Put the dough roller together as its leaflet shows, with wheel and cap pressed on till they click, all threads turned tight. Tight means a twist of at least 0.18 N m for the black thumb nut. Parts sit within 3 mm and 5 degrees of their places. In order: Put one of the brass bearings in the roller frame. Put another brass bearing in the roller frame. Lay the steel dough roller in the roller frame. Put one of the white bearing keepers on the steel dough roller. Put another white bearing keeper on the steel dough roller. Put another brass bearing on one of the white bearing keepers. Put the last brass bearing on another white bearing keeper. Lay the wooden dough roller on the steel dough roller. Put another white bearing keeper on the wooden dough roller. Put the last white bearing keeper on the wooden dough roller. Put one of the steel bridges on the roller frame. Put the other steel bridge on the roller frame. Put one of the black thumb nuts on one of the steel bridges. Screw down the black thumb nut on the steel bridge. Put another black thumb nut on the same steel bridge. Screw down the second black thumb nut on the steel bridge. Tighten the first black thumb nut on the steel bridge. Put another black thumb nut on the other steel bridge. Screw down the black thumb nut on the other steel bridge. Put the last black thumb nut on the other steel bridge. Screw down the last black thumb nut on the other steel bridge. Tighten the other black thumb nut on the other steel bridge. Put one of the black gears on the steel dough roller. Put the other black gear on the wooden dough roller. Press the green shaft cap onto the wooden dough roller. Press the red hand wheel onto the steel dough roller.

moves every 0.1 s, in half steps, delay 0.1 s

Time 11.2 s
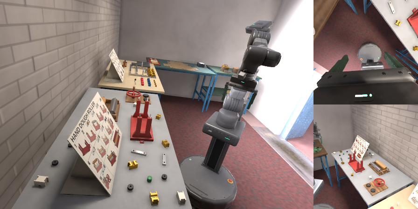C525 R609577444500600500416500555110e652504525

hold
B501500497
B505500489
R500500500 B511501478
B516501468
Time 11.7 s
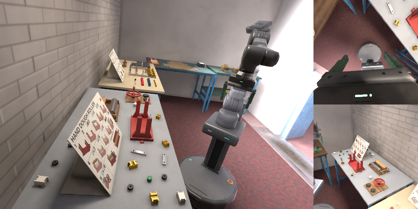C525 R606577445500600500418500557110e651504524

B520501458
B524501449
B528501440
B532501434
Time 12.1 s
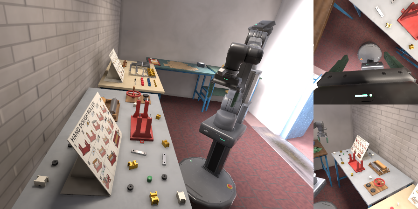C525 R587577445500600500426500567110e643504519

B534500429
B536500425
B537500422
B537500422
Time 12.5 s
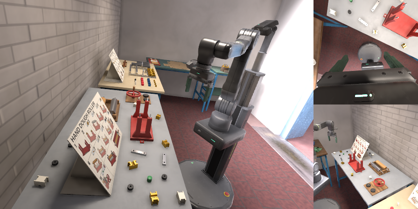C525 R557577452500600500443500582110e629504512

B537500423
B536501425
B534501429
B531501434
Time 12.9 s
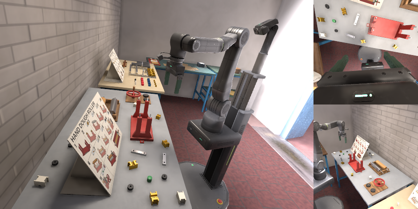C525 R528577467500600500464500593110e611504508

B527500441
B524500449
R503498503 B520501458
B515501468
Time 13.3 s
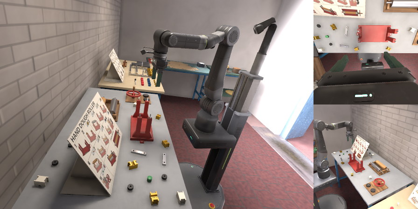C525 R509577482500600500480500598110e598504508

B510501478
B505500489
hold
hold
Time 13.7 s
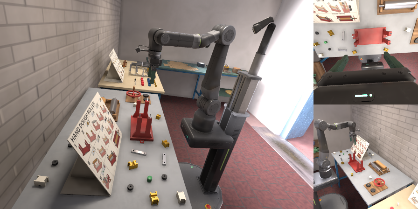C525 R503577488500600500486500599110e592504509

hold
hold
hold
E510503
E536509
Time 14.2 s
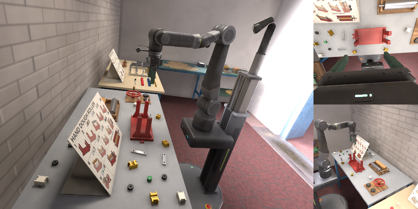C525 R504577487500600500486500599110e592504509

E569517
E596523
E606525
E596523
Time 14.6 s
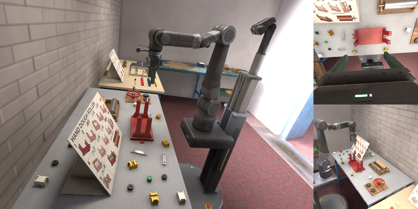C525 R504577487500600500486500599110e592504509

E567516
hold
hold
hold
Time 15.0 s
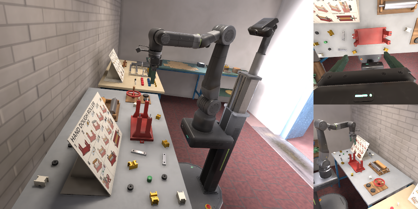C525 R504577487500600500486500599110e592504509

hold
hold
hold
R505506482
R508516459500502500500
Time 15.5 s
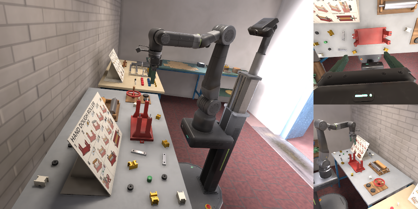C525 R504577487500600500486500599110e592504509

R514526431500508500500
R517534411500518500500
R519542398500526500500
R520546392500532500500
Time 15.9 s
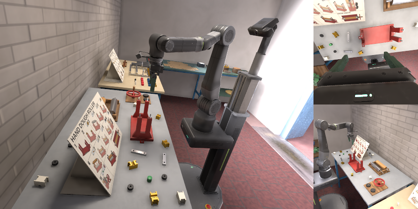C525 R506583471500600501495499600110e590504506

R520546390498538500500
R520548390498542500460
R520550392498546500460
R520550392498548502460
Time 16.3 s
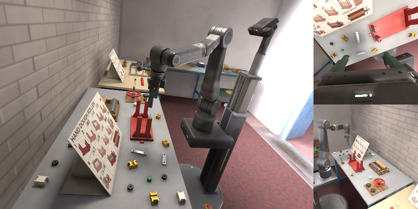C525 R510594446500600501524499597110e585506496

R520552392498550502500
R520554392498550500460
R517554393498550500460
R517556395498550500500
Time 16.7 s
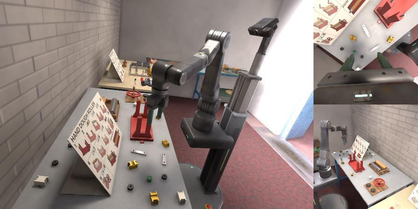C525 R514606422500600501558499581070e579511481

R519558396500550500500
R517560397500548500500
R517564399498544502500
R518568404498542502500
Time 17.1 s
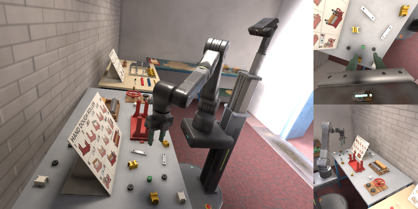C525 R518619399500600501584499555047e574520464

R517572408498538500500
R515578411498534500500
R513580427498526500500
R510578445498516502500
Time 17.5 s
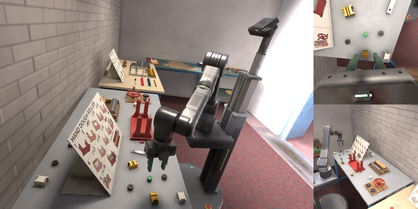C525 R522636379500600501595499530047e571533446

R505560468498508502500
R502542488
R500520498
hold
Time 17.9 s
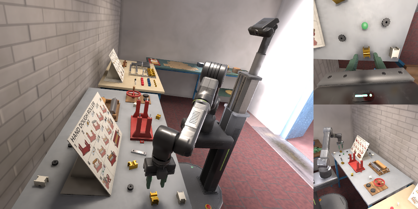C525 R522648372500600500597500525047e570543438

R502498502
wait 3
R502496502
R501494504
hold
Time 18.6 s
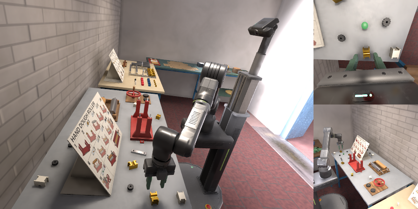C525 R522648372500600500597500525047e570543437

R502498502
hold
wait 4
R502512502
R504528503
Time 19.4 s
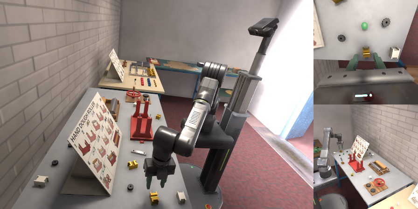C525 R523649373500600500597500525047e570543438

R504540503
R502544502
R502538502
R501528504
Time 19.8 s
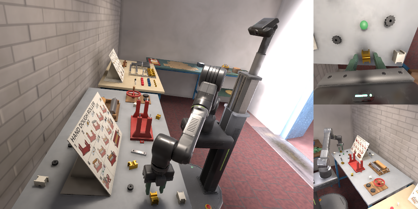C525 R523658373500600500597500525047e569547435

R502514502
hold
R502498502
R502498502500500500460
R502498502500500500460
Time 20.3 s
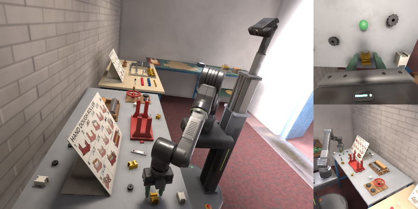C525 R523661373500600500597500525047e568548434

R502498502500500500460
hold
R500498502500500500464
hold
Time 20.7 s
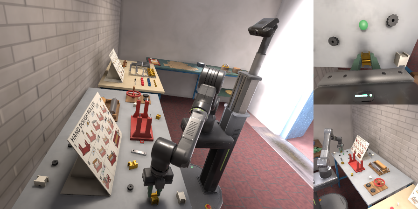C525 R523661373500600500597500525027e568549434

hold
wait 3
R502474502
R501450508500498500500
R496422528500490500500
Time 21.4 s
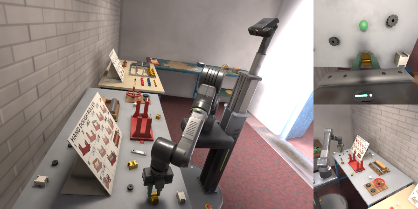C525 R523659373500600501597500525027e568548434

R489408551502478500500
R482402572504466501500
R479410590506458499500
R478418600508450499500
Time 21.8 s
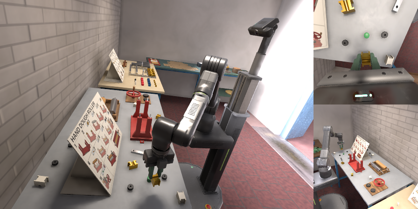C525 R520641383500600502592500540027e570535445

R474426607510444499500
R474432611510440497500
R474436613511438495500
R471442617511438494500
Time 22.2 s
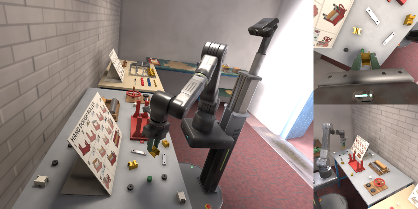C525 R515625405499600508568495573027e572523461

R473448619511440494500
R470452621511442494500
R470456623509444493500
R470462625509448493500
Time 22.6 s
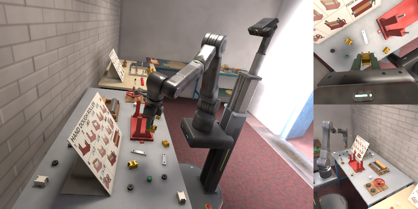C525 R509613431499599515529486595027e574515476

R472470625509454493500
R473486615507464493500
R475502602507474495500
R484516570504486499500
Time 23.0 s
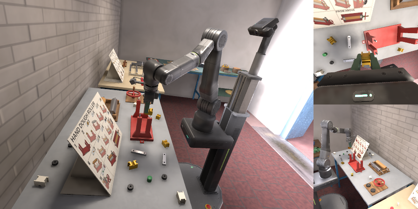C525 R503607457498598519495481598027e575510488

R491524537
R496518514
R499506504
hold
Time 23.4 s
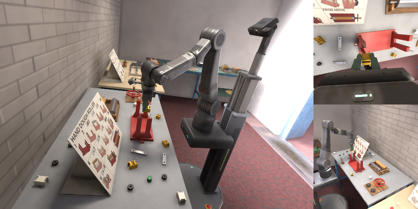C525 R500612467497598521488479597027e574510491

hold
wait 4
R502516502
R502534502500498498500
R502538502
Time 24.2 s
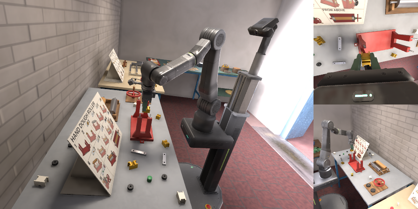C525 R500613467497598521488479597027e573510490

R502532502
R502522502
R502516500
R504512501
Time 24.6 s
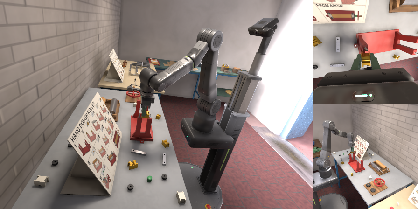C525 R500621467498598521487479597027e570512488

R504508503
R501504506
R499500510
R501500508498500502500
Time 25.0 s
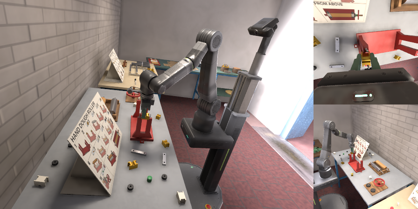C525 R500623467498598521487479597027e569512487

R501502506494500501500
R501506504488500498500
R501508504484500498500
R501504504490500499500
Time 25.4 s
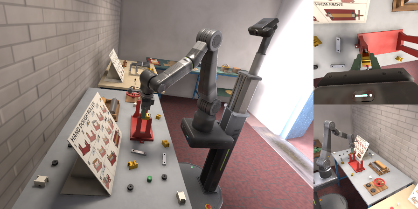C525 R500624468498599515487485598027e569512489

hold
hold
R502504502492500499500
R501512504484500498500
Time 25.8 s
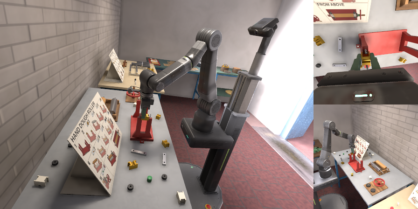C525 R500625468499599511487489599027e569512490

R501518504487500494500
R502522502492500487500
R502524502499500476500
R504522503503500468500
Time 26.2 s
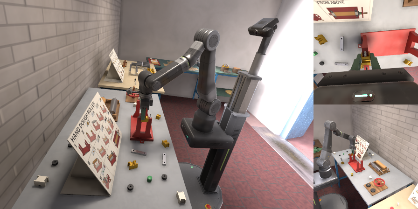C525 R500629468504600501487500599027e566513491

R504526503505500462500
R504524503506500460500
R504524503505500462500
R504524503505498462500
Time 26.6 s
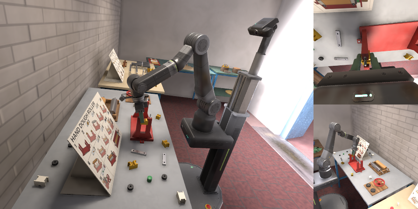C525 R500633469530595504488500599027e553520486

R504524501505498462500
R504526501505500462500
R504536503502500470500
R504546503501500480500
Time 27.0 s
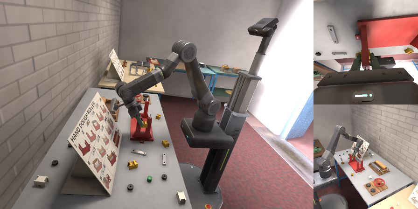C525 R500638468555583507488500599027e539532482

R502542502501500490500
R504534503503500496515
R504520503
hold
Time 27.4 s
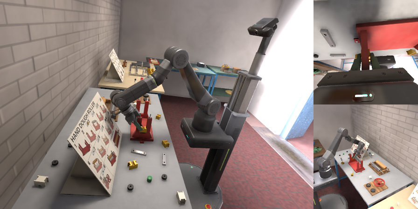C525 R500647469562578507488500599027e532539479

hold
R502498500
hold
hold
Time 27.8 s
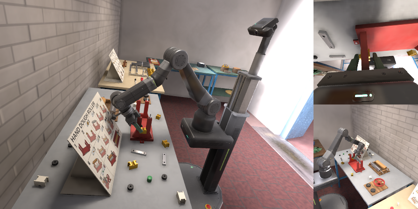C525 R501648469563578508488500599042e531540479

hold
R494480501
R484458500
R476440499
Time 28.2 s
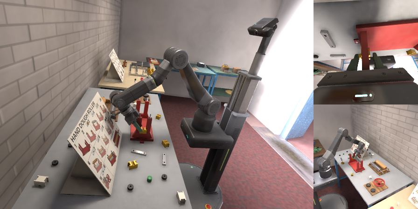C525 R499645468563578508488500599042e532539479

R472428498
R470414498503504505500
R474408496507512509500
R493412495512520514500
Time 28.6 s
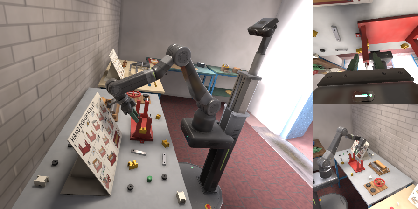C525 R493628468561579508490498599042e534536481

R515424494516524518500
R548448493517532525500
R576474493518540529504
R594502493521548533500
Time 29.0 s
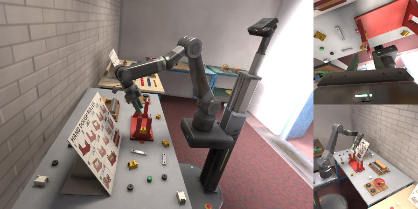C525 R499615466549587506513486598042e547524485

R602524494521556537500
R602544496517562539500
R597558498513564538500
R589572499509562536500
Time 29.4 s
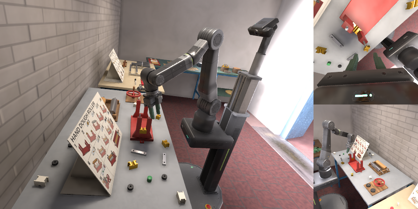C525 R520622464525597503557483580046e572510492

R579582499503558533500
R561586499500548526500
R541582498499534520500
R522566499499518510500
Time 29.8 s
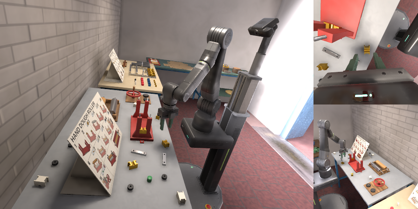C525 R536640464503600501586497551046e583507492

R510546501
R502522500
hold
hold
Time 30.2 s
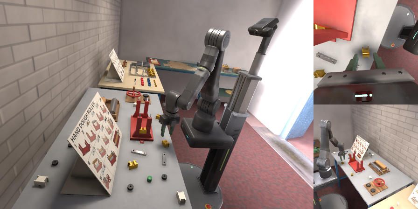C525 R538648464501600500588499547046e579510486

R500500502500502500500
R500500502
hold
R502500502
R500514502
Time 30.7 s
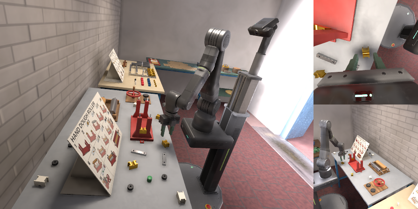C525 R538648464501600500589499546046e579510486

R500530502
R500542502
R500546502500500502500
R500540502
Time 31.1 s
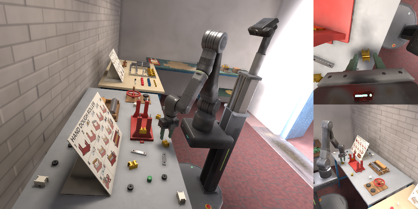C525 R538655464500600500589499546046e575512481

R502530502
R502516502
hold
hold
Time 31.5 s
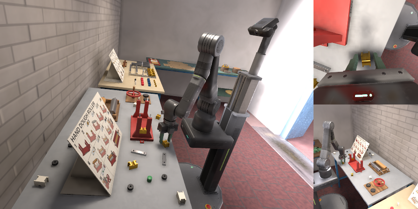C525 R538661464500600500589500546046e570516475

R500498502500500500460
R500500502500500500460
R500500500500500500460
R502498500500500500460
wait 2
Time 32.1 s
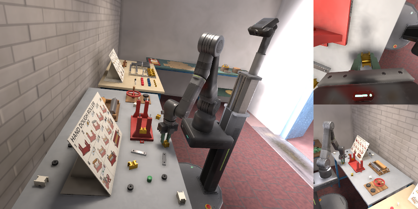C525 R538661464500600500589500546027e570516475

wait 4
R499478504
R497452506498498500500
R489424519496490499500
R477408535496478499500
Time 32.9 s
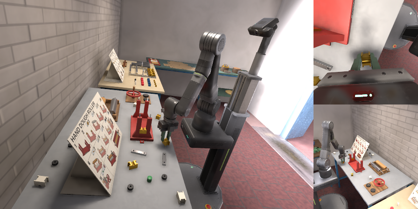C525 R537656464500600500588500547027e573513480

R462402553494466499500
R454406566494458501500
R447414575492450503500
R442424581492444503500
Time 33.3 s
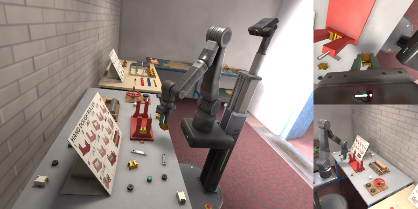C525 R530636475501600495575503566027e585506499

R439430586492442503500
R437436588491442505500
R434442592491442507500
R432448593491444507500
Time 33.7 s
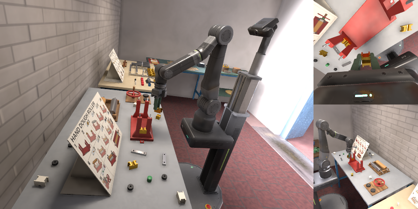C525 R517620493501599488541510591027e588504509

R432456595491448507500
R431466597491452507500
R434480594493462507500
R442498583495472505500
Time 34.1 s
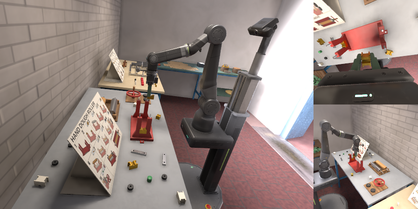C525 R502610514502598481502519598027e580506513

R460520555497484504500
R477538531
R492544511502500500500
R500538502
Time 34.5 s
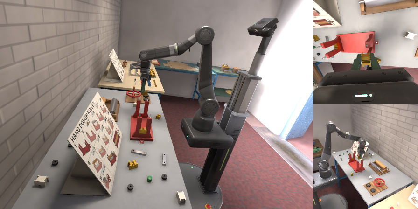C525 R493614527502598479488522597027e569509517

R502522498
hold
hold
hold
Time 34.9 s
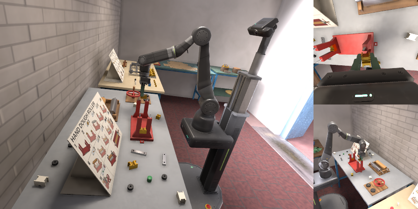C525 R493619527503598479488521597027e565510517

hold
hold
R504498499
R505498497
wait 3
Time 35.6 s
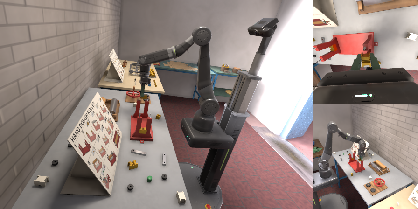C525 R493620527503598479488521597027e566510517

R502498500
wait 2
R500510500
R498518500
R498518498
R500510498
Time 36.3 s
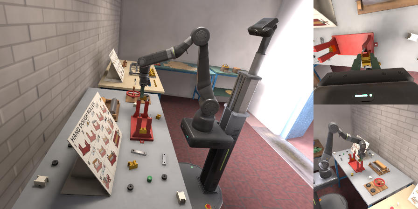C525 R492622527503598479488521597027e564511517

R503504494
R503500492
R503500494502500500500
R503502496506500501500
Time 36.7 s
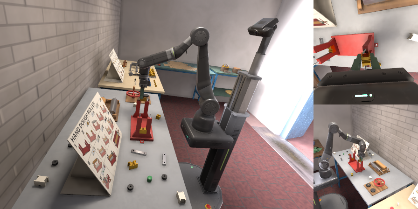C525 R492624526503598480488520597027e563511517

R503506496512500502500
R503508496516500502500
R502504498510500501500
hold
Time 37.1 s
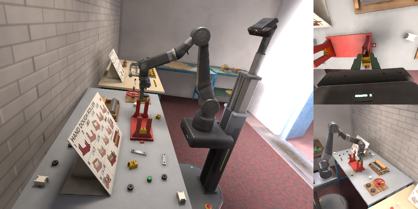C525 R493625526501599489488511599027e564511515

R500498498500500500500
hold
hold
R502504498508500501500
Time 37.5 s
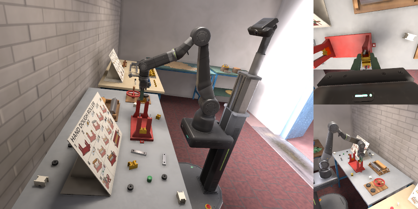C525 R493625526502599490488510599027e564511515

R502512498514500502500
R502520498514500498500
R502524498511500492500
R502524500507500479500
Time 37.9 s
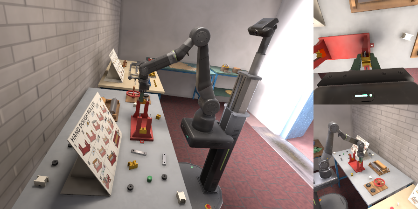C525 R493629525503600499488501599027e562511513

R502522500505500466500
R504526501506500460500
R504524501505500462500
R504524501505500462500
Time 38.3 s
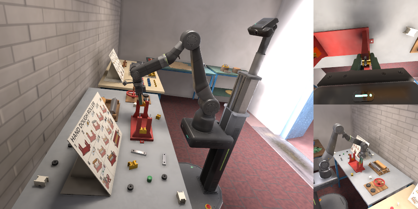C525 R493633525526596503488500599027e550518511

R504522501505502462500
R504524499505502462500
R504526499503500462500
R502536500502502470500
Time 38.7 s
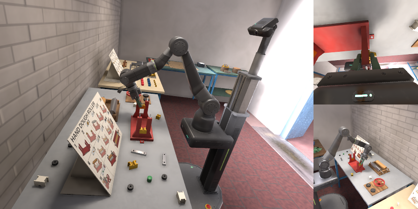C525 R493638525552585507488499599027e535528510

R502546500503502480500
R502544500501500490500
R502536500501500496515
R502520500
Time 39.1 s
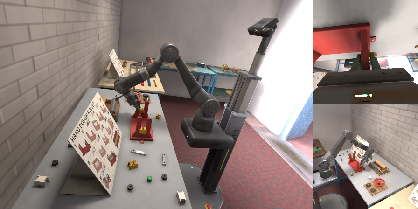C525 R493647525562578508488499599027e525538509

hold
hold
hold
hold
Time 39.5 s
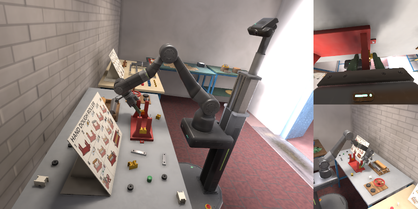C525 R493649525563578508488499599042e523540509

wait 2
R494478499
R484458498
R476438497
R470426496502502502500
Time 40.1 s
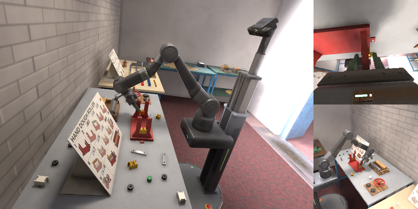C525 R491644525562578508488499599042e524539509

R460416496509514509500
R450414497518528517500
R441422500527546526500
R435436505531560535524
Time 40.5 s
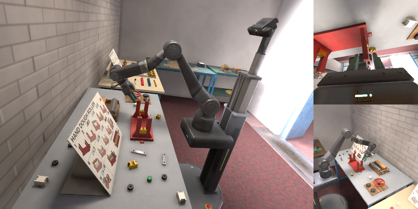C525 R482627525558581507499492600042e529534509

R430450508531566537500
R426464510529568537500
R424482511523570536500
R421498513519572535500
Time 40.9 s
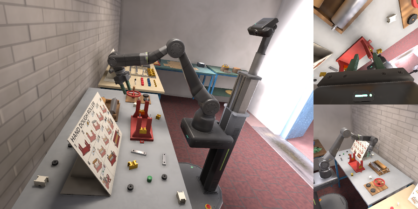C525 R467615526537593504549476584052e532531511

R423522513515574535500
R429544514509574534500
R444566512505568533500
R463578507502558529500
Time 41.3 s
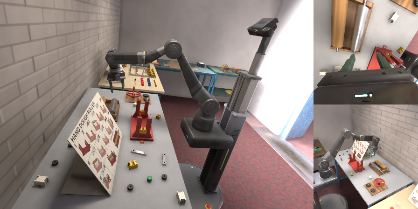C525 R450619529514599501590487541066e529534513

R481568503499536518500
R494548501499516508500
R502524500
R504508499
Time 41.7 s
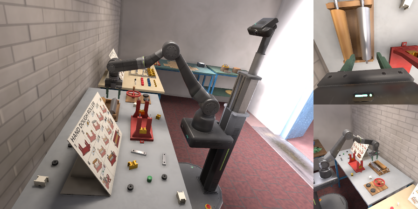C525 R444634530500600500599500513066e526536514

hold
hold
hold
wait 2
R500516512
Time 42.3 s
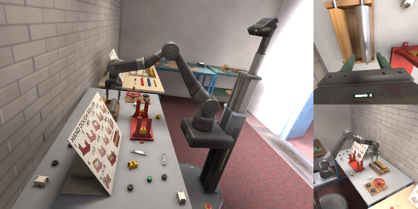C525 R444635530500600500599500513066e526536514

R499536524
R497556532
R497568534
R500574526
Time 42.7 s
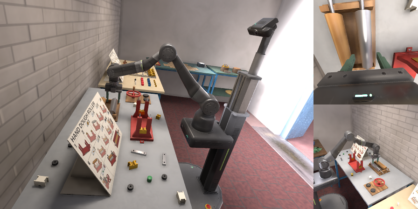C525 R443644536500600499599500513066e523540517

R502568514
R502552502
R502538500
R502520498
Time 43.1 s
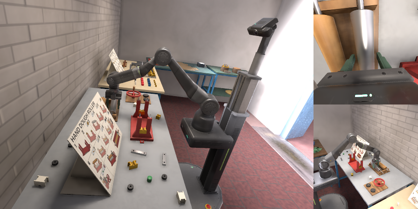C525 R443658539500600499599500513066e518547519

hold
hold
R502496500502500500460
R502498500502500500460
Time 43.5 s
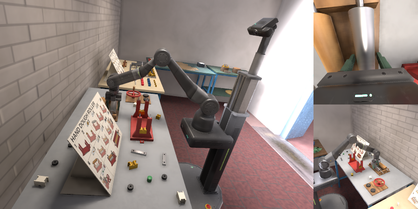C525 R443660539500600500599500513066e517548519

R502498498500500500460
hold
hold
R502498500500500500460
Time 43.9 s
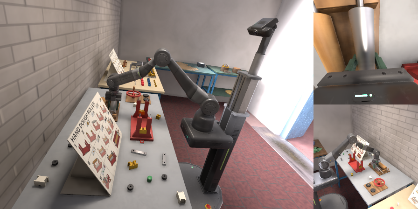C525 R443660539500600500599500513049e517548519

R502498500500500500490
R502498500500500500490
R502498500500500502490
hold
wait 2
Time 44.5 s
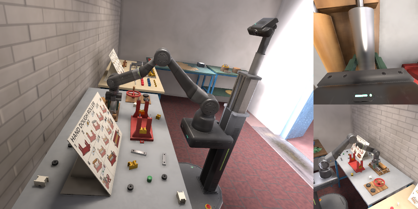C525 R443660539500600500599500513049e517548519

hold
R502476498
R502452498
R511418494
R522394485
R536392473
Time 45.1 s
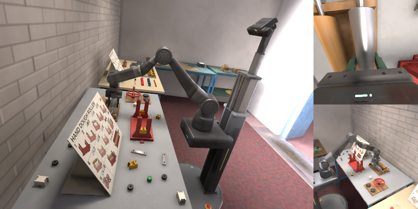C525 R444652538500600499599500513049e520543518

R548402464
R559416458
R565422455
R570428451
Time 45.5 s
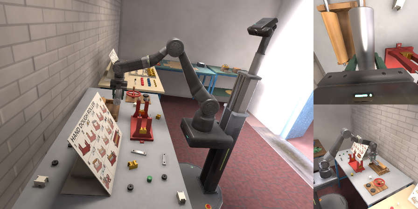C525 R454632531500600500599500513049e534529515

R572434448
R576440446
R579446445
R581452443
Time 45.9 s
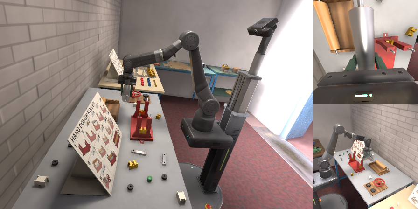C525 R469619520500600500599500513049e551517510

R581458441
R583466441
R583478441
R574496448
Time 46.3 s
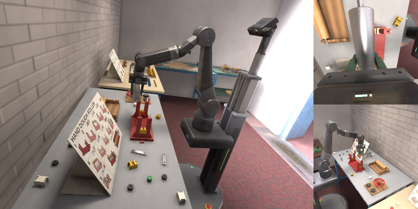C525 R487611507499600500599501513049e569509507

R558514460
R534526477
R513528492
R504516499
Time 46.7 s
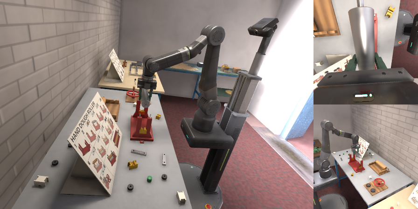C525 R499615498500600500599500513049e577507506

hold
hold
hold
R502512502502500500500
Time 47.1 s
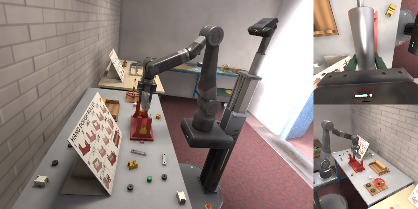C525 R499618498500600500599500513049e576507505

R500532502504502501500
R500548500506502501500
R502556500
R504564503504500501500
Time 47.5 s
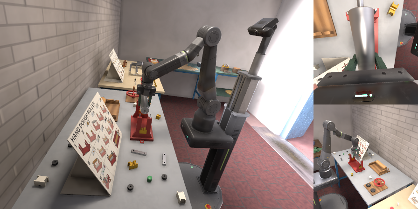C525 R499625498500600502599500512049e571509503

R502564502504498501500
R502552502502498500500
R502534500500498500500
R502524500
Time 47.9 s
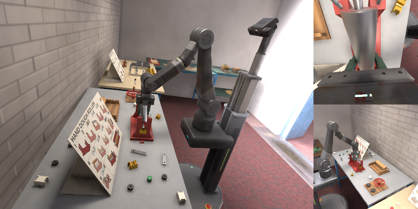C525 R499638498499600506599500512049e563512500

R502524500
hold
hold
R502508500
R502494498
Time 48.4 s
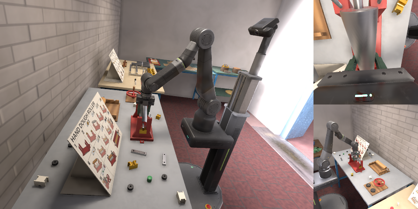C525 R499639498498600506599501512049e562512500

R503484490498500498500
R502478484494500499500
R504482486488500498500
R503492492484500498500
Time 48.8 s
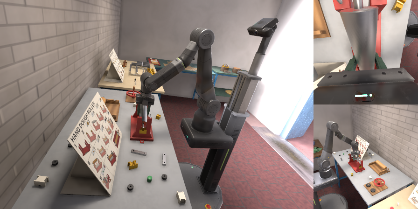C525 R499638496500600503599500512049e564512500

R503498496484500498500
R502500498484500500500
R502500498482500499500
R502500498482500497500
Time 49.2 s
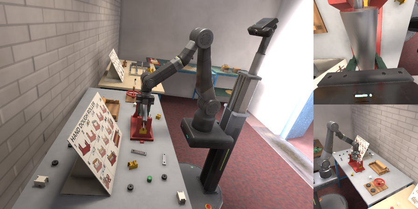C525 R500638495501600491599500512049e563512502

R502500498482500497500
R502502498484500498500
R503500496484500498500
R502498498486500498500
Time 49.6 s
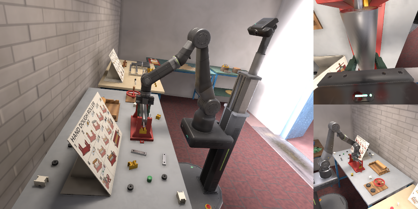C525 R500640494503597477599500513049e560513505

R502496500492500499500
hold
hold
hold
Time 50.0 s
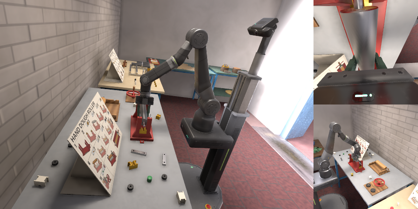C525 R500641494504595470599499513049e558514506

R502496500
R502500502
R502502502500502502500
R502504502
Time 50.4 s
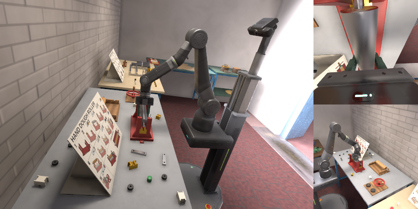C525 R500642494504595470599500512049e557514506

R502504500
R502504500
R502502500
R503500496
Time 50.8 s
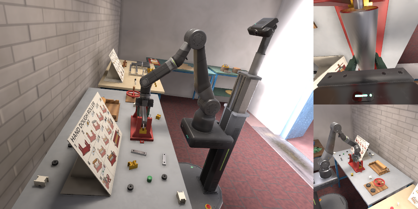C525 R500644494503595470599500512049e556515506

R503498496
R502500498
R502502500498500500500
R502504500496500499500
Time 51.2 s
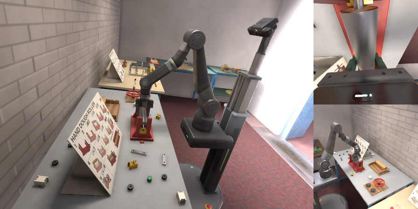C525 R500646493503595470599500512049e555515505

R502506500496500499500
R502504502
R502504502498500500500
R502504502498500502500
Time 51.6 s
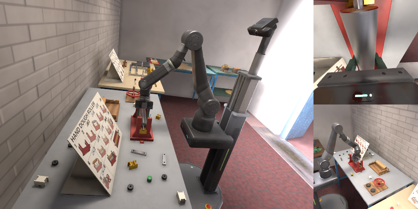C525 R500648493504594467599500512049e552517506

R502504502498500502500
R502502502498500500500
R502500502
hold
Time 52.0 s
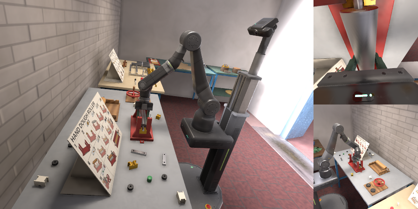C525 R500651493504594465599500512049e550518506

R502492500
hold
R502498500500500500517
hold
hold
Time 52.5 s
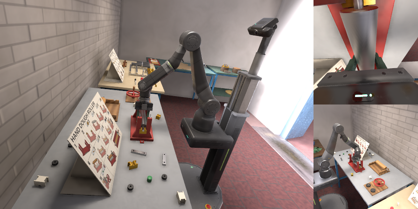C525 R500651493504594465599500512049e549518506

hold
hold
hold
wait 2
R502476500
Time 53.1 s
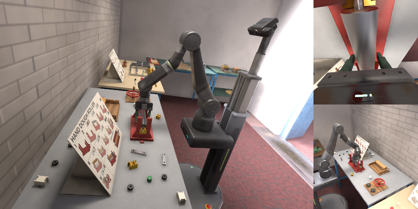C525 R500651493504594465599500512066e549518506

R502450500
R502428500
R502416498
R502410500
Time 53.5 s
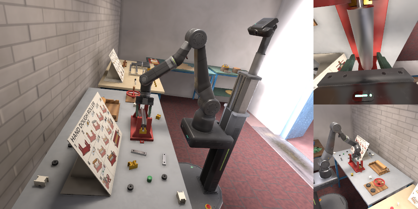C525 R500639493504594465599500512066e557514507

R501410508
R495416532502502498500
R488426557506506499500
R479448590510510499500
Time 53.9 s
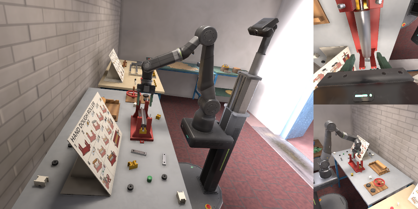C525 R499620498504594467599500511066e570509510

R475470616512512498480
R472492627515512496500
R471508629516514498500
R471520629518516499500
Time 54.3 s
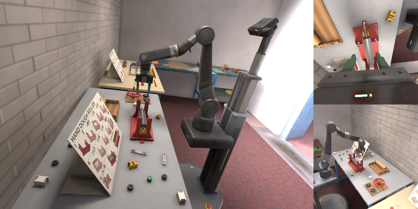C525 R493615523503597475600498502050e569509516

R471530629520516499500
R470542625520516501500
R472552621518516501500
R475564616516514500500
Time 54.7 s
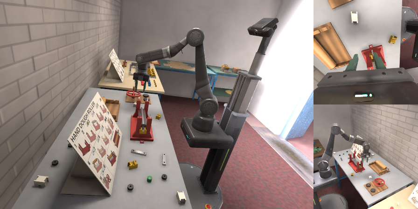C525 R487622551501599488599498489046e559513524

R476574608516512502500
R481584588514510502500
R487586565510508501500
R493574537506506501500
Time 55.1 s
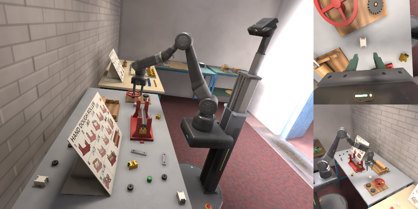C525 R482638572500600498598499480046e546522534

R496552516504502503500
R500526502
hold
hold
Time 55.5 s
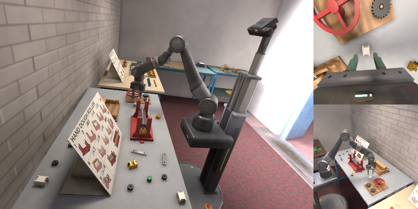C525 R481648576500600500598500479046e540528538

R502498498
R502500498
R502512498
R503528496
R503540496
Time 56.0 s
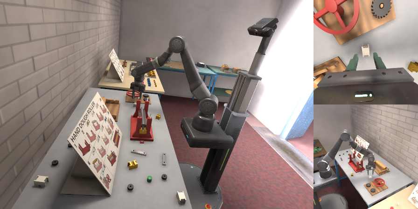C525 R481650576500600500598500479046e539528538

R502542498
R502536498
R502528498
R502514498
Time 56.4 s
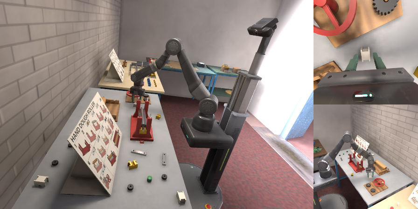C525 R481659576500600500598500479046e535532539

hold
R502498498
R502498498500500500460
R502498498500500500460
R502498500500500500460
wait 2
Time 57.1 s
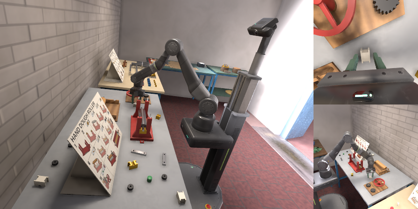C525 R481660576500600500598500479046e534534540

R500498498500500500473
hold
hold
hold
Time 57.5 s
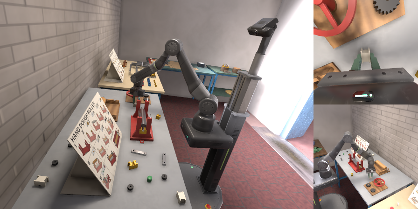C525 R481660576500600500598500479026e533534540

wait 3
R502476498
R503450494500494500500
R507420483498472500500
R513400467494446499500
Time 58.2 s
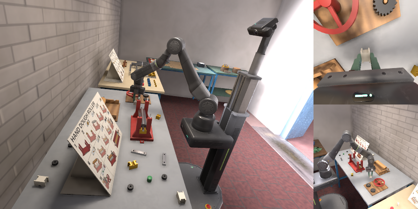C525 R481653575500600499599500483026e536531539

R517394454492424501500
R518402442490412503500
R519414436489408505500
R522424434489406506500
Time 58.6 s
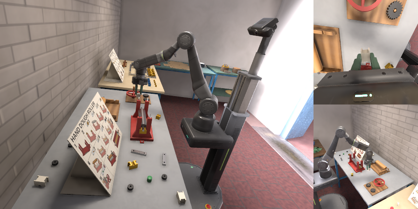C525 R485631564500600493591502541026e549520532

R524430431489406506500
R525434427489406508500
R526436417488408510500
R529440409488410512500
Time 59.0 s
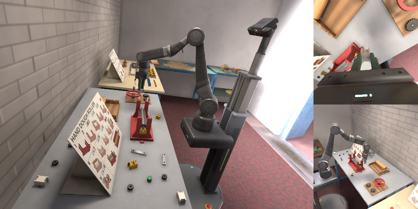C525 R489616549501599486542512590026e560513525

R529458409488424512500
R528480417491444509500
R519510440495466505500
R511536467497484504500
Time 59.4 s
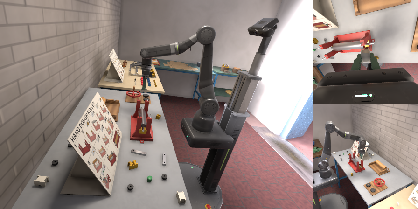C525 R495609530502598480492520598026e571508518

R506546487
R503540496
R502522500
hold
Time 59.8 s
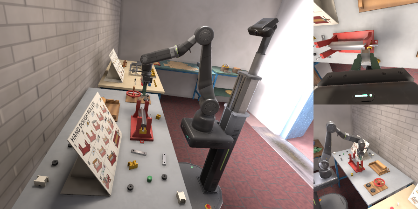C525 R496618527502598479488521597026e569509517

hold
hold
R500510498
R500518498500500498500
R500518500
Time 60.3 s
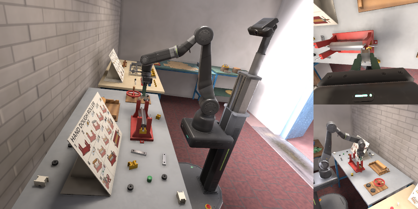C525 R496619528502598479488521597026e568509517

R500510498
R503504494
R503502492
R503502494502500500500
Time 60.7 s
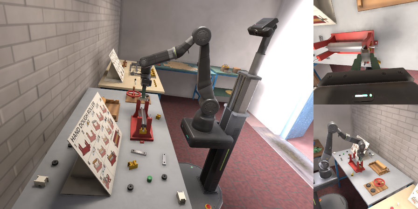C525 R495622527503598479488521597026e566510517

R503504496506500501500
R503508496512500502500
R501508496516500502500
R502504498512500504500
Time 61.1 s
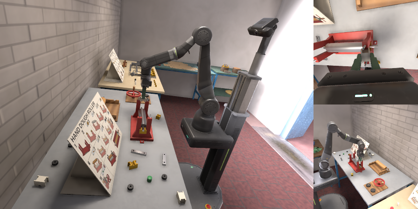C525 R496624526503599485488515598026e566510516

hold
hold
hold
hold
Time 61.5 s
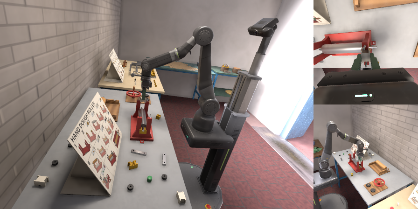C525 R496624526501599490488510599026e567510515

R502506498508500499500
R502514498516500500500
R500524498514500502500
R500532500510500503500
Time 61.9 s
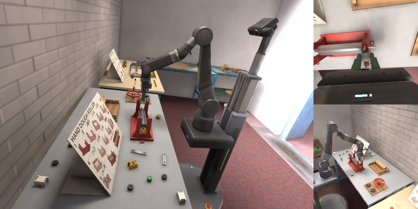C525 R496626526501600497488503599026e566510514

R502544500
R502552500
R502546500
R502530500500500500516
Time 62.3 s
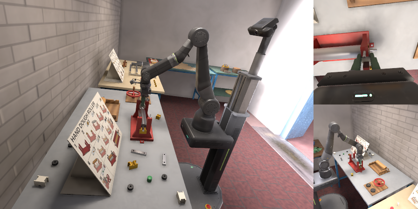C525 R496637526500600500488500599026e561512512

R502514500
hold
hold
hold
hold
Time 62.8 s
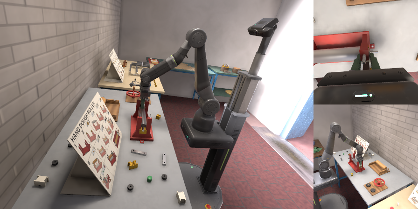C525 R496640526500600500488500599026e558514512

hold
hold
hold
hold
R502478500
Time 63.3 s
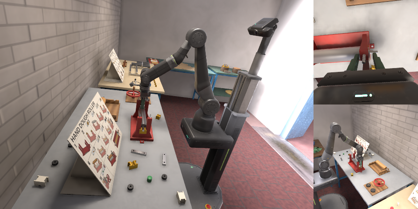C525 R496640526500600500488500599042e558514512

R502454500
R502432498
R503422496
R509424479
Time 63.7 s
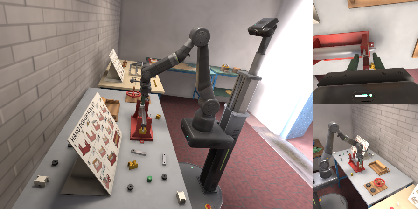C525 R496631526500600500488500599042e564511513

R516434458500496500500
R529448427500488500500
R539460400500480500500
R545474387500472498500
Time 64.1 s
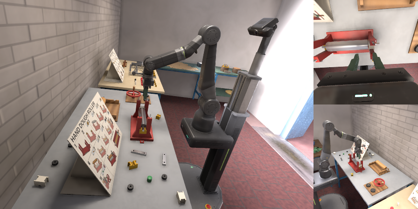C525 R499616517500600500483500599042e576507510

R545484385500468498500
R545492383498466500500
R545498383498464500504
R545502383498460500500
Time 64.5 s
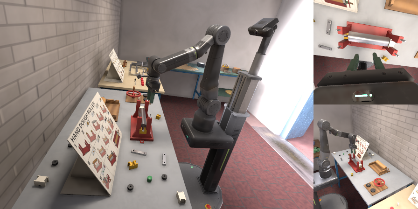C525 R508612492500600501462499592042e585505506

R545506381498458500500
R545510381498456500500
R543512383498456500500
R543514383498456500500
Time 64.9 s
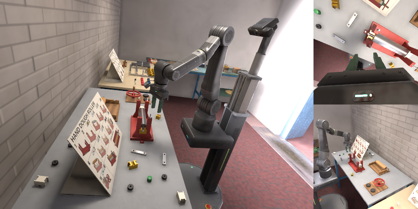C525 R518613466500600501435499576046e588505501

R545518383498454500500
R545522383498454500500
R543522383498454500500
R543526385498454498500
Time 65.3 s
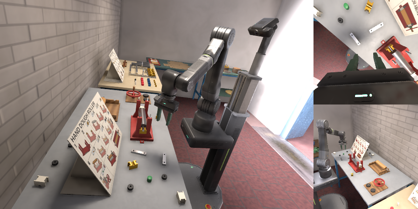C525 R528617440500600501413499550046e586507490

R543528385498456498500
R543532385498458500500
R543534387498460500500
R540538389498464500500
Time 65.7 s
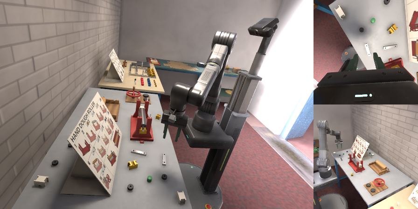C525 R537623415500600501402500519046e585512475

R540542389498466500500
R540550393498468500500
R539556397498472500500
R533564410498480500500
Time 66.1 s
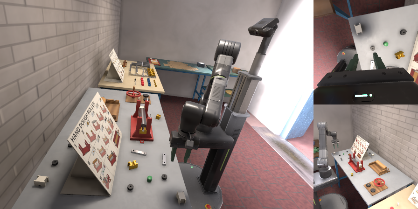C525 R546632391500600501400500493046e585522457

R526566429498488500500
R516558458498494500500
R507544481
R501522496
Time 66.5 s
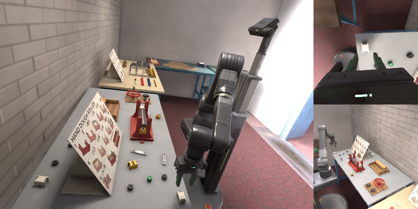C525 R552645375500600501402500482046e586533442

R500506500
hold
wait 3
R499498504
hold
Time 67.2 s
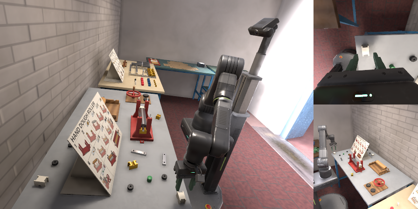C525 R552648374500600500402500482046e586534440

R499498504
hold
hold
R500514500
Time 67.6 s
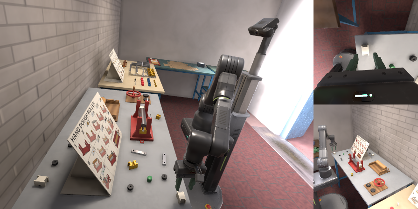C525 R552648374500600500402500482046e586534441

R500530500
R502540500
R502542502
R502538502
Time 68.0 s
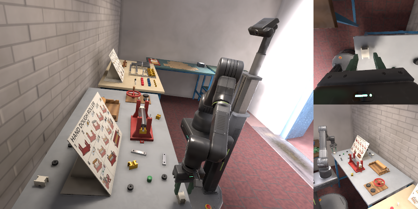C525 R552655374500600500402500482046e585537438

R500528502
R500514502
hold
hold
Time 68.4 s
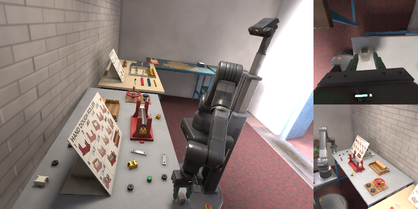C525 R552660374500600500402500482046e584540435

R502498502500498500460
R502498502500498500460
R500498502500500500460
R500498502
hold
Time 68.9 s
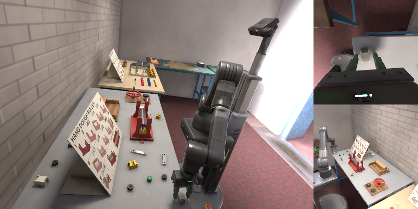C525 R552660374500600500402500482042e584540435

R502498502500500500469
hold
hold
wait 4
R500478502
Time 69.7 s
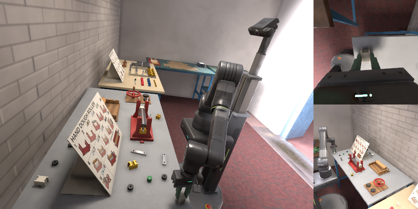C525 R552660374500600500402500482026e584540435

R497454506500502500500
R489430523500510502500
R480418544502520500500
R469414562504530501500
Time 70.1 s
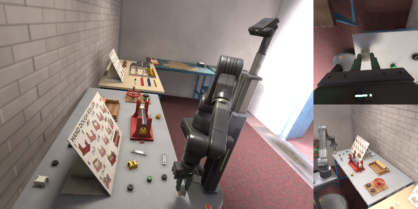C525 R550649377500600500401500487026e585535440

R461418577506540501500
R453426588508548503500
R452432594508554503500
R450438596507556505500
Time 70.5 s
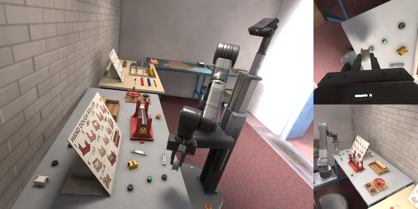C525 R541632394499600504402499519026e583523455

R449444600509560505500
R449450602509562505500
R447452601509562507500
R445456603509562509500
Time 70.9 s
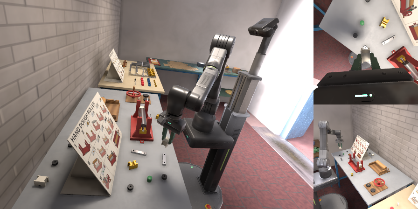C525 R530620416499599510420493560026e582515469

R444458605507562509500
R444462607506558511500
R444468607506554511500
R444474607507548509500
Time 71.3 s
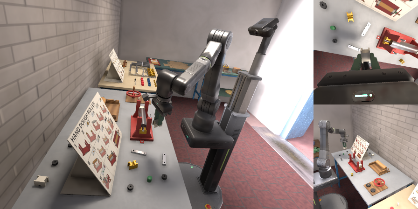C525 R518612439498599516456485588026e581511482

R444480607507544509500
R447492599505534509500
R455508586503524507500
R469526560
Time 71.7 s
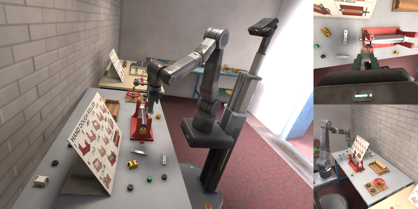C525 R506609461498598520485480597026e579509490

R483538532
R494540513
R499536504
R502522500
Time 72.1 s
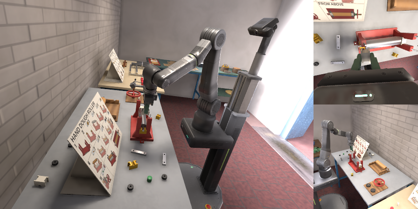C525 R503617467498598521488479597026e574510490

hold
hold
hold
hold
R502508500500502500500
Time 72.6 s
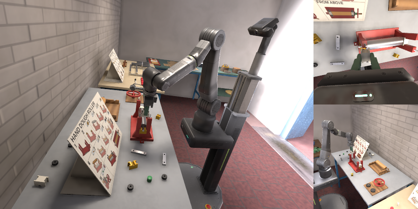C525 R503619467497598521488479597026e573510489

R502518500
R502518502
R501512504
R501506506
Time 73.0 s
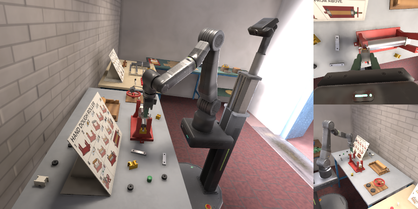C525 R503622467498598521488479597026e572511488

R501502508
R501500508498500500500
R501504506494500499500
R501508506488500498500
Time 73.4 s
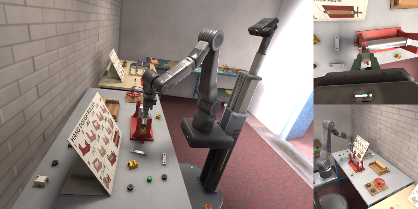C525 R503623468498598519488481597026e572511489

R499508506484500500500
R499504504490500501500
hold
hold
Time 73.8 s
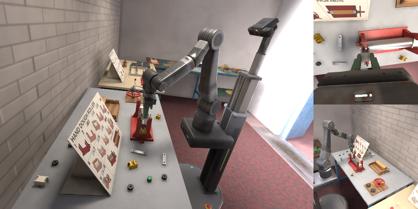C525 R503624468499599510488490599026e572510491

R499506504492500499500
R499514504484500498500
R499522504486500498500
R500532502492500499500
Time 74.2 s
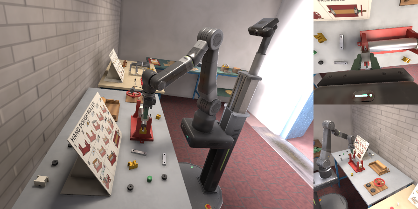C525 R503626469500600503488497599026e571510492

R500544502496500499500
R500552502
R500546500
R500530500500500502516
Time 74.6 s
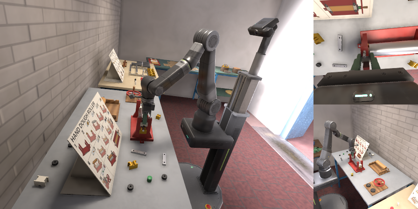C525 R503636469500600500488500599026e566513490

R500516502
hold
hold
hold
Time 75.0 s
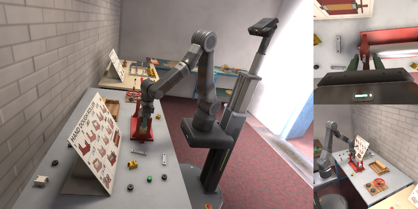C525 R503640469500600500488500599042e564514489

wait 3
R504498501
hold
R502500500
hold
hold
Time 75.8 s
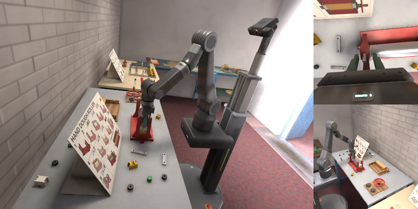C525 R503640469500600500488500599042e564514488

R502476500
R502452500
R502432502
R502422500
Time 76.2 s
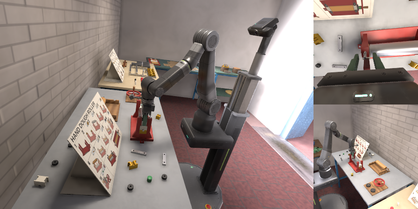C525 R503635468500600500488500599042e567512490

R500418486500498500500
R499426467500494498500
R495450439500490498500
R490478414500488500504
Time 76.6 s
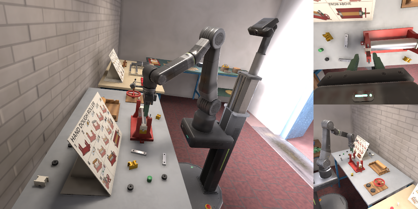C525 R503618465500600500486500599042e575509494

R489508395500484500500
R488530387500480500500
R488548387500478500500
R489558391500478500500
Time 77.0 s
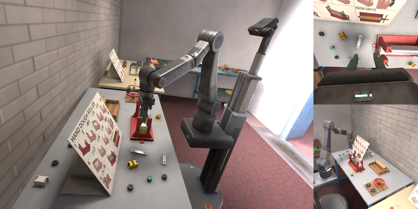C525 R500618443500600500474500597046e570513483

R490570400498478502500
R491578408498480502500
R493580422498484500500
R494578441498488500500
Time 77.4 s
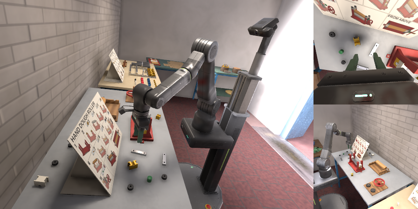C525 R497633421500600501459499591046e561525466

R497562465
R500544486498496502500
R501522496
R500506502500500500500
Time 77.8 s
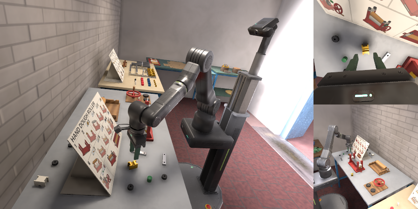C525 R496647411500600500453500588046e556534457

R502498502
hold
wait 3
R499498504
hold
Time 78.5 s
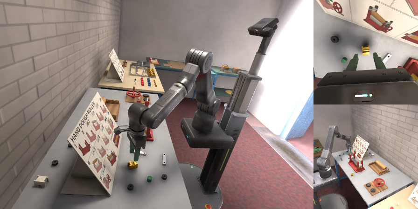C525 R496648411500600500453500588046e556534456

hold
hold
R502514502
R502532502
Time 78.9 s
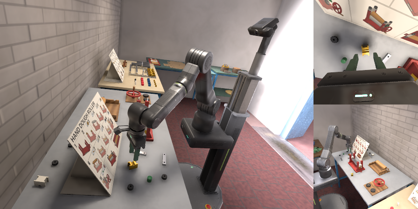C525 R496648411500600500453500588046e555534456

R500544502
R500546502
R502542502
R502532502
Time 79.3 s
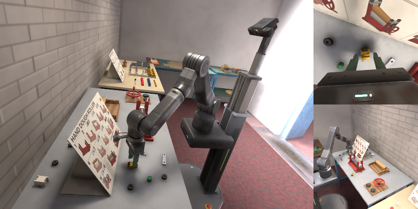C525 R496658411500600500453500588046e553538453

R502516502
hold
hold
R502498502500500500460
R502498502500500500460
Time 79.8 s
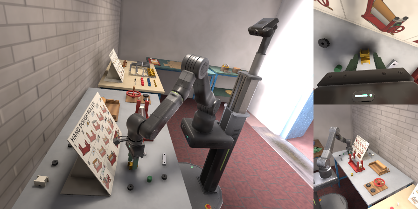C525 R496662411500600500453500588046e551541452

R500498500500500502460
R500498500500500502465
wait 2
R502498502
hold
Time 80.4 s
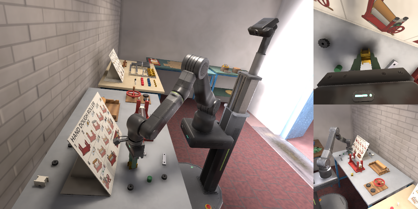C525 R496662411500600500453499588027e552541452

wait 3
R502478502
R501454506
R504424517502504500500
R505404533504508501500
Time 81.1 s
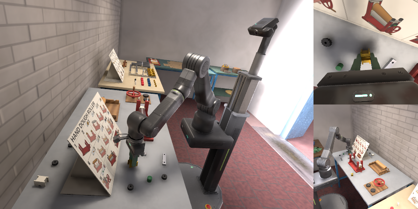C525 R496657412499600500453499588027e553538453

R507396551506514501500
R508398568510518501500
R511404580512520502500
R511408591512520502500
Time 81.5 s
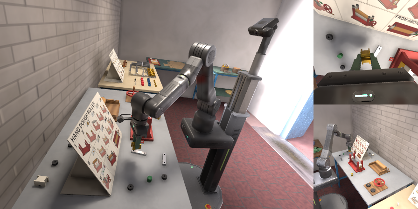C525 R497636422499600505462495592027e560526464

R512416597512520504500
R513424603514520504500
R515434609512520504500
R514446611510518503500
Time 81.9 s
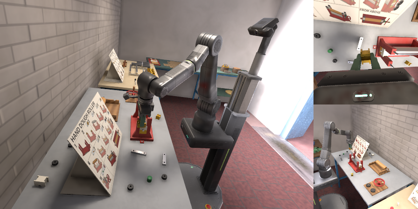C525 R500618442498599514476486596027e569515479

R515466603508514503500
R512490587508510503500
R508518558
R504538531
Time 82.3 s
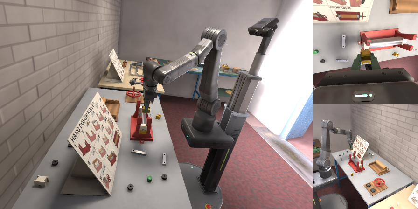C525 R503611464497598520487480597027e576509490

R502544512
R501536504
R502520500
hold
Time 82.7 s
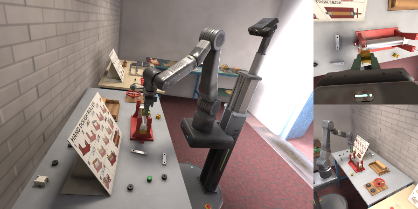C525 R503619468497598521488479597027e573510490

hold
hold
R500506502
R500516502
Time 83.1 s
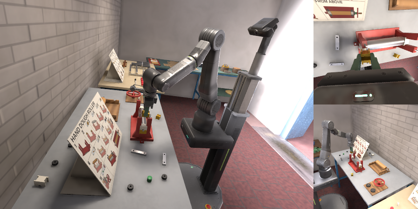C525 R503620467497598521488479597027e573511489

R500516500
R502510502
R501504506500500498500
R501500508
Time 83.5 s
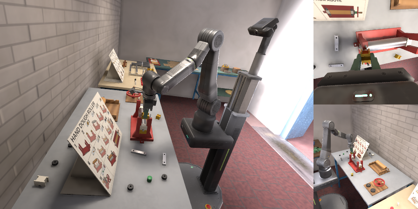C525 R503624468498598521488479597027e571511488

R501500506498500500500
R501502506494500501500
R501506506488500500500
R501508504484500498500
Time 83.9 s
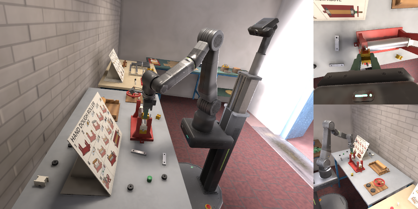C525 R503624468498599517488483598027e571511489

R501506504490500499500
hold
hold
R502504502492500499500
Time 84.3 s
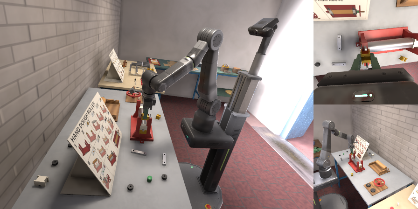C525 R503626469499599510488490599027e571511491

R501512504484500498500
R501516504486500498500
R500520502492500499500
R500528502496500499500
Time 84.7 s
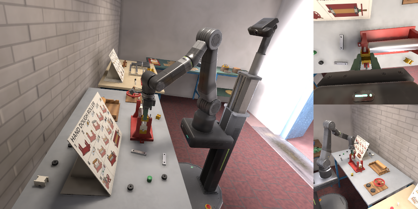C525 R503629469501600501488499599027e570511492

R502532502
R502526502
R502518502500500500515
R502510502
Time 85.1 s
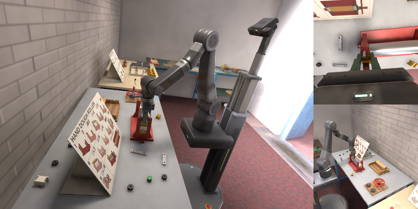C525 R503635469501600500488500599027e567513490

hold
hold
hold
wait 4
R502500498
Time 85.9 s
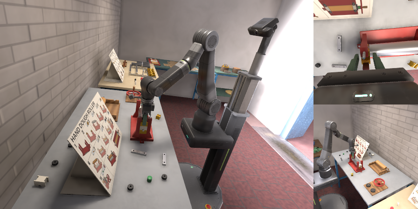C525 R503636469501600500488500599042e566513490

hold
hold
R500498502
R500494502
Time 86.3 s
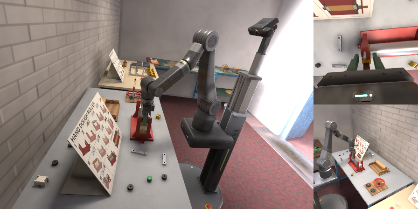C525 R503636469501600500488500599042e566513490

R502478502
R502458502
R504436503
R505424509
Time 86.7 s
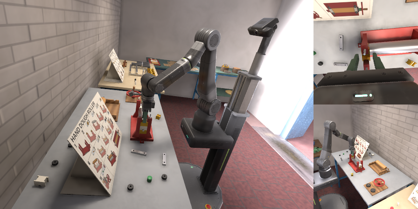C525 R503630469501600500488500599042e568512491

R510428526500492500500
R519442549500482500500
R529464577500472500500
R536484598500462500504
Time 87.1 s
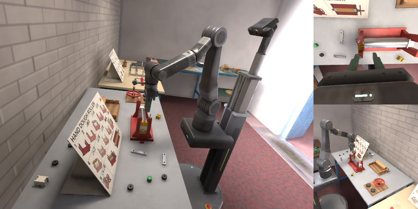C525 R506616476500600500478500598042e578507499

R539506609500454500500
R539522611500450500500
R539532609502446500500
R539540607502444500500
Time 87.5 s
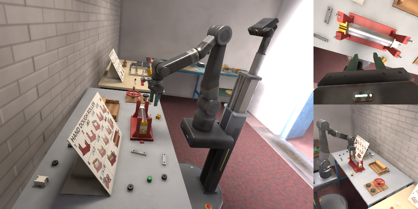C525 R514618500500600499446501584046e587504508

R537548604502446500500
R536556602502448500500
R534564598502450500500
R533568592500454500500
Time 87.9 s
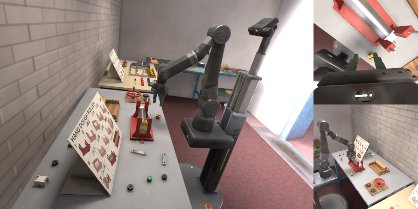C525 R522629522500600500417500556046e587504512

R529572579500464500500
R523570564502474500500
R515558538
R508542517502496502500
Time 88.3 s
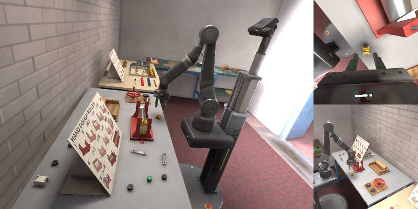C525 R528644538500600499406501534046e575507517

R503522507
hold
hold
hold
hold
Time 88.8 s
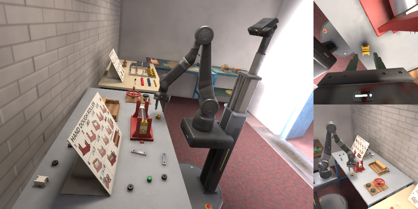C525 R528648539499600500406500534046e569509518

hold
R500500498
hold
R500500498
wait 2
R500516498
R500534498
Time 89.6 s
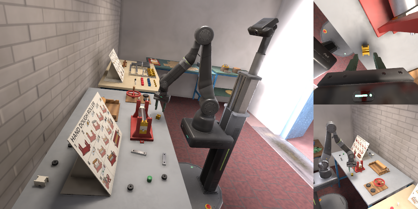C525 R528648539499600500406499534046e569509518

R498546498
R500550498
R502544498
R502532500
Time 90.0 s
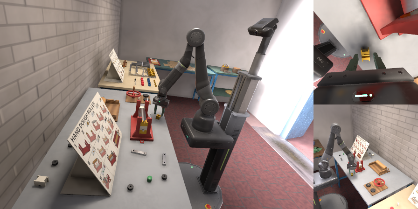C525 R528659539500600500406500534046e558513519

R502516500
hold
hold
R500498500500500500460
R500500500500500500460
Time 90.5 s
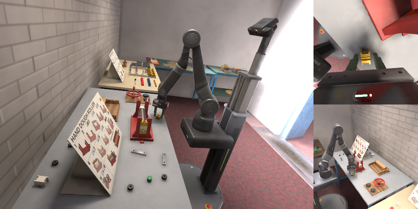C525 R528662539500600500406500534046e553516520

R502500500500500500460
hold
R500498498500500500471
R500498498
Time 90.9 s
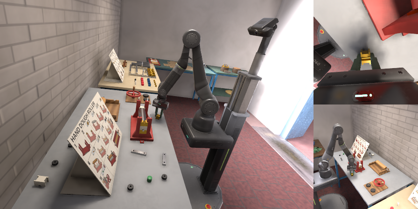C525 R528662539500600500406500534027e553516520

hold
hold
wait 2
R502476500
R500450500500504500500
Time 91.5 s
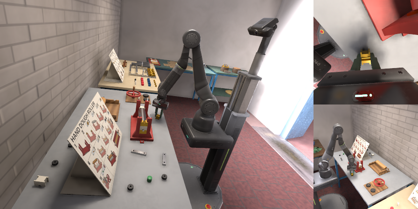C525 R528662539500600500406500534027e553516520

R496420497498518500500
R489396492494534497500
R477382489490552497500
R466380485487566494500
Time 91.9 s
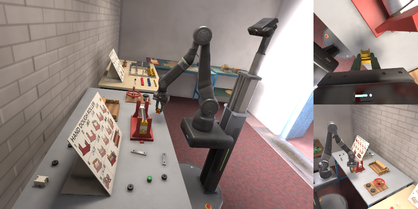C525 R527646538500600498411501546027e570508518

R452384481487572492500
R439390477487574490500
R425402473487572490500
R415418470487564490500
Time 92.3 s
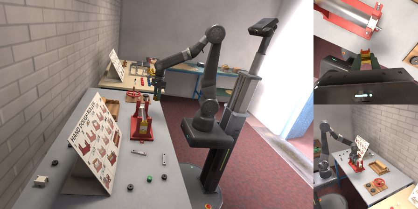C525 R517620534502599488447511584027e584505517

R417452472491550491500
R429488476495534493500
R452522483496520497500
R475544490498510500500
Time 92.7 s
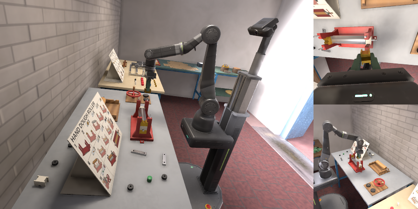C525 R499610528503598481484519597027e576507517

R492548497498504500500
R500540500
R502522500
hold
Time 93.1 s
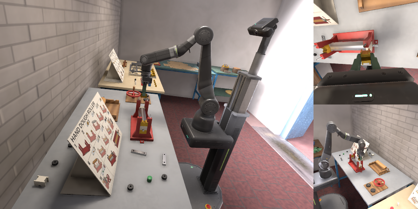C525 R495619527503598479488521597027e568509517

hold
hold
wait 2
R504498501
hold
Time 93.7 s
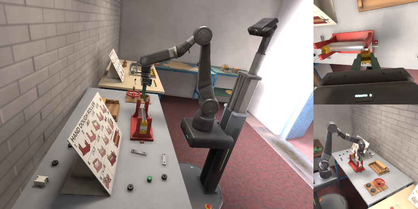C525 R495620527503598479488521597027e567510517

hold
hold
R500508498
R500516498
R500516498
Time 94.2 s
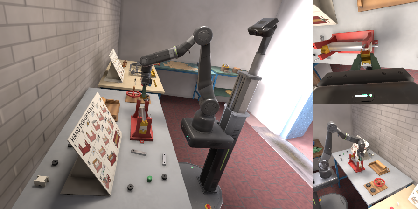C525 R496621527503598479488521597027e567510517

R502510498
R503506496
R503500492502498500500
R503500494
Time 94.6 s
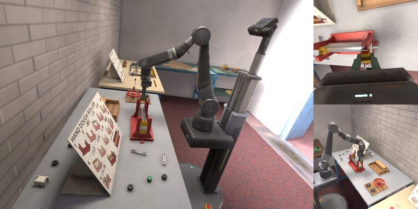C525 R495624527503598479488521597027e565510517

R503502496506500501500
R503506496512500502500
R503508496516500502500
R502504498510500501500
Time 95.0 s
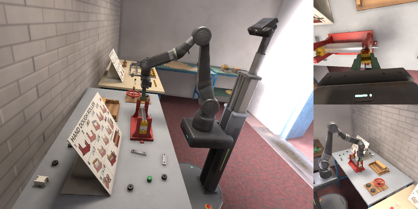C525 R496625526502599485488515598027e566510516

hold
hold
R502506498508500501500
R502512498516500502500
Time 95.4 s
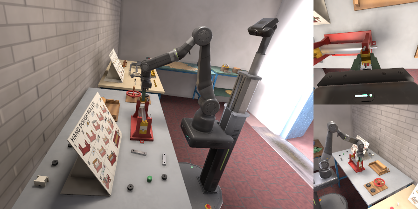C525 R496626526502599489488511599027e566510515

R502518498516500502500
R502522498510500501500
R502528500
R500530500
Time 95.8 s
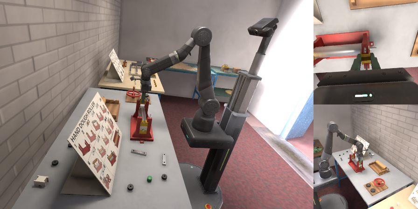C525 R496630526501600500488500599027e564511513

R502526500
R502518500502500500515
R502508500
hold
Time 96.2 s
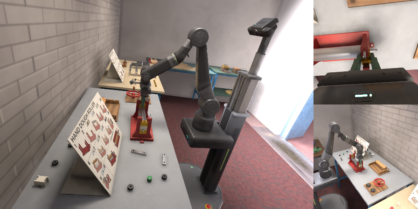C525 R496636526501600500488500599027e560512512

hold
hold
hold
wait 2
R502478498
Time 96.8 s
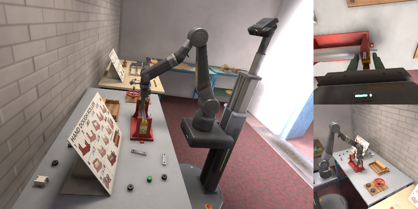C525 R496636526501600501488499599042e560513512

R502454498
R500438500
R492432501498502500500
R464436501500516500500
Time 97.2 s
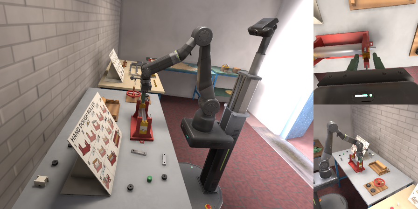C525 R495626526500600501488500599042e565510512

R433450502500532500500
R403468502500552500500
R385484502500570500524
R376496502500580500500
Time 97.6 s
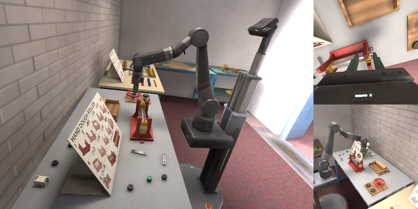C525 R478616526501600500518500598042e561512513

R378504503500586502500
R380512503500590502500
R380520503500590502500
R380530503500586502500
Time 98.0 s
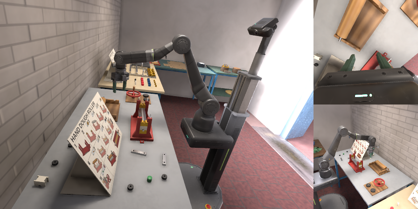C525 R451618527501600500575499567066e539525513

R387538502500578502500
R401548502502564502500
R417554500502548502500
R447550500500526502500
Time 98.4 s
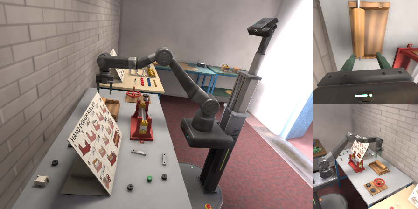C525 R427627528501600500598499519066e518546513

R478538501
R494518499
R500504498500500502500
hold
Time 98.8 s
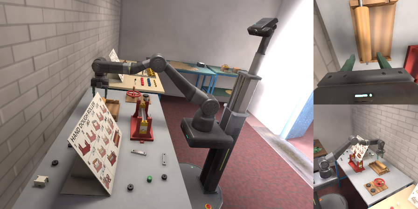C525 R422635528500600500599500511066e511556513

hold
hold
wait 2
R500514514
R498534530
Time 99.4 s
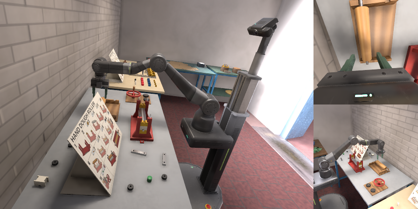C525 R422635528500600500599500511066e512556513

R496556542
R496568544500498500500
R497574534
R499570520
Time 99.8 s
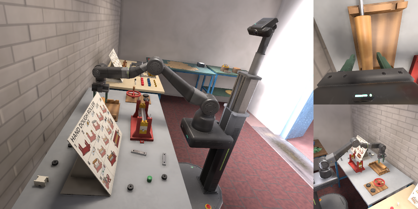C525 R420648537500600500599500512066e508562517

R501556508
R502540500
R502520498
hold
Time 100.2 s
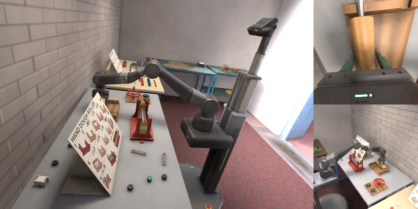C525 R420659539500600500599500512066e505568519

hold
R502496498500500500460
R502498498500500500460
R502498498500500500460
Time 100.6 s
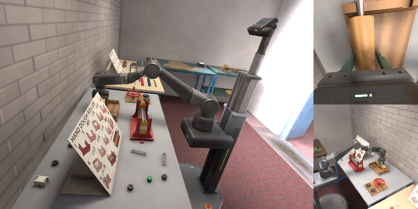C525 R420660539500600500599500512066e505569519

hold
R502498500500500500460
R502498500500500500490
R502498500500500500490
R502498500500500500490
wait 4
R502476500
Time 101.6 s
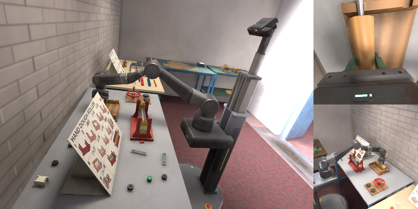C525 R420660539500600500599500512049e505569519

R504450499
R518416490
R537398481
R557394470
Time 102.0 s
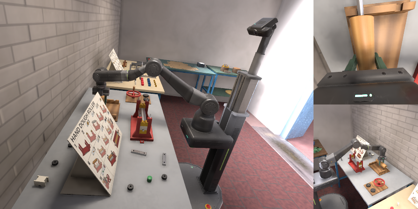C525 R422651538500600500599500512049e508563518

R576404460
R589416454
R598424451
R602434448
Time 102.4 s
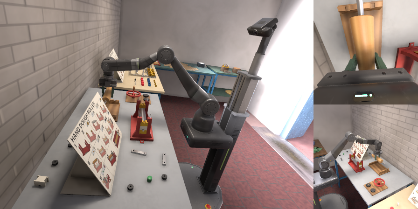C525 R437630530500600500599500512049e523540514

R605440446
R607446447
R609452445
R611458443
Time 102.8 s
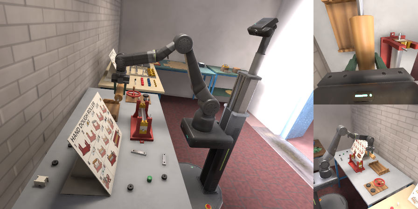C525 R459618519500600500599500512049e544522509

R611464443
R614474442
R611484443
R596502453
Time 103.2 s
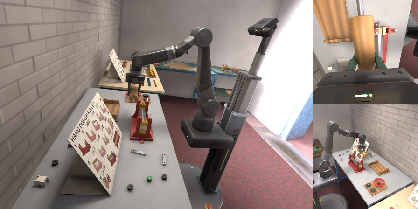C525 R483611506500600500599500512049e566510506

R574520464
R542532478
R517532492
R504518499500500500500
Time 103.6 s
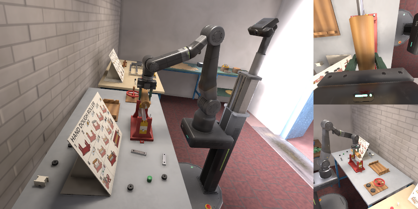C525 R499615498500600500599500512049e577507506

hold
R502496500
hold
hold
hold
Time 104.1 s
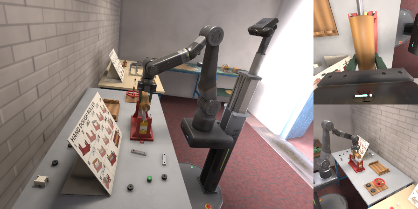C525 R499618498500600500599500512049e576507505

R502510500
R502524502502500500500
R502536502504500501500
R502540502506500501500
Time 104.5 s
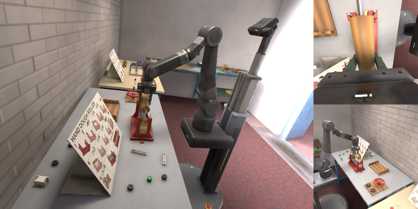C525 R499622498500600501599500512049e574508504

R502534502506500501500
R502524502506500501500
R502510500
R502500500
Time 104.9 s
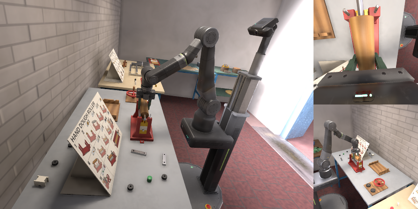C525 R499629499500600506599499512049e569510502

hold
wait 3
R502498500
R502502500
R502506500
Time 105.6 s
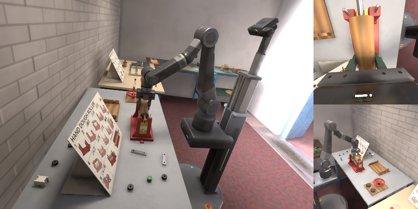C525 R499630499500600506599500512049e568510502

R502506498
R503502494
R503502494
R502504498498500502500
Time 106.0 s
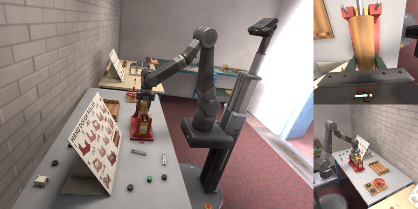C525 R499631498500600506599500512049e567510501

R502506502496500501500
R502506502
R502506502498500500500
R502506500496500499500
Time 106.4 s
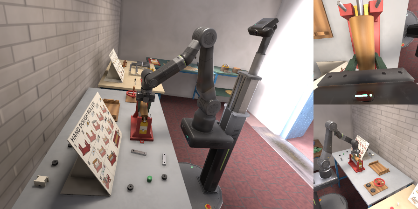C525 R499634498499600504599500512049e566511501

R502506502
R502508502496500499500
R504508501
R502506500
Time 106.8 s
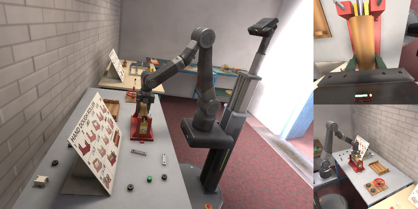C525 R499636498500600501599500512049e564511501

R502502500
hold
hold
hold
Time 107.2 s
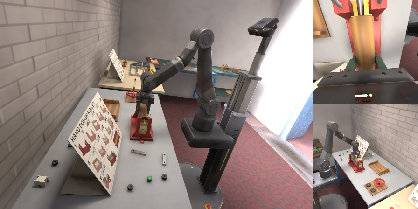C525 R499637498500600501599500512049e563512501

hold
R502496502
hold
hold
R502500502500500500517
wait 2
R502498500
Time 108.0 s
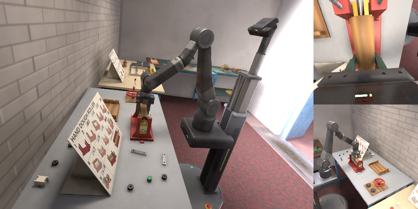C525 R499638498500600500599500512049e563512501

hold
hold
hold
hold
R502482500
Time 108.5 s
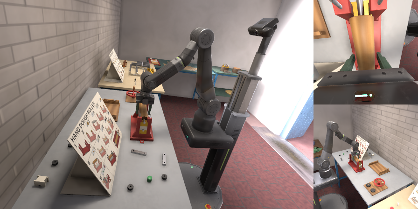C525 R499638498500600501599500512066e563512501

R502462500
R502442500
R502428500
R502422500
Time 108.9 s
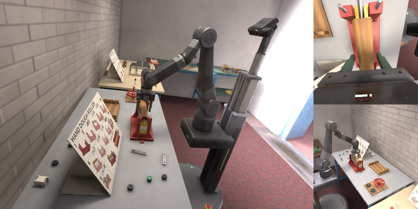C525 R499630498500600501599500512066e568510503

R502424500
R502442500
R502462502
R500480502
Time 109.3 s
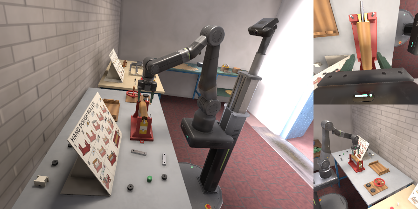C525 R499615498500600501599500512066e577507506

hold
hold
hold
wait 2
R502490500e500490500
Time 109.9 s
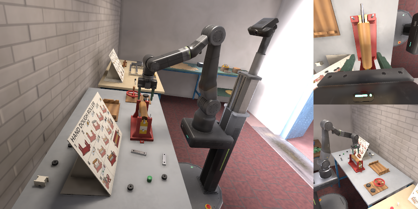C525 R499612498500600501599500512066e578506506

R502476500e500476500
R502460500e502464500
R502450500e506458501
R502448500e506458501
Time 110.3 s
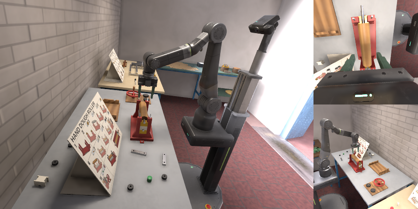C525 R499607498500600501599500512066e579502506

R500456500e502460500
R500460500e498460500
R502460500e498458500
R502460500e500458500
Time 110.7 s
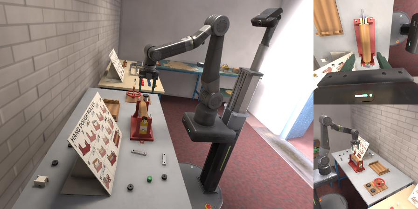C525 R499597498500600501599500512066e579493506

R502466500e496460499
R502480500e494468499
hold
hold
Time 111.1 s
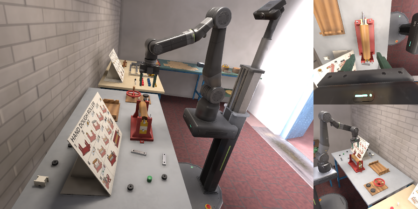C525 R499590498500600501599500512066e578484506

hold
hold
hold
B502502500
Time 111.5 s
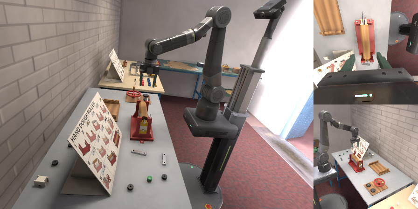C525 R499590498500600501599500512066e578484506

B508507500
B517515500
B527522500
B535529500
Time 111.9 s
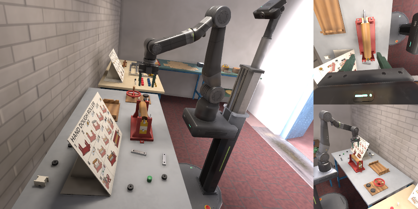C525 R497590495500600500599500512066e575484502

B541534500
B545538500
B548540500
B549541500
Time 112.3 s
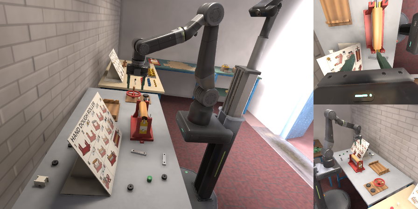C525 R481590478500600500599500512066e560484486

B548540500
B546538500
B542535500
R502498502 B536530500
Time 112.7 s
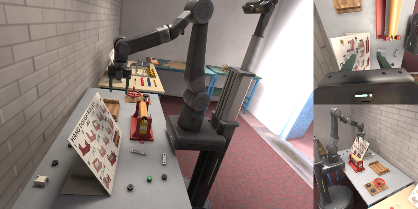C525 R463590457500600501599500512066e542484465

B528524500
B520517500
B511509500
hold
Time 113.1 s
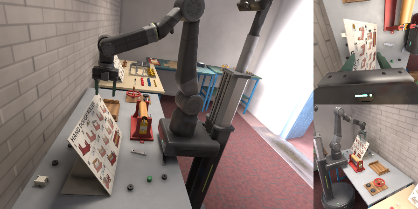C525 R451590444500600501599500512066e531484452

hold
hold
hold
hold
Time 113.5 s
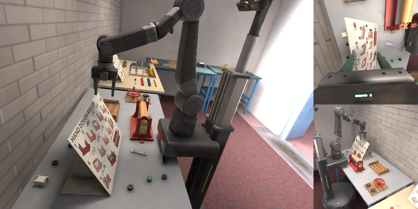C525 R451590444500600501599500512066e530484452

hold
hold
R482498499
R458498500500496500500
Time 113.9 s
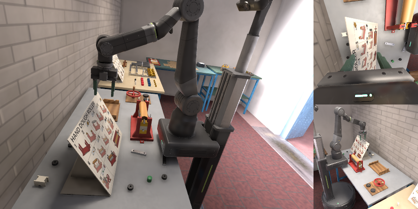C525 R450590444500600501599500512066e530484452

R428500498500484498500
R408500497500472498500
R391506498501460496500
R385512500499450496480
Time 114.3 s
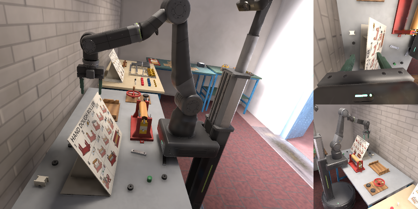C525 R433590443502600501596498527066e517488449

R385520502499444494500
R388526504499438494500
R392540505497434495500
R402554508495432495500
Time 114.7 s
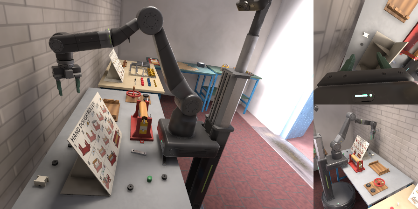C525 R407596444507600502575494566060e493502446

R423572513495434493500
R451588517495436493500
R485602520495438495500
R515608520493440495500
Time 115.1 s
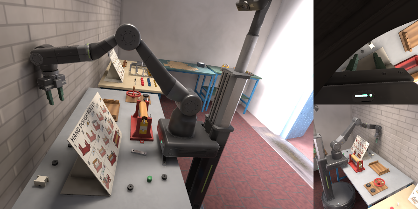C525 R392613447512599502534494594046e474520445

R542606520493444495500
R556602520495450495500
R560590517496460497500
R557576514496472497500
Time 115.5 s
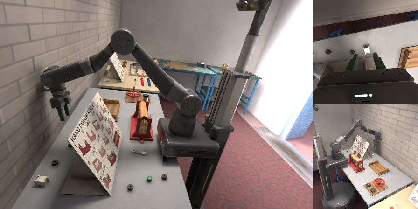C525 R401637451515599502494498600046e469526446

R543554510498486498500
R527536506
R514518502
hold
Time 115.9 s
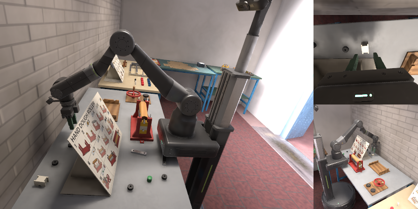C525 R409648453516599503485500599046e468527446

hold
hold
R502514498
R502530498
R502540498
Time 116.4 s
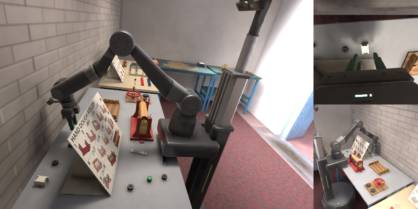C525 R409649453516599503485500599046e468528446

R500540498500498502500
R502536498
R502528500
R502516500
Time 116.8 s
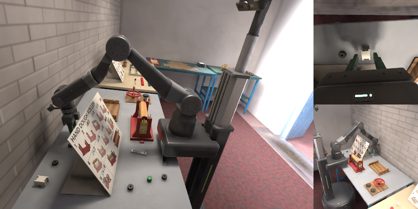C525 R409658453515599503484500599046e465533445

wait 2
R502498500500500500460
R502498500500500500460
R502498500500500500460
hold
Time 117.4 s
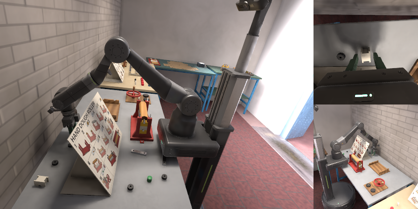C525 R410660453515599503484500599046e464535445

R500498500500500500460
R500498500500500500474
hold
hold
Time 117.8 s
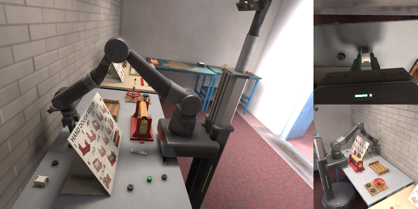C525 R409660453515599503484500599026e464535445

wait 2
R499478504
R497454510
R488430529498500500500
R479416549
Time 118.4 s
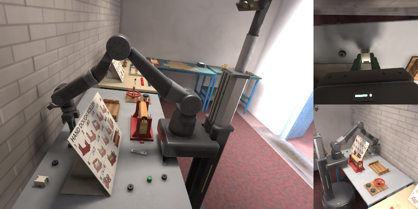C525 R409654454515599503484500599026e465532446

R476406567496502499500
R483404576496502499500
R496406584496500499500
R510412588496500499500
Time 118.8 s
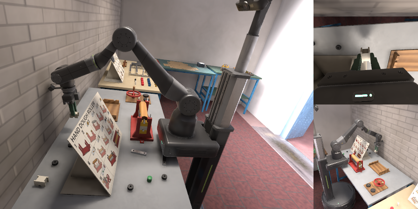C525 R404634469516599500485503599026e470524455

R525418591496502499500
R539422591494502499500
R556430589494500499500
R571440585494500499500
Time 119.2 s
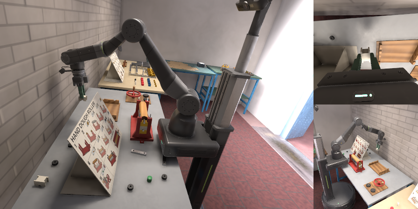C525 R410616489516599495485507599026e478515467

R586450577494502497500
R595458570494502497500
R604468565494500499500
R611476560494500499500
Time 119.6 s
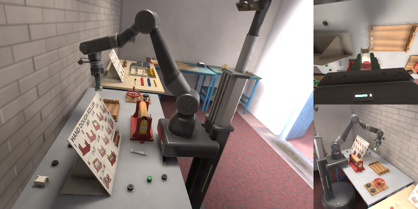C525 R429606506516598490486512598026e491504476

R614484553494502497500
R616490547496502497500
R619498541496500497500
R622502538494500499500
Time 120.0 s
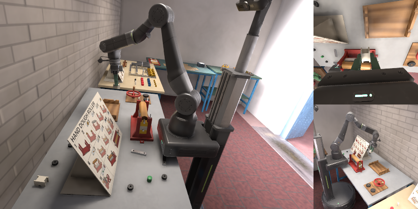C525 R454603518517598486487516598026e506495481

R622508534
R623516528496502497500
R616524523
R604532519498500498500
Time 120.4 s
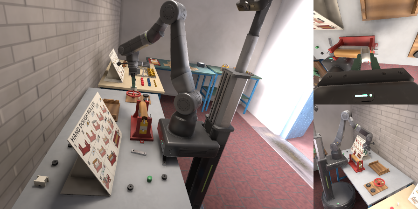C525 R481606525517597482488520597026e519490484

R577538513
R546540507
R520540501
R506538499
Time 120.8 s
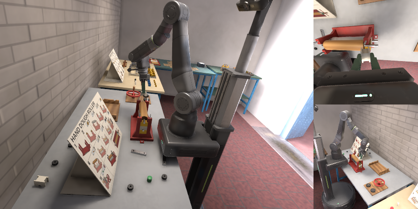C525 R496615528518597481488521597026e522490487

R500522498
R500506498
hold
hold
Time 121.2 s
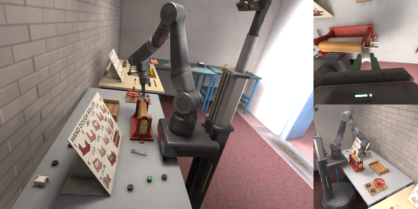C525 R496619528518597481488521597026e520491490

hold
hold
R499498496
hold
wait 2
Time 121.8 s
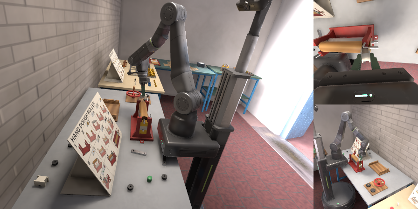C525 R495619528518597481488521597026e520491490

R502508498
R502518498
R502518498
R501512496
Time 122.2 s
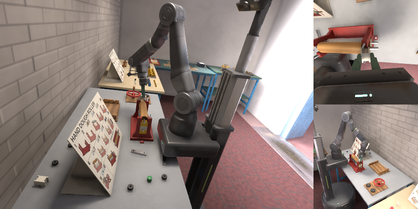C525 R496621528518597481488521597026e518492491

R501506492
R501500490
R503500492504500501500
R503504494506500501500
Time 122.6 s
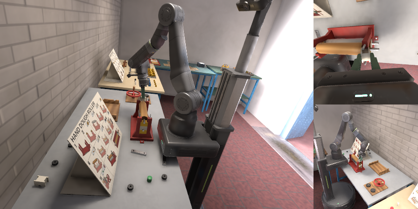C525 R496623527518597482488520597026e517493491

R501508494510500501500
R501510494514500502500
R501506496510500503500
R501502496504500503500
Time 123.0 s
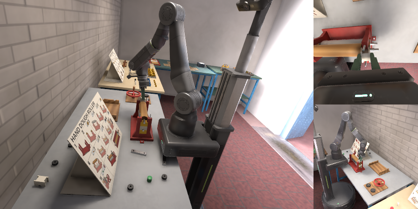C525 R496624526517598491488511599026e518492488

hold
hold
R501506496508500501500
R501510496514500502500
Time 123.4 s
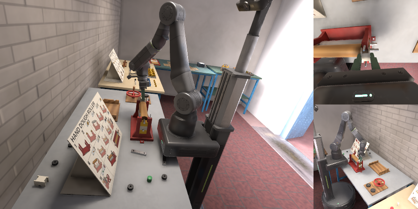C525 R496625526516598493488509599026e518491488

R500508498514500502500
R500504498510500501516
hold
hold
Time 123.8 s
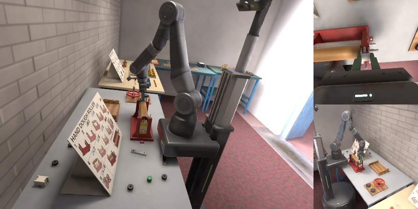C525 R496626526515599502488500599026e518491485

hold
hold
hold
R502476498
R499450496
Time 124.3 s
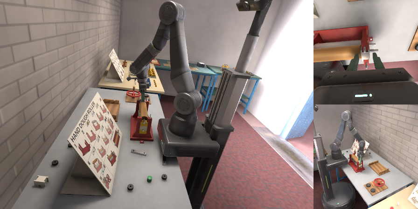C525 R496626526516599502488500599042e518491485

R488422484
R472406470
R455406451500502500500
R439416435
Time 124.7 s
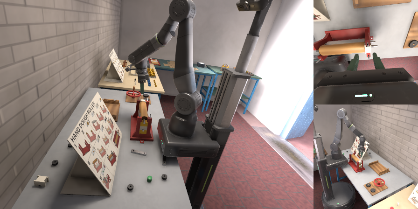C525 R491608522515599502488500599042e528486477

R427432419500502500500
R420446410
R419456405498502500500
R417466401498504500504
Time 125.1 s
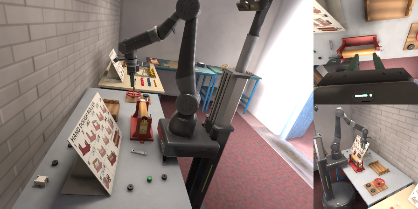C525 R475594504515599502489499599042e533483467

R418476397
R420482396500502500500
R422490394498504500500
R423496390498504502500
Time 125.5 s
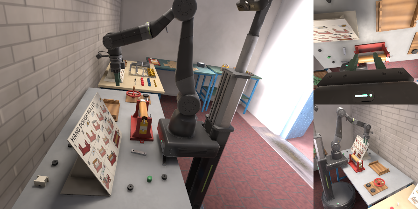C525 R457589482516599502491499600046e527485462

R425502390498504502500
R429506389
R431512387500504500500
R434516385
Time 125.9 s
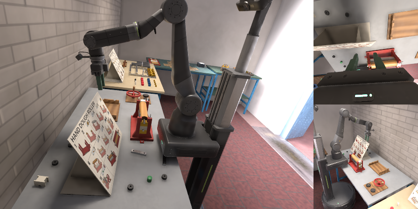C525 R441589458516599501494500600046e516488455

R436522384498504502500
R440526384
R444532385498502500500
R448538385500504500500
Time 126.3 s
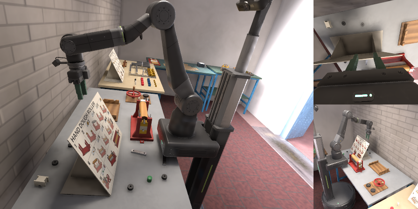C525 R427593433516599501496500600046e503496444

R452546386
R456550387498502502500
R461558389498504502500
R467566392
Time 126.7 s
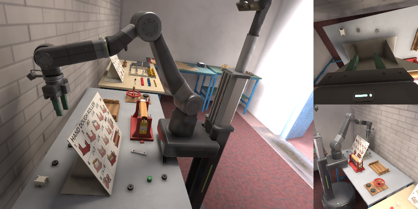C525 R417603408516599501498500600046e491507431

R472578397
R476588404498502502500
R482598413498504502500
R490606426
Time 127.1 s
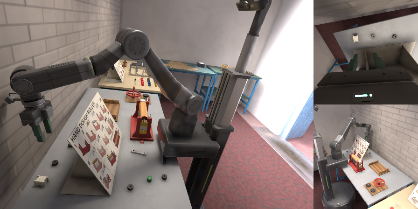C525 R410620386516599500500500600046e482522417

R496610445
R497604465
R500580484
R501552494
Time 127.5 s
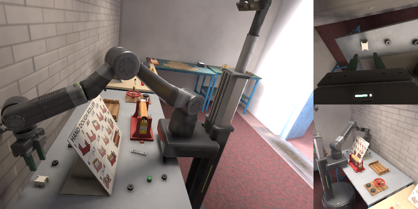C525 R409643375516599500501500600046e476539407

R502526500
R502508502500500500500
hold
hold
hold
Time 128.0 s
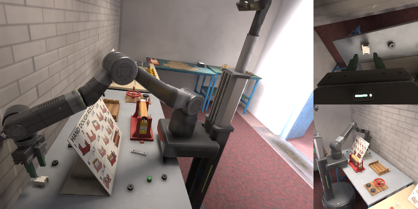C525 R409648374516599500501500600046e475543405

hold
R501498504
R501498506
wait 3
R504512503
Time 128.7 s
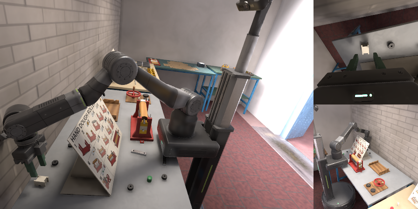C525 R409648375516599500501500600046e475543406

R504528503
R504540503
R502542500
R502538502
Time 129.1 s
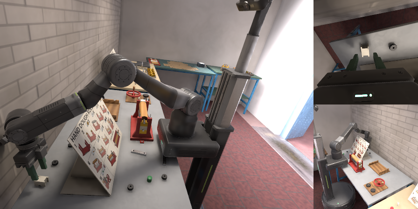C525 R409654375516599500501500600046e474546405

R502528502
R502514502
hold
hold
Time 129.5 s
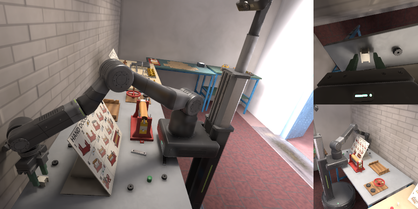C525 R410660375516599500501500600046e472550404

R502498502500500500460
R502498502500500500460
R502498502500500500460
hold
R502498502500500500471
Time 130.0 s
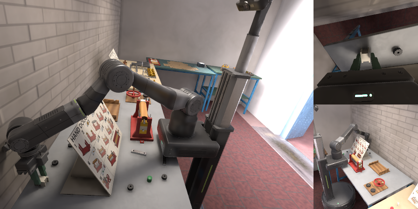C525 R410660375516599500501500600026e472550404

hold
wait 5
R502476502
R502448502
R501416504
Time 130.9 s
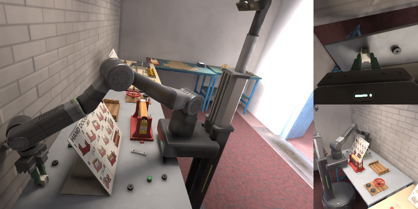C525 R410657375516599500501500600026e473549404

R503394507
R503378510502498500500
R506374515504498501500
R509372522504498501500
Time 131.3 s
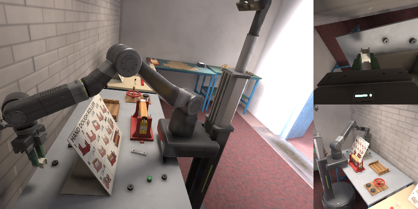C525 R410634376515599501500499600026e477536407

R514374530504498501500
R521378539504498499500
R527384548506496499500
R540394562506496501500
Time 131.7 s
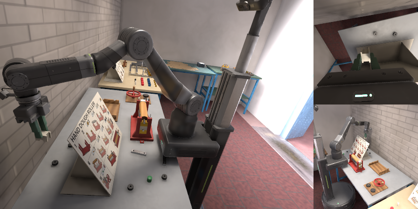C525 R413607383515599504499496600026e485522414

R552406572506498501500
R565422584504498499500
R572442591506496499500
R581460595506496501500
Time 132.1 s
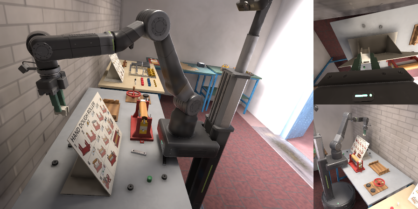C525 R425588400514599508496492600026e498505424

R588476593506496499500
R592488594506496499500
R594500590506496499500
R596508589506498501500
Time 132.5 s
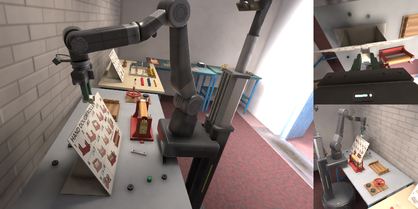C525 R444583420514598513493488599026e515491437

R596514589506498501500
R597520587506496499500
R597526583506496499500
R597532581506498499500
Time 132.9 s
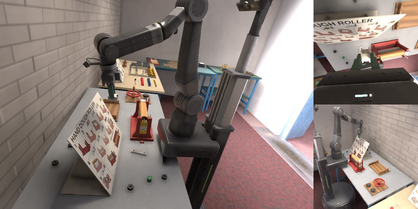C525 R465587438513598517491484598026e533484448

R598538579504498499500
R594542574504496501500
R593548572504498501500
R589558567504498499500
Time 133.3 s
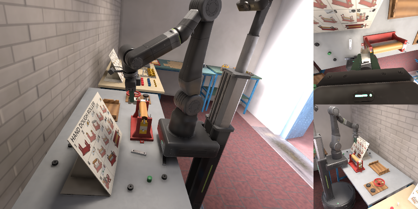C525 R487596455513597520489481598026e547481456

R582566560
R560568543502500500500
R535566525
R515556510
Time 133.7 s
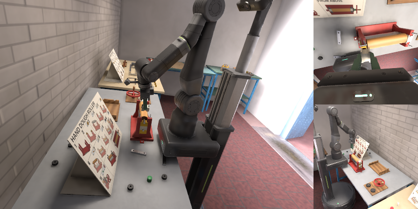C525 R502611467513597522488479597026e551481458

R504542503
R500524500
hold
hold
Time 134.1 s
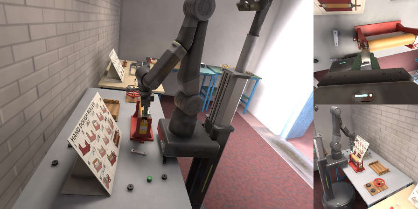C525 R503619467513597522488479597026e541482454

hold
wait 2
R498500498
hold
hold
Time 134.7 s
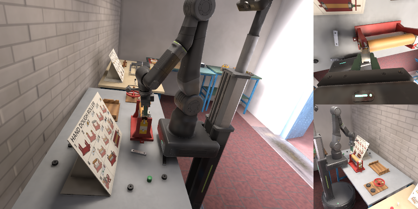C525 R503619467513597522488479597026e541482454

R500500500
hold
R500502500
R500510500
R498516500
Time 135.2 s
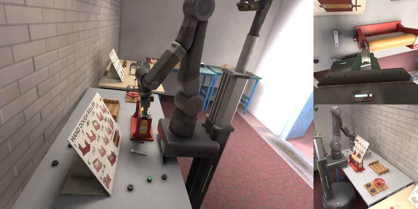C525 R503619467513597522488479597026e540482454

R498516500
R500512500
R501506504
R501502508
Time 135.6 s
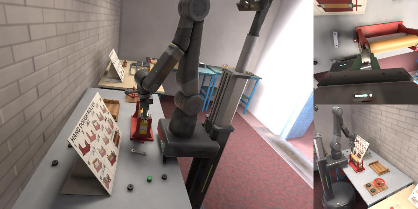C525 R503622467513597522488479597026e535483452

R499502506498500500500
R499504504494500499500
R499508504488500498500
R497512504484500498500
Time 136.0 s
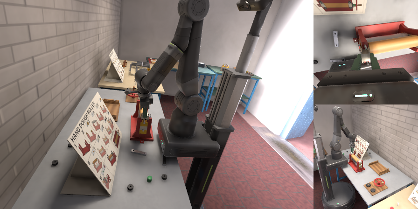C525 R503623468513597518488483598026e535483453

R498508502490500499500
hold
hold
R500506500492500499500
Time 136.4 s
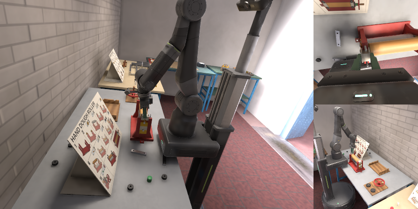C525 R503624468515598512488489599026e532483454

R500510502484500498500
R500508500486500498500
R500504500490500501516
hold
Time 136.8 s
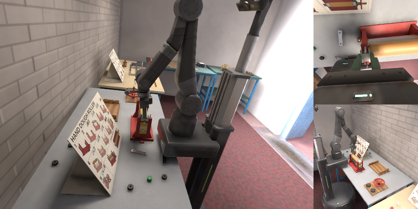C525 R503626469516599504487498599026e530484456

hold
hold
hold
R500500500
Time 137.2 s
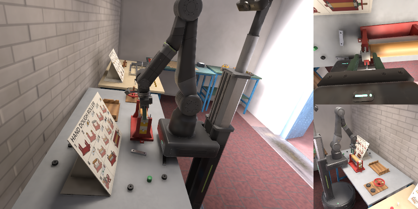C525 R502626469515599502488500599042e530484456

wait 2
R502478500
R502454500
R502432500500500500500
R502422498
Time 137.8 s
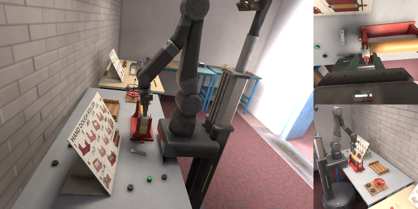C525 R502620469515599502488500599042e537482457

R500432498
R500454500
R500478500
R500494500
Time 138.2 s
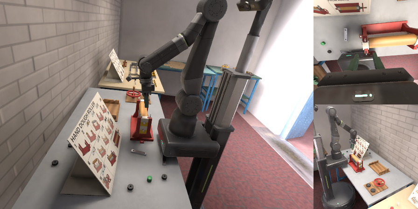C525 R503607469515599502488500599042e555481460

hold
hold
B500499500
B498490500
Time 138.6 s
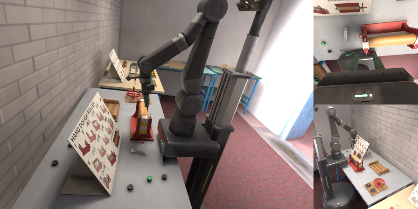C525 R503607469515599502488500599042e556481460

B496476500
B495461500
B494453500
B494452501
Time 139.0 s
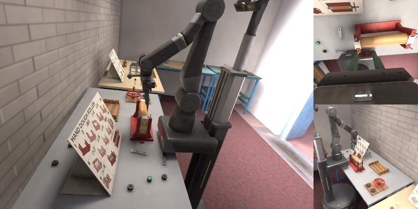C525 R503607481515599502488500599042e556481469

B494460501
R501498496 B496475500
hold
hold
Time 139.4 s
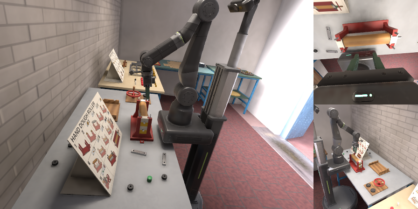C525 R503606497515599502488500599042e556481487

hold
hold
hold
hold
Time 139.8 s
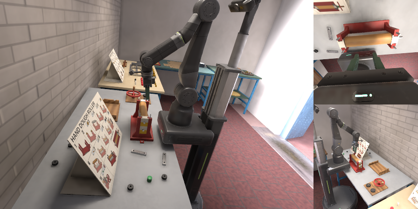C525 R503606495515599502487500599042e556481487

R500500500
hold
hold
R495502481
R488506458500496500500
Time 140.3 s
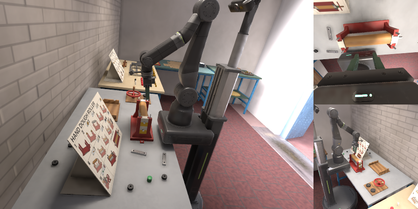C525 R502607495515599502488500599042e556481487

R484510429500484502500
R485516407500470502500
R495522394502456502500
R504526387502448502494
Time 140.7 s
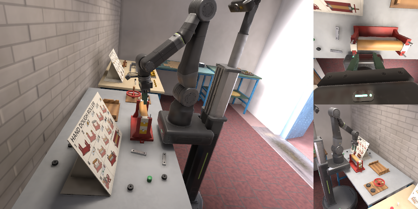C525 R499609478514599505472499596042e551481485

R520532388502442500500
R534536392502436500500
R549540400502432498500
R562544408503432496500
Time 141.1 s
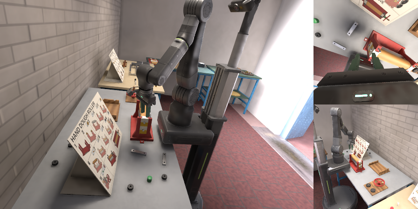C525 R504617454509599514432496574036e544482474

R572548420505434495500
R581552431505436493500
R585560442505440493500
R586568454505448493500
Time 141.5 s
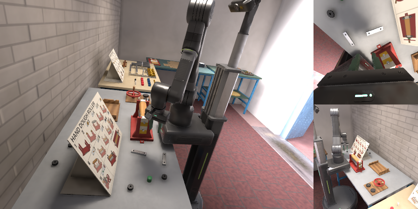C525 R520628437504598522406497533036e544486456

R575572468505458493500
R559572480503470494500
R536560491501484496500
R516544498
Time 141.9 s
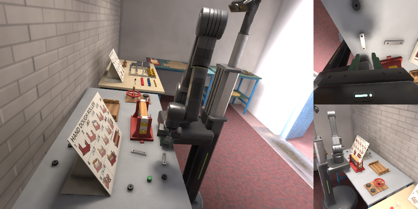C525 R535643430501596526400499505036e551495432

R504522503
R500506502
hold
hold
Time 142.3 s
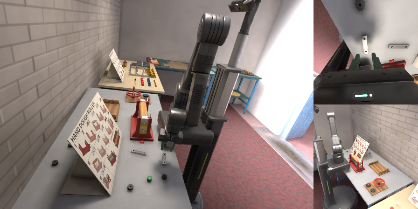C525 R536647430501597526400500505036e552500425

R500520500
R500542500
R500554502
R500558502
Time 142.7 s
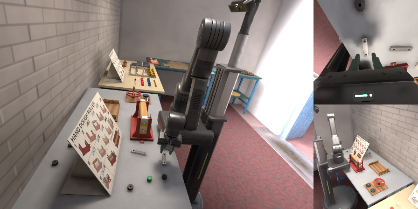C525 R536653430501597526400500505036e552504419

R500552502
R500538502
R500520502
hold
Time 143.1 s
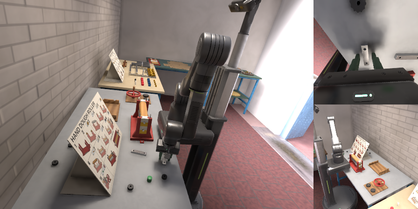C525 R536663430501597526400500505036e551515407

hold
R500498502500498500464
hold
R500500502500500500500
hold
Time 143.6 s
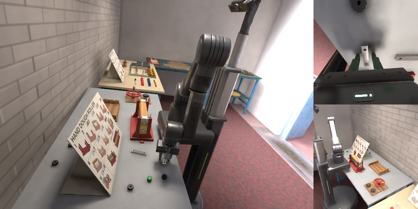C525 R536664430501597526400500504036e551516407

hold
hold
hold
hold
R498476502
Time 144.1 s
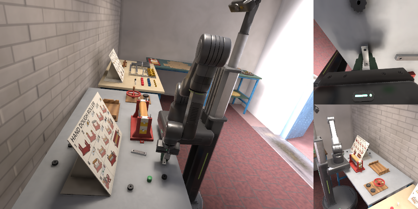C525 R536664430501597526400500504017e551516407

R498452502500502500500
R497422506498514502500
R493400509496528501500
R486386516494542501500
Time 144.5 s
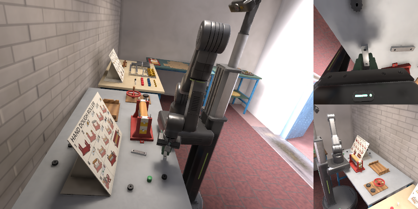C525 R536651430502597525401499511017e551506417

R478382523495552503500
R469386532496562501500
R460392541496568501500
R448404553498570500500
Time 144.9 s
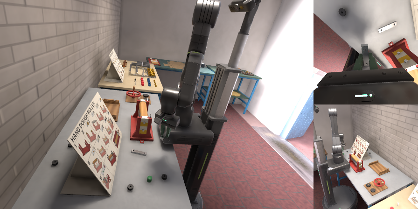C525 R530626436510598517414500551017e549486453

R438414562500570498500
R429430571501570496500
R422448576503568496500
R418472581505562495500
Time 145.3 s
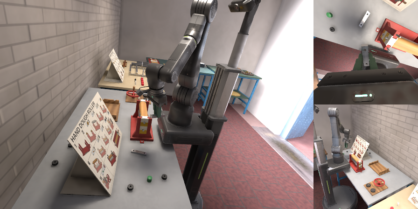C525 R517608450520598508452502587017e552481481

R418494581507552495500
R427522568505538497500
R446544551504524499500
R469548530502512498500
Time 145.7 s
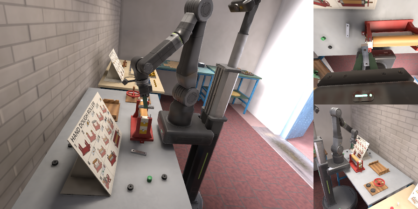C525 R501609466525597503485501599017e546481480

R488542512
R497526504
hold
hold
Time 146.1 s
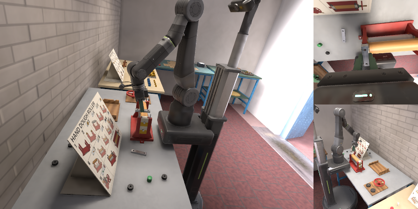C525 R498617468526597503488500599017e535483476

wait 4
R502500500
R506500501
R512500502
R512500502
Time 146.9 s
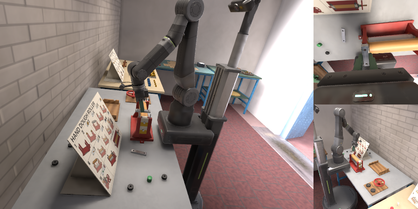C525 R499617468526597503488500599017e535483476

R512502502
R512504502
R512504502
R510504501502500500500
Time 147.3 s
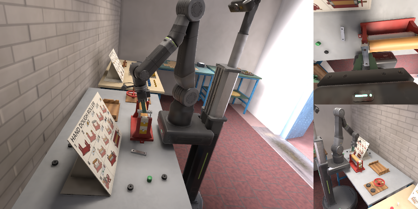C525 R501618469526597503488500599017e536483476

R506506501
R502508500
R500510500
R500510500
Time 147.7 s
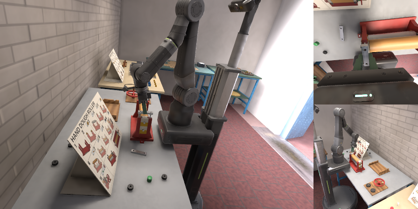C525 R502619469526597504488499599017e535483475

R500510500
R500510500
R500510500
R500510500
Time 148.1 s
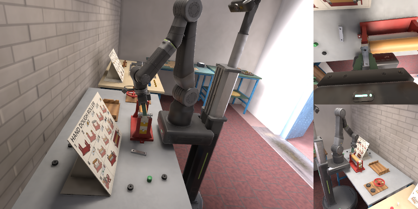C525 R502622469526597504488499599017e532484473

R500510500
R500510500
R500510500
hold
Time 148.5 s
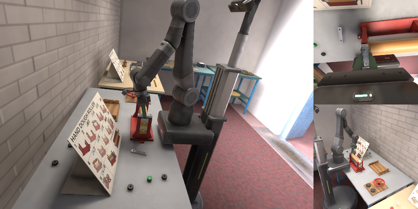C525 R502624469526597504488499599017e530485472

hold
hold
R500500500500500500519
hold
hold
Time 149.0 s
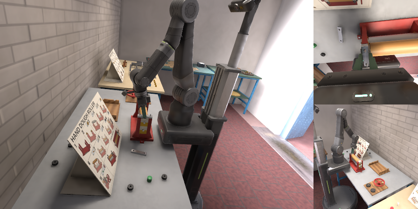C525 R502625468526597504488499599021e529485471

R502498502
hold
hold
hold
R500480500
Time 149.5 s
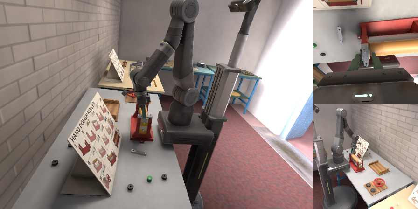C525 R502625469526597504488499599036e529485471

R500460498
R501452492
R501454480500502502500
R500476460500506502500
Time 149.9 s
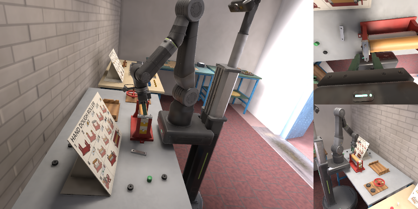C525 R502618468526597504488499599036e536483475

R501506439499510504500
R499540423499516506500
R498564415499520508500
R498582417499522508500
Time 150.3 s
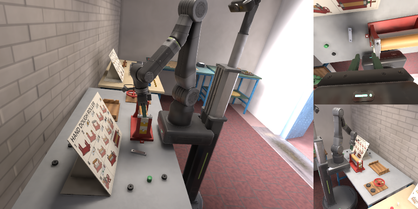C525 R502618455522597502495499600036e537483471

R498590427499522508500
R498590443499518508500
R498584459499514506500
R499566478497508504500
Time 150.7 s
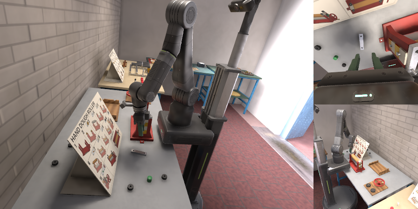C525 R502637439517599499510499599036e523492451

R499544494
R500520502
R502506502
hold
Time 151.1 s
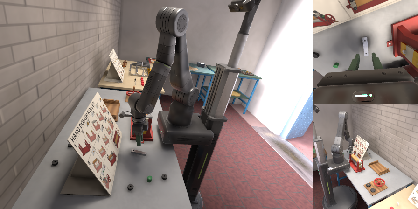C525 R501648436516599498514500599036e516500441

hold
hold
hold
R500518502
R500538502
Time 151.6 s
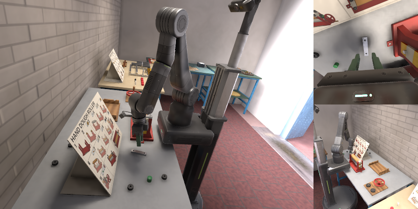C525 R502648436515599498514500599036e516500441

R500554500
R500558500
R500552502
R500538502
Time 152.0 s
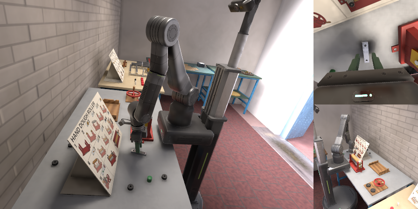C525 R501660436516599498514500599036e508509432

R502520502
R502504502500498500500
hold
R502498500500500500464
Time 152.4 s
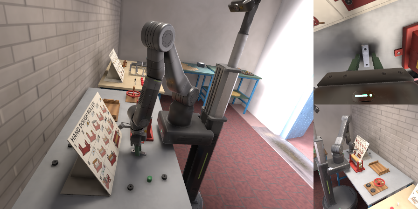C525 R501664436516599498513500599036e504514428

hold
hold
hold
R500500502
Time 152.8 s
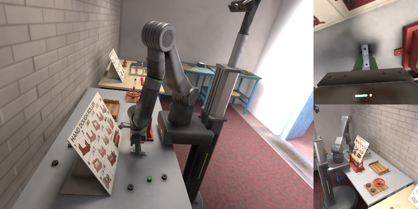C525 R501664436516599498513500599017e504514428

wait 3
R502476502
R501450504
R500418512500498500500
R499396520500496500500
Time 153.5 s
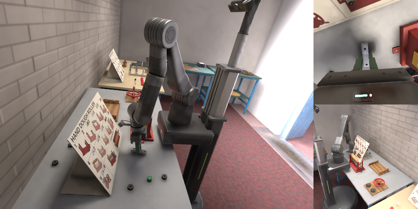C525 R501659436516599498513500599017e508509432

R497384536500494502500
R497382550500494500500
R494388566500492500500
R492398580500492500500
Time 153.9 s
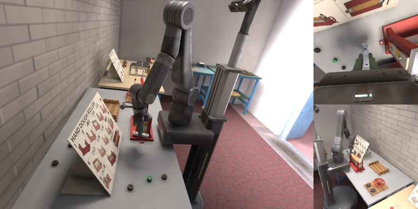C525 R501634443515599498510500600017e525490455

R491408592500492500500
R488418599502490500500
R486430607502488500500
R486440613502490498500
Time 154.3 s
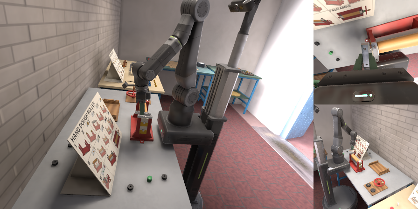C525 R499614463515599499503501600017e543482478

R485450619502490498500
R484460623502490500500
R484474627502490500500
R483488629502490500500
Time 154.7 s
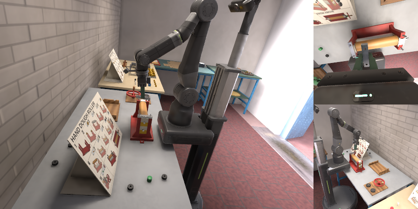C525 R496602488515599500496501600017e554481486

R484506627502492498500
R484524621502492498500
R486548599502494500500
R490566569
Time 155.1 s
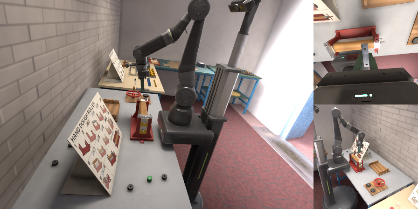C525 R493603515516599501489501599017e545481488

R495562538502498500500
R496548514
R498528502
hold
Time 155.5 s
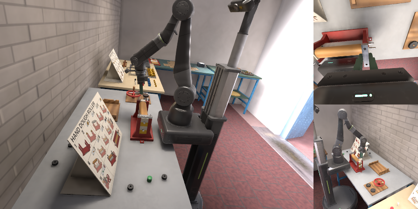C525 R491615526516599502488500599017e530484494

hold
hold
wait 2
R503500496
hold
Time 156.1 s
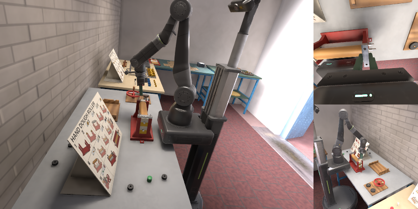C525 R491617526515599502488500599017e528484494

R500498498
R500498500
hold
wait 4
R504498499
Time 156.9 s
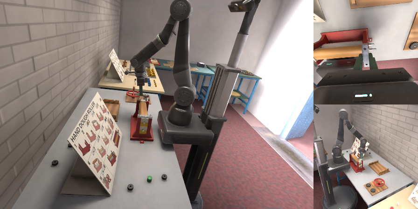C525 R491617525515599502488500599017e529484494

R508500499
R510502501
R512502502
R512502500
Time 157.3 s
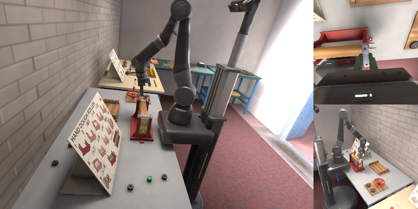C525 R493617525515599502488500599017e529484494

R512502500
R512504502
R510504501
R504506499
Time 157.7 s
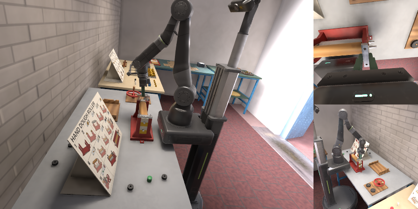C525 R495618526515599502488500599017e530484495

R502508498
R500510500
R500512500
R502512498
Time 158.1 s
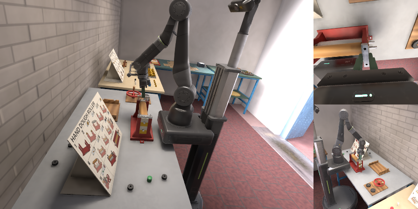C525 R496620526515599502488500599017e528485495

R502510498
R500508498
R500510500
R500510500
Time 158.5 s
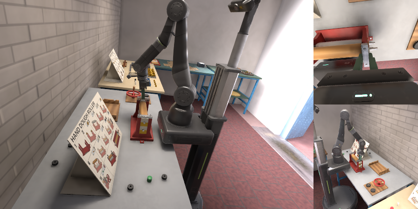C525 R496623526515599502488500599017e525486496

R500510498
R502508498
R502504500
hold
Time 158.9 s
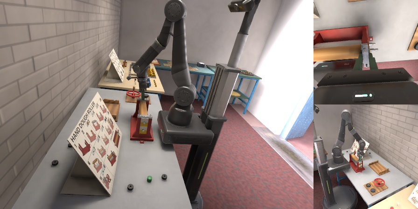C525 R496625526515599502488500599017e522486497

hold
R500498498500500500519
hold
hold
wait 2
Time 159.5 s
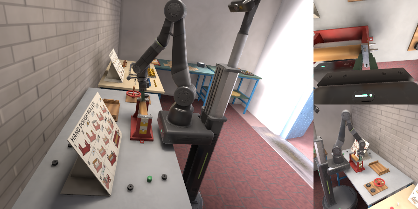C525 R496625526515599502488500599028e522487497

hold
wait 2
R502480498
R498460498
R483454491
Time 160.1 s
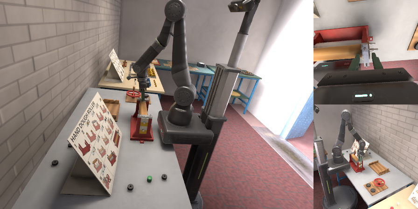C525 R496624526516599502488500599036e524486496

R464456483
R436460470500504500500
R411462457498508500500
R397468447498510498500
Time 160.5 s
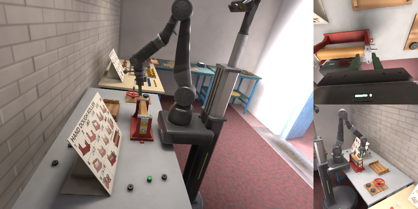C525 R488614522515599502489500599036e529484493

R391474442498514498500
R392480440498516498500
R394482436498516500508
R394488434498518500500
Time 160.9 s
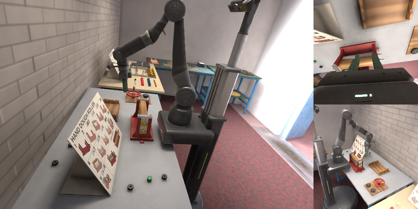C525 R464608510517598500499501600036e519487489

R397492430498520498500
R397498427498520498500
R400502423498520500500
R407508420498520498500
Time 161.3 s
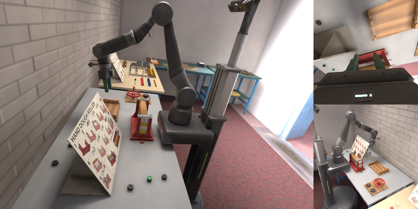C525 R441606495519598497513501599044e504494484

R411514416498520498500
R416522413498520498500
R422530410498520498500
R433540403498518498500
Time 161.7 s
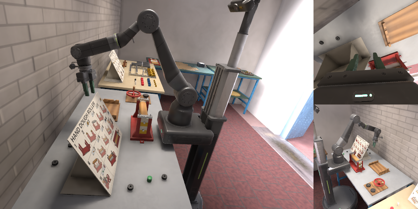C525 R420609477520598493528501596044e489505477

R446550401498518498500
R462562401498518498500
R480574404500516498500
R499584409500514500500
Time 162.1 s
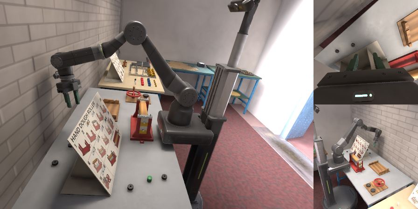C525 R408620455522597490541500591044e476518466

R516588417498512500500
R528588433498510500500
R532582450498506500500
R524564471500504500500
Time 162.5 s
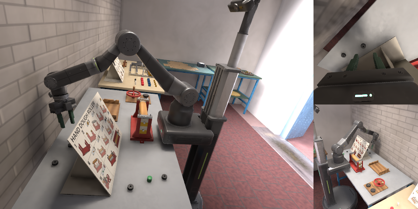C525 R409639437522597488549500587044e472528455

R516544488500502500500
R508522497
hold
hold
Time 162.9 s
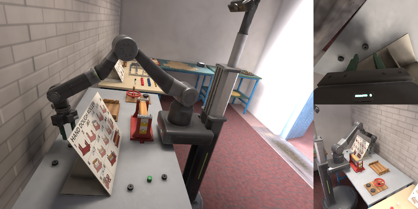C525 R413650432523597487551499586044e470533452

hold
hold
R502498502
R501496504
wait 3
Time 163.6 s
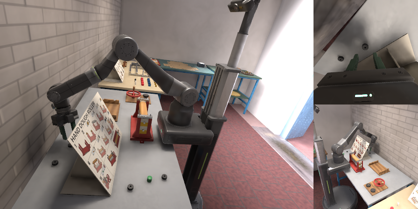C525 R413649433522597487550500586044e470533452

R502516500
R500534502
R500546502
R500548502
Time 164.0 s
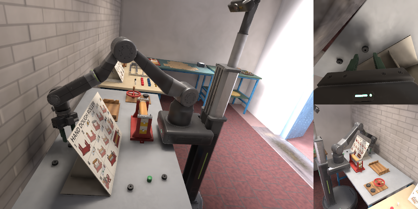C525 R413655433522597487550500586044e469535451

R502542502
R502532502
R502516500
hold
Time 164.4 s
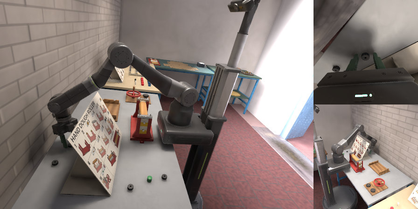C525 R413663433523597487550500586044e466541450

R502498500
R502498502500500500460
R502498502500500500460
R502498502500500500460
hold
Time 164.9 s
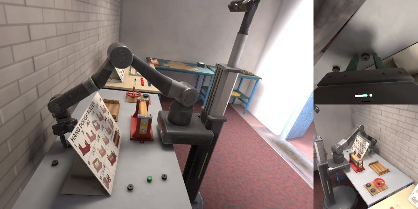C525 R413663433522597487550500586036e466541450

R502500500500500500475
hold
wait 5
R497476504
R493452509
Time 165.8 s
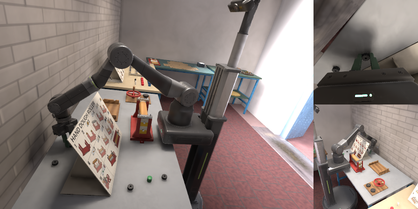C525 R413663433523597488550499586024e466542450

R480424523500498502500
R468408542500494500500
R465396560500490500500
R469396572500488500500
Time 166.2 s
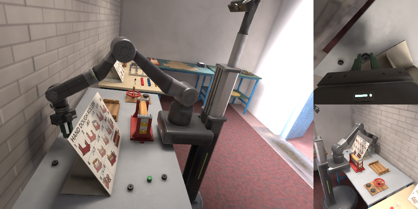C525 R408648438522597488549500587024e468534455

R484398583500486500500
R499406589500484500500
R518412596500482502500
R536422598502480500500
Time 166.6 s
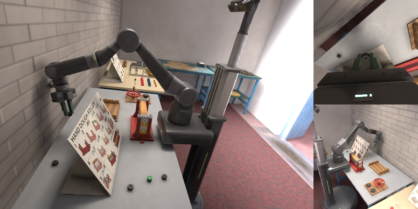C525 R404627455523597490539500592024e472524465

R552432599502478500500
R567442599502478500500
R579454596500480500500
R590462592500480498500
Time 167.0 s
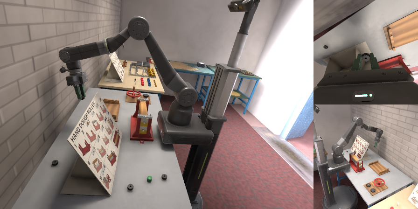C525 R415612477523597494524500597024e483510476

R597472587502478498500
R601480583502478498500
R606488578500480498500
R610494575500482498500
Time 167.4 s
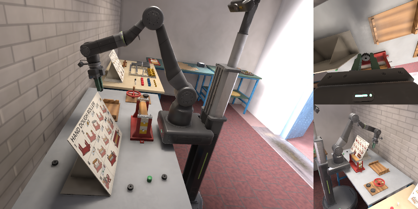C525 R435605496524597498509500600024e498498484

R613502571502482498500
R614508567502482498500
R616514565500486498500
R614520561500488500500
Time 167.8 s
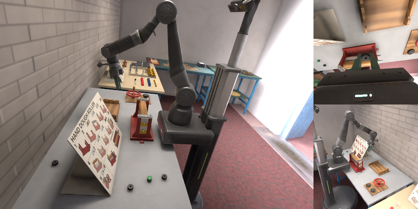C525 R459605512525597501495500600024e513490490

R604528551502490500500
R587534539502494498500
R555538524
R527534510
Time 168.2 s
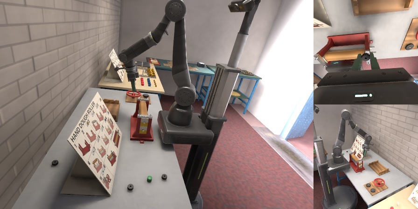C525 R482611523525597503488500599024e522486494

R510520501
hold
hold
hold
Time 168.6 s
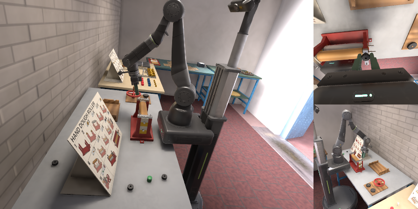C525 R485616525526597503488500599024e520487495

hold
R500500498
hold
R500500498
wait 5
R504500499
R508502499
R510502501
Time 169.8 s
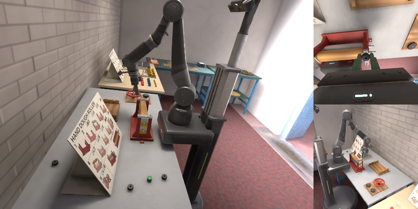C525 R485616524526597503488500599024e520487495

R512504502
R512506500
R512506500
R510506501
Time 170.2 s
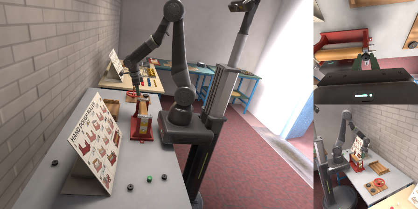C525 R487617525526597503488500599024e521487495

R504508501
R502510498
R500510498
R502510498
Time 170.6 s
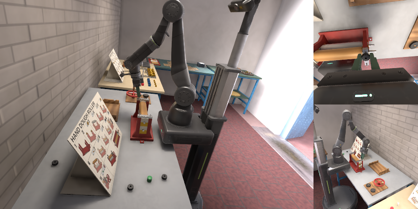C525 R488619525526597503488500599024e519487495

R502510500
R500508500
hold
hold
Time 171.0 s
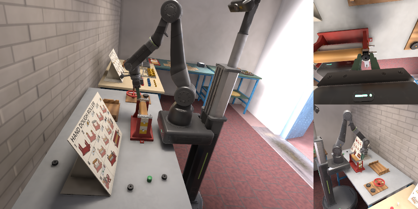C525 R488621525526597503488500599024e517488496

R500500500
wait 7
R500500500500500500514
hold
hold
hold
hold
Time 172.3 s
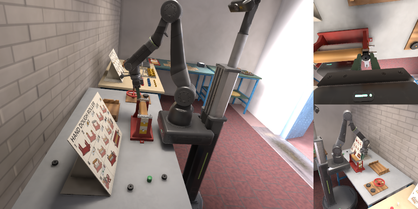C525 R488621525526597503488500599036e517488496

hold
R502498498
R502498498499500510500
R502496498497500522500
R504492499495492532500
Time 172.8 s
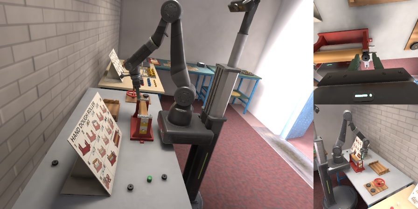C525 R488621525523597503488500599038e519488496

R504488499493478537500
R504490499494448525500
R502496500497416510500
R498500500500398502500
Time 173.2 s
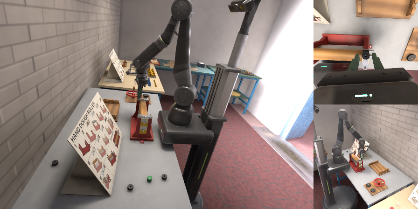C525 R489619525501600500468500595038e530484495

R498500500500394500500
R500500498500394500500
R502500498500394500500
R502500498500394500500
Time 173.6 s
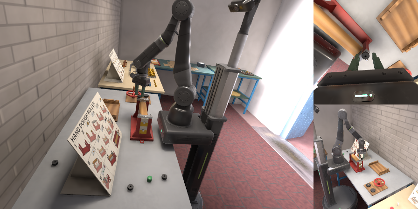C525 R488619525500600500410500544038e531484495

R500500500500394500500
R500500500500394500500
R500498498500394500500
R500498498500402500500
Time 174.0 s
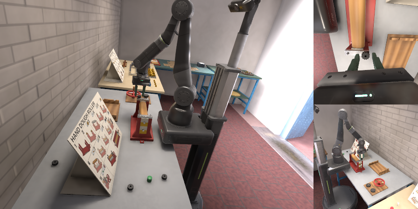C525 R488619525500600500406500466038e530484495

R502500500500412500500
R502506500500436500500
R500512498500464500462
R500510498500484502500
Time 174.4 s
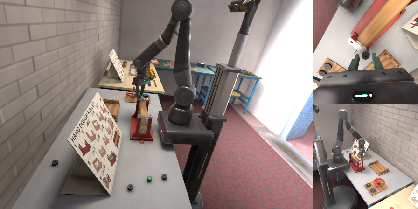C525 R489620525500600500445500417038e530484495

hold
R502500500
hold
hold
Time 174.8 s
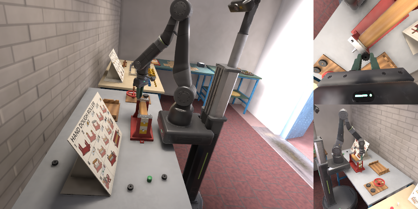C525 R488621525500600500451500413024e529484495

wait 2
R500500498500550500500
R500500498500600500500
R500500498500616500500
R500500498500618500500
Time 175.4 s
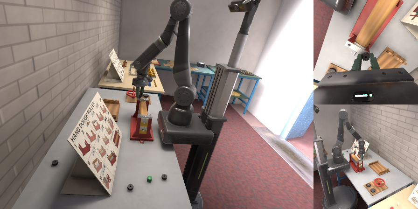C525 R489621525500600500423500437024e529484495

R500500498500618500500
R500500498500618500500
R500500498500620500500
R500500498500620500500
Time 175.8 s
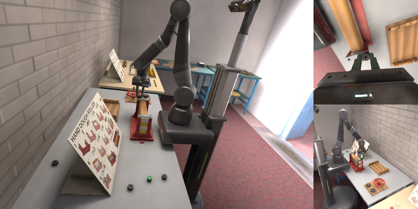C525 R489621525500600500402499520024e529484495

R500500498498618500500
R500500498498618500500
R500500498498618500500
R500500498500618500500
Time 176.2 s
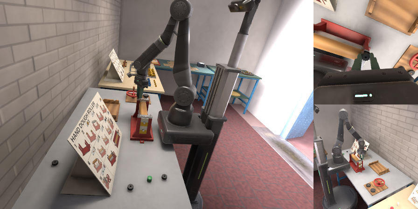C525 R489621525500600500455500589024e529484495

R500500498500618500500
R500500498498618500500
R500500498498620500500
R500500498500620500500
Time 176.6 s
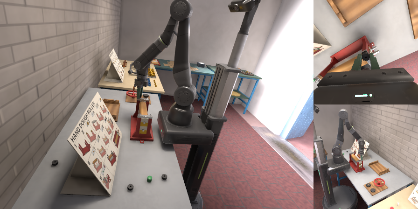C525 R489621525500600500541500591024e529484495

R500500498500618500500
R500500498500618502500
R500500500500618502500
R500500500500618500500
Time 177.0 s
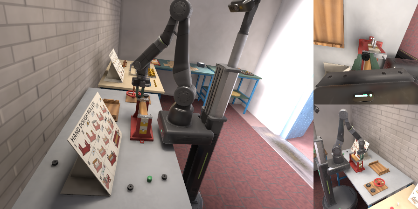C525 R489621525500600500597500524024e528485495

R500500500500620500500
R500500498500620502500
R500500498500618502500
R500500498500618500500
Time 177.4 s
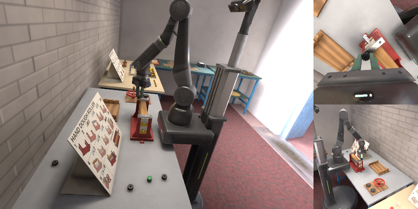C525 R489621525500600500579500439024e528485495

R500500498500618500500
R500500498500610500510
R500500498500572500500
R500500498500520500500
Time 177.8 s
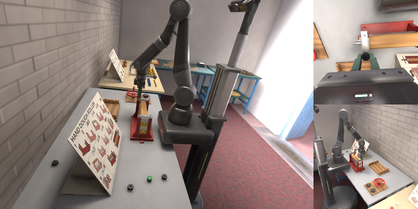C525 R488621525500600500504500400024e528485495

R500500498500456500500
R500500500500406500500
R502500500500386500500
R502500498500382500500
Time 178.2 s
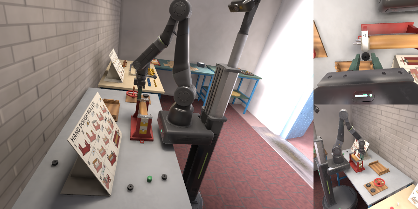C525 R488621525500600500528500404034e528485495

R500498498500382502500
R500498500500382502500
R502500500500382500500
R502500498500380500500
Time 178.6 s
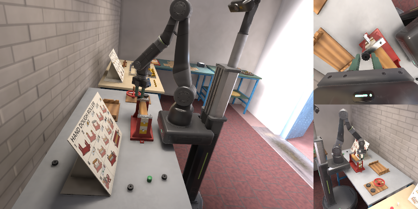C525 R488621525500600500592500462034e528485495

R500500498500380500500
R500500500500382500500
R500500500500382500500
R500498500500382500500
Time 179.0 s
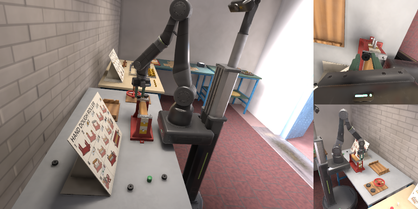C525 R488622525500600500587500549034e528485495

R502498498502382500500
R502500498502382500500
R500500498500382500500
R500500500500382500500
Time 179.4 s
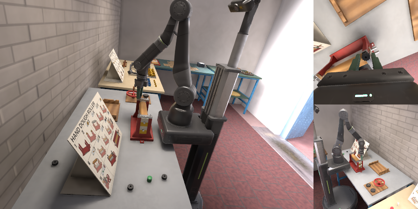C525 R489621525500600500517500599034e528485495

R500500500500382500500
R502498500500382500500
R502498498500382500500
R500500498500380500500
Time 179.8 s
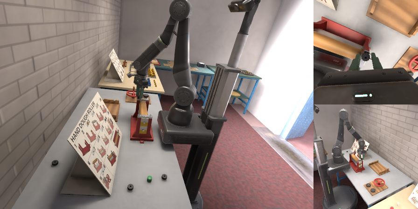C525 R488621525500600500434500575034e528485495

R500500500500380500500
R500500500500382500500
R502500498500382500500
R502498498500382500500
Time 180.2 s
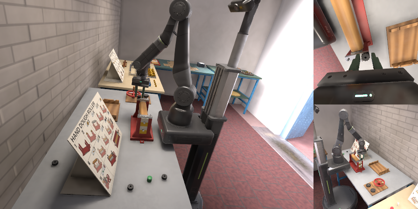C525 R488621525500600500400500494034e528485496

R500498500500382502500
R500500500500390502466
R500500498500430500500
R500500498500472500500
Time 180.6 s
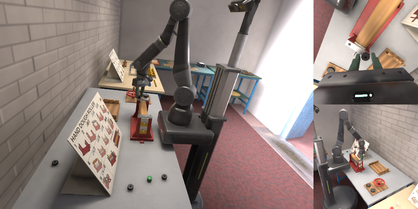C525 R488621525500600500440500420034e528485495

hold
hold
hold
hold
R500500498500550500500
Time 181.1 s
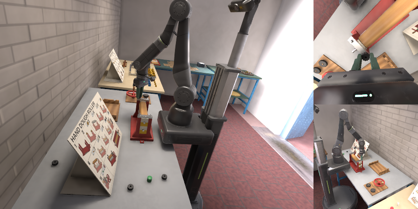C525 R488621525500600500450500413024e528485495

R500500498500600500500
R500500498500616500500
R500500498500618500500
R500500498500620500500
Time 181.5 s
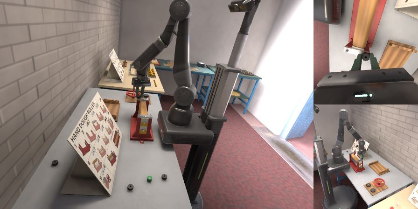C525 R489621525500600500406500465024e528485496

R500500498500620500500
R500500498500620500500
R500500498500620500500
R500500498500620500500
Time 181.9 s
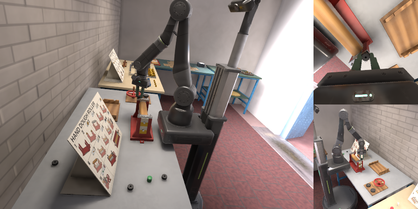C525 R489622525500600500414500551024e528485495

R500500498500620500500
R500500498500618500500
R500500498498618500500
R500500498498618500500
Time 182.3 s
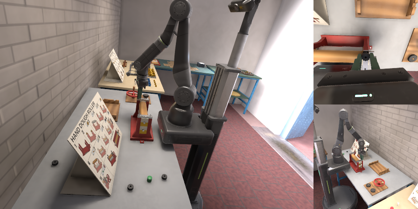C525 R489622525500600500487500599024e528485495

R500500498500618500500
R500500498500618500500
R500500498498620500500
R500500498498620500500
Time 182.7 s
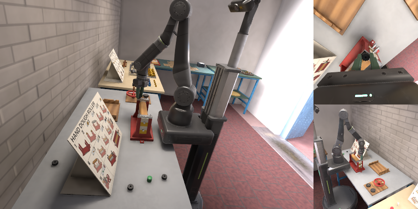C525 R489622525500600500569500572024e528485495

R500500500500618500500
R500500500500618502500
R500500500500618502500
R500500500500618500500
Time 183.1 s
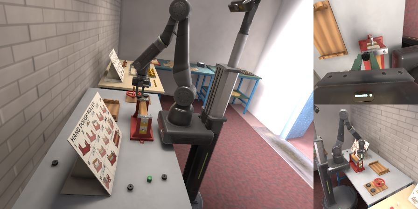C525 R489622525500600500600500491024e528485495

R500500498500618500500
R500500498500618500500
R500500498500620500500
R500500498500620500500
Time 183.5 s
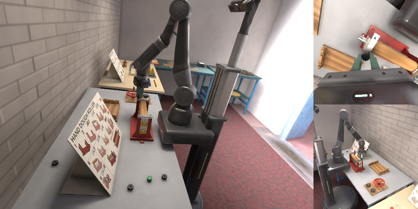C525 R488622525500600500555500416024e528485496

R500500498500610500510
R500500498500570500500
R500500498500520500500
R500500498500456500500
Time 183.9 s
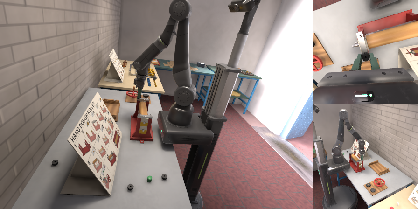C525 R488622525500600500494500400024e528485496

R502500498500406500500
R502498500500386500500
R500498500500382500500
R500500500500382500500
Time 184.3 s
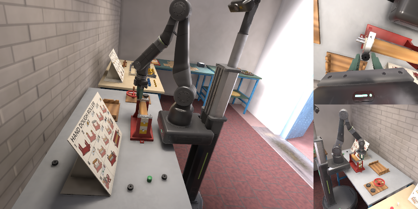C525 R489622525500600500558500419034e528485495

R500500498500382500500
R502500498500382500500
R502498498500382500500
R500498500500382500500
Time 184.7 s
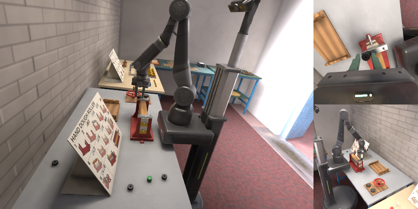C525 R489622525500600500600500494034e528485495

R500500500500380500500
R500500500500380500500
R502500498500382500500
R502500498500382500500
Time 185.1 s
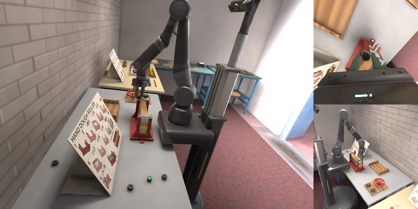C525 R488622525500600500566500575034e528485495

R500500500500382500500
R500498500500382500500
R500498498500382500500
R502500498500382500500
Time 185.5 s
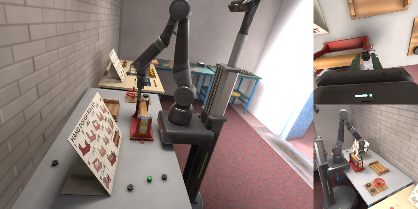C525 R488622525500600500483500599034e528485495

R502500500500382500500
R500500500500382500500
R500500498500382500500
R500498498500382500500
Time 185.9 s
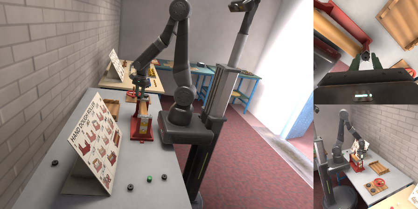C525 R488622525500600500413500549034e528485496

R502498500500380500500
R502500500500380502500
R500500498500382502500
R500500498500382500500
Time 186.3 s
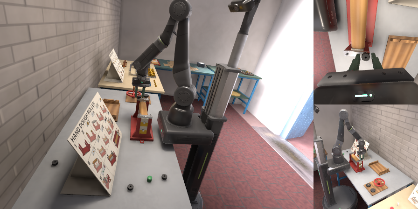C525 R489622525500600500408500462034e528485496

R500500500502390500466
R500498500500430500500
R502498498500472500500
hold
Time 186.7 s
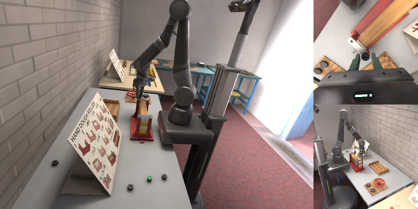C525 R488622525500600500450500414034e528485495

hold
hold
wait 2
R500500498500550500500
R500500498500600500500
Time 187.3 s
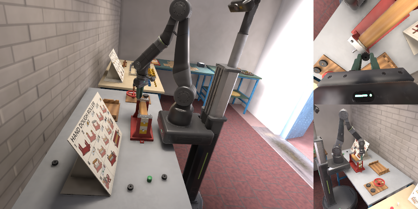C525 R489622525500600500446500416024e528485495

R500500498500618500500
R500500498500618500500
R500500498500618500500
R500500498500618500500
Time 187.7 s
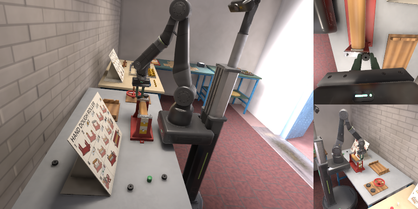C525 R489622525500600500401500487024e528485495

R500500498500618500500
R500500498500618500500
R500500498500618500500
R500500498500620500500
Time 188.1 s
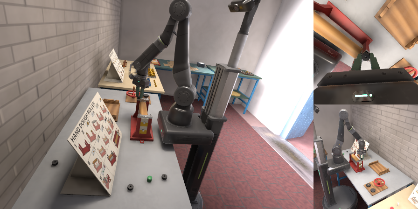C525 R489622525500600500428500569024e528485495

R500500498500620500500
R500500498500618500500
R500500498500618500500
R500500498500618500500
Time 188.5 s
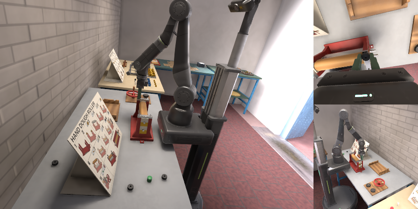C525 R489622525500600500510500600024e528485496

R500500498500618500500
R500500498500618500500
R500500498500618500500
R500500498500620500500
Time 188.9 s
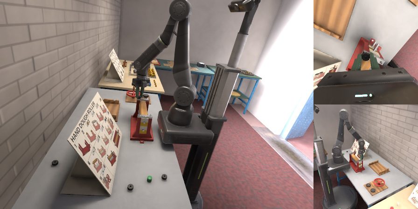C525 R489622525500600500584500555024e528485495

R500500498500620500500
R500500498500618500500
R500500498500618500500
R500500498500618500500
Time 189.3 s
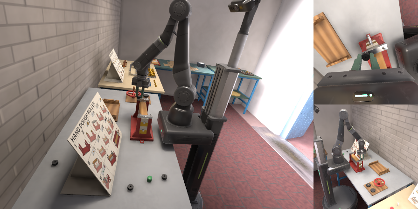C525 R489622525500600500595500469024e528485495

R500500498500618500500
R500500498500618500500
R500500498500618500500
R500500498500612500510
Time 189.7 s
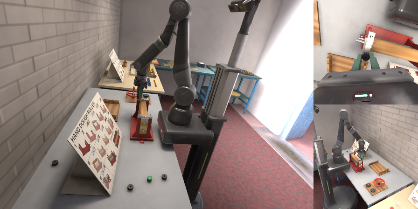C525 R489622525500600500535500406024e528485495

R500500498500572500500
R500500498500520500500
R500500498500456500500
R500500498500406500500
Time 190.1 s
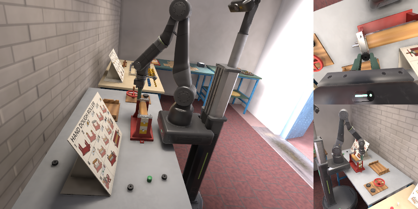C525 R489622525500600500499500400030e528485495

R500500500500386500500
R500500500500382500500
R502498500500380500500
R502498498500380500500
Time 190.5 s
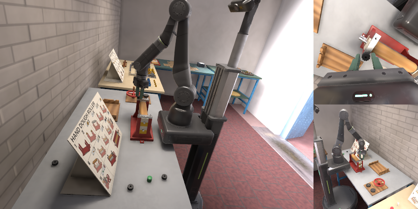C525 R488622525500600500575500434034e528485496

R502500498500382500500
R500500498500382500500
R500500500500382500500
R500498500500382500500
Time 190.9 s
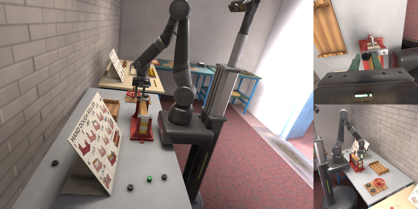C525 R488622525500600500599500517034e528485495

R500500500500382500500
R500500498500382500500
R502500498500382500500
R502498500500382500500
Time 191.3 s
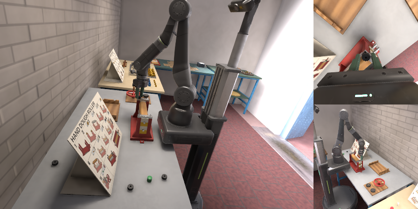C525 R488622525500600500548500588034e528485496

R502498500502382500500
R500500498502382500500
R500500498500380500500
R500500500500380500500
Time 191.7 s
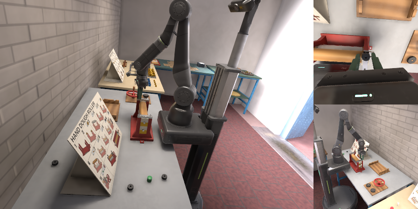C525 R489622525500600500462500592034e528485495

R500500500500382500500
R502500498500382500500
R502498498500382500500
R500498500500382500500
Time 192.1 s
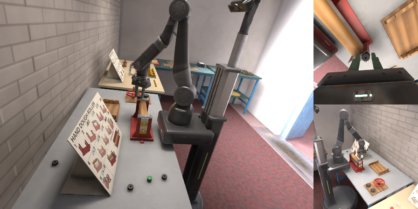C525 R489622525500600500404500528034e528485496

R500500500500382500500
R500500498500382500500
R502500498500382502500
R502498500500390502466
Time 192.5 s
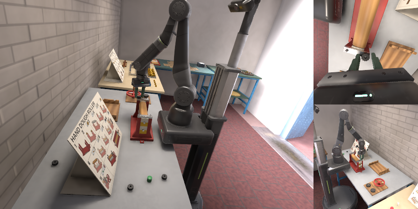C525 R488622525500600500418500442034e527485496

R500498500502430500500
R500500500502472500500
hold
hold
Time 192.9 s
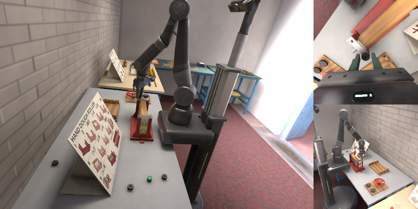C525 R488622525500600500450500413028e528485495

hold
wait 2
R500498498500550500500
R500498498498600500500
R500498498498616500500
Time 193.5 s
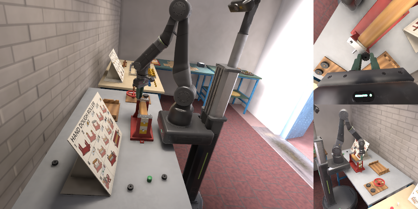C525 R488622525500600500438500422024e528485495

R500498498500618500500
R500498498500618500500
R500498498500618500500
R500498498500618500500
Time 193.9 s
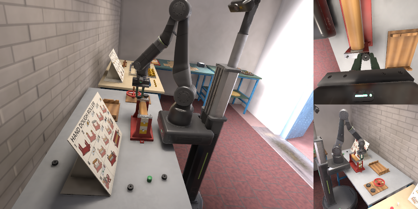C525 R489622525500600500400500498024e528485496

R500498498500618500500
R500498498500618500500
R500498498500620500500
R500498498500620500500
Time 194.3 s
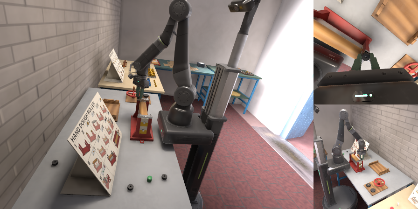C525 R489622525500600500436500577024e528485496

R500498498500618500500
R500498498500618500500
R500498498500618500500
R500498498500618500500
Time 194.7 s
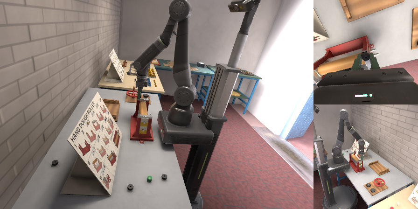C525 R489622525500600500521500598024e528485496

R500498498500618500500
R500498498500620500500
R500500500500620500500
R500498500500618500500
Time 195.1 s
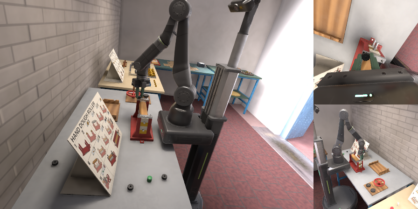C525 R489622525500600500589500545024e528485496

R500498500500618500500
R500498500500618500500
R500498498500618500500
R500498498500618500500
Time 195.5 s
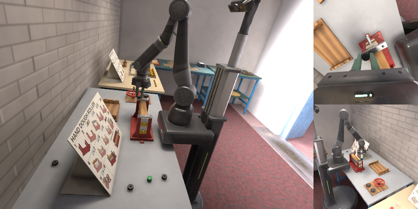C525 R489622525500600500591500458024e527485496

R500498498500618500500
R500498498500620500500
R500498498500612500512
R500498498500568500500
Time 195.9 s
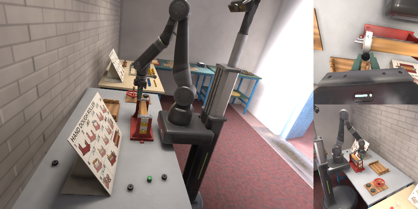C525 R488622525500600500524500403024e527485496

R500498498500524500500
hold
hold
R502500500
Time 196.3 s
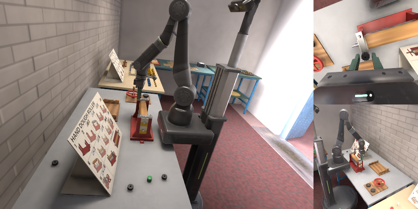C525 R488622525500600500493500400036e528485496

hold
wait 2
R500478498
R497454493
R479436477500496500500
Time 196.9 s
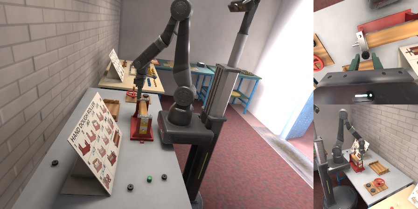C525 R488619525500600500494500400036e529484495

R454430457498490500500
R433436436494480499500
R420444422492472497500
R414452413492466497500
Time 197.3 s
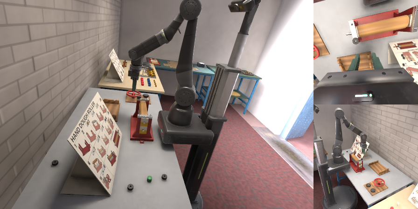C525 R477605514501600498504498400036e538482490

R413460406490462499500
R415466403488458500500
R415472401486454500508
R416478399486450500500
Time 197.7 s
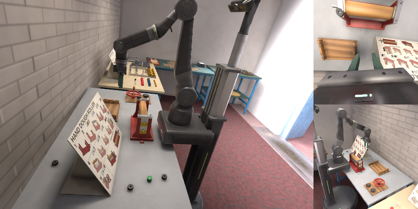C525 R458596494504600492533491406036e532483486

R418482395486450502500
R420486393483448504500
R423492392481446505500
R425498390481446505500
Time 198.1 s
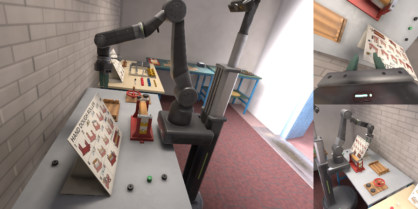C525 R440592471507598483566482427044e518488480

R430504387481446507500
R432512385480446509500
R436520384480448511500
R442530382480450511500
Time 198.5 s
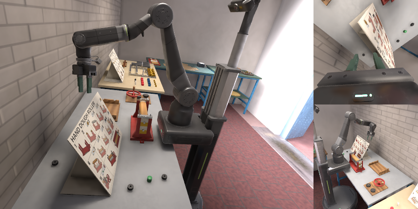C525 R424593446511596474590479462044e503495472

R450540386480450511500
R457556391480452513500
R465572396480456513500
R473588405482460514500
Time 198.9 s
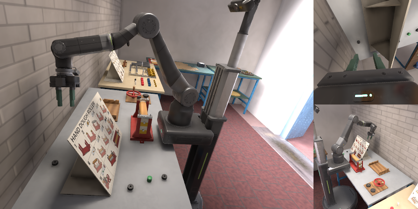C525 R414603421515593465599484500044e490507461

R482602418484462514500
R489614436484466512500
R495622453484470512500
R498620471488478510500
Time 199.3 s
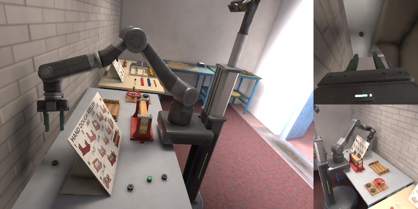C525 R410626404517590459596494529044e479522450

R500610484493486507500
R501584494
R502556500
R502524502
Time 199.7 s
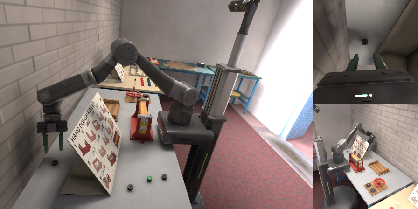C525 R410647401518588457593500538044e471536445

R502506502
hold
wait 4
R501498504
hold
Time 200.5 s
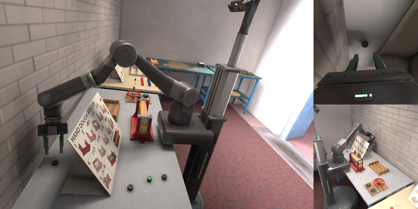C525 R410649401517588457593500537044e470538445

hold
hold
R502514500500506500500
R502532500500512500500
R500544502500512500500
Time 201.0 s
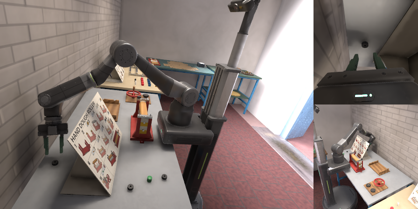C525 R410650401517588456593500536044e470538445

R500548502500510500500
R502542502
R502532502
R502516502
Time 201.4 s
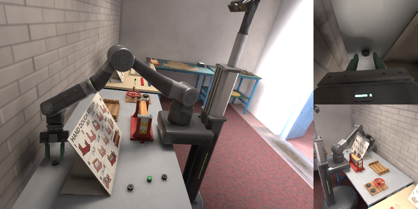C525 R410660401514589456596500529044e468543444

hold
hold
R502498500498500500460
R502498500498500500460
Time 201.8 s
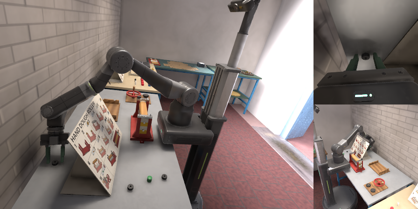C525 R410663401514588455596500529044e467545444

R500498502500500500460
hold
R502498502500500502475
hold
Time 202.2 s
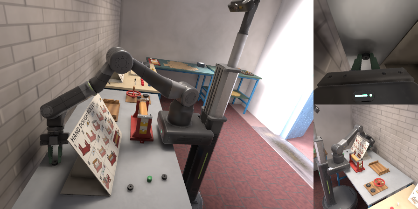C525 R410663401514588455596500529024e467545444

R502498502500500500500
hold
hold
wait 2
R502478502
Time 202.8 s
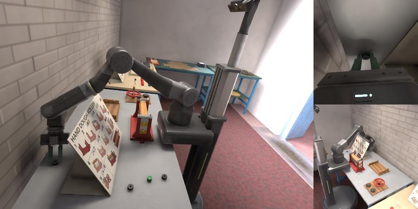C525 R410663401514588455596500529024e467545444

R499452504
R494422511500496500500
R487402520502494500500
R481390536504488503500
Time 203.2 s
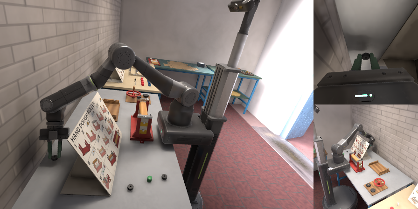C525 R409653402514588455595500530024e469539445

R481388548503484505500
R485390559503480505500
R492394568504478503500
R499400579506476503500
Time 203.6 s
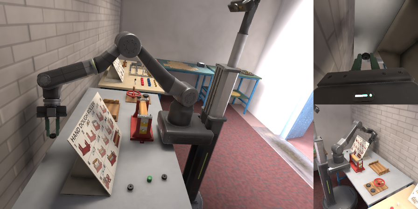C525 R405630411516590459591502540024e474527452

R508406586506474503500
R519412590506472503500
R529420595506470503500
R540430599504468501500
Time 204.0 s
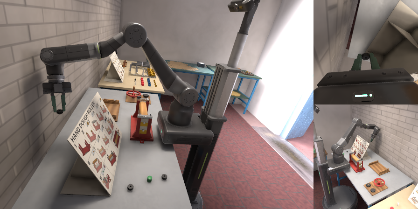C525 R406609430521592466582502557024e479517462

R550438600504468501500
R560448602504466501500
R568456603504466499500
R574466602504466499500
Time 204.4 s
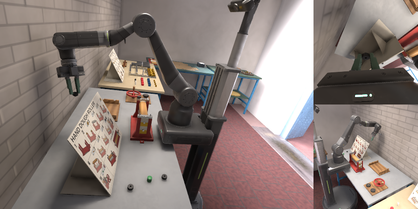C525 R416595451527593475566502575024e488506471

R579472598502466498500
R585480597503466496500
R589486596503466496500
R592494592501466496500
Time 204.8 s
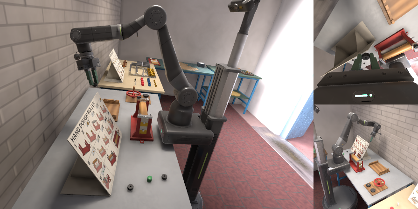C525 R433589473533593484545500589024e499497479

R594500588501468496500
R597506587501468494500
R599512585501470494500
R599518581501472494500
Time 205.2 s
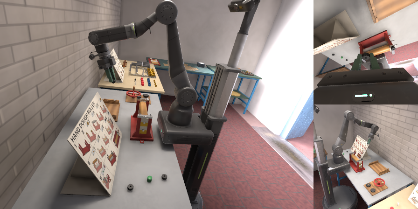C525 R453588493539592493522499598024e512490485

R600522579501472494500
R600530575499474494500
R601538573499478494500
R597548569499480494500
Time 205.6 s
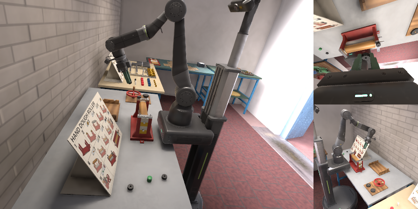C525 R475593510543590500501499600024e522486489

R592558562501482494500
R578568550501488496500
R561572537500492498500
R535562521
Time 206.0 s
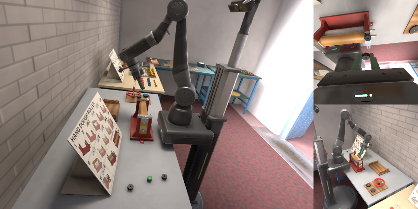C525 R494605523546588505489500599024e524486493

R515546508
R504524501
hold
hold
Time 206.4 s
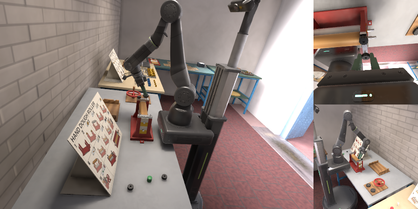C525 R499615527547588506488500599024e517488496

R502500498
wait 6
R500500498
hold
hold
R502500498
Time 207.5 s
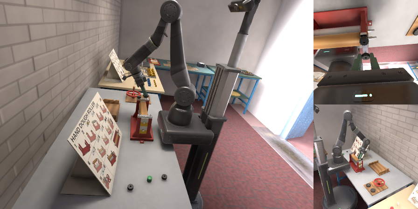C525 R499615526547588506488500599024e517488496

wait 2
R506500499
R510502499
R512502500
R512502500
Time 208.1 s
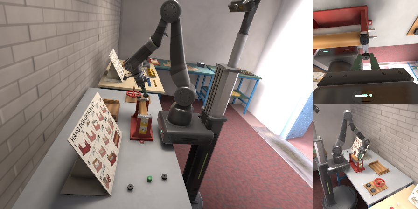C525 R500616526547588506488500599024e517488496

R512502502
R512504502
R510506499
R508506499
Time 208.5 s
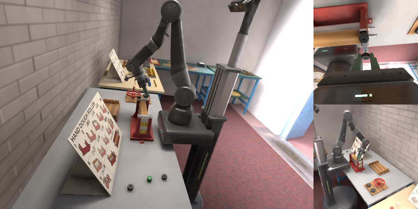C525 R502617527547588506488500599024e518488496

R506508499
R502510498
R500510500
R500510498
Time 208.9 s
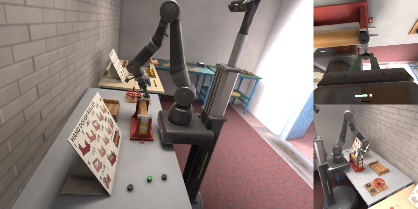C525 R503619527547588506487500599024e517489496

R502510498
R502508498
hold
hold
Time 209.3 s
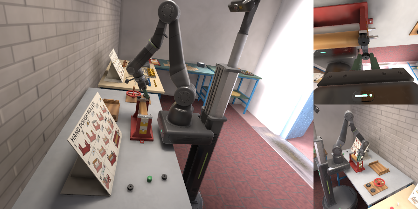C525 R503620527547588506487500599024e515489497

R502500498
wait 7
R502500498500500500514
hold
hold
hold
hold
R500498500
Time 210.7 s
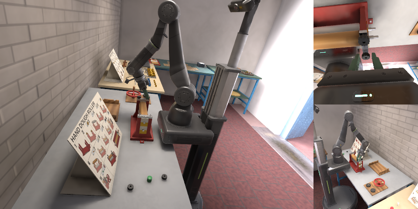C525 R503620527547588506487500599038e515489497

R500498500500500502500
R500500498499500510500
R502500498497500522500
R504498499495500538500
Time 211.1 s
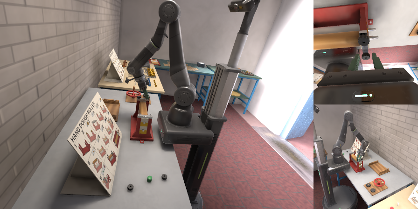C525 R503620527544590505487500599038e516489497

R504496501495500548500
R502494500493494549500
R500492498491480547500
R500494498494448529500
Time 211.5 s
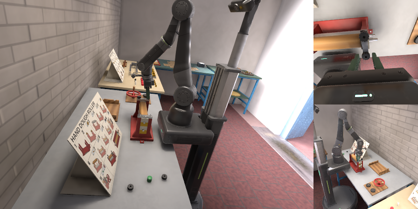C525 R503620527513599502485500599038e533483495

R502498500497416510500
R498500500500400502500
R498500500500398500500
R500500498500398500500
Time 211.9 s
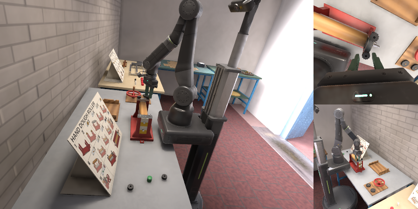C525 R503619527499600500436500577038e540482494

R500500498500396500500
R500500500502396500500
R500500500502398500500
R500498498500398500500
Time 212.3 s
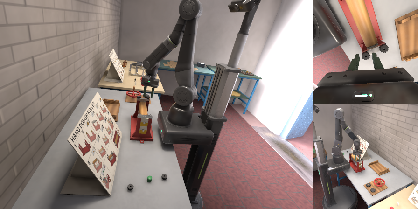C525 R503619527500600500400500509038e540482494

R502498498500398500500
R500500500500404500500
R500502500500416500500
R500506500500442500500
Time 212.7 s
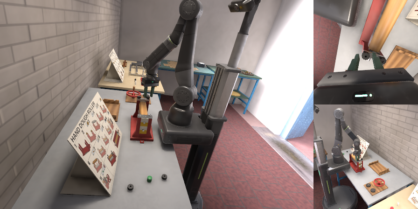C525 R504619527500600500421500438038e540482494

R500512498500470500462
R500510498500488500500
hold
hold
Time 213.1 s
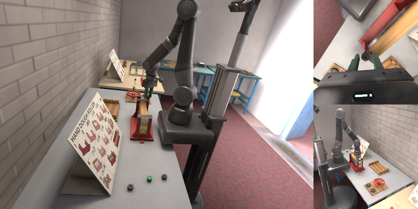C525 R503621527500600500442500418038e537483495

R500500498
hold
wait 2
R500500498500550500500
R500500498500600500500
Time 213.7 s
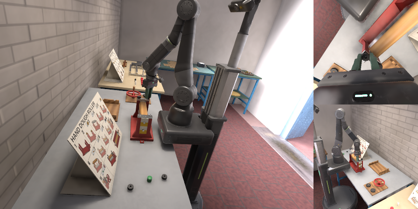C525 R504621527500600500438500421024e537483495

R500500498500616500500
R500500498500618500500
R500500498500618500500
R500500498500618500500
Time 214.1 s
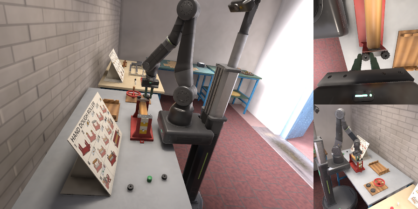C525 R503621527500600500400500497024e537483495

R500500498500618500500
R500500498500618500500
R502500498500618500500
R502500498500620500500
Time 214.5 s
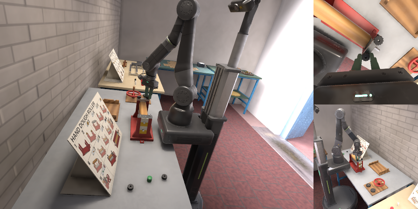C525 R503621527500600500435500576024e537483495

R502500498500620500500
R502500498500618500500
R502500498500618500500
R502500498500618500500
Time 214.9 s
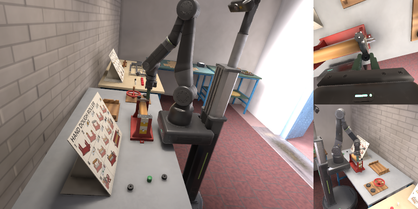C525 R503621527500600500519500598024e537483495

R502500498500618500500
R502500498500618500500
R502500498500618500500
R500500498500620500500
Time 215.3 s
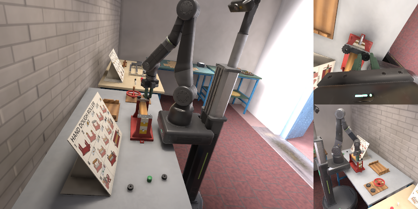C525 R503621527500600500588500547024e537483495

R500500498500620500500
R500500498500618502500
R500500498500618502500
R500500498500618500500
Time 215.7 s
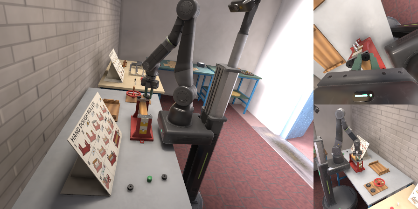C525 R503621527500600500592500460024e537483495

R500500498500618500500
R500500498500618500500
R500500498500620500500
R500500498500612500510
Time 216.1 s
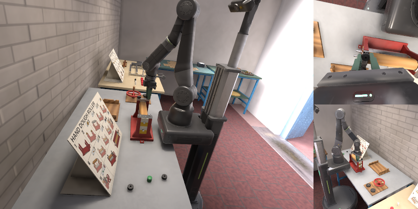C525 R504621527500600500526500403024e537483495

R500500498500570500500
R500500498500518500500
R500500498500456500500
R500500498500408500500
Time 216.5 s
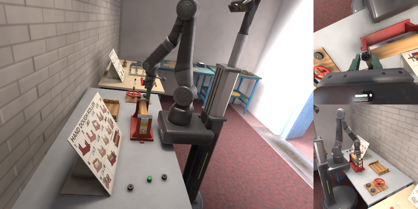C525 R504622527500600500490500401034e537483495

R500500500500386500500
R500500500500382500500
R500498500500382500500
R500498498500382500500
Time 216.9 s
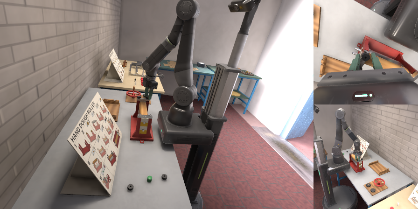C525 R503622527500600500568500427034e537483495

R500500498500380502500
R500500498500380500500
R502500500500382500500
R500500500500382500500
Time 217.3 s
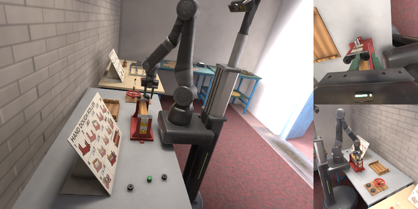C525 R503621527500600500600500508034e537483495

R500500500500382500500
R500500498500382500500
R502500498500382500500
R500498500500382500500
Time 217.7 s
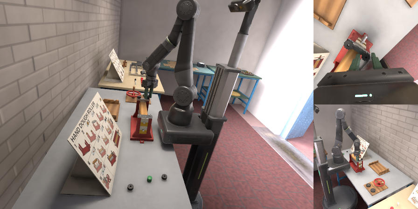C525 R503622527500600500556500583034e537483495

R500498500500382500500
R500500500502382500500
R500500498502382500500
R500500498500382500500
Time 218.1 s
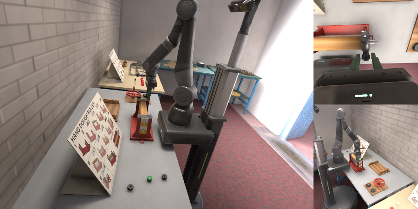C525 R503622527500600500471500596034e537483495

R502500498500380500500
R502500500500380500500
R500498500500382500500
R500498500500382500500
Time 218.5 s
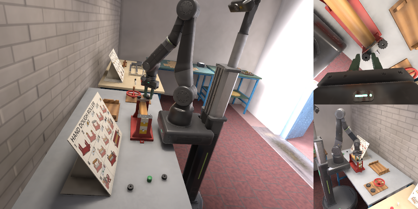C525 R504622527500600500407500536034e537483495

R500500498500382500500
R500500498500382500500
R500500500500382500500
R500500500500390502466
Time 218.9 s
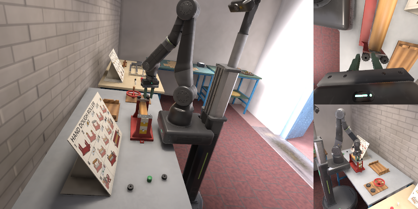C525 R504622527500600500413500450034e537483495

R500500500500430502500
R500498498500472500500
hold
hold
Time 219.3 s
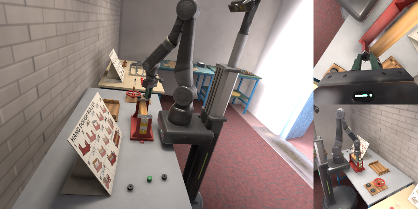C525 R504622527500600500443500418024e537483495

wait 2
R500498498500550500500
R500500498500600500500
R500500498500618500500
R500500498500618500500
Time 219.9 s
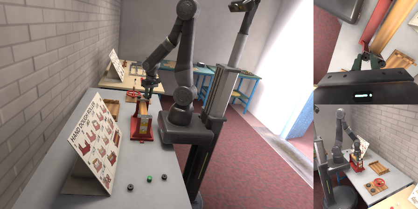C525 R503622527500600500417500444024e537483495

R500500498500618500500
R500498498500618500500
R500498498500618500500
R500500498500618500500
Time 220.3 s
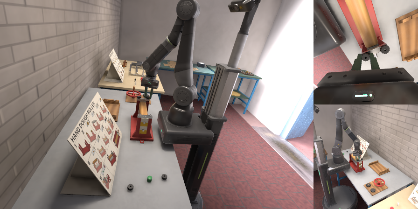C525 R503622527500600500405500530024e537483495

R502500498500618500500
R502500498500620500500
R502500498498620500500
R502498498498618500500
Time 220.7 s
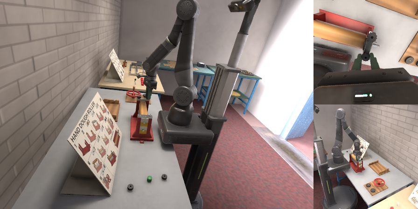C525 R503622527500600500464500593024e537483495

R502498498498618500500
R502498498498618500500
R502500498498618500500
R502500498498620500500
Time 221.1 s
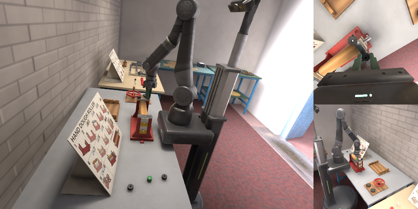C525 R503622527500600500550500587024e537483495

R500500498500620500500
R500500498500618500500
R500500498500618500500
R500498498500618500500
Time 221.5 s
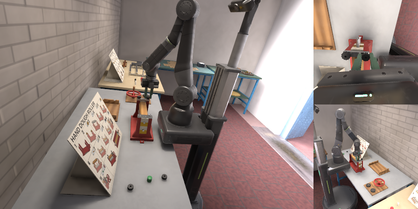C525 R503622527500600500599500515024e536483495

R500500498500618500500
R500500498500618500500
R500500498500620502500
R500500498500620502500
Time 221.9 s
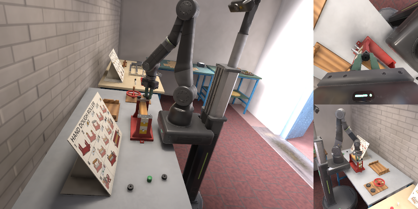C525 R504622527500600500573500432024e536483495

R500500498500618500500
R500498498500610500510
R500498498500570500500
R500498498500520500500
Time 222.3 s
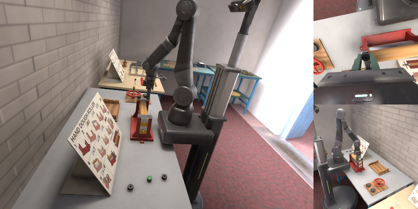C525 R504622527500600500495500400024e536483495

R500498498500458500500
R500500498500406500500
R500500500500384500500
R500500500500382500500
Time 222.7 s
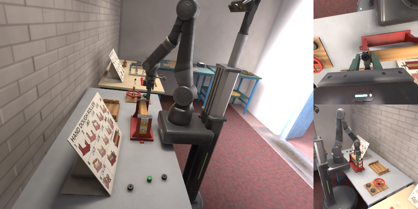C525 R503622527500600500519500402034e537483495

R500500498500382500500
R500500498500382500500
R500500500500382500500
R502500500500382500500
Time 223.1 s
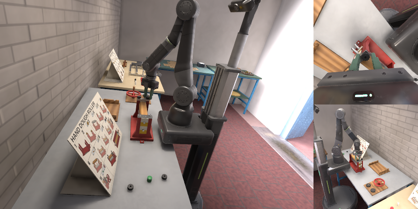C525 R503622526500600500588500453034e536483495

R502498498500382500500
R500498498500382500500
R500500500500380500500
R500500500500380500500
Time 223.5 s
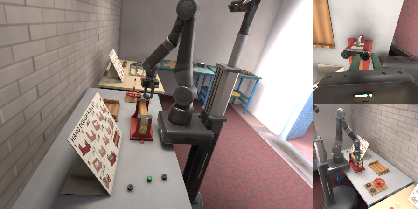C525 R504622527500600500592500540034e537483495

R500500500500382500500
R500500498500382500500
R500500498500382500500
R500498498500382500500
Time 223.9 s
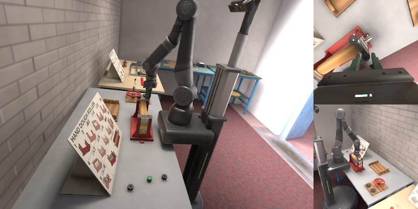C525 R503622527500600500526500597034e536483495

R500498500500382500500
R500500500502382500500
R500500500502382500500
R502500498500382500500
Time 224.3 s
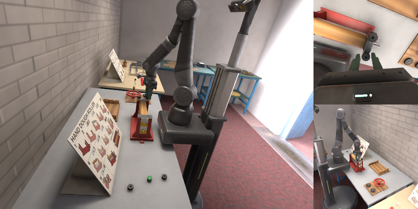C525 R503622527500600500441500581034e537483495

R502500498500382500500
R500500500500382500500
R500498500500382500500
R500500500500382500500
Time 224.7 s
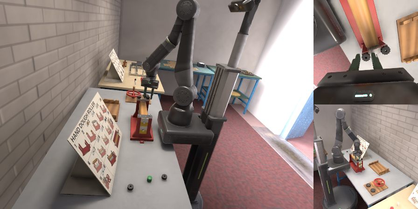C525 R504622527500600500400500504034e536483495

R500500498500380500500
R500500498500388500466
R500498500500430500500
R500500500500474500500
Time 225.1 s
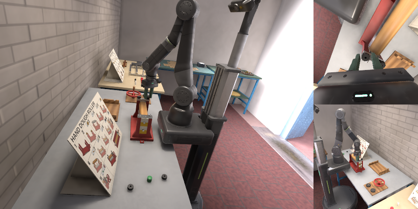C525 R503622527500600500433500426034e536483495

R500500498500494500500
hold
hold
hold
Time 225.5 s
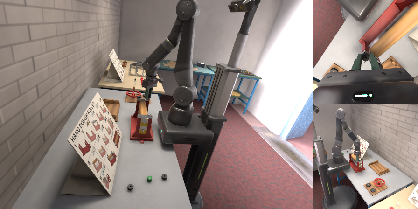C525 R503622527500600500443500418024e536483495

hold
R500500498500550500500
R500500498500600500500
R500500498500618500500
R500500498500620500500
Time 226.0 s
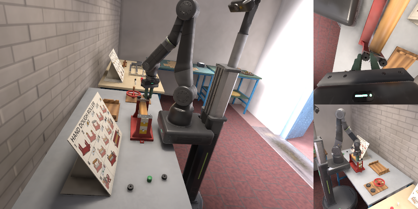C525 R503622527500600500411500454024e536483495

R500500498500618500500
R500500498500618500500
R500500498500618500500
R500500498500618500500
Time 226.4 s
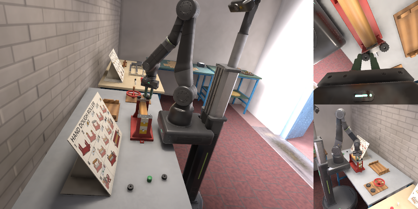C525 R503622527500600500409500540024e536483495

R500500498500618500500
R500500498500620500500
R500500498498620500500
R500500498498618500500
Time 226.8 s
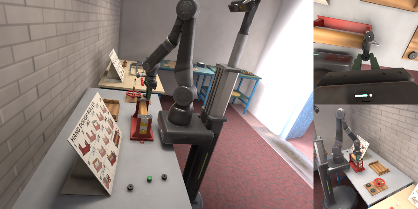C525 R503622527500600500475499597024e537483495

R500500498498618500500
R500500498498618500500
R500500498498618500500
R500500498500620500500
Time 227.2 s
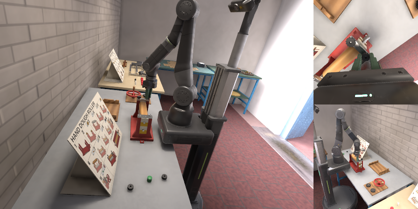C525 R503622527500600500559500580024e536483495

R500500498500620500500
R500500498500618500500
R500500498500618500500
R500500498500618500500
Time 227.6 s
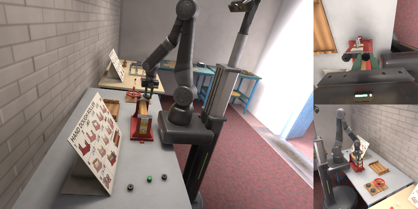C525 R503622527500600500600500504024e536483495

R500500498500618500500
R500500498500618500500
R500500498500620500500
R500500498500620500500
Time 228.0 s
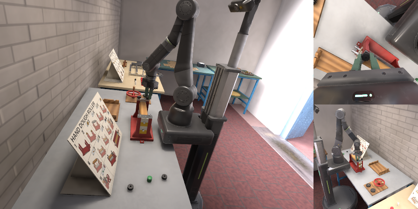C525 R503622527500600500565500424024e536483495

R500500498500618500500
R500500498500610500510
R500500498500570500500
R500500498500520500500
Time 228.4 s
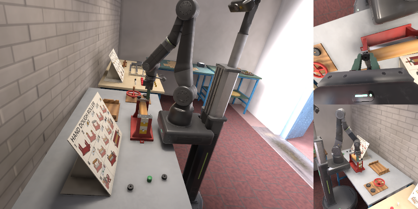C525 R503622527500600500488500401024e536483495

R500500498500458500500
R500500498500406500500
R500500498500384500500
R500498500500382500500
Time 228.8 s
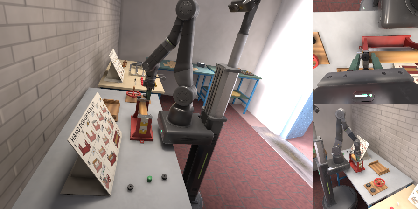C525 R503622527500600500530500405034e536483495

R500498500500382500500
R502500500500382500500
R502500498500382500500
R500500498500382500500
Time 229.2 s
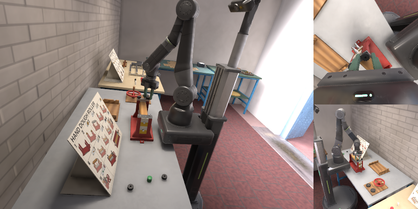C525 R504622527500600500593500463034e536483495

R500500500500382500500
R500500500500382500500
R500498500500380500500
R500498498500380500500
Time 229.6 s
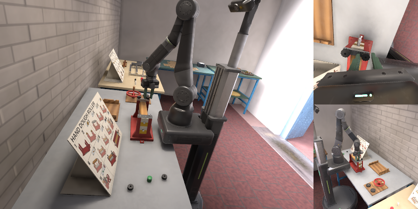C525 R504622527500600500587500550034e536483495

R500500498500382500500
R500500498500382500500
R500500500500382500500
R500500500500382500500
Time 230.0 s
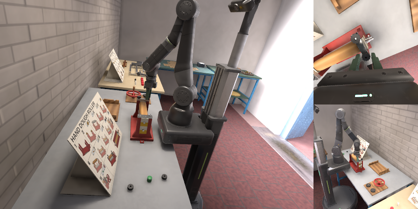C525 R503622526499600500515500599034e536483495

R500500500502382500500
R500500500502382500500
R502498498500382500500
R502498498500382500500
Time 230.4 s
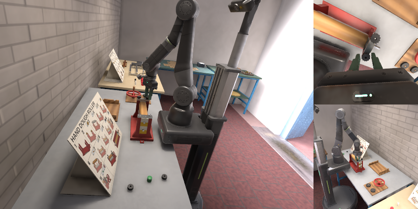C525 R503622527500600500432500574034e536483495

R500500500500382500500
R500500500500382500500
R500500498502382500500
R500500498502380500500
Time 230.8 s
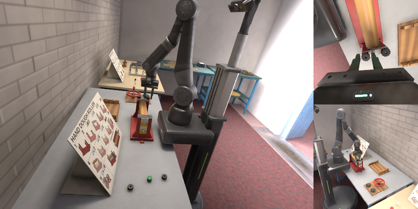C525 R503622527500600500400500493034e536483495

R500500498500380500500
R500498500500390500466
R500498500500430500500
R500500498500472500500
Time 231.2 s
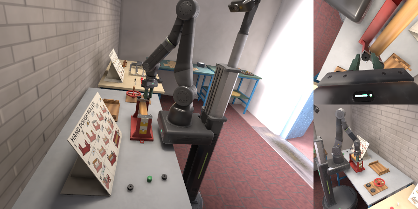C525 R503622527500600500438500422034e536483495

hold
R500500498
hold
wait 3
R500500498500550500500
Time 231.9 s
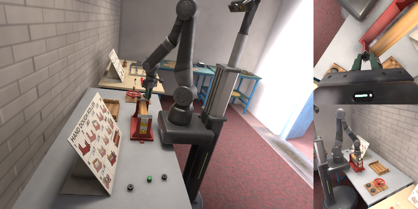C525 R504622527500600500442500418024e536483495

R500500498500600500500
R500500498500616500500
R500500498500618500500
R500500498500618500500
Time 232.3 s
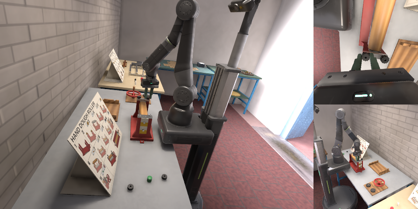C525 R503622527500600500403500474024e536483495

R500500498500618500500
R500500498500620500500
R500500498500620500500
R500500498500618500500
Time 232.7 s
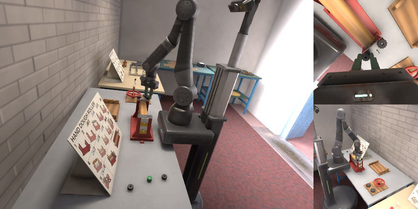C525 R503622527500600500420500560024e536483495

R502500498500618500500
R502500498500618500500
R502500498500618500500
R502500498500618500500
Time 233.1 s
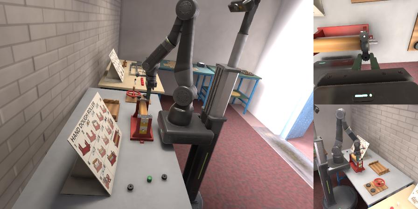C525 R503622527500600500496500600024e536483495

R502500498500620500500
R502500498500620500500
R502500498500618500500
R502500498500618500500
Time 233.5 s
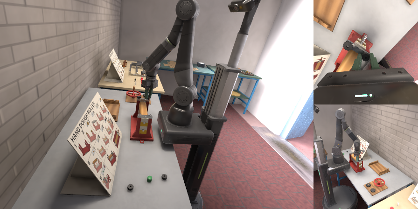C525 R503622527500600500576501565024e536483495

R500500498500618498500
R500500498500618498500
R500500498500618500500
R500500498500618500500
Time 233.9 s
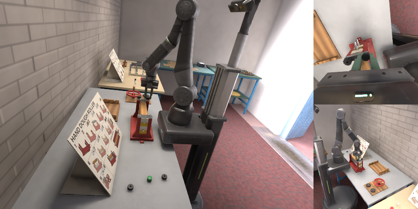C525 R503622527500600500598500481024e536483495

R500500498500620500500
R500500498500620500500
R500500498500618500500
R500500498500618500500
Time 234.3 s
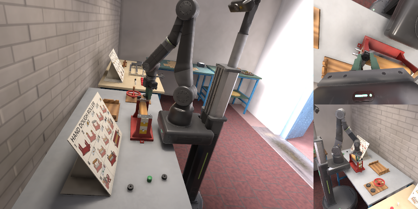C525 R503622527500600500546500411024e536483495

R500500498500610500510
R500500498500572500500
R500500498500520500500
R500500498500456500500
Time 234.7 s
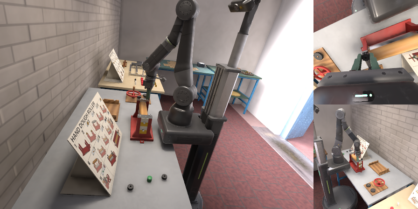C525 R504622527500600500484500401024e536483495

R500500498500406500500
R500500498500386500500
R500500500500382500500
R500500500500382500500
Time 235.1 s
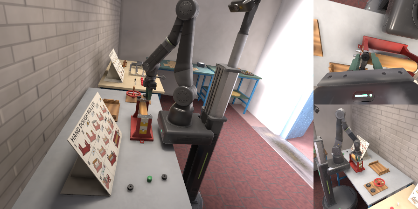C525 R503622527500600500550500413034e536483495

R500500500500382500500
R500500498500382500500
R500498498500382500500
R500498498500382500500
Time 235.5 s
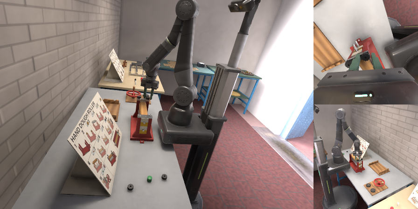C525 R503622527500600500599500485034e536483495

R502500500500382500500
R502500500500382500500
R500500500500382500500
R500500498500382500500
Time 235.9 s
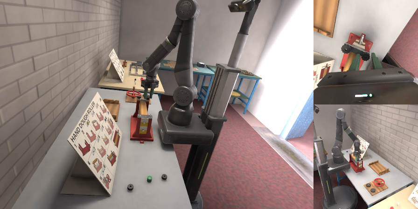C525 R504622527500600500574500568034e536483495

R500500498500382500500
R500500500500382500500
R500498500502380500500
R500498500502380500500
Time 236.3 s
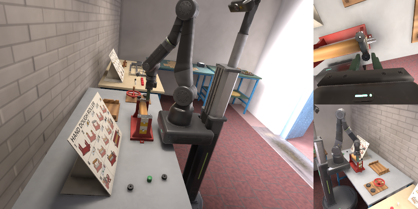C525 R503622527500600500493500600034e536483495

R500500498500382500500
R500500498500382500500
R500500500500382500500
R502500500500382500500
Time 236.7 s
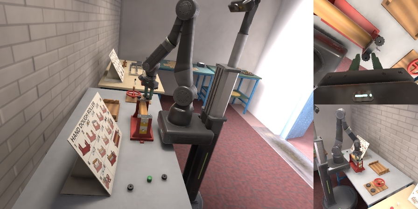C525 R503622527500600500418500557034e536483495

R502500498500382500500
R500500498500382500500
R500498500500390500466
R500498500500432500500
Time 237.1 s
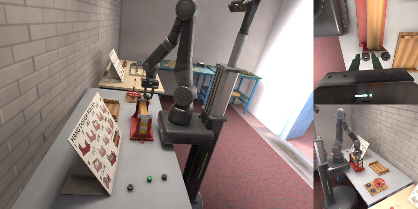C525 R503622527500600500404500472034e536483495

R500500498500476500500
hold
hold
hold
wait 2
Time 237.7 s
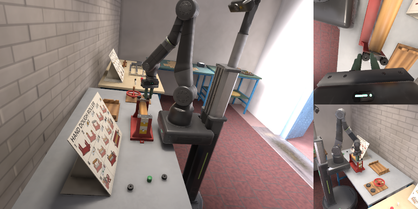C525 R504622527500600500412500453024e536483495

hold
R500500498500544500500
R500500498500590500500
R500500498500606500500
R500500498502608500500
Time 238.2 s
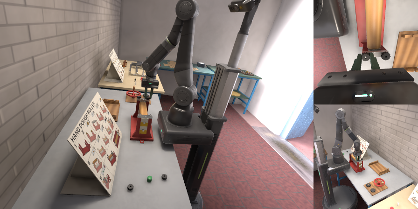C525 R503622527500600500400500494024e536483495

R500500498502608500500
R500500498500606500500
R502500498500606500500
R502500498500608500500
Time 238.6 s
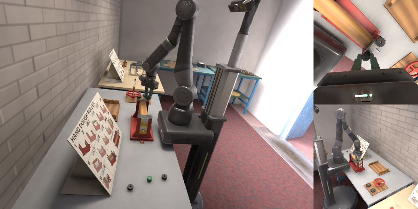C525 R503622527500600500427500568024e536483495

R502500498500608500500
R502500498500608500500
R502500498500608500500
R502500498500608500500
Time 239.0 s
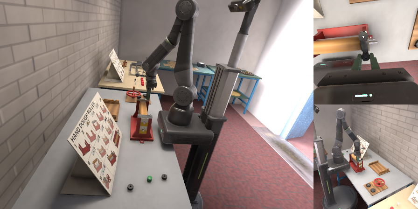C525 R503622527500600500499500600024e536483495

R502500498500608500500
R502500498500608500500
R502500498500608500500
R502500498500608500500
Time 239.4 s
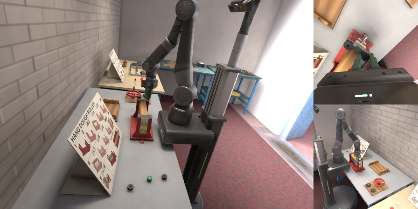C525 R503622527500600500572500570024e536483495

R503500496500608500500
R500500498500608500500
R500500500500608500500
R500500500500608500500
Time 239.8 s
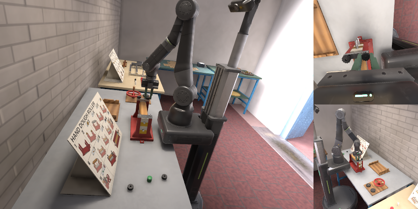C525 R503622527500600500600500497024e536483495

R500500498500608500500
R502500498500602500500
R502500498500564500500
R502500498500524500500
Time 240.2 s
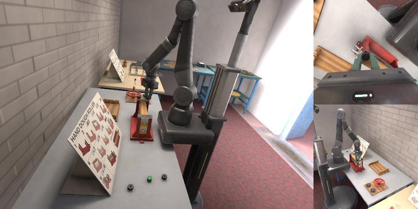C525 R503622527500600500572500430024e536483495

hold
hold
R502500498500504500512
hold
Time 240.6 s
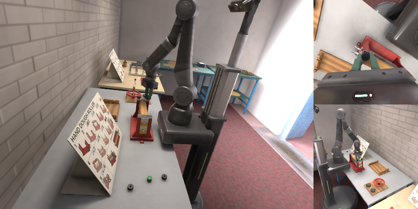C525 R503622527500600500569500427024e536483495

hold
hold
R500496500500500500500
R498484500500496500500
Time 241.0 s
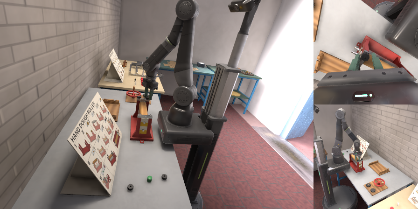C525 R504622527500600500568500426036e536483495

R498474500500490500500
R496478497500468500500
R494486497500442500500
R490490499500418500500
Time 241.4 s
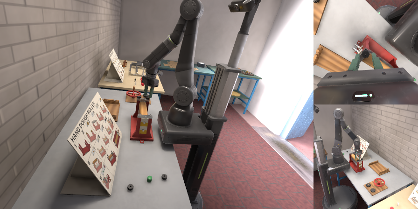C525 R503618526500600500580500440036e541482493

R488492498500402500500
R486494498500396500500
R488494498500394500500
R488496498500394500500
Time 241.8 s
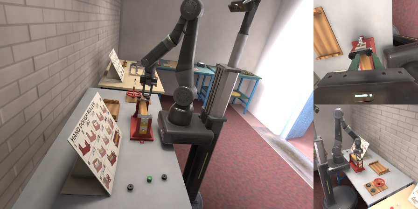C525 R500616526500600500600500509036e541482493

R488498496500394500500
R490498497500394500500
R490498499502394500500
R490498499502394500500
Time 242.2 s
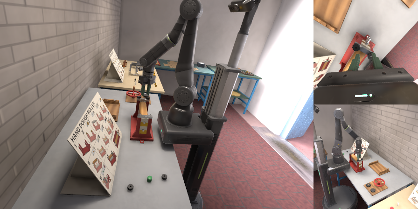C525 R498616526500600500563500578036e540482493

R488498498500394500500
R488500498500394500500
R490500499500394500500
R490500497500394500500
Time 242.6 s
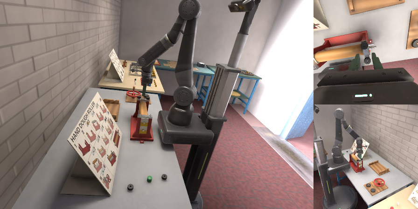C525 R495616526500600500487500599036e539482493

R490500497500394500500
R490502499500394500500
R490502499500394500500
R488502496500392500500
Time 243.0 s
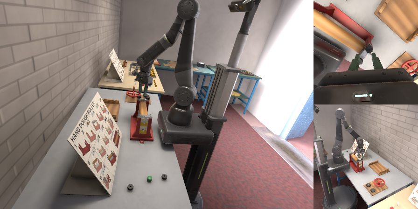C525 R493616525500600500420500560036e537482493

R488504496500394500500
R488506498500396500500
R488506498500400500500
R490508499500416500500
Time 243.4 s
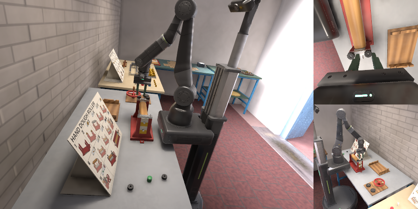C525 R490617525500600500401500484036e534483494

R492510499500436502500
R494518499500462502500
R498526498500486500464
R500518498
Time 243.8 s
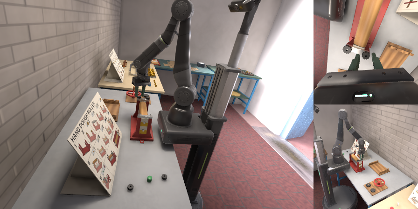C525 R489621525500600500416500446036e530484495

hold
hold
hold
R500500498
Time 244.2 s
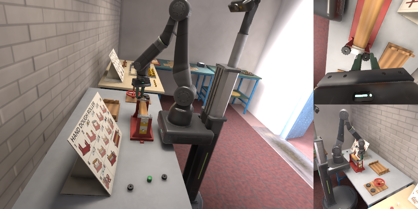C525 R489622525500600500416500446024e528485496

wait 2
R500500498500546500500
R500500498500590500500
R500500498500606500500
R500500498500606500500
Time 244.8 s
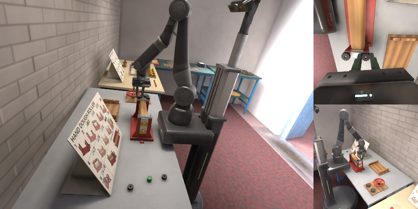C525 R489622525500600500401500486024e527485496

R500500498500608500500
R500500498500608500500
R500500498500608500500
R502500498500608500500
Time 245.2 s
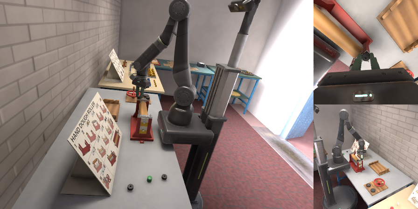C525 R488622525500600500422500562024e527485496

R502500498500608500500
R502500498500608500500
R502500498500608500500
R502500498500608500500
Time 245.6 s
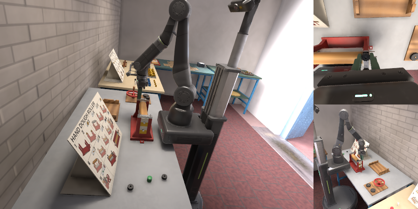C525 R488622525500600500491500600024e528485496

R502500498500608500500
R502500498500608500500
R502500498500608500500
R502500498500604500500
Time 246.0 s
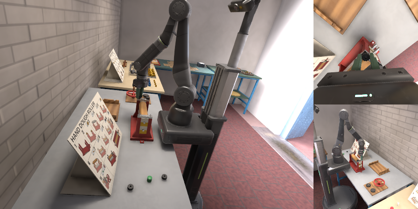C525 R488622525500600500566500576024e528485496

R501500496500578500500
R500500498500552500500
R500500500500540500500
R500500500500538500500
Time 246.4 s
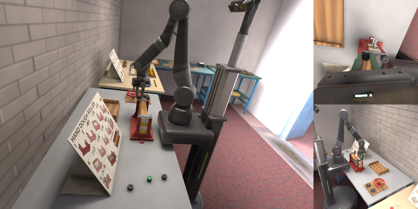C525 R489622525500600500595500533024e527485495

R500500498500538500500
R500500498500542500500
R500500498500566500500
R500500500500588500500
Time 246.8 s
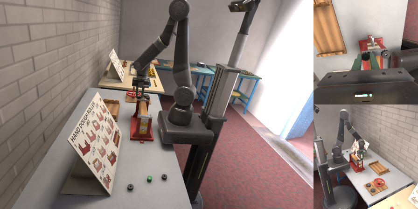C525 R489622525500600500600500502024e527485496

R500500500500576500500
R500500500500554500500
R500500498500542502500
R500500498500538502500
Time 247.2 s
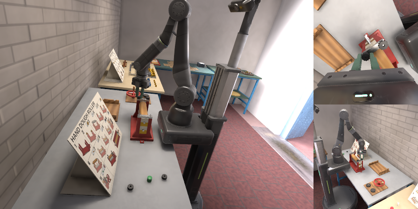C525 R488622525500600500589500454025e527485496

R502500500500538500500
R502500500500536500500
R502500498500522500500
hold
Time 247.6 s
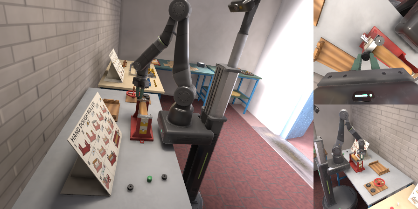C525 R488622525500600500574500433024e527485496

hold
R502500498500500500512
hold
hold
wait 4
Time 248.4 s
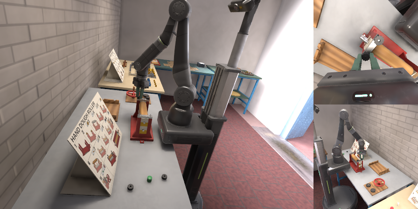C525 R489622525500600500574500432034e527485496

hold
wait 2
R500476500
R501452496500498500500
R503430478500488500500
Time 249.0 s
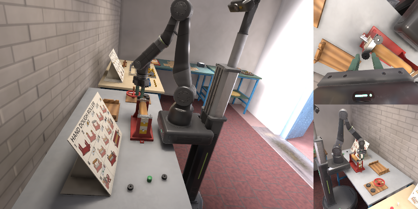C525 R488619525500600500574500433036e529484495

R504418456500474500500
R507424424500450500500
R509440398500428500500
R508460386500416500500
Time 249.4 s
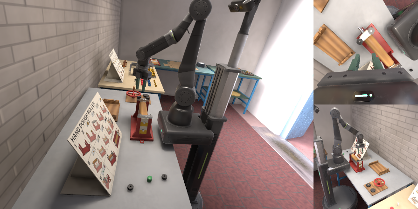C525 R489603512500600500590501456036e549481488

R509476384498408498500
R508490390498406498500
R507498396498406500508
R508502400498406500500
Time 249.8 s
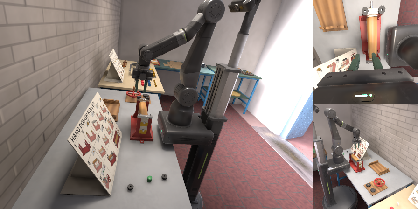C525 R491598488500600501597500523036e562481488

R508506402498406500500
R506510406498406500500
R505514410498404500500
R505516412498404498500
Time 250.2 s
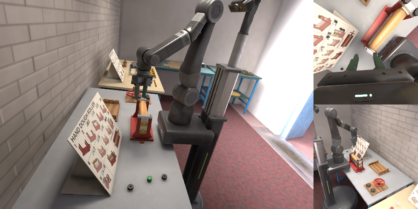C525 R493599467499600501559500581044e560481489

R506516414500406498500
R506518414498406500500
R506522414498406500500
R504524416498406500500
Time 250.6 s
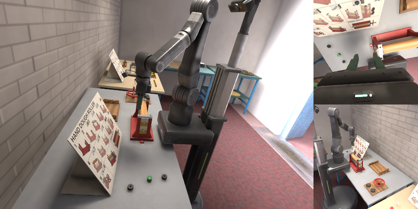C525 R494603449500600500492500600044e553481484

R504524416498406500500
R506528416498406500500
R506530416500406500500
R506532416500406500500
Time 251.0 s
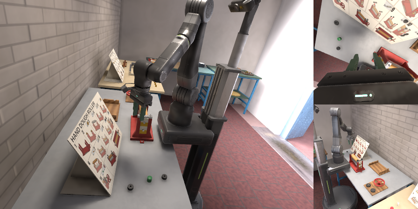C525 R495608430500600500428500570044e545482472

R506534414498406500500
R507538412498406500500
R507544412500406500500
R507550408500408500500
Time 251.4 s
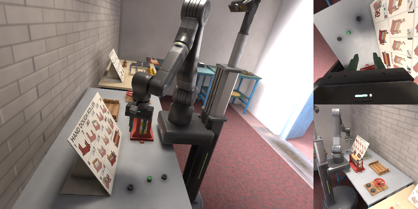C525 R496617411500600500400500505044e539486456

R508558406498408500500
R507570408498410500500
R507582412498418500500
R504588428498436500500
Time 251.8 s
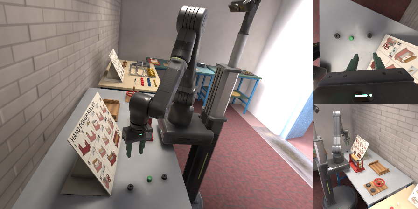C525 R498631390500600501420500441044e534496435

R504588448498458500500
R502570472498480500500
R501548490
R500522500
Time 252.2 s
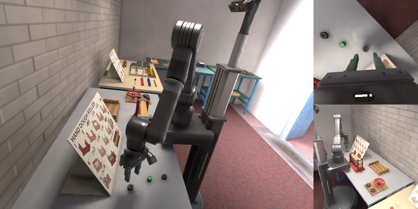C525 R498648380500600500439500421044e530510418

R500506502500500500500
hold
R502498502
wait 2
R499498504
hold
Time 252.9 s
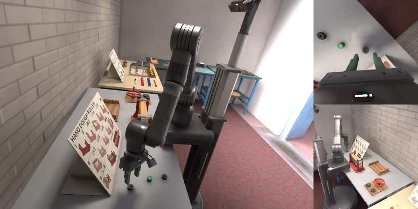C525 R499650380500600500439500421044e529512416

R501498504
hold
hold
R500498502
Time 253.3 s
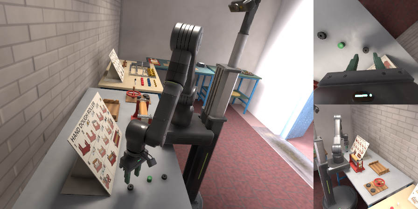C525 R499650380500600500439500421044e529511416

R500508502500496500500
R500524502500488500500
R502538502500484500500
R502546500500486500500
R502546502498490502500
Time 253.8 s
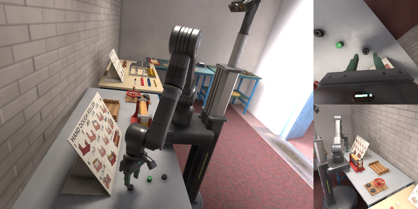C525 R498655380500600500444501417044e528515413

R500538502
R500524502500500500500
R500510502
hold
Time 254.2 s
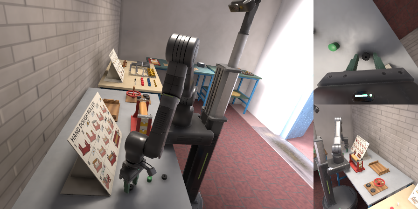C525 R499663380500600500448500415044e526521408

R502498502500500500460
R502498500500500500460
R500498500500500500460
hold
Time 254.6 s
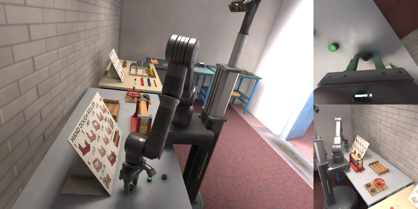C525 R499663380500600500448500415034e526521408

R500498502498500500475
hold
hold
hold
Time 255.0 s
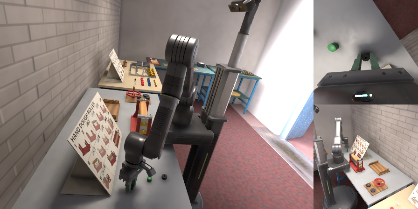C525 R498663380500600500448500415024e526521408

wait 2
R501478504
R501452508500498500500
R500426526500492500500
R501410547500486500500
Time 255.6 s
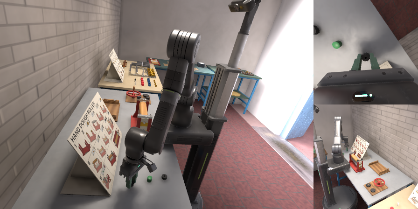C525 R498657381500600500449500414024e527517411

R500406569500480500500
R500410587502474500500
R500418599502468500500
R499426603500464500500
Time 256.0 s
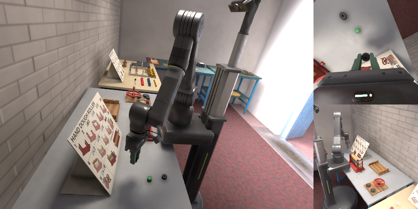C525 R498637397500600500465500406024e531501429

R500432609500462500500
R500436611502462500500
R499442615502462500500
R499448617502462500500
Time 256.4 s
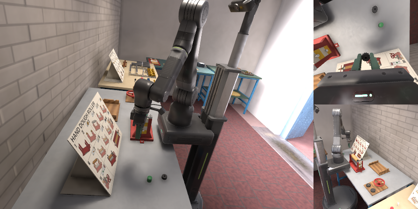C525 R498622421500600499493499400024e537488453

R499452619502462500500
R499458621502464500500
R498466623502470500500
R497476621502474500500
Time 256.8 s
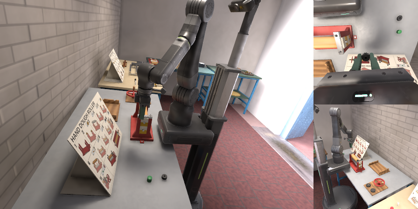C525 R498612447500600499520499402024e546482475

R497494605502480500500
R498514583502488500500
R499528550
R497532520
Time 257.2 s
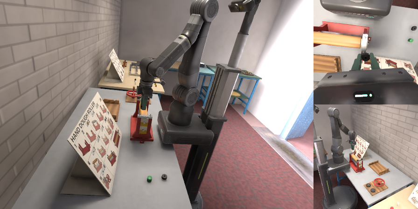C525 R499612468500600500532500405024e553481485

R497520504
hold
R500500502
hold
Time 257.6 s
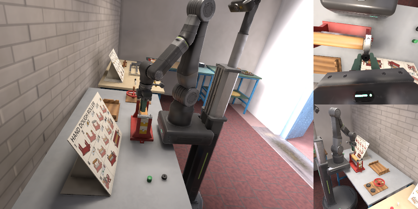C525 R498616469500600500532500405024e549481482

R500500500
hold
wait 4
R498502500
hold
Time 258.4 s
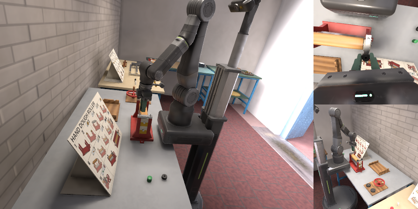C525 R498616469500600500532500405024e549481482

hold
hold
R500500498
R496502497
R492504497
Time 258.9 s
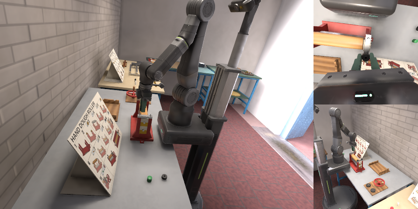C525 R498616469500600500532500405024e548481482

R492506497
R492508497
R492508497
R496508499
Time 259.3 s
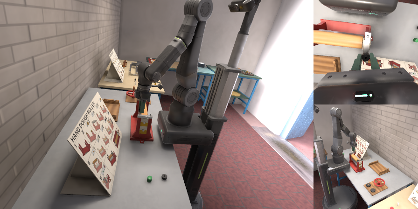C525 R496618468500600500532500405024e545481480

R500510500
R500512500
R500510500
R500500500
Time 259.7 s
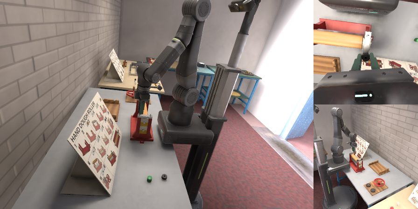C525 R496619468500600500532501405024e543482478

hold
hold
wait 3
R500502500
R498504502
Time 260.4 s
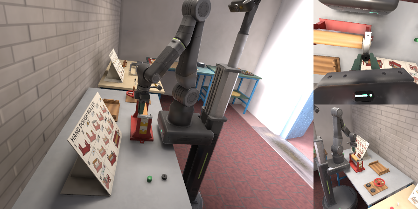C525 R496619468500600500532500405024e543482478

R500504502
hold
R502500500
hold
R502500500
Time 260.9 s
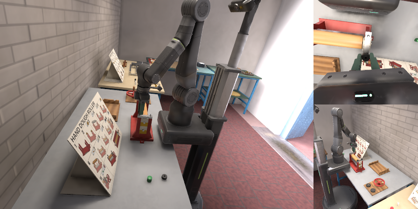C525 R496620468500600500532500405024e542482478

R502500498
hold
R500500498
hold
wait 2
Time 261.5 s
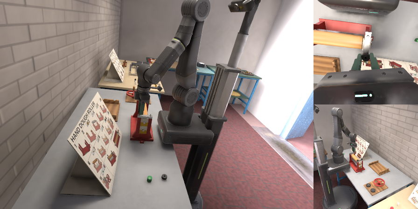C525 R496620468500600501532501405024e542482478

hold
R500504500
R500506500
R500506500
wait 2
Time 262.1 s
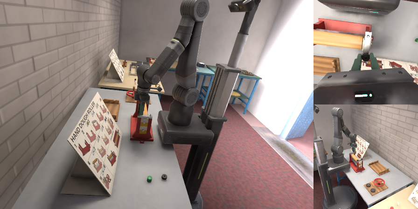C525 R496621468500600500532500405025e541482477

hold
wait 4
R500500498498550500500
R500500498498600500500
R500500498500616500500
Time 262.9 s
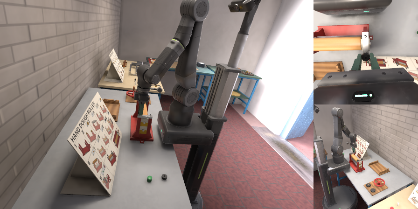C525 R496621468500600500507500400024e541482477

R500502498500616500500
R500502498500618500500
R500502498500620500500
R500502498500618500500
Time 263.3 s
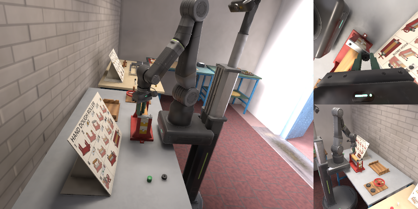C525 R496621468500600500427500432024e540482477

R500500498500618500500
R500500498500618500500
R500502498500618500500
R500502498500618500500
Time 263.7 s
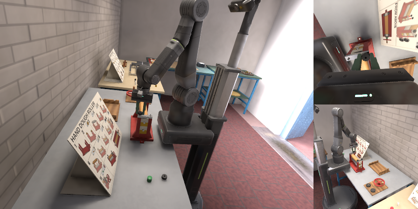C525 R496621468500600500401500514024e540482477

R500502500500618500500
R500502500500618500500
R500502500500620500500
R502502500500620500500
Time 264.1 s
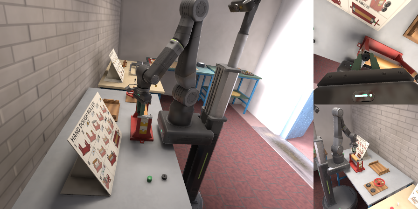C525 R495621468500600500449500586024e540482477

R502502498500618500500
R502502498500618500500
R502502498500618500500
R502502498500618500500
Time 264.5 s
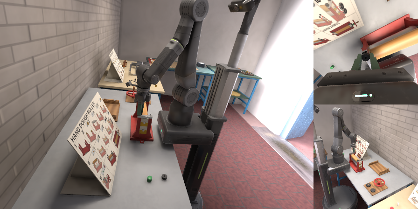C525 R495621468500600500535500594024e540482477

R502502498500618500500
R502502498500618500500
R502500498500618500500
R502500498500618500500
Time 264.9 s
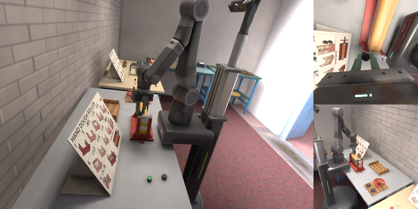C525 R496621468500600500595500532024e540482477

R502502498500618500500
R502502498500618500500
R502502498500612500510
R500502498500572500500
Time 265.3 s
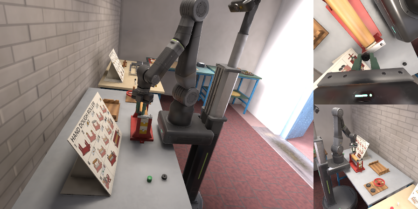C525 R496621468500600500584500446024e540482477

R500500498500520500500
R500500498500456500500
R500500498500406500500
R500500500500384500500
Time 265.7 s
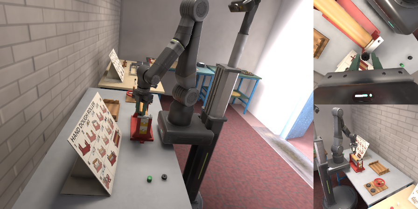C525 R496621468500600500586500449034e540482477

R500500500500382500500
R500500500500382500500
R500500500500382500500
R500500502500382500500
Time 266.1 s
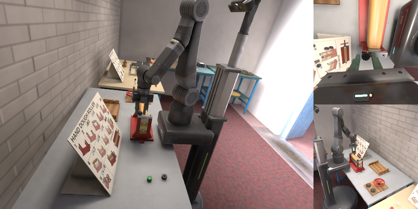C525 R496622467499600500593500535034e540482477

R500498502500382500500
R500498500500382500500
R500500500500382500500
R502500500500380500500
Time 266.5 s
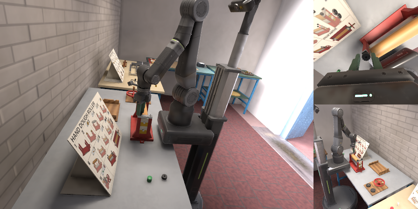C525 R496621468500600500531500595034e540482477

R502500500500380500500
R500500500502382500500
R500500502502382500500
R500500500500382500500
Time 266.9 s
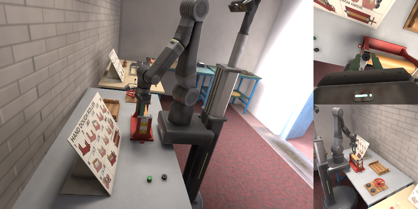C525 R496621468500600500445500583034e540482477

R500500500500382500500
R500500500500382500500
R500500502500382500500
R500498502500382500500
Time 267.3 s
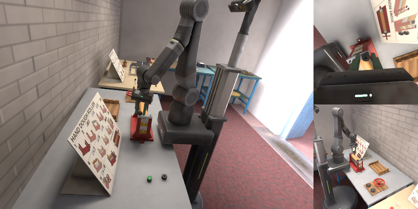C525 R496622468500600500400500509034e540482477

R500498500500382500500
R502500500500382500500
R502500500500382500500
R500500500500380500500
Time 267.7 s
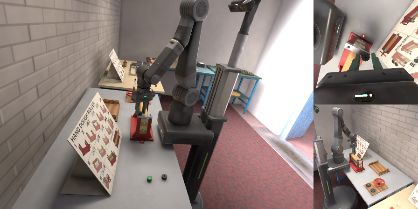C525 R496621468500600500431500428034e540482477

R500500500500380502500
R500500500500382502500
R500500502500390500466
R500500502500430500500
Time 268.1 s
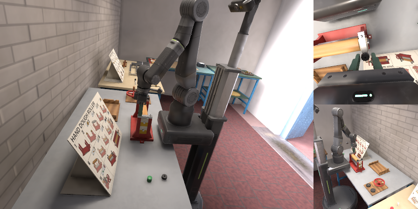C525 R496621468500600500513500401034e540482477

R500500500500472500500
hold
hold
hold
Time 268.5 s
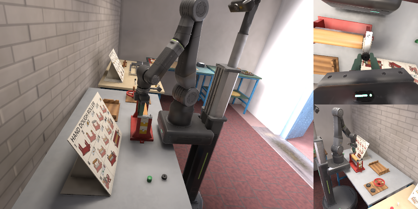C525 R496622468500600500535500406024e540482477

hold
R502498498500552500500
R502500498500600500500
R502500498500618500500
R502500498500620500500
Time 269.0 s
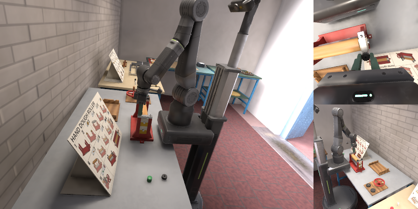C525 R496622468500600500488500401024e540482477

R500500498500622500500
R500500498500622500500
R500500498500620500500
R500500498500620500500
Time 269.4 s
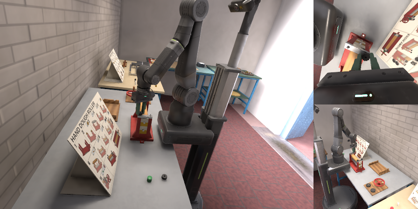C525 R496622468500600500415500447024e540482477

R500500498500622500500
R500500498500622500500
R500500498500620500500
R500498498498620500500
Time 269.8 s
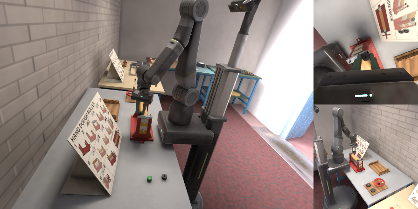C525 R496622468500600500406500534024e540482477

R500498498498622500500
R500500498500622500500
R500500498500620500500
R500500498500618500500
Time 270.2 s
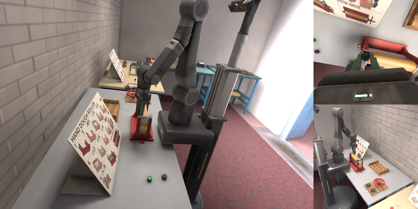C525 R496622468500600500468500595024e540482476

R500500498500618500500
R500500498500620500500
R500500498500620500500
R500500498500620500500
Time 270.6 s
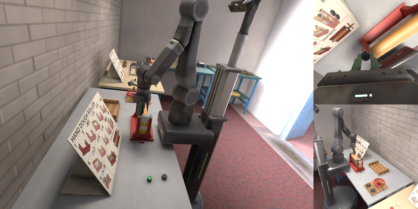C525 R496622468500600500554500584024e540482476

R500500498500620500500
R500500500500618500500
R500500500500618500500
R500500500500620500500
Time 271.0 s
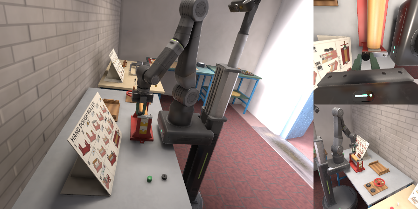C525 R496622468500600500599500510024e540482476

R500500500500620500500
R500498500500610500510
R500498498500570500500
R500498498500520500500
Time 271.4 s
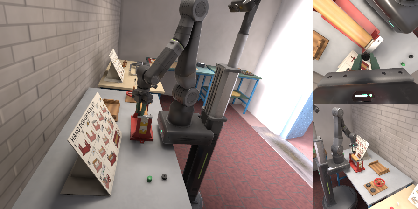C525 R496622468500600500575500434024e540482476

R500498498500456500500
R502500500500406500500
R502500502500386500500
R500500502500382500500
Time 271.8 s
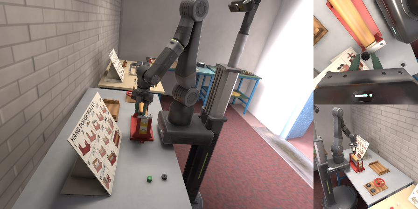C525 R496622468500600500595500469034e540482476

R500500500500382500500
R500500500500382500500
R502500500500382500500
R500500500500382500500
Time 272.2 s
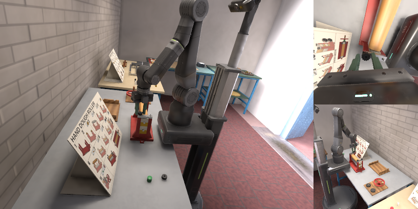C525 R496622468500600500583500555034e540482476

R500500500500380500500
R500498502500380500500
R502498502500382500500
R500500500500382500500
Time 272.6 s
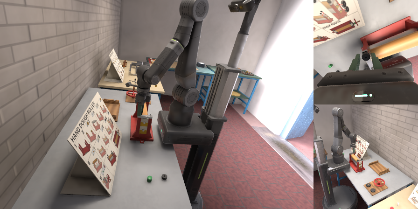C525 R496622468500600500508500600034e540482477

R500500500500382500500
R500500500500382500500
R500500500500382500500
R500500500500382500500
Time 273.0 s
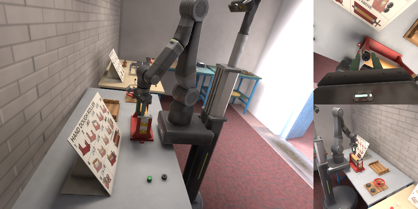C525 R496622468500600500428500569034e540482477

R500500500500382500500
R502500502500382502500
R502500502500382502500
R500498500500380500500
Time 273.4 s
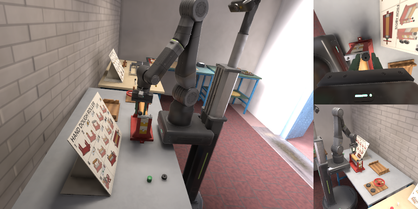C525 R496622468500600500401500487034e540482476

R500498500500380500500
R500500500500382500500
R500500500500382500500
R500500500500382500500
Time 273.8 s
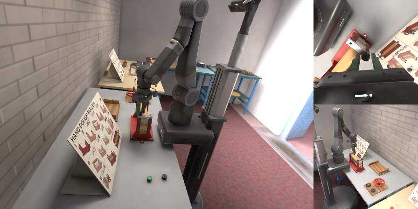C525 R496622468500600500449500414034e540482477

R500500502500382502500
R500500502500390502466
R502500500500430500500
R502500500500472500500
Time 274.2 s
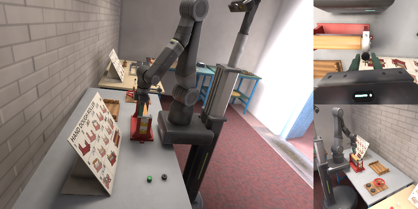C525 R496622468500600500528500404034e540482477

hold
hold
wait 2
R500498498500550500500
R500498498500600500500
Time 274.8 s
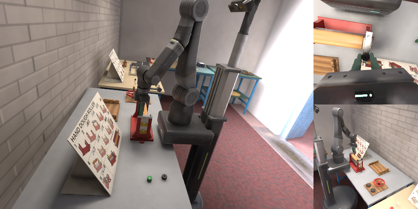C525 R496622468500600500534500406024e540482477

R500498498500618500500
R500498498500620500500
R500500498500620500500
R500500498500620500500
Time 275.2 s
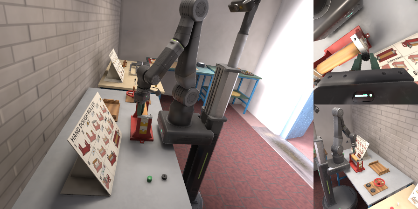C525 R496622468500600500456500410024e540482476

R500498498500620500500
R500498498500620500500
R500498498500620500500
R500498498500620500500
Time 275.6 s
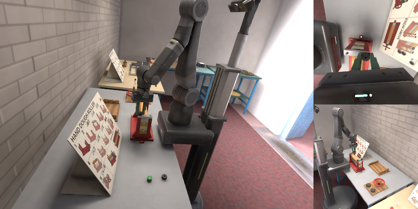C525 R496622468500600500402500479024e540482476

R500498498500620500500
R500498498500620502500
R500498498500620502500
R500498498500620500500
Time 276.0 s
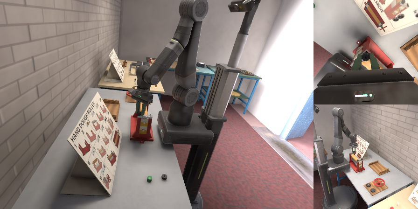C525 R496622468500600500422500563024e540482476

R500498498500620500500
R500498498500622500500
R500498498500622500500
R500500498500620500500
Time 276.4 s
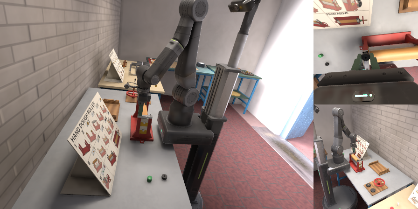C525 R496622468500600500501500600024e539482476

R500500498500620500500
R500500498500620500500
R500500498500620500500
R500498498500620500500
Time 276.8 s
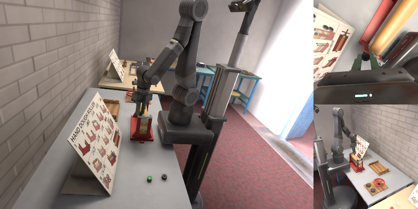C525 R496622468500600500579500562024e539482476

R500498498500620500500
R500498498500620500500
R500500498500620500500
R500500498500612500510
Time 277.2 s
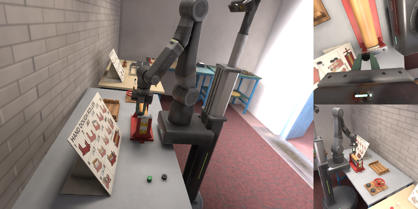C525 R496622468500600500597500477024e540482476

R500498498500572500500
R500498498500522500500
R500500498500458500500
R500500500500408500500
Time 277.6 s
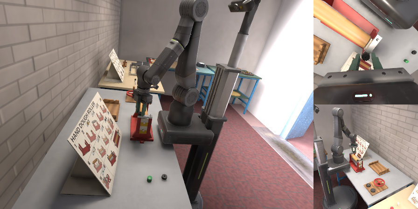C525 R496622468500600500573500431034e540482476

R500500500500386500500
R500500500500382500500
R502500502500382500500
R502500502500382500500
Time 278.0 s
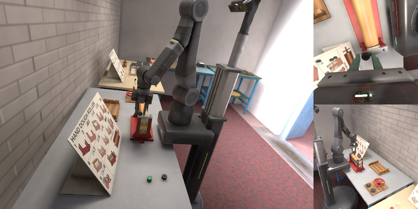C525 R496622467500600500600500503034e540482476

R500498500500382500500
R500498500500382500500
R500500500500382500500
R500500500500382500500
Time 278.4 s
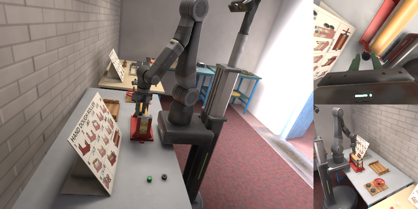C525 R496622468500600500560500580034e540482476

R500500500500382500500
R500500502500380500500
R500500502500380500500
R500500500500382500500
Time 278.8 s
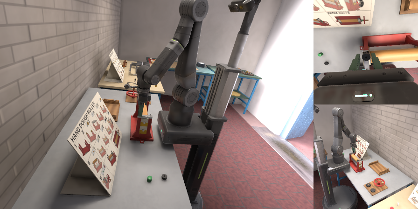C525 R496622468500600500475500597034e540482476

R502500500502382500500
R502500500502382500500
R500498500500382500500
R500498500498382500500
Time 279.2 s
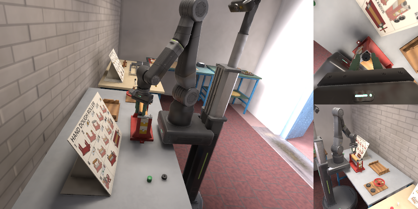C525 R496622468500600500409500541034e539482476

R500500502500382500500
R500500502500382500500
R500500500500382500500
R500500500500382500500
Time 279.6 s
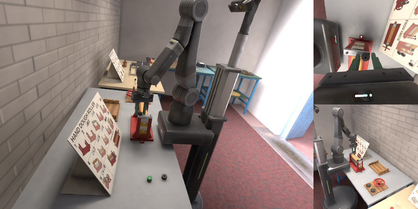C525 R496622468500600500411500455034e539482476

R502500500500382500500
R502500500500382500500
R500500500500380500500
R500498500500388500466
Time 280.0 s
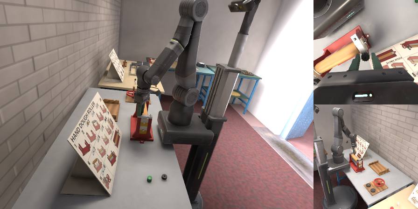C525 R496622468500600500480500402034e539482476

R500498502498430500500
R500500502498474500500
R500500500500494500500
hold
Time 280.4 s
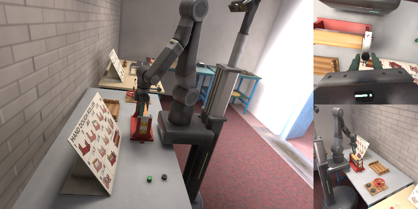C525 R496622468500600500534500406034e539482476

hold
hold
hold
R500500498500550500500
R500500498500600500500
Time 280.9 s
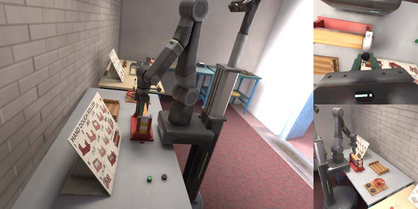C525 R496622468500600500530500405024e539482476

R502500498500618500500
R502500498500620500500
R502500498500622500500
R500500498500622500500
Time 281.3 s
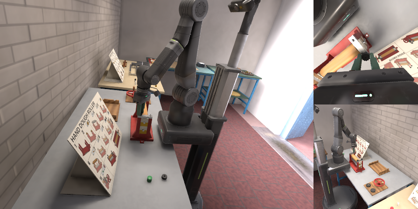C525 R496622468500600500446500416024e539482476

R500500498500620500500
R500500498500620500500
R500500498500620500500
R500500498500620500500
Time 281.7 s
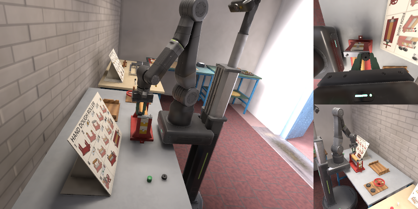C525 R496622468500600500401500489024e539482476

R500500498500622500500
R500500498500622500500
R500500498500620500500
R500500498500620500500
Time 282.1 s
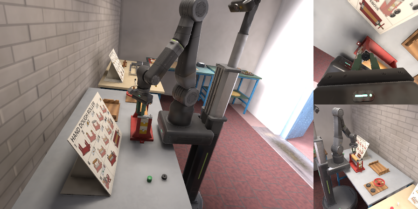C525 R496622468500600500430500571024e540482476

R500500498500620500500
R500500498500620500500
R500500498500620500500
R500500498500622500500
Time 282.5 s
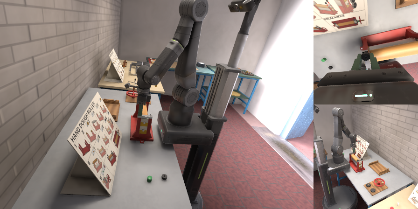C525 R496622468500600500511500599024e539482476

R500500498500622500500
R500500498500620500500
R500500498500620500500
R500500500500620500500
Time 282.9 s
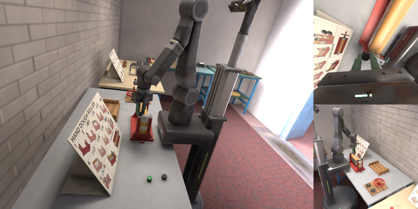C525 R496622468500600500585500553024e539482476

R500500500500620500500
R500500500500620500500
R500500500500620500500
R500500500500612500512
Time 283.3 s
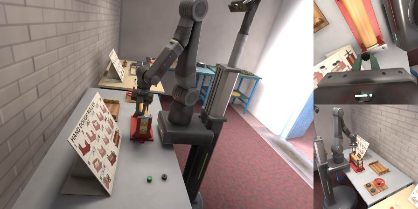C525 R496622468500600500594500466024e539482476

R500500498500568500500
R500500498500524500500
hold
hold
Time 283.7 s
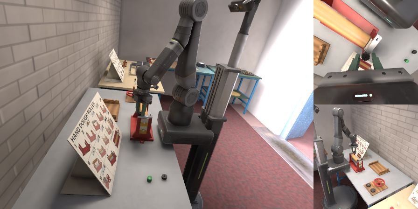C525 R496622468500600500572500430036e539482476

hold
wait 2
R502478502
R502452502
R502430502
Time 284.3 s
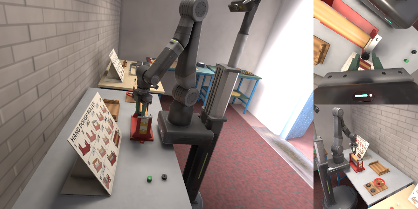C525 R496621468500600500572500430036e541482477

R500420500
R500430500
R500452500
R500476500
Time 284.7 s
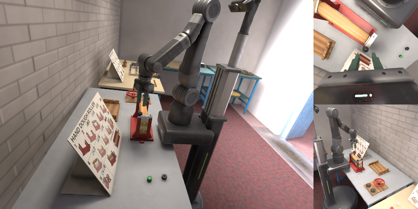C525 R496605468500600500572500430036e558481488

hold
hold
hold
B498498500
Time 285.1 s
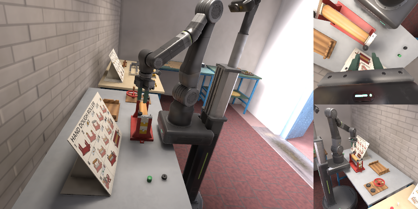C525 R496602468500600500572500430036e560481489

B492492500
B484484500
B475475500
B468468500
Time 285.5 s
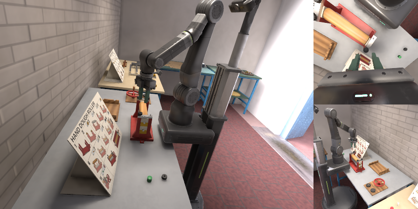C525 R498602471500600500572500430036e563481493

B462463501
B458459501
B455456500
B454455500
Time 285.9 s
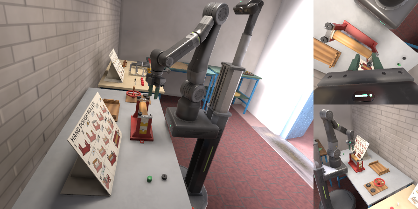C525 R512602489500600500572500431036e577481511

B455455501
B458458501
B462462500
B467468500
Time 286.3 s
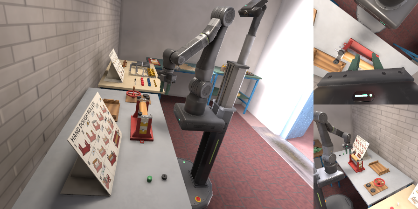C525 R529602512500600500572500431036e593481533

B474475500
B482482500
B490490500
hold
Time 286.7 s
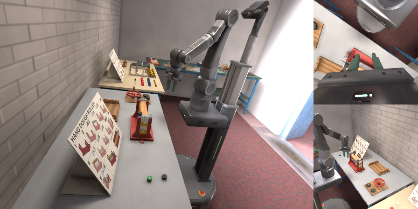C525 R539602525500600500572500431036e603481547

hold
hold
hold
hold
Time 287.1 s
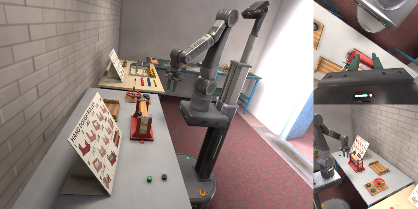C525 R539602525500600500572500431036e604481547

R500486486
R499472467500496500500
R500478435500482500500
R496490402500464500500
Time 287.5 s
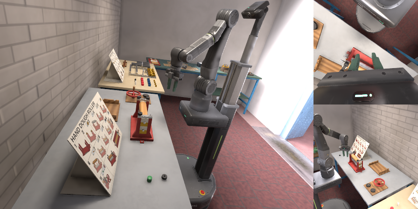C525 R539599522500600500573500432036e605481548

R495504382500446500500
R496516374498432500500
R497524372498422498500
R496528374500414498508
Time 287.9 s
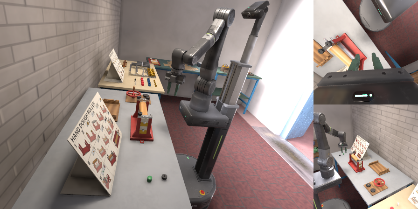C525 R539599498500600500593501463036e596481540

R496530376498410500500
R498534378498406500500
R499536383498404500500
R497538386498406500500
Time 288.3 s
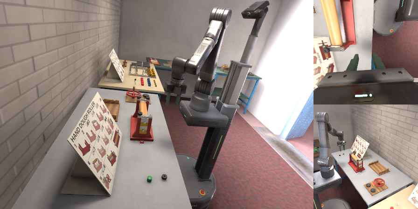C525 R538606471500600501596500529044e585485520

R496540388498406500500
R496542388498404500500
R496546388498404500500
R496550388498406500500
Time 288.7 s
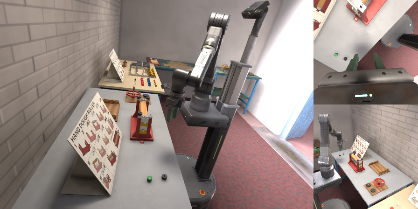C525 R537614446500600501553499585044e579493499

R496556388498410500500
R498560391498416500500
R497566394498422500500
R497572398498430500500
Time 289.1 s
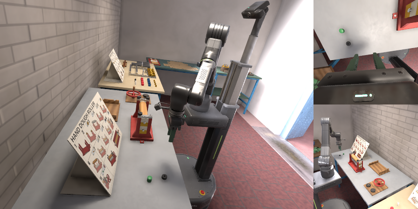C525 R536626421500600500488500599044e575507479

R497580413498446500500
R498580433498464500500
R498566459500482500500
R498546484
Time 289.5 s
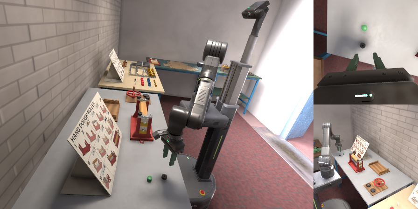C525 R536643402500600500449500586044e573524462

R500522498498498502500
hold
R500498502
hold
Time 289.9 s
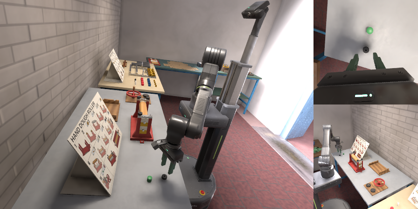C525 R536650399500600500446500584044e572529459

R500502502
R500516502
R498532502
R498544502
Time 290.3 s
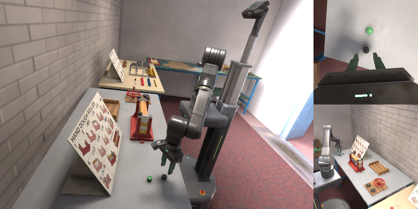C525 R535651399500600500446500584044e572530458

R498548502
R500542502
R500532500
R502516502
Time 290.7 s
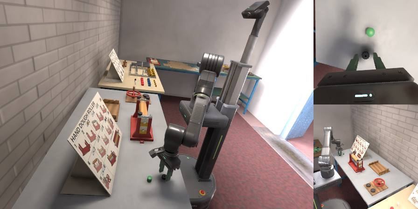C525 R535661399500600500446500584044e570537455

R502504502
R502498502
R502498502500500498460
R502498502500500498460
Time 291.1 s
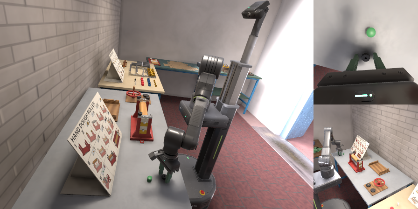C525 R535664399500600500446500584044e570538454

R500498502500500500460
hold
R502498502500500500460
hold
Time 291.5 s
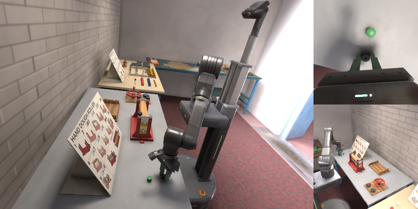C525 R535664399500600500446500584025e570539454

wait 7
R502496502
hold
hold
hold
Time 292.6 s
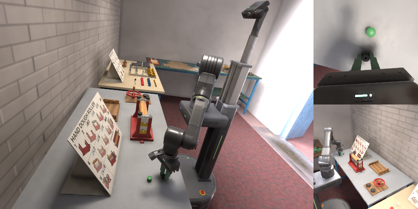C525 R535663399501600500446500584024e570538454

R500476502
R499450504500496500500
R498420514500476500500
R494402525500450500500
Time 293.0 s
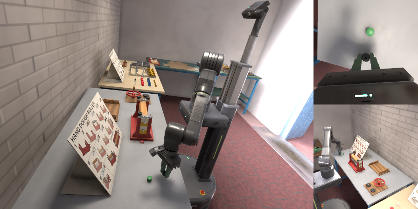C525 R535656400501600500443500582024e570535456

R488394539500428500500
R486400551500414500500
R484414556500408500500
R483424558500406500500
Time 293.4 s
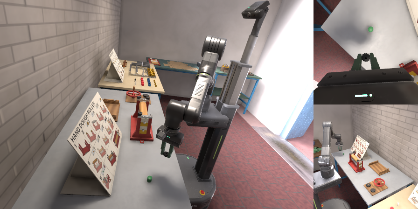C525 R532634409500600500408500539024e572519467

R483434560500406500500
R483440562500406500500
R482446564500406500500
R480448564500406502500
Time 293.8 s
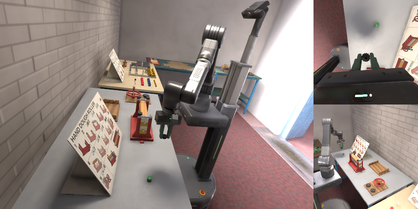C525 R528621422501600500405501469024e572507480

R480452566500406502500
R480456570502406500500
R479460574502406500500
R476464577500406500500
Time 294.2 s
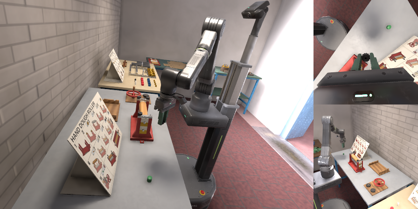C525 R524611436500600500449500414024e572498492

R475468583500406500500
R475472589500406500500
R471484597500410500500
R469502601500416500500
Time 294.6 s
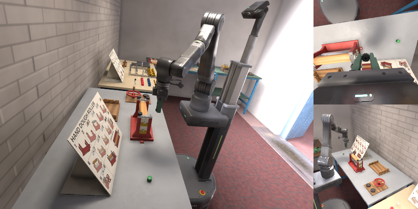C525 R518604455501600500517500401024e573492504

R475528585500434500500
R483548560500456502500
R491550533502478502500
R498542514
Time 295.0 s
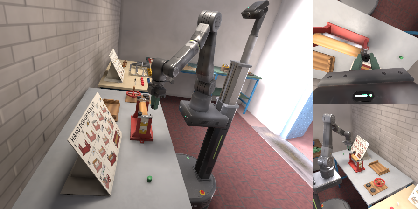C525 R513611471500600500556500417024e570491511

R499524504500500500500
hold
hold
hold
hold
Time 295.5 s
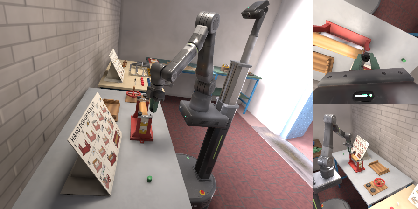C525 R513616471500600500557500418024e567492508

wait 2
R500500500
R498504498
R495506495
R494506497
R494506497
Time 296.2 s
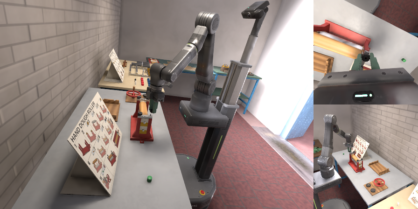C525 R512617471500600500557500418024e566493507

R496508497
R500508500
R502510502
R502510502
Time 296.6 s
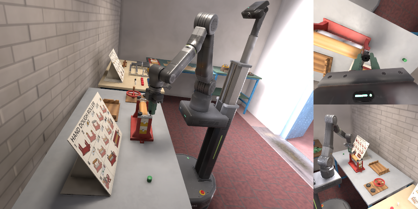C525 R511619470500600500557500418024e565494506

R502510502
R502508502
R502504502
hold
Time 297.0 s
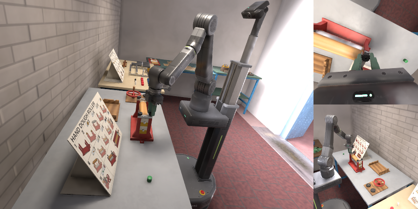C525 R511621470500600500557500418025e564495505

hold
R502500500500550500500
R502500500500600500500
R502500498500616500500
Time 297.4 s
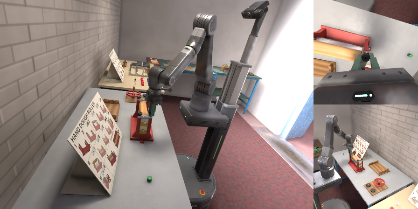C525 R511621470500600500534500406024e564495505

R502500498500616500500
R502500500500618500500
R502500500500618500500
R500500500500618500500
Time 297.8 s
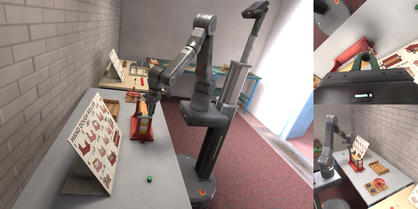C525 R511621469500600500449500414024e564495504

R500500500500618500500
R500500500500618500500
R500500500500618500500
R500500502500618500500
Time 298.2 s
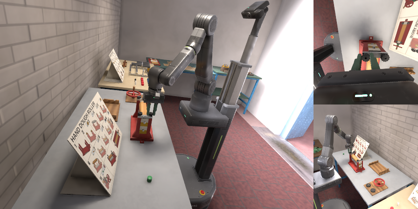C525 R511621469500600500401500486024e564495504

R500500502500618500500
R502500502500618500500
R502500502500620500500
R502500502500620500500
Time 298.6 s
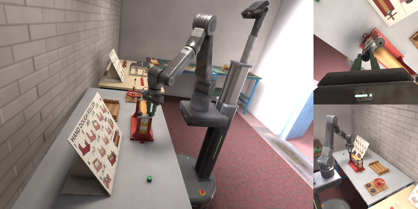C525 R510621469500600500427500569024e563495504

R502500502500618500500
R502500502500618500500
R504500503500618500500
R504500503500618500500
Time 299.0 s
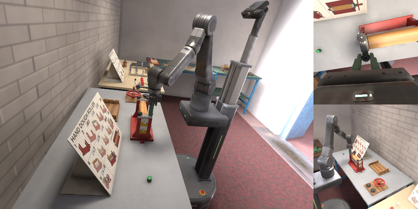C525 R510621470500600500508500600024e563495504

R504500503500618500500
R504500503500618500500
R504500503500618500500
R504500501500618500500
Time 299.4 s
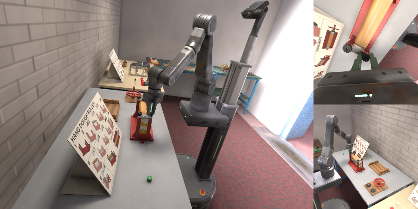C525 R510622470500600500583500556024e563495505

R504500501500618500500
R504500501498618500500
R504500501498610500510
R504500501500570500500
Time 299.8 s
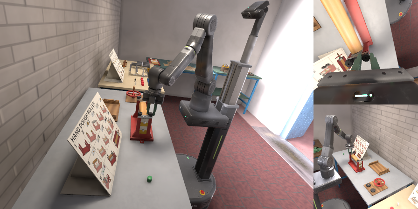C525 R511622470500600500596500471024e564495505

R502500500500520500500
R500498498498458500500
R500496498498406500500
R500496500500384500500
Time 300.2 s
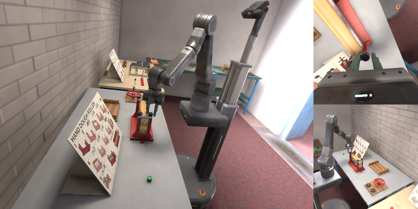C525 R511622470500600500597500474034e564495504

R500498502500382500500
R502500502500382500500
R502498502500382500500
R502498502500382500500
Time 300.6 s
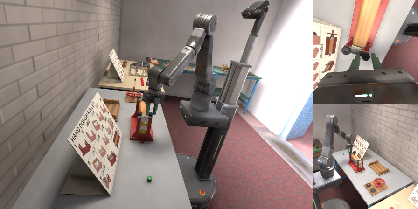C525 R511622469500600500580500559034e564495504

R502498502500382500500
R502500502500382500500
R502498502500382500500
R502498502500382500500
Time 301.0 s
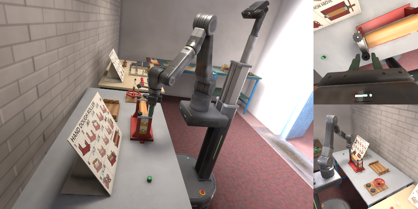C525 R511622469500600500504500600034e564495504

R500498502500380500500
R500500502500380500500
R502500502500382500500
R502498502500382500500
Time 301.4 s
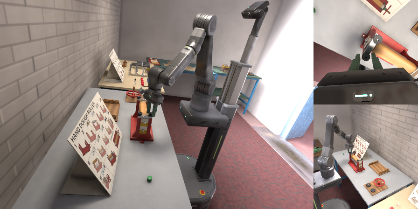C525 R511622469500600500424500565034e564495504

R502498502500382500500
R502498502500382500500
R502498502500382500500
R502498502500382500500
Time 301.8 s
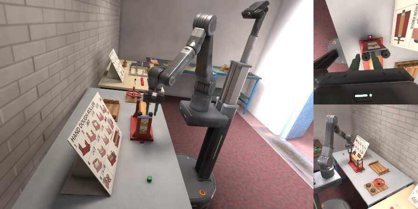C525 R511621470500600500402500482034e564495504

R502498502498382500500
R502500502498382500500
R500500502500382500500
R500498502500380502500
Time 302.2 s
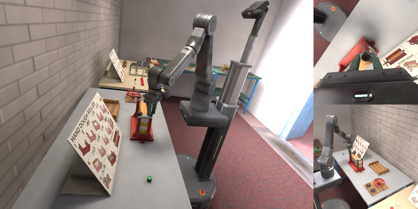C525 R511622470500600500453500412034e564495505

R502498502500380500500
R502498502500382500500
R502498502500390500466
R502498502500430500500
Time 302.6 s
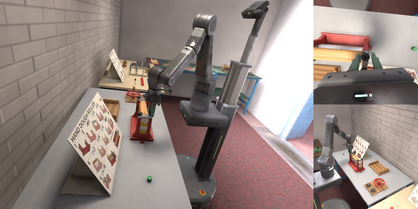C525 R511621469500600500539500408034e564495504

R502500502498472500500
hold
hold
R502498500
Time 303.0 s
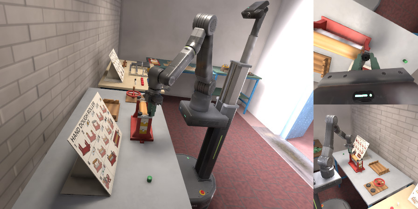C525 R511622470500600500558500419025e564495504

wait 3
R502498500500550500500
R502498500500600500500
R502498500500618500500
R502498500500620500500
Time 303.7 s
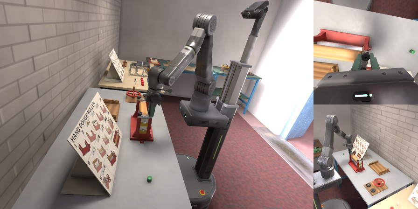C525 R511622470500600500526500403024e564495504

R502498500500620500500
R502498500500620500500
R502498500500620500500
R502498502500618500500
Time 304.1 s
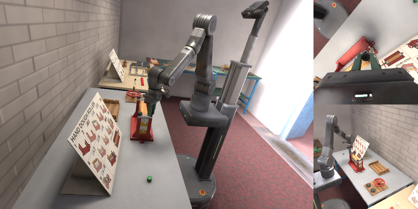C525 R511622470500600500440500420024e564495504

R502498502500618500500
R502498502500620498500
R502498502500620498500
R502498502500618500500
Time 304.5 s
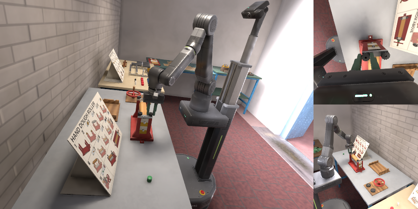C525 R511622470500600500400500497024e564495504

R504498501500618500500
R504498501500618500500
R504498503500618500500
R504498503498620500500
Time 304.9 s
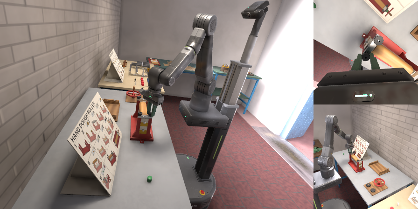C525 R510622470500600500435500576024e564495504

R504498503498620500500
R504498501500618500500
R504498501500618500500
R504498501498618500500
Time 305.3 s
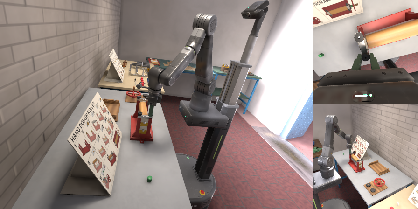C525 R510622470500600500519500598024e564495504

R504498501498618500500
R504498501500618500500
R504498501500620500500
R502498500498620500500
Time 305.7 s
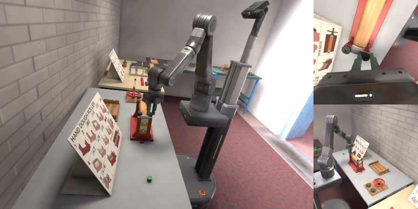C525 R510622470500600500588500547024e563495504

R502498500498618500500
R502498500500610500510
R502498500500570500500
R502498500500520500500
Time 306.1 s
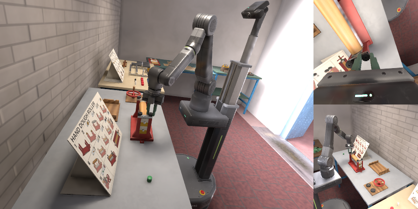C525 R511622470500600500592500462024e563495504

R502498500498456502500
R502498502498406500500
R502498502500386500500
R502498502500382500500
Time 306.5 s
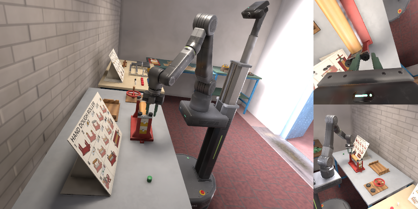C525 R511622470500600500599500486034e563495504

R502498502500382500500
R502498502500382500500
R502500502500382500500
R502500502500382500500
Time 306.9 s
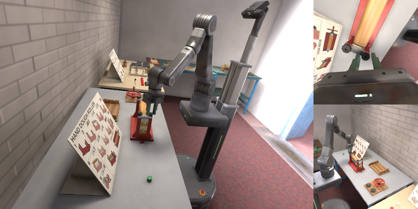C525 R511622469500600500573500568034e564495504

R502498502500382500500
R502498502500380500500
R500498502500380500500
R500498502500382500500
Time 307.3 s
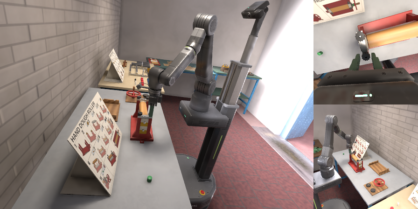C525 R511622470500600500492500600034e564495504

R502498502500382500500
R502500502500382500500
R502500502500382500500
R502498502500382500500
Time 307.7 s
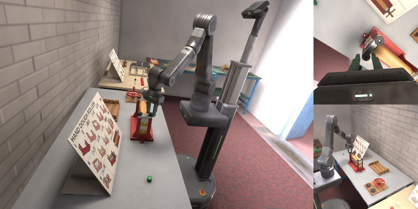C525 R511622470500600500417500556034e564495504

R502498502500382500500
R502498502500382500500
R500498502500382500500
R500498502500382500500
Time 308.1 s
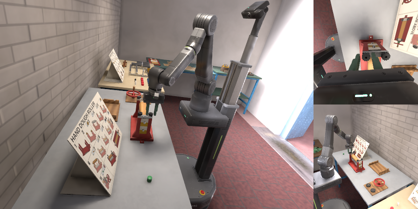C525 R511622470500600500404500471034e564495504

R502500502500382500500
R502500502500382500500
R502498502500380500500
R502498502498380500500
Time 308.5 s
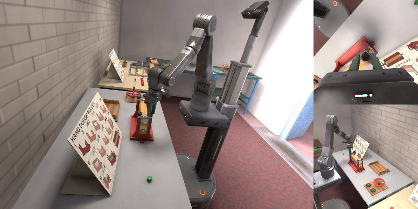C525 R511622470500600500463500407034e563495504

R502498502498382500500
R502498502500390500466
R502498502500430500500
R502498502500472500500
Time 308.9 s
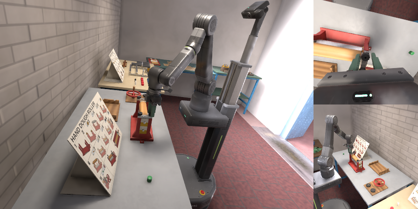C525 R511622470500600500548500412034e564495504

hold
hold
hold
hold
R502498500500550500500
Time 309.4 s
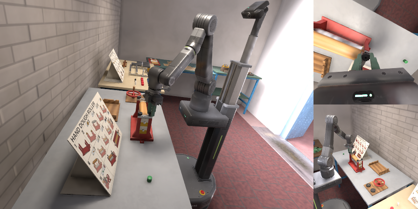C525 R511622470500600500558500419024e564495504

R502498500500600500500
R502498500500618500500
R502498500500620500500
R502500500500620500500
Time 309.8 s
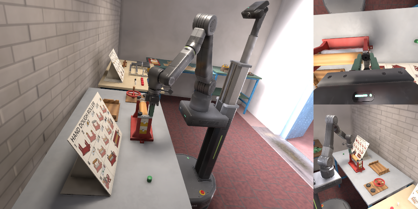C525 R511622470500600500504500400024e563495504

R502500500500620500500
R502498502500620500500
R502498502500620500500
R502498502500618500500
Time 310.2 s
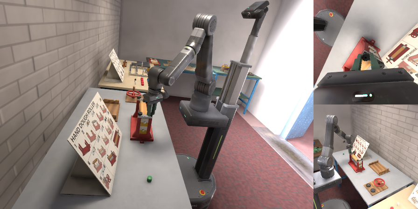C525 R511622470500600500424500435024e563495504

R502498502500618500500
R502498502500618500500
R502500502500618500500
R504498503500620500500
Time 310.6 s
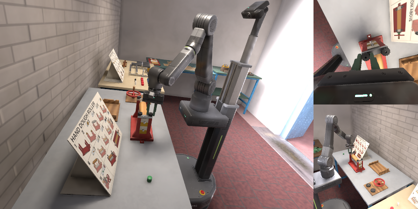C525 R510622470500600500402500519024e563495504

R504498503500620500500
R504498503500618500500
R504498503500618500500
R504498501500618498500
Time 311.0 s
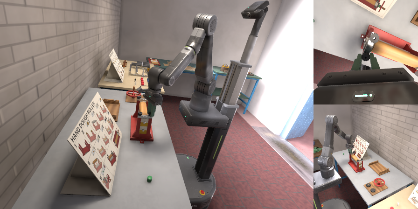C525 R510622470500600500454500589024e564495504

R504498501500618498500
R504500501500618500500
R504500501500618500500
R504498501500620500500
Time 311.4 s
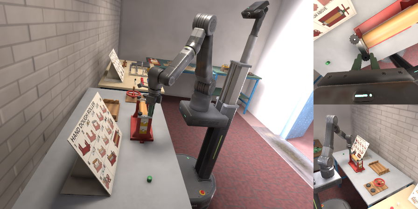C525 R510622470500600500540500592024e563495504

R504498501500620500500
R504498501500618500500
R504498501500618500500
R502498500500618500500
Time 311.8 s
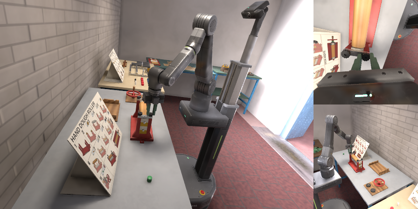C525 R510622470500600500597500526024e563495504

R502500500500610500510
R502498500500572500500
R502498500500520500500
R502500500500456500500
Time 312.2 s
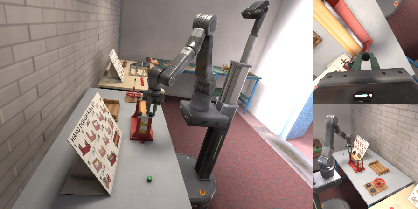C525 R511622470500600500588500453034e563495504

R502500502498406500500
R502498502498386500500
R502498502500382500500
R502498502500382500500
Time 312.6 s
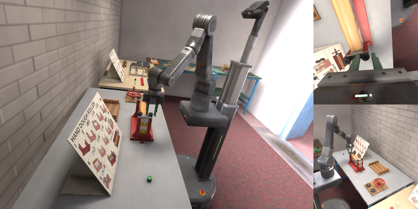C525 R511622470500600500600500507034e563495504

R502498502500382500500
R500498502500382500500
R502500502500380500500
R502500502500382500500
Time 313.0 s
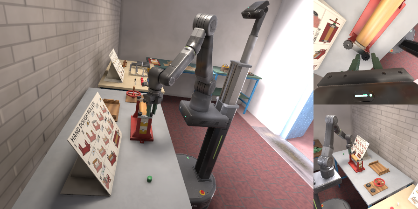C525 R511622469500600500557500582034e563495504

R502498502500382500500
R500498502500382500500
R500498502500382500500
R502498502500382500500
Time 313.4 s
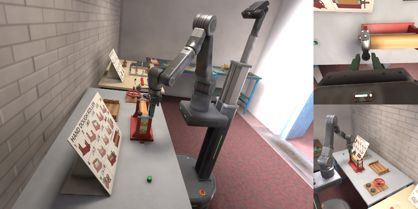C525 R511622470500600500471500596034e563495504

R502498502500382500500
R502498502500382500500
R502500502500380500500
R502500502500380500500
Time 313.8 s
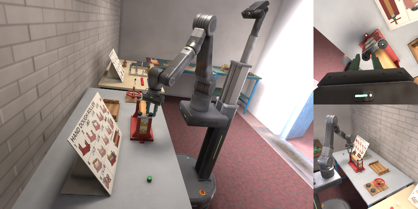C525 R511622470500600500407500537034e563495504

R502498502500382500500
R502498502500382500500
R502498502500382500500
R502498502500382500500
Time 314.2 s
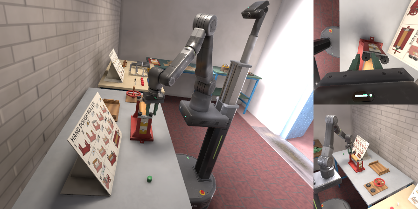C525 R511622470500600500413500450034e563495504

R500498502498382500500
R500498502498382500500
R502500502500382500500
R502500502500382500500
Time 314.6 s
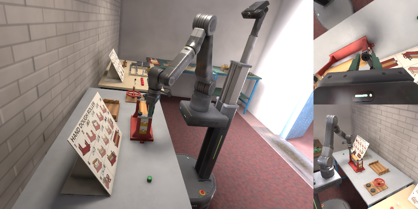C525 R511622470500600500485500401034e563495504

R502498502500390500466
R502498502500428500500
R502498502500472500500
R502498500498494500500
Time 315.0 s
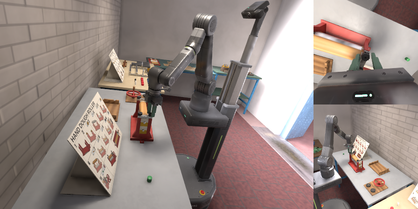C525 R511622470500600501556500417025e563495504

hold
hold
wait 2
R502498500500550500500
R502498500500600500500
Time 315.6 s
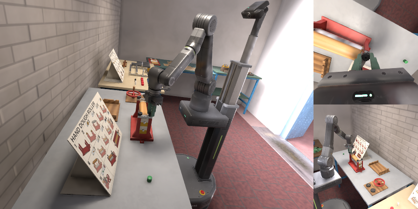C525 R511622470500600500558500419024e563495504

R502498500500618500500
R502498500500620500500
R502498500500620500500
R502498500500620500500
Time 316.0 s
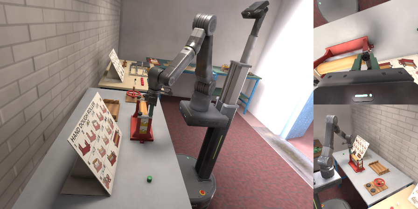C525 R511622470500600500482500402024e563495504

R502498502500620500500
R502498502500620500500
R502498502500620500500
R502498502500620500500
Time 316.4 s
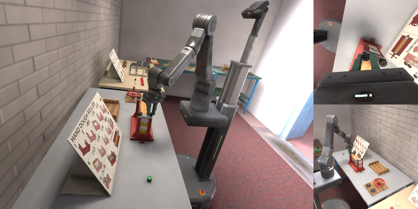C525 R511622470500600500411500453024e563495504

R502498502500618500500
R502498502500618500500
R504498503500618500500
R504498503500618500500
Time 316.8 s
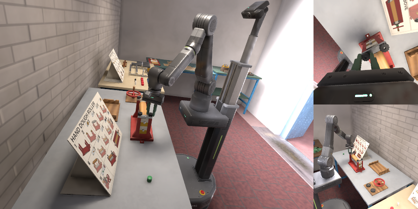C525 R510622470500600500408500540024e563495504

R504498503500618500500
R504498503500620500500
R504498501500620500500
R504498501500618498500
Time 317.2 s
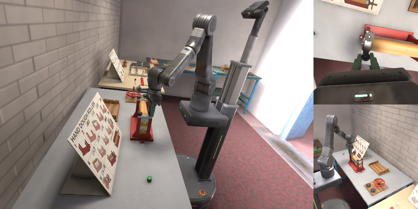C525 R510622470500600500475500597024e563495504

R504498501500618498500
R504498501500618500500
R504498501500618500500
R504498501500620500500
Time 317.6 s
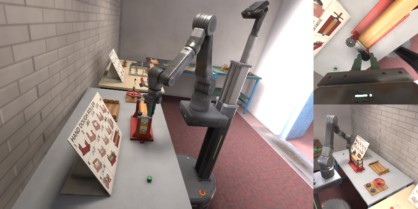C525 R510622470500600500559500580025e563495504

R504498501500620500500
R502498500500618500500
R502498500500618500500
R502498500500610500510
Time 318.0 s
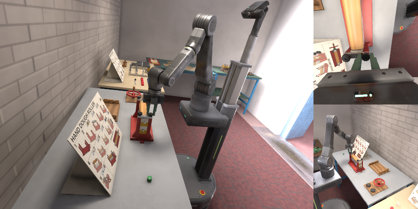C525 R510622470500600500600500504024e563495504

R502498500500572500500
R502498500500520500500
R502498500500456500500
R502498500500406500500
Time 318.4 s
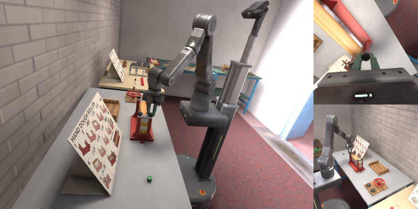C525 R511622470500600500588500453024e563495504

R502500502500386500500
R502500502498382500500
R502498502498382500500
R502498502500382500500
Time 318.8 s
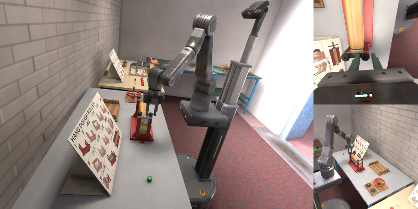C525 R511622469500600500596500529035e563495504

R502498502500382500500
R500498502500382500500
R500498502500382500500
R502500502500380500500
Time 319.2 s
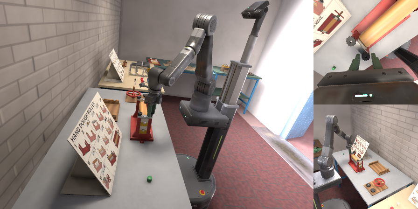C525 R511622470500600500537500593035e563495504

R502500502500380500500
R502498502500382500500
R502498502500382500500
R502498502500382500500
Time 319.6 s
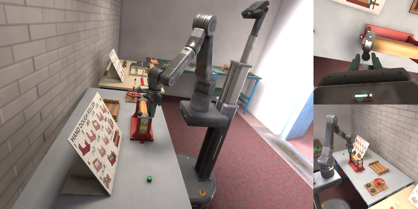C525 R511622470500600500450500587035e563495504

R502498502500382500500
R502498502500382500500
R502498502500382500500
R502498502500382500500
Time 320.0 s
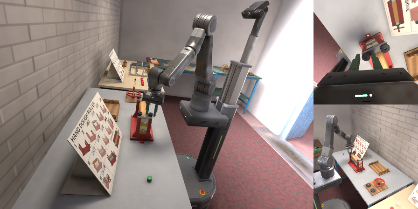C525 R511622470500600500401500515035e563495504

R500500502498382500500
R500500502498382500500
R502498502500382500500
R502498502500382502500
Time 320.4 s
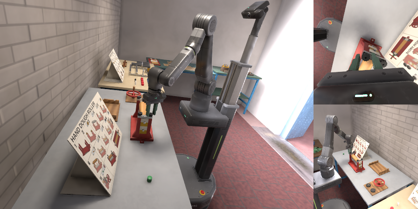C525 R511622470500600500426500433035e563495504

R502498502500382502500
R502498502500390500466
R502498502500432500500
R500500502500476500500
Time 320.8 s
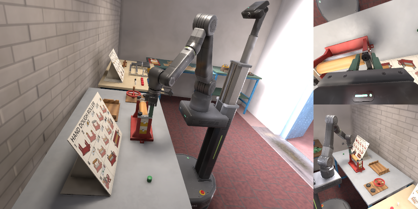C525 R511622470500600500504500400035e563495504

hold
R502498500
hold
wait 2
R502498500500544500500
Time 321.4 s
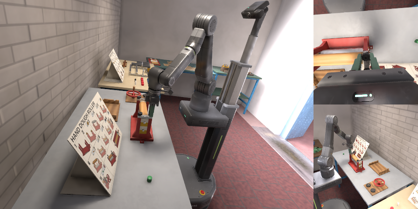C525 R511622470500600500515500401024e563495504

R502498500500590500500
R502498500500608500500
R502498502500608500500
R502498502500608500500
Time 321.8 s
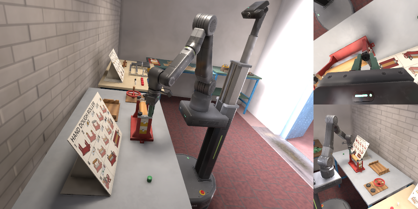C525 R511622470500600500463500407024e563495504

R502498502500608500500
R502498502500608500500
R502498502500608500500
R502498502500608500500
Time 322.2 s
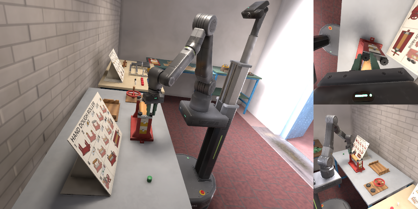C525 R511622470500600500407500463024e563495504

R502498502500606500500
R502498502500606500500
R504498503500608500500
R504498503500608500500
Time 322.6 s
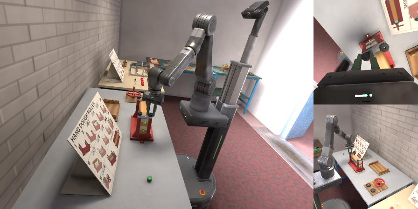C525 R510622470500600500409500541024e563495504

R504498503500608500500
R504498503500608500500
R504498503500608500500
R504498501500608500500
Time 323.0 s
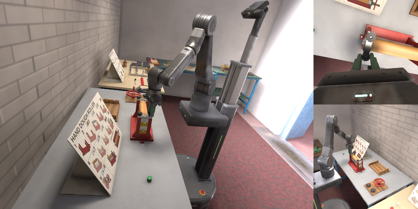C525 R510622470500600500467500594024e563495504

R504498501500608500500
R504498501500608500500
R504498501500610498500
R504498501500610498500
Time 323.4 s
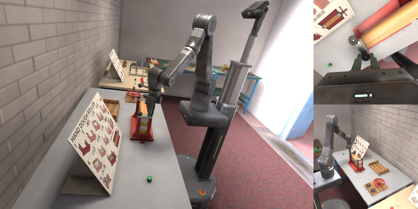C525 R510622470499600500545500589024e563495504

R502498500500602500500
R502498502500564502500
hold
hold
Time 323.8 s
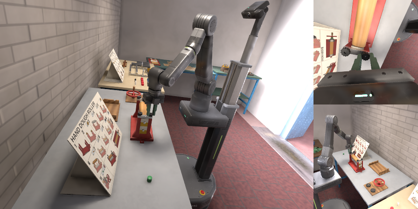C525 R511622469500600500591500542024e563495504

hold
R501498504500502500512
hold
hold
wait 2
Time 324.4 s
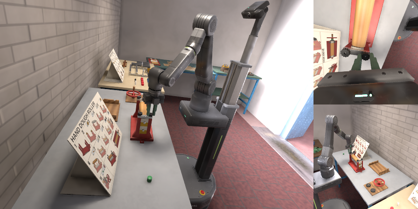C525 R511622469500600500591500540025e563495504

hold
R500492500500498500500
R500478500500494500500
R498472502500478500500
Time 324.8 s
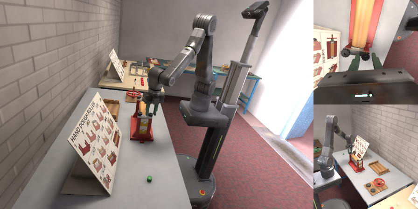C525 R511622470500600500591500541036e564495504

R496478501498450500500
R492486501500424500500
R490490501500404500500
R488492500500394500500
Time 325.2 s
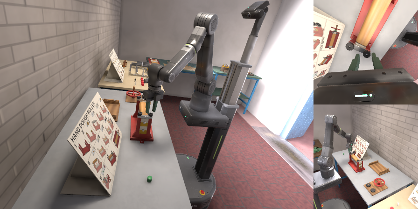C525 R509617469500600500572500570036e565494506

R488494500500390500500
R488496502500390500500
R488496502500390500500
R490496501500388500500
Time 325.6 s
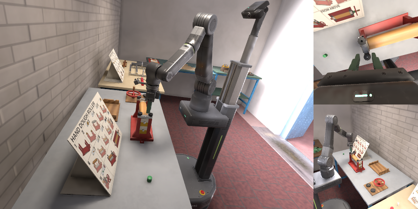C525 R506616469500600500498500600036e563494506

R490496499500388500500
R490498501500390500500
R490500502500390500500
R490500501500388500500
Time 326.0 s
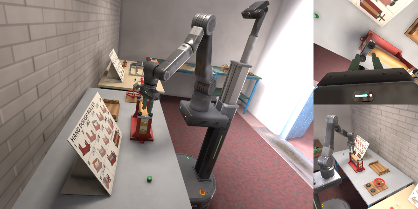C525 R504616469500600500424500565036e562495506

R490498501500388500500
R490498501500390500500
R490500501498390500500
R490502501498388500500
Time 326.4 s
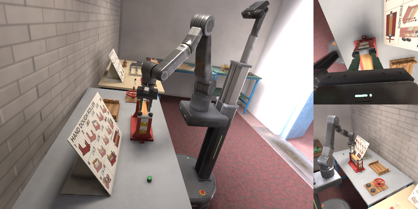C525 R501616468500600500401500487036e560496505

R488502500500388502500
R488502500500390502500
R488504500500392500500
R490506501500400500500
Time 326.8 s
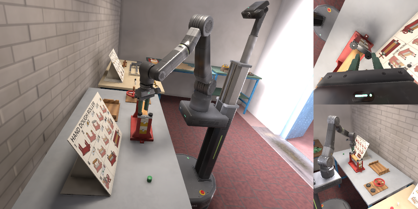C525 R498617468500600500444500417036e558497504

R490508501500416500500
R494514501498444500500
R498524502498474500500
R500522502500492502464
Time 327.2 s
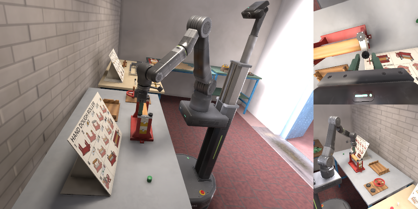C525 R496619468501600500502500400036e556499503

R502510502
R502500502500500500500
hold
R502498502
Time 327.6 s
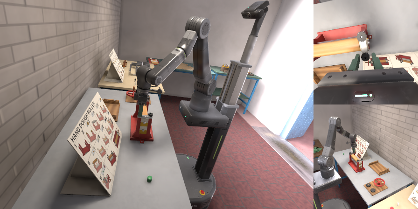C525 R496622468500600500506500400035e555500502

hold
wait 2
R502498500500546500500
R502498500500590500500
R502498500500606500500
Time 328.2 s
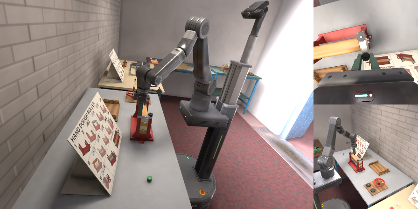C525 R496622468500600500492500400024e555501502

R502498502500608500500
R502498502500608500500
R502498502500608500500
R502498500500608500500
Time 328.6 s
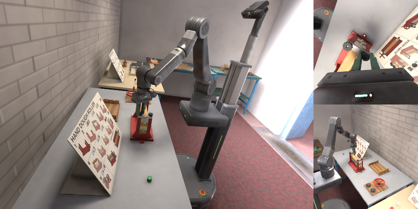C525 R496622468500600500423500436024e555500502

R502498500500608500500
R502498502500608500500
R502498502500608500500
R504498503500608500500
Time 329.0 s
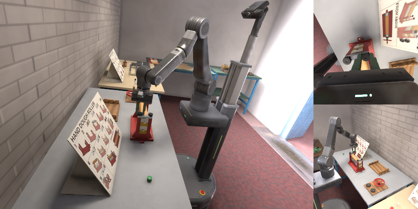C525 R496622468500600500401500511024e555500502

R504498503500608500500
R504498503500608500500
R504498503500608500500
R504498503500608500500
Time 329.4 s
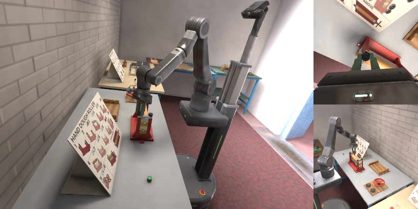C525 R496622468500600500440500580024e555500502

R504498501500610500500
R504498501498610500500
R502498500498608500500
R502498500500608500500
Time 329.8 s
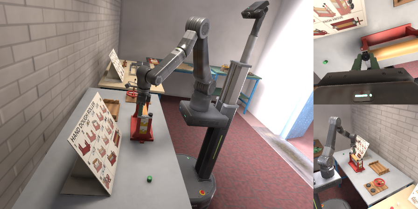C525 R496622468500600500516500599024e555500502

R502498502500606500500
R502498502498580500500
R502498502498554500500
R502498502500540500500
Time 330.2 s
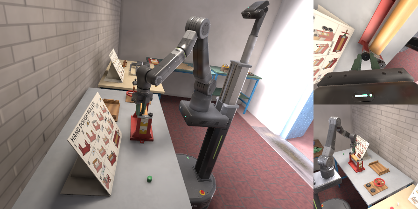C525 R496622468500600500577500564025e555500502

R502498502500536500500
R502498502500536500500
R502498502500536500500
R502498502500524500500
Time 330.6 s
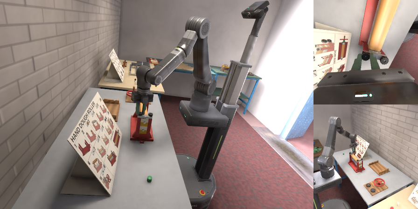C525 R496622468500600500591500541024e555500502

hold
hold
R502498502500502500512
hold
hold
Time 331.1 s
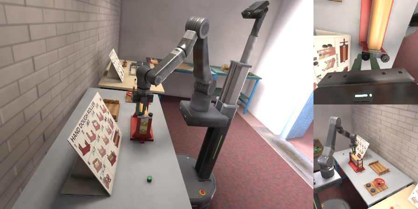C525 R496622468500600500595500532024e555500502

hold
hold
hold
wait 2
R501476504
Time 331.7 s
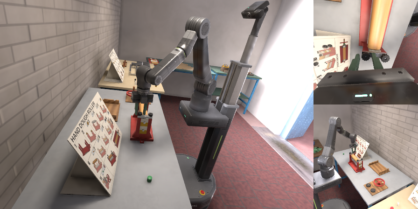C525 R496622468500600500595500531036e555501502

R503454509
R504440529500498500500
R504442555500494498500
R503452587499488494500
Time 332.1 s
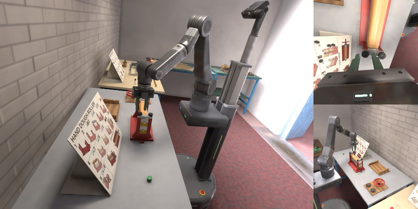C525 R496614470500600500595500532036e558497506

R503466614497482491500
R506482626498476490500
R509494629498474488530
R507504630496472485500
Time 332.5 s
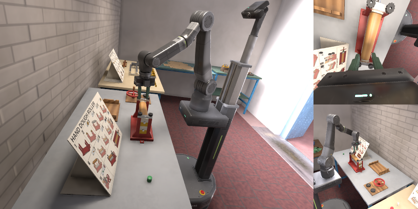C525 R497607493506600498590495544036e561491519

R507510630494468485500
R507514628494466485500
R507518628492466485500
R507522628490466484500
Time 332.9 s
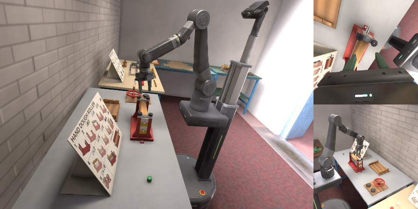C525 R498608521517598497576489564066e558490530

R507526626490466484500
R508530624490466484500
R506532624488466486500
R506536624488466486500
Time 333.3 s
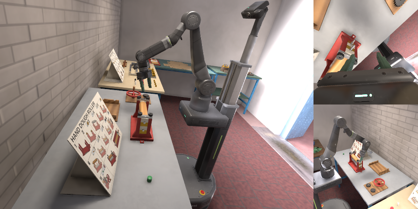C525 R500614548530595494556487582066e548494541

R508540624488468486500
R506546622488472488500
R504550620488474488500
R505556614488474488500
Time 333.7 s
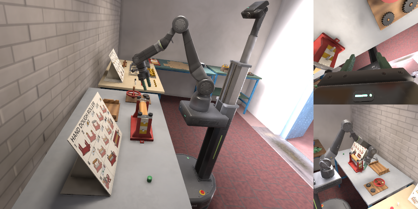C525 R501622575541591492535493594066e536502554

R506564608489478490500
R506572594493484495500
R503576575496488497500
R501564545498494498500
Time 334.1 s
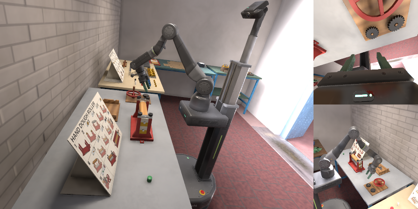C525 R502636598548587491519500598066e525515570

R501546520
R501524504
hold
hold
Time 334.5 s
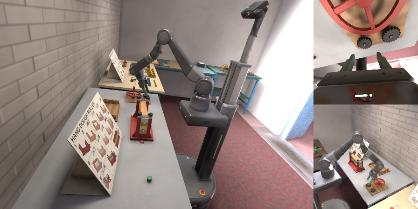C525 R502647605550586491517501599066e519524575

hold
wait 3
R503498496
hold
hold
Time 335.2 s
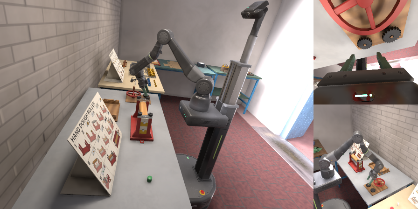C525 R502647605549586491517500599066e519523575

hold
R501516496
R499534496
R499544496
R500548498
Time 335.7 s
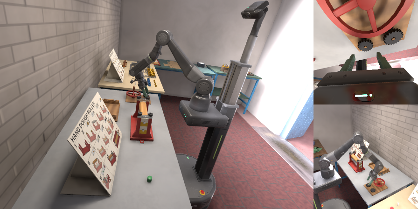C525 R502650604550586491517500599066e517526575

R502542498
R502532498
R502516498
hold
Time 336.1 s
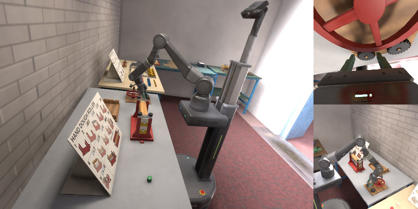C525 R502660604550586491517500599066e513532577

hold
R502498498500498500460
R502498498500498500460
R502500498500500500460
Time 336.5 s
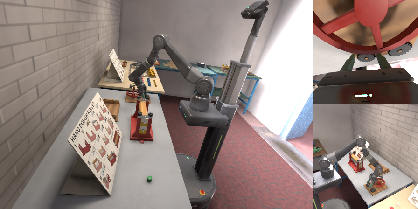C525 R502660604550586492516500599066e513533577

hold
hold
R502498498502500500460
R502498498502500500490
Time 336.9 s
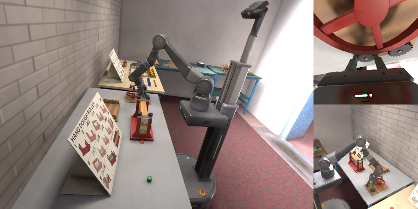C525 R502661604550586492516500599049e513533577

R502498498500500502490
R502498500500500502490
R502498500500500500500
hold
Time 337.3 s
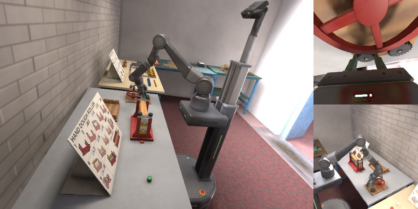C525 R502661604549587492516500599048e513533577

hold
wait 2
R502476498
R501452496498498502500
R497428491483486506500
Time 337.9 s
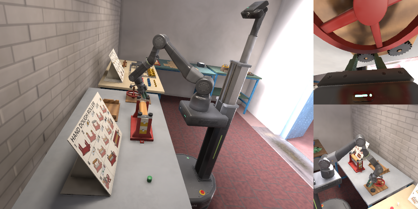C525 R502659604549587492516500599048e514531577

R494416483464474511500
R485428465451464517500
R480454444444456524500
R478484432441452530500
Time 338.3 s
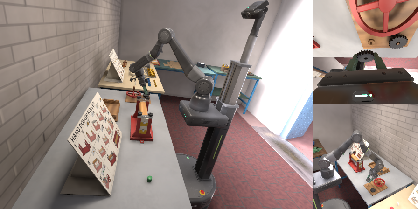C525 R500643600544587480497524597048e521521576

R482504429440452536500
R486514429442452540500
R490514430443454544500
R492512430444454548500
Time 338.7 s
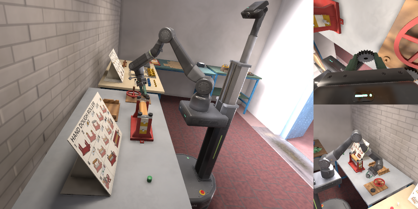C525 R495643585534583456455555570048e522521576

R494512430446456551500
R496512429447458555500
R499510425449462559500
R502506419452464562500
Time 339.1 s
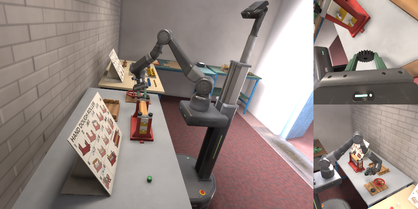C525 R493645570523571434417550525048e519524578

R503504413454468562500
R505502410464474553500
R509502412474482541500
R508500430485492522500
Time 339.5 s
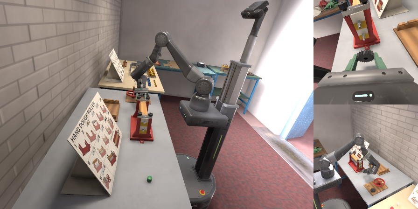C525 R493647552513554417401511492048e516528577

R509500453495498507500
R507498477
hold
hold
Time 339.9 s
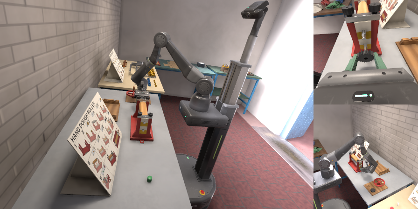C525 R494647541511550414401500488048e514529573

hold
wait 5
R501498494
R501498490502500502500
R502500488501500504500
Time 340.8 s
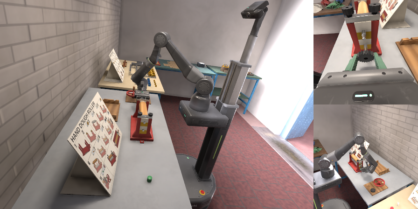C525 R494647541511550414401500488048e514528572

R502500488501500504500
R504498488502500502500
R504498486504500503500
R502498486506500501500
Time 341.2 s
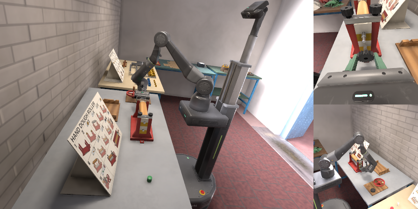C525 R494647538510551415401498488048e515527571

R502498488508500501500
R503498490508500501500
R503498490510500501500
R504498488512500502500
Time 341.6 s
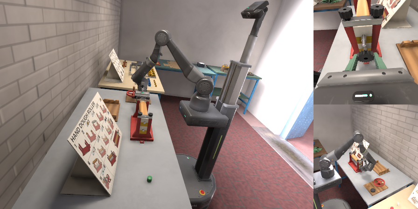C525 R494647536509556417401498488048e516525567

R504498488510500501500
R503496490508500501500
R503496490506500501500
R504496488
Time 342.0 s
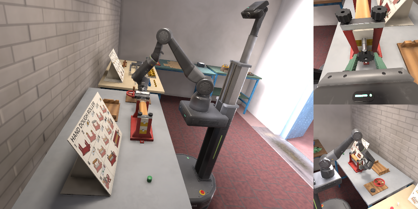C525 R495647534508562422401498488048e517521563

R503498490
R501500494
R501500496
R502502498498500500500
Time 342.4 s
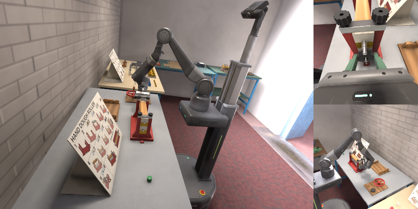C525 R495647532508563423401498488048e517521562

R502504498494500499500
R501502496486500498500
R501502496480500497500
R503500494482500499500
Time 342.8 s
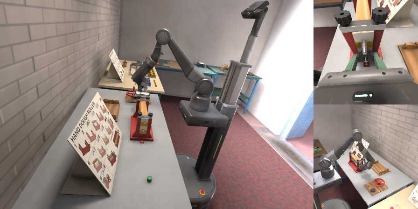C525 R495647532509558419401498487048e516523564

R503498490488502500500
R504498488
R504498488
hold
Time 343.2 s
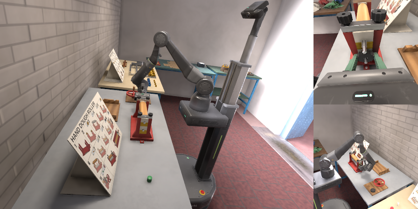C525 R495647530509550414401498488048e514527566

hold
R502500498500500500516
hold
hold
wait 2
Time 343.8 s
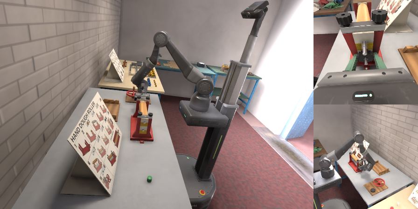C525 R495647530509550414401498488055e513527566

hold
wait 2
R499498522
R495498548502500498500
R492498580507502491500
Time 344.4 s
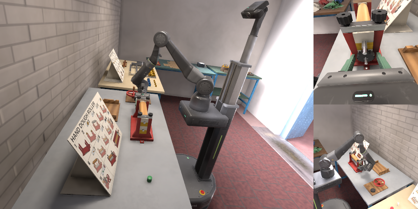C525 R495647531509550414401498488064e514527567

R491500604515506480500
R492498620530516464500
R496494625546524448500
R498490621555530443500
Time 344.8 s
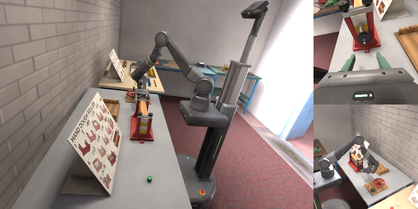C525 R493647553513558420401515495064e517527576

R499488615559534444500
R502484607561538446500
R505480604562540451500
R507476604565540457500
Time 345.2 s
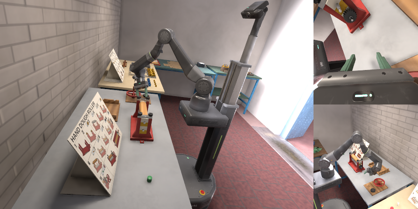C525 R493644579525579444419549532064e521522577

R509474604566542461500
R510470607570544466500
R514470609569546470500
R516476608566542477500
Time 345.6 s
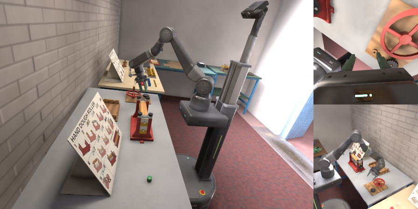C525 R495639602538589476452542577064e523519577

R519488602559536483500
R519516580548528489500
R515544551535520493500
R511552524519510495500
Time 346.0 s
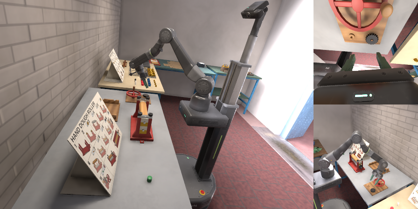C525 R498637624547588502480509598064e523522581

R505544509
R504524501502500500500
hold
R502498498
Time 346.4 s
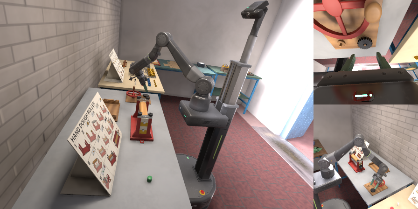C525 R499647627550586507485501599064e518528583

hold
R502502498
R501516496
R501530496
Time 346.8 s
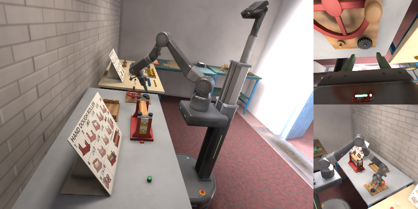C525 R499647627550587507485500599064e518529583

R500542498
R500548498
R500542498
R502532498
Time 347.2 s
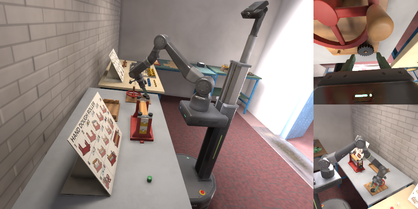C525 R499656627550586507485501599064e515535584

R502516498
R502504498
hold
R502498498502500500460
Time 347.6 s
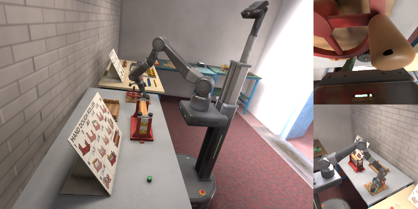C525 R499661627550586507485501599064e513538585

R502498498502500500460
R500498498500500502460
hold
R502498500500500500460
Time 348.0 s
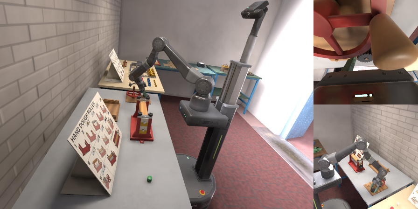C525 R499661627549587508485500599050e513537585

R502498500500500500490
R502498498500500500490
R502498498500500500490
hold
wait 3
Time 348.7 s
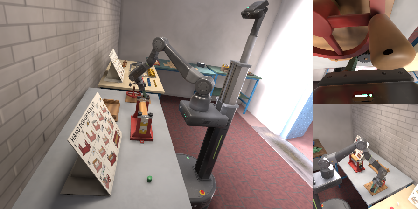C525 R499661627549587507485500599050e513538585

R502476498
R501450496498498500500
R498420490488492502500
R495404479473484506500
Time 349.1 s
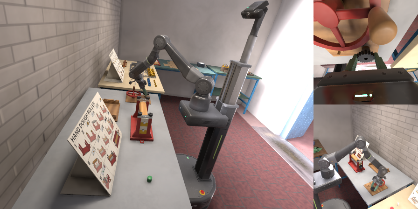C525 R499654626549587506483502599050e515534584

R490412456458474510500
R484432431448468512500
R481458408439462517500
R483478396434458525500
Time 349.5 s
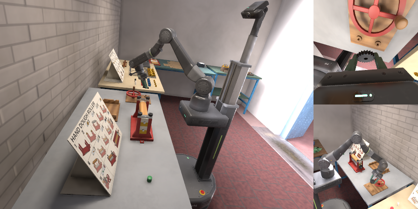C525 R495636615542590486462531587050e523522581

R488490393433456530500
R492496394434458537500
R495498394437460541500
R499498397439460544500
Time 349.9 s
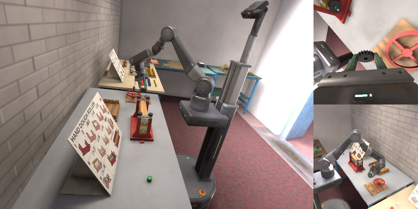C525 R492635592530584455428551548050e525518579

R499500395440462548500
R502500391440466552500
R505498382443470554500
R508496376447474555500
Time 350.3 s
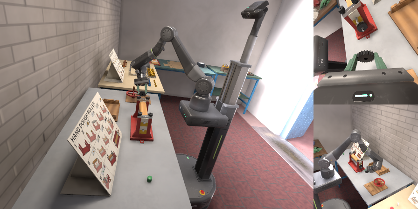C525 R492634569518567428405531504050e525518578

R509496382461482545500
R511498397473488530500
R512498421488494514500
R510500447
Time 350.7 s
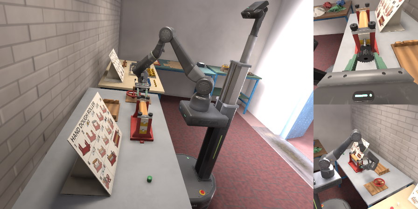C525 R493634546511550414401500488050e522519574

R508500475
hold
R502500498
hold
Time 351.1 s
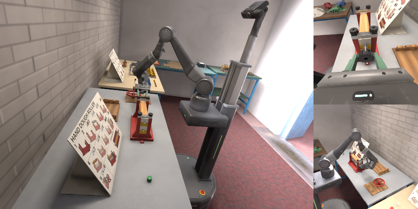C525 R494634541511550414401500488050e522518570

hold
hold
hold
R502500500
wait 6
R503498496
R503496492500500502500
R504496488
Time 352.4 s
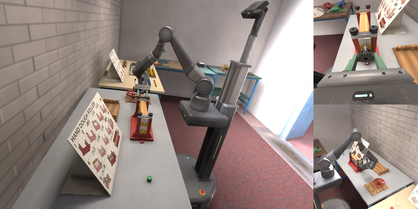C525 R494634541511550414401500488050e521519570

R504496488502500502500
R504496488
R504498486504500501500
R504498486506500501500
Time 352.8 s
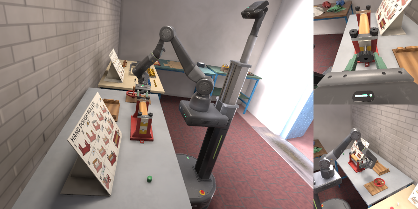C525 R494633539510551415401499488050e522517568

R504498488508500501500
R503498490508500501500
R501498490510500501500
R503498490510500501500
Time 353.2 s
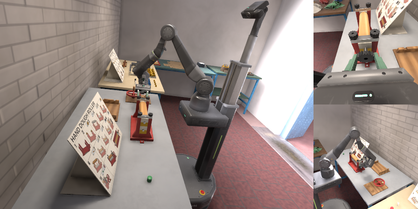C525 R495633536510555417401499488050e523515565

R504498488510500501500
R502496488508500501500
R504496488508500501500
R504496488
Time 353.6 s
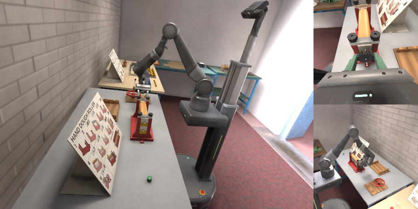C525 R495633534509561422401499488050e526512562

R503496490
R503498494
R503500496
R503502496498500500500
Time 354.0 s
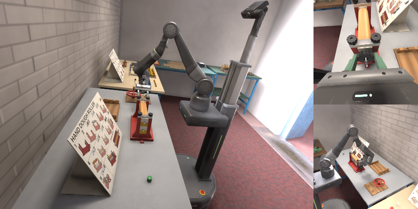C525 R495633532509563423401499488050e526511560

R502502498496500499500
R502502498488500498500
R502502498480500497500
R503500496482500497500
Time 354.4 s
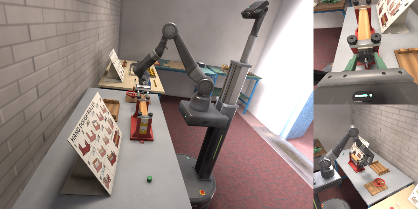C525 R495633532509559420401499488050e524513561

R503498492488500498500
R504498488494500501500
R504498488
R503498490
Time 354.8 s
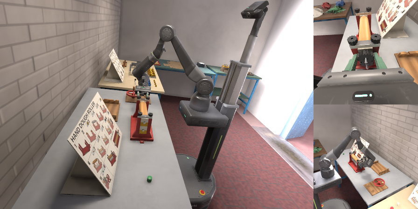C525 R495633531510550414401499488050e522517564

hold
hold
R502498498500500500514
hold
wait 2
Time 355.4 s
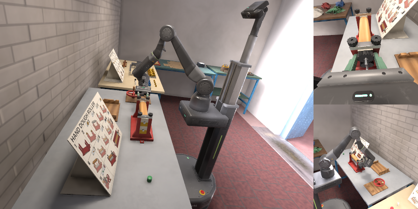C525 R496633530510550414401499488050e522516563

hold
hold
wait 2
R499500520
R496498544
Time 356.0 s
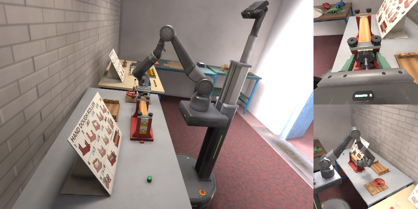C525 R496633530510550414401499488064e522516563

R493492558
R496480556
R499460532502500502500
R506440501505498507500
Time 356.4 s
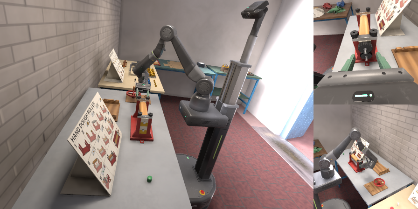C525 R494630542510550414401499488064e523517570

R512426461510496512500
R517420430514496516500
R520426408517494521500
R521436400521492523500
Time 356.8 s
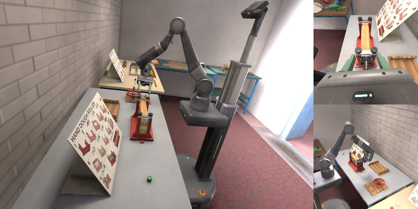C525 R496614532507558419402490485064e536503561

R520446394522492526500
R520456390524490528478
R521466388526488528500
R521474386528488528500
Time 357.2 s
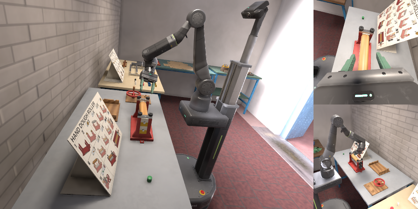C525 R500604508499573431407475474064e558489544

R521484386530486529500
R519492386532484529500
R519500386532484527500
R519506384534484527500
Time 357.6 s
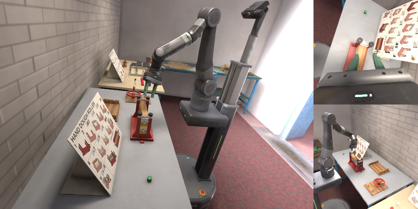C525 R504601483489586450417464457042e573485533

R519514384535484525500
R519520384535482525500
R517526387535482523500
R518532390535482521500
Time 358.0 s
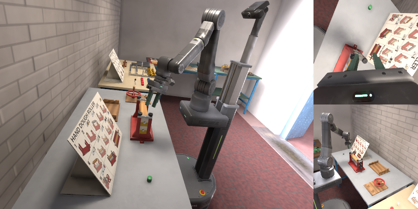C525 R508605457477593472431464437042e576487518

R518540393536482519500
R516546395534482519500
R515550397534484517500
R515554399532486515500
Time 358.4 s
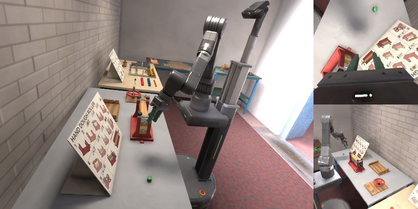C525 R512614433466594494446475420042e574497494

R514560403530486513500
R516566405529486510500
R515572409525488508500
R515576413521490507500
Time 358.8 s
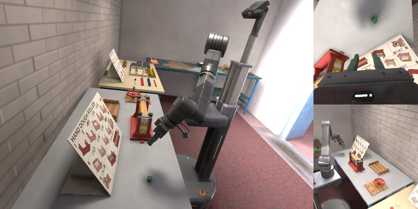C525 R515628411457590512456491411042e574515469

R513578425516492504500
R511574439510496503500
R508558461504498503500
R505542479
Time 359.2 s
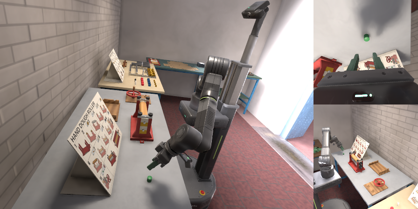C525 R517645395454586520460500408042e576538452

R501520492
hold
hold
hold
hold
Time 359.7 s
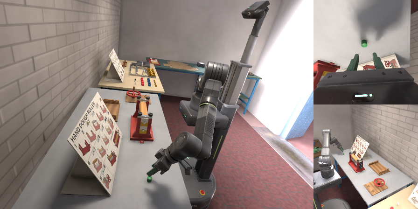C525 R518649393454586520460500408042e576544449

hold
R499496504
R499496506
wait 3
R501514504
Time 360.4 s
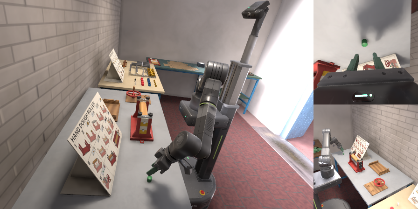C525 R517649394454586520460500408042e576544449

R501532504
R501546504
R499550504
R500542502
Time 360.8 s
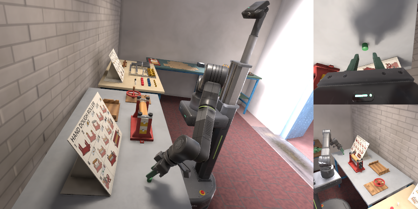C525 R518655394454586520460500408042e575548448

R502532502
R502516502
hold
hold
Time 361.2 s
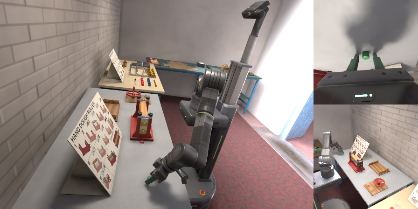C525 R518663394454586520460500408042e575553446

R502498502500500498460
R502498502500500498460
R500498502500500500460
R500498502500500502462
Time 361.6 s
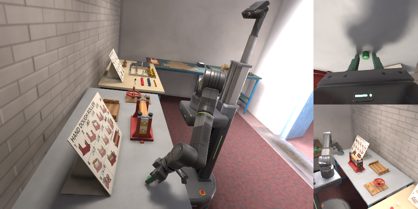C525 R518663394454587520460500408027e574553446

hold
hold
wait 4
R501476504
R501452508498500500500
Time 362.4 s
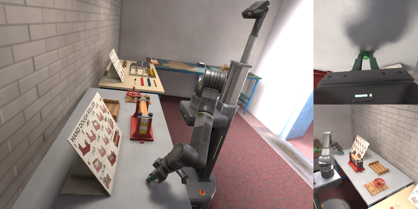C525 R517663394454586520460500408021e575553446

R496426526494502497500
R493410547490504497500
R490400565484506496500
R491404577481510493500
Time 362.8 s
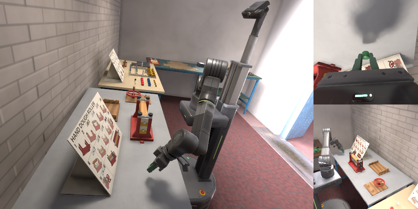C525 R517648399455588517459497409021e574538453

R487410587475512492500
R486416591473512490500
R486422595472514488500
R485428599468516487500
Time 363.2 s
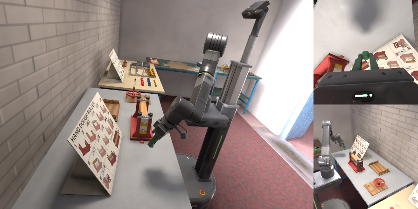C525 R514628417461592503452483414021e573513473

R485434603466516485500
R486440605466516483500
R484446607466518483500
R484452611466518481500
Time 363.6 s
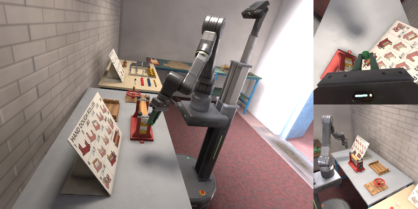C525 R511614440471594483439468427021e573495498

R483460615467518477500
R483466617465518475500
R483472617465518475500
R485480617468518473500
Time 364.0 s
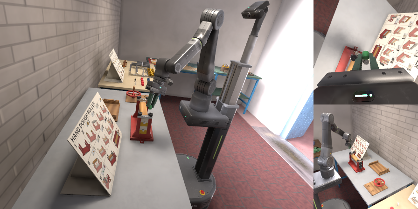C525 R507605464482591462425462446021e575486521

R485488617468516473500
R483494617468514473500
R480504618470512471500
R480514618472512472500
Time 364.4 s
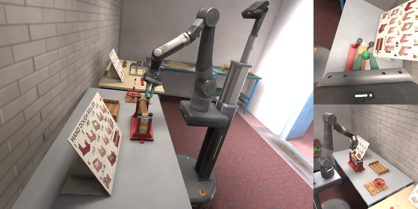C525 R503602490492581441412467466021e570485534

R480524618472512472500
R481530616474510472500
R483538613478508472500
R484548609479508475500
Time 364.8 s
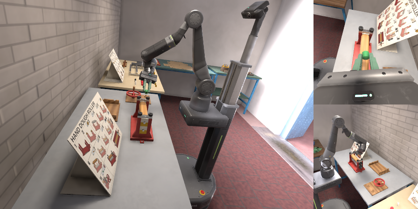C525 R499606516502566425404481480021e552492547

R484560605481506477500
R486568597483506479500
R486574581488504486500
R489574559493502491500
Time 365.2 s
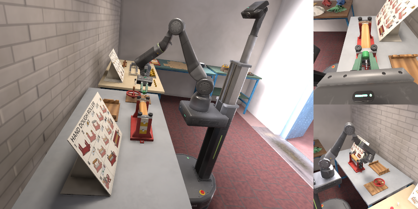C525 R495619539509553416401496487021e532507565

R496560526
R501542494
R504522472
R505508464
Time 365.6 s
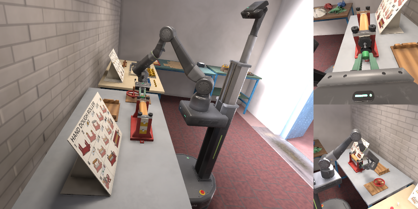C525 R493632547511550414401500488021e522519573

R506500477
hold
hold
hold
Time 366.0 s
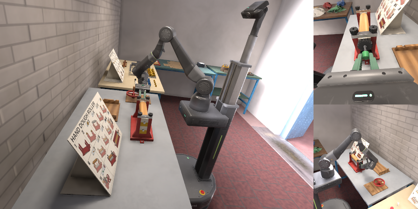C525 R494634542511550414401500488021e522519571

hold
hold
R503500496
R503500494
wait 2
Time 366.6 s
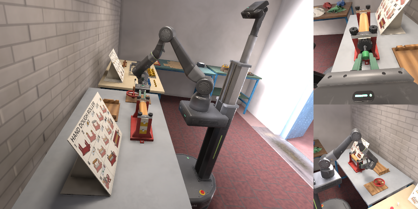C525 R494634541511550414401500488021e521519570

hold
R503498496
R503500492
R504500488
R504500486
R504498486
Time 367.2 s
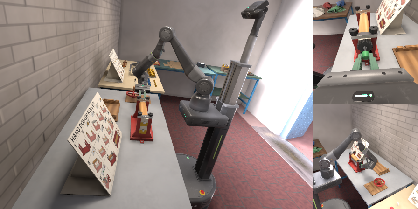C525 R494634540510550414401500488021e521519570

R504498488
R504498488
R504498486
R504498486
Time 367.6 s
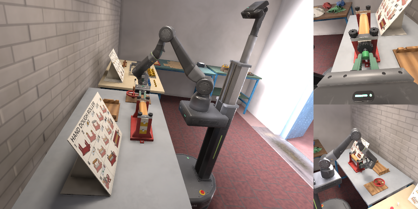C525 R494634538511550414401500488021e521518568

R504498486
R504498488
R504498488
R504498486
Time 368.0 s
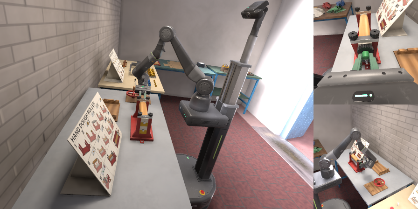C525 R495634536510550414401500488021e521518567

R503498482
R505498479
R505498479
R505498479
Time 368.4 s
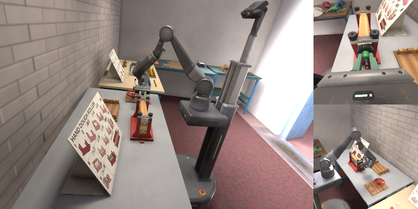C525 R495634535510551415401500488021e522517566

R505498479496500499500
R504498484
R504498488
R503498492
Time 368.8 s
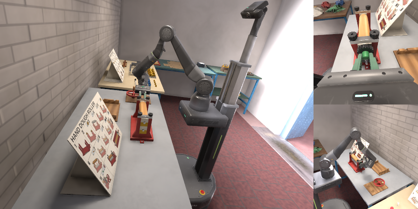C525 R495634535510551415401500488021e522517566

R503498496
R502498500
R502498502
R502498502
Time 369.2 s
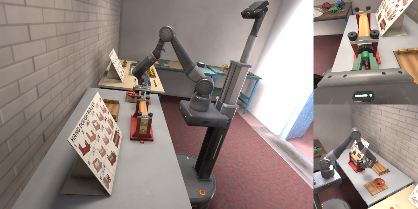C525 R495634535510550414401500488021e521518566

hold
hold
hold
R502498500
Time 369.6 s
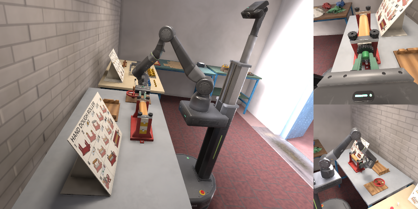C525 R495634536510550414401500488021e521518567

hold
R502498502
hold
hold
R501498504
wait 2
R503498494
R504498486500500500517
R504498486
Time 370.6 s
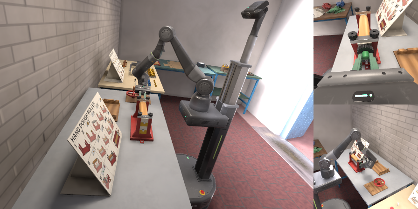C525 R495634535510550414401500488021e521518567

hold
hold
hold
hold
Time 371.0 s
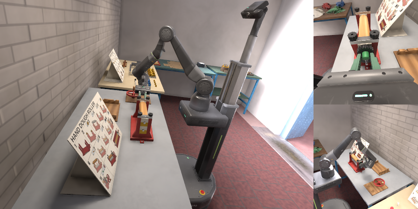C525 R495634534510550414401500488037e521518566

hold
hold
hold
R499498520
R497500546502500498500
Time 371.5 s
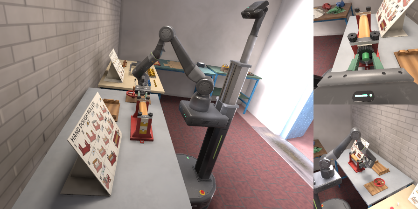C525 R495634534510550414401500488038e521518566

R491500575508508489500
R488500595516516476500
R487500601528530462500
R486500597538542449512
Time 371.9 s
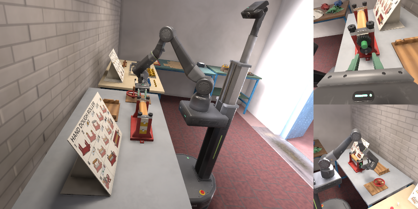C525 R493634549510554416401510494038e523519574

R485496587542550446500
R484494581542554448500
R485494577542558452500
R483492572541560456500
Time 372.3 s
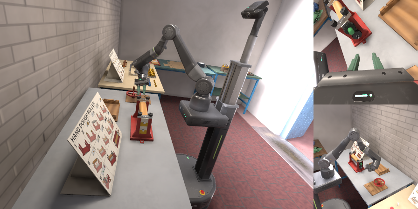C525 R489634569508573432417542536038e528514576

R483490570540562461500
R482488568540566465500
R480486568539570469500
R476482567540570474500
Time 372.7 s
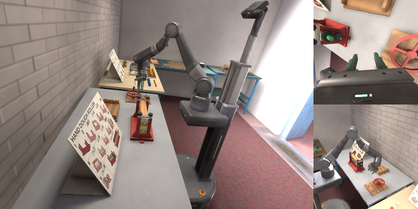C525 R485632586505588453459545579050e532510575

R474482569538572477500
R471482571537574483500
R466488568534572489500
R463500561531566493500
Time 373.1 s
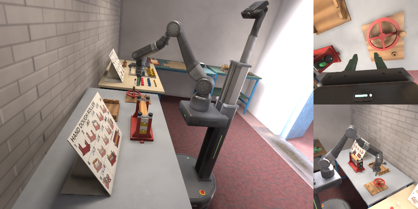C525 R479628601503597477515522596050e533508573

R467530544527558496500
R476556525522550501500
R488558510516530502500
R500546502506512501500
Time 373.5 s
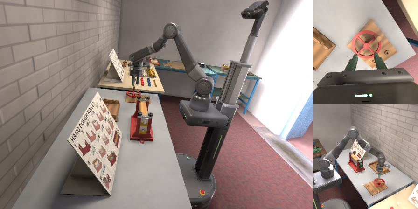C525 R472634612500600497557502582050e528513574

R502524498
hold
R502498498
hold
R502502498
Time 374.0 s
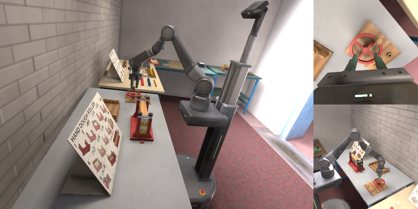C525 R471641612500600499561500579050e525516574

R502516498502502500500
R502534498
R500548498500502500500
R500552498
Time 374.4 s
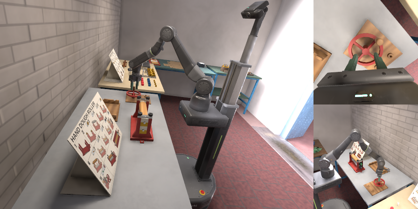C525 R471645612500600500562500579050e523519575

R502546498500502500500
R502534498
R502516498
R502504498
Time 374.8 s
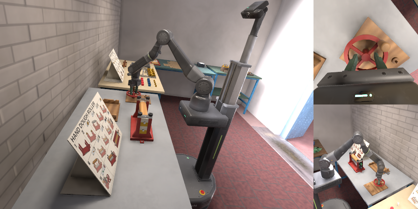C525 R471655612500600500563500578050e518525576

hold
R502498498500500500460
R502498498500500500460
R502498498500500500460
hold
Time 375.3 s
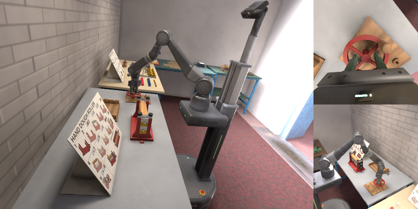C525 R471656612500600500563500578049e518525577

R502498498500500502461
hold
hold
hold
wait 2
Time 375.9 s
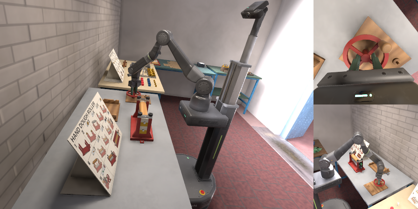C525 R471656612500600500563500578034e518525577

hold
R500476498
R502452498498500500500
R505428491490500499500
R511418477478500497500
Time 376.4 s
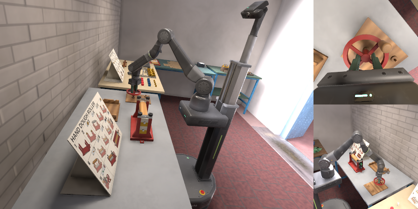C525 R472649612500600498563501578034e520522576

R523434457464500495500
R534460436454500495500
R537488425446498494500
R538504421440498493500
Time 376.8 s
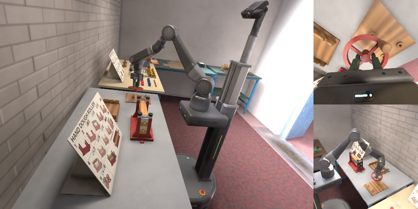C525 R477638601503595470563521575034e527516577

R534514422436500493500
R531514426438500493500
R531516430439500491500
R529514429438498493500
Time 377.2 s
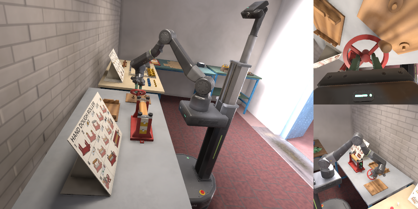C525 R483641585508572431565549559034e523524585

R527514429438500493500
R527514425438500493500
R526512421438500493500
R527510415440500493500
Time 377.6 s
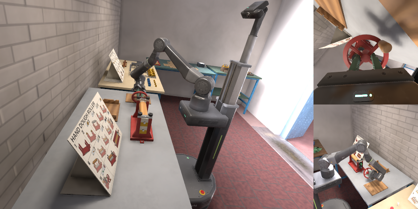C525 R488645570511534407567566532034e516540593

R525508411450500495500
R521504412462500494500
R515500429480500497500
R511500451492500499500
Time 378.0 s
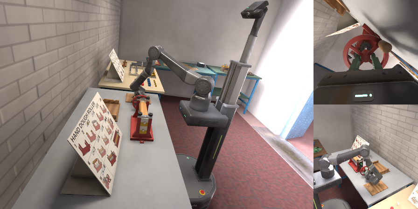C525 R493646551512501401570571510034e508555591

R506498477
R503498492
hold
hold
R503498496
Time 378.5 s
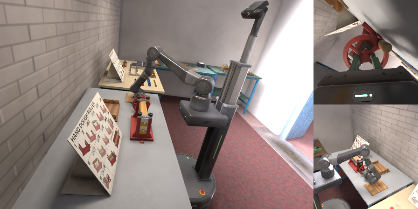C525 R493646547512500401570571508034e506555588

R503498492
R504498488
R504498486
R504498486
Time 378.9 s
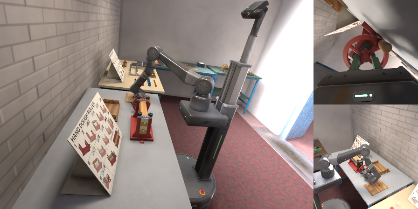C525 R493646545512500401570571508034e506555587

R504496486
R504496488
R504498488
R504498488
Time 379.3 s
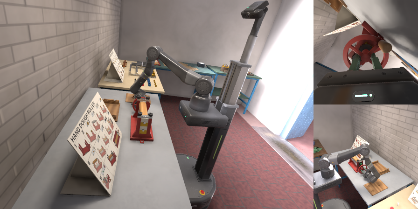C525 R494646543512500401570571508034e505555585

R504498486
R504498486
R504498486
R504498488
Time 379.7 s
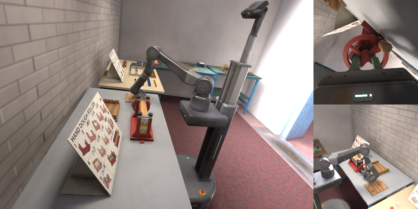C525 R494646540512500401570571508034e505554584

R504498488
R504498488
R502498486
R502498484
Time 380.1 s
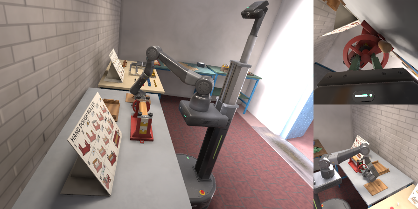C525 R494646538512500401570571508034e504554582

R505498482
R505498481
R505498481
hold
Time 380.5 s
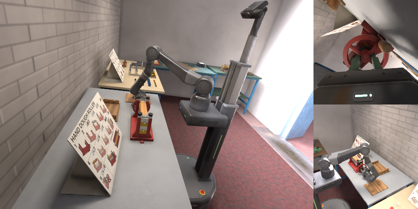C525 R494646538512500401570571508034e504554582

R505498482
R504498486
R503498490
R503498494
R502498498
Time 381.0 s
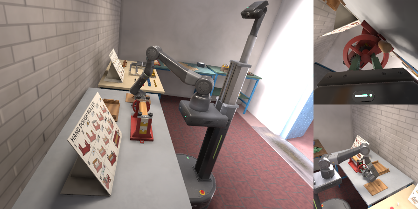C525 R494646538512500401570571508034e504554582

R502498500
R502498502
R501498504
hold
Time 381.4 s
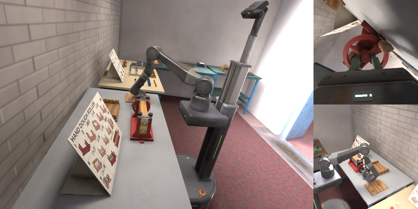C525 R494646538512500401570571508034e504554582

hold
hold
R503498492
R504498486500500500513
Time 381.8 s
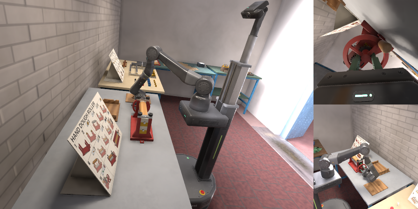C525 R494646538512500401570571508034e504554583

R504498486
hold
hold
hold
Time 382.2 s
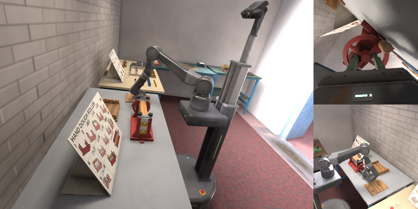C525 R495646537512500401570571508046e504554582

hold
hold
hold
hold
R499498518
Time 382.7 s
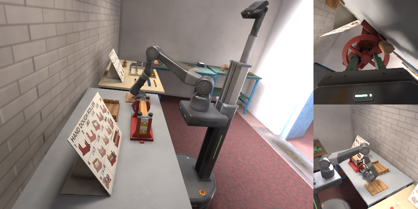C525 R495646537512500401570571508047e504554581

R496498540502500500500
R496494556506500501500
R499486559514500502500
R505470545526500504500
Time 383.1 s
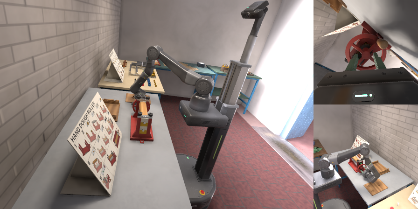C525 R494646544512502401570570510047e506554586

R515454524538500506534
R519446505547500507500
R523444493555500508500
R524444487558498507500
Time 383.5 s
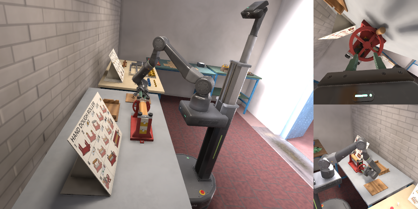C525 R496637551511528405568568528047e516533584

R525444483558498507500
R523442479553500508500
R524440475546500507500
R519450479530500504500
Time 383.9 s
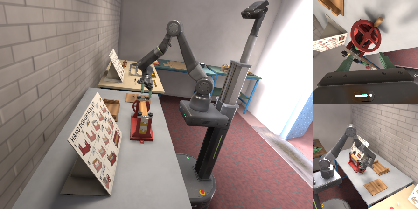C525 R501625548509566425565553555081e535505566

R515464482514500502500
R507482491
hold
hold
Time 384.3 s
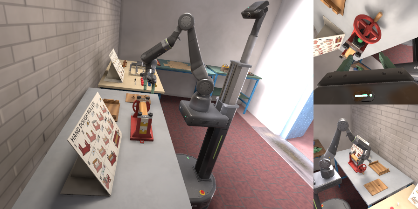C525 R504617544507576435564546562081e547495558

hold
hold
hold
hold
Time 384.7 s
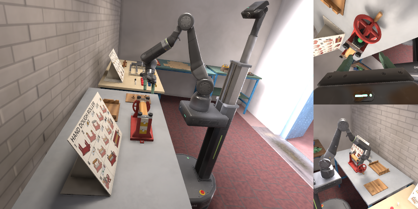C525 R504617544508576435564546562081e547495558

hold
hold
R502498498
hold
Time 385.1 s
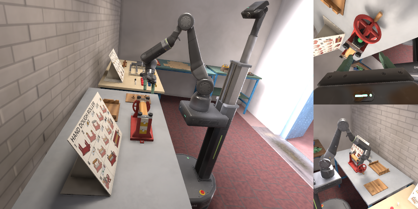C525 R504617544508576435564546562081e547495558

hold
hold
hold
hold
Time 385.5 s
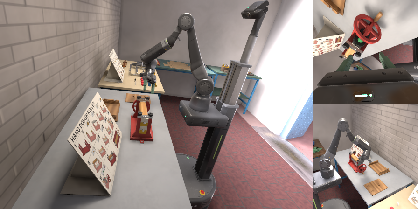C525 R504617544508576435564546562081e547495558

done
